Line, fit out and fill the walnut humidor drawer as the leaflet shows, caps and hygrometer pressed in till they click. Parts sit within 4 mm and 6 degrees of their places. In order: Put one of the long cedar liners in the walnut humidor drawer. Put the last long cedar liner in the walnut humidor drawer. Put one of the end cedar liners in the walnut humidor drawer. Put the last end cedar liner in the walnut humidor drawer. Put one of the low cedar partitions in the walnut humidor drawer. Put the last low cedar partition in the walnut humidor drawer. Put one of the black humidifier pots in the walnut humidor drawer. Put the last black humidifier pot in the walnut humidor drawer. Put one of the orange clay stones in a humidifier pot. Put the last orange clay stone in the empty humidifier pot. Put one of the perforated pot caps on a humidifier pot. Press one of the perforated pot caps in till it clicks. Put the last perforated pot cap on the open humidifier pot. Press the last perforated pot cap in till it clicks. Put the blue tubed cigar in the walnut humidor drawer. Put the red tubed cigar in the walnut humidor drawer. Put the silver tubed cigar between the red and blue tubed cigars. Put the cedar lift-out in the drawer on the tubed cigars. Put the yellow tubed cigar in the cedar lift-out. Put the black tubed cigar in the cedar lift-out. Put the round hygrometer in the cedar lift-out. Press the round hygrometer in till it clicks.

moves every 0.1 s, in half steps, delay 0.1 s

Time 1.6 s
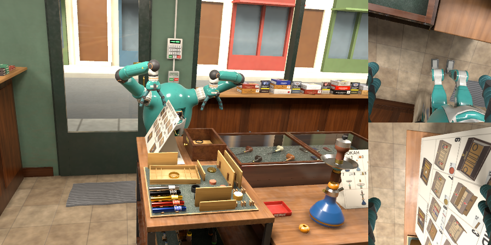C518 R459620703500600500594500534126t500425646i512574647m488574647e404585747 L556638770499600500406499466126t500575645i512426647m488426647e609593822

hold
R500494500e499506493 L500494500e503504495
R499480502e498512483 L499480502e507508488
R499464502498500499500e500506479 L499466502498500499500e506500485
R499452502e505494482 L499454502e503490486
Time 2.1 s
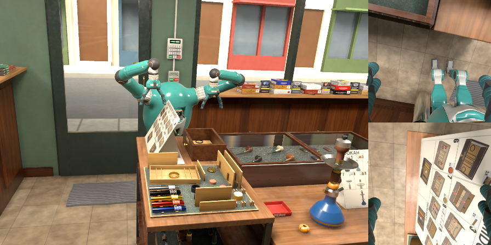C518 R459616703500600500594500534126t500425646i512574647m488574647e404587745 L556635770499600500406499466126t500575645i512426647m488426647e610594820

R498440504e511482488 L499442502498500499500e499482484
R498444504500500500500e508466497 L499446502e497474489
R501452503498500499500e505456507 L500452500e495468497
R499458502e503456511 L499458502e496470500
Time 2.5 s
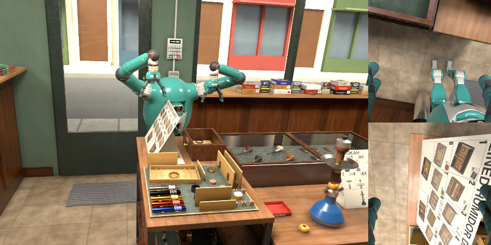C518 R459604704500600499594500534126t500425646i512574647m488574647e406582743 L556623770500600498406499466126t500575645i512426647m488426647e610590818

R499460502e506460510 L499462502498500499500e495472502
R500462500e506462510 L500464500e494472503
R502466501e508464511 L500466500e491474504
R501470498e508466511 L500470500e491476504
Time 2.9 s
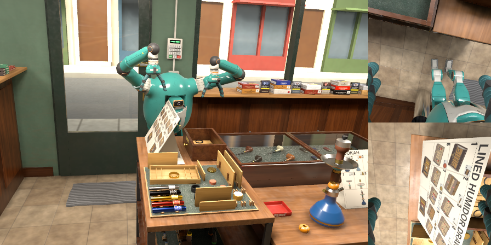C518 R459595704501600499594500534126t500425646i512574647m488574647e407573745 L556614771500600498406499466126t500575645i512426647m488426647e608584818

R502482496502500501500e511474510 L501478498503500499500e489482503
R503490495502500501500e511472513 L503486495504500502500e488486505
R502508492504500502500 L503504495504500502500e493506496
R502516492 L502512496
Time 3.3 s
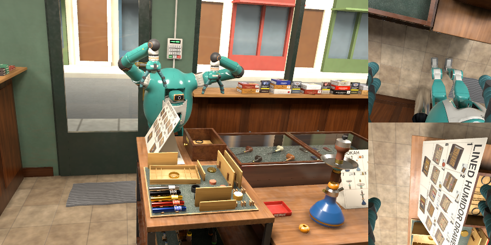C518 R459591703500600500594500534126t500425646i512574647m488574647e409566748 L556609770499600499406499466126t500575645i512426647m488426647e606579819

hold
hold
L498494504500500500500
E498500
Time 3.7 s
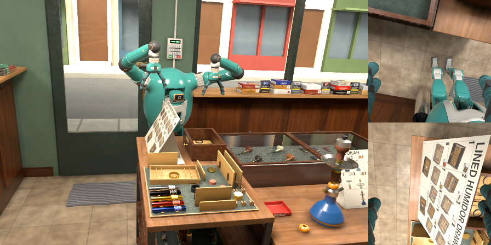C518 R459593702500600501594500534126t500425646i512574647m488574647e410567748 L557611770499600500406499466126t500575645i512426647m488426647e606581818

E484504
E456511
E422520
E392527
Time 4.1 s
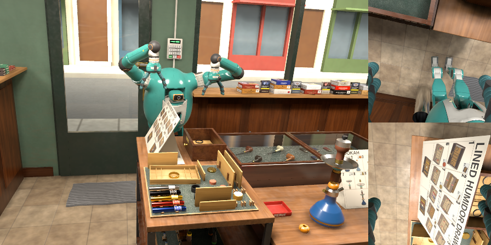C518 R459593703500600501594500534126t500425646i512574647m488574647e410567748 L557611770499600501406499466126t500575645i512426647m488426647e606581818

E371533
E362535
E366534
E384529
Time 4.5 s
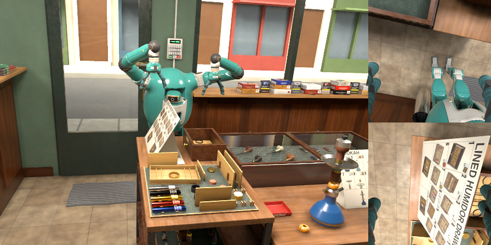C518 R459593703500600501594500534126t500425646i512574647m488574647e410566748 L556611770499600501406499466126t500575645i512426647m488426647e606581818

E414521
E450512
hold
hold
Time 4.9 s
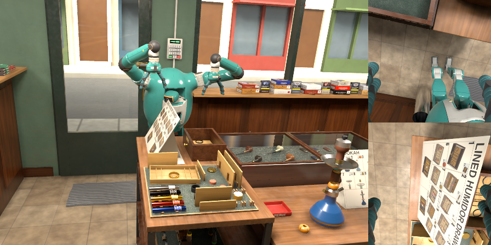C518 R459593703500600501594500534126t500425646i512574647m488574647e410566748 L556611770499600501406499466126t500575645i512426647m488426647e606581818

hold
hold
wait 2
R489502505500506500500t500505500i500495500m500495500 L514494508e506490517
R473506510500514500500t500512500i500488500m500488500e467490515 L530490514e514478538
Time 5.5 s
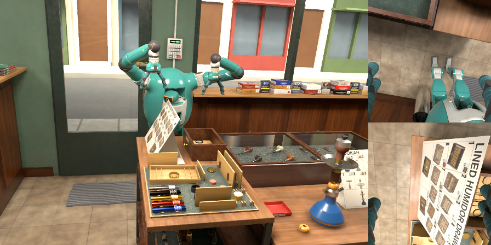C518 R459593703500600501594500534126t500425646i512574647m488574647e410566748 L556611770499600500406499466126t500575645i512426647m488426647e606581818

R457508515500522500500t500511500i500489500m500489500e450482526 L546484526e518472557
R446512519500530500500t500509499i500490499m500490499e440484532 L559480534e520470570
R436514523500534500500t500507500i500489500m500489500e433488536 L569474540e518470578
R432518523500536500500t500506500i500489500m500489500e432500535 L576476543
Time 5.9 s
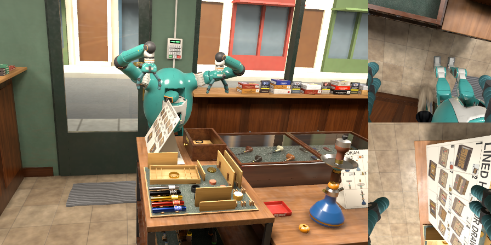C518 R449595706500600500599500515103t500439646i512559647m488559647e396563755 L568607776499600500406499466126t500575645i512426647m488426647e611574834

R429518522500538500500t500506500i500488500m500488500 L578476543
R431518521502538499500t500507500i500489500m500489500 L576476540
R431518521502536499500t500507500i500489500m500489500 L567478536501500497500
R430516524500536500500t500508500i500488500m500488500 L556480529
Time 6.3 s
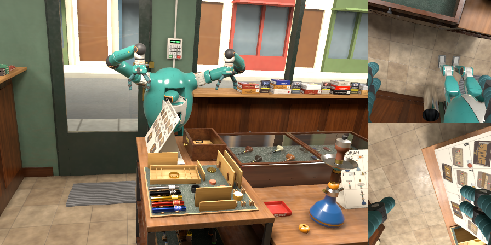C518 R433599711500600500599500487081t500447646i512545647m488545647e382566762 L585601785499600500406499466126t500575645i512426647m488426647e614574848

R430516524500538500500t500509500i500488500m500488500 L539486521
R429516522500538500500t500509500i500488500m500488500 L526492515
R431516521500536500500t500509500i500488500m500488500 L514496508
R431518521500536500500t500510500i500487500m500487500
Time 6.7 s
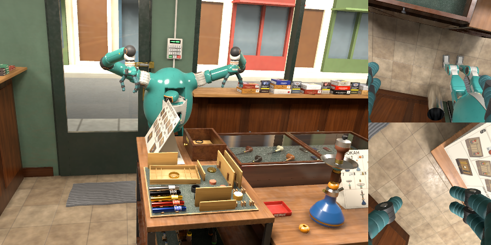C518 R420602716500600500593500462059t500456646i512532647m488532647e373569769 L592599789500600500406500466126t500575645i512426647m488426647e614574852

R432518523502538499500t500512500i500487500m500487500
R430516524502538499500t500512500i500494500m500494500
R429516522500536500500t500513500i500495500m500495500
R431518521500536500500t500513500
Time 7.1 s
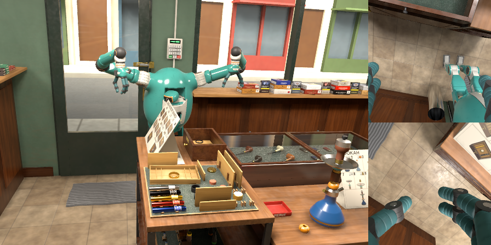C518 R403606722501600500576499435030t500471646i512519647m488519647e362575781 L593599789500600500406500466126t500575645i512426647m488426647e614574852

R432518523501538502500t500504499i500495499m500495499
R432516523501538502500t500511495i500490496m500490496
R432516523500536500500t500503500i500500499m500500499
R430518524500536500500t500502501i500503501m500503501
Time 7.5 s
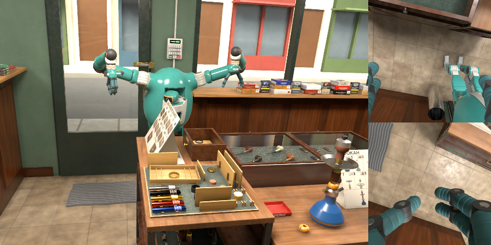C518 R389610726500600500557500418015t500481644i512513646m488513646e357578788 L593599789500600500406500466126t500575645i512426647m488426647e614574852

R429518522500538500500e480524540
R431516521500538500500
R432516523500536500500
R430516524500536500500
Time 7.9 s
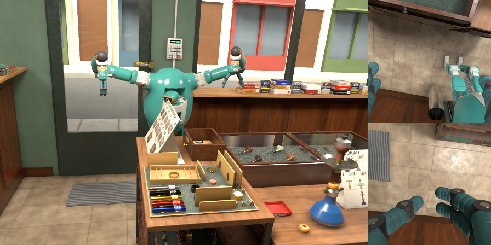C518 R372614732501600499528499404015t500483645i512515647m488515647e352584800 L593599789500600500406500466126t500575645i512426647m488426647e614574852

R431518521500536500500
R431518521500538500500e495496541
R432518523500538500500e497484542
R432516523501536502500e499488536
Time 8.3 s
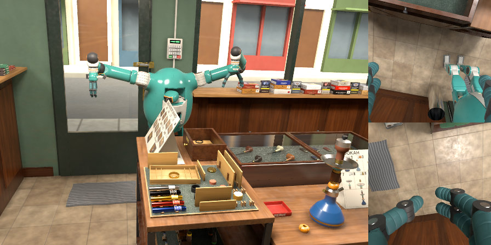C518 R358617737501600499504499400016t500483645i512516647m488516647e350584807 L593599789500600500406500466126t500575645i512426647m488426647e614575852

R432516523500536500500
R431518521500538500500
R429518522500538500500
R430518524500536500500
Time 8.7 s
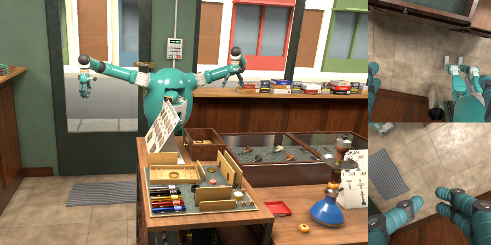C518 R343621742501600499475500403016t500483645i512516647m488516647e350583814 L593599789500600500406500466126t500575645i512426647m488426647e614574852

R432518523500536500500
R434516522501536502500
R440516521501534502500
R448514515500528500500
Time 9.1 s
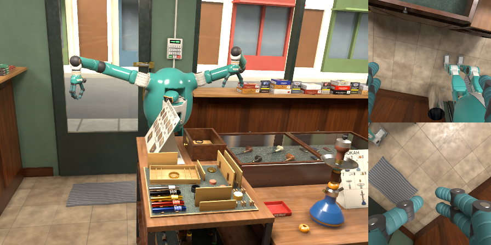C518 R326625748500600500447500415016t500483645i512516647m488516647e350583817 L593599789500600500406500466126t500575645i512426647m488426647e614574852

R462510511500520500500
R476506507499512503500
R489502505499506503500
R497500502500502500500
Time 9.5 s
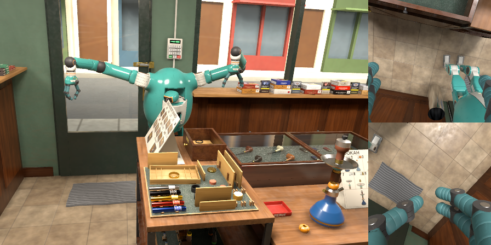C518 R319627750500600500436499423016t500483645i512516647m488516647e350583817 L593599789500600500406500466126t500575645i512426647m488426647e614574852

hold
hold
hold
B500499501
B499498502
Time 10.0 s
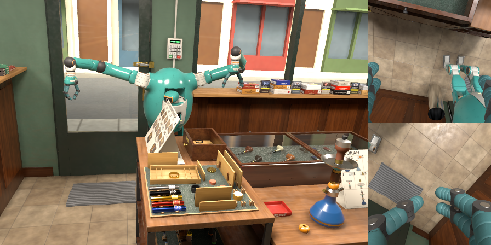C518 R319627751500600500435500424016t500483645i512516647m488516647e350583817 L593599789500600500406500466126t500575645i512426647m488426647e614574852

B498497504
B497495506
B497494508
B496493510
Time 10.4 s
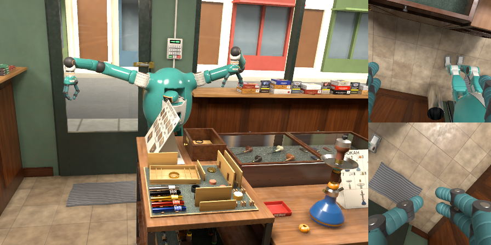C518 R319627749500600500436500423016t500483645i512516647m488516647e349583816 L592599791500600500406500465126t500575645i512426647m488426647e613574854

B495491511
B495490513
B494489515
B493487516
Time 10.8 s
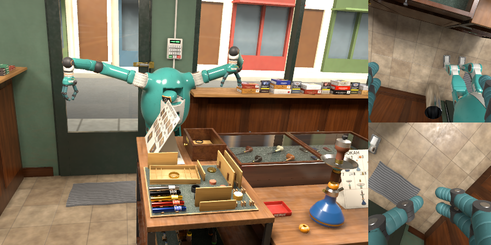C518 R318627744500600500439500421016t500483645i512516647m488516647e346583812 L590599795500600500408500462126t500575645i512426647m488426647e608574859

B492486518
B492485520
B492483521
B491482522
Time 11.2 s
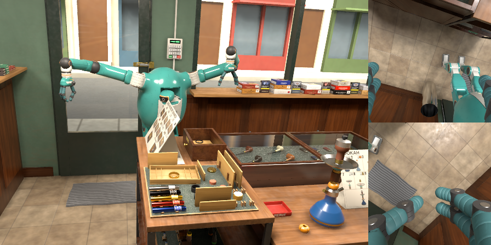C518 R317627735500600500444500417016t500483645i512516647m488516647e340582803 L585599803500600500410500456126t500575645i512426647m488426647e598574869

B490481524
B489479526
B489478528
B488477529
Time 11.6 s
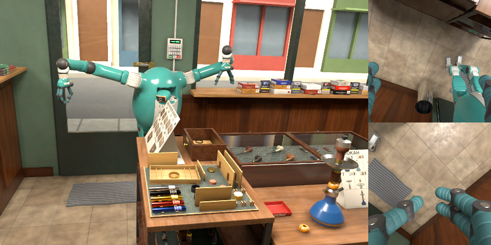C518 R316627724500600500451500413016t500483645i512516647m488516647e334582794 L578599812500600500414500449126t500575645i512426647m488426647e586574880

B488476530
B487475532
B487474534
B486473535
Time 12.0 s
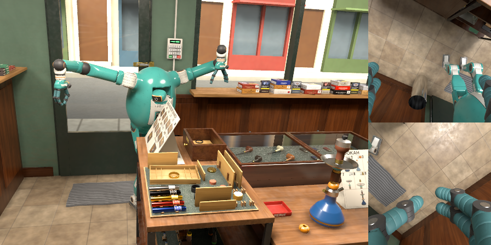C518 R316627712500600500458500409016t500483645i512516647m488516647e329582784 L570599822500600500418500442126t500575645i512426647m488426647e574574888

B486472536
B485471537
B485470538
B484468539
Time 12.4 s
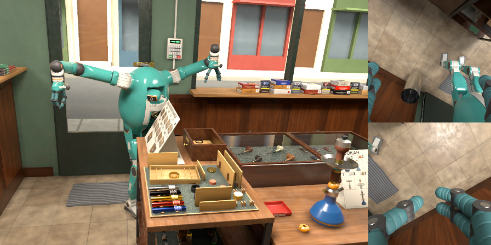C518 R319627696500600500468500405016t500483645i512516647m488516647e323582769 L559599833500600500425500434126t500575645i512426647m488426647e555574900

B484467541
B484467542
B483466543
B483466544
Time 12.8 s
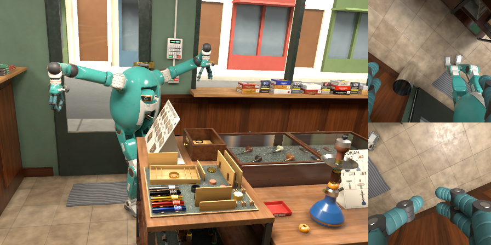C518 R323627678500600500480500402016t500483645i512516647m488516647e318582752 L544599845500600500434500425126t500575645i512426647m488426647e532574910

B482465545
B482464545
B482463546
B482462547
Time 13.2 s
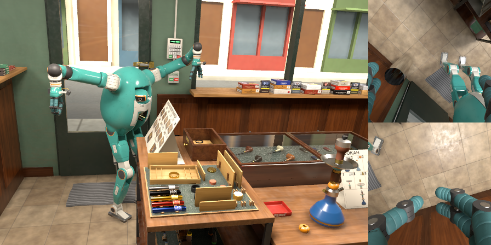C518 R331627658500600500496500400016t500483645i512516647m488516647e315582727 L524599856500600500446500416126t500575645i512426647m488426647e499574920

B481462548
B481461549
B481461550
B481460550
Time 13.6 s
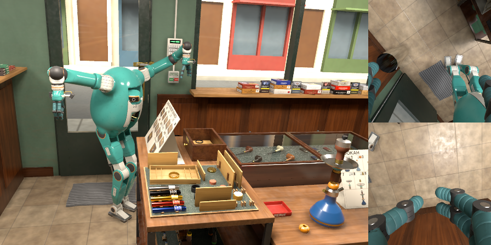C518 R342627639500600500511500401016t500483645i512516647m488516647e316582705 L503599864500600500460500409126t500575645i512426647m488426647e469574923

B480460550
B480460551
B480459551
B480459552
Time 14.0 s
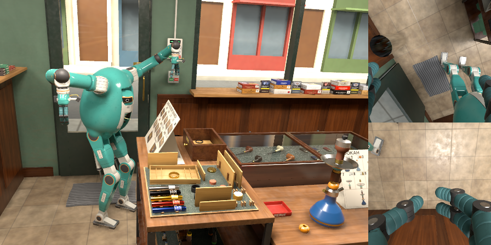C518 R357627622500600500526500404016t500483645i512516647m488516647e321582682 L481599869500600500474500403126t500575645i512426647m488426647e437574922

B480459552
B480458552
B480458552
B480458553
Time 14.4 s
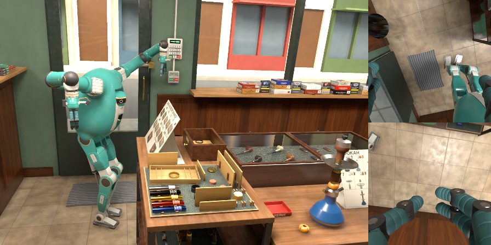C518 R374627606500600500541500409016t500483645i512516647m488516647e329582660 L457599870500600500490500400126t500575645i512426647m488426647e405574916

B479458553
B479459552
B480459552
B480458553
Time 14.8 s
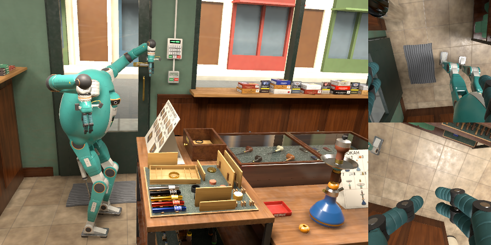C518 R394627594500600500556500417016t500483645i512516647m488516647e341582640 L433599868500600500506500400126t500575645i512426647m488426647e375574904

B480458553
B480459552
B480459551
B480459551
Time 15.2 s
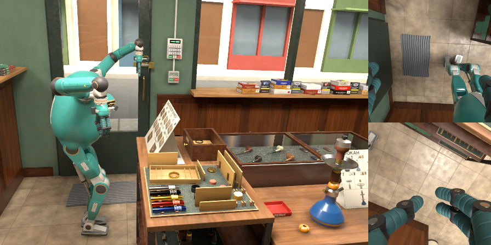C518 R416627585500600500568500427016t500483645i512516647m488516647e355582622 L410599861500600500522500403126t500575645i512426647m488426647e347574888

B480460551
B480460550
B481460550
B481461550
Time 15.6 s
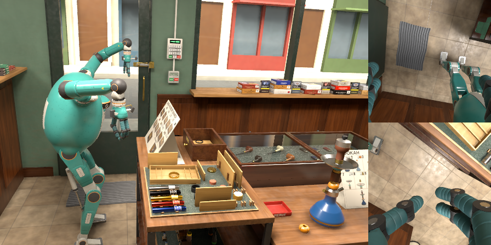C518 R438627580500600500579500438016t500483645i512516647m488516647e372582606 L389599852500600500537500407126t500575645i512426647m488426647e322574868

B481461549
B481462548
B482463547
B482463546
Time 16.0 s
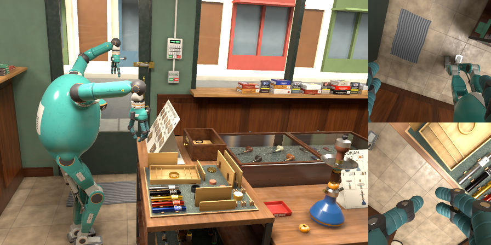C518 R459627578500600500587500451016t500483645i512516647m488516647e391582595 L370599840500600500551500414126t500575645i512426647m488426647e302574846

B482464546
B482465545
B483465544
B483466542
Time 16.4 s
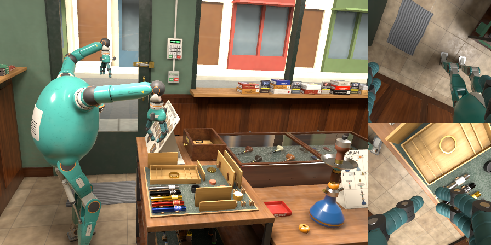C518 R480627579500600500593500464016t500483645i512516647m488516647e409582586 L355599826500600500562500422126t500575645i512426647m488426647e286574823

B483467542
B484468541
B485469539
B485470538
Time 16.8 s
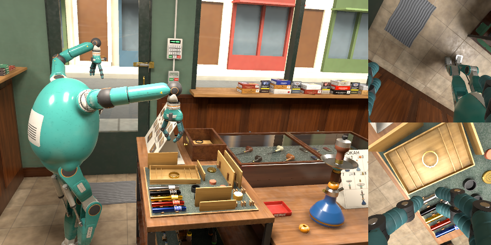C518 R496627582500600500597500474016t500483645i512516647m488516647e422582582 L344599813500600500571500429126t500575645i512426647m488426647e277574806

B485470537
B485471536
B486473535
B487474533
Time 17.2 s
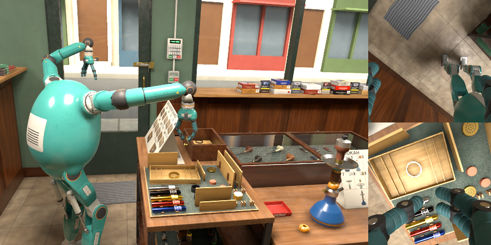C518 R512627587500600500599500486016t500483645i512516647m488516647e439582578 L334599799500600500578500438126t500575645i512426647m488426647e269574784

B488475532
B488476530
B488477529
B489479527
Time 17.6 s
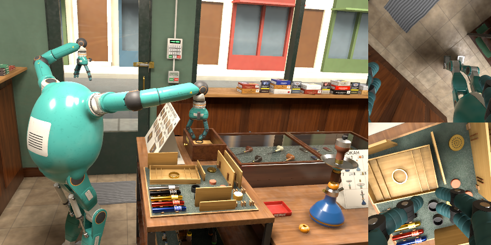C518 R525627593500600500600500496016t500483645i512516647m488516647e453582577 L327599786500600500584500446126t500575645i512426647m488426647e264574765

B489480526
B490481525
B491482523
B491483521
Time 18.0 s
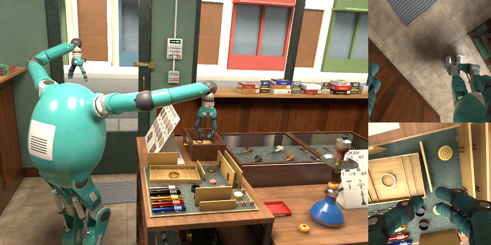C518 R535627599500600500600500504016t500483645i512516647m488516647e465582577 L322599775500600500588500453126t500575645i512426647m488426647e261574749

B492485519
B493486518
B493487516
B494489515
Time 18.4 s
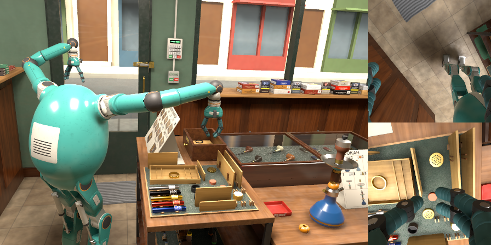C518 R543627604500600500599500510016t500483645i512516647m488516647e476582577 L319599766500600500591500459126t500575645i512426647m488426647e260574734

B495490513
B495491511
B496493509
B497494508
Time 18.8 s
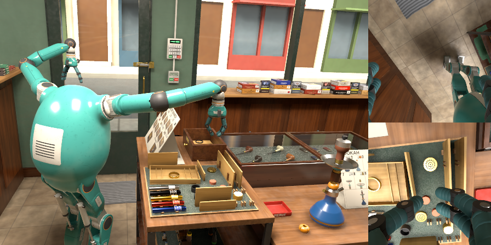C518 R547627607500600500599500514016t500483645i512516647m488516647e480582578 L318599761500600500593500462126t500575645i512426647m488426647e259574728

B497495506
B498497504
B499498502
hold
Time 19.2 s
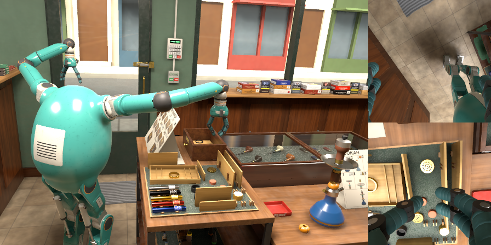C518 R550627608500600500599500516016t500483645i512516647m488516647e483583578 L317598758500600500593500464126t500575645i512426647m488426647e259574724

hold
R500486500
R503476497
R516504488501500498500
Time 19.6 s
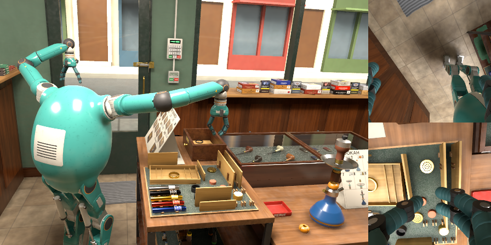C518 R550626608500600500599500516016t500483645i512516647m488516647e483582578 L317599758500600500593500464126t500575645i512426647m488426647e259574724

R529542482501498496500
R536564478500498494500
R536570478501498492500
R532562479
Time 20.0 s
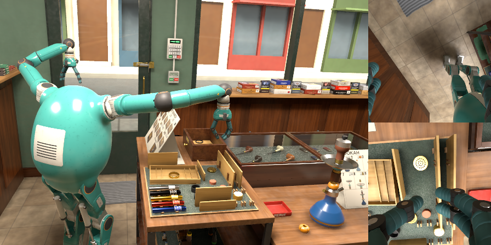C518 R556635604504600501599496517016t500483645i512516647m488516647e484584579 L317599758500600500593500464126t500575645i512426647m488426647e259574724

R526552483502498494500
R521538488
R513524492
R506512496499500497500
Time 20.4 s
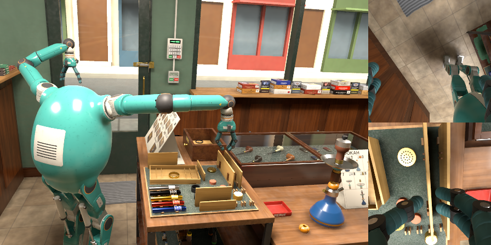C518 R562645601506600502598493518016t500483645i512516647m488516647e486585581 L317599758500600500593500464126t500575645i512426647m488426647e259574724

hold
R500498500
hold
hold
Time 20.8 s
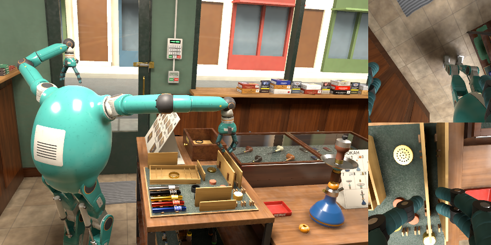C518 R562646600508600501598492518016t500483645i512516647m488516647e486585581 L317599758500600500593500464126t500575645i512426647m488426647e259574724

hold
R501518492
R502536482502498501500
R502546480e502520494
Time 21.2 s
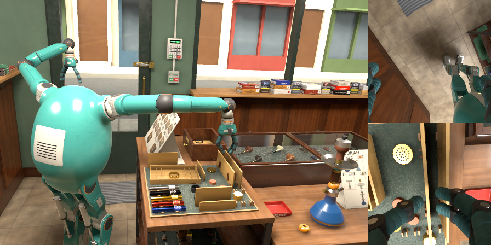C518 R562648599507600501598493518016t500483645i512516647m488516647e486585581 L317599758500600500593500464126t500575645i512426647m488426647e259574724

R504550482e501518496
R503544490
R501532498
R499516502
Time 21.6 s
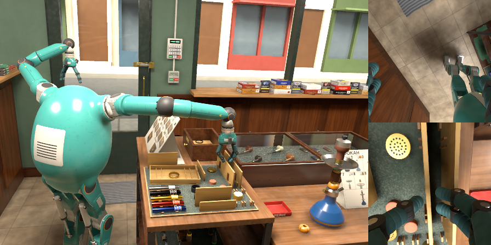C518 R563658596507600502598493519016t500483645i512516647m488516647e486589580 L317599758500600500593500464126t500575645i512426647m488426647e259574724

hold
hold
Rt500504500i500496500m500496500
Rt500505500i500495500m500495500
Rt500505500i500495500m500495500
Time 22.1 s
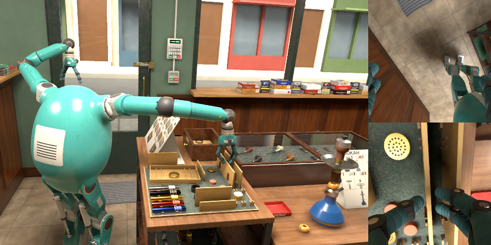C518 R562659596507600502598493519012t500485645i512514647m488514647e486589580 L317599758500600500593500464126t500575645i512426647m488426647e259574724

Rt500505500i500495500m500495500
Rt500505500i500495500m500495500
Rt500501500i500495500m500495500
Rt500506497i500495498m500495498
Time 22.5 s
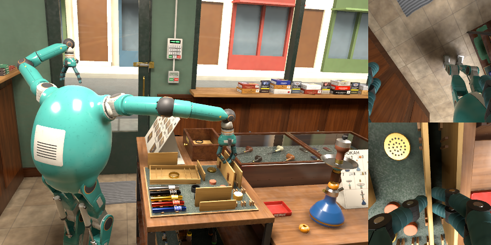C518 R562659596507600502598493519003t500489646i512509647m488509647e486589580 L317599758500600500593500464126t500575645i512426647m488426647e259574724

Rt500516492i500488494m500488494
Rt500526485i500482490m500482490
R500500500t500527483i500480489m500480489
Rt500527484i500480489m500480489
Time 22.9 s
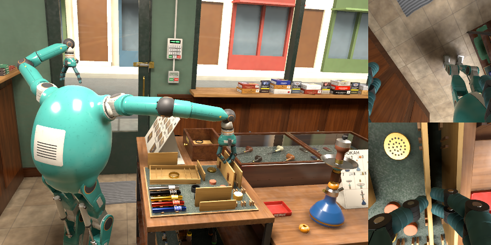C518 R562660596507600502598493519000t500491645i512508646m488508646e486589580 L317599758500600500593500464126t500575645i512426647m488426647e259574724

hold
hold
R500480500
R500460500
R499444497
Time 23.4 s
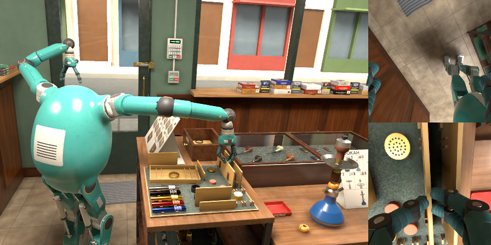C518 R563658596507600502598493519000t500491645i512508646m488508646e486589580 L317599758500600500593500464126t500575645i512426647m488426647e259574724

R499434497
R500430500
R499432502500498500500
R495440509500490500500
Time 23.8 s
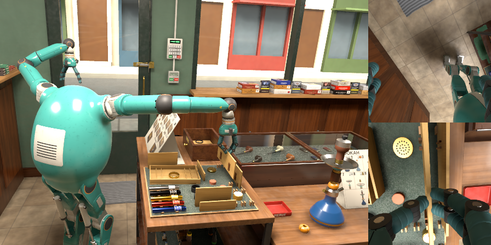C518 R562644596507600502598492519000t500491645i512508646m488508646e485585580 L317599758500600500593500464126t500575645i512426647m488426647e259574724

R490452518500480500500
R486474525500472500500
R484490531500466500500
R483498534500462500500
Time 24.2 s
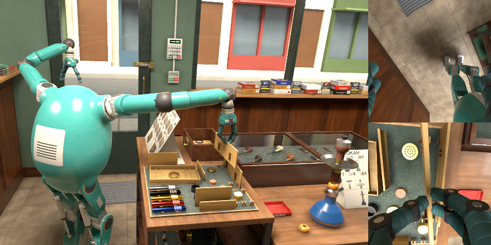C518 R560634600507600503593492535000t500491645i512508646m488508646e484583579 L317599758500600500593500464126t500575645i512426647m488426647e259574724

R482498536500462500500
R483500534500462500500
R483500534500462500500e501510498
R483498534500462500500
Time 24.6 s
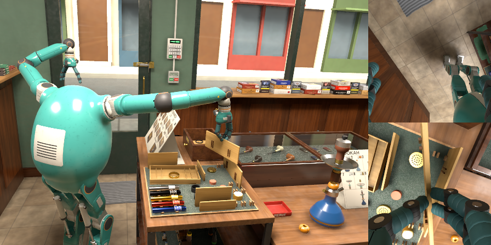C518 R557634607506600505581492558000t500491645i512508646m488508646e484583579 L317599758500600500593500464126t500575645i512426647m488426647e259574724

R481498532500462500500
R481498532500464500500
R483500534502464501500
R483500534502462501500
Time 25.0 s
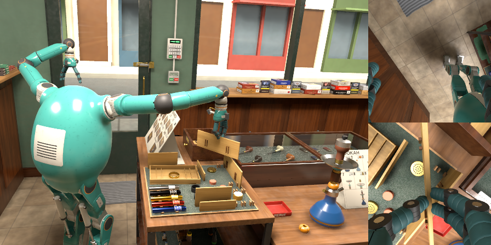C518 R552633616504600506559492580000t500491645i512508646m488508646e484585579 L317599758500600500593500464126t500575645i512426647m488426647e259574724

R483498534500462500500
R483498534500462500500
R483500534500462500500
R481500534500462500500
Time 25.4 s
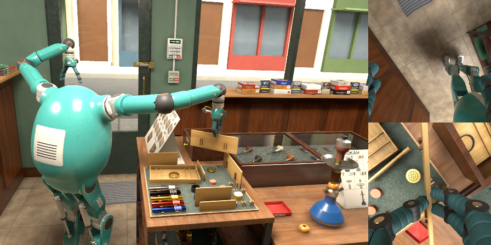C518 R549633622503600507537492593000t500491645i512508646m488508646e484585580 L317599758500600500593500464126t500575645i512426647m488426647e259574724

R483498534500464500500
R483498532500464500500
R483500532500462500500
R483498534500462500500e508506509
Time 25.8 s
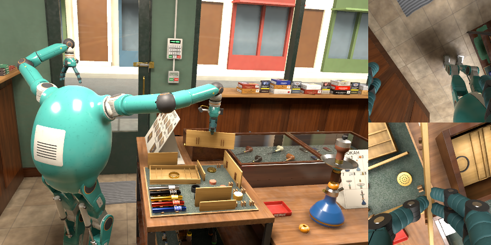C518 R545633631500600508505492600000t500491645i512508646m488508646e486584582 L317599758500600500593500464126t500575645i512426647m488426647e260574724

R481498534500462500500
R483500534500462500500
R483500534500464500500
R483498534500464500500
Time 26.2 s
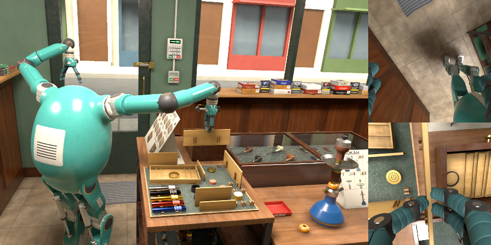C518 R541633637498600507480492598000t500491645i512508646m488508646e488585584 L317599758500600500593500464126t500575645i512426647m488426647e260574724

R483498534500462500500
R483500534502462501500
R483500534502462501500
R483498534501462498500
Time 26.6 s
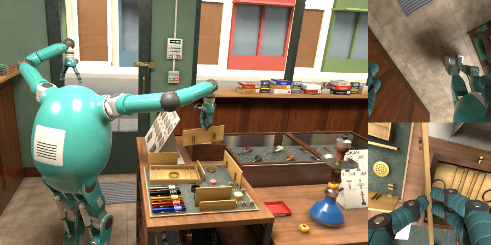C518 R537633645496600507453492588000t500491645i512508646m488508646e489584587 L317599758500600500593500464126t500575645i512426647m488426647e259574724

R481498534501464498500
R481500534500464500500
R483500532500462500500
R483498534500462500500
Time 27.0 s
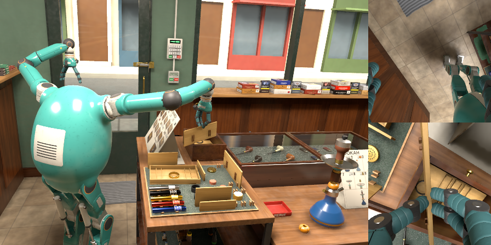C518 R533633653494600505427492568000t500491645i512508646m488508646e492583592 L317599758500600500593500464126t500575645i512426647m488426647e259574724

R483498534500462500500
R483500534500462500500
R483500534500464500500
R481498534500464500500
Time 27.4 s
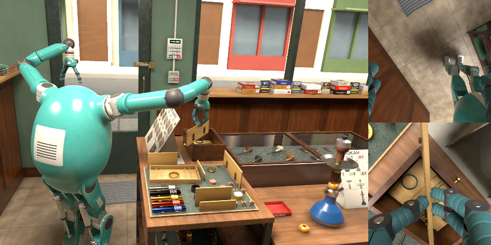C518 R529633661493600503411492544000t500491645i512508646m488508646e494582597 L317599758500600500593500464126t500575645i512426647m488426647e259574724

R481498534500462500500
R483500534501462498500
R483500534501462498500
R483498534500462500500
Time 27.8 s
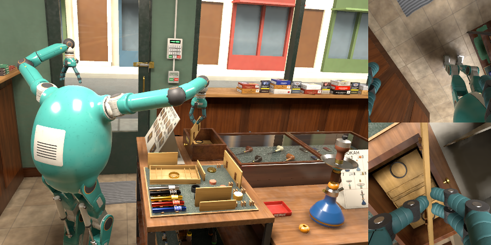C518 R525633669493600501402493517000t500491645i512508646m488508646e496581602 L317599758500600500593500464126t500575645i512426647m488426647e259574724

R483498532500464500500
R485500529500468500500
R486500525500472500500
R489500520500480500500
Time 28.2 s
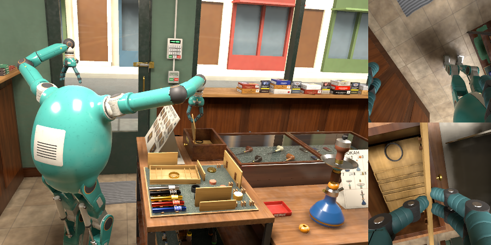C518 R522633675492600499401492491000t500491645i512508646m488508646e497580608 L317599758500600500593500464126t500575645i512426647m488426647e259574724

R494500513500486500500
hold
hold
R500498500
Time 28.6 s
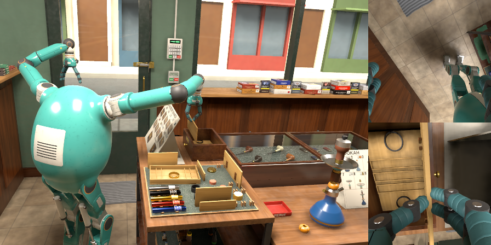C518 R520633678492600499402492482000t500491645i512508646m488508646e498579609 L317599758500600500593500464126t500575645i512426647m488426647e259574724

hold
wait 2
R499508510496498501500
R496514518489498501500
R496516518489500501500
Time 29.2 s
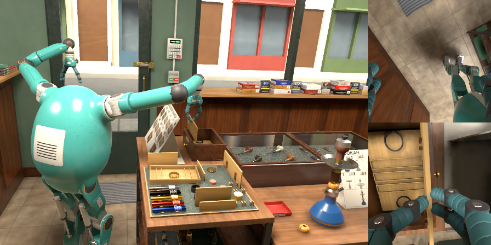C518 R520634679492600496402492481000t500491645i512508646m488508646e499579613 L317599758500600500593500464126t500575645i512426647m488426647e259574724

R498514514494500500500
R500512506
R501510503
R500510500502500501500
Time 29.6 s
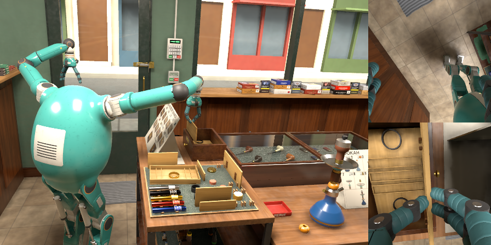C518 R520637681492599492402491482000t500491645i512508646m488508646e499579616 L317599758500600500593500464126t500575645i512426647m488426647e260574724

R500510500504500501500t500526485i500479489m500479489
R501512498504500501500
R501516496504500501500
R501522496504500501500
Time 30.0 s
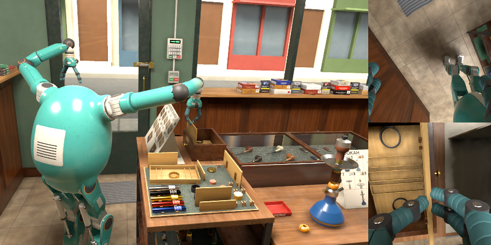C518 R520639681491599494402490482000t500491645i512508646m488508646e499580614 L317599758500600500593500464126t500575645i512426647m488426647e259574724

R499528497501500503500
R498534499500500506500
R499536502500500506500
R499536502501500504500
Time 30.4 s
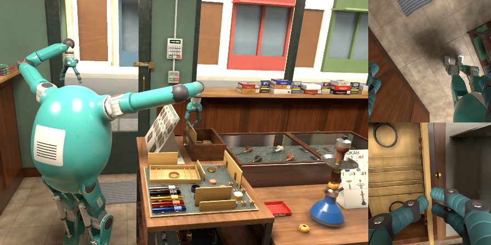C518 R520646681488599495403487482000t500491645i512508646m488508646e500581615 L317599758500600500593500464126t500575645i512426647m488426647e259574724

R500536500499500504500
R499532502
R499524502e498496506
R499512502
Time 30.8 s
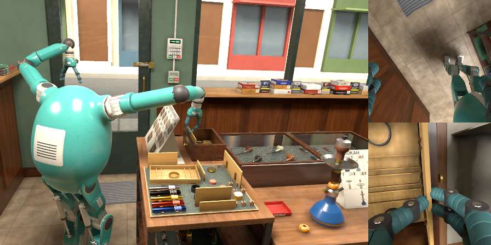C518 R520654681486599494403485482000t500491645i512508646m488508646e500581617 L317599758500600500593500464126t500575645i512426647m488426647e260574724

hold
hold
hold
R498504499
R498508499t500520490i500484492m500484492
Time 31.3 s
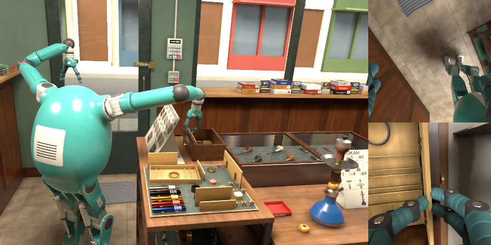C518 R520655681486599495403485482000t500491645i512508646m488508646e500581617 L317599758500600500593500464126t500575645i512426647m488426647e259574724

Rt500507497i500494498m500494498
R500502500t500499500i500501500m500501500
Rt500498500i500502500m500502500
Rt500497499i500503499m500503499
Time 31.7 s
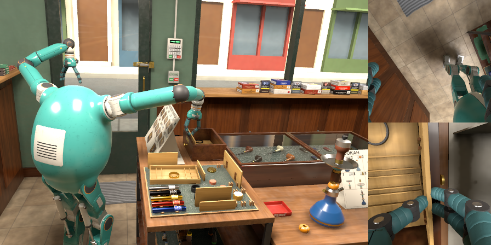C518 R520656681486599495403485482002t500489645i512509647m488509647e500581617 L317599758500600500593500464126t500575645i512426647m488426647e259574724

Rt500497499i500504499m500504499
Rt500496500i500505500m500505500
hold
hold
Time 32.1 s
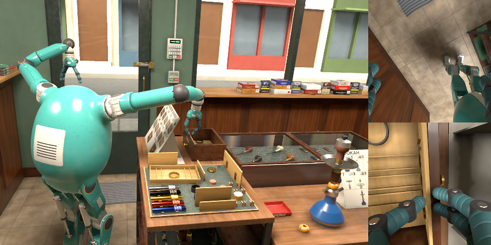C518 R520656681486599495403485482012t500485645i512514646m488514646e500581617 L317599758500600500593500464126t500575645i512426647m488426647e259574724

hold
hold
R500488500m500501500
R500476500
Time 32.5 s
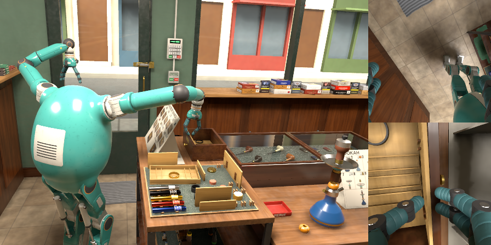C518 R520656681486599495403485482014t500484645i512515646m488515646e500581617 L317599758500600500593500464126t500575645i512426647m488426647e259574724

R500474500
R500480500
R501488498
hold
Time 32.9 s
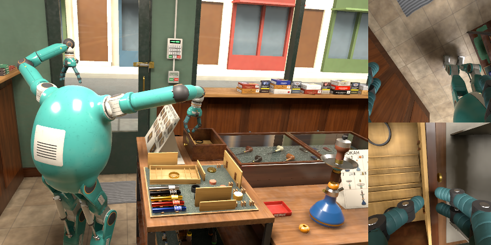C518 R520650681486599495403485482014t500484645i512515646m488516646e500581616 L317599758500600500593500464126t500575645i512426647m488426647e259574724

R500500500
hold
B499499501
B493495508
B482487520
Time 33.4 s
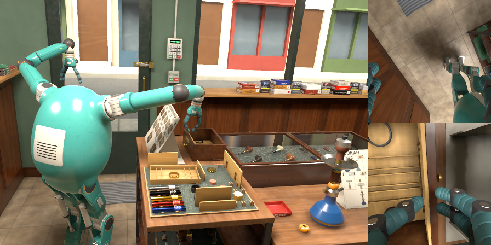C518 R520650681486599494403485481014t500484645i512515646m488516646e500581616 L317599758500600500593500464126t500575645i512426647m488426647e259574722

B473480530
B471478531
B478483524
B489491512
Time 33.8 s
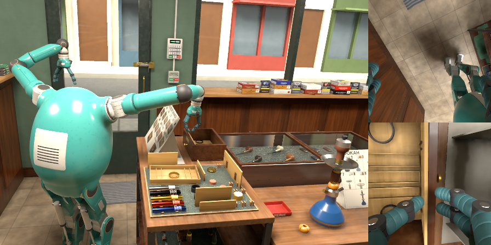C518 R520650680486599494405485474014t500484645i512515646m488516646e505581614 L311598741500600500596500471126t500575645i512426647m488426647e257574704

B491494510
B483490518
B472483528
B468480531
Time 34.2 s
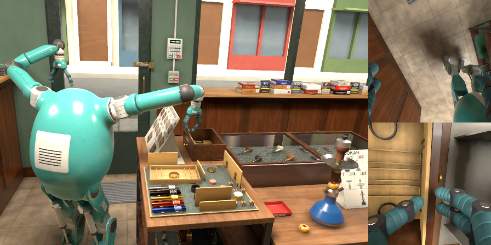C518 R519651682487599492406485469014t500484645i512515646m488516646e509581613 L307600732500600499597500477126t500575645i512426647m488426647e255574685

B474484524
B488493511
hold
hold
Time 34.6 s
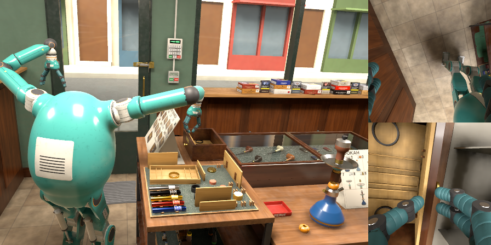C518 R520650677487599493408485463014t500484645i512515646m488516646e512581611 L306598714500600501599501483126t500575645i512426647m488426647e255574671

hold
hold
hold
hold
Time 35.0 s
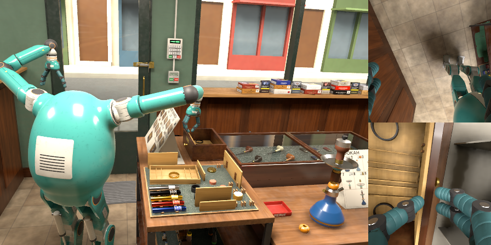C518 R519650679487599492408485463014t500484645i512515646m488516646e511581612 L305598716500600500598500483126t500575645i512426647m488426647e255574672

hold
hold
hold
R502484496500502500500t500499500i500501500
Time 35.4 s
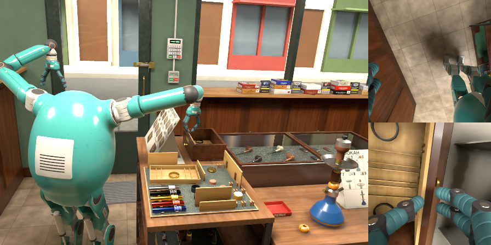C518 R519650679487599492408485463014t500484645i512515646m488516646e511581612 L305599716500600500598500483126t500575645i512426647m488426647e255574672

R503470495500506500500
R509474487500518500500
R517488477500528500500
R520496472500534500500
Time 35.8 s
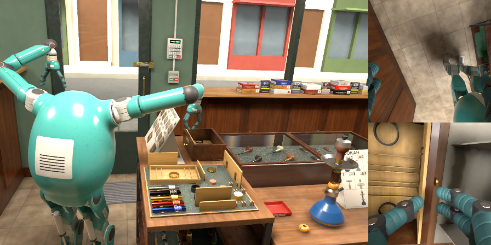C518 R520646678487599493406485470015t500483645i512516647m488516646e511580609 L305599716500600500598500483126t500575645i512426647m488426647e255574672

R519500469500536500500
R519502469500538500500
R521500470500538500500
R521500470501538498500
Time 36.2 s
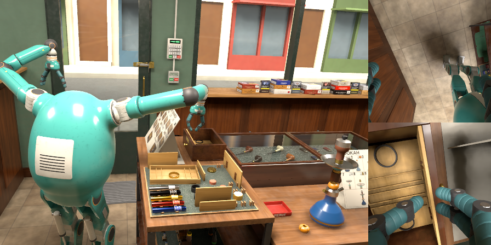C518 R525646670486599497401486500015t500483645i512516647m488516646e511581600 L305599716500600500598500483126t500575645i512426647m488426647e255574672

R521500470501538498500
R522500469500538500500
R522502469500536500500
R521502470500536500500
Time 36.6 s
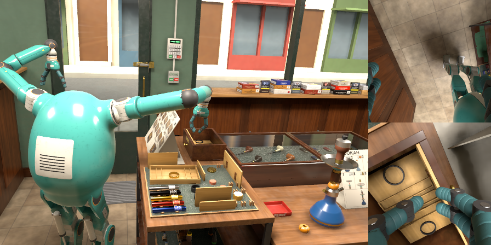C518 R529645664486599502404486525015t500483645i512516647m488516646e510582594 L305599716500600500598500483126t500575645i512426647m488426647e255574672

R521500470498538499500
R519500469498538499500e495508472
R519500469500538500500
R521500470500538500500
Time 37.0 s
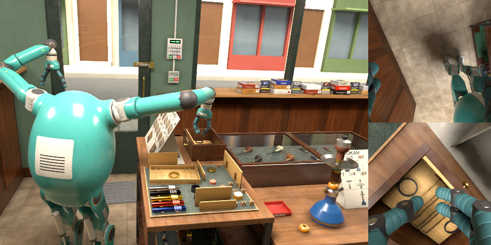C518 R533646658488599505415487551015t500483645i512516647m488516646e509582588 L305599716500600500598500483126t500575645i512426647m488426647e255574672

R521502470498536499500
R521502470498536499500
R521500470500538500500
R521500470501538498500
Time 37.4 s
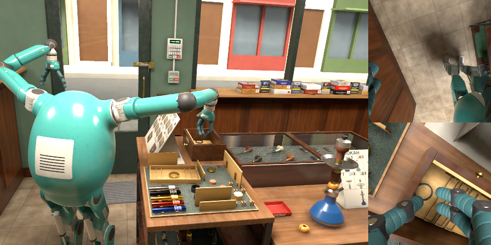C518 R538646650490599508436488576015t500483645i512516647m488516646e507583581 L305599716500600500598500483126t500575645i512426647m488426647e255574672

R519500469501538498500
R518500471500536500500
R521500470498536499500e493506483
R521500470498538499500
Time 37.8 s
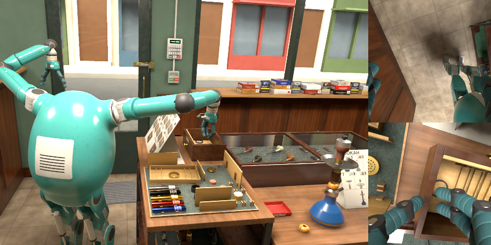C518 R542646645494599510457488589015t500483645i512516647m488516646e505583577 L305599716500600500598500483126t500575645i512426647m488426647e255574672

R521500470500538500500
R521500470500538500500
R521500470498538499500
R521500470497538501500
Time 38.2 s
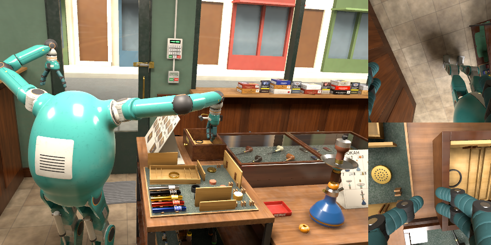C518 R547646637498599511488489599015t500483645i512516647m488516646e503583572 L305599716500600500598500483126t500575645i512426647m488426647e255574672

R520502472499536502500
R518502471500536500500
R519500469498538499500
R521500470498538499500e495502488
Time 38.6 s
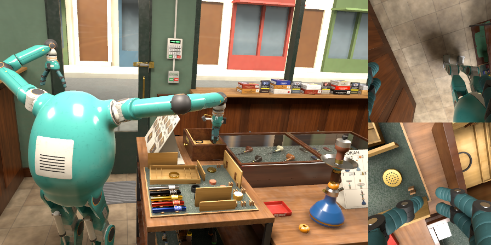C518 R552646631500599510516490598015t500483645i512516647m488516646e501582570 L305599716500600500598500483126t500575645i512426647m488426647e255574672

R521502470500538500500
R521500470500538500500
R521500470497538501500
R520500472497536501500
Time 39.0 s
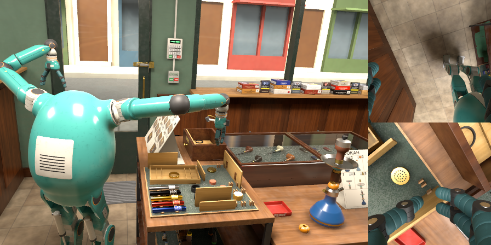C518 R556646625503599510541490591015t500483645i512516647m488516646e500582568 L305599716500600500598500483126t500575645i512426647m488426647e255574672

R520502472500536500500
R521502470500538500500
R522500469497538501500
R521500470497538501500
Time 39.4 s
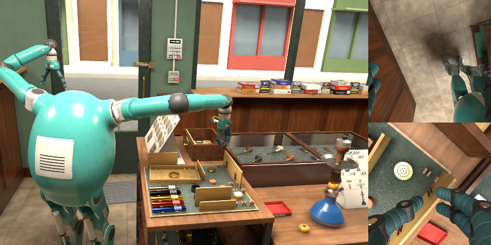C518 R561646617505600507568491573015t500483645i512516647m488516646e499581568 L305599716500600500598500483126t500575645i512426647m488426647e255574672

R520500472500538500500
R520500472500536500500
R521500470500536500500e500504500
R521502470500538500500
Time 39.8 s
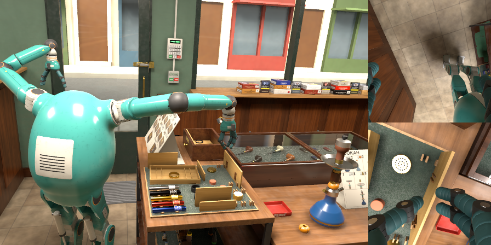C518 R565646611507600505586492551015t500483645i512516647m488516646e499580568 L305599716500600500598500483126t500575645i512426647m488426647e255574672

R520502472499538502500
R518500476499532502500
R516500479498528499500
R511500483498520499500
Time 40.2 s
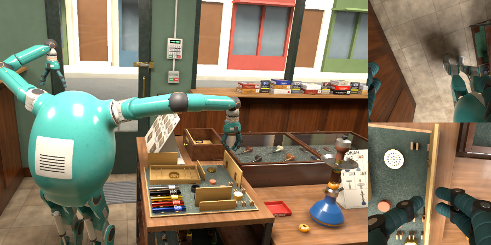C518 R570646605507600503596493527015t500483645i512516647m488516646e500580569 L305599716500600500598500483126t500575645i512426647m488426647e255574672

R506500489500512500500
R503500495500506500500
hold
hold
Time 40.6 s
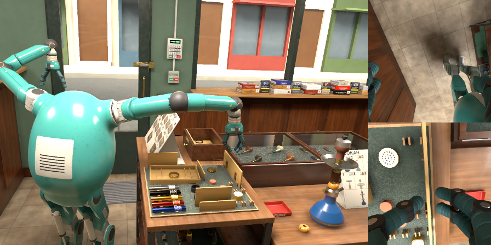C518 R571646603508600501598492518015t500483645i512516647m488516646e500580569 L305599716500600500598500483126t500575645i512426647m488426647e255574672

hold
R502516492
R505534487
R506546485
R504548489
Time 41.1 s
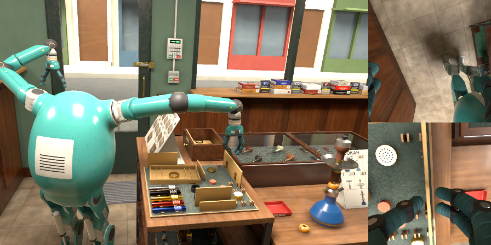C518 R572651601507600501598492519015t500483645i512516647m488516646e500581570 L305599716500600500598500483126t500575645i512426647m488426647e255574672

R501540494
R499530497
R500516500
hold
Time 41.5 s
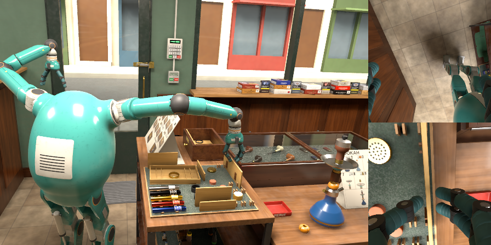C518 R572659599507600501598492519015t500483645i512516647m488516646e501583570 L305599716500600500598500483126t500575645i512426647m488426647e255574672

hold
Rt500503500i500496500m500496500
Rt500504500i500495500m500495500
Ri500495500
Rt500504500i500495500m500495500
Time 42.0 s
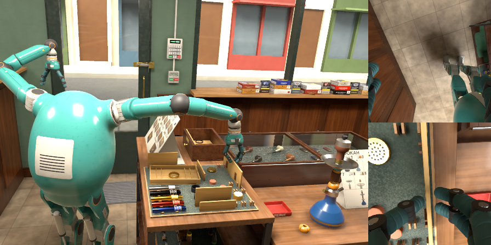C518 R572659600508600501598492519009t500486645i512512647m488512647e501583570 L305599716500600500598500483126t500575645i512426647m488426647e255574672

Rt500504500i500495500m500495500
Rt500504500i500495500m500495500
Rt500501500i500499500m500499500
Rt500510495i500492496m500492496
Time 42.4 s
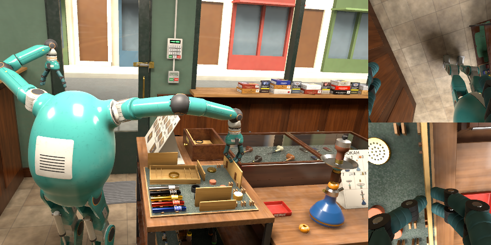C518 R572659599508600501598492519001t500489645i512508647m488508646e501583570 L305599716500600500598500483126t500575645i512426647m488426647e255574672

Rt500520489i500484492m500485492
Rt500526484i500479489m500479489
Rm500480489
Rt500525485
hold
Ri500479489
hold
R500496500
R500482500
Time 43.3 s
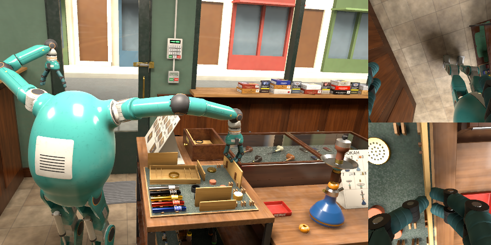C518 R572659599508600501598492519000t500491644i512507646m488507646e501583570 L305599716500600500598500483126t500575645i512426647m488426647e255574672

R500464500
R498446512
R494432528
R491428550
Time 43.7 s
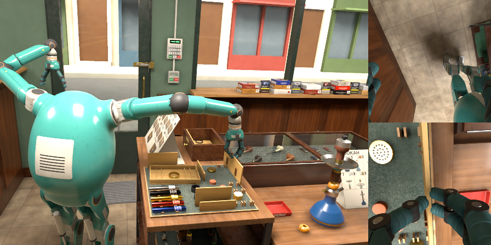C518 R572650602508600502598492519000t500491644i512507646m488507646e500580570 L305599716500600500598500483126t500575645i512426647m488426647e255574672

R489432565e511492522
R488442576499500502500e515496531
R488454585e519496540
R487472591
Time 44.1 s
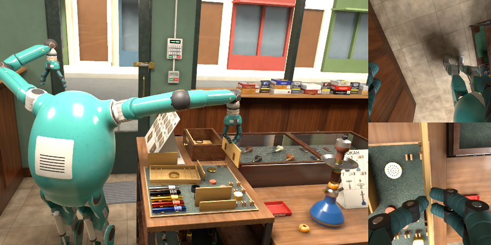C518 R570637614507600501598492519000t500491644i512507646m488507646e502579574 L305599716500600500598500483126t500575645i512426647m488426647e255574672

R485488594
R485498599
R485498599
R486498597
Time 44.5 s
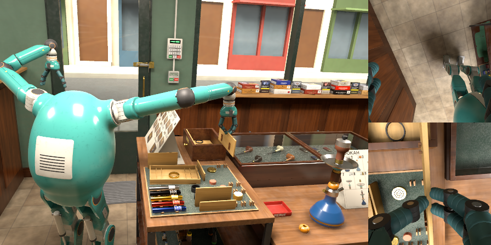C518 R567634635507600501598493518000t500491644i512507646m488507646e507578585 L305599716500600500598500483126t500575645i512426647m488426647e255574672

R484500596
R483500598
R485498599
R486498597
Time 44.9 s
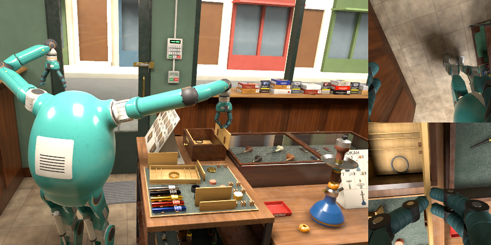C518 R563633659507600501598493519000t500491644i512507646m488507646e511581604 L305599716500600500598500483126t500575645i512426647m488426647e255574672

R485500594
R485500585
R488498571
R493500551
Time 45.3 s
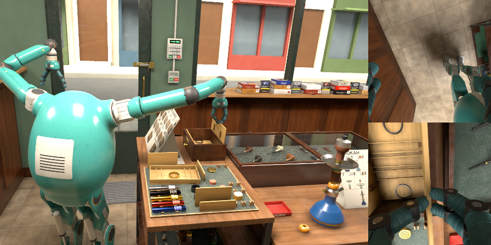C518 R560633679507600501598493518000t500491644i512507646m488507646e512584621 L305599716500600500598500483126t500575645i512426647m488426647e255574672

R495500534
R498498517
hold
hold
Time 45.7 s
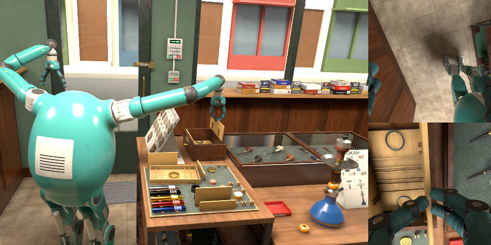C518 R559633685507600501598493518000t500491644i512507646m488507646e511584625 L305599716500600500598500483126t500575645i512426647m488426647e255574672

hold
R500506500497500496500e499492497
R500510500498500492500
R500512500497500494500
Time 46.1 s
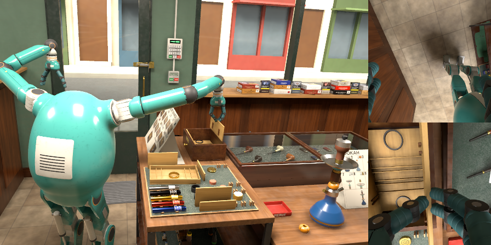C518 R559635685510599500598490519000t500491644i512507646m488507646e511583624 L305599716500600500598500483126t500575645i512426647m488426647e255575672

R501514498499500497500
R500514500
R502510501
R500512500502500501500
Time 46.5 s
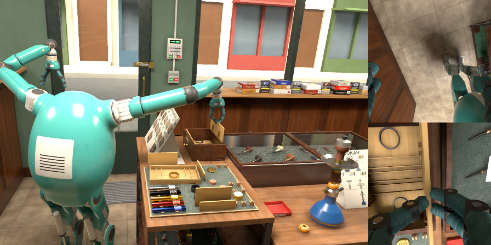C518 R559637685511599500598489519000t500491644i512507646m488507646e511584624 L305599716500600500598500483126t500575645i512426647m488426647e255575672

R499514497506500501500
R501518494
R501524494503500499500
R501534498502500496500
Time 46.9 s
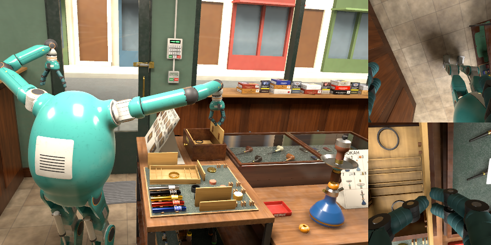C518 R559642685511599503598488519000t500491644i512507646m488507646e512585621 L305599716500600500598500483126t500575645i512426647m488426647e255575672

R503540499501500494500
R503542499501500494500
R501540498503500495500
R501534498
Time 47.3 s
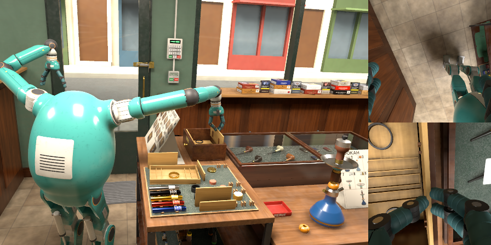C518 R560651685516599504597484519000t500491644i512507646m488507646e512586619 L305599716500600500598500483126t500575645i512426647m488426647e255575672

R501528498
R500516500
R501506498t500524486i500478488
hold
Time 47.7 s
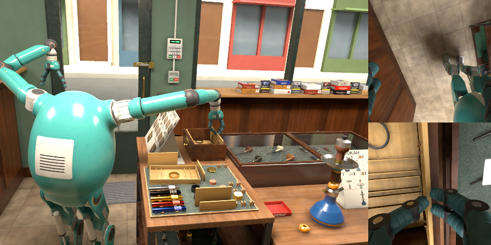C518 R560654685516599505597484518000t500491644i512507646m488507646e513587619 L305599716500600500598500483126t500575645i512426647m488426647e255575672

hold
R501504498
R500508500t500519491i500483492m500485493
R500506500497500501500t500506498i500494498m500495498
Rt500499500i500501500m500501500
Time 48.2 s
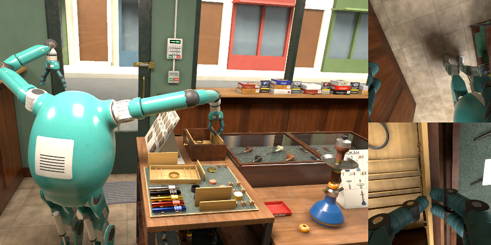C518 R560656685516599504597484518000t500490644i512507646m488507646e513587619 L305599716500600500598500483126t500575645i512426647m488426647e255575672

R500500500500500500500t500498500i500502500m500502500
Rt500497499i500503499m500503499
Rt500497499i500504499m500503499
Ri500505500m500505500
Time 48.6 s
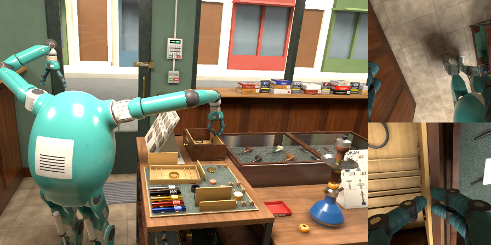C518 R560656685515599504597484518006t500487644i512510646m488510646e513587619 L305599716500600500598500483126t500575645i512426647m488426647e255575672

Rt500498501
hold
Rt500499501i500502500
Rm500501500
Rt500499500
hold
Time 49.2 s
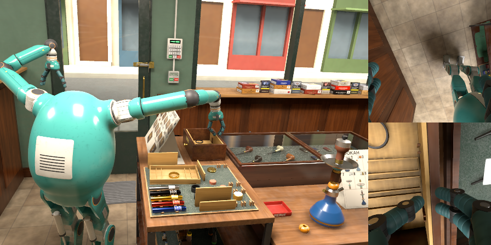C518 R560656685515599504597484519014t500484645i512516646m488515646e513587619 L305599716500600500598500483126t500575645i512426647m488426647e255575672

R500498500
R500486500
R501474498
R501472498
R500478500
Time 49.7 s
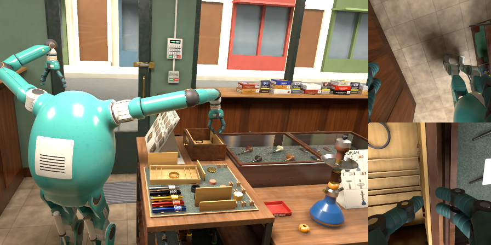C518 R560652685516599504597484519015t500484645i512516646m488515646e513587619 L305599716500600500598500483126t500575645i512426647m488426647e255575672

R500488500
hold
hold
hold
B503502495
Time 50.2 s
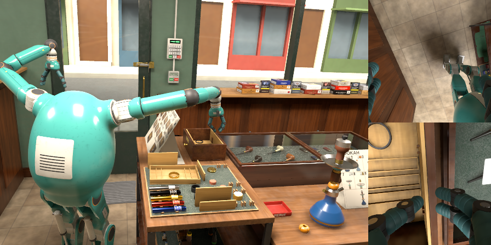C518 R560650685515599504597484519015t500484645i512516646m488515646e512586619 L305599716500600500598500483126t500575645i512426647m488426647e255575672

B511506481
B523510464
R499500506 B532514450
B535516443
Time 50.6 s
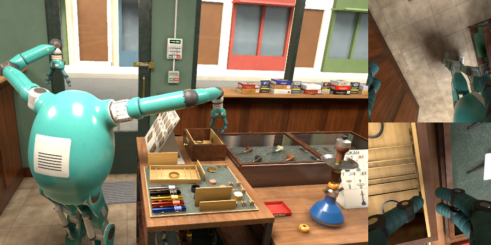C518 R563649677516599503598484511015t500484645i512516646m488515646e511586616 L311598727500600501597500475126t500575645i512426647m488426647e257574684

B534515446
B527512457
B516507473
B506503487
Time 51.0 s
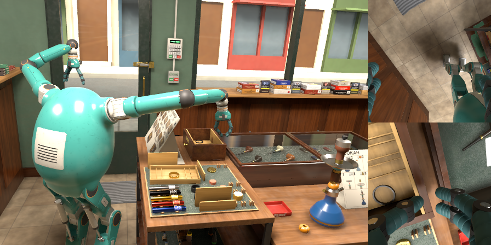C518 R568650663516599500599484496015t500484645i512516646m488515646e507586609 L327599752500600500592500460126t500575645i512426647m488426647e269575720

B507506485
B516513469
B525519452
B531523444
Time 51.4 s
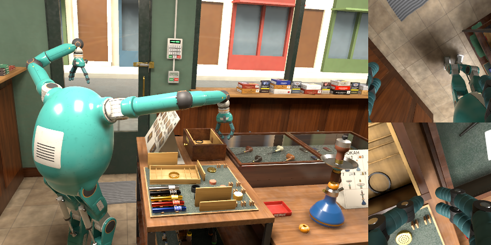C518 R568649651516599499598484487015t500484645i512516646m488515646e502586605 L336598762500600501588500452126t500575645i512426647m488426647e275574736

B532523444
B527520451
B518514465
B508506484
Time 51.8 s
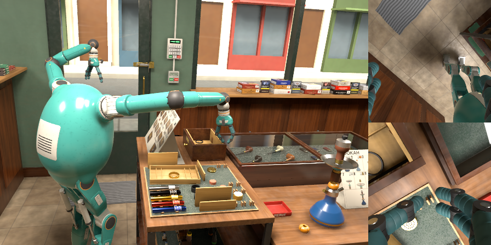C518 R566649638516599496595484473015t500484645i512516646m488515646e494586600 L353599781500600500580500440126t500575645i512426647m488426647e289575764

B504504490
B507510481
B513519466
B519525455
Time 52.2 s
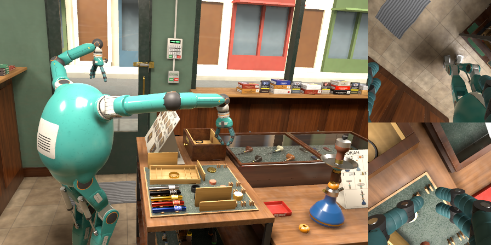C518 R563650629515599496593484467015t500484645i512516646m488515646e489586597 L360598785500600501576501435126t500575645i512426647m488426647e294574774

B522528449
B522527450
B518523457
B513517469
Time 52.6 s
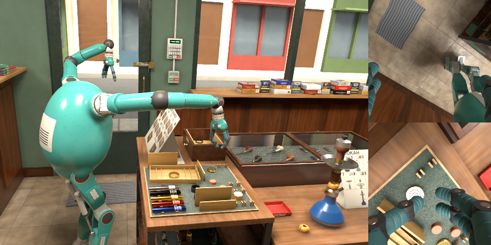C518 R555649618515599493588484455015t500484645i512516646m488515646e479586595 L374599800500600500567500426126t500575645i512426647m488426647e306575793

B507509483
hold
hold
hold
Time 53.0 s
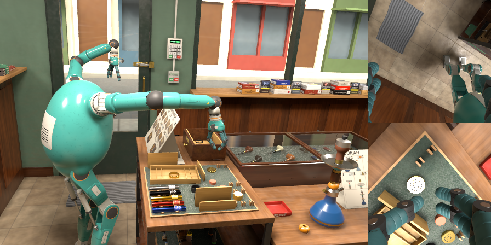C518 R552650613514599493586484451015t500484645i512516646m488515646e473586594 L379599803500600500564500423126t500575645i512426647m488426647e313575802

hold
hold
hold
hold
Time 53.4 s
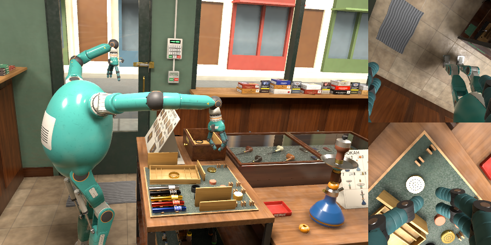C518 R552649613514599493586484451015t500484645i512516646m488515646e473586594 L379599803500600500564500423126t500575645i512426647m488426647e312575802

R500498498m500501500
R496482499500502500500
R485468499500506500500
R453474491500516502500
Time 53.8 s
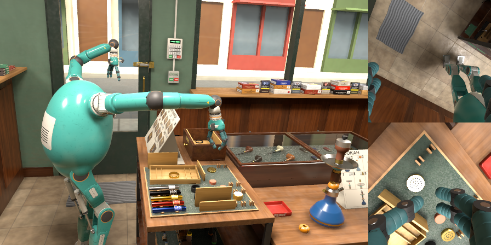C518 R552647613514599493585484450015t500484645i512516646m488516646e473586594 L379599803500600500564500423126t500575645i512426647m488426647e312575802

R419490486501526504500
R401500484503534504500
R395502485503536504500
R393504486503536504500
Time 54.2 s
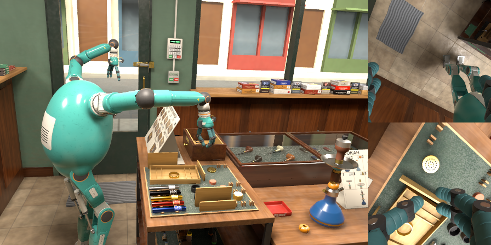C518 R534645610511599491573486433015t500484645i512516646m488516646e463581583 L379599803500600500564500423126t500575645i512426647m488426647e312575802

R393504488503538505500
R392502490503538505500
R392502492503538505500e426490460
R391502496505538503500e427494464
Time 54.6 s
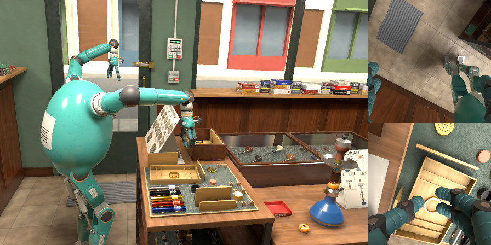C518 R510645608507599490552488415015t500484645i512516646m488516646e447577573 L379599803500600500564500423126t500575645i512426647m488426647e312575802

R395502504505536503500e428494470
R407502515503534504500
R424504526503530505500
R448502525503522504500
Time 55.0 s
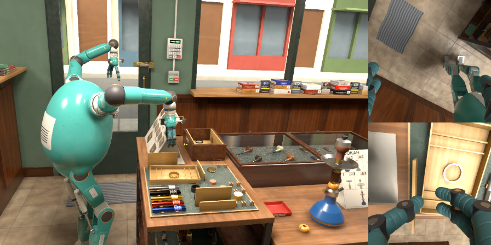C518 R486645611503600492525491404015t500484645i512516646m488516646e431575566 L379599803500600500564500423126t500575645i512426647m488426647e313575802

R468500521502514502500
R484500512502508502500
hold
hold
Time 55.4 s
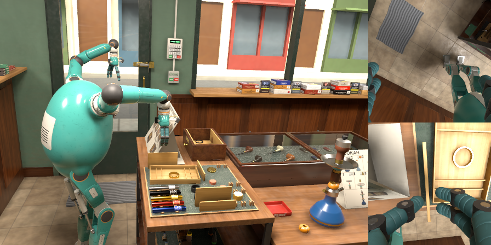C518 R482645614502600493518493402015t500484645i512516646m488516646e429574566 L379599803500600500564500423126t500575645i512426647m488426647e312575802

hold
R493512497
R483524495
R476532495
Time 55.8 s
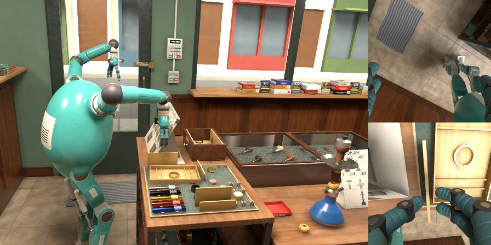C518 R481647613501600493519493402015t500484645i512516646m488516646e429574566 L379599803500600500564500423126t500575645i512426647m488426647e312575802

R474536495e487502495
R481538496e493504497
R489536498e502502502
R496530499
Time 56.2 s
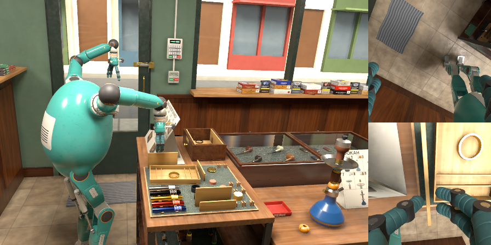C518 R476656612501600493519493402015t500484645i512516646m488516646e427574565 L379599803500600500564500423126t500575645i512426647m488426647e313575802

R500522500
R500512500
hold
hold
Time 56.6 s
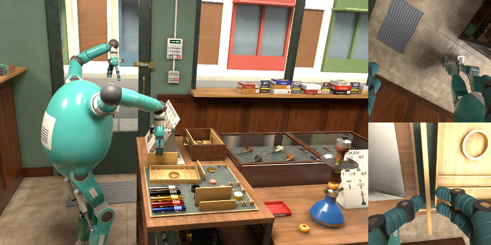C518 R476659612501600493519493402015t500484645i512516646m488516646e428574566 L379599803500600500564500423126t500575645i512426647m488426647e312575802

Rt500503500i500496500m500497500
Rt500504500m500496500
Rt500504500i500496500
Rt500504500i500495500m500496500
Rt500504500m500496500
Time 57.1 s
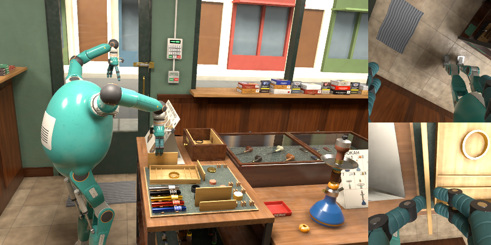C518 R476659612501600493519493402008t500487645i512512646m488513646e428574566 L379599803500600500564500423126t500575645i512426647m488426647e312575802

Rt500504500i500495500m500496500
Rt500499500i500500499m500496500
Rt500504498i500496498m500497499
Rt500515493i500488495m500490496
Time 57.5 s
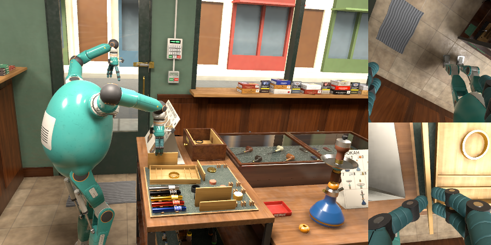C518 R476659612501600493519493402004t500488646i512510647m488509647e428574566 L379599803500600500564500423126t500575645i512426647m488426647e313575802

Rt500525486i500482491m500483491
Rt500527484i500480490m500480490
Ri500479490
Rt500525485m500480490
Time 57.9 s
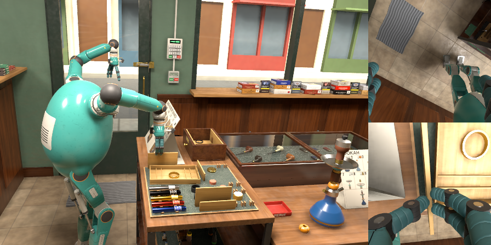C518 R476659612501600493519493402000t500491644i512508646m488509646e428574566 L379599803500600500564500423126t500575645i512426647m488426647e313575802

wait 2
R500480500
R502460500
R517448492
R536444484
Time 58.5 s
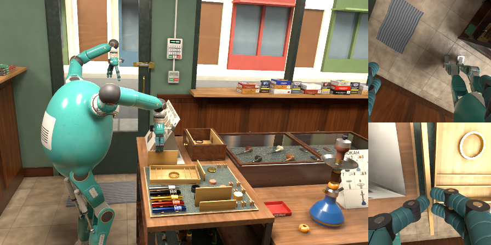C518 R476655612501600493519493402000t500491644i512508646m488508646e426574565 L379599803500600500564500423126t500575645i512426647m488426647e313575802

R565454478e525508503
R587470476e549510510
R599478483e565508519
R600478498
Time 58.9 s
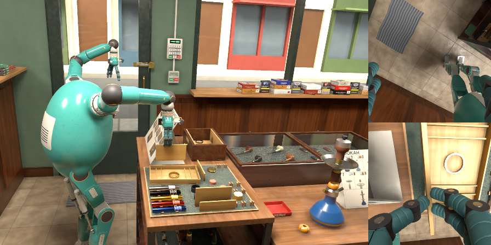C518 R492644607501600493519493402000t500491644i512508646m488508646e435575567 L379599803500600500564500423126t500575645i512426647m488426647e312575802

R594476521
R588476541
R578478561498500498500
R565478576
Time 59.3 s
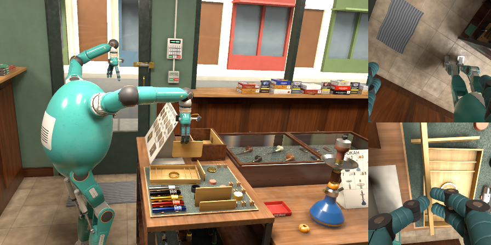C518 R510640611501600493519493402000t500491644i512508646m488508646e448577573 L379599803500600500564500423126t500575645i512426647m488426647e312575802

R553476585
R542476591
R532478595
R525482599
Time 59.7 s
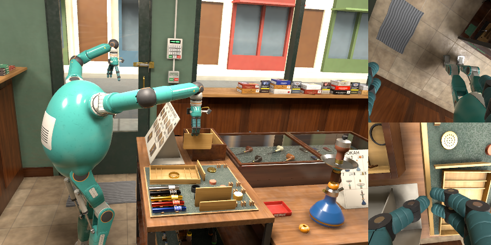C518 R524635632501600492519492402000t500491644i512508646m488508646e469582590 L379599803500600500564500423126t500575645i512426647m488426647e313575802

R519488600e551506567
R515496601500500498500e543504571
R513498601e541502577
R510502604e537508580
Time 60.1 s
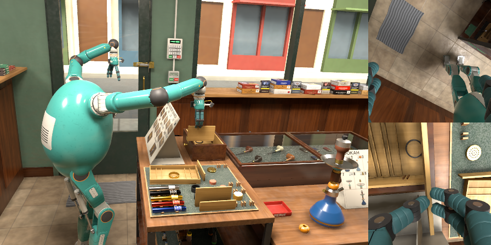C518 R528632651502600492518492402000t500491644i512508646m488508646e477583601 L379598803500600500564500423126t500575645i512426647m488426647e312574802

R506496605
R503500604
R501498602
R499500602
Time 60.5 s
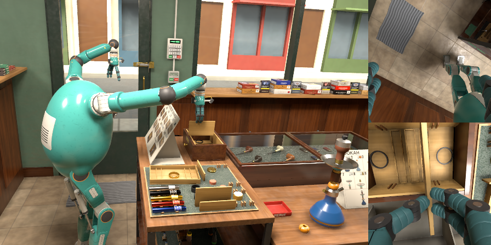C518 R529632674502600492518492402000t500491644i512508646m488508646e484585620 L379599803500600500564500423126t500575645i512426647m488426647e313575802

R497500605
R495500603
R495504591m500479489
R496506577
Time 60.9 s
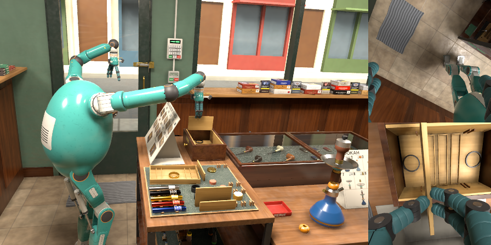C518 R529633697501600492518492402000t500491644i512508646m488508646e487586641 L379599803500600500564500423126t500575645i512426647m488426647e313575802

R497506556
R498504537
R500502518
hold
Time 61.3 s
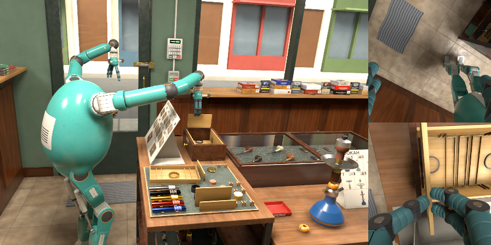C518 R528634710502600492518492402000t500491644i512508646m488508646e485587655 L379599803500600500564500423126t500575645i512426647m488426647e313575802

hold
hold
R498502498499502494500
R494506499498502488500e502492481
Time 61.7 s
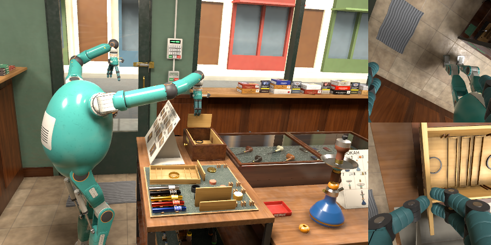C518 R528634711503600492518492402000t500491644i512508646m488508646e485587655 L379599803500600500564500423126t500575645i512426647m488426647e312575802

R492510500500502488500
R494510501500502492500
R498512500
R498512500
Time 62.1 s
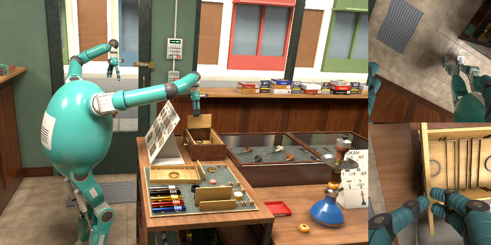C518 R527636711510599491516489402000t500491644i512508646m488508646e486587652 L379599803500600500564500423126t500575645i512426647m488426647e312575802

R500510500498500502500
R502508500499500504500
R504512501499500506500
R506516501499500506500
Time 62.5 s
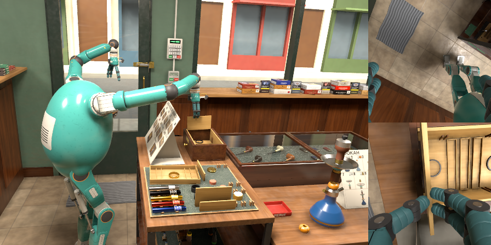C518 R527638711508599490516489402000t500491644i512508646m488508646e486588653 L379599803500600500564500423126t500575645i512426647m488426647e312575802

R504522501501500506500
R502528502503500504500
R500534502505500503500
R500538502507500503500
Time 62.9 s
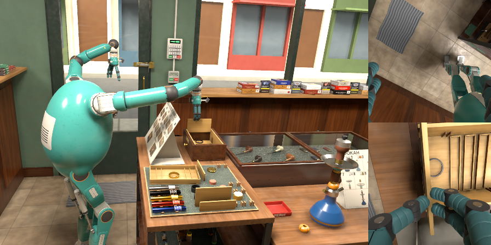C518 R528643711504599491517490402000t500491644i512508646m488508646e486591654 L379599803500600500564500423126t500575645i512426647m488426647e312575802

R500540500506500501500
R500536500
R500530500504500499500
R500526502
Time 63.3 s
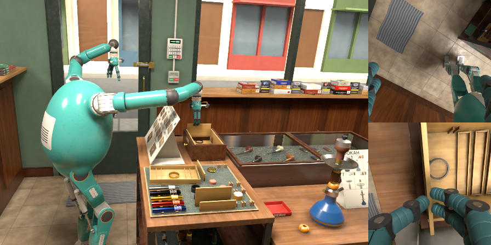C518 R528651711503600494517494402000t500491644i512508646m488508646e487595651 L379599803500600500564500423126t500575645i512426647m488426647e312575802

R500514500
hold
R500500500t500524486m500479488
hold
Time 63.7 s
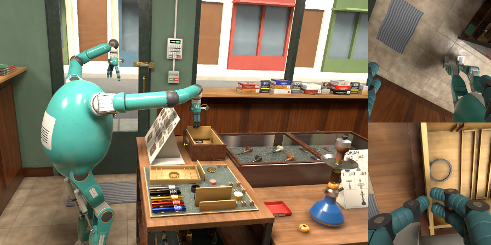C518 R528655712503600496517495402000t500491645i512508646m488508646e487597650 L379599803500600500564500423126t500575645i512426647m488426647e312575802

hold
R498504500
R498508502498500500500t500519490i500484493m500484492
R500508502t500507497i500495498m500494498
Rt500499500i500501500m500501500
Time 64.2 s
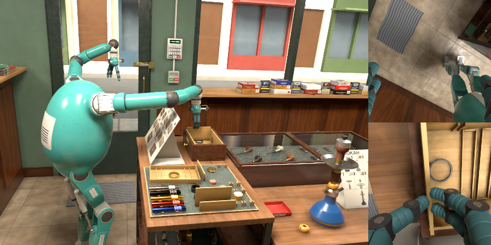C518 R528656712503600495517494402000t500491645i512508646m488508646e487597651 L379599803500600500564500423126t500575645i512426647m488426647e312575802

Rt500498500i500502500m500502500
Rt500497500i500503500m500503500
Rt500497500i500504500m500504500
Rt500496500i500505500m500504500
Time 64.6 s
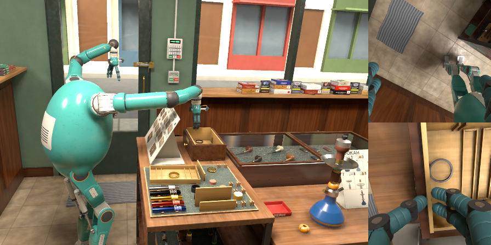C518 R528656712503600495517494402008t500487645i512512647m488512646e487597651 L379599803500600500564500423126t500575645i512426647m488426647e312575802

hold
Rt500498500
Rm500501500
Rt500499500
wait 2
R500486500
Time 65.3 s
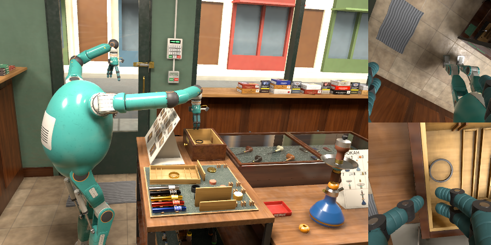C518 R528656712503600495517494402015t500483645i512515647m488515646e487597651 L379599803500600500564500423126t500575645i512426647m488426647e312575802

R500474500
R500472500e498480498
R500478500
R500486500
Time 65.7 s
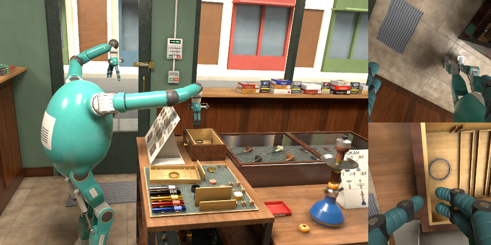C518 R528652712503600495517495402015t500483645i512515647m488515646e487595651 L379599803500600500564500423126t500575645i512426647m488426647e313575802

hold
hold
hold
B499498501
B495492505
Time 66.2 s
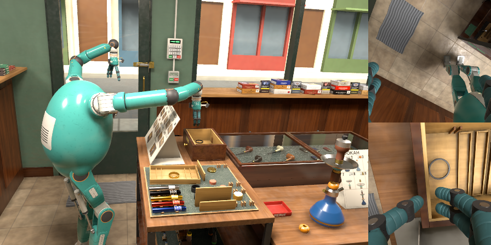C518 R528650712503600495517495402015t500483645i512515647m488515646e487594651 L379599803500600500564500423126t500575645i512426647m488426647e313575802

B490484509
B486477513
B483472516
B481469518
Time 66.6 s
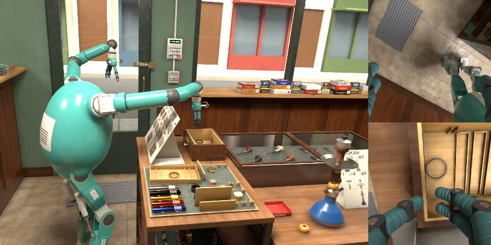C518 R528650708503600495520494402015t500483645i512515647m488515646e490594645 L376599794500600500566500425126t500575645i512426647m488426647e309575789

B481469518
B483472516
B486476514
B489482510
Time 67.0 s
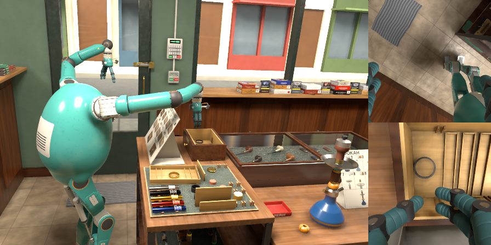C518 R529650701504600495525495403015t500483645i512515647m488515646e493594637 L373598779500600500570500428126t500575645i512426647m488426647e306575772

B494490506
B497496503
B495494504
B489486508
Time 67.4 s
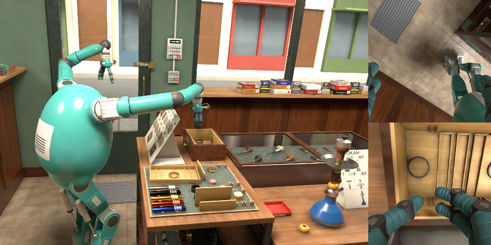C518 R529650700504600495527494404015t500483645i512515647m488515646e494594635 L371599775500600500571500430126t500575645i512426647m488426647e305575766

B483478513
B479472517
B478469518
B478470517
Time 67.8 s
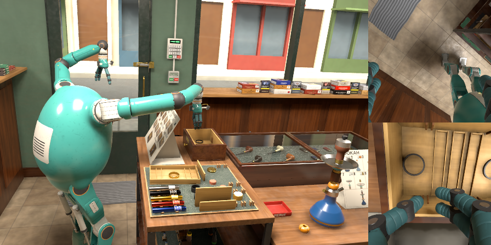C518 R528650694504600496531495405015t500483645i512515647m488515646e497594627 L368598762500600500574500433126t500575645i512426647m488426647e302575749

B480474516
B484479513
B490486508
hold
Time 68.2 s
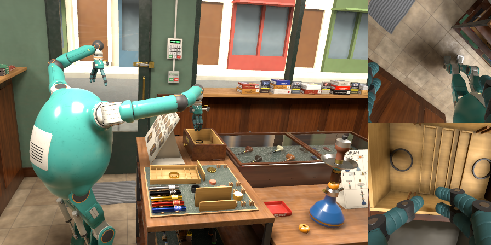C518 R528650687504600496535495406015t500483645i512515647m488515646e500594620 L365598748500600501577500436126t500575645i512426647m488426647e300575735

hold
hold
hold
hold
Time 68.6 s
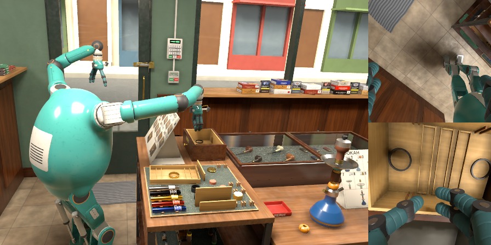C518 R528651688504600495535494406015t500483645i512515647m488515646e500594620 L365599749500600500577500436126t500575645i512426647m488426647e300575735

hold
hold
hold
hold
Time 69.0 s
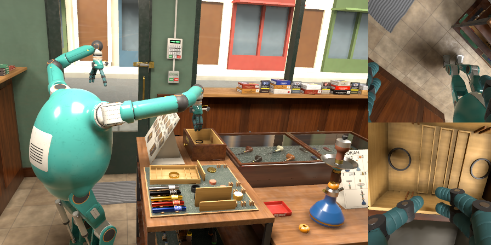C518 R529650687504600496535495406015t500483645i512515647m488515646e500594620 L365599748500600500577500436126t500575645i512426647m488426647e300575735

hold
R500482496i500501500m500501500
R502468488
R505474460500502500500
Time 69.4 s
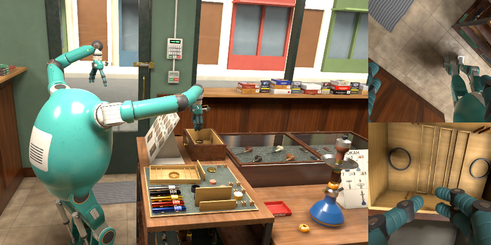C518 R528649687504600496535494406015t500483645i512515647m488515646e500593620 L365599748500600500577500436126t500575645i512426647m488426647e300575735

R511492428
R514498406500504500500
R514500400500504502500
R514502400498504502500
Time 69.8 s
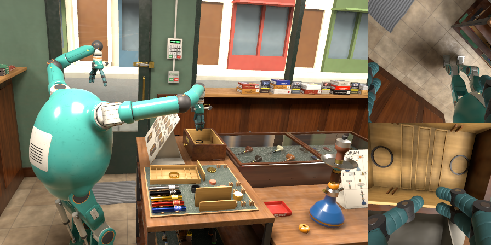C518 R531645670505600496533495406016t500483645i512516647m488516646e504591600 L365599748500600500577500436126t500575645i512426647m488426647e300575735

R514502400
R514500400500504500500e494484408
R514500400500504502500e489482414
R514500398498504502500
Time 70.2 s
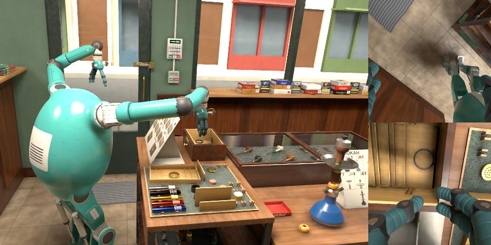C518 R533646651504600495531494405016t500483645i512516647m488516646e504589584 L365599749500600500577500436126t500575645i512426647m488426647e300575735

R514500400
R514502400498504500500
R514500400
R514500400500504502500
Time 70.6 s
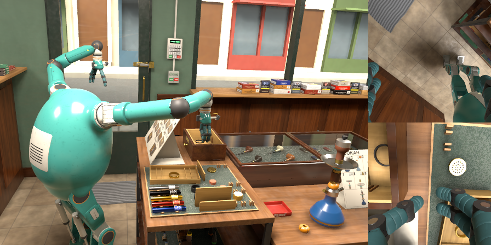C518 R536646628504600494528494404016t500483645i512516647m488516646e499586566 L365599748500600500577500436126t500575645i512426647m488426647e300575735

R514502398500504502500
R514502398500504500500
R514500400498504500500
R514500400498504500500
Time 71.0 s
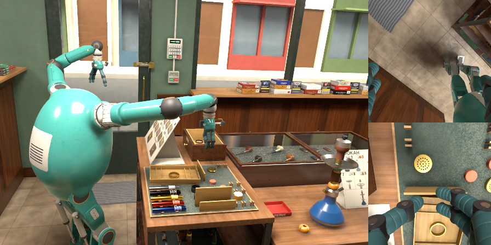C518 R540646603503600494525494403016t500483645i512516647m488516646e489581549 L365599748500600500577500436126t500575645i512426647m488426647e300575735

R514500400500504502500
R516500398500504500500
R516502400498504500500
R514502400498504500500
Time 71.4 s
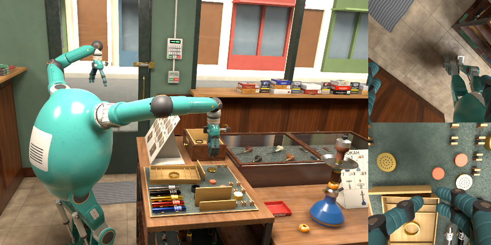C518 R542645583502600494522494403016t500483645i512516647m488516646e482578542 L365599748500600500577500436126t500575645i512426647m488426647e300575735

R514500400500504500500e474496474
R514500398500504500500
R514502400500504500500
R514502400498504500500
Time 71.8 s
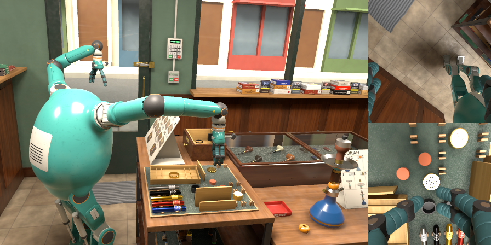C518 R545646561502600494519494402016t500483645i512516647m488516646e476577536 L365599748500600500577500436126t500575645i512426647m488426647e300575735

R514500402498504500500
R513500410
R511500424500502500500
R509500446
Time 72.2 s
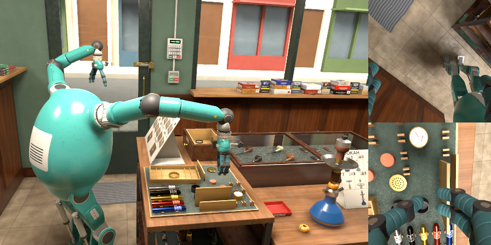C518 R548646539501600493517493402016t500483645i512516647m488516646e474576535 L365599748500600500577500436126t500575645i512426647m488426647e300575735

R505500466498502500500
R502500484
R500500494
hold
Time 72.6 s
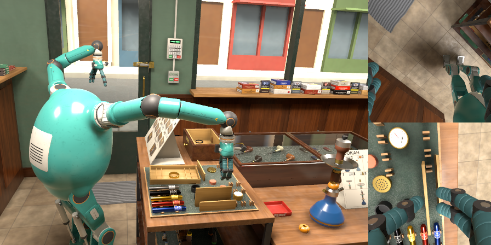C518 R549646531501600493516493401016t500483645i512516647m488516646e475577535 L365599748500600500577500436126t500575645i512426647m488426647e300575735

hold
hold
R488510500
R476522498
R466530497500498500500
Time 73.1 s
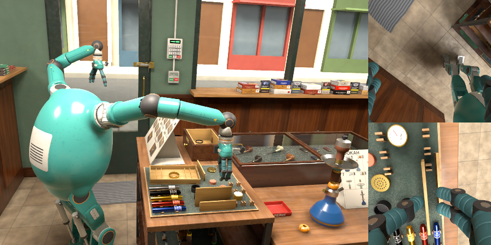C518 R548647531501600492516492402016t500483645i512516647m488516646e474576535 L365599749500600500577500436126t500575645i512426647m488426647e300575735

R462534499
R470538498
R482538498e492506490
R492532500
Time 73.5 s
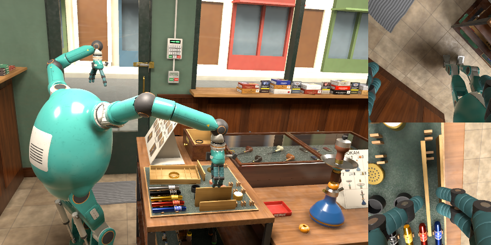C518 R541655530501600492516492402016t500483645i512516647m488516646e469575532 L365599748500600500577500436126t500575645i512426647m488426647e300575735

R498524500
R500514502
hold
hold
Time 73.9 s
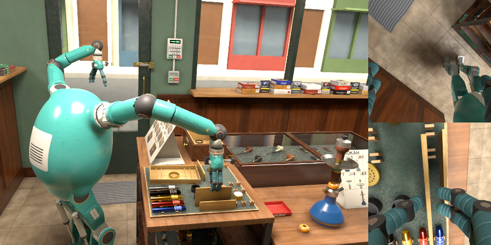C518 R540659530501600493516493402016t500483645i512516647m488516646e469576531 L365599748500600500577500436126t500575645i512426647m488426647e300575735

Rt500504500i500496500m500497500
Ri500495500m500496500
Rt500505500i500495500m500496500
Rt500505500i500495500m500496500
Rt500505500i500495500m500496500
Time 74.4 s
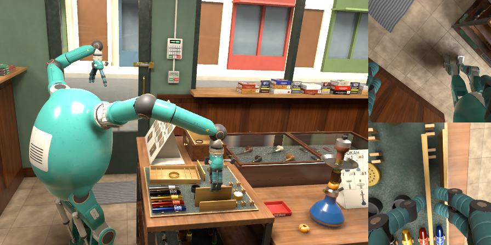C518 R540659530501600493517492402007t500488645i512512647m488512646e469576531 L365599748500600500577500436126t500575645i512426647m488426647e300575735

Rt500505500i500494500m500496500
Rt500501500i500498499m500499500
Rt500510495i500491496m500493497
Rt500520488i500484491m500485492
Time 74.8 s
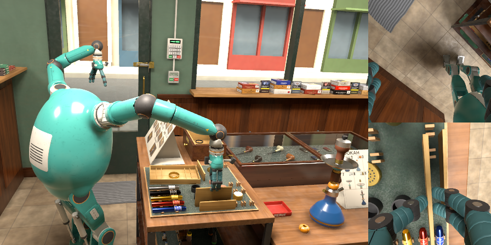C518 R540659530501600493516492402003t500490646i512510647m488510647e469576531 L365599748500600500577500436126t500575645i512426647m488426647e300575735

Rt500527483i500478488m500479489
hold
hold
R500480500
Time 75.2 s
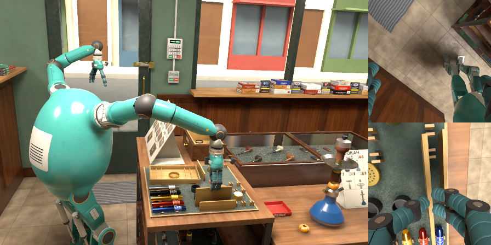C518 R540659530501600493517492402000t500492645i512508646m488509646e469576531 L365599748500600500577500436126t500575645i512426647m488426647e300575735

R500462504t500525485
R500454528
R501456556
R503466580
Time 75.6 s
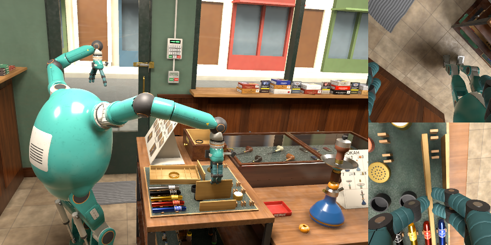C518 R540650537501600493517492402000t500492645i512508646m488509646e468574531 L365599748500600500577500436126t500575645i512426647m488426647e300575735

R504478596
R504484604500498502500
R504484604
R504482602500500500500
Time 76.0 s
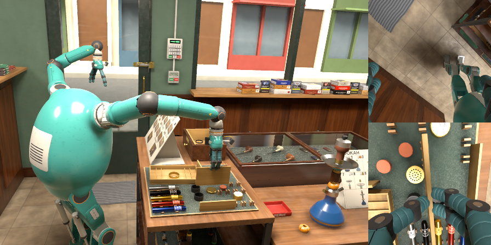C518 R541647556501600492517492402000t500492645i512508646m488509646e471574534 L365599748500600500577500436126t500575645i512426647m488426647e300575735

R504482602
R504484602
R504484604500498500500
R504482604
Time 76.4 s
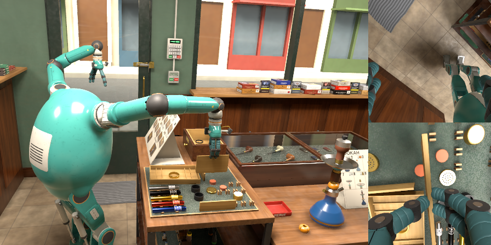C518 R542642581501600492518492402000t500492645i512508646m488509646e482578542 L365599748500600500577500436126t500575645i512426647m488426647e300575735

R504482602
R504484602
R504484602
R504484602
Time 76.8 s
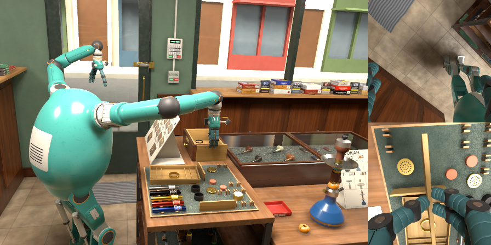C518 R543639604501600492518492402000t500492645i512508646m488509646e492583554 L365599748500600500577500436126t500575645i512426647m488426647e300575735

R504482604e541516577
R504482604e537510583 Le500500500
R504482602500500500500e531510587
R504490602e528512594
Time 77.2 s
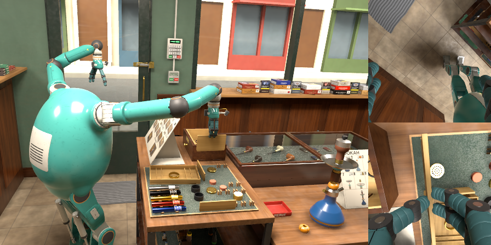C518 R544636627500600491518491402000t500492645i512508646m488509646e501586572 L365599748499600500577500436126t500575645i512426647m488426647e300575735

R506478602
R501490590500498500500
R501496578
R503498558
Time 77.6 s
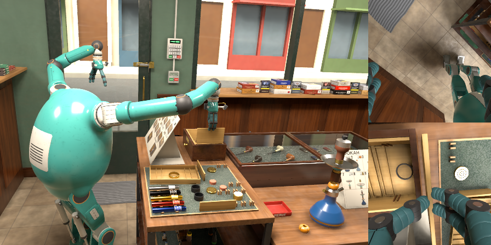C518 R545633645500600492518492402000t500492645i512508646m488509646e503587587 L365599748500600500577500436126t500575645i512426647m488426647e300575735

R503500538
R500500516
R500500504
hold
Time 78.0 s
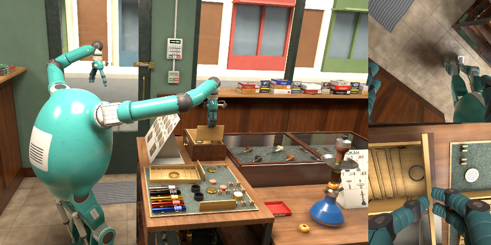C518 R546633652501600492519492402000t500492645i512508646m488509646e504588597 L365599749500600500577500436126t500575645i512426647m488426647e300575735

hold
hold
R502508500496502504500
R504514500494504508500
R502518502494504506500
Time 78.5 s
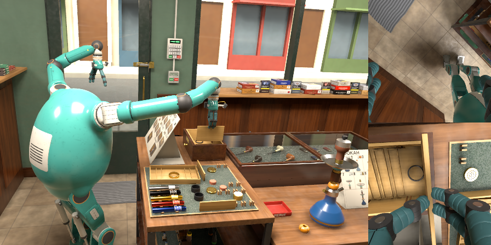C518 R546634652498599490518490402000t500492645i512508646m488509646e504588598 L365599748500600500577500436126t500575645i512426647m488426647e300575735

R502516500496502504500
R500514500
R500510500
R500508500500500496500
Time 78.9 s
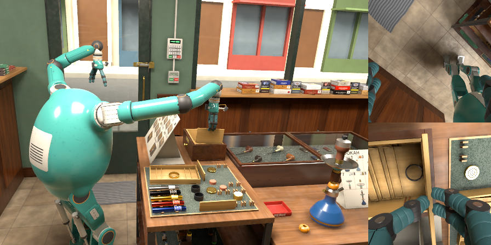C518 R546637652496599488517489402000t500492645i512508646m488509646e504590601 L365599748500600500577500436126t500575645i512426647m488426647e300575735

R498508498502500494500
R496512498502500494500
R494516498502500494500
R494520500500500494500
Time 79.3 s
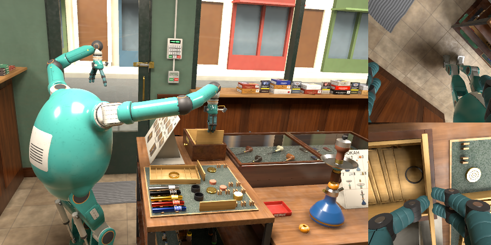C518 R546640652500599489516489402000t500492645i512508646m488509646e504591598 L365599748500600500577500436126t500575645i512426647m488426647e300575735

R496524498498500496500
R498534498496500498500
R500538500494500500500
R500538500494500500500
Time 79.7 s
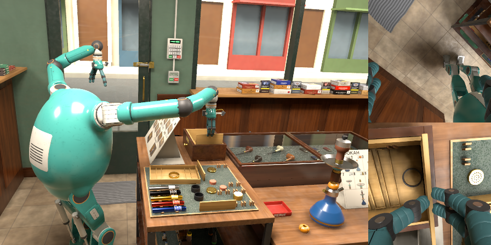C518 R545646651502599487516486402000t500492645i512508646m488509646e505593596 L365599748500600500577500436126t500575645i512426647m488426647e300575735

R500536500
R500532498498500498500
R500526498
R500514500
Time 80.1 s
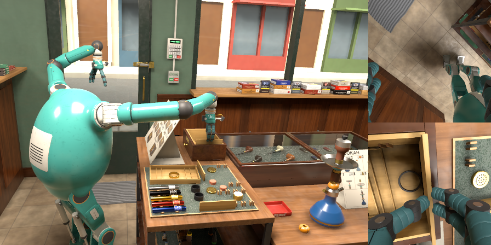C518 R545654651503599484516484403000t500492645i512508646m488509646e505596597 L365599748500600500577500436126t500575645i512426647m488426647e300575735

hold
hold
R500504500
R500506502t500519490i500483492m500484492
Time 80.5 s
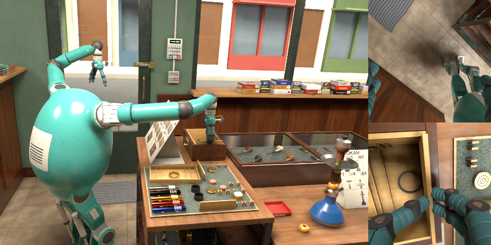C518 R545655651503599484516484403000t500492645i512508646m488509646e505597597 L365599748500600500577500436126t500575645i512426647m488426647e300575735

R500506502t500507497i500494498m500494498
R500502500t500499500i500501500m500501500
Rt500498500i500502500m500502500
Rt500497500i500503500m500503500
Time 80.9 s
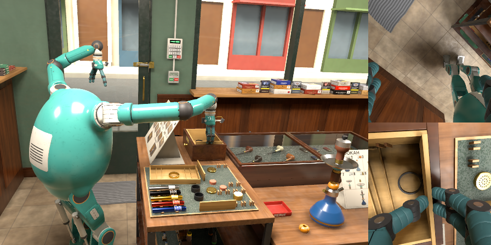C518 R545656651503599484516484403003t500490645i512510647m488511646e505597597 L365599748500600500577500436126t500575645i512426647m488426647e300575735

Rt500497499i500504499m500504499
Rt500495500i500504500m500504500
Rm500502500
Ri500502500
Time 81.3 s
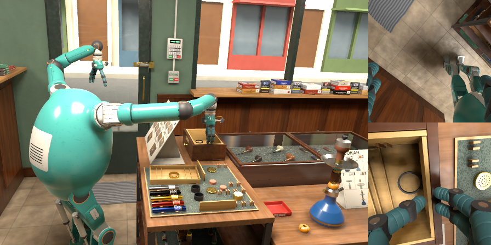C518 R545656651503599484516484403013t500485645i512514647m488515646e505597597 L365599748500600500577500436126t500575645i512426647m488426647e300575735

hold
hold
R500482496t500499500i500501500m500501500
R502468486e498478490
R503476456
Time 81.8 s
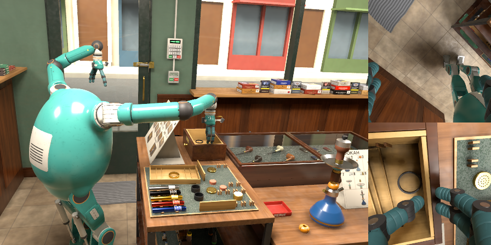C518 R545653651503599484516484403015t500484645i512516647m488515646e505595596 L365599749500600500577500436126t500575645i512426647m488426647e300575735

R505494424502500502500
R508506404502500502500
R508506396
R506506396502500500500
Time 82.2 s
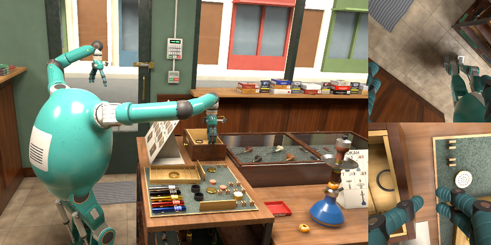C518 R546652637503599485516485403016t500483645i512516647m488516646e504593583 L365599748500600500577500436126t500575645i512426647m488426647e300574735

R508506396
R508506396502500502500
R508506394502500502500
R508506396502498500500
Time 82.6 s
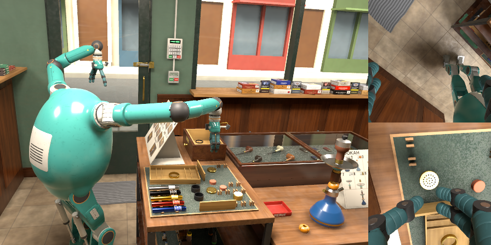C518 R548653613502599486516486402016t500483645i512516647m488516646e499589564 L365599748500600500577500436126t500575645i512426647m488426647e300574735

R508506396502498500500
R506506396502500502500
R506506396502500502500
R508508396502500500500
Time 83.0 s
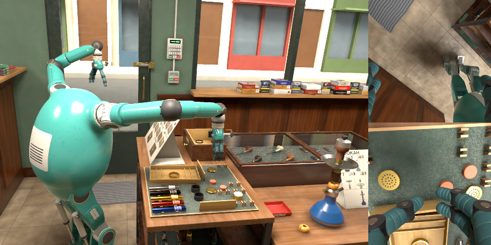C518 R549654587502599488517488402016t500483645i512516647m488516646e489582548 L365599748500600500577500436126t500575645i512426647m488426647e300574735

R508506396502500500500
R508506394502500500500
R508506396502500500500
R508506396502500500500e480494480
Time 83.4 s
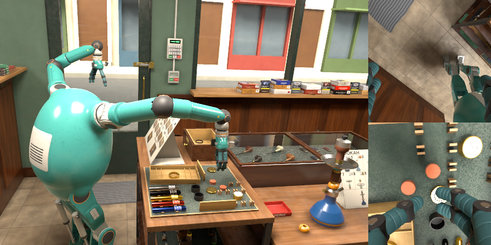C518 R551656567502599489517489402016t500483645i512516647m488516646e484579543 L365599748500600500577500436126t500575645i512426647m488426647e300574735

R508506396502498500500
R508508396502498500500
R508506396502500500500
R507506408
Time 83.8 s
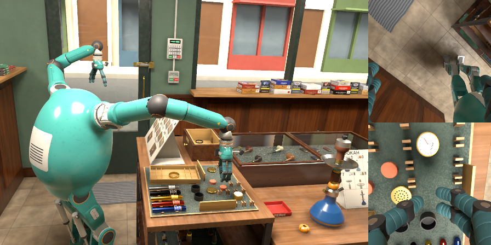C518 R552657541501600492518491402016t500483645i512516647m488516646e480578540 L365599748500600500577500436126t500575645i512426647m488426647e300575735

R505506422
R505504442500500500500
R503502462
R502502482
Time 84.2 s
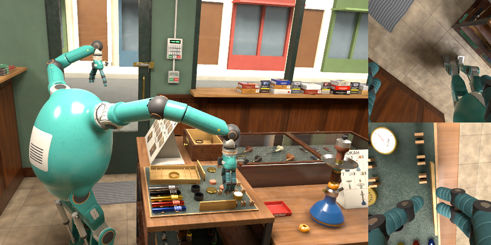C518 R553658526501600492518492402016t500483645i512516647m488516646e481579540 L365599748500600500577500436126t500575645i512426647m488426647e300575735

R500500494500500500500
hold
hold
hold
R490510498
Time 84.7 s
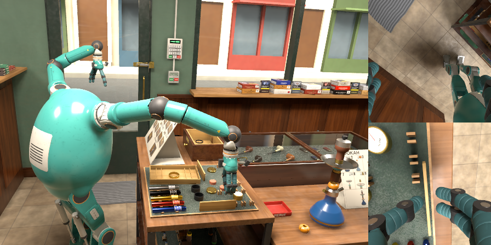C518 R553658524501600493518493402016t500483645i512516647m488516646e482580541 L365599748500600500577500436126t500575645i512426647m488426647e300575735

R478520496
R468528495500498500500
R464532495
R472536496
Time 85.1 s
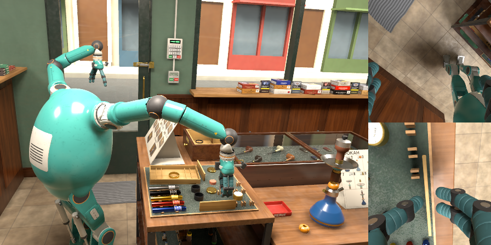C518 R549662523501600493519492402016t500483645i512516647m488516646e479578539 L365599748500600500577500436126t500575645i512426647m488426647e300575735

R484534498
R494530500
R500524500
R500512500
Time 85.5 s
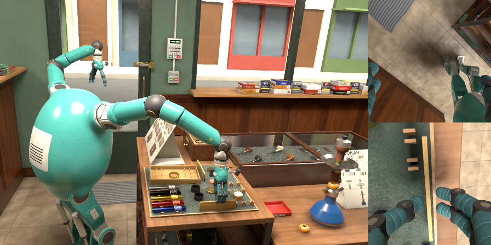C518 R545669523501600493519493402016t500483645i512516647m488516646e478578538 L365599748500600500577500436126t500575645i512426647m488426647e300575735

hold
R500500500
Rt500503500i500496500m500497500
Rt500504500i500495500m500496500
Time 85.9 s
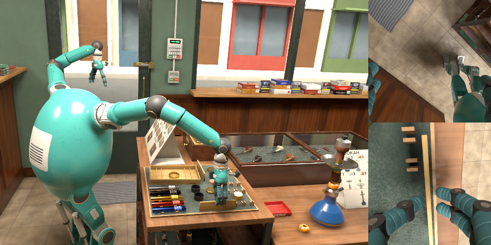C518 R545671523501600493519493402015t500483645i512516647m488516646e479578538 L365599748500600500577500436126t500575645i512426647m488426647e300575735

Rt500504500i500495500
Rt500504500i500495500m500496500
Rt500504500i500495500m500496500
Rt500504500i500495500m500496500
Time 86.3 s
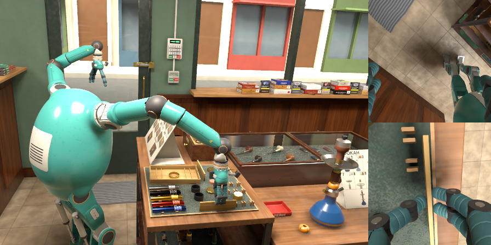C518 R545671523501600493519493402004t500489645i512510647m488511646e479578538 L365599748500600500577500436126t500575645i512426647m488426647e300575735

Rt500499500i500500499m500496500
Rt500504498i500495498m500497499
Rt500515492i500487494m500490495
Rt500525486i500481491m500484491
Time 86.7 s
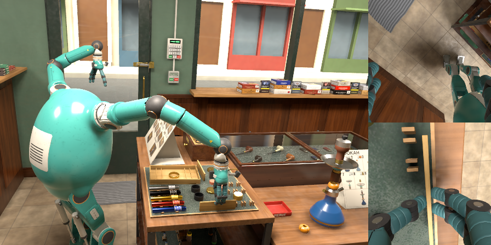C518 R545671523501600493519493402002t500489645i512508646m488508646e479578538 L365599748500600500577500436126t500575645i512426647m488426647e300575735

Rt500527484i500479489m500481490
hold
Rt500525485
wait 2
R500480500
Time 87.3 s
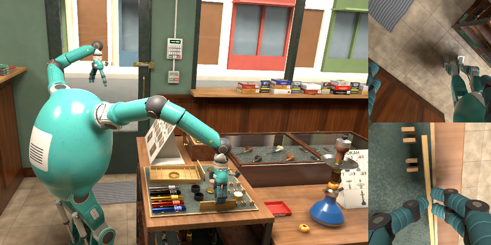C518 R545671523501600493519493402000t500491644i512508646m488508646e479578538 L365599748500600500577500436126t500575645i512426647m488426647e300575735

R500462504
R498458528
R497462558
R497470582
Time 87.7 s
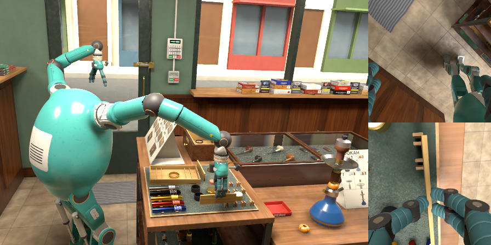C518 R545662529501600493519493402000t500491644i512508646m488508646e476575537 L365599748500600500577500436126t500575645i512426647m488426647e300575735

R498480596
R498486600
R498486600
R500484602
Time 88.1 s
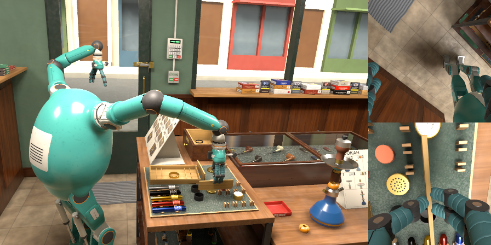C518 R544659551501600492519492402000t500491644i512508646m488508646e476573538 L365599748500600500577500436126t500575645i512426647m488426647e300575735

R498484602
R498486602
R498486602
R498484602
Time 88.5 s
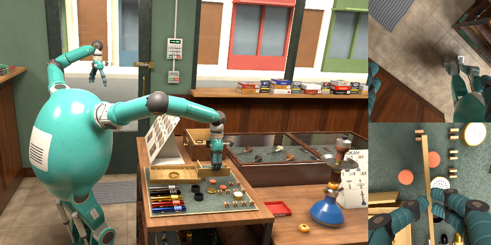C518 R544656571501600492519492402000t500491644i512508646m488508646e480575541 L365599748500600500577500436126t500575645i512426647m488426647e300575735

R498484602
R498486600
R498486600498500500500
R498486602
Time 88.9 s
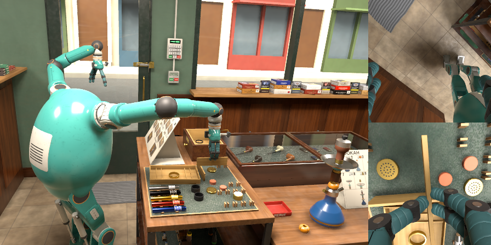C518 R544652596501600492519492402000t500491644i512508646m488508646e490583550 L365599748500600500577500436126t500575645i512426647m488426647e300575735

R500484602e541528557
R500484602
R498484602
R496488600
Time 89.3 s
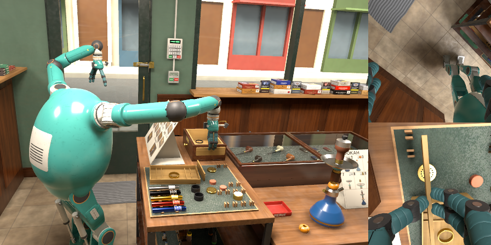C518 R544649618501600492519492402000t500491644i512508646m488508646e499589564 L365599748500600500577500436126t500575645i512426647m488426647e300574735

R498484600
R498486602
R498486602
R498490602500500500500
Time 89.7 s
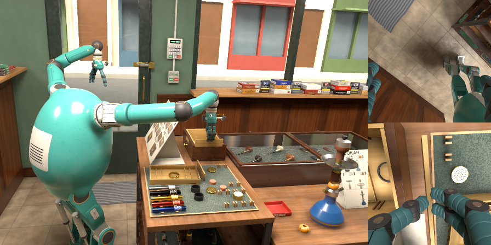C518 R543646641501600492519492402000t500491644i512508646m488508646e504594582 L365599748500600500577500436126t500575645i512426647m488426647e300575735

R498494600
R497498590e499502590
R497500576
R499502556
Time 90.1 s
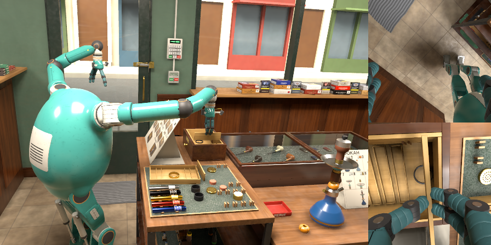C518 R543645659501600492519492402000t500491644i512508646m488508646e505595598 L365599749500600500577500436126t500575645i512426647m488426647e300575735

R499502536
R500502516
hold
hold
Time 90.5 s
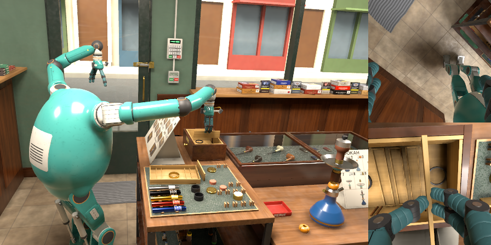C518 R543646666501600492519492402000t500491644i512508646m488508646e503595608 L365599748500600500577500436126t500575645i512426647m488426647e300575735

R500500500
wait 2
R500504502496502504500
R502508502494504508500
R502510502494502506500
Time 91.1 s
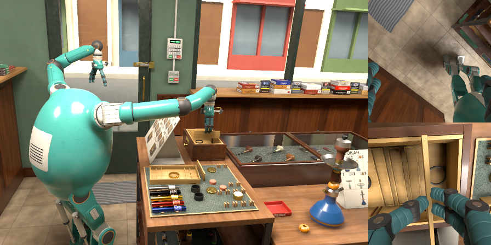C518 R543646666499599490518490402000t500491644i512508646m488508646e503596609 L365599748500600500577500436126t500575645i512426647m488426647e300575735

R500512500
R500512500498500500500
R502510500
R502510500500500498500t500525486m500480490
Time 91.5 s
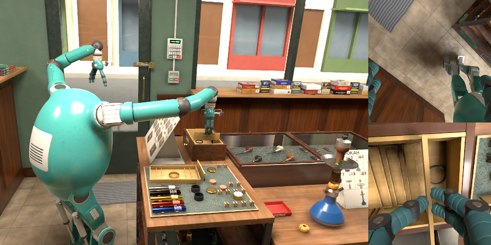C518 R543649666497599488517488402000t500491644i512508646m488508646e503597612 L365599748500600500577500436126t500575645i512426647m488426647e300575735

R500510500502500494500
R498510500502500492500
R496514498502500494500
R496520498
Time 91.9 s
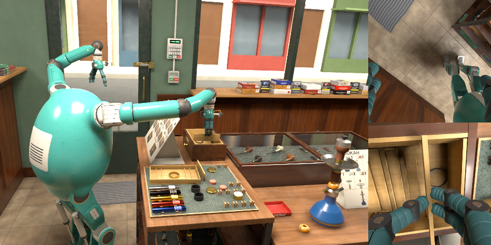C518 R543651666501599489517488402000t500491644i512508646m488508646e503598610 L365599748500600500577500436126t500575645i512426647m488426647e300575735

R498522500500500498500
R500522500
R500522498
R500514500
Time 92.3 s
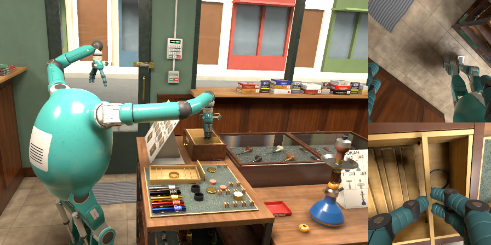C518 R543656666502599488517488402000t500491644i512508646m488508646e504600608 L365599748500600500577500436126t500575645i512426647m488426647e300575735

hold
hold
R500502500502500500500
R500506500
R500510500
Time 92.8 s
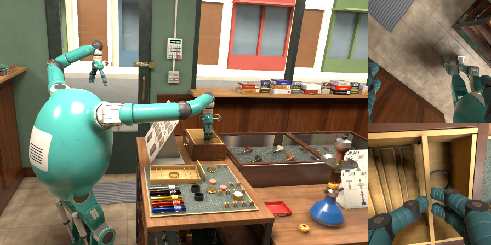C518 R543657666502599489517489402000t500491644i512508646m488508646e504601608 L365599748500600500577500436126t500575645i512426647m488426647e300575735

R500514500500500498500
R500522500
R500530500
R500534500
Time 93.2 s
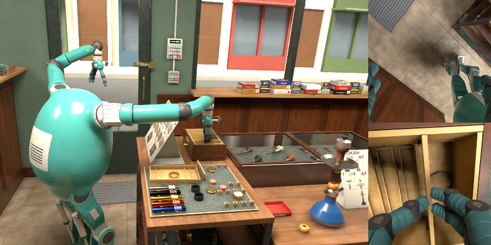C518 R543661666503599489517489402000t500491644i512508646m488508646e504603607 L365599748500600500577500436126t500575645i512426647m488426647e300575735

R500534500
R500526500
R500516500
hold
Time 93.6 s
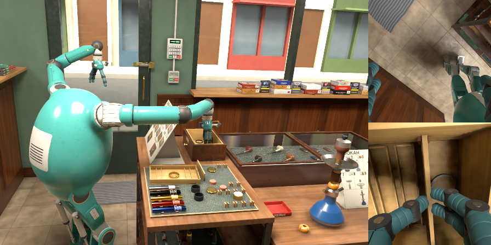C518 R543667666503599489517489402000t500491644i512508646m488508646e504606607 L365599748500600500577500436126t500575645i512426647m488426647e300575735

R500502500
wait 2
Rt500519490i500484492m500484492
Rt500507497i500494498m500494498
Rt500499500i500501500m500501500
Rt500498500i500502500m500502500
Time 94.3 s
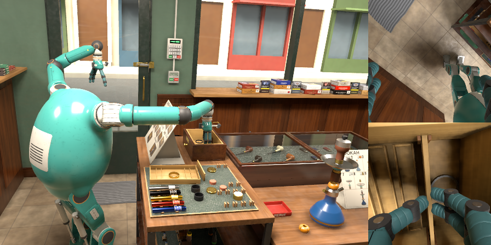C518 R543668666503599489517489402001t500490645i512508646m488508646e504606607 L365599748500600500577500436126t500575645i512426647m488426647e300575735

Rt500497500i500503500m500503500
Ri500503500m500503500
hold
Rt500499500i500503500
Rt500498500m500502500
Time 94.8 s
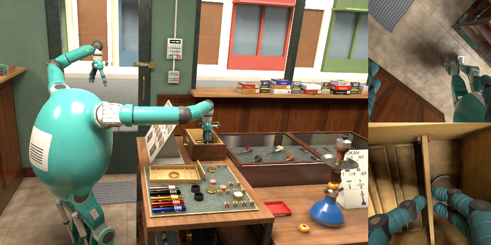C518 R543668666503599489517489402009t500487645i512512647m488513646e504606607 L365599748500600500577500436126t500575645i512426647m488426647e300575735

hold
Ri500501500
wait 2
R500486500e500486500
R500470500
R500454500
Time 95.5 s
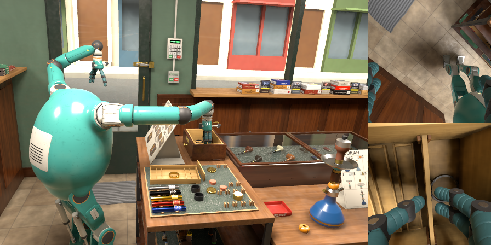C518 R543666666503599489517489402012t500485645i512514647m488514646e504604607 L365599748500600500577500436126t500575645i512426647m488426647e300575735

R498448500
R500446498
R500450498
R500462500
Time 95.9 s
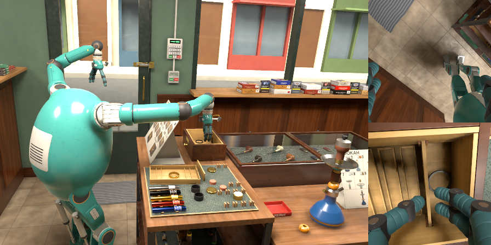C518 R543655666503599490517489402012t500485645i512514647m488514646e504599607 L365599748500600500577500436126t500575645i512426647m488426647e300575735

R500474502
R500488500
hold
hold
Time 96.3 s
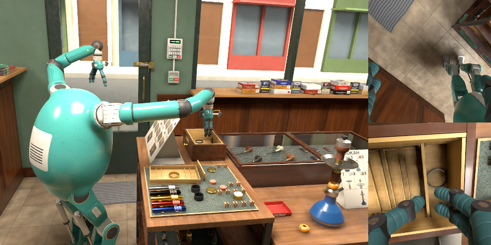C518 R543650666503599489517489402012t500485645i512514647m488514646e504598607 L365599748500600500577500436126t500575645i512426647m488426647e300575735

hold
B502502500
B507508500
B514517500
B520524500
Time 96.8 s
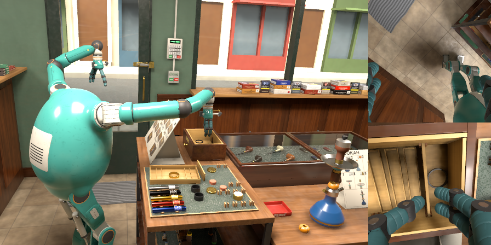C518 R542650668503599490517489402012t500485645i512514647m488514646e503598612 L365598750500600501577501436126t500575645i512426647m488426647e299575740

B524528500
B524529499
B522527499
B518521500
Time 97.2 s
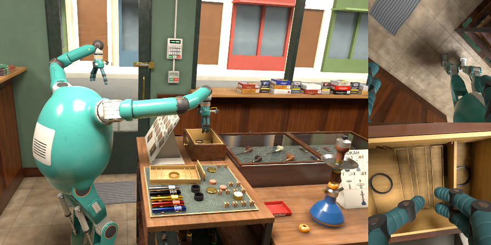C518 R540650682503599489517489402012t500485645i512514647m488514646e501598624 L362599766500600500577500436126t500575645i512426647m488426647e297575752

B512514500
hold
hold
hold
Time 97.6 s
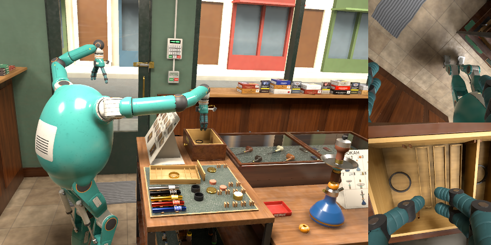C518 R538650691503599489517489402012t500485645i512514647m488514646e499598633 L361599775500600500577500436126t500575645i512426647m488426647e296575760

hold
hold
hold
hold
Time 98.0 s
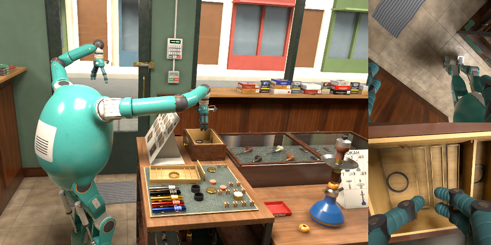C518 R538650690503599489517489402012t500485645i512514647m488514646e499598632 L361599773500600500577500436126t500575645i512426647m488426647e296575760

hold
hold
hold
R500482496500498500500t500498501i500502500m500502501
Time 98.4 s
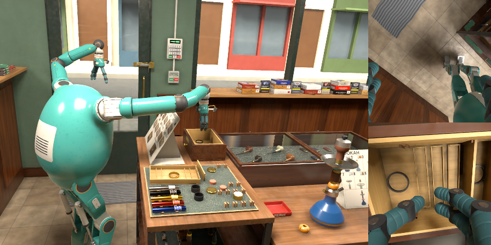C518 R538650690503599489517489402012t500485645i512514647m488514646e499598632 L361599773500600500577500436126t500575645i512426647m488426647e296575760

R500468488500494500500
R497478470502484500500
R497498450504472502500t500499500m500501500
R497506440506466502500
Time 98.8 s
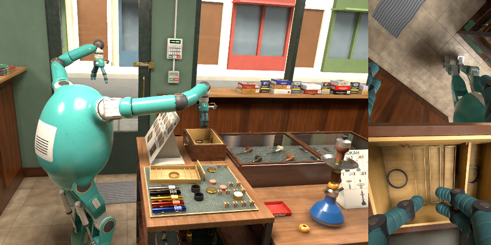C518 R538646686504599491525490404016t500483646i512516647m488516647e500596624 L361599773500600500577500436126t500575645i512426647m488426647e296575760

R495508436506464504500
R495510434504464504500
R495508434504462504500
R497508434504462504500
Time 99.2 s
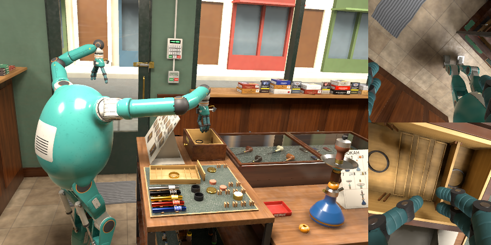C518 R537648672504600496551494414016t500483646i512516647m488516647e500595606 L361599773500600500577500436126t500575645i512426647m488426647e296575760

R497510434504462504500
R497510434504462504500
R497510434504464504500
R497510436504464506500
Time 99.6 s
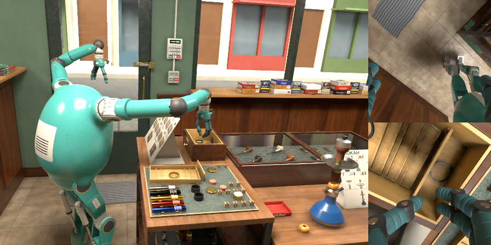C518 R536650657502600500574499433016t500483646i512516647m488516647e496592592 L361599773500600500577500436126t500575645i512426647m488426647e296575760

R495510436502462506500
R495510434502462506500
R497510434502464506500
R497510436502464506500
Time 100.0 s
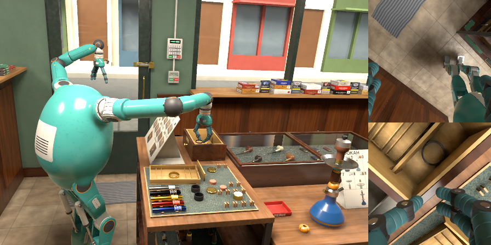C518 R535652643497600502590503456016t500483646i512516647m488516647e491588581 L361599773500600500577500436126t500575645i512426647m488426647e296575760

R497512436502462506500
R497512436500462506500
R497512436500462506500
R497514434500462506500
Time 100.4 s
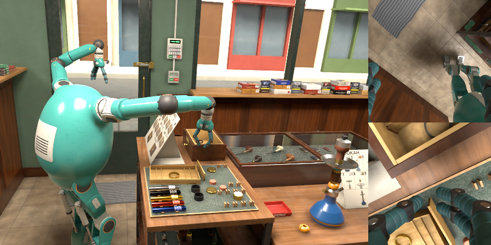C518 R534654630493600502598507480016t500483646i512516647m488516647e487585576 L361599773500600500577500436126t500575645i512426647m488426647e296575760

R497514436500462504500
R497512444500466504500
R497512452500472504500
R497508464498480504500
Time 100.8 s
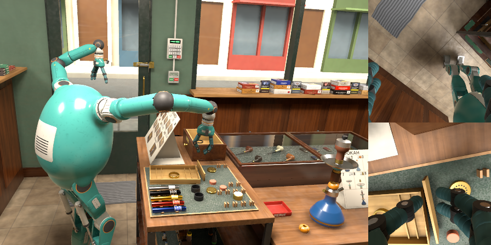C518 R533657617489599499599511507016t500483646i512516647m488516647e483581572 L361599773500600500577500436126t500575645i512426647m488426647e296575760

R498504476498486502500
hold
R500502496
hold
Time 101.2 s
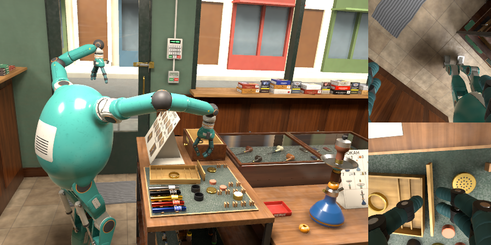C518 R532658611487599498597513518016t500483646i512516647m488516647e481580571 L361599773500600500577500436126t500575645i512426647m488426647e296575760

R500500500
hold
hold
R502510490
R504520478
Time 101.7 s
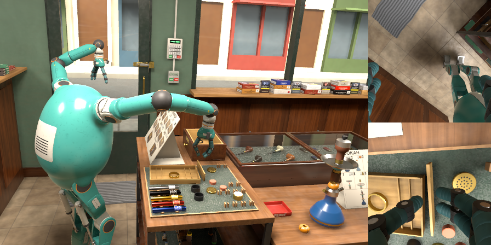C518 R532659610487599497597513518016t500483646i512516647m488516647e481580570 L361599773500600500577500436126t500575645i512426647m488426647e296575760

R503528466
R503534462
R501538470
R498536484
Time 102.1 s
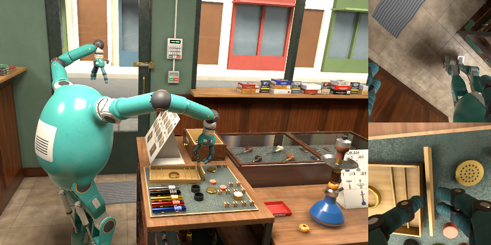C518 R533666603487599497597513518016t500483646i512516647m488516647e481580570 L361599773500600500577500436126t500575645i512426647m488426647e296575760

R496530494
R496522498
R498512498
hold
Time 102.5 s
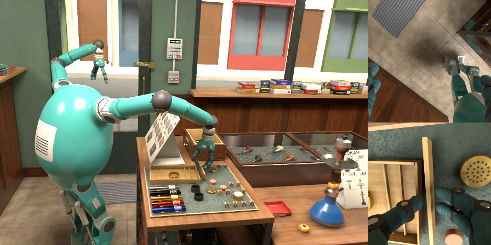C518 R532671602487599497597513518016t500483646i512516647m488516647e481581570 L361599773500600500577500436126t500575645i512426647m488426647e296575760

R500502500
Rt500505500i500495500m500495500
Rm500494500
Rt500506500i500495500m500494500
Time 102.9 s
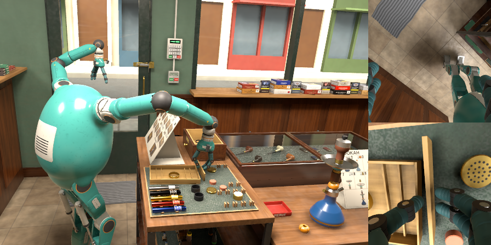C518 R532671602487599497597513518012t500485646i512514647m488514647e481581570 L361599773500600500577500436126t500575645i512426647m488426647e296575760

Rt500506500i500494500m500494500
Rt500505500i500495500m500494500
Rt500501500i500497500m500499500
Rt500511494i500492496m500491495
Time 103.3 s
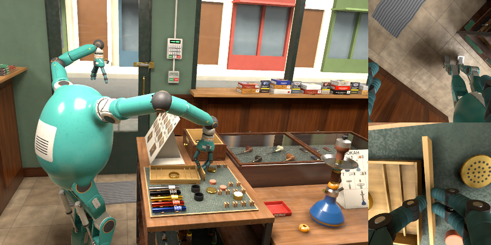C518 R532671602487599497597513518003t500489647i512510647m488509648e481581570 L361599773500600500577500436126t500575645i512426647m488426647e296575760

R500500500t500521488i500485492m500484491
Rt500528483i500479488m500478488
Rt500526484
Ri500479489
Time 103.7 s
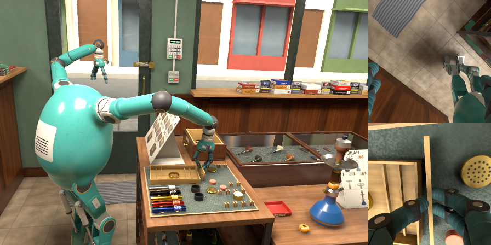C518 R532671602487599497597513518000t500492645i512508646m488508646e481581570 L361599773500600500577500436126t500575645i512426647m488426647e296575760

hold
hold
R500482500
R500462502500498500500
R500442512500494500500
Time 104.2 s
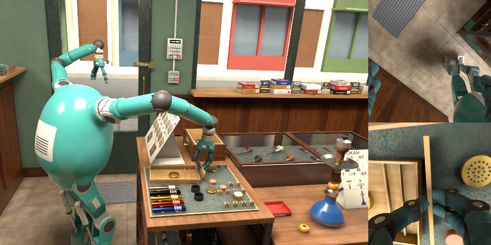C518 R532670602487599497597513518000t500492645i512508646m488508646e481580570 L361599773500600500577500436126t500575645i512426647m488426647e296575760

R501434528500488500500
R501434550502476498500
R501440568502468496500
R503444576502464496500
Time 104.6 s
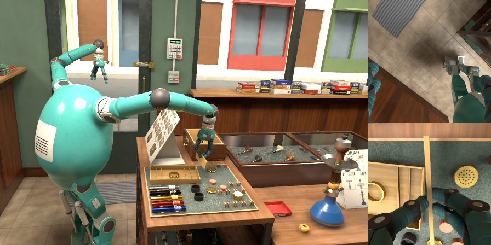C518 R532655610489599497594512531000t500492645i512508646m488508646e481579570 L361599773500600500577500436126t500575645i512426647m488426647e296575760

R503450578502464496500
R503466578502464496500
R501484576502464496500
R503494576502464496500e533526541
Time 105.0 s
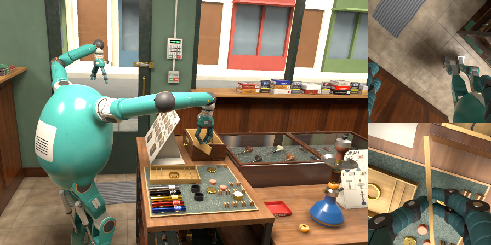C518 R533646625493600496584509553000t500492645i512508646m488508646e485583575 L361599773500600500577500436126t500575645i512426647m488426647e296575760

R503498576504464498500e531522545
R503498578504464498500
R503502576504466496500
R501498576504466496500
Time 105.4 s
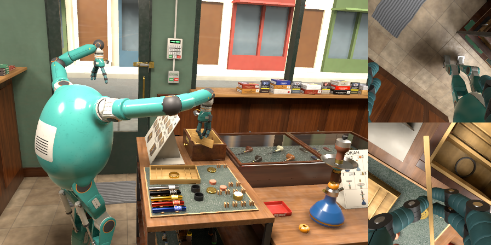C518 R534645642496600496566506574000t500492645i512508646m488508646e492588584 L361599773500600500577500436126t500575645i512426647m488426647e296575760

R501500576504464498500
R503500578504464498500
R503500578504464496500
R503500576506464498500
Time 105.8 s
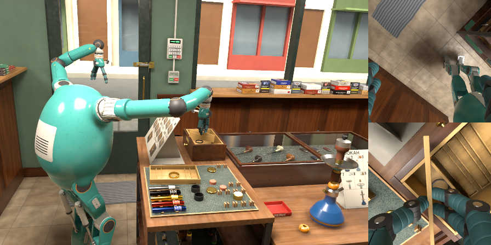C518 R535645659498600498544502590000t500492645i512508646m488508646e498593597 L361599773500600500577500436126t500575645i512426647m488426647e296575760

R503500574506464498500
R503498576504464498500
R503500576504464498500e505506570
R503502576504464498500e501504568
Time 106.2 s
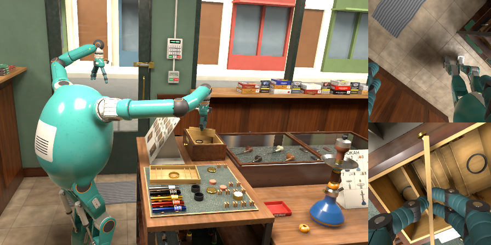C518 R536645676499600502518499598000t500492645i512508646m488508646e500597611 L361599773500600500577500436126t500575645i512426647m488426647e296575760

R503500576506466500500e499506570
R501504566504470500500e497508566
R503500556504474498500e493504554
R503500540504480500500e493500540
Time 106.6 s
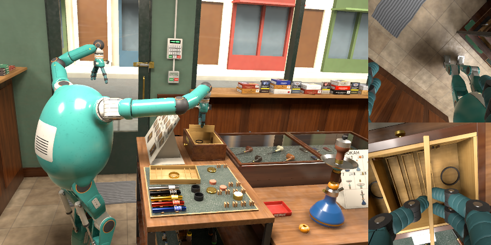C518 R537646694498600505489495599000t500492645i512508646m488508646e500599629 L361599773500600500577500436126t500575645i512426647m488426647e296574760

R500504526502488500500
R500502512
Rt500524485i500478488
hold
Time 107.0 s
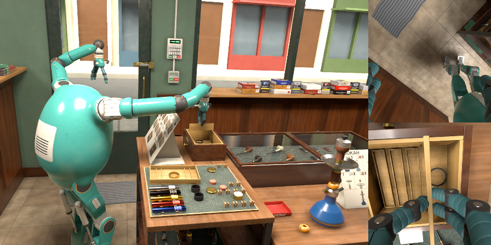C518 R537646699498600506482494598000t500492645i512508646m488508646e499599633 L361599773500600500577500436126t500575645i512426647m488426647e296575760

R500500500
hold
hold
hold
Re500482498
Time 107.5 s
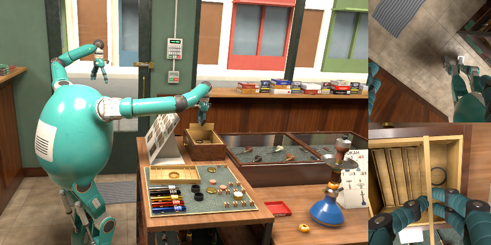C518 R537646699498600506482494598000t500492644i512508646m488508646e499599633 L361599773500600500577500436126t500575645i512426647m488426647e296575760

Re498470496
Re498470496
Re496472498
Re496472500
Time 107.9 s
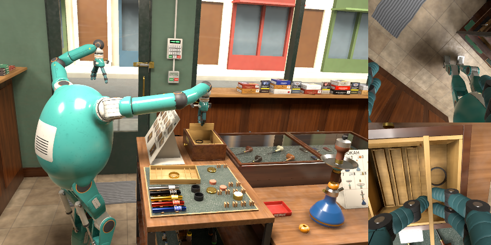C518 R537646699498600506482494598000t500492644i512508646m488508646e498592632 L361599773500600500577500436126t500575645i512426647m488426647e296575760

Re494470500
Re494474502
Re494472504
hold
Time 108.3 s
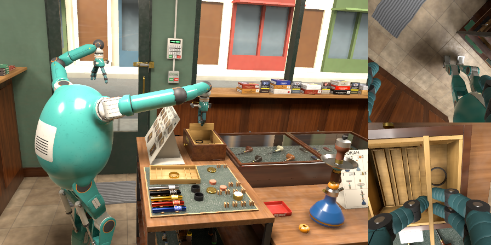C518 R537646698498600506482494598000t500492644i512508646m488508646e497586633 L361599773500600500577500436126t500575645i512426647m488426647e296575760

Re496488502
hold
hold
hold
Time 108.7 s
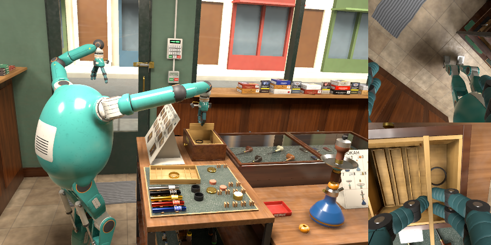C518 R537646698498600506482494598000t500492644i512508646m488508646e497585633 L361599773500600500577500436126t500575645i512426647m488426647e295574760

hold
R498502498500498494500
R496506496502498490500
R496508498502500492500t500524486m500478488
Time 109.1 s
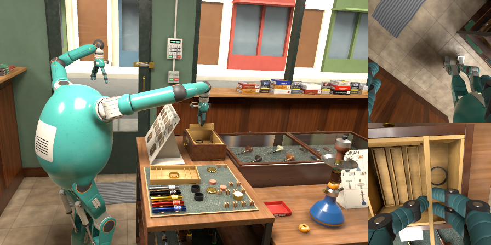C518 R537647698501600506481494598000t500492644i512508646m488508646e497584632 L361599773500600500577500436126t500575645i512426647m488426647e296574760

R498512498
R498514500500500498500
R500512500
R500508500500500502500
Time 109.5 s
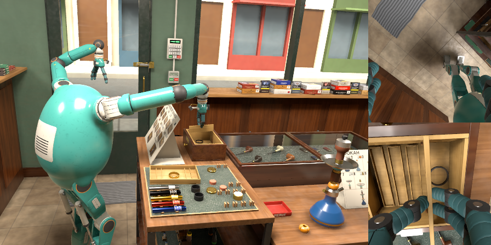C518 R536649698504600506481494598000t500492645i512508646m488508646e497584630 L361599773500600500577500436126t500575645i512426647m488426647e295574760

R500508500500500506500
R502512500498500506500
R502514500498500506500
R502518502500500506500
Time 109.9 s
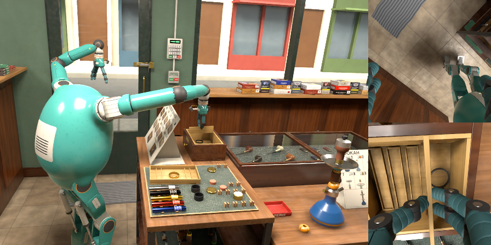C518 R536652698500600506481494598000t500492645i512508646m488508646e497587631 L361599773500600500577500436126t500575645i512426647m488426647e295574760

R504522500500500504500
R502524500
R500522500
R500514500
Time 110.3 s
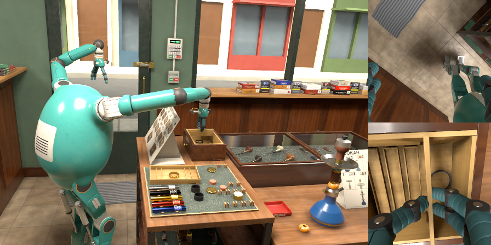C518 R537656698498600506481494598000t500492645i512508646m488508646e498589632 L361599773500600500577500436126t500575645i512426647m488426647e295574760

hold
hold
R498502500500500498500
R498506500
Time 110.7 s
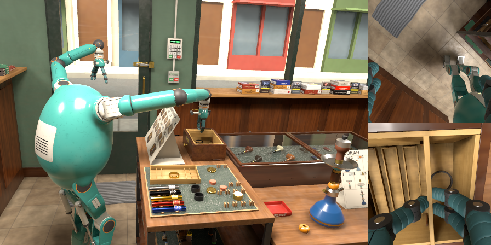C518 R537657698498600506481494598000t500492645i512508646m488508646e498590632 L361599773500600500577500436126t500575645i512426647m488426647e295574760

R500510498
R500514498
R500520500
R500528502500500502500
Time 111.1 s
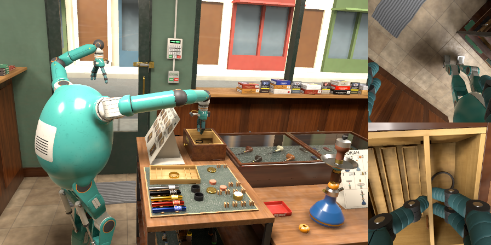C518 R537660698499600506481494598000t500492645i512508646m488508646e498590632 L361599773500600500577500436126t500575645i512426647m488426647e295574760

R502536500
R502536500e500510506
R500526500e500504506
R500516500e502506502
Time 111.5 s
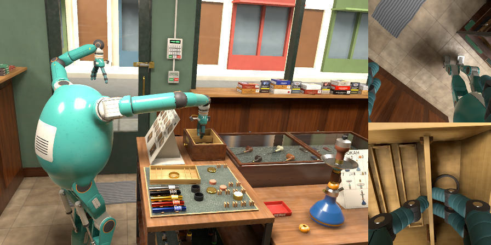C518 R537667698498600505481494598000t500492645i512508646m488508646e498593633 L361599773500600500577500436126t500575645i512426647m488426647e296574760

hold
hold
Rt500523487i500477487
hold
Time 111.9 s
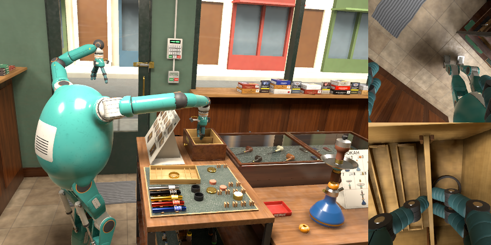C518 R537669698498600506481494598000t500492645i512508646m488508646e498594633 L361599773500600500577500436126t500575645i512426647m488426647e296575760

Rt500518491i500482491m500483492
Rt500506498i500494498m500494498
Rt500499500i500501500m500501500
Rt500498500i500502500m500502500
Rt500498499i500503499m500503499
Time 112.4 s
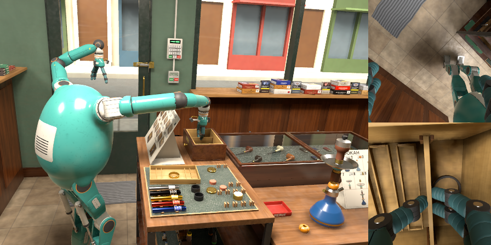C518 R537669698498600506481494598002t500490645i512509647m488509647e499594633 L361599773500600500577500436126t500575645i512426647m488426647e296575760

Rt500497499i500503499m500503499
Ri500503500m500503500
Rt500498500
Rt500498501
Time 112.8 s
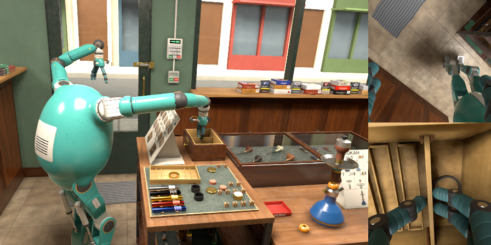C518 R537669698498600506481494598011t500486645i512514646m488514646e498594633 L361599773500600500577500436126t500575645i512426647m488426647e296575760

Rm500501500
Ri500501500
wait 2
R500482500
R500460500
R500436498
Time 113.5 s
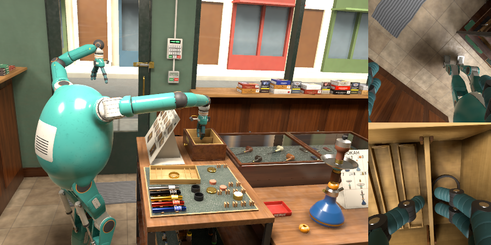C518 R537666698498600506481494598012t500485645i512514646m488514646e498594633 L361599773500600500577500436126t500575645i512426647m488426647e296575760

R498428490498504500500t500495500i500504500m500504500
R495442460498514500500t500487500i500513500m500513500
R493466428498524500500t500482500i500518500m500518500
R494484404500530500500e500470404
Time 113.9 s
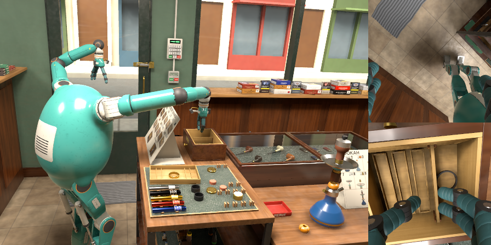C518 R536652690499600505491495599034t500473646i512525647m488525647e498586623 L361599774500600500577500436126t500575645i512426647m488426647e296575760

R492496396500534500500
R490500396498534502500
R490502396498534502500
R490502396498534500500
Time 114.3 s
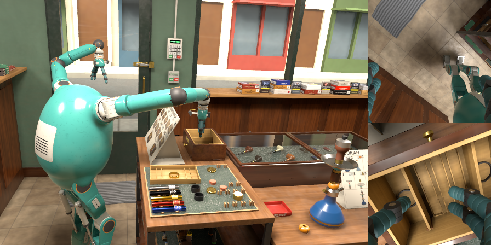C518 R534652667500600505517495598050t500466646i512533646m488533646e496582600 L361599773500600500577500436126t500575645i512426647m488426647e296575760

R492502396498534500500
R492502396498534502500
R492502396498534502500
R490506396498534502500
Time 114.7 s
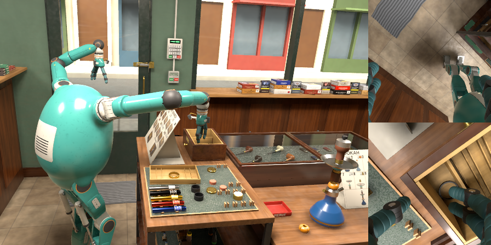C518 R532652643501600503542496591050t500466646i512533646m488533646e489582581 L361599773500600500577500436126t500575645i512426647m488426647e296575760

R490508396498534502500
R490512398498534502500
R492514398498534502500
R492516398498534500500e451506441
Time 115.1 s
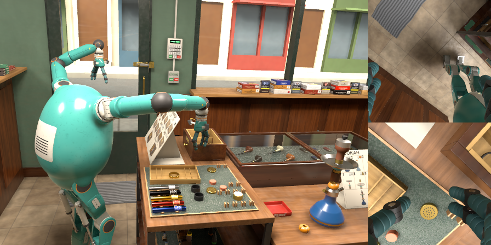C518 R529654621501600502564498576050t500466646i512533646m488533646e479581566 L361599773500600500577500436126t500575645i512426647m488426647e296575760

R492518398500534500500
R492518398500534502500
R490518396498534502500
R490518398498532502500
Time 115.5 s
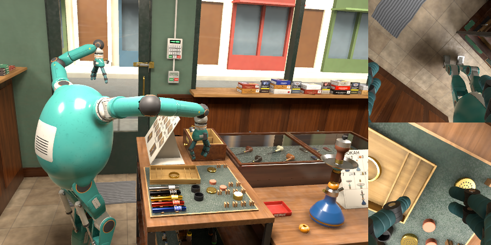C518 R528658601501600502580498560050t500466646i512533646m488533646e470582557 L361599773500600500577500436126t500575645i512426647m488426647e296575760

R492516398498534502500
R492516398498534500500e457504471
R492518400500532500500e462508475
R492516410500530500500e470504481
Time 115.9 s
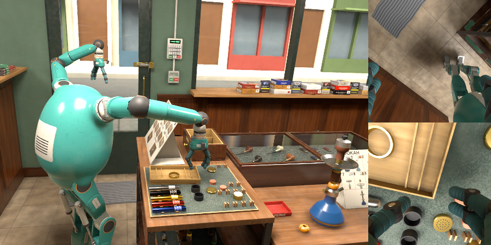C518 R525662575501600501594499535050t500466646i512533646m488533646e458583549 L361599773500600500577500436126t500575645i512426647m488426647e296575760

R493514422498526502500e478502486
R495508442498518502500
R497506462500512500500
R500504482
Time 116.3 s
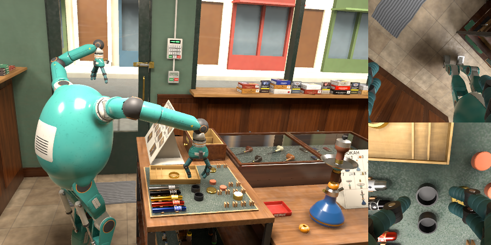C518 R524664562500600500598500520050t500466646i512533646m488533646e454583547 L361599773500600500577500436126t500575645i512426647m488426647e295575760

hold
hold
hold
R498514496
R498532490
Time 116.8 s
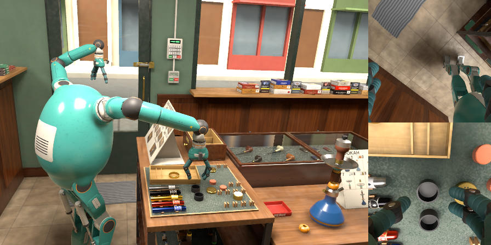C518 R524665561500600500598500519050t500466646i512533646m488533646e454583547 L361599773500600500577500436126t500575645i512426647m488426647e296574760

R498542490
R498542494
R500536496
R500528498
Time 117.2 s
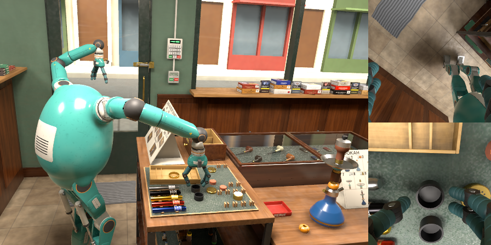C518 R523673559500600500598500520050t500466646i512533646m488533646e456584547 L361599773500600500577500436126t500575645i512426647m488426647e296574760

R500516500
hold
hold
Rt500504500i500496500m500496500
Rt500511500i500489500m500489500
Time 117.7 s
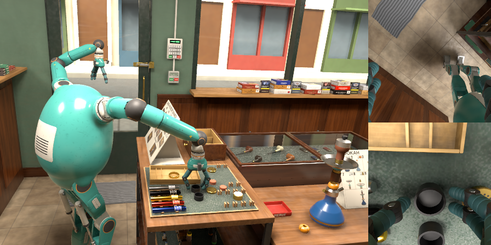C518 R523676559500600500598500520049t500467646i512532646m488532646e457585548 L361599773500600500577500436126t500575645i512426647m488426647e295574760

Rt500505499i500497500m500497500
Rt500502500i500498500m500498500
Rt500503500i500498500m500498500
Rt500510497i500492498m500492498
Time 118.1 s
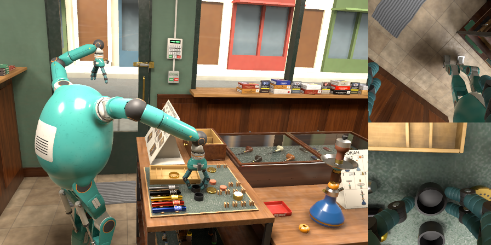C518 R523676559500600500598500520038t500472646i512527647m488527647e457585548 L361599773500600500577500436126t500575645i512426647m488426647e295574760

Rt500516495i500487497m500487497
Rt500518494i500486496m500486496
hold
hold
R500482500m500486496
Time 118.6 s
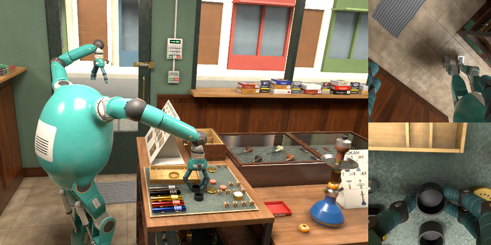C518 R523676559500600500598500520034t500475645i512525646m488526646e457585548 L361599773500600500577500436126t500575645i512426647m488426647e296574760

R500464504
R504454526
R511454552
R515464576
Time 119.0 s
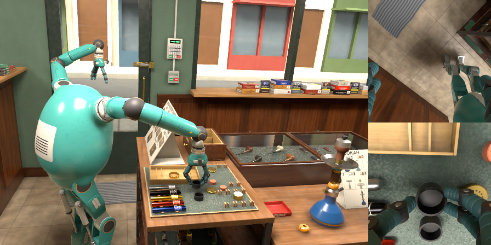C518 R524670562501600500598499519033t500475645i512525646m488526646e456583547 L361599773500600500577500436126t500575645i512426647m488426647e296574760

R518474592
R520478596
R520478596
R518478596
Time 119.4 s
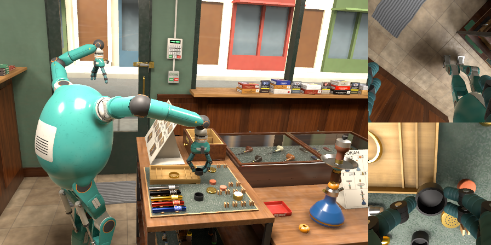C518 R528662583500600500598500519033t500475645i512525646m488526646e465581554 L361599773500600500577500436126t500575645i512426647m488426647e296574760

R518478598500502500500
R520478598
R520478596500500500500
R520478596
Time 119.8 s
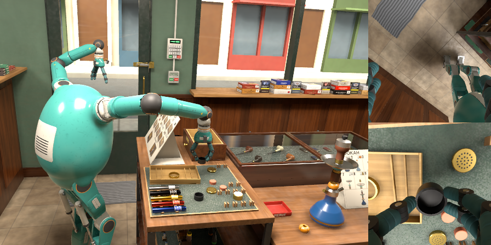C518 R532658602500600500598500519033t500475645i512525646m488526646e473581560 L361599773500600500577500436126t500575645i512426647m488426647e296574760

R520478598
R520478598
R520478596
R520480596500500498500
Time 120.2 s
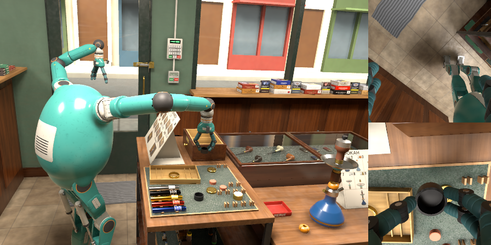C518 R537653626500600500598500519033t500475645i512525646m488526646e486582576 L361599773500600500577500436126t500575645i512426647m488426647e296574760

R518482598
R518490598e535500581 Le500500498
R520498596e532498583
R518508584
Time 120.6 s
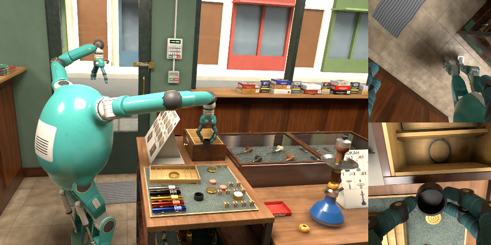C518 R541650644501600499598500519033t500475645i512525646m488526646e492582589 L361599773500600500577500436126t500575645i512426647m488426647e295574760

R513520562
R507524534
R502526510
R500516498
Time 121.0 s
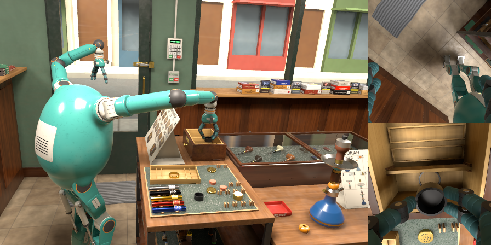C518 R544654659501600499598499519033t500475645i512525646m488526646e497585602 L361599773500600500577500436126t500575645i512426647m488426647e296575760

R500506498
hold
hold
hold
R498520500
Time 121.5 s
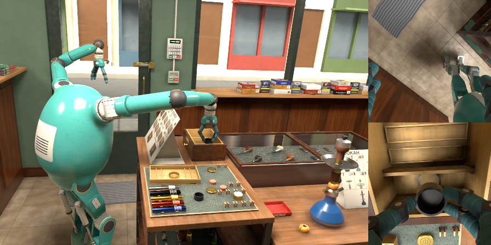C518 R544656658501600500598499519033t500475645i512525646m488526646e497585601 L361599773500600500577500436126t500575645i512426647m488426647e296575760

R498540498502500500500
R500556498
R500560500
R500552500
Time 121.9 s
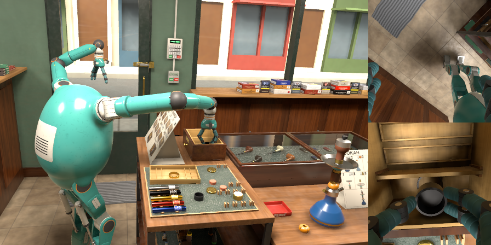C518 R544663658501600500598499519033t500475645i512525646m488526646e497587601 L361599773500600500577500436126t500575645i512426647m488426647e296575760

R500536500
R500524498
R500518500
R500510500
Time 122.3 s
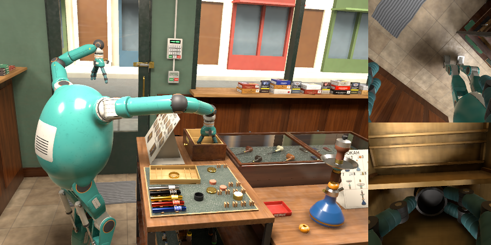C518 R544673658501600500598499519033t500475645i512525646m488526646e498591603 L361599773500600500577500436126t500575645i512426647m488426647e296575760

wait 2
Rt500512496i500490497m500490497
Rt500504499i500497499m500496499
Rt500499500i500501500m500501500
Rt500498500i500502500m500502500
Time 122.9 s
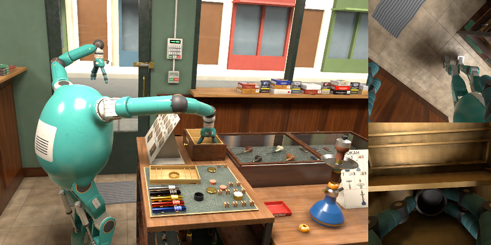C518 R544674658501600500598499519034t500474645i512526646m488526646e498591603 L361599773500600500577500436126t500575645i512426647m488426647e296575760

Rt500497500i500503500m500503500
Rt500497500i500504500m500504500
Ri500503500m500503500
Rt500498500
Rt500498500
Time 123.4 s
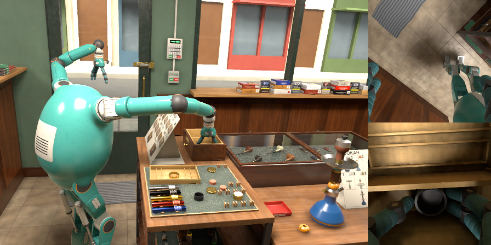C518 R544673658501600500598499519045t500469645i512531646m488531646e498591603 L361599773500600500577500436126t500575645i512426647m488426647e296575760

hold
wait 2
R500480500
R500458500
R500436500e492470492
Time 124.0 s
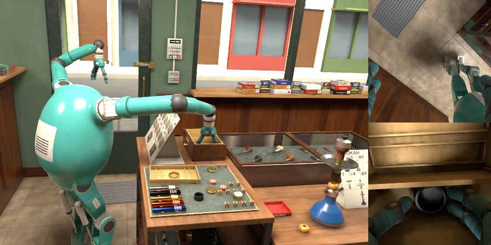C518 R544669658501600501598499519045t500468645i512531646m488531646e498589602 L361599773500600500577500436126t500575645i512426647m488426647e296575760

R500422496t500497500i500503500m500502500
R496424478500492500500
R493440452500482500500i500502500m500502500
R489466426500472500500
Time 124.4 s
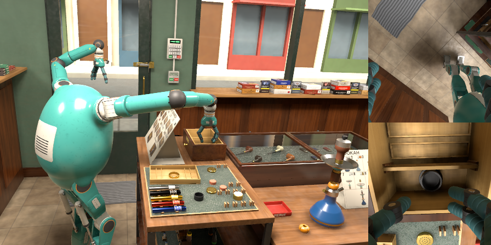C518 R543655655501600501597498523049t500466645i512533646m488532646e496584599 L361599774500600500577500436126t500575645i512426647m488426647e296575760

R486492408500464500500
R484506402498462500500
R484508400498462502500
R484510400500462502500
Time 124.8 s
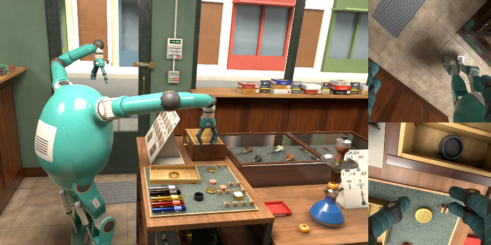C518 R539653632501600501586499551050t500466645i512533646m488533646e488582579 L361599773500600500577500436126t500575645i512426647m488426647e296575760

R486512402500462500500
R486514402498462500500
R484512400498460500500
R484512400500460500500
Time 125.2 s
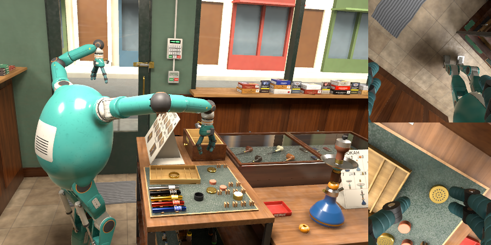C518 R536655613501600501570499571050t500466645i512533646m488533646e480581568 L361599773500600500577500436126t500575645i512426647m488426647e296575760

R484512400500462500500e455502453
R484512402500462500500
R484512402500462500500
R484514400498462500500
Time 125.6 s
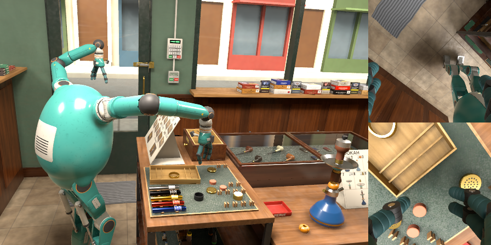C518 R533658591500600501546499589050t500466645i512533646m488533646e470581557 L361599773500600500577500436126t500575645i512426647m488426647e296575760

R484512400498462500500
R486512402498460500500e463508473
R486512402498460500500
R484512402500462500500
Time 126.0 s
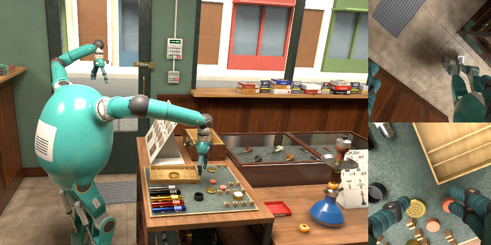C518 R529661569500600501518500598050t500466645i512533646m488533646e461581551 L361599773500600500577500436126t500575645i512426647m488426647e296575760

R484512402500462500500
R486512412498464498500
R489510424498470498500
R491506444498478500500
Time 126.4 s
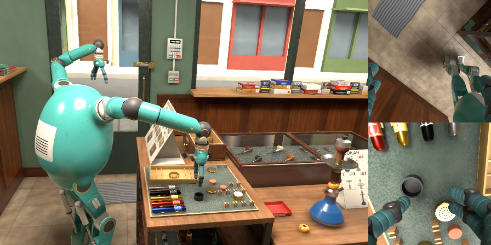C518 R525663549500600500491500600050t500466645i512533646m488533646e455583547 L361599773500600500577500436126t500575645i512426647m488426647e296575760

R495504464500486500500
R498502482500492500500
hold
hold
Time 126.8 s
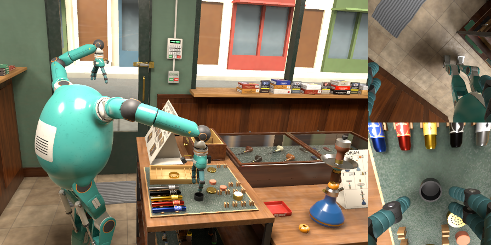C518 R524664542500600500481500598050t500466645i512533646m488533646e453585546 L361599773500600500577500436126t500575645i512426647m488426647e296575760

hold
R506516502
R510534504
R510542504e516518504
R506544502
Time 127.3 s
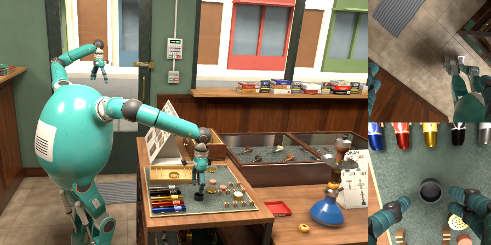C518 R526669542500600500482500598050t500466645i512533646m488533646e456587547 L361599773500600500577500436126t500575645i512426647m488426647e296575760

R502538500
R500528500
R500514500
R500504500
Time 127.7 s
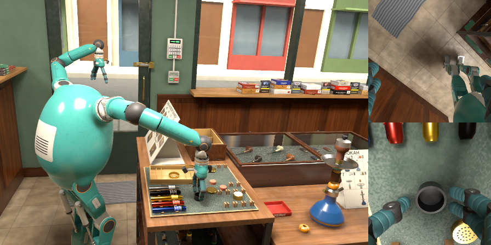C518 R526676542500600500482500598050t500466645i512533646m488533646e458589547 L361599773500600500577500436126t500575645i512426647m488426647e296575760

hold
Rt500504500i500496500m500496500
Rt500511500i500489500m500489500
Rt500504500i500497500m500497500
Rt500501500i500498500m500498500
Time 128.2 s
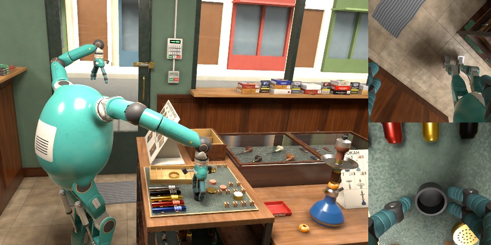C518 R526676542500600500482500598042t500470645i512529646m488529646e458589547 L361599773500600500577500436126t500575645i512426647m488426647e296575760

Rt500501500i500499500m500499500
Rt500509498i500493499m500493499
Rt500516496i500488497m500488497
Rt500517494i500487496m500487496
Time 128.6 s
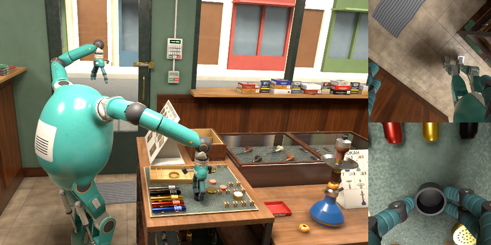C518 R526676542500600500482500598035t500474645i512526646m488526646e458589547 L361599773500600500577500436126t500575645i512426647m488426647e296575760

Rm500487496
Rt500516494i500486496m500486496
Rt500516495
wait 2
R500482500
R500460500
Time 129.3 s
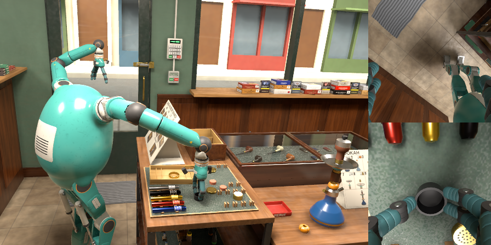C518 R526676542500600500482500598033t500475645i512525646m488525646e458589547 L361599773500600500577500436126t500575645i512426647m488426647e296575760

R500440500
R500428500
R498424500
R498428500
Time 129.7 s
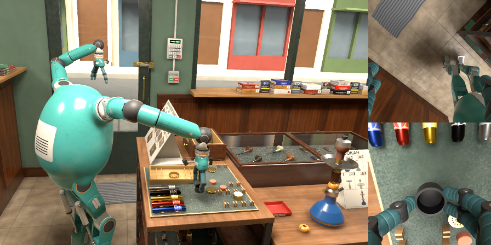C518 R526662542500600500482500598033t500475645i512525646m488525646e454584546 L361599773500600500577500436126t500575645i512426647m488426647e296575760

R500446500
R500464500
R500482500
hold
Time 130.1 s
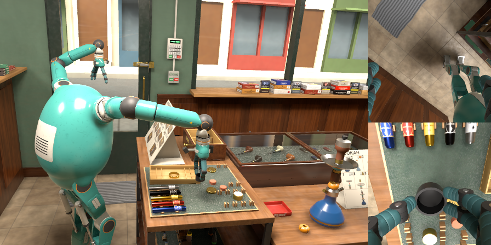C518 R526651542500600500482500598033t500475645i512525646m488525646e452582546 L361599773500600500577500436126t500575645i512426647m488426647e296575760

hold
B500500501
B502502511
B505505528
B508508544
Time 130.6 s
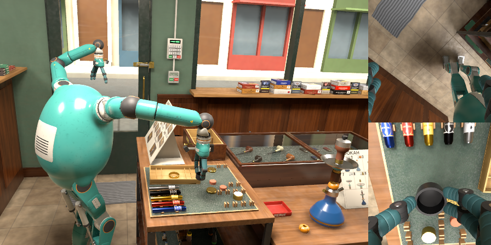C518 R528651546500600500479500598033t500475645i512525646m488525646e456582551 L358598773500600500578500438126t500575645i512426647m488426647e291575758

B509509550
B508508545
B505506531
B502502513
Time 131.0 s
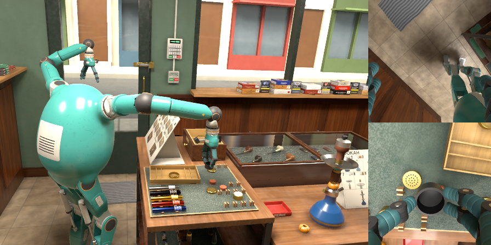C518 R540651576500600500466500594033t500475645i512525646m488525646e467582568 L340599777500600500586500449126t500575645i512426647m488426647e276575752

hold
hold
hold
hold
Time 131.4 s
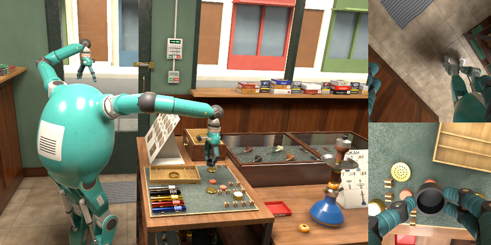C518 R541651577500600500465500594033t500475645i512525646m488525646e468582568 L338598776500600500587500450126t500575645i512426647m488426647e276575752

hold
hold
hold
R500482502
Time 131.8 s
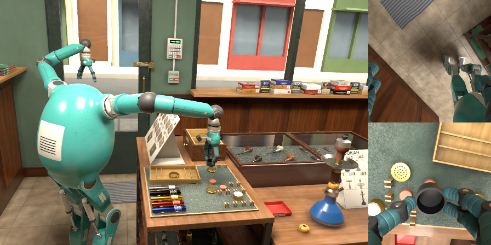C518 R541651577500600500465500594033t500475645i512525646m488525646e468582568 L338599776500600500587500450126t500575645i512426647m488426647e276575752

R498468512500496500500
R498476540500486500500
R497492572500478500500
R496500590500472500500
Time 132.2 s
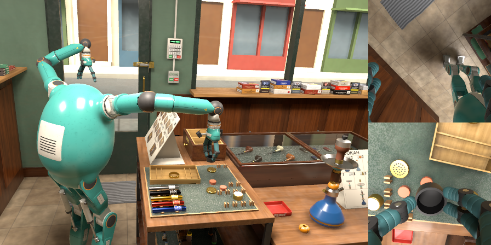C518 R541646583500600500459500591033t500475645i512525646m488525646e468581569 L338599776500600500587500450126t500575645i512426647m488426647e276575752

R495502598500470500500
R494502602500468502500
R496502603500468502500
R496504601500468500500
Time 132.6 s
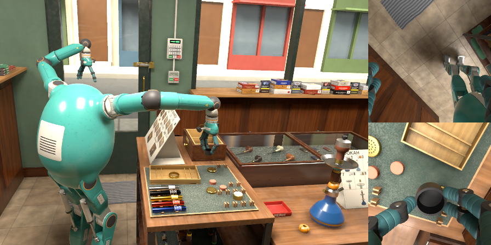C518 R540647605499600500439500579033t500475645i512525646m488525646e474580574 L338599776500600500587500450126t500575645i512426647m488426647e276575752

R496504601500468500500
R495502600500468500500
R495502600502468500500
R495502600502470500500
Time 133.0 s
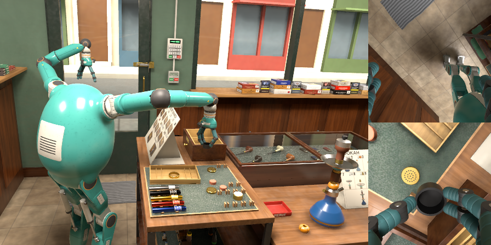C518 R539648627499600499421500562033t500475645i512525646m488525646e483580583 L338599776500600500587500450126t500575645i512426647m488426647e276575752

R494504602500470500500
R496504603500468500500
R496502601502468500500
R495502600502468500500
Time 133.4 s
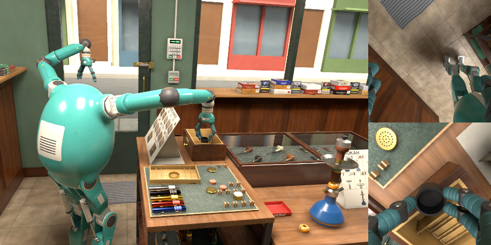C518 R538648647499600499410500544033t500475645i512525646m488525646e490580592 L338599776500600500587500450126t500575645i512426647m488426647e276575752

R495502600500468498500
R495504600500470498500
R496504601500470500500e524502581
R496504601500468500500
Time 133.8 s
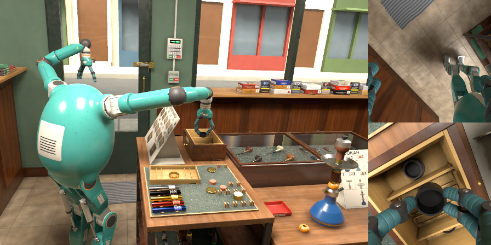C518 R537649670500600499402500521033t500475645i512525646m488525646e497582608 L338599776500600500587500450126t500575645i512426647m488426647e276575752

R496500603500468498500
R495504600500468500500
R495504596500470500500
R496514580500476498500
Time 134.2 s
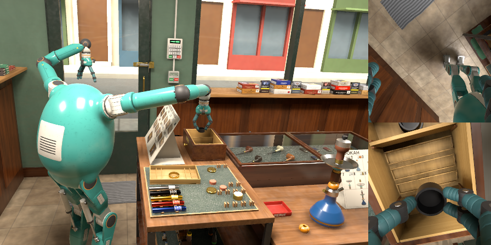C518 R536650692499600499400499496033t500475645i512525646m488525646e501584628 L338599776500600500587500450126t500575645i512426647m488426647e276574752

R497524560500482498500
R499530532500490500500
R500528510502496500500
R500516500
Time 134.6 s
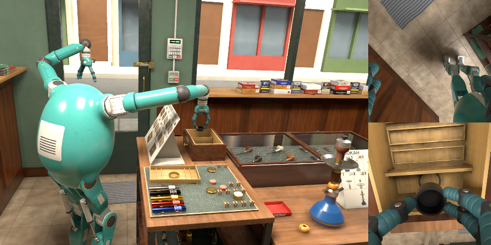C518 R536655706499600498402499482033t500475645i512525646m488525646e502587641 L338599776500600500587500450126t500575645i512426647m488426647e276574752

hold
R500500500
hold
hold
hold
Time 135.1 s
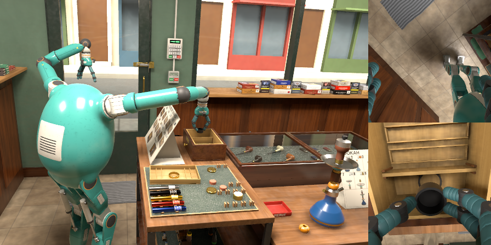C518 R536657706500600499402499482033t500475645i512525646m488525646e502588641 L338599776500600500587500450126t500575645i512426647m488426647e276574752

R500518500e501500506
R500538502500500502500
R500554502
R500558500
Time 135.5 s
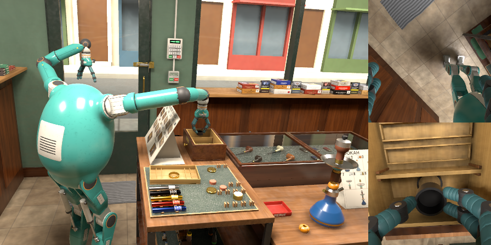C518 R536662706499600499402499482033t500475645i512525646m488525646e502589642 L338599776500600500587500450126t500575645i512426647m488426647e276575752

R500548498
R500534498
R500524500
R500518500
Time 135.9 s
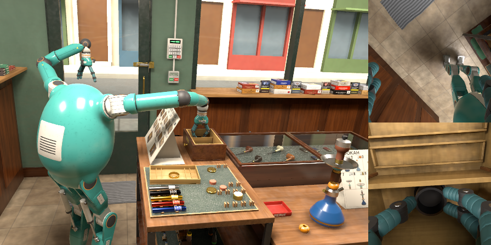C518 R536673706499600499402498482033t500475645i512525646m488525646e503594643 L338599776500600500587500450126t500575645i512426647m488426647e276575752

hold
R500502500
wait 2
Rt500508498i500493499m500493499
Rt500501500i500499500m500499500
Rt500499500i500501500m500501500
Rt500498500i500503500m500503500
Rt500497500i500504500m500504500
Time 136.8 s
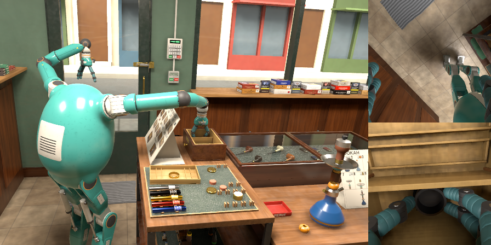C518 R536673706499600499402499482037t500473645i512526646m488526646e503594643 L338599776500600500587500450126t500575645i512426647m488426647e276575752

Rt500497500
hold
Rt500498500i500502500m500502500
hold
hold
Rt500499500
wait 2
R500480500
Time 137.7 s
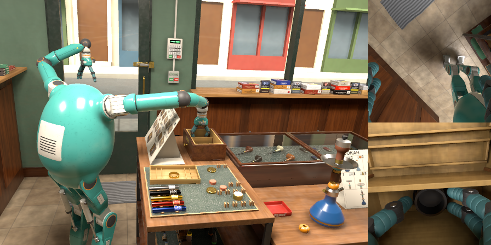C518 R536674706499600499402499482046t500468645i512531646m488531647e503594643 L338599776500600500587500450126t500575645i512426647m488426647e276575752

R500458500
R500438500e497470495
R499426496t500502500i500497500m500497500
R500424484498508500500t500504500
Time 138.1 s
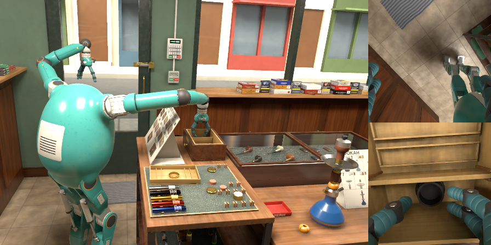C518 R536663706499600499402499482046t500468645i512531646m488531647e502589641 L338599776500600500587500450126t500575645i512426647m488426647e276575752

R501436466498516500500t500502500i500498500m500498500
R503464444500526502500t500505499i500496499m500496499
R505488428500534502500t500500501i500499500m500499500
R506500422500538500500t500499500i500501500m500501500
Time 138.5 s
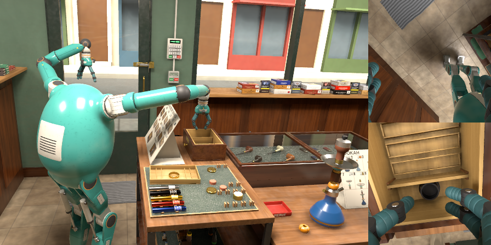C518 R536652698499600499400499494039t500472645i512528646m488528646e502585634 L338599776500600500587500450126t500575645i512426647m488426647e276575752

R504502422500538500500
R504500422500538502500t500499500m500501500
R504500422500536502500
R504500422500536502500
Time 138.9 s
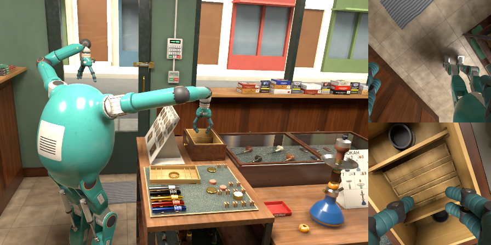C518 R537652679498600499403499526041t500471645i512528646m488528646e499583614 L338599776500600500587500450126t500575645i512426647m488426647e276575752

R504500422500538500500
R504500422500538500500
R504502422500536502500
R506502422502536502500
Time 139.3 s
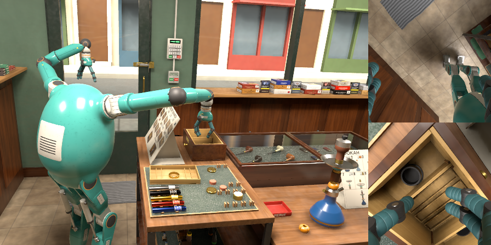C518 R538652664498600500413499549041t500471645i512529646m488528646e496582604 L338599776500600500587500450126t500575645i512426647m488426647e276575752

R506502422500538500500
R504502422500538500500
R504502422500536500500e471498453
R504504422500538500500e471506453
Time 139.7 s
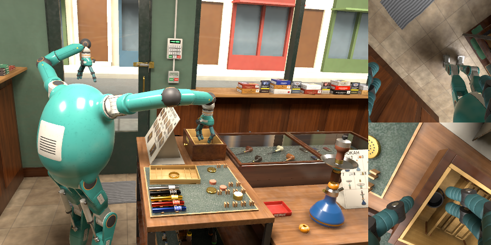C518 R539652644498600501433498574041t500471645i512529646m488528646e488580589 L338599776500600500587500450126t500575645i512426647m488426647e276575752

R504506424500538502500e470502459
R504510422500536502500
R506514422500536500500
R506516422500538500500
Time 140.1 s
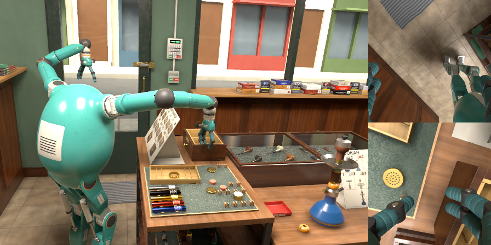C518 R539654629498600502454498589041t500471645i512529646m488528646e483581583 L338599776500600500587500450126t500575645i512426647m488426647e276575752

R504520422500538500500
R504520422500536500500
R504520422500536500500
R506520422500538500500e479504479
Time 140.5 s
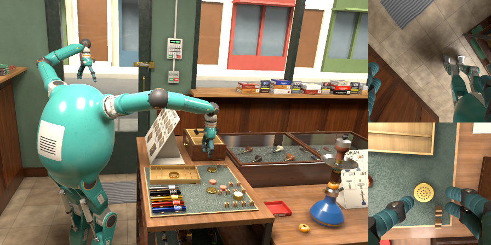C518 R540658609499600503484497599041t500471645i512529646m488528646e476579576 L338599776500600500587500450126t500575645i512426647m488426647e276575752

R506520422500538500500
R504520422500536500500
R504520424500536500500
R505518432500534500500
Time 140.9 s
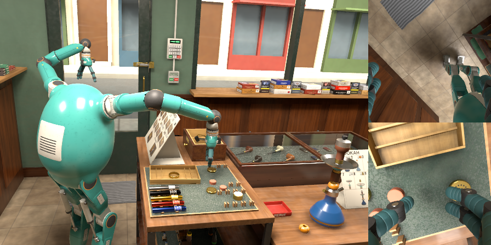C518 R541663592500600503513497599041t500471645i512529646m488528646e473580573 L338599776500600500587500450126t500575645i512426647m488426647e276575752

R503514442500528500500
R503510458500520498500
R502508474500514498500
R500504486
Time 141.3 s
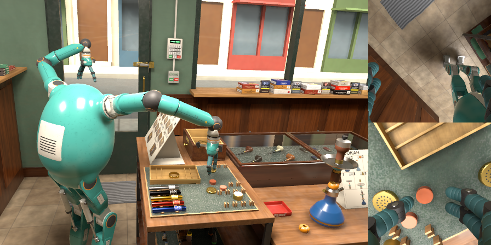C518 R542665581501600504530496595041t500471645i512529646m488528646e472581572 L338599776500600500587500450126t500575645i512426647m488426647e276575752

hold
hold
hold
R509514497
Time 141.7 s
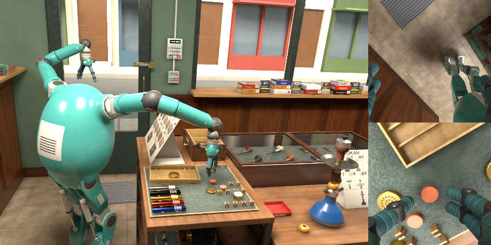C518 R542666580501600503533496594041t500471645i512529646m488528646e472581572 L338599776500600500587500450126t500575645i512426647m488426647e276575752

R517530495
R517542497
R510546498
R506538499
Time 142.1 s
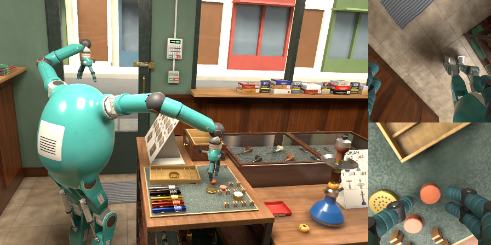C518 R545673579501600503533496594041t500471645i512529646m488528646e475583574 L338599776500600500587500450126t500575645i512426647m488426647e276575752

R502528500
R500516500
hold
hold
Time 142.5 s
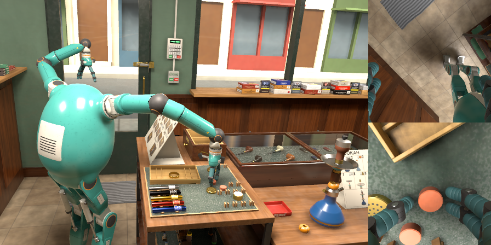C518 R545678578501600503533496594041t500471645i512529646m488528646e478585576 L338599776500600500587500450126t500575645i512426647m488426647e276575752

Rt500504500i500497500m500496500
Rt500512500i500489500m500489500
Ri500489500
Rt500503499i500498500m500498500
Rt500505498i500497499m500496499
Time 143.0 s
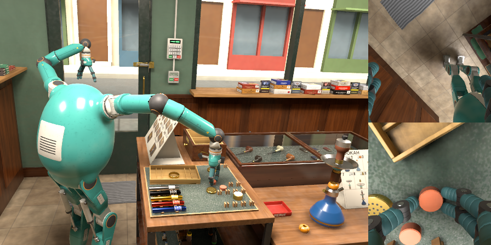C518 R545678579501600503533496594026t500478646i512522647m488521647e478585576 L338599776500600500587500450126t500575645i512426647m488426647e276575752

hold
Rt500507498i500495498m500494498
hold
Ri500495499
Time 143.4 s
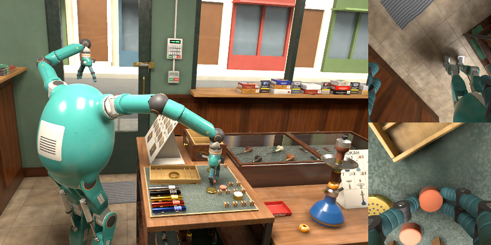C518 R545678578501600503533496594026t500479645i512522646m488521646e478585576 L338599776500600500587500450126t500575645i512426647m488426647e276575752

Rm500495499
hold
R500496500
R500482500
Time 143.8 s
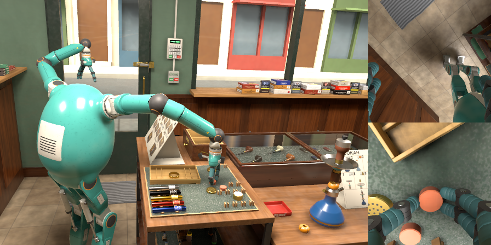C518 R545678578501600503533496594026t500479645i512522646m488521646e478585576 L338599776500600500587500450126t500575645i512426647m488426647e276575752

R499464504500502502500
R498454528500512502500
R497454556500522500500
R498460579500528500500
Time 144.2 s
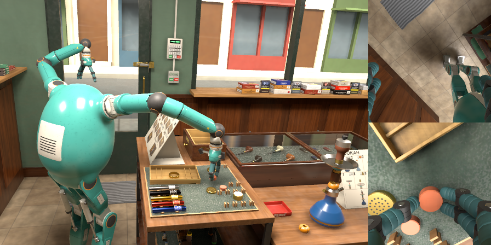C518 R545671581501600503537497593026t500479645i512522646m488521647e476583575 L338599776500600500587500450126t500575645i512426647m488426647e276575752

R498468593500534502500
R497472599500538502500
R499470599500538500500e516496517
R499470597500538500500e519500519
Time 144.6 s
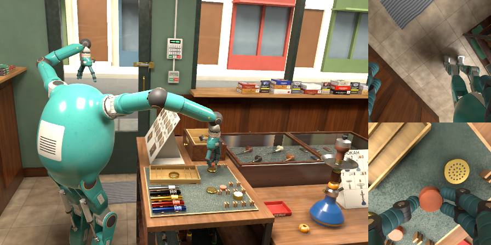C518 R545663603502600502561497579026t500479645i512522646m488521647e478579579 L338599776500600500587500450126t500575645i512426647m488426647e276575752

R497470597500538500500e522500526
R497470597500538502500e526502530
R497470599500538502500
R499472599502538500500
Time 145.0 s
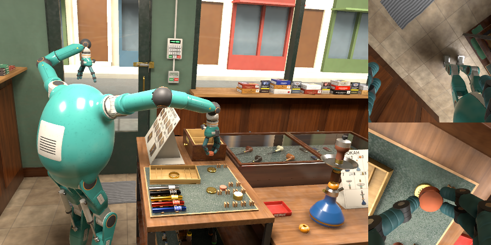C518 R544656625502600501581497558026t500479645i512522646m488521647e484579585 L338599776500600500587500450126t500575645i512426647m488426647e276575752

R497480599500536500500
R497486599500536500500
R497494597500536500500
R499506583500532500500
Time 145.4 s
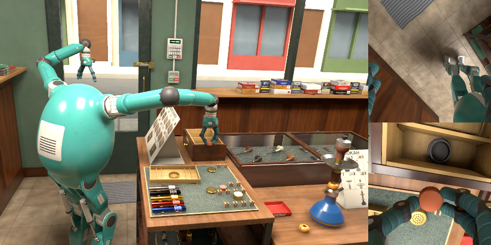C518 R544652647503600500594497534026t500479645i512522646m488521647e492581596 L338599776500600500587500450126t500575645i512426647m488426647e276575752

R500516565502526500500
R500524536502516500500
R500528510
R500518498
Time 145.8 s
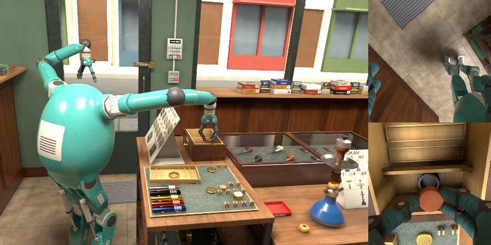C518 R544655658503600500598497519026t500479645i512522646m488521647e495583602 L338599776500600500587500450126t500575645i512426647m488426647e276575752

R498506498
hold
R500500500
hold
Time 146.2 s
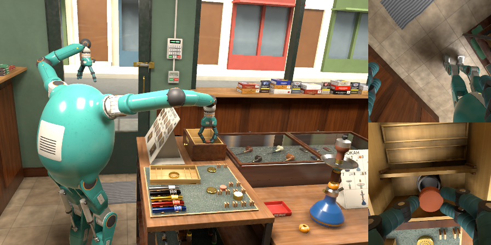C518 R544658658503600500598497518026t500479645i512522646m488521647e495583602 L338599776500600500587500450126t500575645i512426647m488426647e276575752

hold
R498516498498500498500
R498536498499500496500
R498548498
R500548498
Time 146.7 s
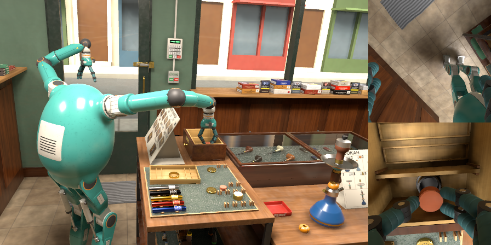C518 R544663658505600500598496518026t500479645i512522646m488521647e496584603 L338599776500600500587500450126t500575645i512426647m488426647e276575752

R500538500
R500524500
R500510500
R500504500
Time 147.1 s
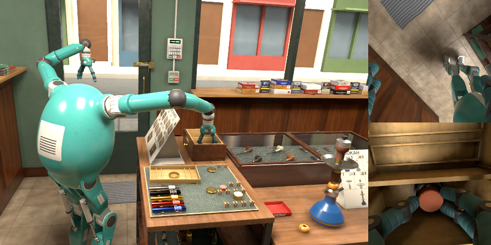C518 R544670658505600500598496519026t500479645i512522646m488521647e497585604 L338599776500600500587500450126t500575645i512426647m488426647e276575752

hold
hold
Rt500504499i500496499m500496499
Rt500501500i500499500m500499500
Rt500499500i500501500m500501500
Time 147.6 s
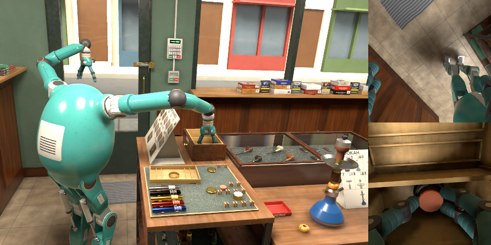C518 R544670658505600500598495518026t500478645i512522646m488521647e497585604 L338599776500600500587500450126t500575645i512426647m488426647e276575752

Rt500498500i500502500m500502500
Rt500497500i500504500m500504500
Rt500497500i500504500m500504500
Rt500497500i500502500
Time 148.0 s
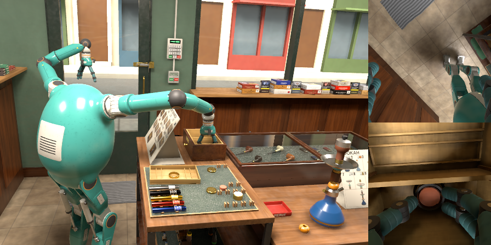C518 R544670658505600500598496518032t500475646i512524647m488524647e497585604 L338599776500600500587500450126t500575645i512426647m488426647e276575752

Ri500501500
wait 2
R500480500
R500458500
R500436500
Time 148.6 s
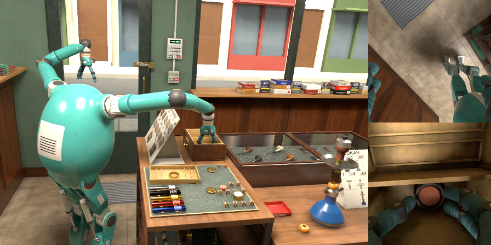C518 R544667657505600500598496518036t500473646i512526647m488526647e496584603 L338599776500600500587500450126t500575645i512426647m488426647e276575752

R501426494t500498500i500502500m500502500
R505436466500504500500
R510458437500508500500t500498500i500502500
R514484413500510500500
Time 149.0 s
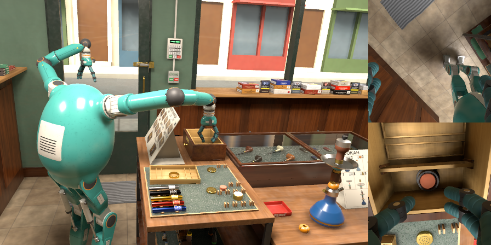C518 R544654655505600500598495517039t500472646i512527647m488527647e494582599 L338599776500600500587500450126t500575645i512426647m488426647e276575752

R516504399500510502500
R516514397500512502500e472496457
R516518397500512500500
R516520399502512500500
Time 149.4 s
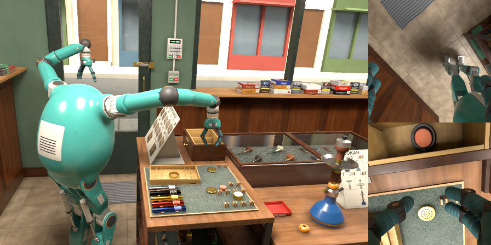C518 R548654631504600500600496508040t500471646i512528647m488528647e486579587 L338599776500600500587500450126t500575645i512426647m488426647e276575752

R514522397500512502500
R516520399500510500500
R516520399500512500500
R516520397500512500500
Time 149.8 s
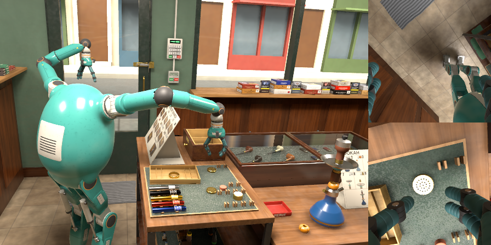C518 R551658608504600500600496499040t500471646i512528647m488528647e482578583 L338599776500600500587500450126t500575645i512426647m488426647e276575752

R516520399500512500500
R516520399500512500500
R515520401500510500500e508518499
R514520409500510500500
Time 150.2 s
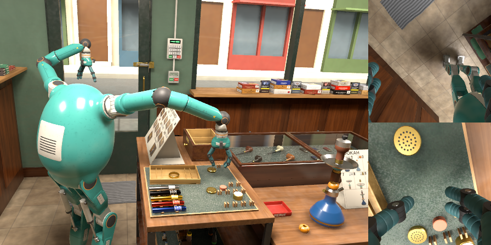C518 R554663585503600500599497490040t500471646i512528647m488528647e482580582 L338599776500600500587500450126t500575645i512426647m488426647e276575752

R512516423500510500500
R511510443498506500500
R508506463498504500500
R503504482
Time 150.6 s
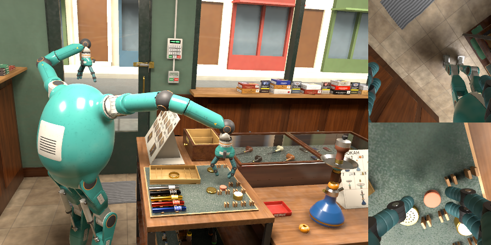C518 R556666571503600500599497485040t500471646i512528647m488528647e485583584 L338599776500600500587500450126t500575645i512426647m488426647e276575752

hold
hold
hold
hold
Re495508491
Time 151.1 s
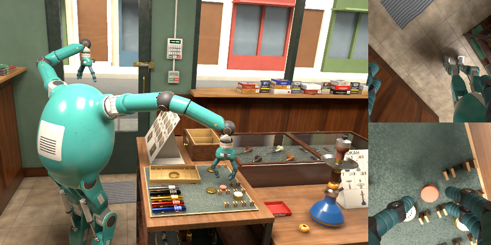C518 R556666569503600499599497484040t500471646i512528647m488528647e486584585 L338599776500600500587500450126t500575645i512426647m488426647e276575752

Re492514485
Re492516485
R500500498e492516487
Re492518487
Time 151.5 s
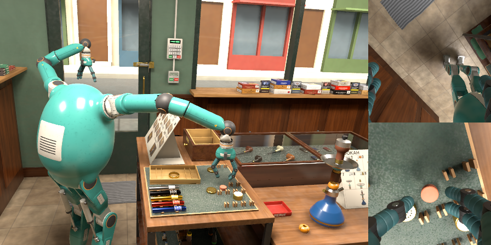C518 R556666569503600499599497484040t500471646i512528647m488528647e484587582 L338599776500600500587500450126t500575645i512426647m488426647e276575752

Re492522485
R500498500e492522487
Re492522489
Re494522489
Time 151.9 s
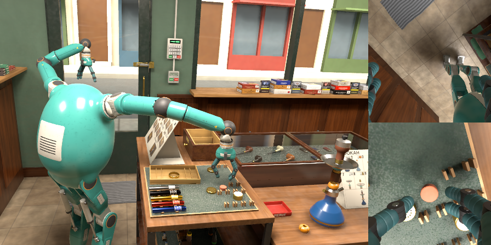C518 R556666569503600499599497484040t500471646i512528647m488528647e482592579 L338599776500600500587500450126t500575645i512426647m488426647e276575752

Re494524489
Re493526491
Re495528493
Re495526495
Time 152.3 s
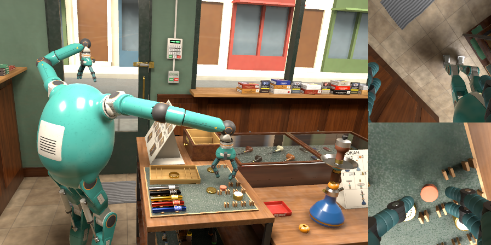C518 R556666569503600499599497484040t500471646i512528647m488528647e481598577 L338599776500600500587500450126t500575645i512426647m488426647e276575752

Re495526495
R500500498e496530499
Re496528499
R499508496500504500500
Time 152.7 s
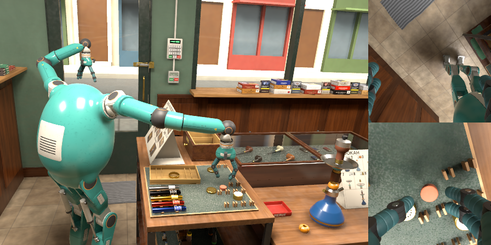C518 R556666569503600499599497484040t500471646i512528647m488528647e481604576 L338599776500600500587500450126t500575645i512426647m488426647e276575752

R497520491500510500500e496522499
R496534487500512500500e498520500
R498542490500510500500e500518502
R499540492500506500500e501516504
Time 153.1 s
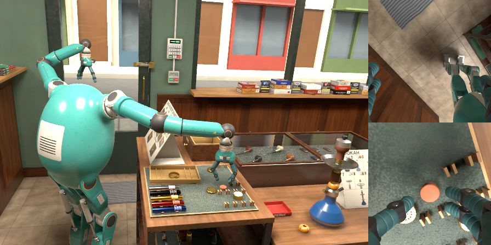C518 R556671567503600500597497477040t500471646i512528647m488528647e480608576 L338598776500600500587500450126t500575645i512426647m488426647e276574752

R501536496e503522509
R502522500e501514506
Re500504500 Le504502501
hold
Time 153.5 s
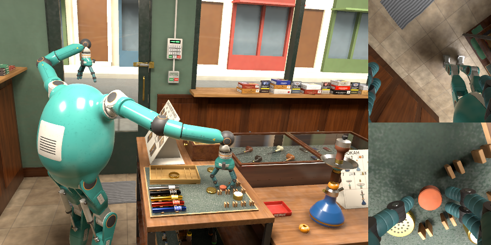C518 R556678566503600499597497476040t500471646i512528647m488528647e481611578 L338599776500600500587500450126t500575645i512426647m488426647e276575752

hold
R498504498t500509500i500492500m500491500
Rt500502500i500499500m500498500
Rt500506499i500496499m500495499
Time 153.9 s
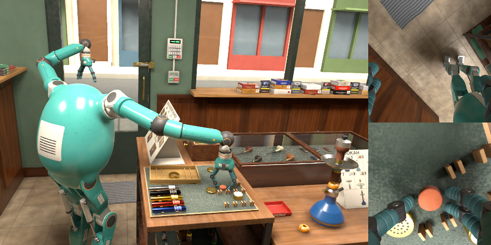C518 R556678566503600499597497476033t500475646i512525647m488524647e481611578 L338599776500600500587500450126t500575645i512426647m488426647e276574752

Rt500506500i500495500m500494500
Rt500505500i500495500m500495500
Rt500499500i500496500m500501500
Rt500503499i500499500m500498499
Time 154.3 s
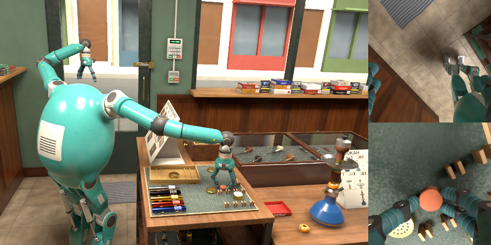C518 R556678566503600499597497476027t500478646i512522647m488521647e481610578 L338599776500600500587500450126t500575645i512426647m488426647e276574752

Rt500507498i500497499m500495498
Rt500508498
Rt500508498i500496499m500494499
Ri500495499
hold
Ri500495498
R500490500
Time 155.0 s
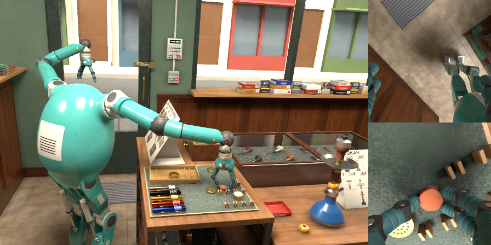C518 R556678566503600499597497476025t500479646i512522647m488521647e481610578 L338599776500600500587500450126t500575645i512426647m488426647e276574752

R500472500
R498458510500494500500
R496458528500480500500
R494466542500470500500
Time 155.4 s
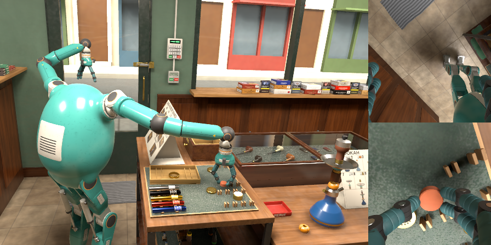C518 R555670569503600499598497482025t500479646i512522646m488521647e480607575 L338599776500600500587500450126t500575645i512426647m488426647e276574752

R493478547500466500500
R492486549500462500500
R492488551500462500500
R492486551502462500500
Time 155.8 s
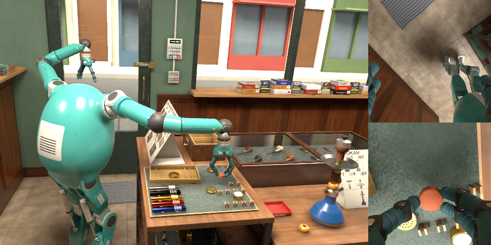C518 R554667578503600500600497506025t500479646i512522646m488521647e478606574 L338599776500600500587500450126t500575645i512426647m488426647e276574752

R492486551502462500500
R492486551500462500500
R492486551500462500500
R492486549500462500500e507482505
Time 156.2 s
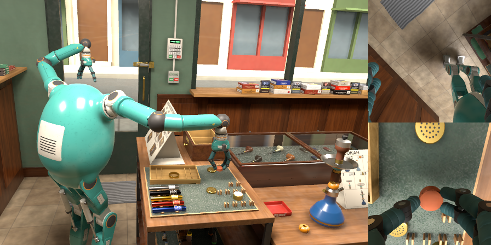C518 R552664590503600501594497535025t500479646i512522646m488521647e478605573 L338599776500600500587500450126t500575645i512426647m488426647e276574752

R492488549500462500500e507478505
R492488551500462500500e509486507
R492486551502462500500
R492488551502462502500
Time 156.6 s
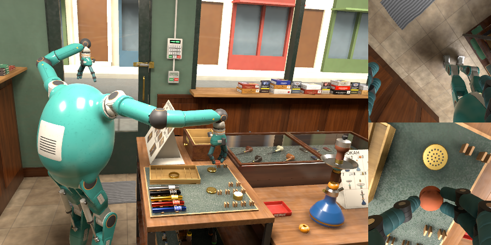C518 R550661602502600502577497563025t500479646i512522646m488521647e480601575 L338599776500600500587500450126t500575645i512426647m488426647e276575752

R492486551500462500500
R492486551500462500500
R492486551502464500500
R492486551500464500500
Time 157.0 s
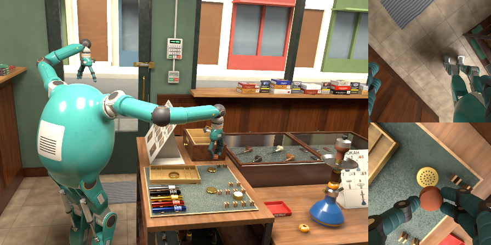C518 R549658613501600503559497581025t500479646i512522646m488521647e481599577 L338599776500600500587500450126t500575645i512426647m488426647e276575752

R492486551500462500500e514494516
R492488551500462500500e515494519
R492488551500462500500e515486521
R492488549500462500500e517480523
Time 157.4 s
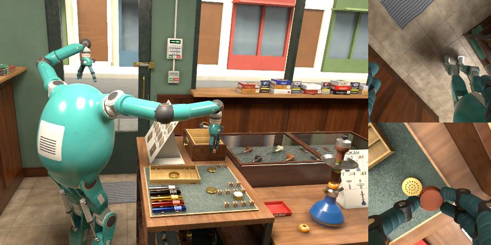C518 R547655624500600503533497594025t500479646i512522646m488521647e485597581 L338599776500600500587500450126t500575645i512426647m488426647e276574752

R494486550500462500500e513468522
R492486551502462500500e512460524
R490492551500462500500e514462528
R492494553500462500500e513468530
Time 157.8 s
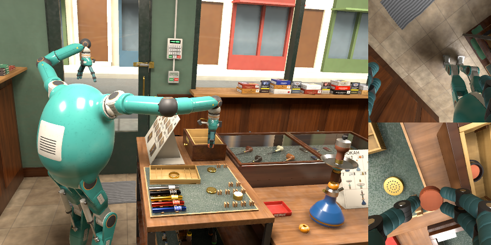C518 R546653635499600503504497600025t500479646i512522646m488521647e488590586 L338599776500600500587500450126t500575645i512426647m488426647e276574752

R494494554500462500500
R492498551500462500500
R492498551500464500500
R492500551500464500500
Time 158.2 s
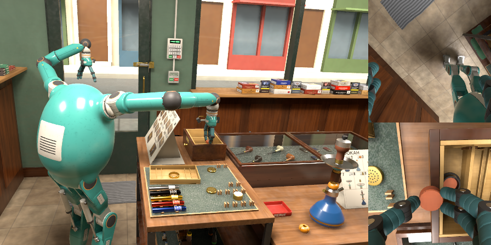C518 R544652648498600502472498596025t500479646i512522646m488521647e492584595 L338599776500600500587500450126t500575645i512426647m488426647e276575752

R492500551500462500500
R492500549500462500500
R492498549502462500500
R492498551500462500500
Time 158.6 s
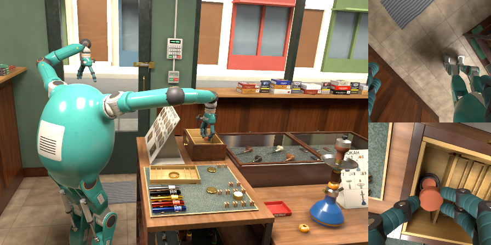C518 R542652658498600502449497586025t500479646i512522646m488521647e494581601 L338599776500600500587500450126t500575645i512426647m488426647e276575752

R492500551500462500500
R492500551500462500500
R492500551500462500500
R492498551500462498500
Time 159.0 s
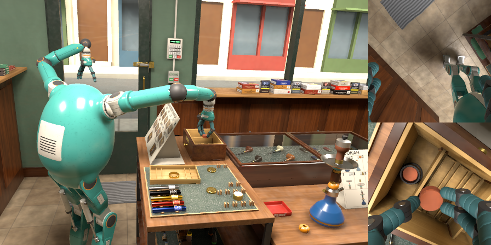C518 R540652671497600501424497564025t500479646i512522646m488521647e497578613 L338599776500600500587500450126t500575645i512426647m488426647e276575752

R492498551500464498500
R492500551500464500500
R492500551500462500500
R492500551500462500500
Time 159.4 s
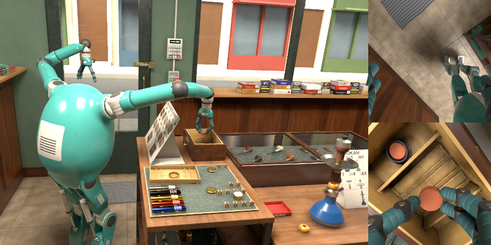C518 R539652681497600500410498543025t500479646i512522646m488521647e499577620 L338599776500600500587500450126t500575645i512426647m488426647e276575752

R492498551500462500500
R492500551500462500500
R492500551500462498500
R492500551500462498500
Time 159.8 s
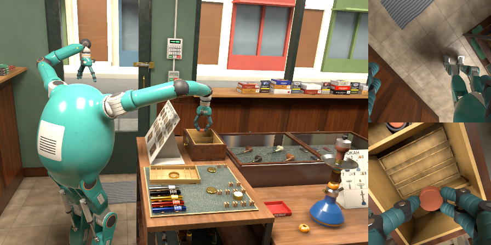C518 R537652692497600499401497515025t500479646i512522646m488521647e500577630 L338599776500600500587500450126t500575645i512426647m488426647e276575752

R492500551500462500500
R493506547500466500500
R494516540500472500500
R496524528502480500500
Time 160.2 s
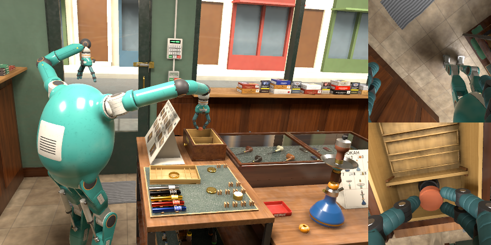C518 R536653704498600498401497486025t500479646i512522646m488521647e500579642 L338599776500600500587500450126t500575645i512426647m488426647e276575752

R498532512
R500524502500498498500
R500512500
hold
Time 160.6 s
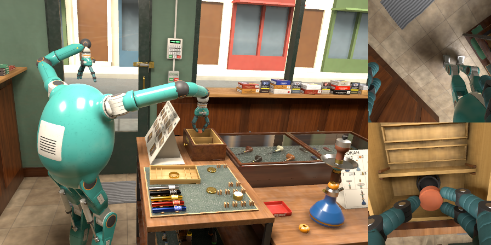C518 R535658706498600498402498481025t500479646i512522646m488521647e500581644 L338599776500600500587500450126t500575645i512426647m488426647e276575752

hold
hold
R502516502502500502500
R503532505504500503500
R504544503e503514509
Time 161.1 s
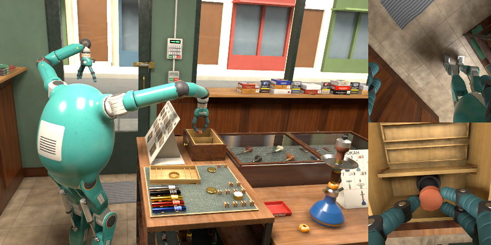C518 R535660706498600499402498482025t500479646i512522646m488521647e500582644 L338599776500600500587500450126t500575645i512426647m488426647e276575752

R502546500502500500500e503514509
R500536500e503514507
R500522500e501508504
R500512500
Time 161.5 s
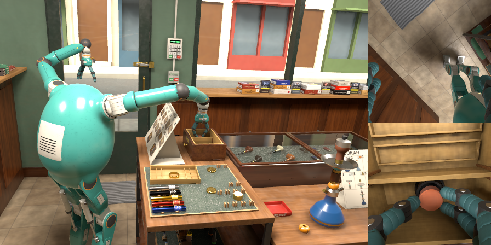C518 R536669706497600500402497482025t500479646i512522646m488521647e501586646 L338598776500600500587500450126t500575645i512426647m488426647e276575752

hold
hold
R500502500t500505498i500497499m500495498
Rt500502500i500499500m500498500
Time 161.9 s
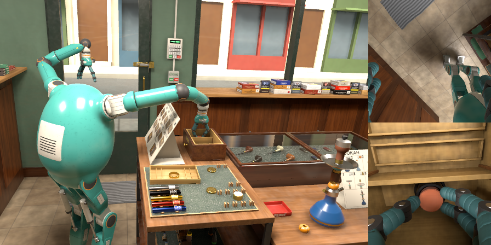C518 R536670706497600500402497482025t500479646i512522646m488521647e501586646 L338599776500600500587500450126t500575645i512426647m488426647e276575752

Rt500499500i500501500m500501500
Rt500498500i500502500m500502500
Rt500497500i500504500m500503500
Rt500495500i500505500m500505500
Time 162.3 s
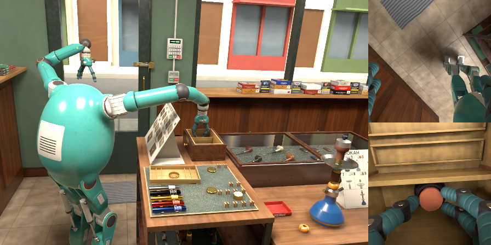C518 R536670706497600500402497482028t500478646i512522646m488522647e501586646 L338599776500600500587500450126t500575645i512426647m488426647e276575752

Ri500502500m500504500
Rm500502500
hold
hold
R500482500i500500501
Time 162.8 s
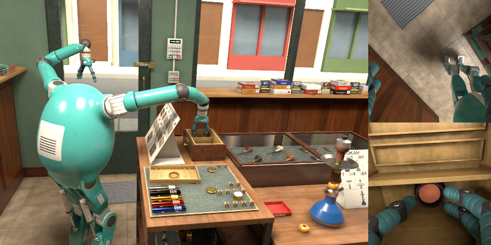C518 R536670706497600500402497482036t500473646i512526646m488527647e501586646 L338599776500600500587500450126t500575645i512426647m488426647e276575752

R500460500
R500438500
R499428494t500497500i500503500m500503500
R503438466500504500500t500490500i500510500m500510500
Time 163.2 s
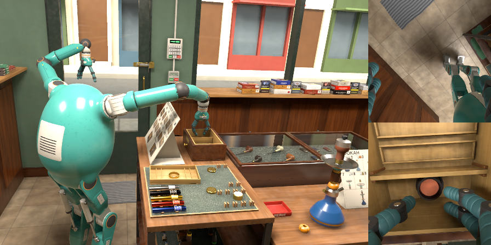C518 R536662706497600500402497481037t500473646i512526647m488527647e500583645 L338599776500600500587500450126t500575645i512426647m488426647e276575752

R508456436500506500500
R512478413500508502500i500507499e498482423
R513494401500510502500
R512500397498512500500
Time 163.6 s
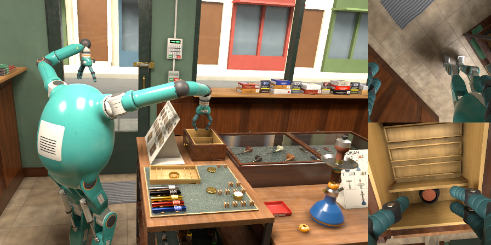C518 R537652694497600501401497486054t500464646i512535647m488535647e500578632 L338599776500600500587500450126t500575645i512426647m488426647e276575752

R512502397498512500500
R514500399500510500500
R514500397500510502500
R512500397500510502500
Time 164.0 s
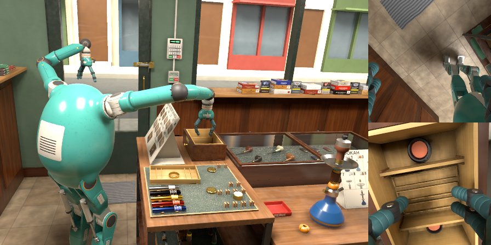C518 R540652671497600501400498494056t500463646i512536646m488536647e498580612 L338599776500600500587500450126t500575645i512426647m488426647e276575752

R512502399498510500500
R512504399498510500500
R512506399498510500500
R513514401500510500500e472518445
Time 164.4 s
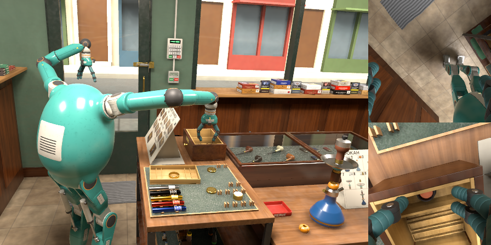C518 R542652648497600501400497502056t500463646i512536646m488536647e492583596 L338599776500600500587500450126t500575645i512426647m488426647e276575752

R513526403500510500500e473520451
R513538405500510502500e476516460
R512542409500510502500
R511540419498510500500
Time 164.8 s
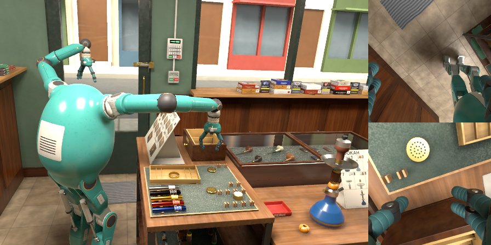C518 R545658627497600501401497510056t500463646i512536646m488536647e486586585 L338599776500600500587500450126t500575645i512426647m488426647e276575752

R507536432498508500500
R506526450500506500500
R505516468
R502508484
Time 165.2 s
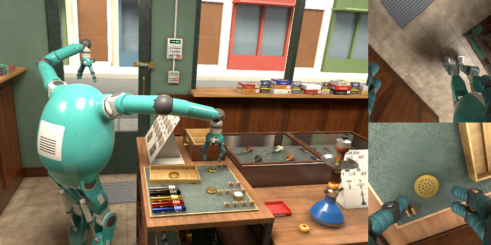C518 R546666611496600501401496516056t500463646i512536646m488536647e483587581 L338599776500600500587500450126t500575645i512426647m488426647e276575752

hold
hold
hold
R503516509
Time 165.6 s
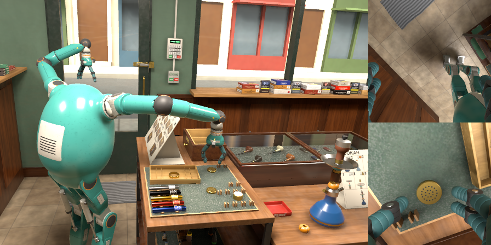C518 R547666609496600501401496516056t500463646i512536646m488536647e483587580 L338599776500600500587500450126t500575645i512426647m488426647e276575752

R504534515
R504544515
R502546510
R501540506e513490522
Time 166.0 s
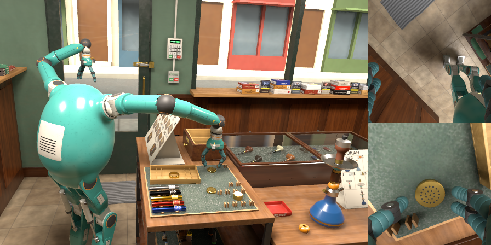C518 R547674612496600501401496516056t500463646i512536646m488536647e486587584 L338599776500600500587500450126t500575645i512426647m488426647e276575752

R500530502e511488520
R498516500
R500504500
R500504500500500500500t500509500i500492501m500491500
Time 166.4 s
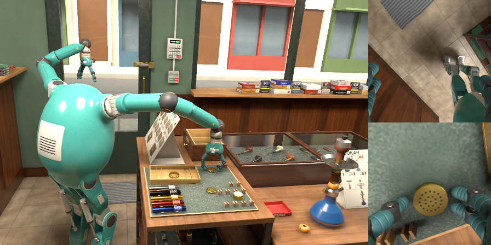C518 R547679612497600501401497516056t500463646i512536646m488536647e488585588 L338599776500600500587500450126t500575645i512426647m488426647e276574752

Rt500502499i500499500m500498499
Rt500506499i500496500m500496499
Rt500507499i500496499m500496499
hold
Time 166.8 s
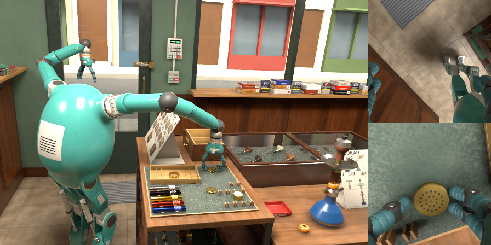C518 R548679612498600500401498516049t500467645i512532647m488532646e488585588 L338599776500600500587500450126t500575645i512426647m488426647e276575752

Rm500496500
Rt500505500i500497500m500496500
hold
Rt500506499i500496499
hold
Ri500496500
hold
Rm500496499
R498492500
R496472499
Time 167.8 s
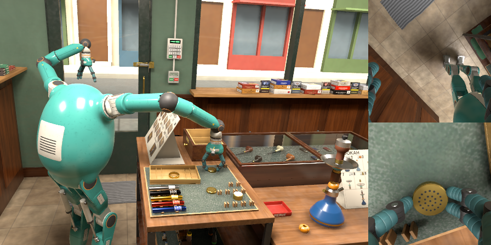C518 R548679612498600500401497516042t500470645i512529647m488529646e488585588 L338599776500600500587500450126t500575645i512426647m488426647e276575752

R496450512e488490488
R495434534500498500500
R493430556500494500500
R490432575500490500500
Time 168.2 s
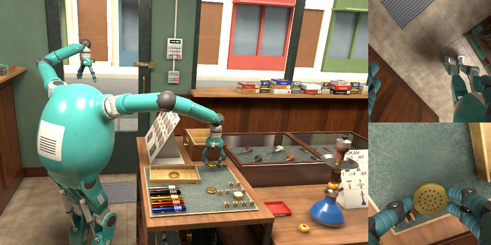C518 R547667617497600500401497515042t500470645i512529647m488529646e486584585 L338599776500600500587500450126t500575645i512426647m488426647e276575752

R488442587500490502500
R488448593500490502500
R487458597500490500500
R486474603500490500500
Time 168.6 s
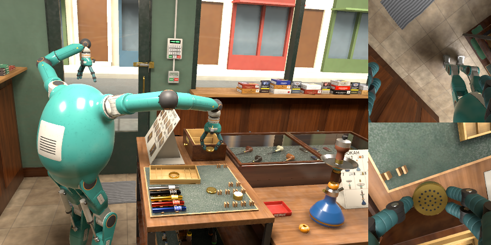C518 R545656634497600500400497508042t500470645i512529647m488529646e488583589 L338599776500600500587500450126t500575645i512426647m488426647e276575752

R486488605500488500500
R485496607500488500500
R487498607500488500500
R487500607500488500500e526494581
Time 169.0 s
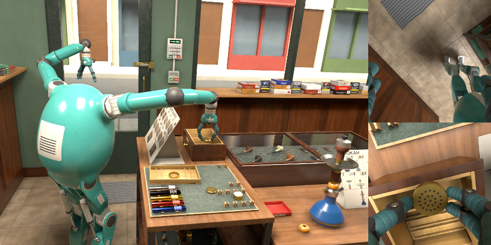C518 R542652657497600500400497500042t500470645i512529647m488529646e495582602 L338599776500600500587500450126t500575645i512426647m488426647e276575752

R485500607500488500500e521492584
R485498607500488500500
R486502605500490500500
R485500607502490500500
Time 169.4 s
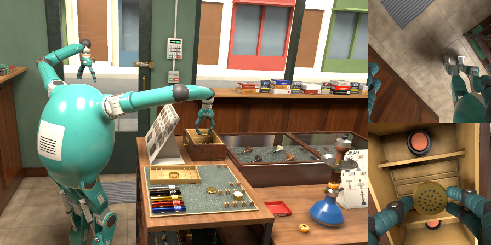C518 R539652684497600499401497489042t500470645i512529647m488529646e501581625 L338599776500600500587500450126t500575645i512426647m488426647e276575752

R487504599502488500500
R489514583500490500500
R493522558500494500500
R496528526
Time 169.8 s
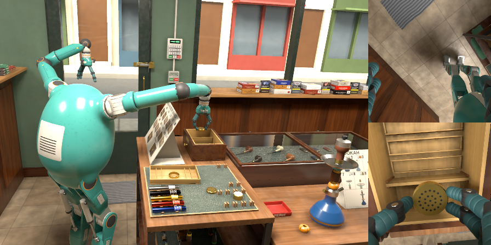C518 R536654702496600499402496483042t500470645i512529647m488529646e501583639 L338599776500600500587500450126t500575645i512426647m488426647e276575752

R499526504e499502506
hold
hold
hold
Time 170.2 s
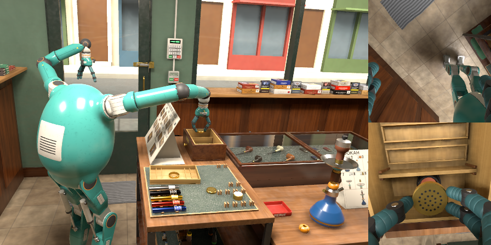C518 R536658705496600499402496482042t500470645i512529647m488529646e501584643 L338599776500600500587500450126t500575645i512426647m488426647e276575752

hold
hold
R500518500498500500500
R500536502496500497500
R499546504
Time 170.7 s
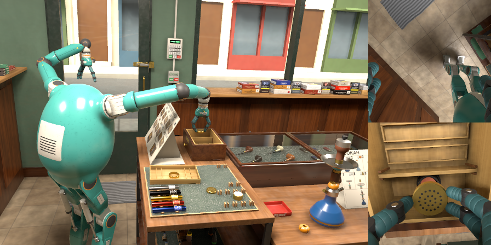C518 R536660705497600498402496482042t500470645i512529647m488529646e501585644 L338598776500600500587500450126t500575645i512426647m488426647e276575752

R502546502
R502536500
R500524500
R500518500
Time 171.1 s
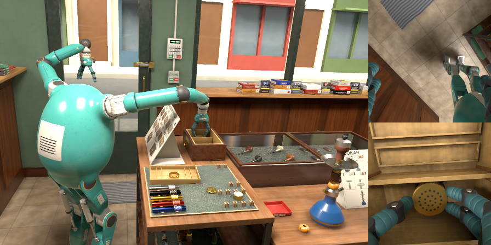C518 R536670706497600497402497482042t500470645i512529647m488529646e502589646 L338599776500600500587500450126t500575645i512426647m488426647e276575752

R500516500
R500510500
R500502500
hold
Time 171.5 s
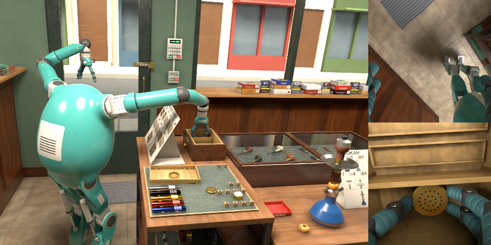C518 R536672706498600497402497482042t500470645i512530647m488528646e502590646 L338599776500600500587500450126t500575645i512426647m488426647e276575752

hold
Rt500503500i500498500m500498500
Rt500501500i500500501m500499500
Rt500498500i500501500m500502500
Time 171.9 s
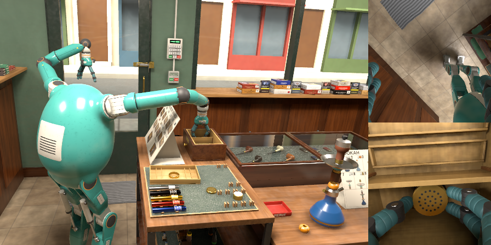C518 R536672706498600497402497482043t500470645i512530647m488529646e502590646 L338599776500600500587500450126t500575645i512426647m488426647e276575752

Rt500497500i500503500m500503500
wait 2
Ri500501499m500501500
Rt500499500m500501500
R500496498
R500490498505500497500
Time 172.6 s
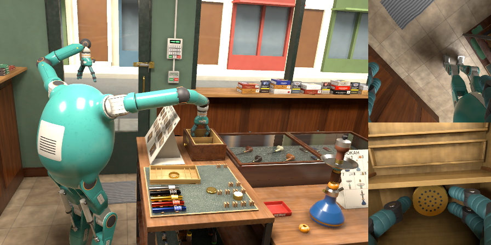C518 R536672706498600497402497482049t500466645i512533647m488532646e502590646 L338599776500600500587500450126t500575645i512426647m488426647e276575752

R500484498505500495500t500502500i500498500m500499500
R500482498t500506499i500496499m500496499
R500486498t500501500i500499500m500499500
R500494500i500499500
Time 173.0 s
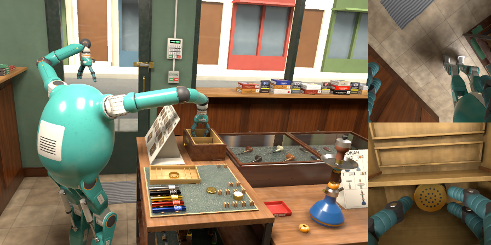C518 R536669705500600500402500482044t500470645i512531646m488530646e502588643 L338599776500600500587500450126t500575645i512426647m488426647e276575752

hold
Rt500504500i500496500m500497500
Rt500512500i500489500m500489500
Ri500489500m500489500
Rt500510500i500489500m500489500
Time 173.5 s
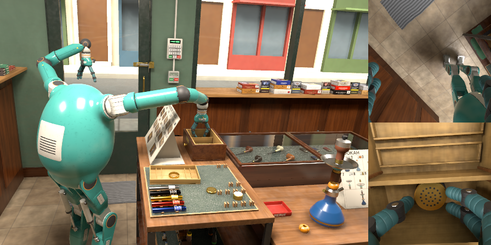C518 R536668705500600499402500482032t500476645i512524646m488525646e502588643 L338599776500600500587500450126t500575645i512426647m488426647e276575752

Rt500503500i500498500m500498500
Rt500502500i500498500m500498500
Rt500501500i500499500m500499500
Rt500505498i500496499m500496499
Rt500501500i500499500m500499500
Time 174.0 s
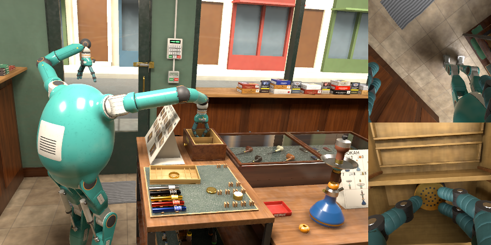C518 R536668705500600499402500482019t500482645i512518646m488518646e502588643 L338599776500600500587500450126t500575645i512426647m488426647e276575752

Rt500503499i500498499m500498499
Rt500499500i500500501m500500501
R500508500t500503500i500498500m500498500
R500516500t500503499i500497499m500497499
R500520500t500498501i500501500m500501500
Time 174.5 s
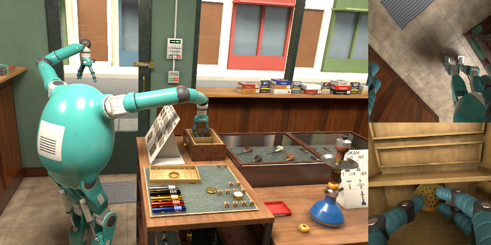C518 R536670705500600500402500482012t500486644i512515646m488515646e502589643 L338599776500600500587500450126t500575645i512426647m488426647e276575752

R502522500i500501501m500501501
R502526500t500496502
R502528498t500499501i500501501m500501501e499504506
Rt500502500i500499500m500499500
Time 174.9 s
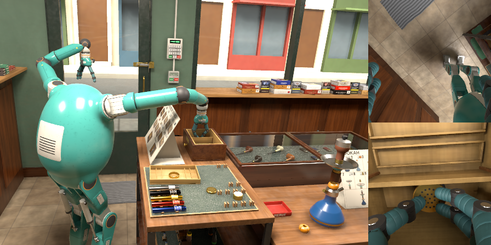C518 R536670705500600500402500482012t500486644i512515645m488515645e502589644 L338599776500600500587500450126t500575645i512426647m488426647e276575752

R502524500
R502514500m500498500
R502502498
R500492498
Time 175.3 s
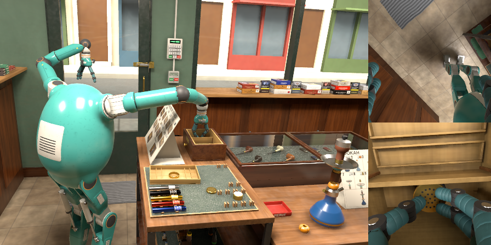C518 R536670706500600499402500482011t500487644i512515645m488515645e502588644 L338599776500600500587500450126t500575645i512426647m488426647e276575752

R500480500
R500470500t500498500i500501500m500501500
R500468500t500493501i500505501m500506501
R500468500t500490501i500508501m500508501
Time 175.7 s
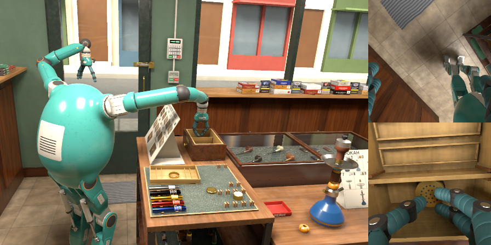C518 R536665705500600500402500482013t500485644i512515645m488515646e502586643 L338598776500600500587500450126t500575645i512426647m488426647e276574752

R500466500t500492501
R500472500
R500480498
R500490498
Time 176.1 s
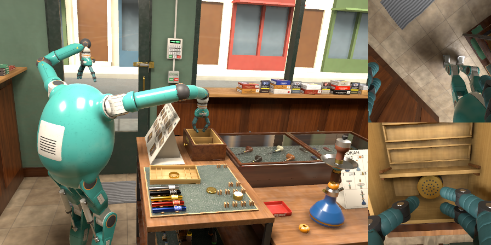C518 R536659705500600500402500482027t500478645i512522646m488521646e501585642 L338598776500600500587500450126t500575645i512426647m488426647e276574752

hold
hold
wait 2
R500484500
R500470500
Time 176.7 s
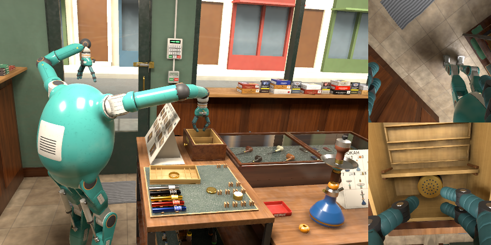C518 R536658705500600499402500482028t500477645i512522646m488522646e501584641 L338599776500600500587500450126t500575645i512426647m488426647e276574752

R500466500
R500474500e496484501
R500484500
hold
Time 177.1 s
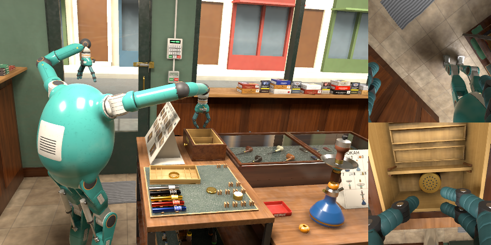C518 R536651705500600500402500482028t500477645i512522646m488522646e500581641 L338599776500600500587500450126t500575645i512426647m488426647e276575752

hold
R500502500
hold
hold
B499499495
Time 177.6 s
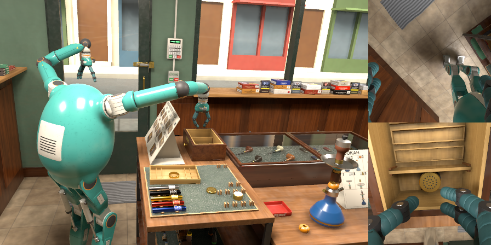C518 R536651705500600499402500482028t500477645i512522646m488522646e500581641 L338599776500600500587500450126t500575645i512426647m488426647e276575752

B497497481
B494495463
B491493452
B491492451
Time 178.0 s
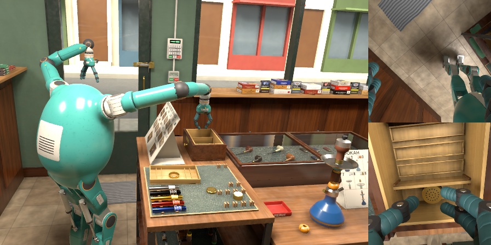C518 R539651694500600499401500487028t500477645i512522646m488522646e500581632 L346599777500600500584500445126t500575645i512426647m488426647e282575755

B493493460
B496497478
hold
hold
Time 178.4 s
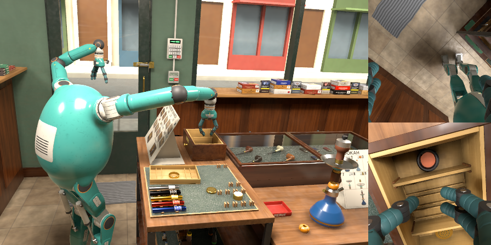C518 R544651668500600500400500499028t500477645i512522646m488522646e497581612 L361598773500600500577501436126t500575645i512426647m488426647e296575760

hold
hold
hold
hold
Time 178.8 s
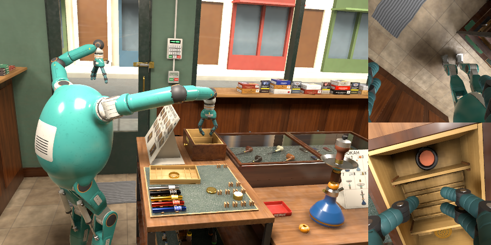C518 R543651670500600500400500499028t500477645i512522646m488522646e497581613 L361599774500600500577500436126t500575645i512426647m488426647e295575760

hold
R500482496500502500500t500494500i500505500m500506500
R500468486500506500500t500486500i500514500m500514500
R499480462500516500500t500487500m500513500
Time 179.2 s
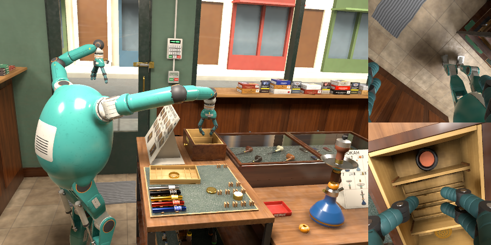C518 R543649670500600499400500499030t500476645i512523646m488523646e497581612 L361599774500600500577500436126t500575645i512426647m488426647e295575760

R499502438500528500500i500509500m500509500
R499514424500534502500
R496516418500536502500
R496516416500538502500
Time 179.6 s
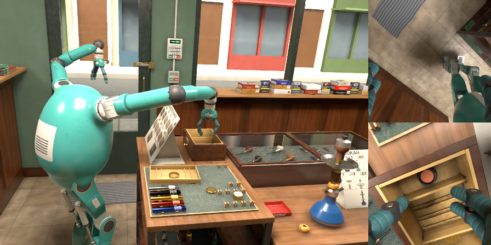C518 R543648658500600500402500518055t500463645i512535646m488535646e495580601 L361599774500600500577500436126t500575645i512426647m488426647e295575760

R498516416500538500500
R498516416500538500500
R496516418500538502500
R496514418502538502500
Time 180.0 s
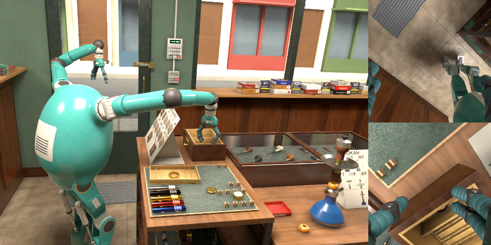C518 R542651639499600500411499545056t500463645i512536646m488536646e491581586 L361599774500600500577500436126t500575645i512426647m488426647e295575760

R498516416500538500500
R498516416500538500500
R496516418500538502500
R496516416500536502500
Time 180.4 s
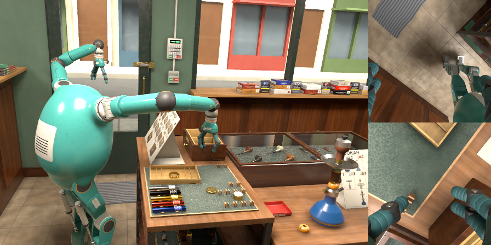C518 R541655618499600501430499572056t500463645i512536646m488536646e483582572 L361599774500600500577500436126t500575645i512426647m488426647e295575760

R498516416500536500500
R498516416500538500500e469508461
R496516418502538500500e471510463
R496516418502538500500e471508467
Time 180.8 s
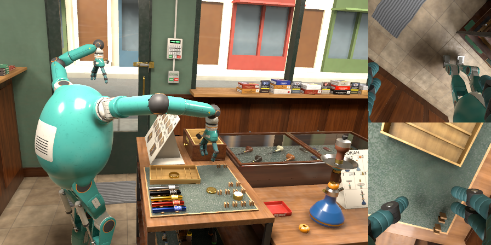C518 R540659600499600502454498589056t500463645i512536646m488536646e476584563 L361599774500600500577500436126t500575645i512426647m488426647e295575760

R496514416500538500500
R498516416500538502500
R498514418500538500500
R496516416500536500500
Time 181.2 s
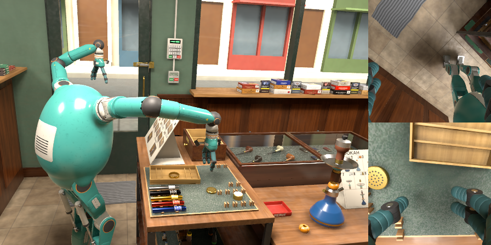C518 R540661584499600503478497597056t500463645i512536646m488536646e472584559 L361599774500600500577500436126t500575645i512426647m488426647e296575760

R496516418500536500500
R499514426500534500500
R499512438500528500500
R499508454500520500500
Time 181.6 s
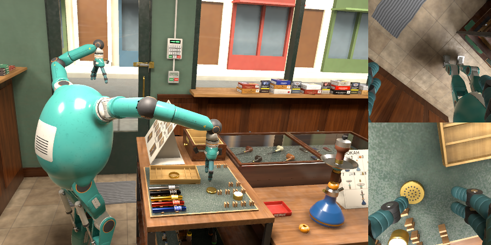C518 R539665566500600503505497600056t500463645i512536646m488536646e468584556 L361599774500600500577500436126t500575645i512426647m488426647e295575760

R499506470500514500500e496508494
R500504486
R500500496500502500500
hold
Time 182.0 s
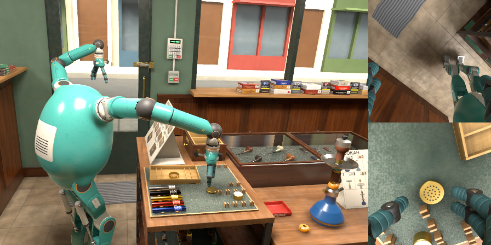C518 R539666559501600503516497599056t500463645i512536646m488536646e467585555 L361599774500600500577500436126t500575645i512426647m488426647e295575760

hold
hold
R508516502
R514534504
R516544506
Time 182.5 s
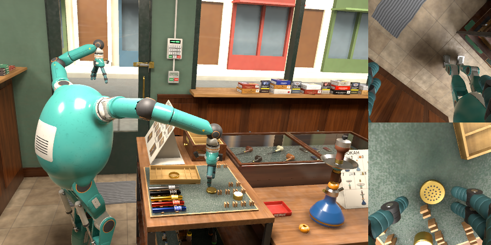C518 R539667559500600503517497599056t500463645i512536646m488536646e468585555 L361599774500600500577500436126t500575645i512426647m488426647e295575760

R512546504e531496529
R506540502e527492528
R502532500e518496520
R500516502
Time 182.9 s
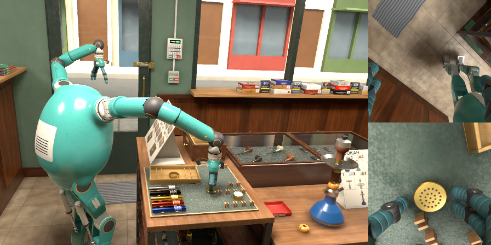C518 R542677559500600503517497599056t500463645i512536646m488536646e475585561 L361599774500600500577500436126t500575645i512426647m488426647e296575761

hold
hold
Rt500504500i500496500m500496500
Rt500511500i500489500m500489500
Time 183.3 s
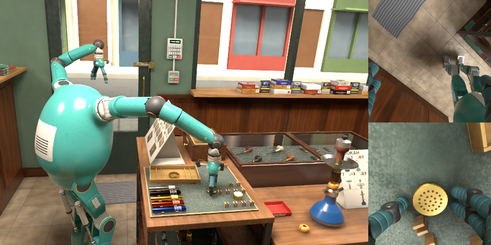C518 R542679559501600503516497599056t500463645i512536646m488536646e476585562 L361599774500600500577500436126t500575645i512426647m488426647e295575760

Rt500503500i500498500m500498500
Rt500506499i500497499m500497499
Rt500507499i500496499m500496499
hold
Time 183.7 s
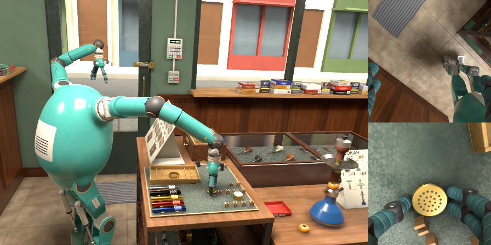C518 R542679559500600502517498599045t500468645i512530646m488530646e476585562 L361599774500600500577500436126t500575645i512426647m488426647e295575760

Rt500505500
hold
Rt500505500
hold
Rt500506499
R500504502
hold
R500500504
R500486502
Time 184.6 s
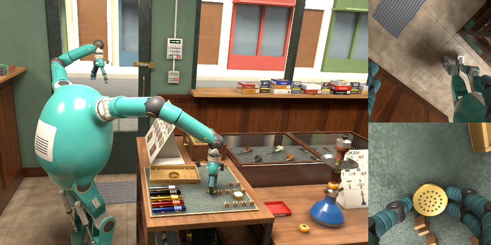C518 R542679559500600502517498599041t500470645i512529646m488529646e476585562 L361599774500600500577500436126t500575645i512426647m488426647e295575760

R500468504e488490490
R498454522502508500500e484486488
R499450546500516500500
R501460572500526500500
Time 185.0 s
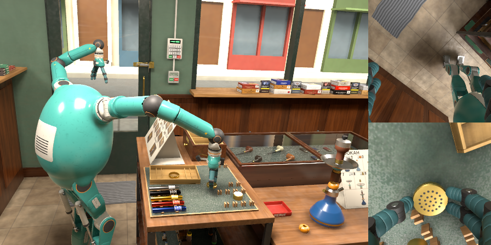C518 R542671563501600503521497598041t500471645i512529646m488529646e473583560 L361599774500600500577500436126t500575645i512426647m488426647e295574760

R502470590500532500500
R502478596500534502500
R502478598500534502500
R500478598500536500500
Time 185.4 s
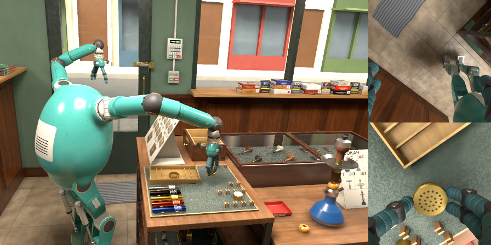C518 R542665582501600503543497590041t500471645i512529646m488529646e473581561 L361599774500600500577500436126t500575645i512426647m488426647e295575760

R500478598500536500500
R500478596502534500500
R502478598502534500500
R502478598500536502500
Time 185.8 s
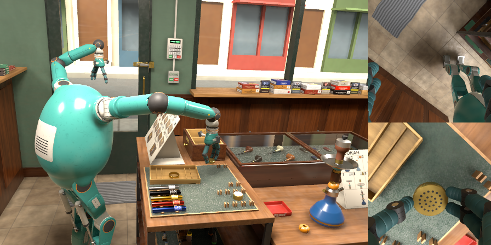C518 R543660604503600502565497576041t500471645i512529646m488529646e478581566 L361599774500600500577500436126t500575645i512426647m488426647e295575760

R502478598500536502500
R502478596500534500500
R502478596500534500500
R500480598500536500500
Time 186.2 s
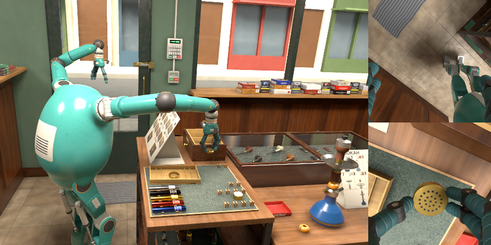C518 R543655625503600501583497556041t500471645i512529646m488529646e485582575 L361599774500600500577500436126t500575645i512426647m488426647e295575760

R500484598500536500500
R502488598500534500500e531500567
R502496596500534500500e527498574
R502508582502530500500
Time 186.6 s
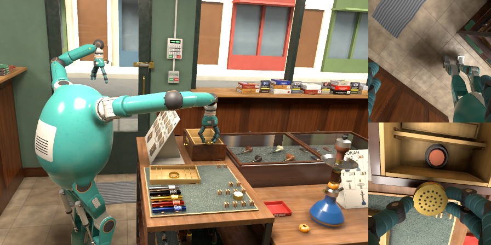C518 R544652647503600500595497532041t500471645i512529646m488529646e493583589 L361598774500600500577500436126t500575645i512426647m488426647e295574760

R501520562500522500500
R501522534500512498500
R500528510
R500518498502500500500
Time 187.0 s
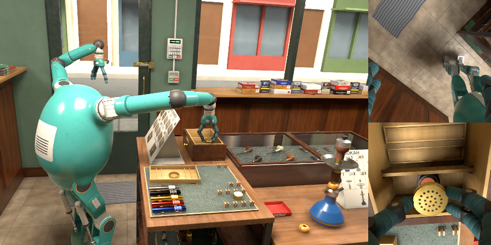C518 R544657658503600499598497519041t500471645i512529646m488529646e497585601 L361599774500600500577500436126t500575645i512426647m488426647e296575760

hold
hold
hold
R500518498
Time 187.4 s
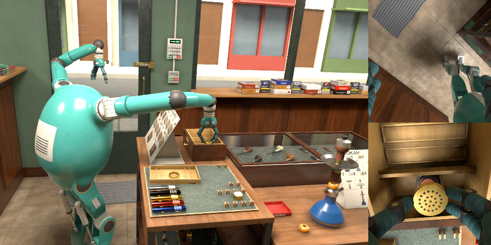C518 R544658658503600500598497519041t500471645i512529646m488529646e497585601 L361599774500600500577500436126t500575645i512426647m488426647e296575760

R500536498
R498546498
R498548500
R500538500
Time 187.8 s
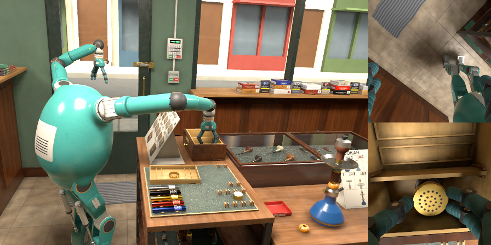C518 R544666658503600500598497519041t500471645i512529646m488529646e497587601 L361599774500600500577500436126t500575645i512426647m488426647e296575760

R502526500
R500518500
R500514500
R500508500
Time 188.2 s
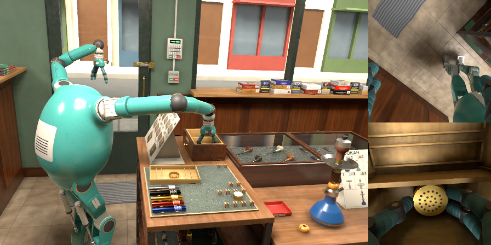C518 R544671658503600500598497519041t500471645i512529646m488529646e498590602 L361599774500600500577500436126t500575645i512426647m488426647e296575760

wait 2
Rt500502500i500498500m500498500
Rt500499500i500499500m500499500
Rt500499500i500501500m500501500
Rt500497500i500503500m500503500
Rt500498500
hold
R500496500498500502500t500499500
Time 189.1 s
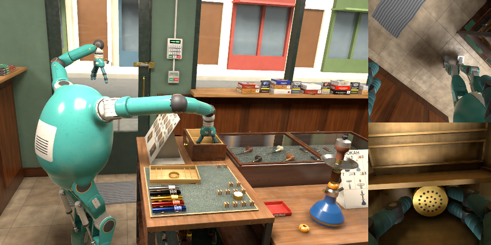C518 R544672658503600500598497519047t500467645i512532646m488532646e498590602 L361599774500600500577500436126t500575645i512426647m488426647e296575760

R500490500498500506500t500499500i500501500m500501500
R500484502498500506500t500502500i500499500m500498500
R500482502t500506499i500496499m500496499
R500486502t500502500i500499500m500499500
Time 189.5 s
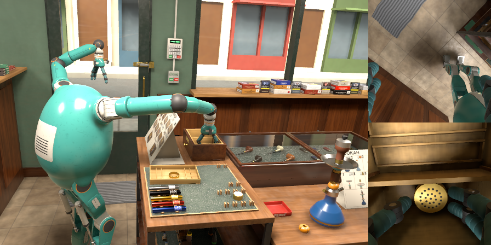C518 R544669658500600499598500519044t500469645i512531646m488530646e498590603 L361599774500600500577500436126t500575645i512426647m488426647e296575760

Rt500499500
hold
Rt500503500i500497500m500497500
Rt500511500i500489500m500489500
Rt500511500i500489500m500489500
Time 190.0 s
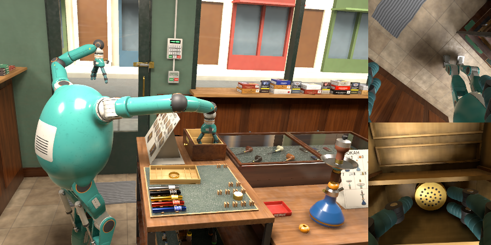C518 R544668658500600499598500519041t500471645i512529646m488529646e498590603 L361599774500600500577500436126t500575645i512426647m488426647e296575760

Rt500510500i500489500m500489500
Rt500502500i500498500m500498500
Rt500502500i500498500m500498500
hold
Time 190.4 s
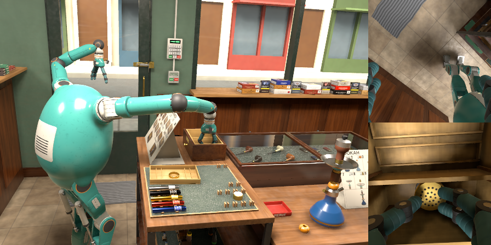C518 R544668658500600499598500519020t500481645i512518646m488518646e498590603 L361599774500600500577500436126t500575645i512426647m488426647e296575760

Rt500505499i500496499m500496499
Rt500500501i500500501m500499500
Rt500503499i500498499m500498499
Rt500499501i500499501m500500501
R500508500t500502499i500498499m500499500
R500516500t500504498i500497499m500497499
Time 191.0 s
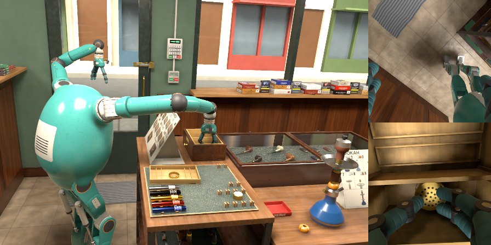C518 R544669658500600499598500519016t500484645i512516646m488516646e498590603 L361599774500600500577500436126t500575645i512426647m488426647e296575760

R500520500t500499500i500500501m500499500
R500522500t500498501i500501501m500500501
R498526500t500499501i500501501m500500501
R498528500t500503500i500499500m500498500
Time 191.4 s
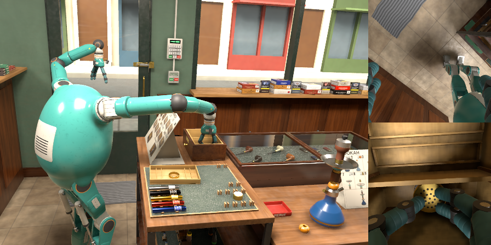C518 R544670658501600499598499518013t500485644i512514646m488515646e498590604 L360599774500600500577500436126t500575645i512426647m488426647e296575760

hold
hold
R498516498
R498504498e498492500
R500492498
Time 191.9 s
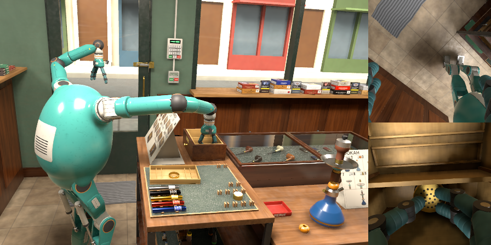C518 R544670658500600499598500519012t500486644i512515646m488515646e498590604 L360599774500600500577500436126t500575645i512426647m488426647e296575761

R500480500i500498500
R498472500t500498500i500501500m500501500
R498470500t500493501i500505501m500506501
R500468500t500490501i500508501m500508501
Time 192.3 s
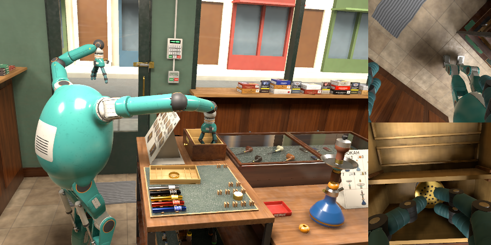C518 R544666658500600499598500519009t500487644i512513646m488513646e498588603 L361598774500600500577500436126t500575645i512426647m488426647e295575760

R502466500t500492501i500507501m500507501
R500470500
R500478500
hold
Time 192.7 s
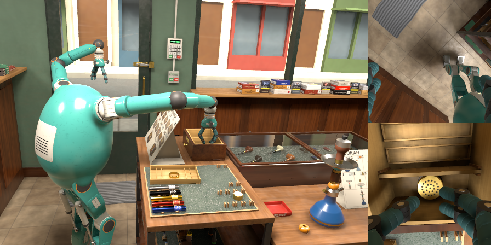C518 R544659658500600499598500519027t500478645i512521647m488521647e497586602 L361598774500600500577500436126t500575645i512426647m488426647e295575760

hold
R500502500
hold
hold
R498484500
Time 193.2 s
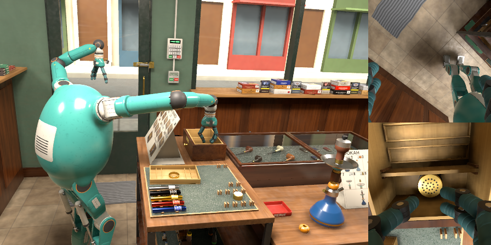C518 R544658658500600499598500519027t500477645i512522647m488521647e497586602 L361599774500600500577500436126t500575645i512426647m488426647e295575760

R500470500
R500466500
R500474500
R500486500
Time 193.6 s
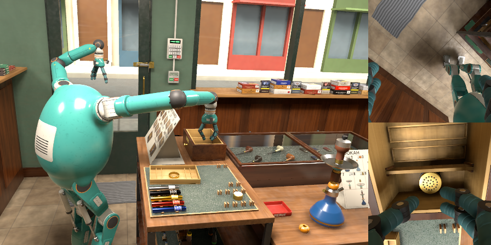C518 R544653658500600499598500519027t500477645i512522647m488521647e497585602 L361598774500600500577500436126t500575645i512426647m488426647e295575760

hold
hold
R500500500 B500501499
B503505490
B507512473
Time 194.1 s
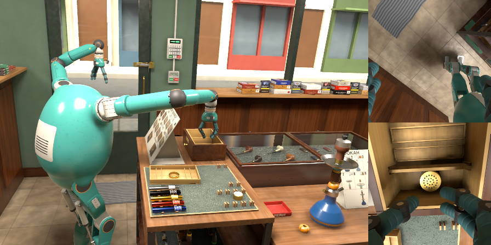C518 R544651658500600499598500519027t500477645i512522647m488521647e496584601 L361599774500600500577500436126t500575645i512426647m488426647e295575761

B511520456
B514525446
B515527443
B514525448
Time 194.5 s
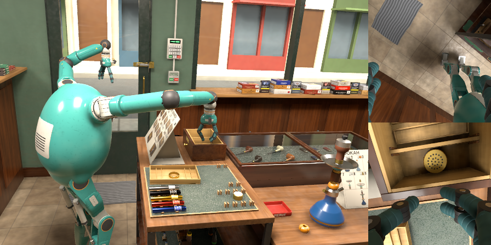C518 R540651643500600499600500505027t500477645i512522647m488521647e483584593 L375599784500600500567500426126t500575645i512426647m488426647e311575782

B510519459
B506510476
hold
hold
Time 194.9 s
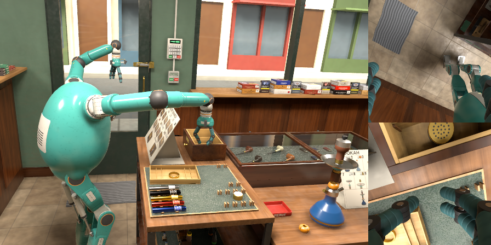C518 R536651633500600499600500494027t500477645i512522647m488521647e476584589 L386599790500600500559500419126t500575645i512426647m488426647e320575792

hold
hold
hold
hold
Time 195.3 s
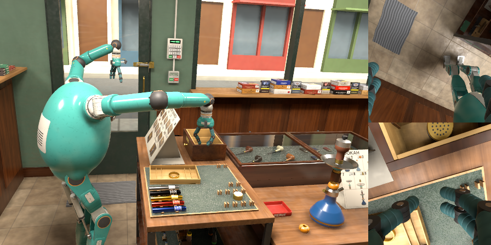C518 R536651633500600499600500494027t500477645i512522647m488521647e476584589 L386599789500600500559500419126t500575645i512426647m488426647e320575792

hold
R499484496t500503500i500497500m500498500
R497470488500504500500i500497499m500498499
R490480461500514500500i500498500m500498500
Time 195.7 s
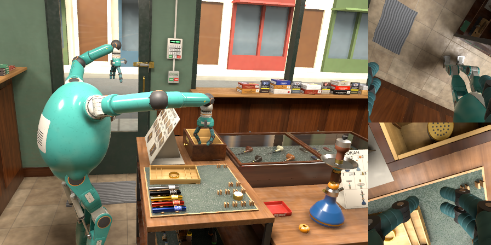C518 R536649632500600499600500494025t500479645i512520647m488521647e476583588 L386599789500600500559500419126t500575645i512426647m488426647e320575792

R480500433500522500500t500502499i500498499m500497499
R477512413499528498500t500499500i500501500m500501500
R474516405499530498500t500500501i500500501m500500501
R472516404500532500500i500500501m500500501
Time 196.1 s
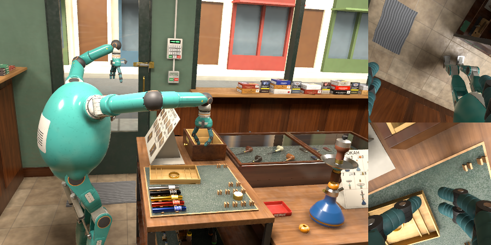C518 R531649617501600499597499476022t500480645i512519646m488519646e467582575 L386599789500600500559500419126t500575645i512426647m488426647e320575792

R472516404500532500500
R473516406499532498500
R473516406499532498500
R474516403500530500500
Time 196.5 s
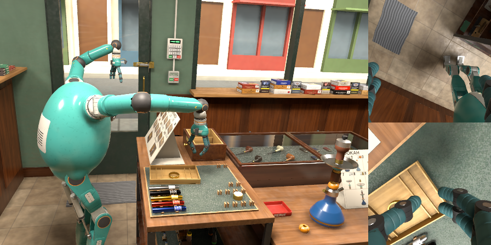C518 R526652598501600498590498456022t500480646i512519647m488519647e459582566 L386599789500600500559500419126t500575645i512426647m488426647e320575792

R474516403500530500500
R473516406499532498500
R473516406499532498500e457500470
R474516405500532500500
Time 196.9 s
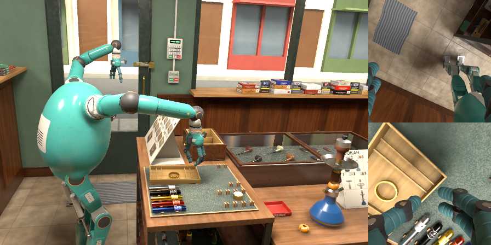C518 R520655577502600498577497436022t500480646i512519647m488519647e448580559 L386599789500600500559500419126t500575645i512426647m488426647e320575792

R474516405500532500500
R472518404498530499500
R473516406498530499500
R473516406498532499500
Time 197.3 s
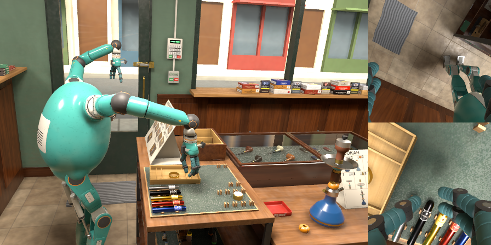C518 R513659554502600497557496418022t500480646i512519647m488519647e439580553 L386599789500600500559500419126t500575645i512426647m488426647e320574792

R474516405499532498500
R474516405500530500500
R475516407498530501500e495510495
R476514417498528501500
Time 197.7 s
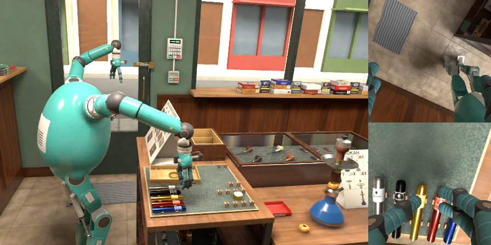C518 R507662535502600496538496408022t500480646i512519647m488519647e437580552 L386599789500600500559500419126t500575645i512426647m488426647e320574792

R479510429498524499500
R486508448498516499500
R491506467498510501500
R496504485500506500500
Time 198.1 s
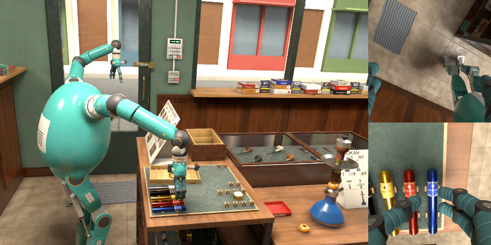C518 R502665519501600495520494402022t500480646i512519647m488519647e438582552 L386599789500600500559500419126t500575645i512426647m488426647e320574792

R499502496500502500500
hold
hold
R489508499
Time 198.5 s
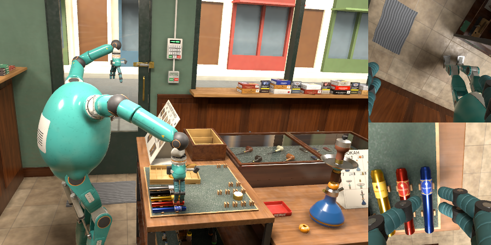C518 R502665517501600494519494402022t500480646i512519647m488519647e438582552 L386599789500600500559500419126t500575645i512426647m488426647e320574792

R479518497
R468526496
R464532495
R474536497
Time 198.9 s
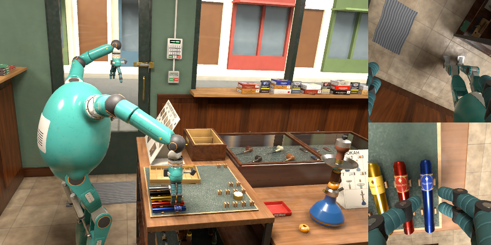C518 R498668517501600494519494402022t500480646i512519647m488519647e435582551 L386599789500600500559500419126t500575645i512426647m488426647e320574792

R489536499
R498530501
R500522500
R500512500
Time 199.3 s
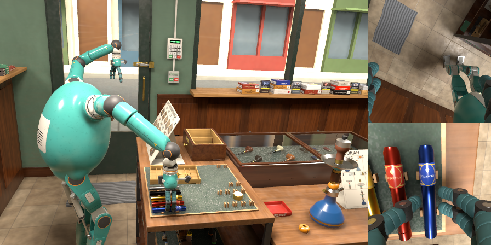C518 R494676517501600494519494402022t500480646i512519647m488519647e435583551 L386599789500600500559500419126t500575645i512426647m488426647e320574792

hold
hold
Rt500505500i500495500m500495500
Rt500506500i500494500m500494500
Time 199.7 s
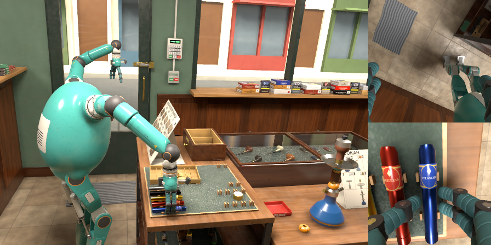C518 R494677517501600494519494402021t500480646i512519647m488519647e436583551 L386599789500600500559500419126t500575645i512426647m488426647e320574792

Ri500494500m500494500
Rt500504498i500497499m500497499
Rt500508496i500495497m500495497
Rt500511495i500493496m500493496
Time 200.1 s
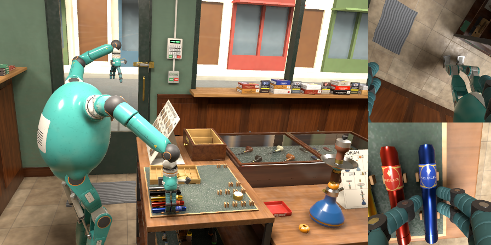C518 R494677516501600494519494402017t500483646i512516647m488516647e436583551 L386599789500600500559500419126t500575645i512426647m488426647e320574792

Ri500492497
Rt500511496i500491497m500491497
hold
hold
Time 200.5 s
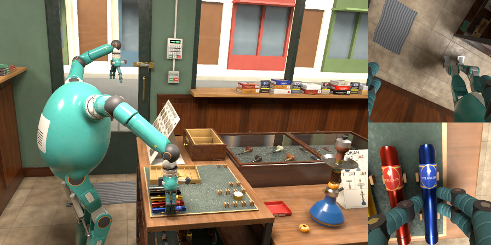C518 R494677517501600494519494402016t500483646i512516647m488516646e436583551 L386599789500600500559500419126t500575645i512426647m488426647e320574792

R500480500
R500456500
R498436501
R498422501
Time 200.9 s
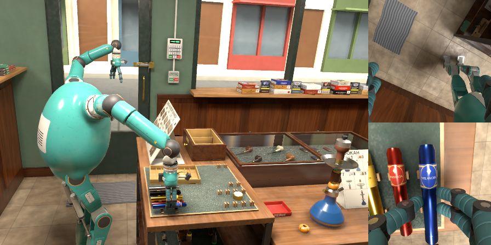C518 R494669517501600494519494402016t500483646i512516647m488516646e432581550 L386599789500600500559500419126t500575645i512426647m488426647e320574792

R499418498
R499422498
R500440500
R501460502
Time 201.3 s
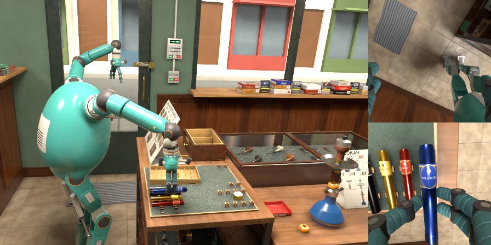C518 R494652517501600494519494402016t500483646i512516647m488516646e427577550 L386599789500600500559500419126t500575645i512426647m488426647e320574792

R500480500
hold
hold
hold
hold
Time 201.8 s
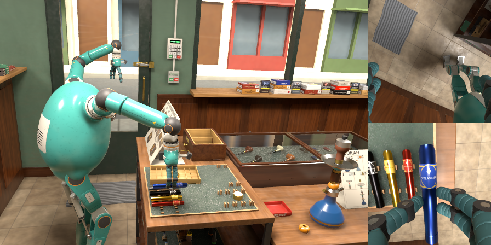C518 R494650517501600494519494402016t500483646i512516647m488516646e427576550 L386599789500600500559500419126t500575645i512426647m488426647e320574792

B500500501
B500500506
B500500516
B500500528
B500500540
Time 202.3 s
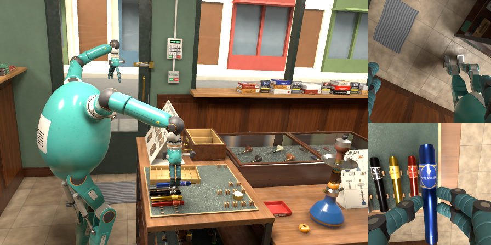C518 R499650521501600494522494403016t500483646i512516647m488516646e430576552 L382599790500600500562500421126t500575645i512426647m488426647e317574791

B500500549
B500500558
B500500565
B500500570
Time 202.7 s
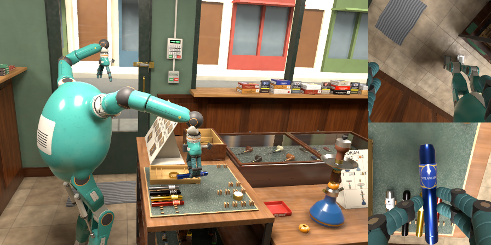C518 R523650549502600495540494408016t500483646i512516647m488516646e451576567 L359599792500600500575500434126t500575645i512426647m488426647e293574780

B499500574
B499500577
B500500577
B500499575
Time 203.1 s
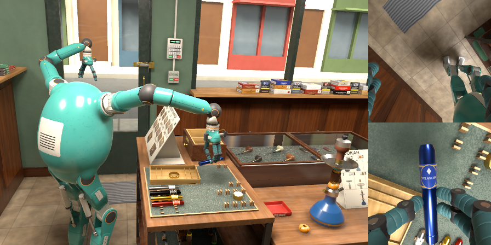C518 R543650584503600495558494418016t500483646i512516647m488516646e466576584 L333599788500600500587500451126t500575645i512426647m488426647e274574766

B500499571
B500500566
B500500560
B500500552
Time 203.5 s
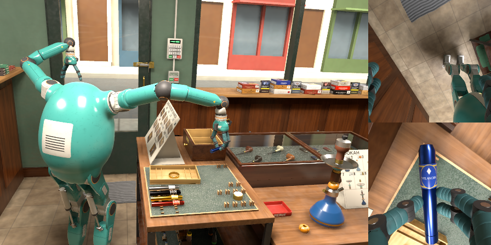C518 R557650624504600496574494433016t500483646i512516647m488516646e481576608 L307599779500600500596500470126t500575645i512426647m488426647e254574744

B500500542
B500500531
B500500520
hold
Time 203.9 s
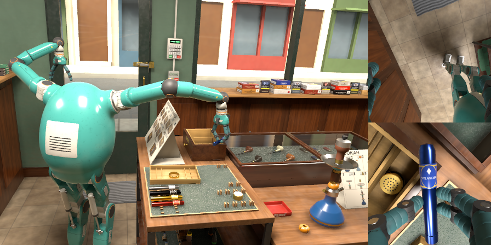C518 R560650649505600496581494442016t500483646i512516647m488516646e488576626 L294599771500600500598500482126t500575645i512426647m488426647e243574727

hold
hold
hold
hold
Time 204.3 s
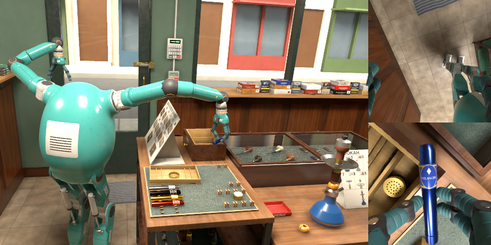C518 R560650649505600497581494442016t500483646i512516647m488516646e488576626 L293599771500600500598500483126t500575645i512426647m488426647e243574727

R499482502500502500500
R495468504497504496500
R488476514493512492500
R479492525490522490500
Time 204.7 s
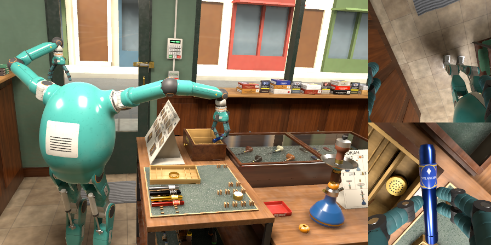C518 R559646649507600495580492440016t500483646i512516647m488516646e487575626 L294599771500600500598500483126t500575645i512426647m488426647e243574727

R475502534486528488500
R473508537484530487500
R473510537484530487500
R475510537484530487500
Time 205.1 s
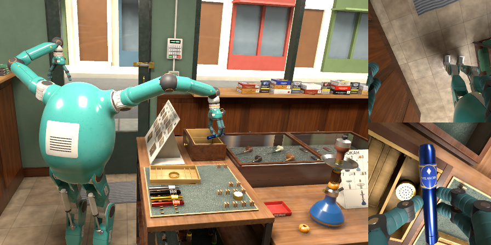C518 R553647658515597480562475425016t500483646i512516647m488516646e486569628 L293599771500600500598500483126t500575645i512426647m488426647e243574727

R475510537482530488500
R474510536481530489500
R473508537482530490500
R474508538481530492500
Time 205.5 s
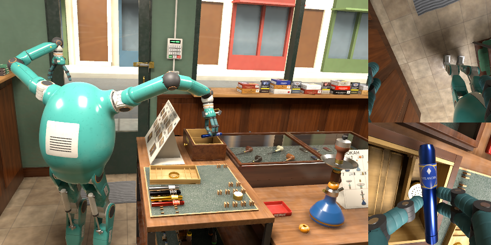C518 R548648664517592466544462419016t500483646i512516647m488516646e488569634 L293599771500600500598500483126t500575645i512426647m488426647e243574727

R475510537479530493500
R476512535479530493500
R478518531483526493500
R484526525487522495500
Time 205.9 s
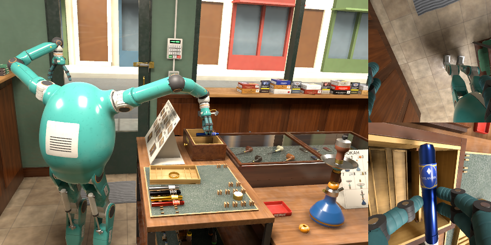C518 R543651672513585449523447418016t500483646i512516647m488516646e494573644 L293599771500600500598500483126t500575645i512426647m488426647e243574727

R491530513492512498500
R497530505
R500518500
R500506500500500500500
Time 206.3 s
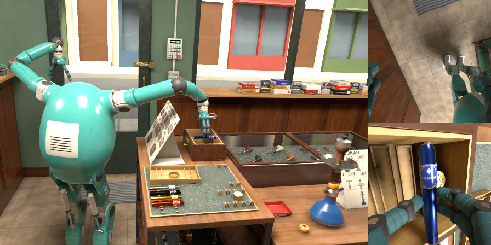C518 R541657674510582444516443419016t500483646i512516647m488516646e498578650 L293599771500600500598500483126t500575645i512426647m488426647e243574727

hold
hold
R500504500501500494500
R500510500501500489500
R499528497501500489500
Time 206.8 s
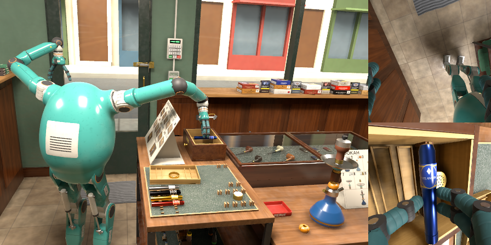C518 R541658674513582444514443419016t500483646i512516647m488516646e498578650 L293599771500600500598500483126t500575645i512426647m488426647e243574727

R501546498502500492500
R500550500
R499544502
R500532500
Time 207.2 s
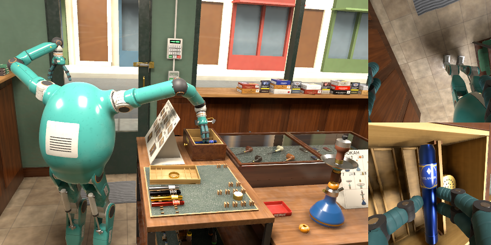C518 R541666674516582445511443419016t500483646i512516647m488516646e498580652 L293599771500600500598500483126t500575645i512426647m488426647e243574727

R500520500
R500508500
hold
hold
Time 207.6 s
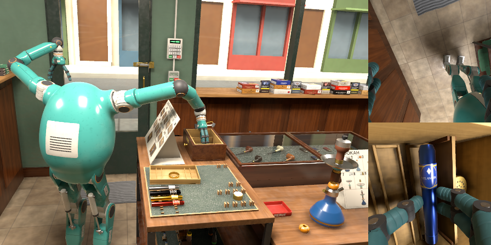C518 R541671674516582445511443419016t500483646i512516647m488516646e499582653 L293599771500600500598500483126t500575645i512426647m488426647e243574727

R498500499t500508497i500494498m500494498
R496500500t500503499i500498499m500498499
R497498501t500499500i500501500m500501500
R498496504t500498500i500502500m500502500
R500492504t500497500i500503500m500503500
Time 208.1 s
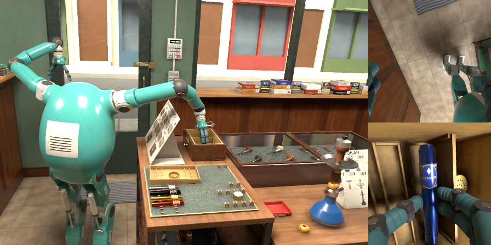C518 R541670674516582445511443419019t500482646i512517647m488517647e499581653 L293599771500600500598500483126t500575645i512426647m488426647e243574727

R500490504t500496500i500504500m500504500
R500488504m500503500
R499486502
R500490500
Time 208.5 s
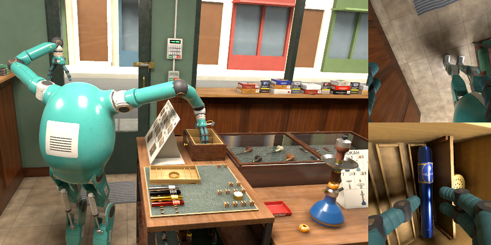C518 R541668675516582445511443419026t500478646i512521647m488521647e499581653 L293599771500600500598500483126t500575645i512426647m488426647e243574727

R500496500
hold
hold
hold
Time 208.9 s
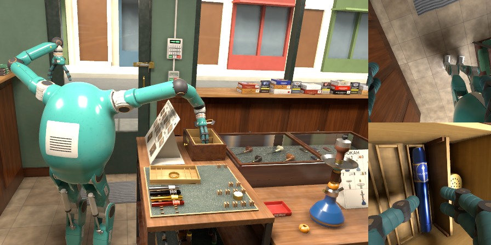C518 R541667675516582445511443419027t500478646i512522647m488521647e499580653 L293599771500600500598500483126t500575645i512426647m488426647e243574727

R500496500
R500484500
R500470500
R500452500
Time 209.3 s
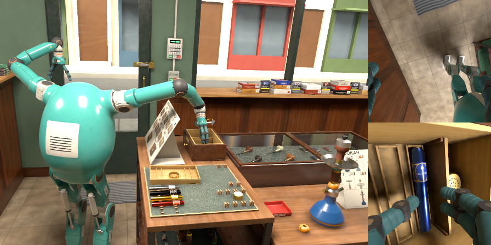C518 R541665675516582445511443419027t500478646i512522647m488521647e498579651 L293599771500600500598500483126t500575645i512426647m488426647e243574727

R500438500
R498436499
R499442497
R500458500
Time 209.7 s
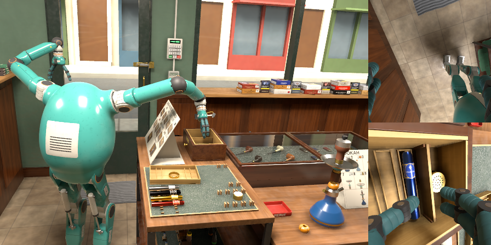C518 R541653675517582445511443418027t500477646i512522647m488521647e496576648 L293599771500600500598500483126t500575645i512426647m488426647e243574727

R500472500e499502493
R500486500
hold
hold
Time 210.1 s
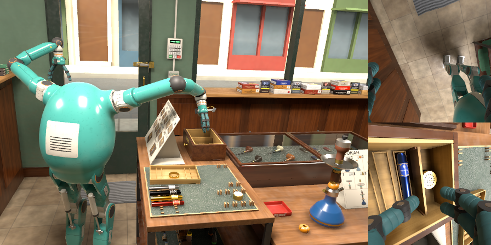C518 R540647675516582445511443418027t500477646i512522647m488521647e496575646 L293599771500600500598500483126t500575645i512426647m488426647e243575727

hold
B499500499
B495502489
B486506471
B478509455
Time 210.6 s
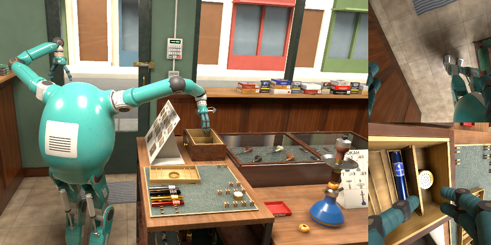C518 R540647670515582444509443419027t500477646i512522647m488521647e495575644 L296599772500600500598500480126t500575645i512426647m488426647e244575728

B474511447
B475511448
B480509458
B489505476
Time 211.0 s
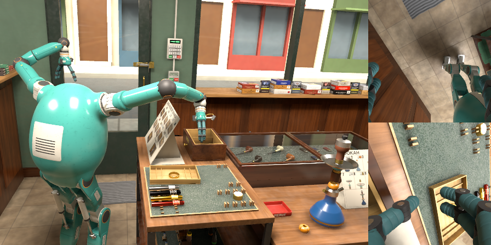C518 R531646629506582443495443418027t500477646i512522647m488521647e481575610 L306598770500600500593500464126t500575645i512426647m488426647e249574737

B494502488
B491501482
B483503464
B475505450
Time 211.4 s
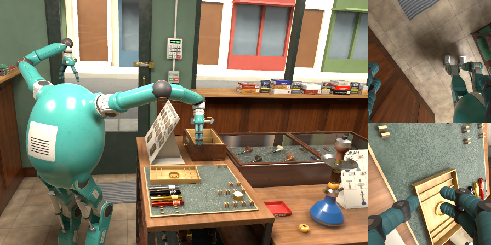C518 R528647619502582442492443418027t500477646i512522647m488521647e478575603 L311599771500600500591500459126t500575645i512426647m488426647e251575738

B472506446
B475505452
B483504467
B492502485
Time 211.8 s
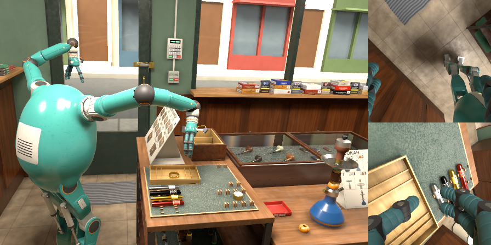C518 R512646580494582443478443420027t500477646i512522647m488521647e460575571 L322598765500600500584500445126t500575645i512426647m488426647e260574744

B494500487
B487499473
B477500456
B471500447
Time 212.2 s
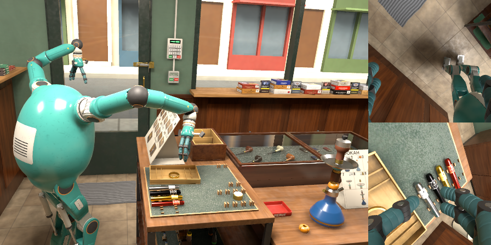C518 R507647568490582443474443422027t500477646i512522647m488521647e456575564 L329599764499600500580500440126t500575645i512426647m488426647e263575746

B471500449
B477500459
B487500476
hold
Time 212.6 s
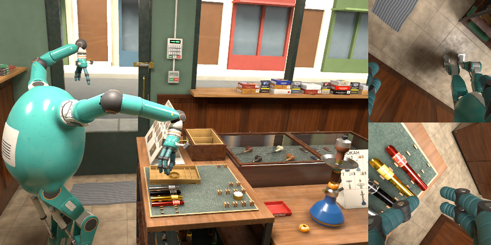C518 R488647535482582446463443426027t500477646i512522647m488521647e436575539 L338598754500600500571500430126t500575645i512426647m488426647e272574747

hold
hold
hold
hold
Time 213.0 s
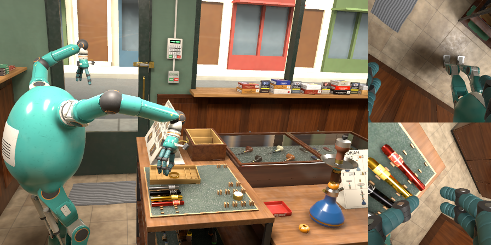C518 R488647536482582445463443427027t500477646i512522647m488521647e435575537 L340599755500600500571500430126t500575645i512426647m488426647e273575747

R500500498
hold
hold
hold
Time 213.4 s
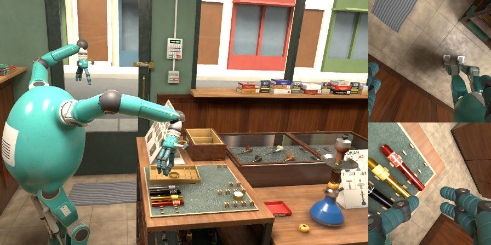C518 R488647535482582445463443427027t500477646i512522647m488521647e435575537 L339599755500600500571500430126t500575645i512426647m488426647e273574747

hold
R500486500502498500500t500503499i500498500m500498500
R502474498504496500500t500507498i500495499m500496499
R508488495510488497500t500503499i500498499m500499499
R511512491516480496500t500499500i500499500m500499500
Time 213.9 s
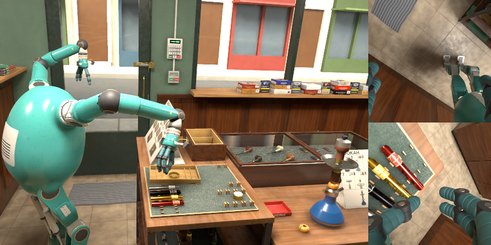C518 R489643535484583447465445424020t500482645i512519646m488519646e432574536 L339599755500600500571500430126t500575645i512426647m488426647e273574747

R515526488522476498500t500498501
R517532488524474497500
R517534488524474497500
R517534488524474499500
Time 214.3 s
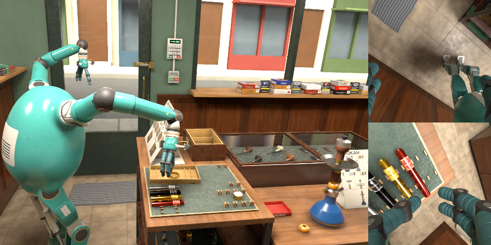C518 R492649533493590457477457413022t500480645i512519647m488519646e429572534 L339599755500600500571500430126t500575645i512426647m488426647e273575747

R517534488524472499500
R517534486526472501500
R517534486526474501500
R517534488524474501500
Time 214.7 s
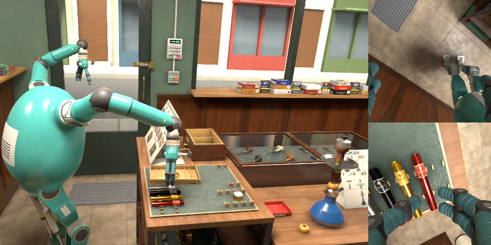C518 R496657530500597477498477403022t500480646i512519647m488519646e428573533 L339599755500600500571500430126t500575645i512426647m488426647e273575747

R517530490520476502500
R513524493516480502500
R509518493512486501500
R506510495508490499500
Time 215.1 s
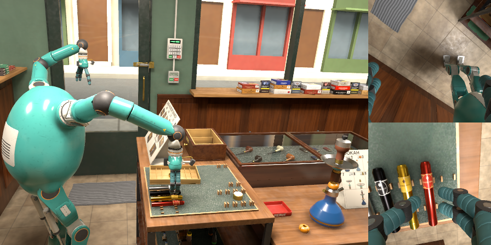C518 R499664529501600491515491401022t500480646i512519647m488519646e430576533 L339599755500600500571500430126t500575645i512426647m488426647e273575747

R504506498504494500500
hold
R500500500
hold
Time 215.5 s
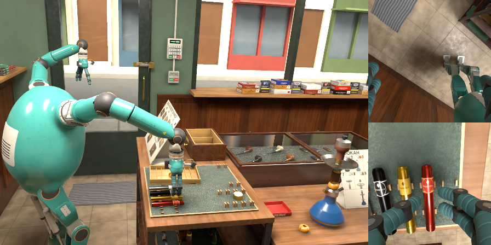C518 R500665528501600494518494402022t500480646i512519647m488519646e431577533 L339599755500600500571500430126t500575645i512426647m488426647e273575747

hold
hold
R490510497
R477520496
R471528493
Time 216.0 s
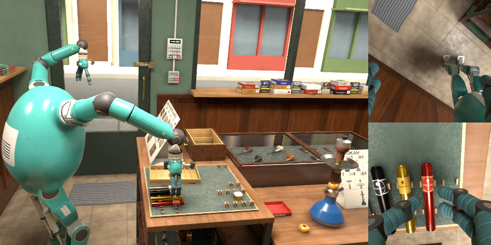C518 R497667528501600494518494402022t500480646i512519647m488519646e430576532 L339599755500600500571500430126t500575645i512426647m488426647e273575747

R469534493
R477536496
R490536499
R496532498
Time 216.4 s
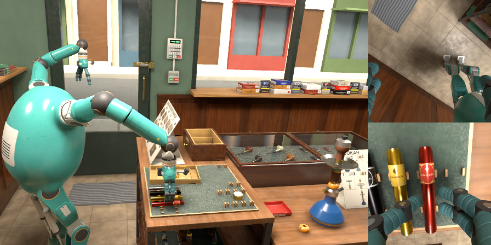C518 R493675527501600494518494402022t500480646i512519647m488519646e429576532 L339599755500600500571500430126t500575645i512426647m488426647e273575747

R500522498
R500512500
hold
hold
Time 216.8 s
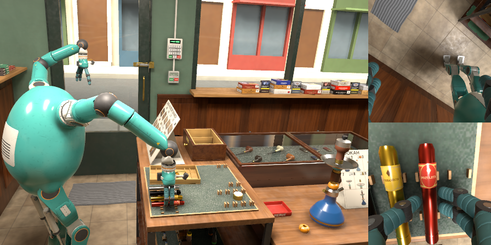C518 R492678527501600494518494402022t500480646i512519647m488519646e430577533 L339599755500600500571500430126t500575645i512426647m488426647e273575747

Rt500504500i500496500m500496500
Rt500505500i500495500
Rt500505500i500495500m500495500
Rt500503499i500498499m500499499
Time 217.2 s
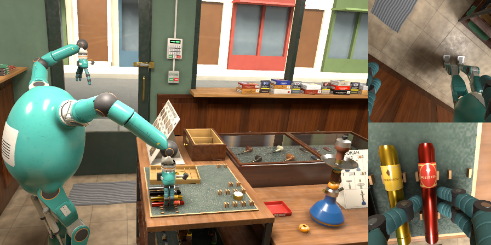C518 R492678527501600494518494402018t500482646i512517647m488517647e430577533 L339599755500600500571500430126t500575645i512426647m488426647e273574747

Rt500506497i500496498m500496498
Rt500510496i500493497m500493497
Rt500510496
Ri500492497m500492497
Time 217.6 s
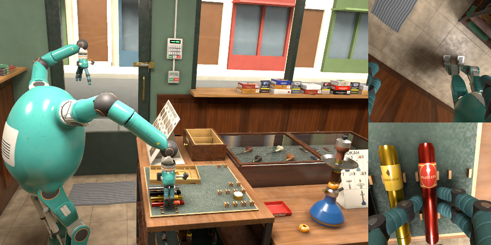C518 R492678527501600494518494402017t500483645i512517647m488517646e430577533 L339599755500600500571500430126t500575645i512426647m488426647e273575747

hold
Rm500492498
hold
R500496500
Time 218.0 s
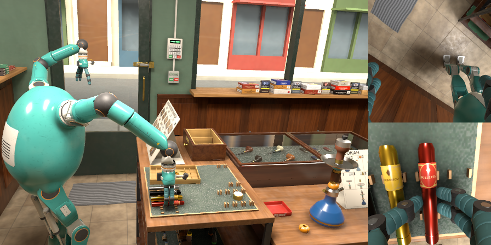C518 R492678527501600494518494402016t500483645i512516646m488516646e430577533 L339599755500600500571500430126t500575645i512426647m488426647e273575747

R500480500
R500460500e481494488
R500438500
R500424498
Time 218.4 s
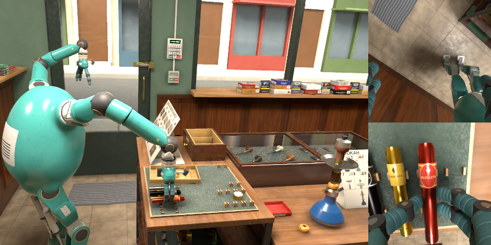C518 R493669527501600494518494402016t500483645i512516646m488516647e426575531 L339599755500600500571500430126t500575645i512426647m488426647e273574747

R500420498
R500424500
R500442500
R500462500500500502500
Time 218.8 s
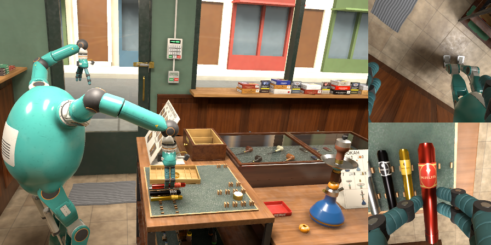C518 R492655527502600494518494402016t500483645i512516646m488516647e422572529 L339599755500600500571500430126t500575645i512426647m488426647e273574747

R500482500
hold
hold
hold
B502495505
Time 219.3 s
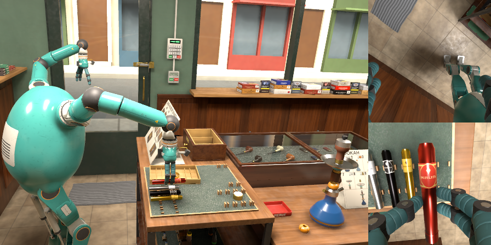C518 R492651527501600494518494402016t500483645i512516646m488516647e421571529 L339599755500600500571500430126t500575645i512426647m488426647e273574747

B505487513
B508480521
B510474527
B511472529
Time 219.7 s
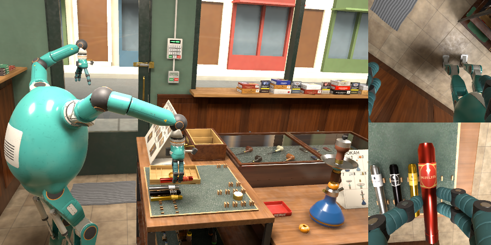C518 R506651533501600494524494403016t500483645i512516646m488516647e434571531 L340599751500600500575500434126t500575645i512426647m488426647e274574740

B510473528
B508477524
B506483518
B503492509
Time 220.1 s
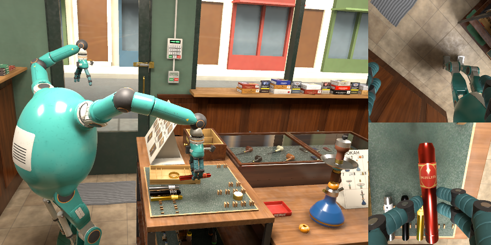C518 R523652541501600494531494405016t500483645i512516646m488516647e451571534 L341598747500600500580500440126t500575645i512426647m488426647e276574731

B501496505
B502491509
B504483518
B506476525
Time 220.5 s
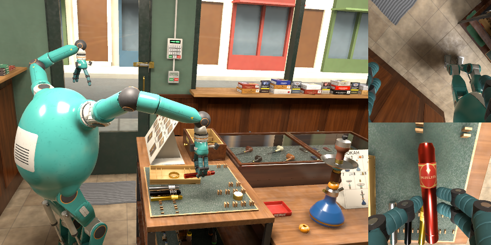C518 R528650545502600494534494406016t500483645i512516646m488516647e458571536 L339599745500600500582500442126t500575645i512426647m488426647e277574726

B507471528
B507471528
B506474526
B505481520
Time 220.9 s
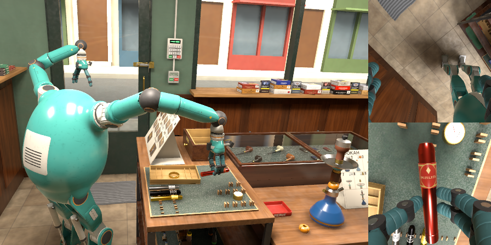C518 R547652555502600494542494409016t500483645i512516646m488516647e476571540 L342599738500600500586500449126t500575645i512426647m488426647e280574715

B503489512
hold
hold
hold
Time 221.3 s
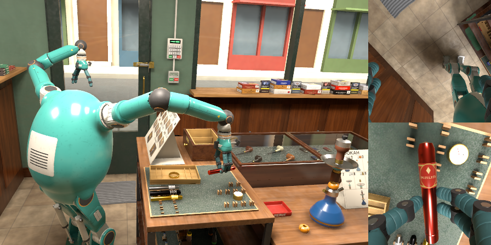C518 R551652558502600494544494410016t500483645i512516646m488516647e481571542 L342599737500600500587500451126t500575645i512426647m488426647e280574712

hold
hold
hold
hold
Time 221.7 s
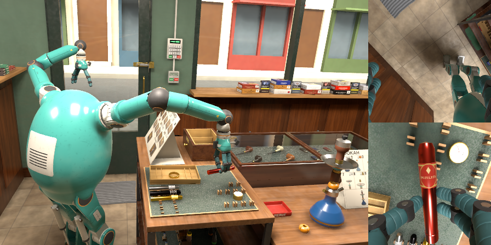C518 R550651558502600494544494410016t500483645i512516646m488516647e481571542 L342599737500600500587500451126t500575645i512426647m488426647e280574712

hold
R500482502
R498466510
R495472540504502503500
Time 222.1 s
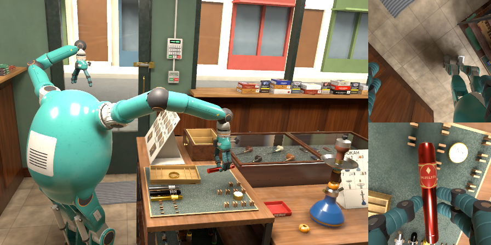C518 R550648559502600494544494410016t500483645i512516646m488516647e480570541 L342599737500600500587500451126t500575645i512426647m488426647e280574712

R494488574508504503500
R492498594509506506500
R491502600511506506500
R489504602511506506500
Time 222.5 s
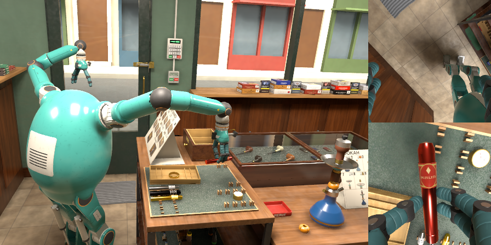C518 R549646578499600501540501408016t500483645i512516646m488516647e484572545 L342599737500600500587500451126t500575645i512426647m488426647e280574712

R489502604512506504500
R489502604512506504500
R491502602513506506500
R491504602513506506500
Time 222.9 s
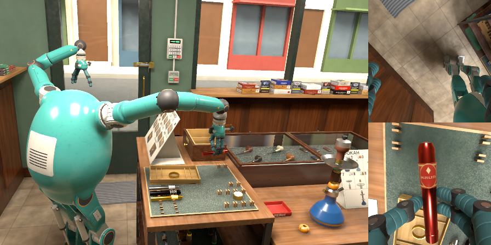C518 R547647598496600509536509407016t500483645i512516646m488516647e489574549 L342599737500600500587500451126t500575645i512426647m488426647e280574712

R491502602512506504500
R489502602512506504500
R489502600512506504500
R491502602512506504500
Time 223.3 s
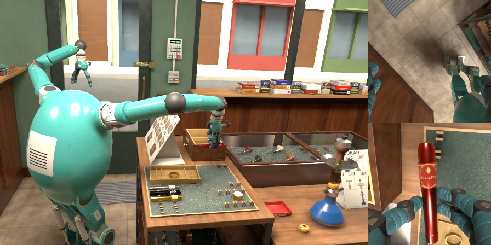C518 R545648621493598517531519407016t500483645i512516646m488516647e496579557 L342599737500600500587500451126t500575645i512426647m488426647e280574712

R491502602512506502500
R489504602512506502500
R489502602512506504500
R491502602513506504500
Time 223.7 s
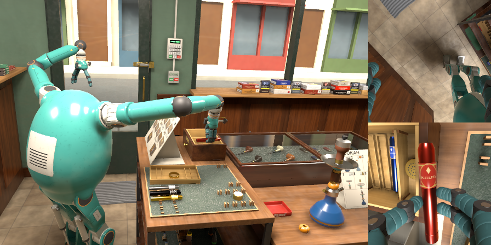C518 R542648647491596527526528408016t500483645i512516646m488516647e504586571 L342599737500600500587500451126t500575645i512426647m488426647e280574712

R491504602514508502500e519516556
R489502602512508502500
R489500602512506502500
R489504600512506502500
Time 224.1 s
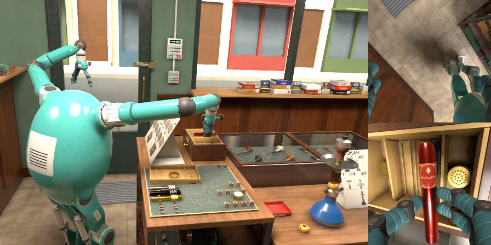C518 R541649667491593535521536409016t500483645i512516646m488516647e507589581 L342599737500600500587500451126t500575645i512426647m488426647e280575712

R491504600512506502500
R492512586510504502500
R493522566508504501500
R496528536i500493498m500492497
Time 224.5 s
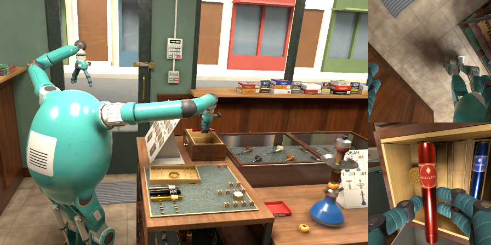C518 R539651687491590543517544412016t500483645i512516646m488516647e509594595 L342599737500600500587500451126t500575645i512426647m488426647e280574712

R500528510
R500518498
hold
hold
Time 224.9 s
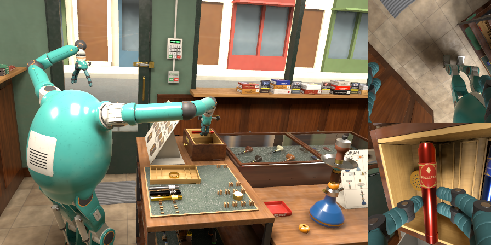C518 R538656690491590544516545412016t500483645i512516647m488516646e509597599 L342599737500600500587500451126t500575645i512426647m488426647e280575712

R500510500503500494500
R500522500504500488500
R500540500502500488500
R498552502501500492500e500508498
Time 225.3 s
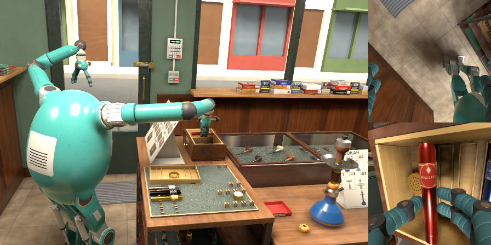C518 R539661690497589545519545413016t500483645i512516647m488516646e509598597 L342599737500600500587500451126t500575645i512426647m488426647e280574712

R498554500501500496500
R500544500
R500536500
R500524500
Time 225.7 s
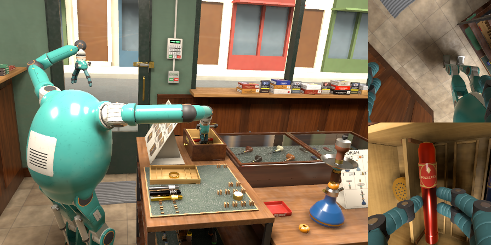C518 R538670690498589545520545413016t500483645i512516647m488516646e509600597 L342599737500600500587500451126t500575645i512426647m488426647e280574712

R500510500
hold
hold
R498500500t500505498i500496499m500496498
R496500497t500501500i500499500m500499500
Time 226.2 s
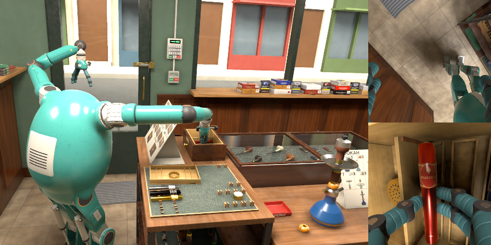C518 R538672690498589546520545413016t500483645i512516647m488516646e509602598 L342599737500600500587500451126t500575645i512426647m488426647e280574712

R498498498t500498500i500501500m500501500
R501496496t500497500i500503500m500503500
R501492496t500497500i500504500m500504500
R501490496t500497500
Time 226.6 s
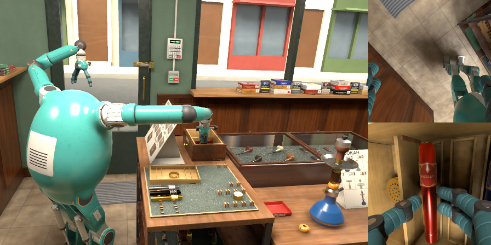C518 R538672689498589545520545413021t500480646i512519647m488519646e509601597 L342599737500600500587500451126t500575645i512426647m488426647e280574712

R501488496
R501484496
R500488498
hold
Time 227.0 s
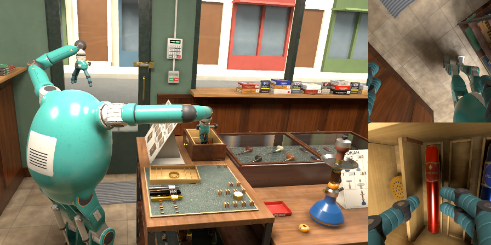C518 R538669688498589546520545413026t500478646i512521647m488521647e509600596 L342599737500600500587500451126t500575645i512426647m488426647e280574712

hold
R500482502
R500462500
R500444498
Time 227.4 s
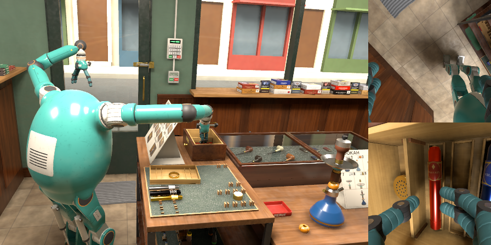C518 R538665689498589546520545413026t500478646i512521647m488521647e509598595 L342599737500600500587500451126t500575645i512426647m488426647e280574712

R501436496
R505432485
R511438469
R518458452
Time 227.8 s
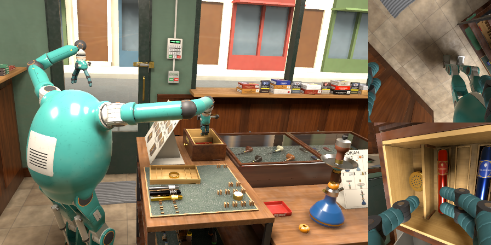C518 R539650685498589546520545413026t500478646i512521647m488521647e509593591 L342599737500600500587500451126t500575645i512426647m488426647e280574712

R520482442
R518494450
R513498468
R507500485
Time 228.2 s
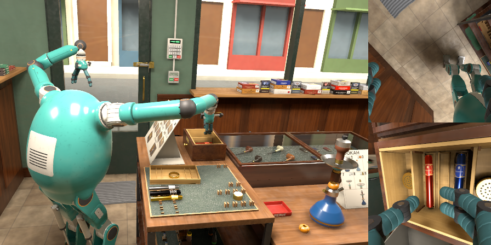C518 R543648675498589546520545413026t500478646i512521647m488521647e508591583 L342599737500600500587500451126t500575645i512426647m488426647e280574712

hold
hold
B500501499
B496504495
B489511488
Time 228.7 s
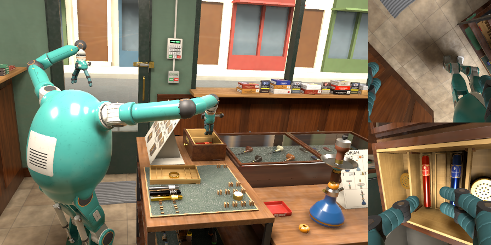C518 R543648674498589546520545413026t500478646i512521647m488521647e507591583 L342599737500600500587500451126t500575645i512426647m488426647e280574712

B482520480
B477527473
B474530469
B472531468
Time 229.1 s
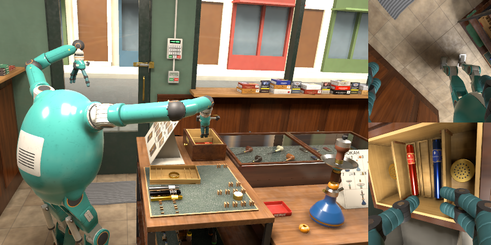C518 R535648660501589546514545412026t500478646i512521647m488521647e495591573 L338598736500600500584500445126t500575645i512426647m488426647e276574715

B474530470
B477526473
B482520479
B489513487
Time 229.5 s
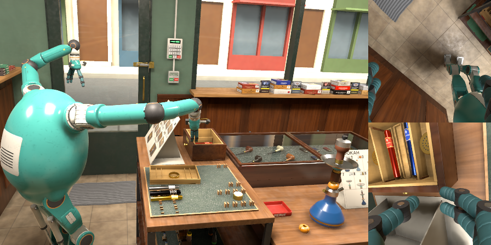C518 R520647640506589545505545411026t500478646i512521647m488521647e470591556 L332599736500600500578500437126t500575645i512426647m488426647e267574721

hold
hold
hold
hold
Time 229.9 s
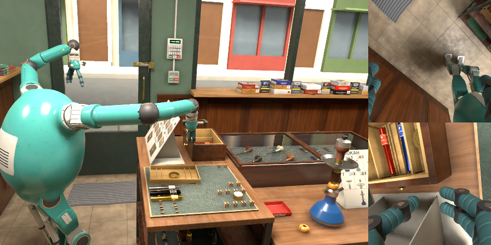C518 R520648639506589545504545411026t500478646i512521647m488521647e469591555 L333599736500600500578500437126t500575645i512426647m488426647e267574722

hold
hold
hold
hold
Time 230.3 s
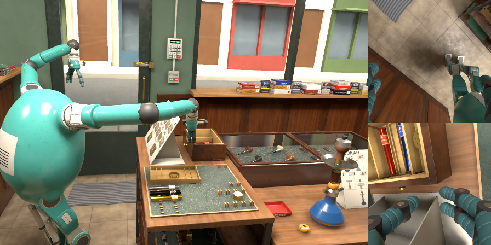C518 R519648639506589545505545411026t500478646i512521647m488521647e469591555 L332599736500600500578500437126t500575645i512426647m488426647e267574722

R500500500
hold
R500496500t500501500i500499500m500499500
R500482496t500505499i500496499m500497499
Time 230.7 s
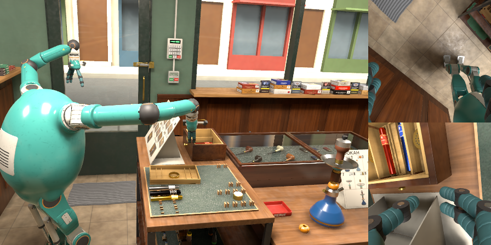C518 R519647639506589545505545411026t500478646i512521647m488521647e469591555 L332599736500600500578500437126t500575645i512426647m488426647e267574722

R496472486498500500500t500501500i500499500m500499500
R488486460492498500500t500504499i500496499m500497499
R479508434486496502500t500499500i500500501m500499500
R473522418484496502500i500501500
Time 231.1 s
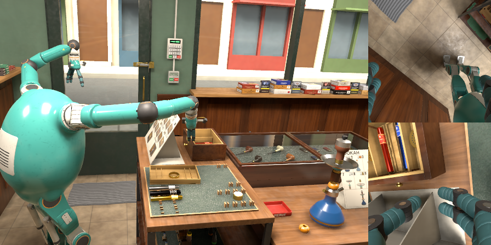C518 R517645631505592540506540408020t500481645i512518647m488519646e466588550 L332599736500600500578500437126t500575645i512426647m488426647e267574722

R473526412484494502500i500501500
R473526410482494502500
R473526410482496502500
R471526410482496502500
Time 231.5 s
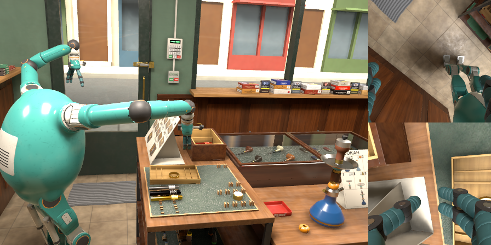C518 R511651611503596528509528404022t500480645i512519647m488519646e460583540 L332599736500600500578500437126t500575645i512426647m488426647e267574722

R471526410482494500500
R473524410482494500500
R473524410482496502500
R471526410482496502500
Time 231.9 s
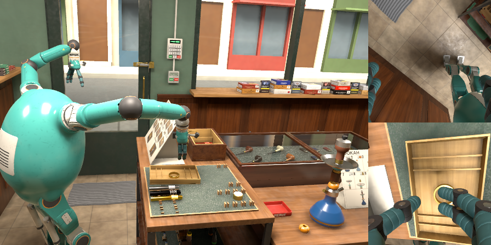C518 R504656591501599515512515402022t500480645i512519647m488519646e452578532 L332599736500600500578500437126t500575645i512426647m488426647e267574722

R471526410482494500500
R473526412482494500500e468484474
R473526414482496500500
R475522424484496500500
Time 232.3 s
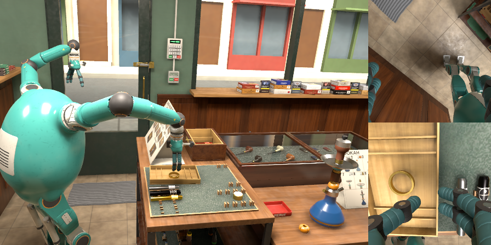C518 R498661573501600504516503401022t500480645i512519647m488519646e446574527 L332599736500600500578500437126t500575645i512426647m488426647e267574722

R480518434486496500500
R486514454490498500500
R492508470494498500500
R496504486
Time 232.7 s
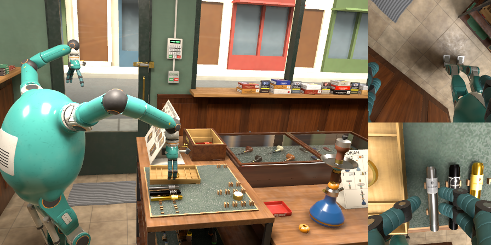C518 R494665560501600495518495402022t500480645i512519647m488519646e441571524 L332599736500600500578500437126t500575645i512426647m488426647e267574722

hold
hold
R498502500
R490508498
R482518496
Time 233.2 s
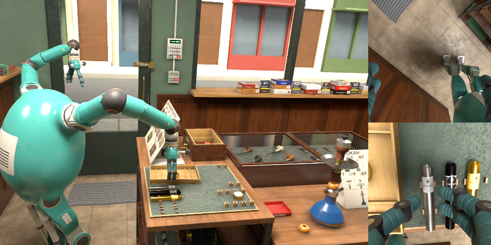C518 R494665559501600494518494402022t500480645i512519647m488519646e440570524 L332599736500600500578500437126t500575645i512426647m488426647e267574722

R474528494
R470536492
R478538494
R490536498
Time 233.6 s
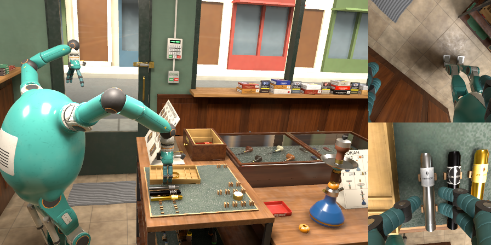C518 R488672558501600494518494402022t500480645i512519647m488519646e440570524 L332599736500600500578500437126t500575645i512426647m488426647e267574722

R496530500
R500524500
hold
R500502500
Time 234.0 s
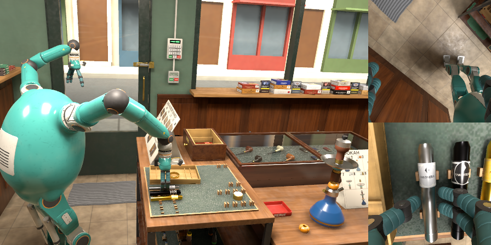C518 R487678558501600494518494402022t500480645i512519647m488519646e442571525 L332599736500600500578500437126t500575645i512426647m488426647e267574722

Rt500504500i500496500m500497500
Ri500495500m500496500
Rt500505500i500495500m500496500
Rt500502499i500499499m500499499
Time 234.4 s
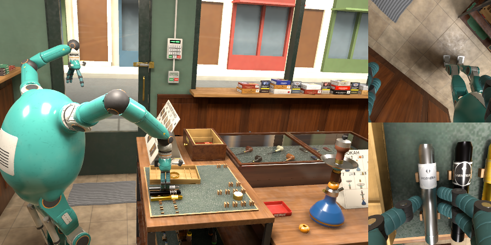C518 R487678558501600494518494402019t500481646i512517647m488517646e442571525 L332599736500600500578500437126t500575645i512426647m488426647e267574722

Rt500505498i500496498m500497499
Rt500509496i500493497m500494498
Rm500493498
Rt500509497i500493498
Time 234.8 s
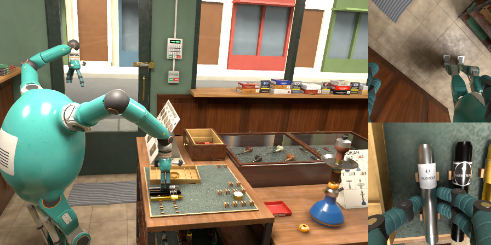C518 R487678558501600494518494402017t500482645i512516646m488517646e442571525 L332599736500600500578500437126t500575645i512426647m488426647e267574722

hold
hold
R500482500
R500458500
R500436500e468486482
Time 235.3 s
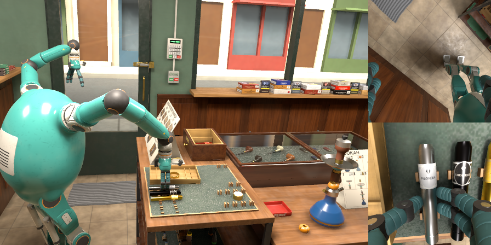C518 R487677558501600494518494402016t500483645i512516646m488516646e442571525 L332599736500600500578500437126t500575645i512426647m488426647e267575722

R498424500e464486480
R500420500e466484484
R500424500e470486488
R500442500e480492492
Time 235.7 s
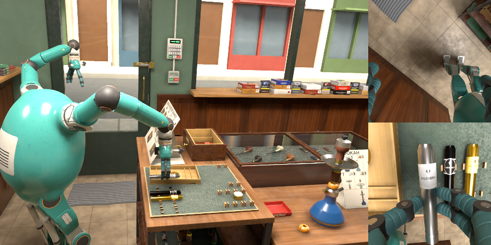C518 R487661558501600494518494402016t500483645i512516646m488516646e434567521 L332598736500600500578500437126t500575645i512426647m488426647e267574722

R500462500
R500482498
hold
R500500500
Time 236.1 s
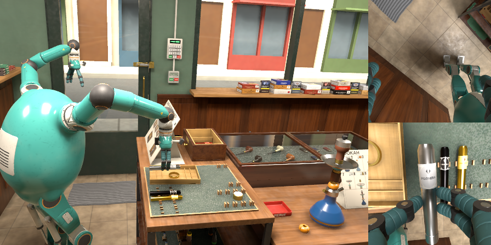C518 R487652558501600494518494402016t500483645i512516646m488516646e431566520 L332599736500600500578500437126t500575645i512426647m488426647e267575722

hold
B501500501
B510499506
B525498514
R506502506 B538497521
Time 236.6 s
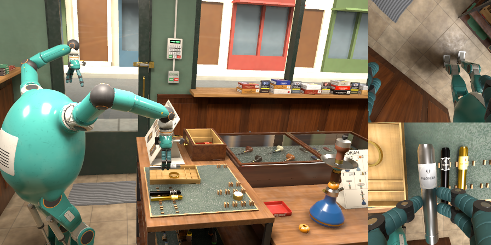C518 R488651559501600495519494402016t500483645i512516646m488516646e432566522 L331598736500600501578500437126t500575645i512426647m488426647e267575722

B544497524
B539497521
B525498514
B511499507
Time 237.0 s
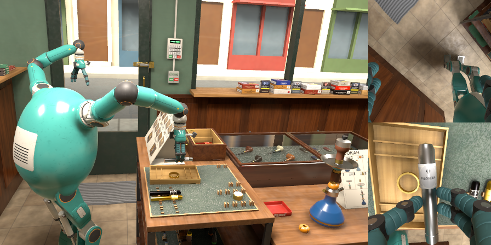C518 R504652584501600494525494403016t500483645i512516646m488516646e450566541 L337599750499600500582500443126t500575645i512426647m488426647e272575730

B513498508
B526496517
B539494524
B542493525
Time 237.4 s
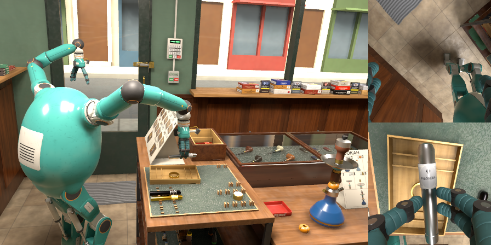C518 R511651596502600495530495405016t500483645i512516647m488516646e463566555 L335598754500600501584500446126t500575645i512426647m488426647e274575735

B534495520
B518497511
hold
hold
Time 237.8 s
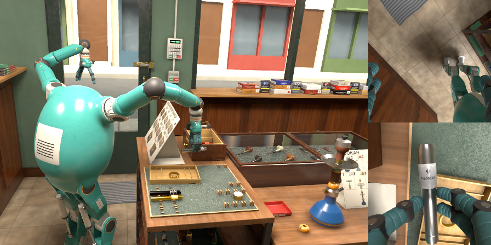C518 R522652615501600494534494406016t500483645i512516646m488516646e472566567 L340599765499600500587500451126t500575645i512426647m488426647e277575739

hold
hold
hold
hold
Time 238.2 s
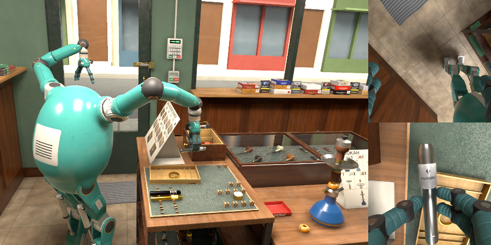C518 R521652613502600494534494406016t500483645i512516647m488516646e472566566 L339599763500600500587500451126t500575645i512426647m488426647e277575738

hold
R500482500
R503468509
R510476538500502500500
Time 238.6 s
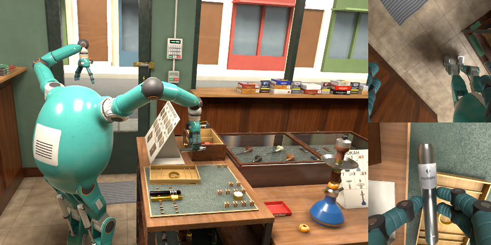C518 R521649613502600495534494406016t500483645i512516647m488516646e471565566 L339599763500600500587500451126t500575645i512426647m488426647e277575738

R518492568500504500500
R523502585498506500500
R526506593498506500500
R527506597500506500500
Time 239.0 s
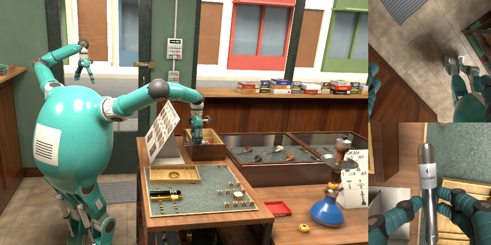C518 R525647629502600494531493405016t500483645i512516647m488516646e484571576 L339599763500600500587500451126t500575645i512426647m488426647e277575738

R525506597500508500500
R525506595500508500500
R527506596500506500500
R527506597500506500500
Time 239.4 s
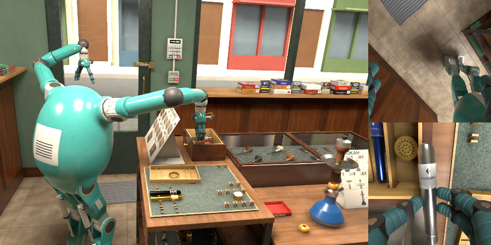C518 R531649650501600493526493404016t500483645i512516647m488516646e497583591 L339599763500600500587500451126t500575645i512426647m488426647e277575738

R525508597500506498500
R525506597500506498500e530542592
R524506593498506500500e521530599
R522512580500506500500e513528585
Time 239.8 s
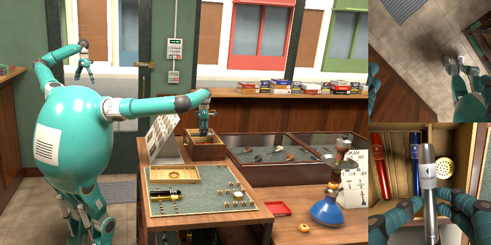C518 R537650671500600493521493403016t500483645i512516646m488516646e504593612 L339599763500600500587500451126t500575645i512426647m488426647e277575739

R517518561500504498500
R509526534
R504524511
R502516500
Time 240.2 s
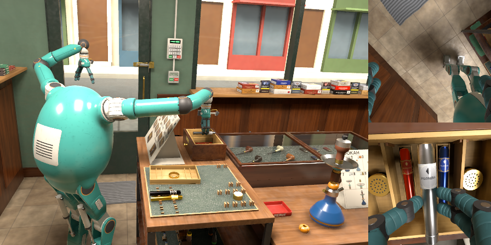C518 R540654682500600492519492402016t500483645i512516647m488516646e505597621 L339599763500600500587500451126t500575645i512426647m488426647e277575739

R500506500
hold
hold
hold
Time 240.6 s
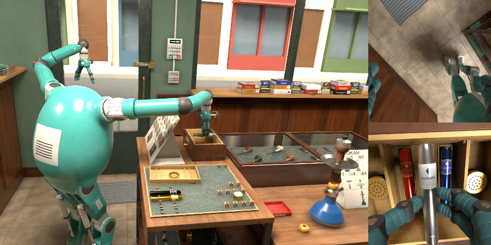C518 R540656682501600493519492402016t500483645i512516647m488516646e505598621 L338599763500600500587500451126t500575645i512426647m488426647e277575739

hold
Re498490500
Re498480502
Re497476504
Re497478504
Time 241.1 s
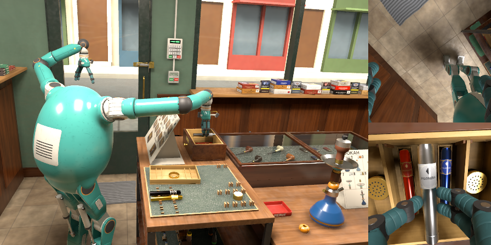C518 R540656682501600493519492402016t500483645i512516647m488516646e505595621 L339599763500600500587500451126t500575645i512426647m488426647e277575739

Re496476501 L500500500
hold
R500498500e498490500
Re500492502
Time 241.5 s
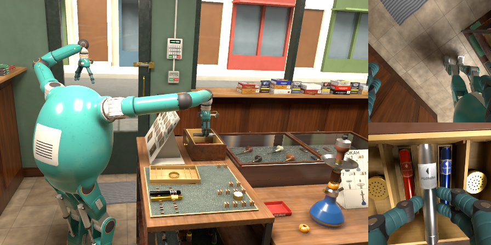C518 R540656682501600493519493402016t500483645i512516647m488516646e504591621 L338599763500600500587500451126t500575645i512426647m488426647e277574738

hold
hold
hold
R498512498501502494500
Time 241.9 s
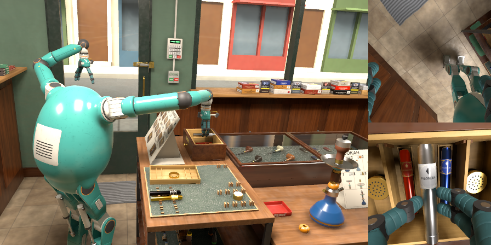C518 R540656682501600493519493402016t500483645i512516647m488516646e504590621 L338599763500600500587500451126t500575645i512426647m488426647e277575739

R496526499502502488500
R498542498
R498554500503500496500
R498556500m500492497
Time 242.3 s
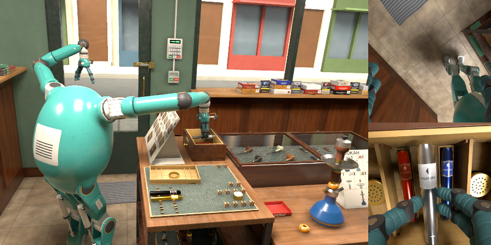C518 R540663682506600493518492402016t500483645i512516647m488516646e504593619 L338599763500600500587500451126t500575645i512426647m488426647e277575739

R500546500
R500532500
R500522500
hold
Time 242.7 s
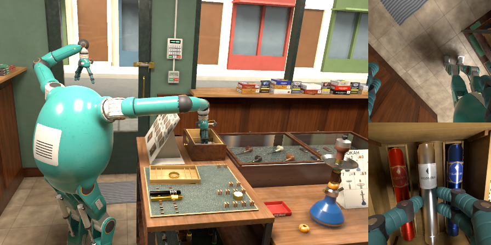C518 R540672682507600494518493402016t500483645i512516646m488516646e505595620 L339599763500600500587500451126t500575645i512426647m488426647e277575739

hold
R500500500
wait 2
R498500500
R498502500t500506498i500494498m500495498
R500502500499500506500t500502499i500498499m500498499
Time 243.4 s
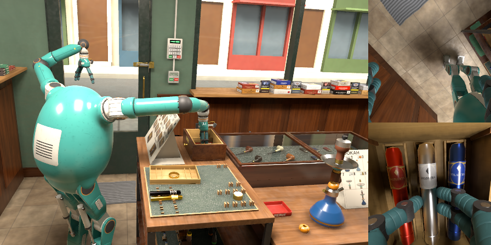C518 R539673682507600494518493402016t500483645i512516646m488516646e505596620 L338599763500600500587500451126t500575645i512426647m488426647e277575739

R502502500496500512500t500499500i500501500m500501500
R500500500496500510500t500498500i500502500m500502500
R500498500t500498500i500503500m500503500
R500494500
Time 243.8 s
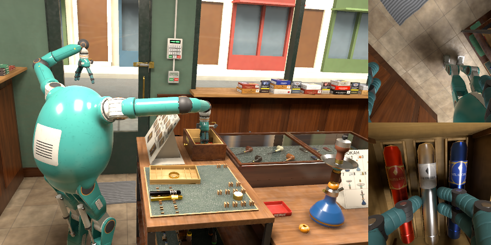C518 R540674682501600493518493402020t500481645i512517647m488518646e505597622 L339599763500600500587500451126t500575645i512426647m488426647e277575739

R500490500t500499500i500502500
R500486500t500499500
R500484500i500501500
R500488500
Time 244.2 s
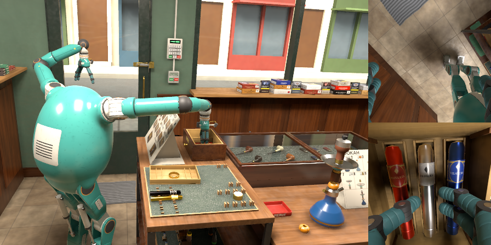C518 R539672682501600493518493402023t500479645i512520647m488520646e505596622 L338599763500600500587500451126t500575645i512426647m488426647e277575739

hold
hold
hold
R500484500
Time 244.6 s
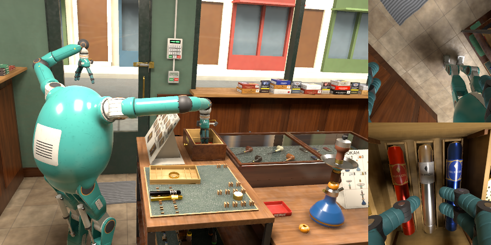C518 R539670682501600493518493402024t500479645i512520647m488520646e505596622 L339599763500600500587500451126t500575645i512426647m488426647e277575739

R500468500
R500450500
R498442500m500501501
R498440500e495474495
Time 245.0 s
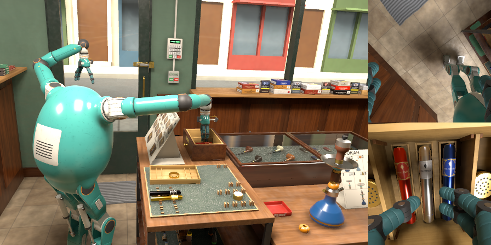C518 R540662682501600493518493402024t500479645i512520647m488520646e504593621 L338599763500600500587500451126t500575645i512426647m488426647e277575739

R500444500e494476497
R502456500e496484499
R500474500
R500486500
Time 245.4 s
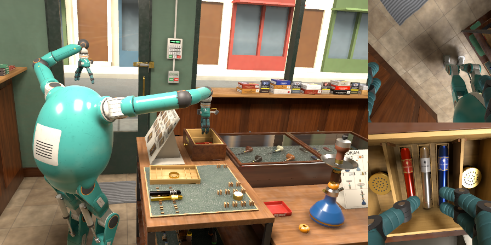C518 R539651682501600493518493402025t500479645i512520647m488521647e504589620 L338599763500600500587500451126t500575645i512426647m488426647e277575738

hold
hold
B500501499
B504505491
B512512476
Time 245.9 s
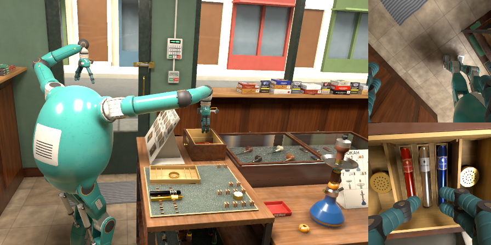C518 R539650681501600493518493402025t500479645i512520647m488521647e503588620 L339599763500600500587500450126t500575645i512426647m488426647e277575739

B520520461
R501500508500500500500 B525525452
R499500506 B526527450
B523524455
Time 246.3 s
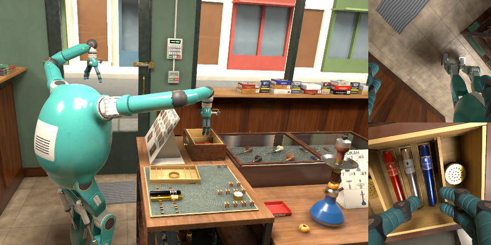C518 R540650672500600493504493400025t500479645i512520647m488521647e496588616 L353599781500600500579500439126t500575645i512426647m488426647e288575765

B517517466
B509509482
B503504491
B504508486
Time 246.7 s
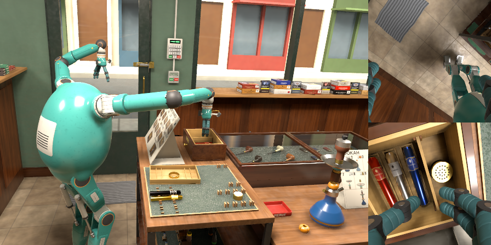C518 R540650667499600493497493400025t500479645i512520647m488521647e492588614 L361599789500600500574500433126t500575645i512426647m488426647e295575777

B509516473
B515523460
B518528453
B518529453
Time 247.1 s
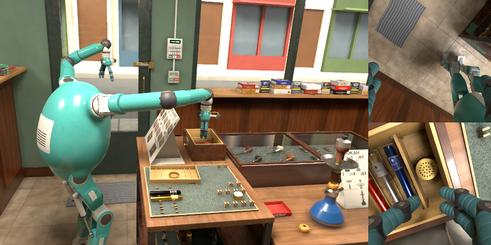C518 R537650658499600493488493401025t500479645i512520647m488521647e486588611 L370599796500600500568500427126t500575645i512426647m488426647e302575789

B516525457
B512519466
B508512479
hold
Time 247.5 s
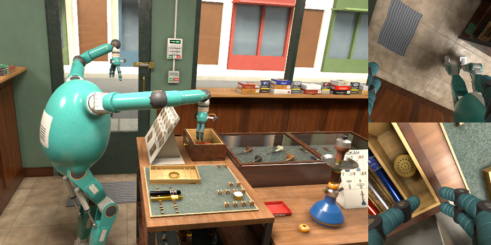C518 R532650649498600493476493403025t500479645i512520647m488521647e475588608 L383599807500600500559500419126t500575645i512426647m488426647e316575808

hold
hold
hold
hold
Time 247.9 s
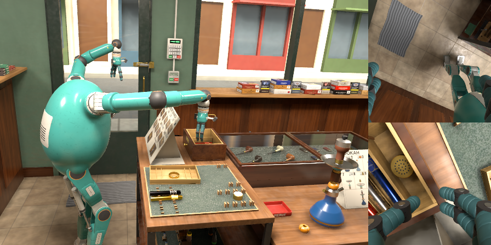C518 R532650648498600493475493403025t500479645i512520647m488521647e474588608 L384598806500600500558500419126t500575645i512426647m488426647e317575810

hold
hold
hold
R499484496500498500500t500494500i500506500m500505500
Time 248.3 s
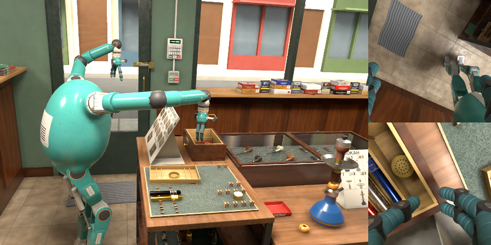C518 R532650649498600493475493403025t500479645i512520647m488521647e474588608 L384599807500600500558500419126t500575645i512426647m488426647e317575810

R496470493500492500500t500486500i500514500m500514500
R492478479500482500500t500483500i500517500m500517500
R486498466500472500500
R484510459502466499500
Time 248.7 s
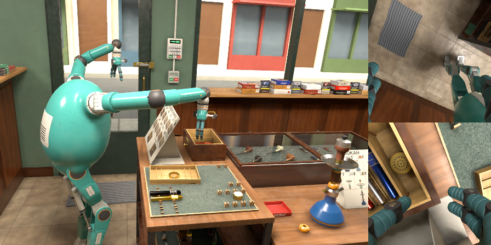C518 R530646644499600493488493401056t500463646i512536647m488536647e472587604 L384599807500600500558500419126t500575645i512426647m488426647e317575810

R482512457502462499500
R480514458502462499500
R480514458502462499500t500499500
R480514458500462500500
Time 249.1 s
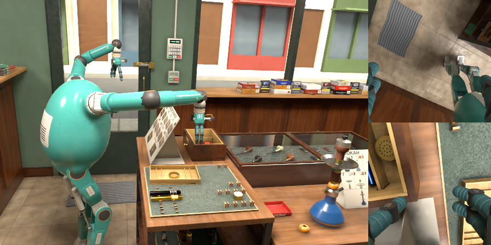C518 R527649636501600494513494401060t500461645i512538647m488538647e467586597 L384599807500600500558500419126t500575645i512426647m488426647e317575810

R480512458500462500500
R480512458501462502500
R480514458502462501500
R478514458502462499500
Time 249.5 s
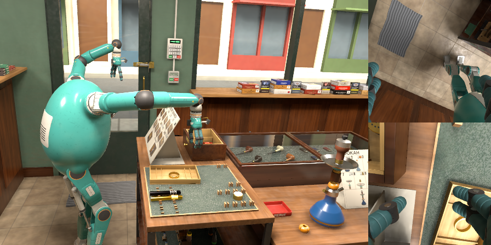C518 R522652627502600495542495409061t500460645i512538647m488538647e461585589 L384599807500600500558500419126t500575645i512426647m488426647e317575810

R476512459500462500500
R476512459501462502500
R476514459501462502500
R476514459500462500500
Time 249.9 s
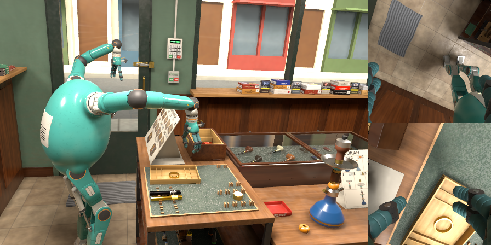C518 R516655617502600497569496428061t500460645i512538647m488538647e452582581 L384599807500600500558500419126t500575645i512426647m488426647e317575810

R477512461502462499500
R475512461502462501500
R475512461501462502500
R475514461501460502500
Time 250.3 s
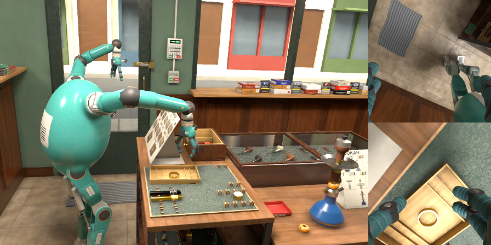C518 R511658608503600499587497451061t500460645i512538647m488538647e445579577 L384599807500600500558500419126t500575645i512426647m488426647e317575810

R473514462501460502500e468494482
R473512462500462500500e468496482
R473512462500462500500
R471512462500462500500
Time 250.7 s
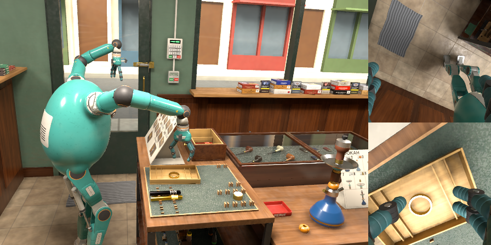C518 R505660601502600499597498475061t500460645i512538647m488538647e440578574 L384599807500600500558500419126t500575645i512426647m488426647e317575810

R471514464501462502500
R474512468501466502500
R478510473500472500500
R482508480498478501500
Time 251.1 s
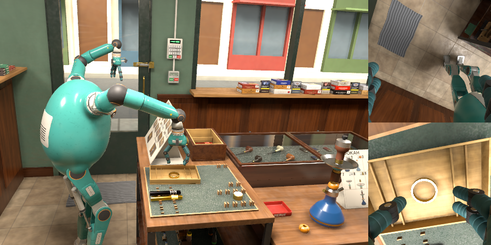C518 R499663593502600500600498504061t500460645i512538647m488538647e433576571 L384599807500600500558500419126t500575645i512426647m488426647e317575810

R488504487498486501500
R496502493501494502500
R499500498
R500500500500500500500
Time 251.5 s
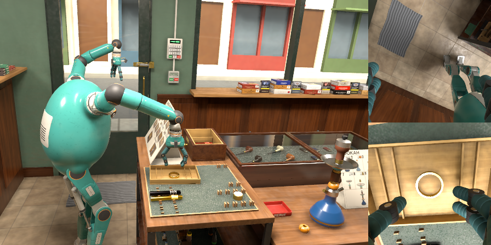C518 R497664591501600500599499511061t500460645i512538647m488538647e432575571 L384599807500600500558500419126t500575645i512426647m488426647e317575810

hold
R500500500
hold
R500502500
R500514500
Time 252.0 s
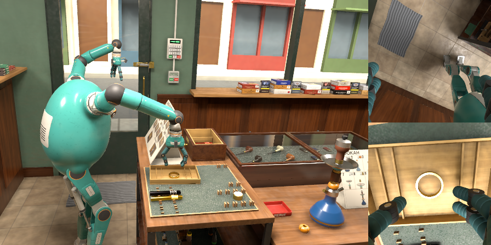C518 R497664591501600500599499511061t500460645i512538647m488538647e431575571 L384599807500600500558500419126t500575645i512426647m488426647e317575810

R500528500
R500538500
R501542502
R500540500
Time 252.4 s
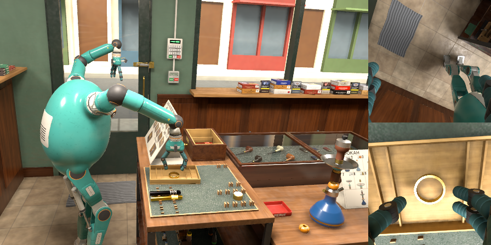C518 R497670591501600500599499511061t500460645i512538647m488538647e434576572 L384599807500600500558500419126t500575645i512426647m488426647e317575810

R500534500
R500528500
R500522500
hold
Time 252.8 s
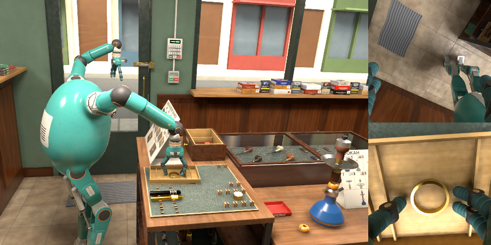C518 R497678591501600500599499511061t500460645i512538647m488538647e438577573 L384599807500600500558500419126t500575645i512426647m488426647e317575810

hold
Rt500508500i500492500m500491500
Rt500502500i500499500m500499500
R500504500t500506499i500496499m500496499
Rt500509499i500494499m500493499
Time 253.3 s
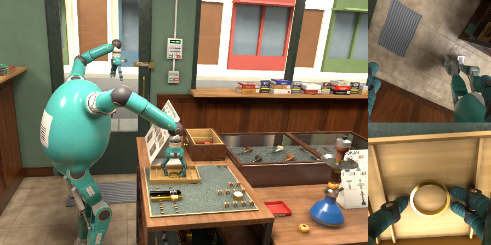C518 R497678591501600500599499511055t500463645i512535647m488535647e438577573 L384599807500600500558500419126t500575645i512426647m488426647e317575810

hold
R500502500t500508499i500494499m500494499
Rt500507499i500494499m500494499
Rt500507499
hold
R500492500
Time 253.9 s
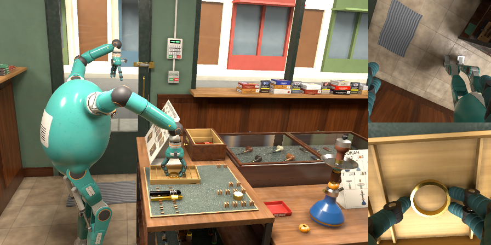C518 R497678591501600500599499511048t500467645i512532646m488532646e438578573 L384599807500600500558500419126t500575645i512426647m488426647e317575810

R500476500
R510456506500504500500
R525446516500512500500
R545448529500520500500
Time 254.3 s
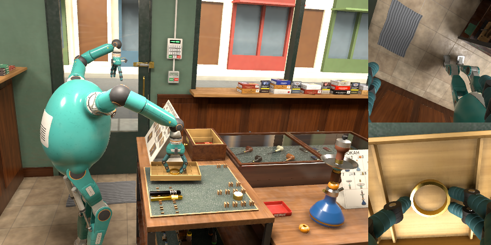C518 R500670592501600500600499507048t500467645i512532646m488532646e436577573 L384599806500600500558500419126t500575645i512426647m488426647e317575810

R564456544500530500500
R575460554500536500500
R574462558500536500500
R569462562500536500500
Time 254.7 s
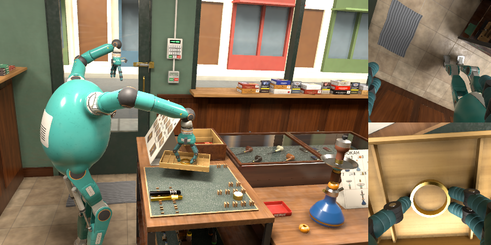C518 R515661603501600500598499482048t500467645i512532646m488532646e448580578 L384599807500600500558500419126t500575645i512426647m488426647e317575810

R566462565499538498500
R563464570499538498500
R558470573500536500500e559518556
R551478579500536500500e556512561
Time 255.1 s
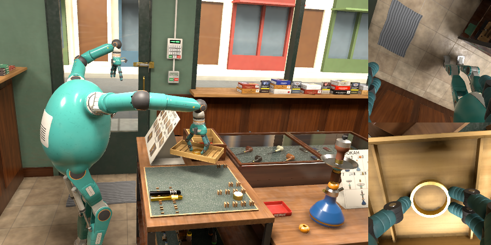C518 R529653618501600500589499455048t500467645i512532646m488532646e461585589 L384599807500600500558500419126t500575645i512426647m488426647e317575810

R546486583498536499500e551510565
R540492582498538499500
R532498586500538500500
R527500590500536500500
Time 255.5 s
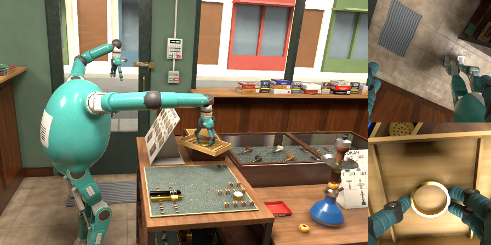C518 R538651637500600498573499431048t500467645i512532646m488532646e472588604 L384599807500600500558500419126t500575645i512426647m488426647e317575810

R521498592500536500500
R513498592500536500500
R507498593499536498500
R501500593499536498500
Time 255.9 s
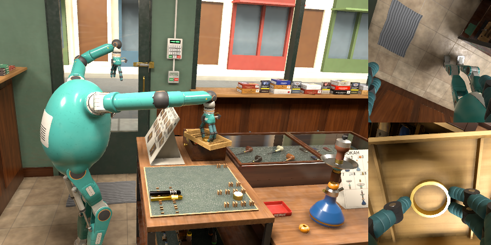C518 R542651657500600498551498414048t500467645i512532646m488532646e478590619 L384599807500600500558500419126t500575645i512426647m488426647e317575810

R497500592500538500500
R493500587500536500500e512498565
R490504577500530500500
R492504560500522500500
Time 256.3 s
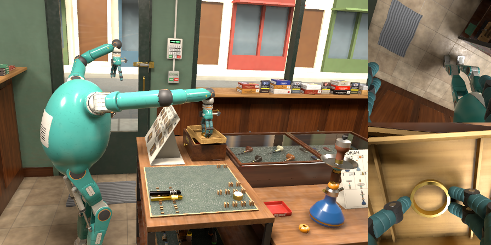C518 R541652674500600498529498404048t500467645i512532646m488532646e481591630 L384599807500600500558500419126t500575645i512426647m488426647e317575810

R492504540500516500500
R496502522500510500500
R498502509
hold
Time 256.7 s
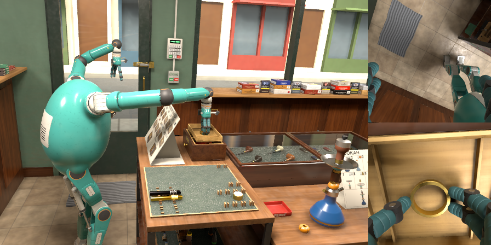C518 R540653682499600497519498402048t500467645i512532646m488532646e481592637 L384599807500600500558500419126t500575645i512426647m488426647e317575810

hold
hold
R500506500502500499500
R498516501504502499500
R498518501
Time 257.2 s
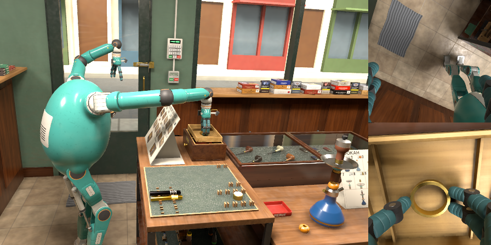C518 R539655682500600499518499402048t500467645i512532646m488532646e482592636 L384599807500600500558500419126t500575645i512426647m488426647e317575810

R499516498
R500518500
R500524500
R500526500
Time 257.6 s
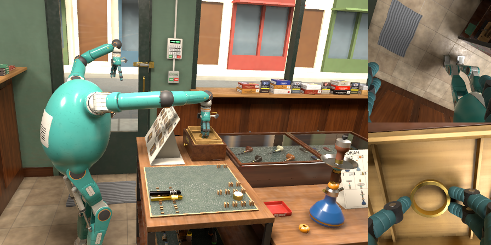C518 R539659682500600499518499402048t500467645i512532646m488532646e482594636 L384599807500600500558500419126t500575645i512426647m488426647e317575810

R500528500
R498522501
R498514501
R500506500
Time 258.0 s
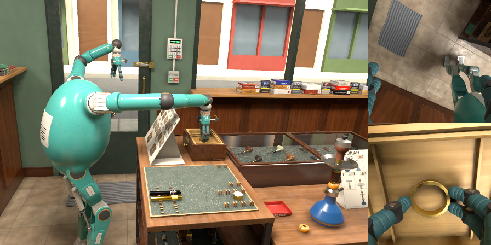C518 R539664682500600499518499402048t500467645i512532646m488532646e482597636 L384599807500600500558500419126t500575645i512426647m488426647e317575810

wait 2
R500502500t500504500i500497500m500497500
Rt500501500i500500501m500500501
Rt500499500i500502500m500502500
Rt500497500i500503500m500503500
Rt500497500i500503500m500503500
Rm500503500
Ri500502500
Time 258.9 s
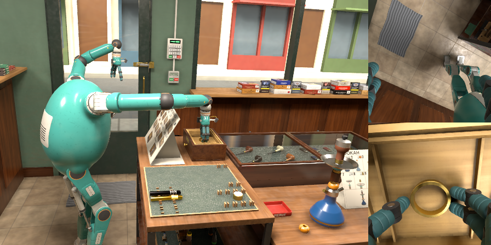C518 R539664682500600499518499402054t500464645i512535646m488534646e482597636 L384599807500600500558500419126t500575645i512426647m488426647e317575810

Ri500502500m500503500
Ri500503500
hold
Rt500499500m500502500
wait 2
R499482498
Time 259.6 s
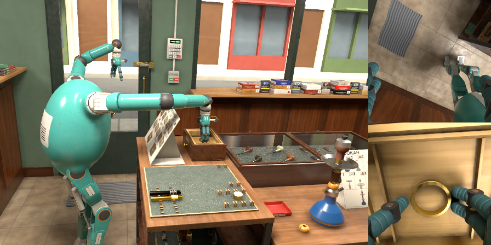C518 R539664682500600499518499402056t500463645i512537646m488536646e482597636 L384599807500600500558500419126t500575645i512426647m488426647e317575810

R499460496t500504500i500497501m500497501
R495444481t500512500i500489500m500489500e494466479
R488444458t500512500i500488500m500488500
R480464429t500512500i500488500m500488500
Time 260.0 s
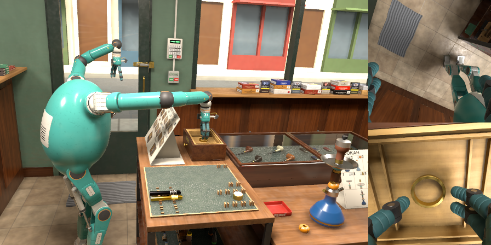C518 R539657681500600499518499402049t500467645i512534647m488533647e481593633 L384599807500600500558500419126t500575645i512426647m488426647e317575810

R474490406498500501500t500505500i500490500m500490500
R473500395t500505500i500495500m500495500
R471500396t500501500i500499500m500499500
R469500397t500505499i500498499m500498499
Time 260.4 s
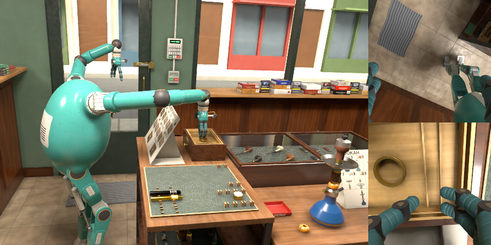C518 R533652662500600498518498402026t500478645i512521647m488521646e477588614 L384599807500600500558500419126t500575645i512426647m488426647e317575810

R472500398498500501500t500501500i500498500m500498500
R472502398t500503500i500498500m500498500
R471504396t500505498i500496499m500496499
R471506396t500499500i500500501m500500501
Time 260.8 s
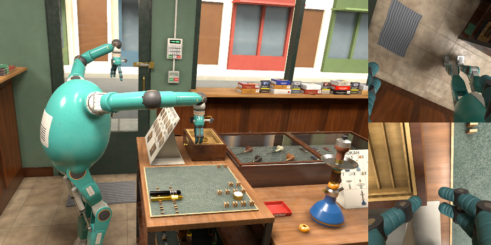C518 R526652636501600498518498402020t500481645i512519646m488519646e464585592 L384599807500600500558500419126t500575645i512426647m488426647e317575810

R472508398498500501500i500501501m500501501
R472512398
R472516398
R472516398
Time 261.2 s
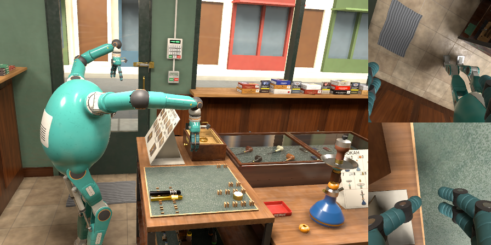C518 R520654616501600497518497402021t500481645i512519647m488519647e455582583 L384599807500600500558500419126t500575645i512426647m488426647e317574810

R472516398
R472516398498500499500e454494469
R472516398
R472516400
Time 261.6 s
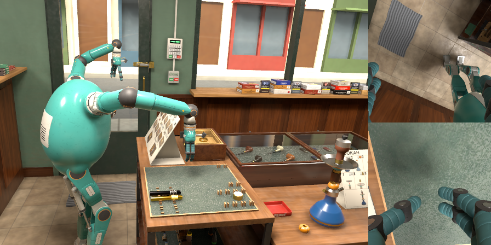C518 R513658591501600496518496402022t500480645i512519647m488519647e441579574 L384599807500600500558500419126t500575645i512426647m488426647e317575810

R471516396498500501500
R472516398
R472516398
R472516398
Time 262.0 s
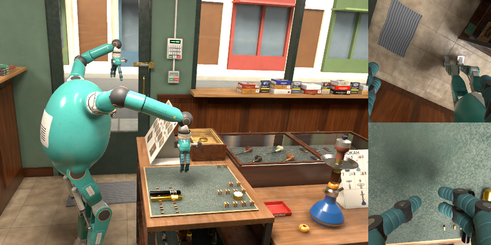C518 R506661568501600496518496402022t500480645i512519647m488519647e435578571 L384599807500600500558500419126t500575645i512426647m488426647e317575810

R472516400498500499500
R475514409
R478512421e496512493
R484510442
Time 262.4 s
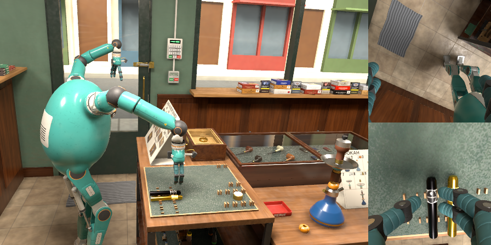C518 R500664547501600495518495402022t500480645i512519647m488519647e433579570 L384599807500600500558500419126t500575645i512426647m488426647e317575810

R489506461
R495502481
hold
hold
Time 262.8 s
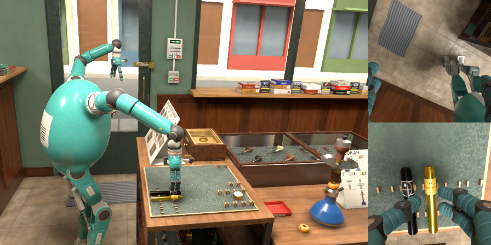C518 R498665540501600495518495402022t500480645i512519647m488519647e433580570 L384599807500600500558500419126t500575645i512426647m488426647e317575810

R491510496
R479518493
R470526490
R468530488
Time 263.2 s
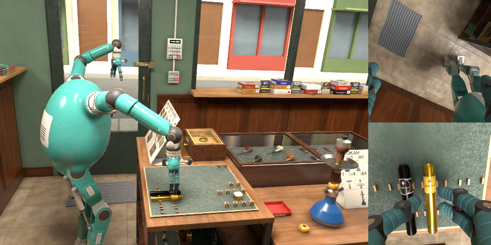C518 R495668539501600495518494402022t500480645i512519647m488519647e431580569 L384599807500600500558500419126t500575645i512426647m488426647e317575810

R476534490
R489536497
R498530501
R500522500
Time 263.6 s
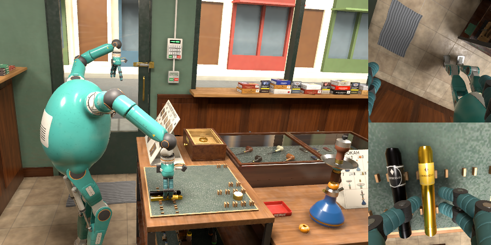C518 R490675537501600495518494402022t500480645i512519647m488519647e431580569 L384599807500600500558500419126t500575645i512426647m488426647e317575810

hold
R500504500
hold
R500500500t500504501i500494500m500494500
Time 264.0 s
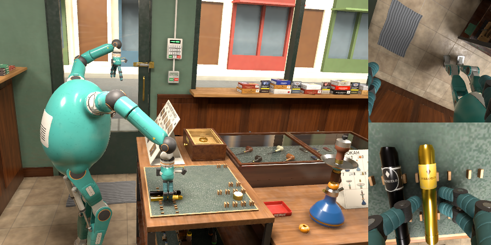C518 R490678537501600495518494402022t500480645i512519647m488519647e432581569 L384599807500600500558500419126t500575645i512426647m488426647e317575810

hold
Rt500505500i500494499m500494499
Rt500504498i500498498m500497498
Rt500508496i500495497m500495497
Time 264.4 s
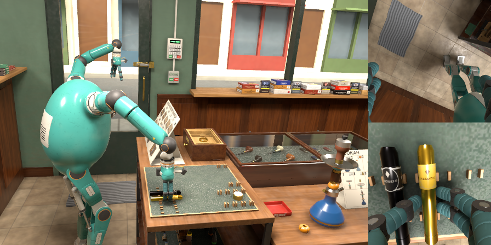C518 R490678537501600495518494402018t500481647i512516647m488516647e432581569 L384599807500600500558500419126t500575645i512426647m488426647e317575810

Rt500511495i500493497m500493497
hold
hold
R500480500m500492498
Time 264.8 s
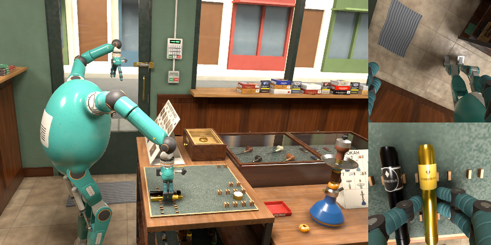C518 R490678537501600495518494402016t500483645i512516646m488516646e432581569 L384599807500600500558500419126t500575645i512426647m488426647e317575810

R502460506
R508454529
R520458559
R529468581
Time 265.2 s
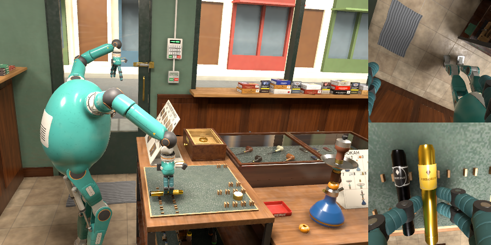C518 R491671540501600495518494402016t500483645i512516646m488516647e429579568 L384599806500600500558500419126t500575645i512426647m488426647e317575810

R533478595
R532482599
R532482601501500502500
R532482599e525508508
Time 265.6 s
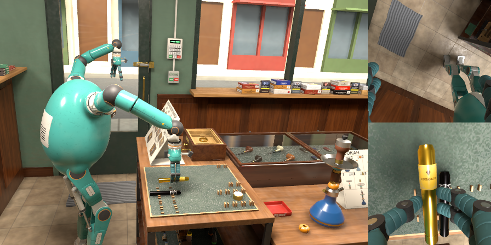C518 R498665560501600494518494402016t500483645i512516646m488516647e430576570 L384599807500600500558500419126t500575645i512426647m488426647e317575810

R532482599
R532482601500500500500
R530482600
R530482600
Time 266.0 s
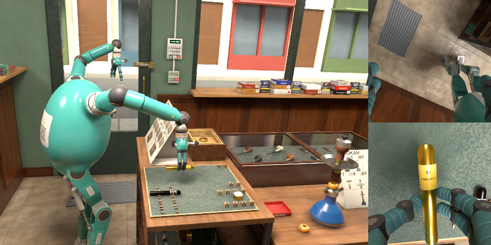C518 R505661582501600494518494402016t500483645i512516646m488516647e436577572 L384599807500600500558500419126t500575645i512426647m488426647e317575810

R530482600
R530482602
R528482602
R528482602
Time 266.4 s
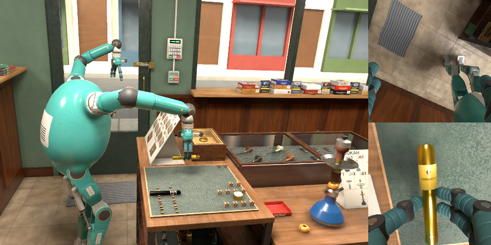C518 R512658604501600494518494402016t500483645i512516646m488516647e446580577 L384599807500600500558500419126t500575645i512426647m488426647e317575810

R528482600
R528482600
R526484601
R527488603498500501500
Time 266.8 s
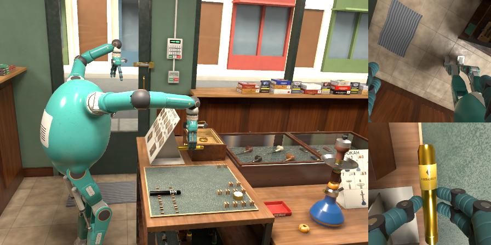C518 R519654626501600494518494402016t500483645i512516646m488516647e459584587 L384599807500600500558500419126t500575645i512426647m488426647e317575810

R527490603e555510572
R525494603
R525496603
R525500603
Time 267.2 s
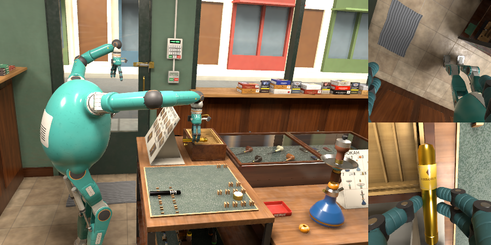C518 R525652649500600493518493402016t500483645i512516646m488516647e471587602 L384599807500600500558500419126t500575645i512426647m488426647e317575810

R525500603
R523500604
R523498604500500500500
R523498604
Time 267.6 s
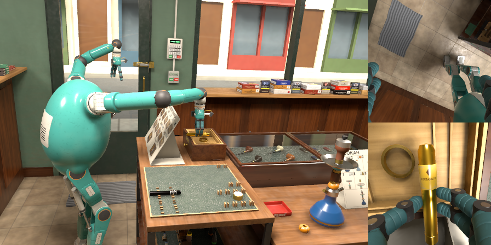C518 R530652672500600493518493402016t500483645i512516646m488516647e479590622 L384599807500600500558500419126t500575645i512426647m488426647e317575810

R520500602e509508616
R518500595e500506612
R516502579
R509518547
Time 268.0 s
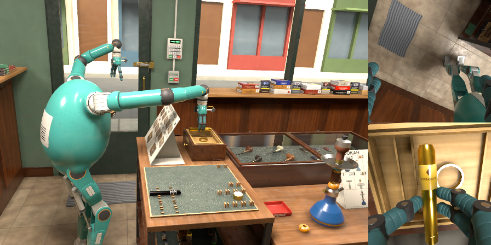C518 R535651694500600493518493402016t500483645i512516646m488516647e481592646 L384598807500600500558500419126t500575645i512426647m488426647e317574810

R505522517
R502516501
hold
hold
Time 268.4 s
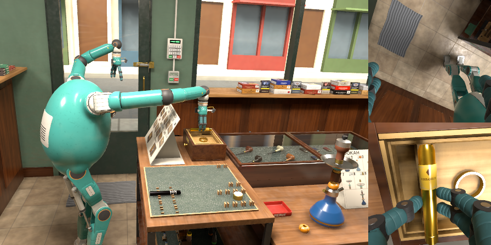C518 R536655700500600493518493402016t500483645i512516646m488516647e481595655 L384599806500600500558500419126t500575645i512426647m488426647e317575810

hold
hold
hold
R502512499501500502500
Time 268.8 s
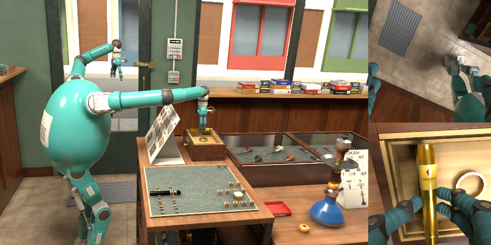C518 R536655700500600493518493402016t500483645i512516646m488516647e481595655 L384599807500600500558500419126t500575645i512426647m488426647e317575810

R502524499
R501526502
R500520500
R500518500
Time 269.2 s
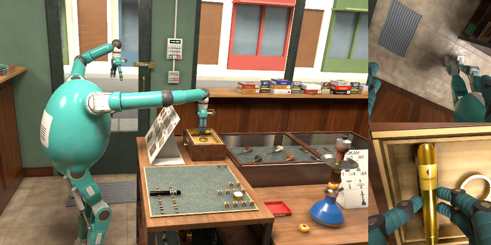C518 R536659700499600493518493402016t500483645i512516646m488516647e481598655 L384599807500600500558500419126t500575645i512426647m488426647e317575810

R502514499
R500508500
hold
hold
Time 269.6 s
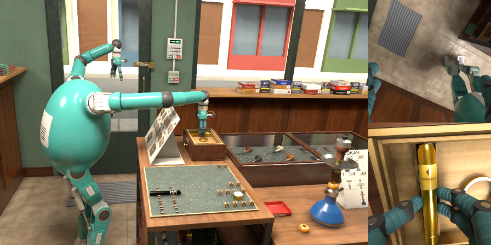C518 R536662700499600493518493402016t500483645i512516646m488516647e481599655 L384599807500600500558500419126t500575645i512426647m488426647e317575810

hold
Rt500505498i500497499m500496498
Rt500499500i500499500m500499500
Rt500499500i500501500m500502500
Rt500498500i500503500m500503500
Rt500497500i500504500m500504500
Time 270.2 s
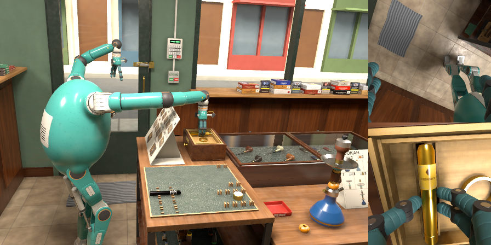C518 R536662700499600493518493402019t500481646i512517647m488517647e481599655 L384599807500600500558500419126t500575645i512426647m488426647e317575810

hold
Rm500503500
Ri500501500
Ri500501500
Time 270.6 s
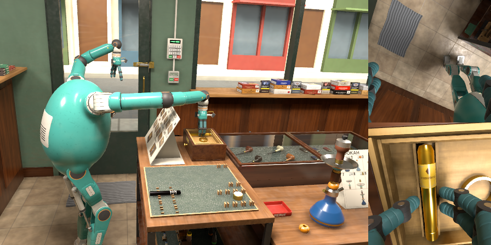C518 R536662700499600493518493402026t500478646i512521647m488522647e481599655 L384599807500600500558500419126t500575645i512426647m488426647e317575810

R500498500
R500494500
R500492500
R500488500
R500484500
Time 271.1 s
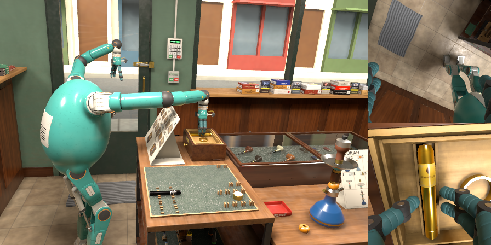C518 R536661700499600493518493402027t500478646i512521647m488522647e481599655 L384599807500600500558500419126t500575645i512426647m488426647e317575810

R500486500
R500492500
hold
hold
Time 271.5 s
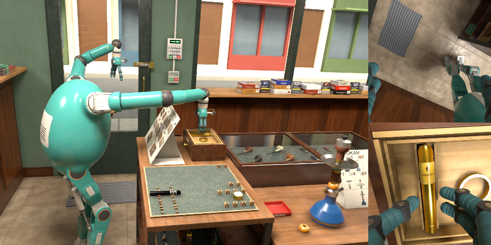C518 R536658700499600493518493402027t500478646i512521647m488522647e481598655 L384599807500600500558500419126t500575645i512426647m488426647e317575810

hold
R500482500
R500466492i500499500m500499500
R494466464t500504499i500497499m500496499
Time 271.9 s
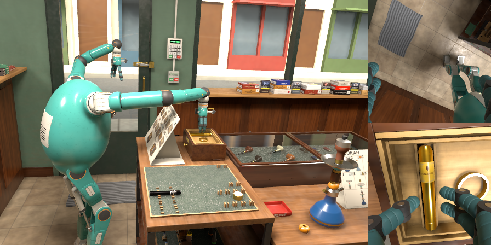C518 R536654700499600493518493402027t500478646i512521647m488522647e481596654 L384599807500600500558500419126t500575645i512426647m488426647e317575810

R488480433t500502500i500498500m500497500e507476415
R483492409t500503499i500497499m500497499e503478393
R480498400t500500501i500499500m500499500e496482389
R480500398
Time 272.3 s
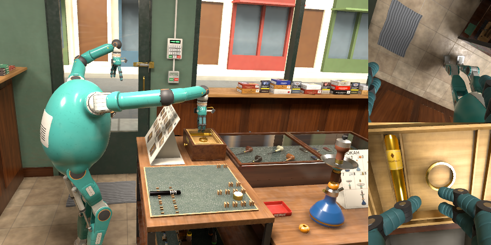C518 R533652682500600493518493402021t500481645i512518646m488519646e481591632 L384599806500600500558500419126t500575645i512426647m488426647e317575810

R480500400t500499500
R478500400
R478502400
R478500400
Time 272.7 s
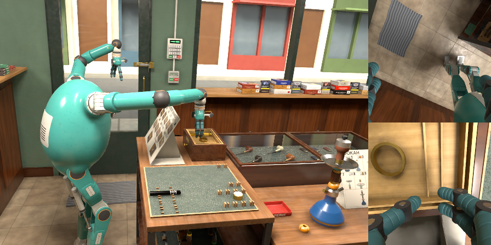C518 R528652659500600493518493402022t500480645i512519646m488519647e475589611 L384599807500600500558500419126t500575645i512426647m488426647e317575810

R478500400500500500500
R476502401
R476504401
R476506401
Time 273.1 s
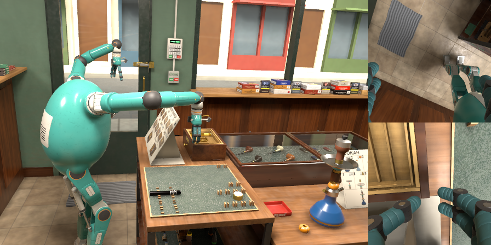C518 R523652637500600493518494402022t500480645i512519646m488519647e466586594 L384599807500600500558500419126t500575645i512426647m488426647e317575810

R476510401
R475512401
R475514401
R473516402
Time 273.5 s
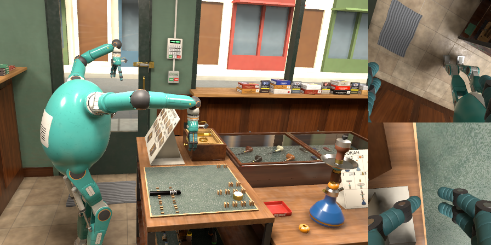C518 R518654618500600493518493402022t500480645i512519646m488519647e457583585 L384599807500600500558500419126t500575645i512426647m488426647e317575810

R473516402502502499500
R473516402
R473516402e453488472
R471516402e456492475
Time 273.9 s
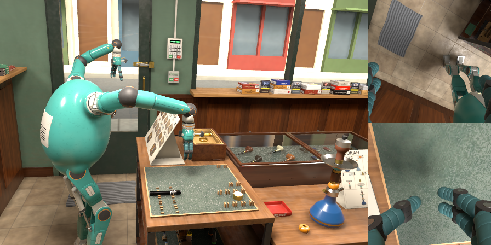C518 R510658594500600494517494402022t500480645i512519646m488519647e442578575 L384599807500600500558500419126t500575645i512426647m488426647e317575810

R471514404e457492479
R471516402
R471516404499500498500
R469516403
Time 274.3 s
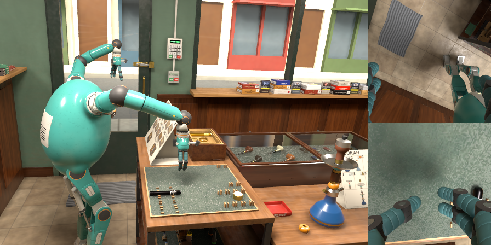C518 R504661572500600494517494402022t500480645i512519646m488519647e434577571 L384599807500600500558500419126t500575645i512426647m488426647e317575810

R469514405
R472514414
R476512428
R481508447
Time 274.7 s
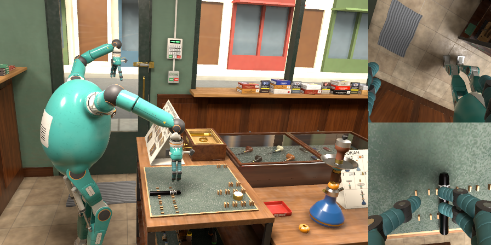C518 R497664553501600494517494402022t500480645i512519646m488519647e430576570 L384599807500600500558500419126t500575645i512426647m488426647e317575810

R488506466
R496504485
R499500496
hold
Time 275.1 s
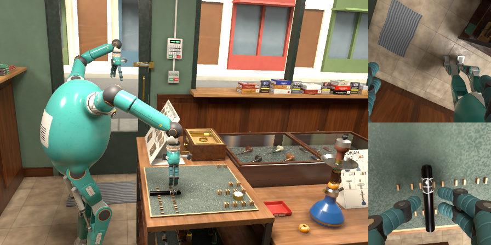C518 R496665549501600494517494402022t500480645i512519646m488519647e430576570 L384599807500600500558500419126t500575645i512426647m488426647e317575810

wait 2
R491510498
R481520497
R472528495
R467534495e483504492
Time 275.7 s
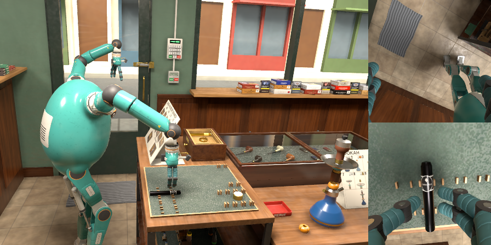C518 R494667548501600494517494402022t500480645i512519646m488519647e429576569 L384599807500600500558500419126t500575645i512426647m488426647e317575810

R476536494
R489536499
R498530501
R500522500
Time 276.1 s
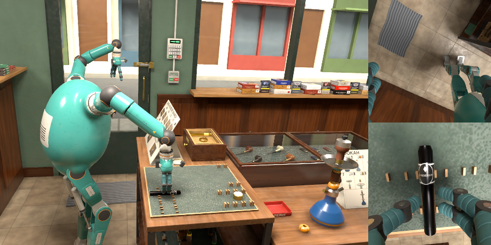C518 R488675547501600494517494402022t500480645i512519646m488519647e427577568 L384599807500600500558500419126t500575645i512426647m488426647e317575810

R500512500500502500500
hold
hold
Rt500503500i500497500m500496500
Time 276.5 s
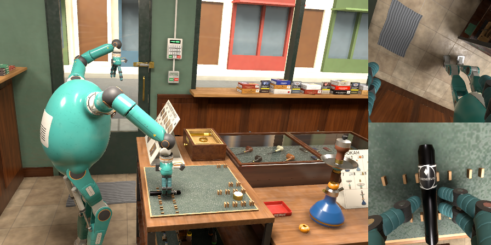C518 R489678548501600494516494402022t500480645i512519646m488519647e429578569 L384599807500600500558500419126t500575645i512426647m488426647e317575810

Rt500504500i500496500m500495500
Rt500504500i500496500m500495500
Rt500501500i500499500m500499500
Rt500504498i500498499m500496498
Rt500508497i500495498m500494497
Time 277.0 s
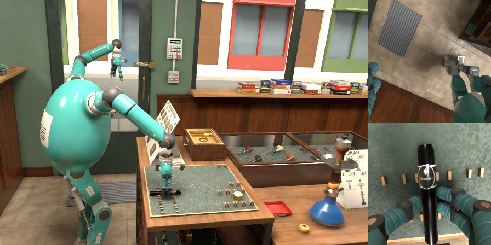C518 R489678548501600494516494402018t500481646i512517647m488516647e429578569 L384599807500600500558500419126t500575645i512426647m488426647e317575810

Rt500510496i500493497m500492497
hold
hold
R500482500
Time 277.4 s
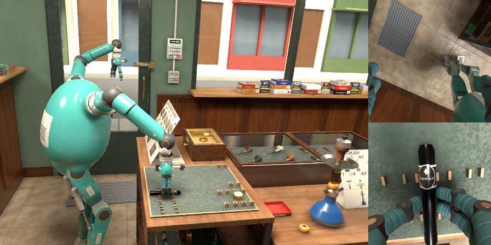C518 R489678548501600494516494402016t500482645i512516646m488516646e429578569 L384599807500600500558500419126t500575645i512426647m488426647e317575810

R501462504
R511456526
R523458552
R535468573
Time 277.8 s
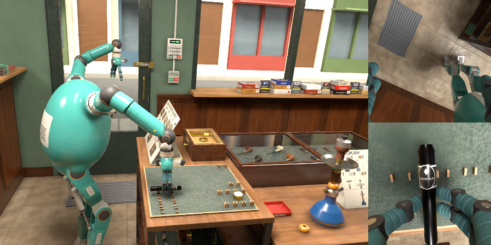C518 R490671550501600494516494402016t500482645i512516646m488516646e426576569 L384599806500600500558500419126t500575645i512426647m488426647e317575810

R541476586
R542482592
R542482592
R542482592500498500500
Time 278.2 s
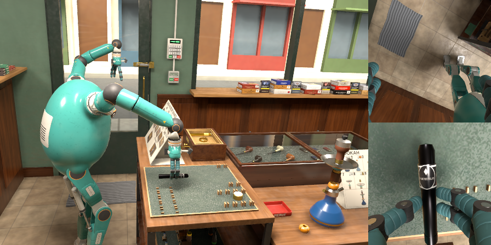C518 R499665570501600494517494402016t500482645i512516646m488516646e433575571 L384599807500600500558500419126t500575645i512426647m488426647e317575810

R542482592
R540482593
R542482592
R542480592
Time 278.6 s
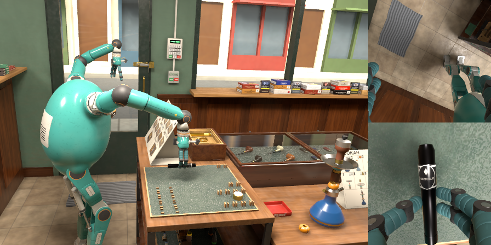C518 R509661591501600494517494402016t500482645i512516646m488516646e442578575 L384599807500600500558500419126t500575645i512426647m488426647e317575810

R542480592
R542482592
R542482592
R542482592
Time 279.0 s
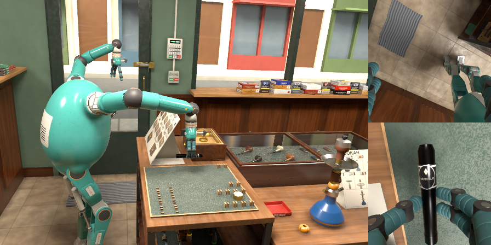C518 R517658608501600494517494402016t500482645i512516646m488516646e451582581 L384599807500600500558500419126t500575645i512426647m488426647e317575810

R542482592e557516557
R542482592
R543480594
R540488593498498501500
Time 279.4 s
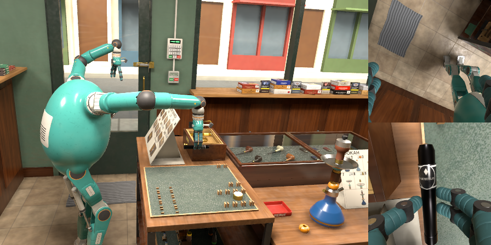C518 R528653631501600494517494402016t500482645i512516646m488516646e467587596 L384599807500600500558500419126t500575645i512426647m488426647e317575810

R542490592
R543492594
R542494590
R538498583
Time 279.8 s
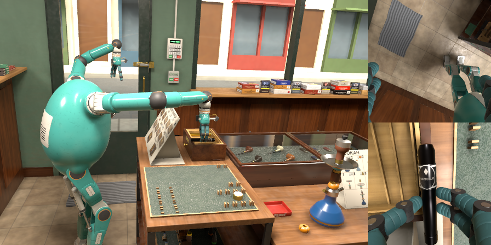C518 R536651649500600493518493402016t500482645i512516646m488516646e475590610 L384599807500600500558500419126t500575645i512426647m488426647e317575810

R531502568
R518514541
R506522515
R502518501
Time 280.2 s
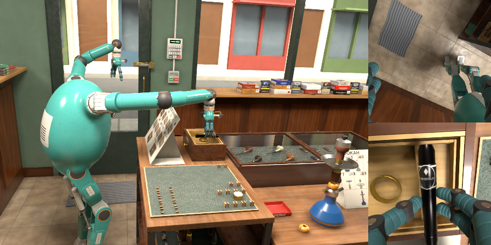C518 R543653664500600493518493402016t500482645i512516646m488516646e481594627 L384599807500600500558500419126t500575645i512426647m488426647e317575810

hold
R500500500
hold
hold
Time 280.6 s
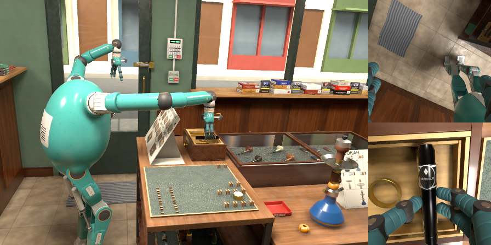C518 R543654664501600493518493402016t500482645i512516646m488516646e481594627 L384599807500600500558500419126t500575645i512426647m488426647e317575810

hold
R499512498
R499524498e502502501
R499528498499498502500
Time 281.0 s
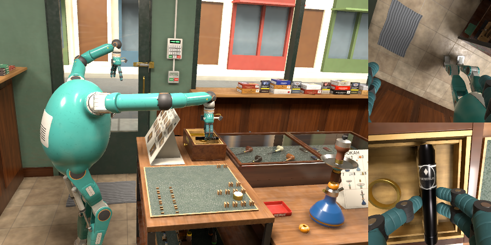C518 R543656664501600493518493402016t500482645i512516646m488516646e481595627 L384599807500600500558500419126t500575645i512426647m488426647e317575810

R498522501
R498520499
R499516498
hold
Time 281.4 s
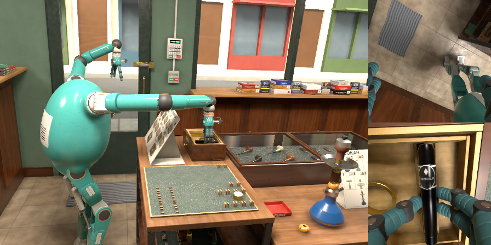C518 R543661664500600492519493402016t500482645i512516646m488516646e481596627 L384599807500600500558500419126t500575645i512426647m488426647e317575810

hold
hold
Rt500505499i500497499m500496499
Rt500501500i500499500m500499500
Rt500499500i500501500m500501500
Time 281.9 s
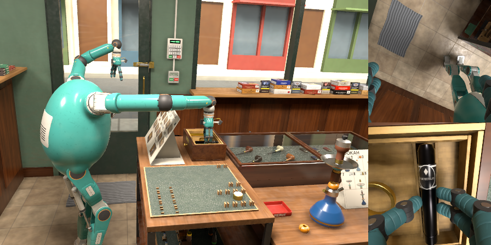C518 R543662664500600492519493402017t500482645i512516646m488516647e481596627 L384599807500600500558500419126t500575645i512426647m488426647e317575810

Rt500497500i500503500m500503500
Ri500503500m500503500
hold
Rt500499500i500502500m500503500
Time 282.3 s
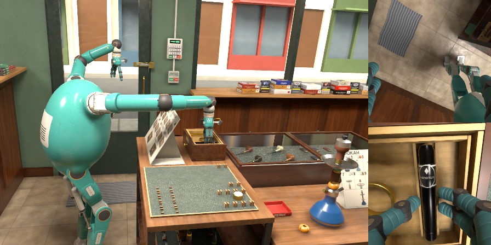C518 R543662664500600493519493402023t500479645i512519646m488519647e481596627 L384599807500600500558500419126t500575645i512426647m488426647e317575810

Rt500499500i500502500
hold
Rt500499500
R500496500
R500492500
R500488500
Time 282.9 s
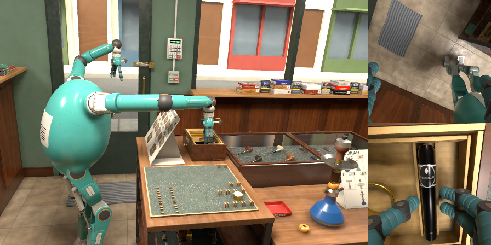C518 R543661664500600493519493402027t500478646i512521646m488521647e481596627 L384599807500600500558500419126t500575645i512426647m488426647e317575810

R500484500
R500486500
R500492500
hold
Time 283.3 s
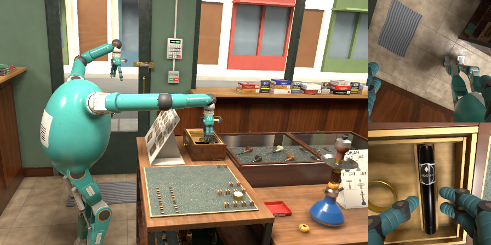C518 R543658664500600492519493402027t500477646i512521646m488521647e481595627 L384599807500600500558500419126t500575645i512426647m488426647e317575810

hold
hold
R500484500
R500466500
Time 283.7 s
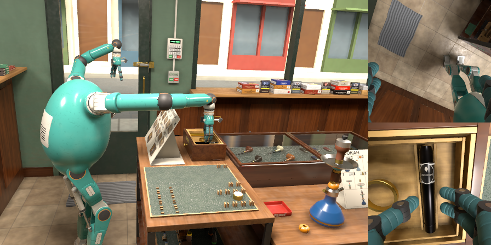C518 R543657664500600492519493402027t500477646i512521646m488521647e481595627 L384599807500600500558500419126t500575645i512426647m488426647e317575810

R500462500
R500472500
R500486500
R500494500
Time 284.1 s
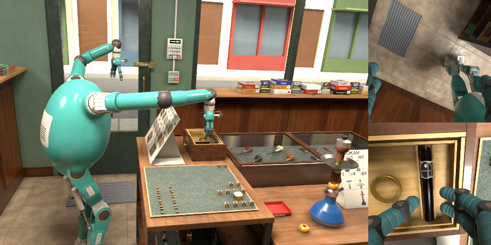C518 R543651664500600493519493402027t500477646i512521646m488521647e481592627 L384599807500600500558500419126t500575645i512426647m488426647e317575810

hold
hold
B500499501
B497495505
B493488513
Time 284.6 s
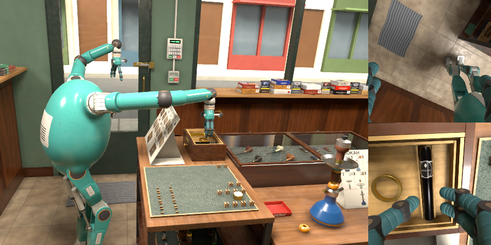C518 R543650664500600492519493402027t500477646i512521646m488521647e481592627 L383599807500600500559500419126t500575645i512426647m488426647e316575809

B489480522
B486474529
B485470533
B485469534
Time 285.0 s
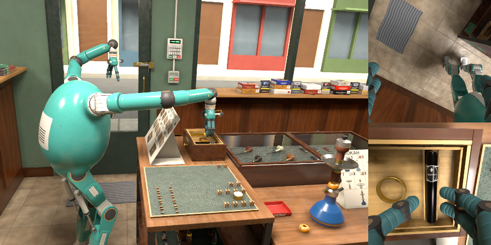C518 R545650667500600492526493404027t500477646i512521646m488521647e487592626 L376599797500600500564500423126t500575645i512426647m488426647e308575793

B485472532
B487477526
B491483519
B496491510
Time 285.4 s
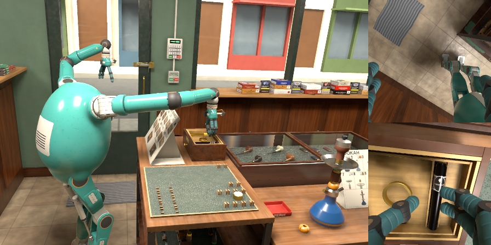C518 R548651670501600493534493406027t500477646i512521646m488521647e492592625 L368599786500600500570500429126t500575645i512426647m488426647e302575779

B497496506
B494492511
B487484521
B482475530
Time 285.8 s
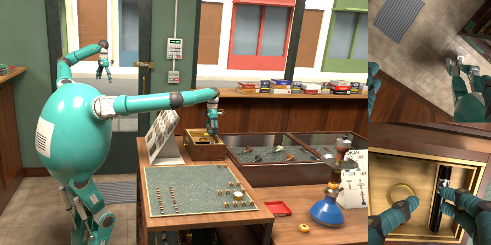C518 R548651673501600492537492407027t500477646i512521646m488521647e494592625 L365599783500600500573500431126t500575645i512426647m488426647e299575773

B478470535
B478470537
B480473534
B484478528
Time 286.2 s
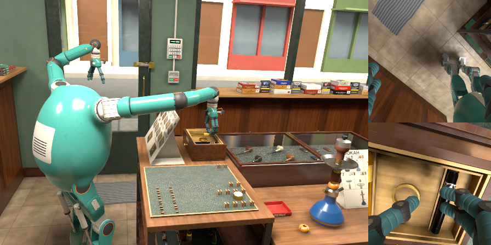C518 R549651676502600493546493412027t500477646i512521646m488521647e499592624 L355598767500600500579500439126t500575645i512426647m488426647e290575751

B489485518
B495493508
B494495509
B486489519
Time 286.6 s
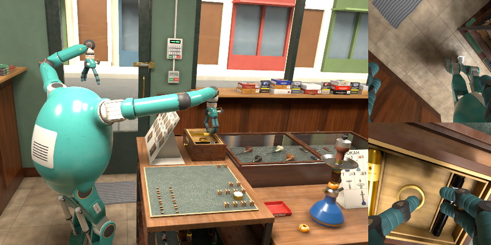C518 R549651678502600493552493415027t500477646i512521646m488521647e503592623 L350598757500600501583500444126t500575645i512426647m488426647e286575738

B477479532
B471473540
B470471542
B473474537
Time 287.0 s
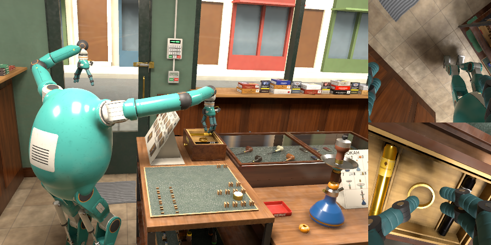C518 R546650682503600493559493419027t500477646i512521646m488521647e505592623 L341599744500600500587500451126t500575645i512426647m488426647e279575719

B480481528
R499502506 B489490515
hold
hold
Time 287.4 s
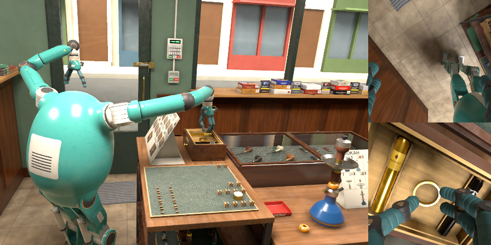C518 R543651684503600493566493425027t500477645i512521646m488521647e507592622 L334598728500600501591500459126t500575645i512426647m488426647e274575698

hold
hold
hold
hold
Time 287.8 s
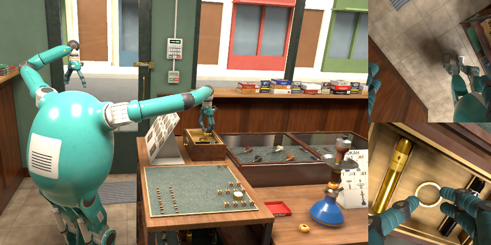C518 R543651685503600493565493425027t500477646i512521646m488521647e507592623 L334599730500600500591500459126t500575645i512426647m488426647e274575699

hold
R500498500t500499500i500501500m500501500
R501482496t500491500i500509500m500509500
R503468486500498500500t500487500i500513500m500513500
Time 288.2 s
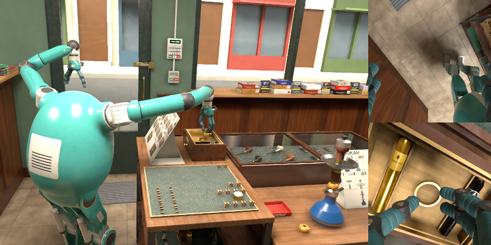C518 R543650685503600493565493425028t500477646i512522646m488522647e507591622 L334599729500600500591500459126t500575645i512426647m488426647e274575699

R509480457500492500500
R515502427502486500500
R520512406502482500500
R520514400501482502500
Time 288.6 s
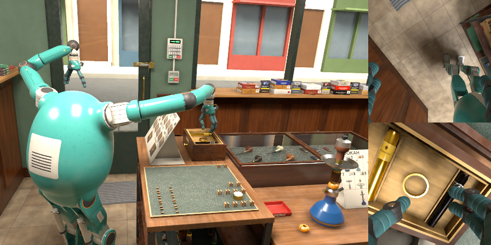C518 R545647676504600494570493429051t500465646i512533646m488533647e510590612 L334599729500600500591500459126t500575645i512426647m488426647e274575699

R520514400501482502500
R522514400502480500500
R520514398500482502500
R520514398500482502500
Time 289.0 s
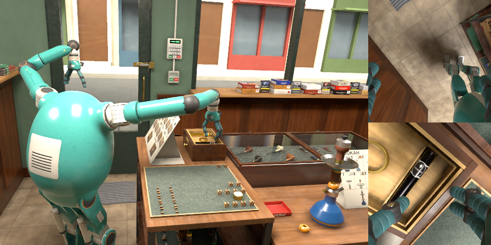C518 R549650654504600496579494439053t500464646i512534646m488534647e512588591 L334599729500600500591500459126t500575645i512426647m488426647e274575699

R522514400501482502500
R522514400502482500500
R520516400502480500500
R520514398500480502500
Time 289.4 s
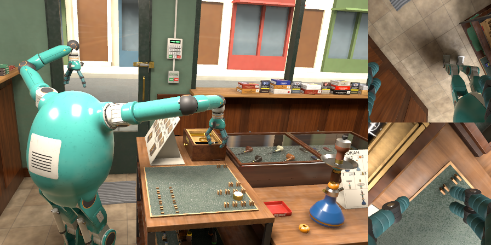C518 R554653631504600497587495451053t500464646i512534646m488534647e508584573 L334599729500600500591500459126t500575645i512426647m488426647e274575699

R522514398500482502500
R522514400501482502500
R522514400502482500500e476488457
R522514398500482500500
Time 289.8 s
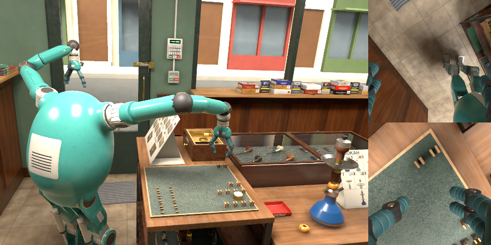C518 R559656606502600498594497466053t500464646i512534646m488534647e501579560 L334599729500600500591500459126t500575645i512426647m488426647e274575699

R520514400500480502500
R520516398500480502500
R522516400502482500500
R522514398500482500500
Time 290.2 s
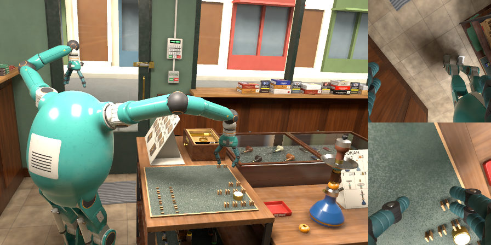C518 R563660584502600499598498480053t500464646i512534646m488534647e498577554 L334599729500600500591500459126t500575645i512426647m488426647e274575699

R522514398500480500500
R521514402500480502500
R519512412500484502500
R515512425500486500500
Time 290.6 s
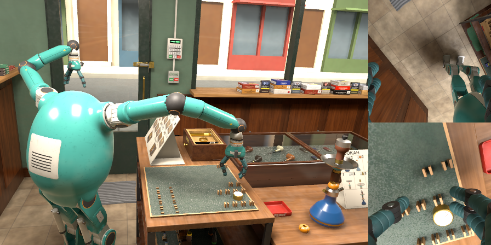C518 R567663562500600500600500494053t500464646i512534646m488534647e498579554 L334599729500600500591500459126t500575645i512426647m488426647e274575699

R512508445500488500500
R509504463500492500500
R505502481
hold
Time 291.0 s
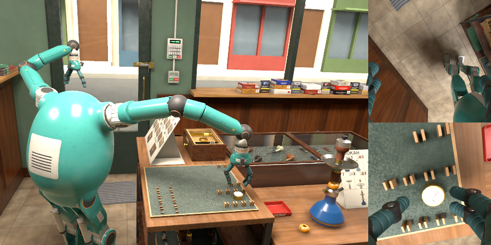C518 R570664551500600500600500501053t500464646i512534646m488534647e499580555 L334599729500600500591500459126t500575645i512426647m488426647e274575699

hold
R501518494
R503534488
R504542491
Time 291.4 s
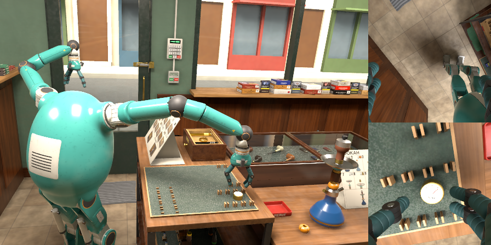C518 R570665550500600500600500501053t500464646i512534646m488534647e500581555 L334599729500600500591500459126t500575645i512426647m488426647e274575699

R504544493
R503538497
R500528498
R500516498
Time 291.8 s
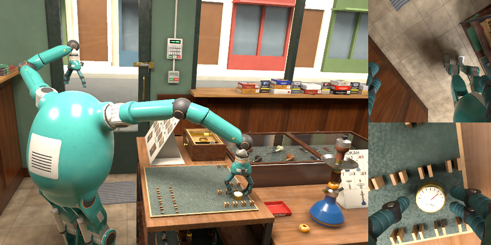C518 R570675548500600500600500501053t500464646i512534646m488534647e504585561 L334599729500600500591500459126t500575645i512426647m488426647e274575699

hold
hold
Rt500504500i500496500m500495500
Rt500512500i500489500m500488500
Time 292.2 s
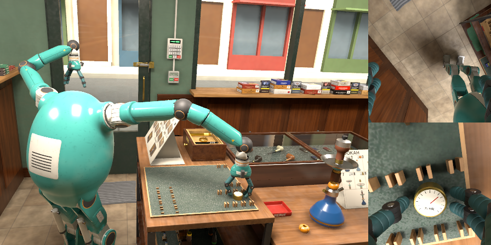C518 R571676548500600500600500501051t500465646i512533646m488533647e504586561 L334599729500600500591500459126t500575645i512426647m488426647e274575699

Rt500504500i500497500m500497500
Rt500502500i500498500m500498500
Rt500501500i500499500m500498500
Rt500507499i500495500m500494499
Rt500511497i500492498m500492498
Rt500512497i500492498m500490498
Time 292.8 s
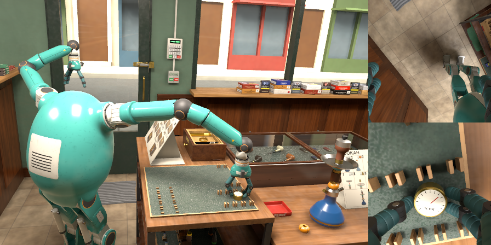C518 R570676548500600500600500501038t500472646i512527647m488527647e504586561 L334599729500600500591500459126t500575645i512426647m488426647e274575699

Ri500492498
Rt500511497i500492498m500490497
hold
hold
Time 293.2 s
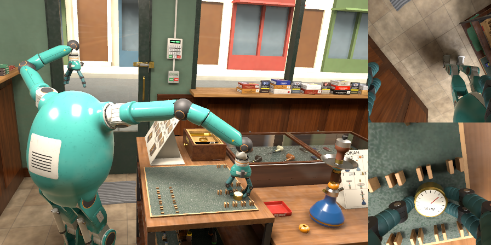C518 R570676548500600500600500501036t500473645i512526646m488526647e504586561 L334599729500600500591500459126t500575645i512426647m488426647e274575699

R498480500
R497462503
R494454525500506500500
R487456552500514502500
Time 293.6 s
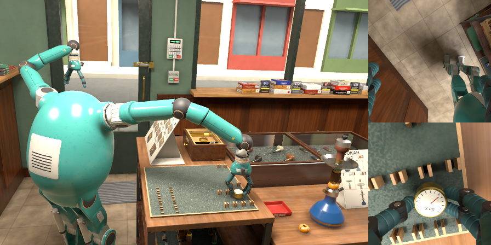C518 R570671549500600500600500500036t500473645i512526646m488526646e501582557 L334599729500600500591500459126t500575645i512426647m488426647e274575699

R482464576500520500500
R478476592500524500500
R477482597500524502500
R476482599500524502500
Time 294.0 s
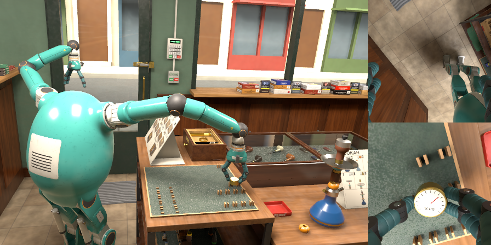C518 R567665564500600500599500487036t500473645i512526646m488526646e498579554 L334599729500600500591500459126t500575645i512426647m488426647e275575699

R476482599500526500500
R475482599502526500500
R475482599502526500500
R477482597500526500500
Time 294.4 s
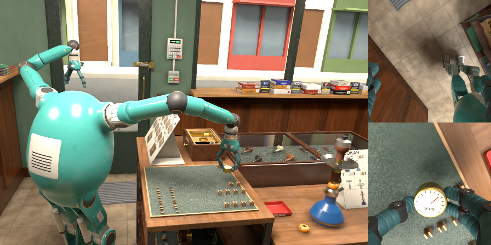C518 R561660588500600500594500466036t500473645i512526646m488526646e499577556 L334599729500600500591500459126t500575645i512426647m488426647e275575699

R477482597500526502500
R476482599500526502500
R476482599500526500500
R477480597502524500500
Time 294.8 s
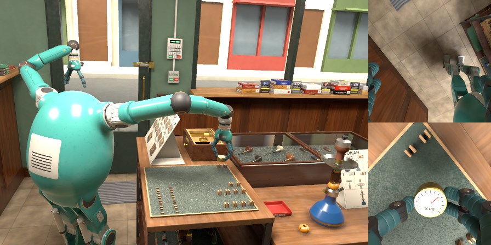C518 R557657608500600499587500451036t500473645i512526646m488526646e502579561 L334599729500600500591500459126t500575645i512426647m488426647e275575699

R475482597502524500500
R477482597500526500500
R476482599500526500500
R476484599500526500500
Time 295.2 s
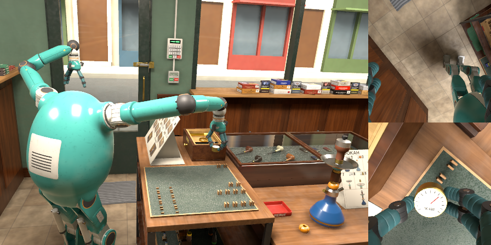C518 R552653629500600499576500435036t500473645i512526646m488526646e507583571 L334599729500600500591500459126t500575645i512426647m488426647e275575699

R476488599500524500500e519516571
R476490599500524500500e515512578
R476490599500526500500
R475498599500526502500
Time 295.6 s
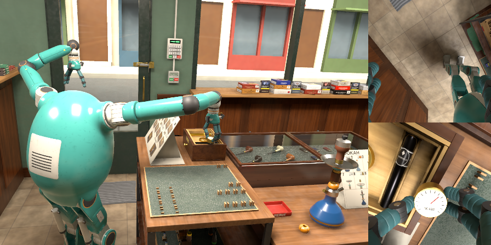C518 R546650654500600499560499420036t500473645i512526646m488526646e512588591 L334599729500600500591500459126t500575645i512426647m488426647e275575699

R476488599500526500500
R476494595500524500500
R478502585500520500500
R484510568500518498500
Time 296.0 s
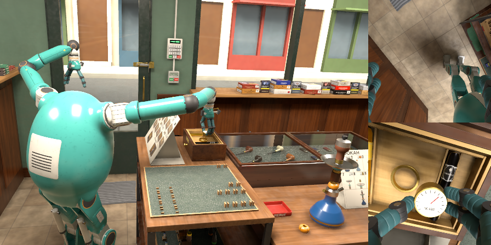C518 R541649675499600499544500410036t500473645i512526646m488526646e511591610 L334599729500600500591500459126t500575645i512426647m488426647e275575699

R491518541500510498500
R497524514
R500518500
hold
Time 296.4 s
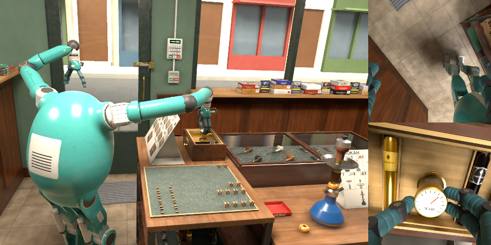C518 R539653683500600499538499408036t500473645i512526646m488526646e510593615 L334599729500600500591500459126t500575645i512426647m488426647e275575699

hold
hold
R502516499
R505532497500500498500
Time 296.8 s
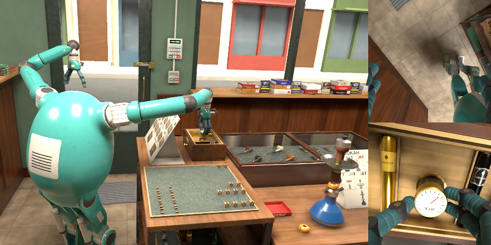C518 R539654683500600499539499408036t500473645i512526646m488526646e510594615 L334599729500600500591500459126t500575645i512426647m488426647e274575699

R504534499
R502524500
R500518500
R498514500
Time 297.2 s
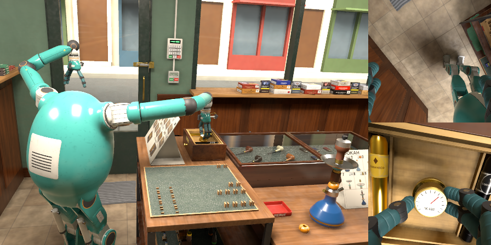C518 R540660683501600499539499408036t500473645i512526646m488526646e510596615 L334599729500600500591500459126t500575645i512426647m488426647e275575699

R498508500
hold
R500502500
hold
Rt500509498i500494499m500493499
Rt500503500i500498500m500498500
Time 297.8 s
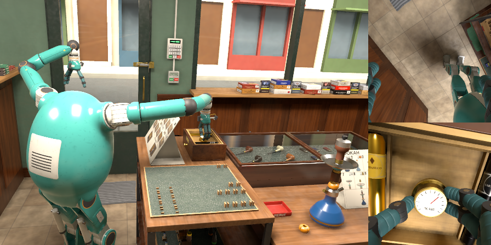C518 R540661682501600499539499408036t500473645i512526646m488526646e510597615 L334599729500600500591500459126t500575645i512426647m488426647e274575699

Rt500499500i500501500m500501500
Rt500498500i500502500m500502500
Rt500497499i500504500m500504500
hold
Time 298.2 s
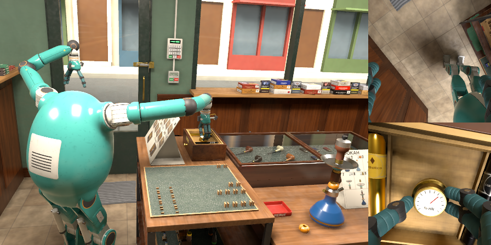C518 R540661682501600499539499408040t500470646i512527646m488527646e510597615 L334599729500600500591500459126t500575645i512426647m488426647e275575699

Ri500503500
Rt500499500
hold
hold
R500490500
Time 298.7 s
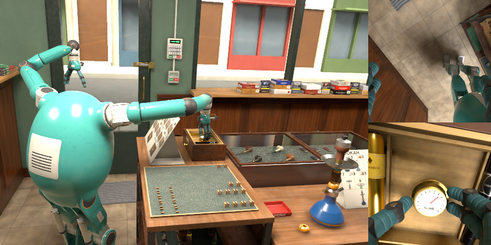C518 R540662682501600499539499408045t500469645i512531646m488530646e511597615 L334599729500600500591500459126t500575645i512426647m488426647e275575699

R500482500500500502500
R502478500t500503500i500498500m500498500e498486508
R500482500t500502500m500499500
R500490500t500504500i500497500m500497500
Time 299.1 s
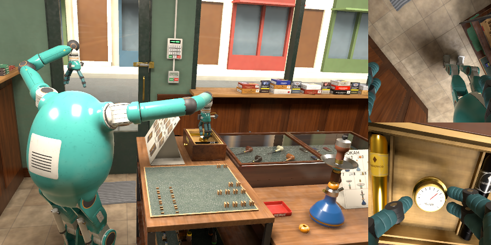C518 R540659682500600499539499408044t500469645i512530646m488530646e510595615 L334599729500600500591500459126t500575645i512426647m488426647e275575699

Rt500500501i500499500m500499500
Rt500499500
Rt500504500i500496500m500497500
Rt500512500i500489500m500489500
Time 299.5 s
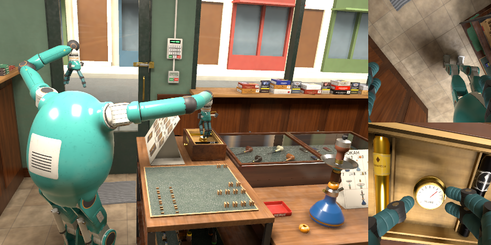C518 R540657682500600499539499408039t500471645i512528646m488527646e510594615 L334599729500600500591500459126t500575645i512426647m488426647e275575699

Rt500512500i500489500m500489500
Rt500505500i500496500m500496500
Rt500504498i500497499m500497499
Rt500503500i500497500m500497500
Ri500496500m500496500
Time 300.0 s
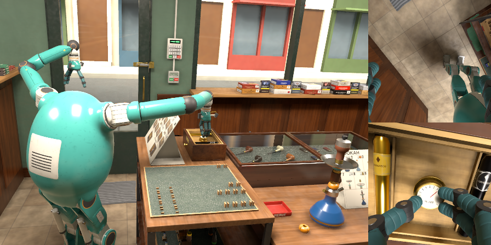C518 R540657683500600499539499408018t500483645i512518646m488518646e510594615 L334599729500600500591500459126t500575645i512426647m488426647e275575699

Rm500496501
Rt500503499m500498500
Rt500501500i500499500
hold
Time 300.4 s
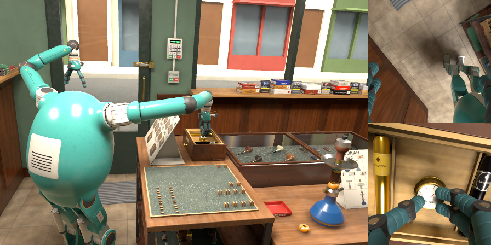C518 R540657683500600499539499408012t500486645i512515646m488514647e510594615 L334599729500600500591500459126t500575645i512426647m488426647e275575699

R500508500t500499500
R500516500t500499500
R500520500
R500524500
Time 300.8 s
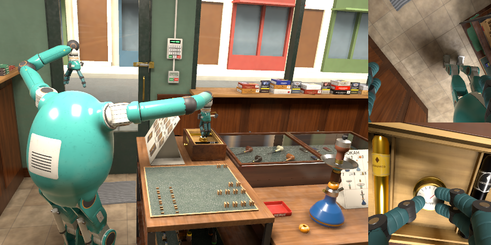C518 R540658683500600500539500408012t500485645i512514646m488514646e510595615 L333599729500600500591500459126t500575645i512426647m488426647e274575699

R500528500498500501500t500503499i500498500m500498500
R500530500t500507498i500495499m500495499
Rt500510497i500493498m500493498
R500526500
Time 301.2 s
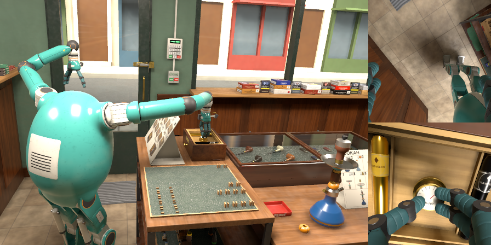C518 R540659682500600499538499408008t500488644i512514645m488513645e510595615 L333599729500600500591500459126t500575645i512426647m488426647e275575699

R500516502
R497502503t500502499
R497490505t500499501i500498501m500497501
R497478503t500486504i500509503m500510503
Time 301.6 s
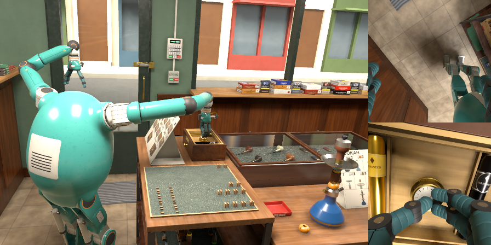C518 R540659682500600498539498408000t500495642i512509644m488509644e510596615 L334599729500600500591500459126t500575645i512426647m488426647e275575699

R500468500t500484504i500512503m500512503
R501470498
R500476500i500504500
R500480500i500501500m500502500
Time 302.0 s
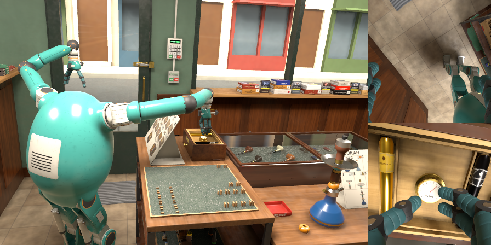C518 R540653682500600499539499408023t500480646i512520647m488519647e510593615 L334598729500600500591500459126t500575645i512426647m488426647e274575699

R500488500
hold
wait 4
R502502500
L500500500
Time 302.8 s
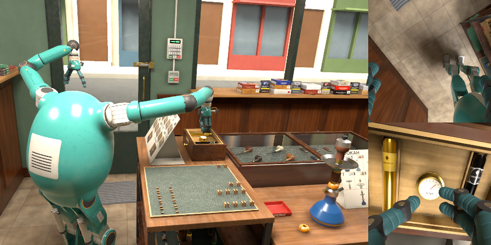C518 R540651683500600499539499408025t500479646i512520647m488520647e510592615 L334599729500600500591500459126t500575645i512426647m488426647e274575699

R500502500
hold
hold
R500482500
R500462500t500497500i500504500m500503500
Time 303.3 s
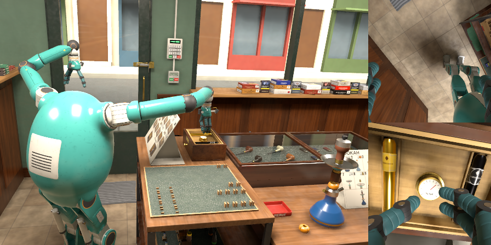C518 R540651683500600499539499408025t500479646i512520647m488520647e510593615 L334599729500600500591500459126t500575645i512426647m488426647e275575699

R495442495t500488500i500512500m500512500
R487430488t500488500i500512500m500512500
R471424476e499462471
R456426464e501460455
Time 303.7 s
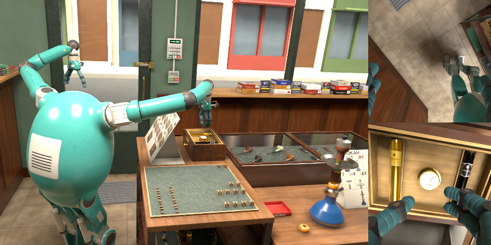C518 R539639681500600499538499408043t500469646i512529647m488529647e509588614 L334599729500600500591500459126t500575645i512426647m488426647e275575699

R447428455
R448432454
R453438459
R460448465
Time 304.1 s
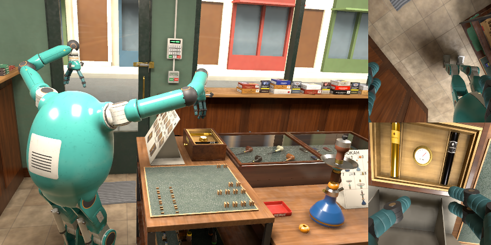C518 R527621672500600499538499408050t500466646i512533647m488533647e509579601 L334599729500600500591500459126t500575645i512426647m488426647e275575699

R469462476
R481474485
R489488493
hold
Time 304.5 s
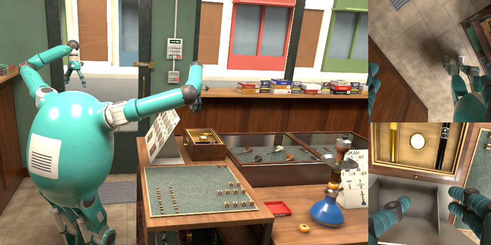C518 R521613667500600499538499408050t500466646i512533647m488533647e509578597 L334599729500600500591500459126t500575645i512426647m488426647e275575699

hold
hold
hold
hold
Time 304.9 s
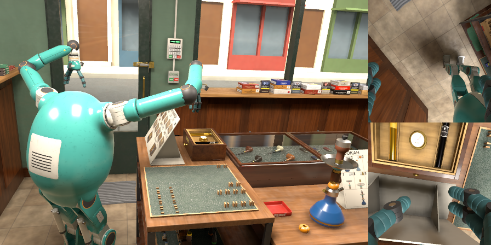C518 R521613667499600499538499408050t500466646i512533647m488533647e509578598 L334599729500600500591500459126t500575645i512426647m488426647e275575699

hold
hold
hold
hold
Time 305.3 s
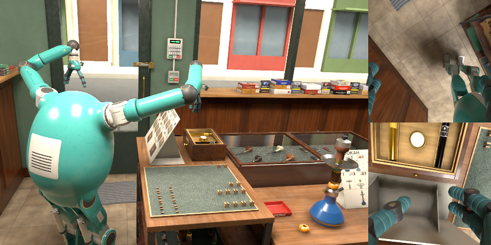C518 R521613667499600499538499408050t500466646i512533647m488533647e509578598 L334599729500600500591500459126t500575645i512426647m488426647e275575699

done
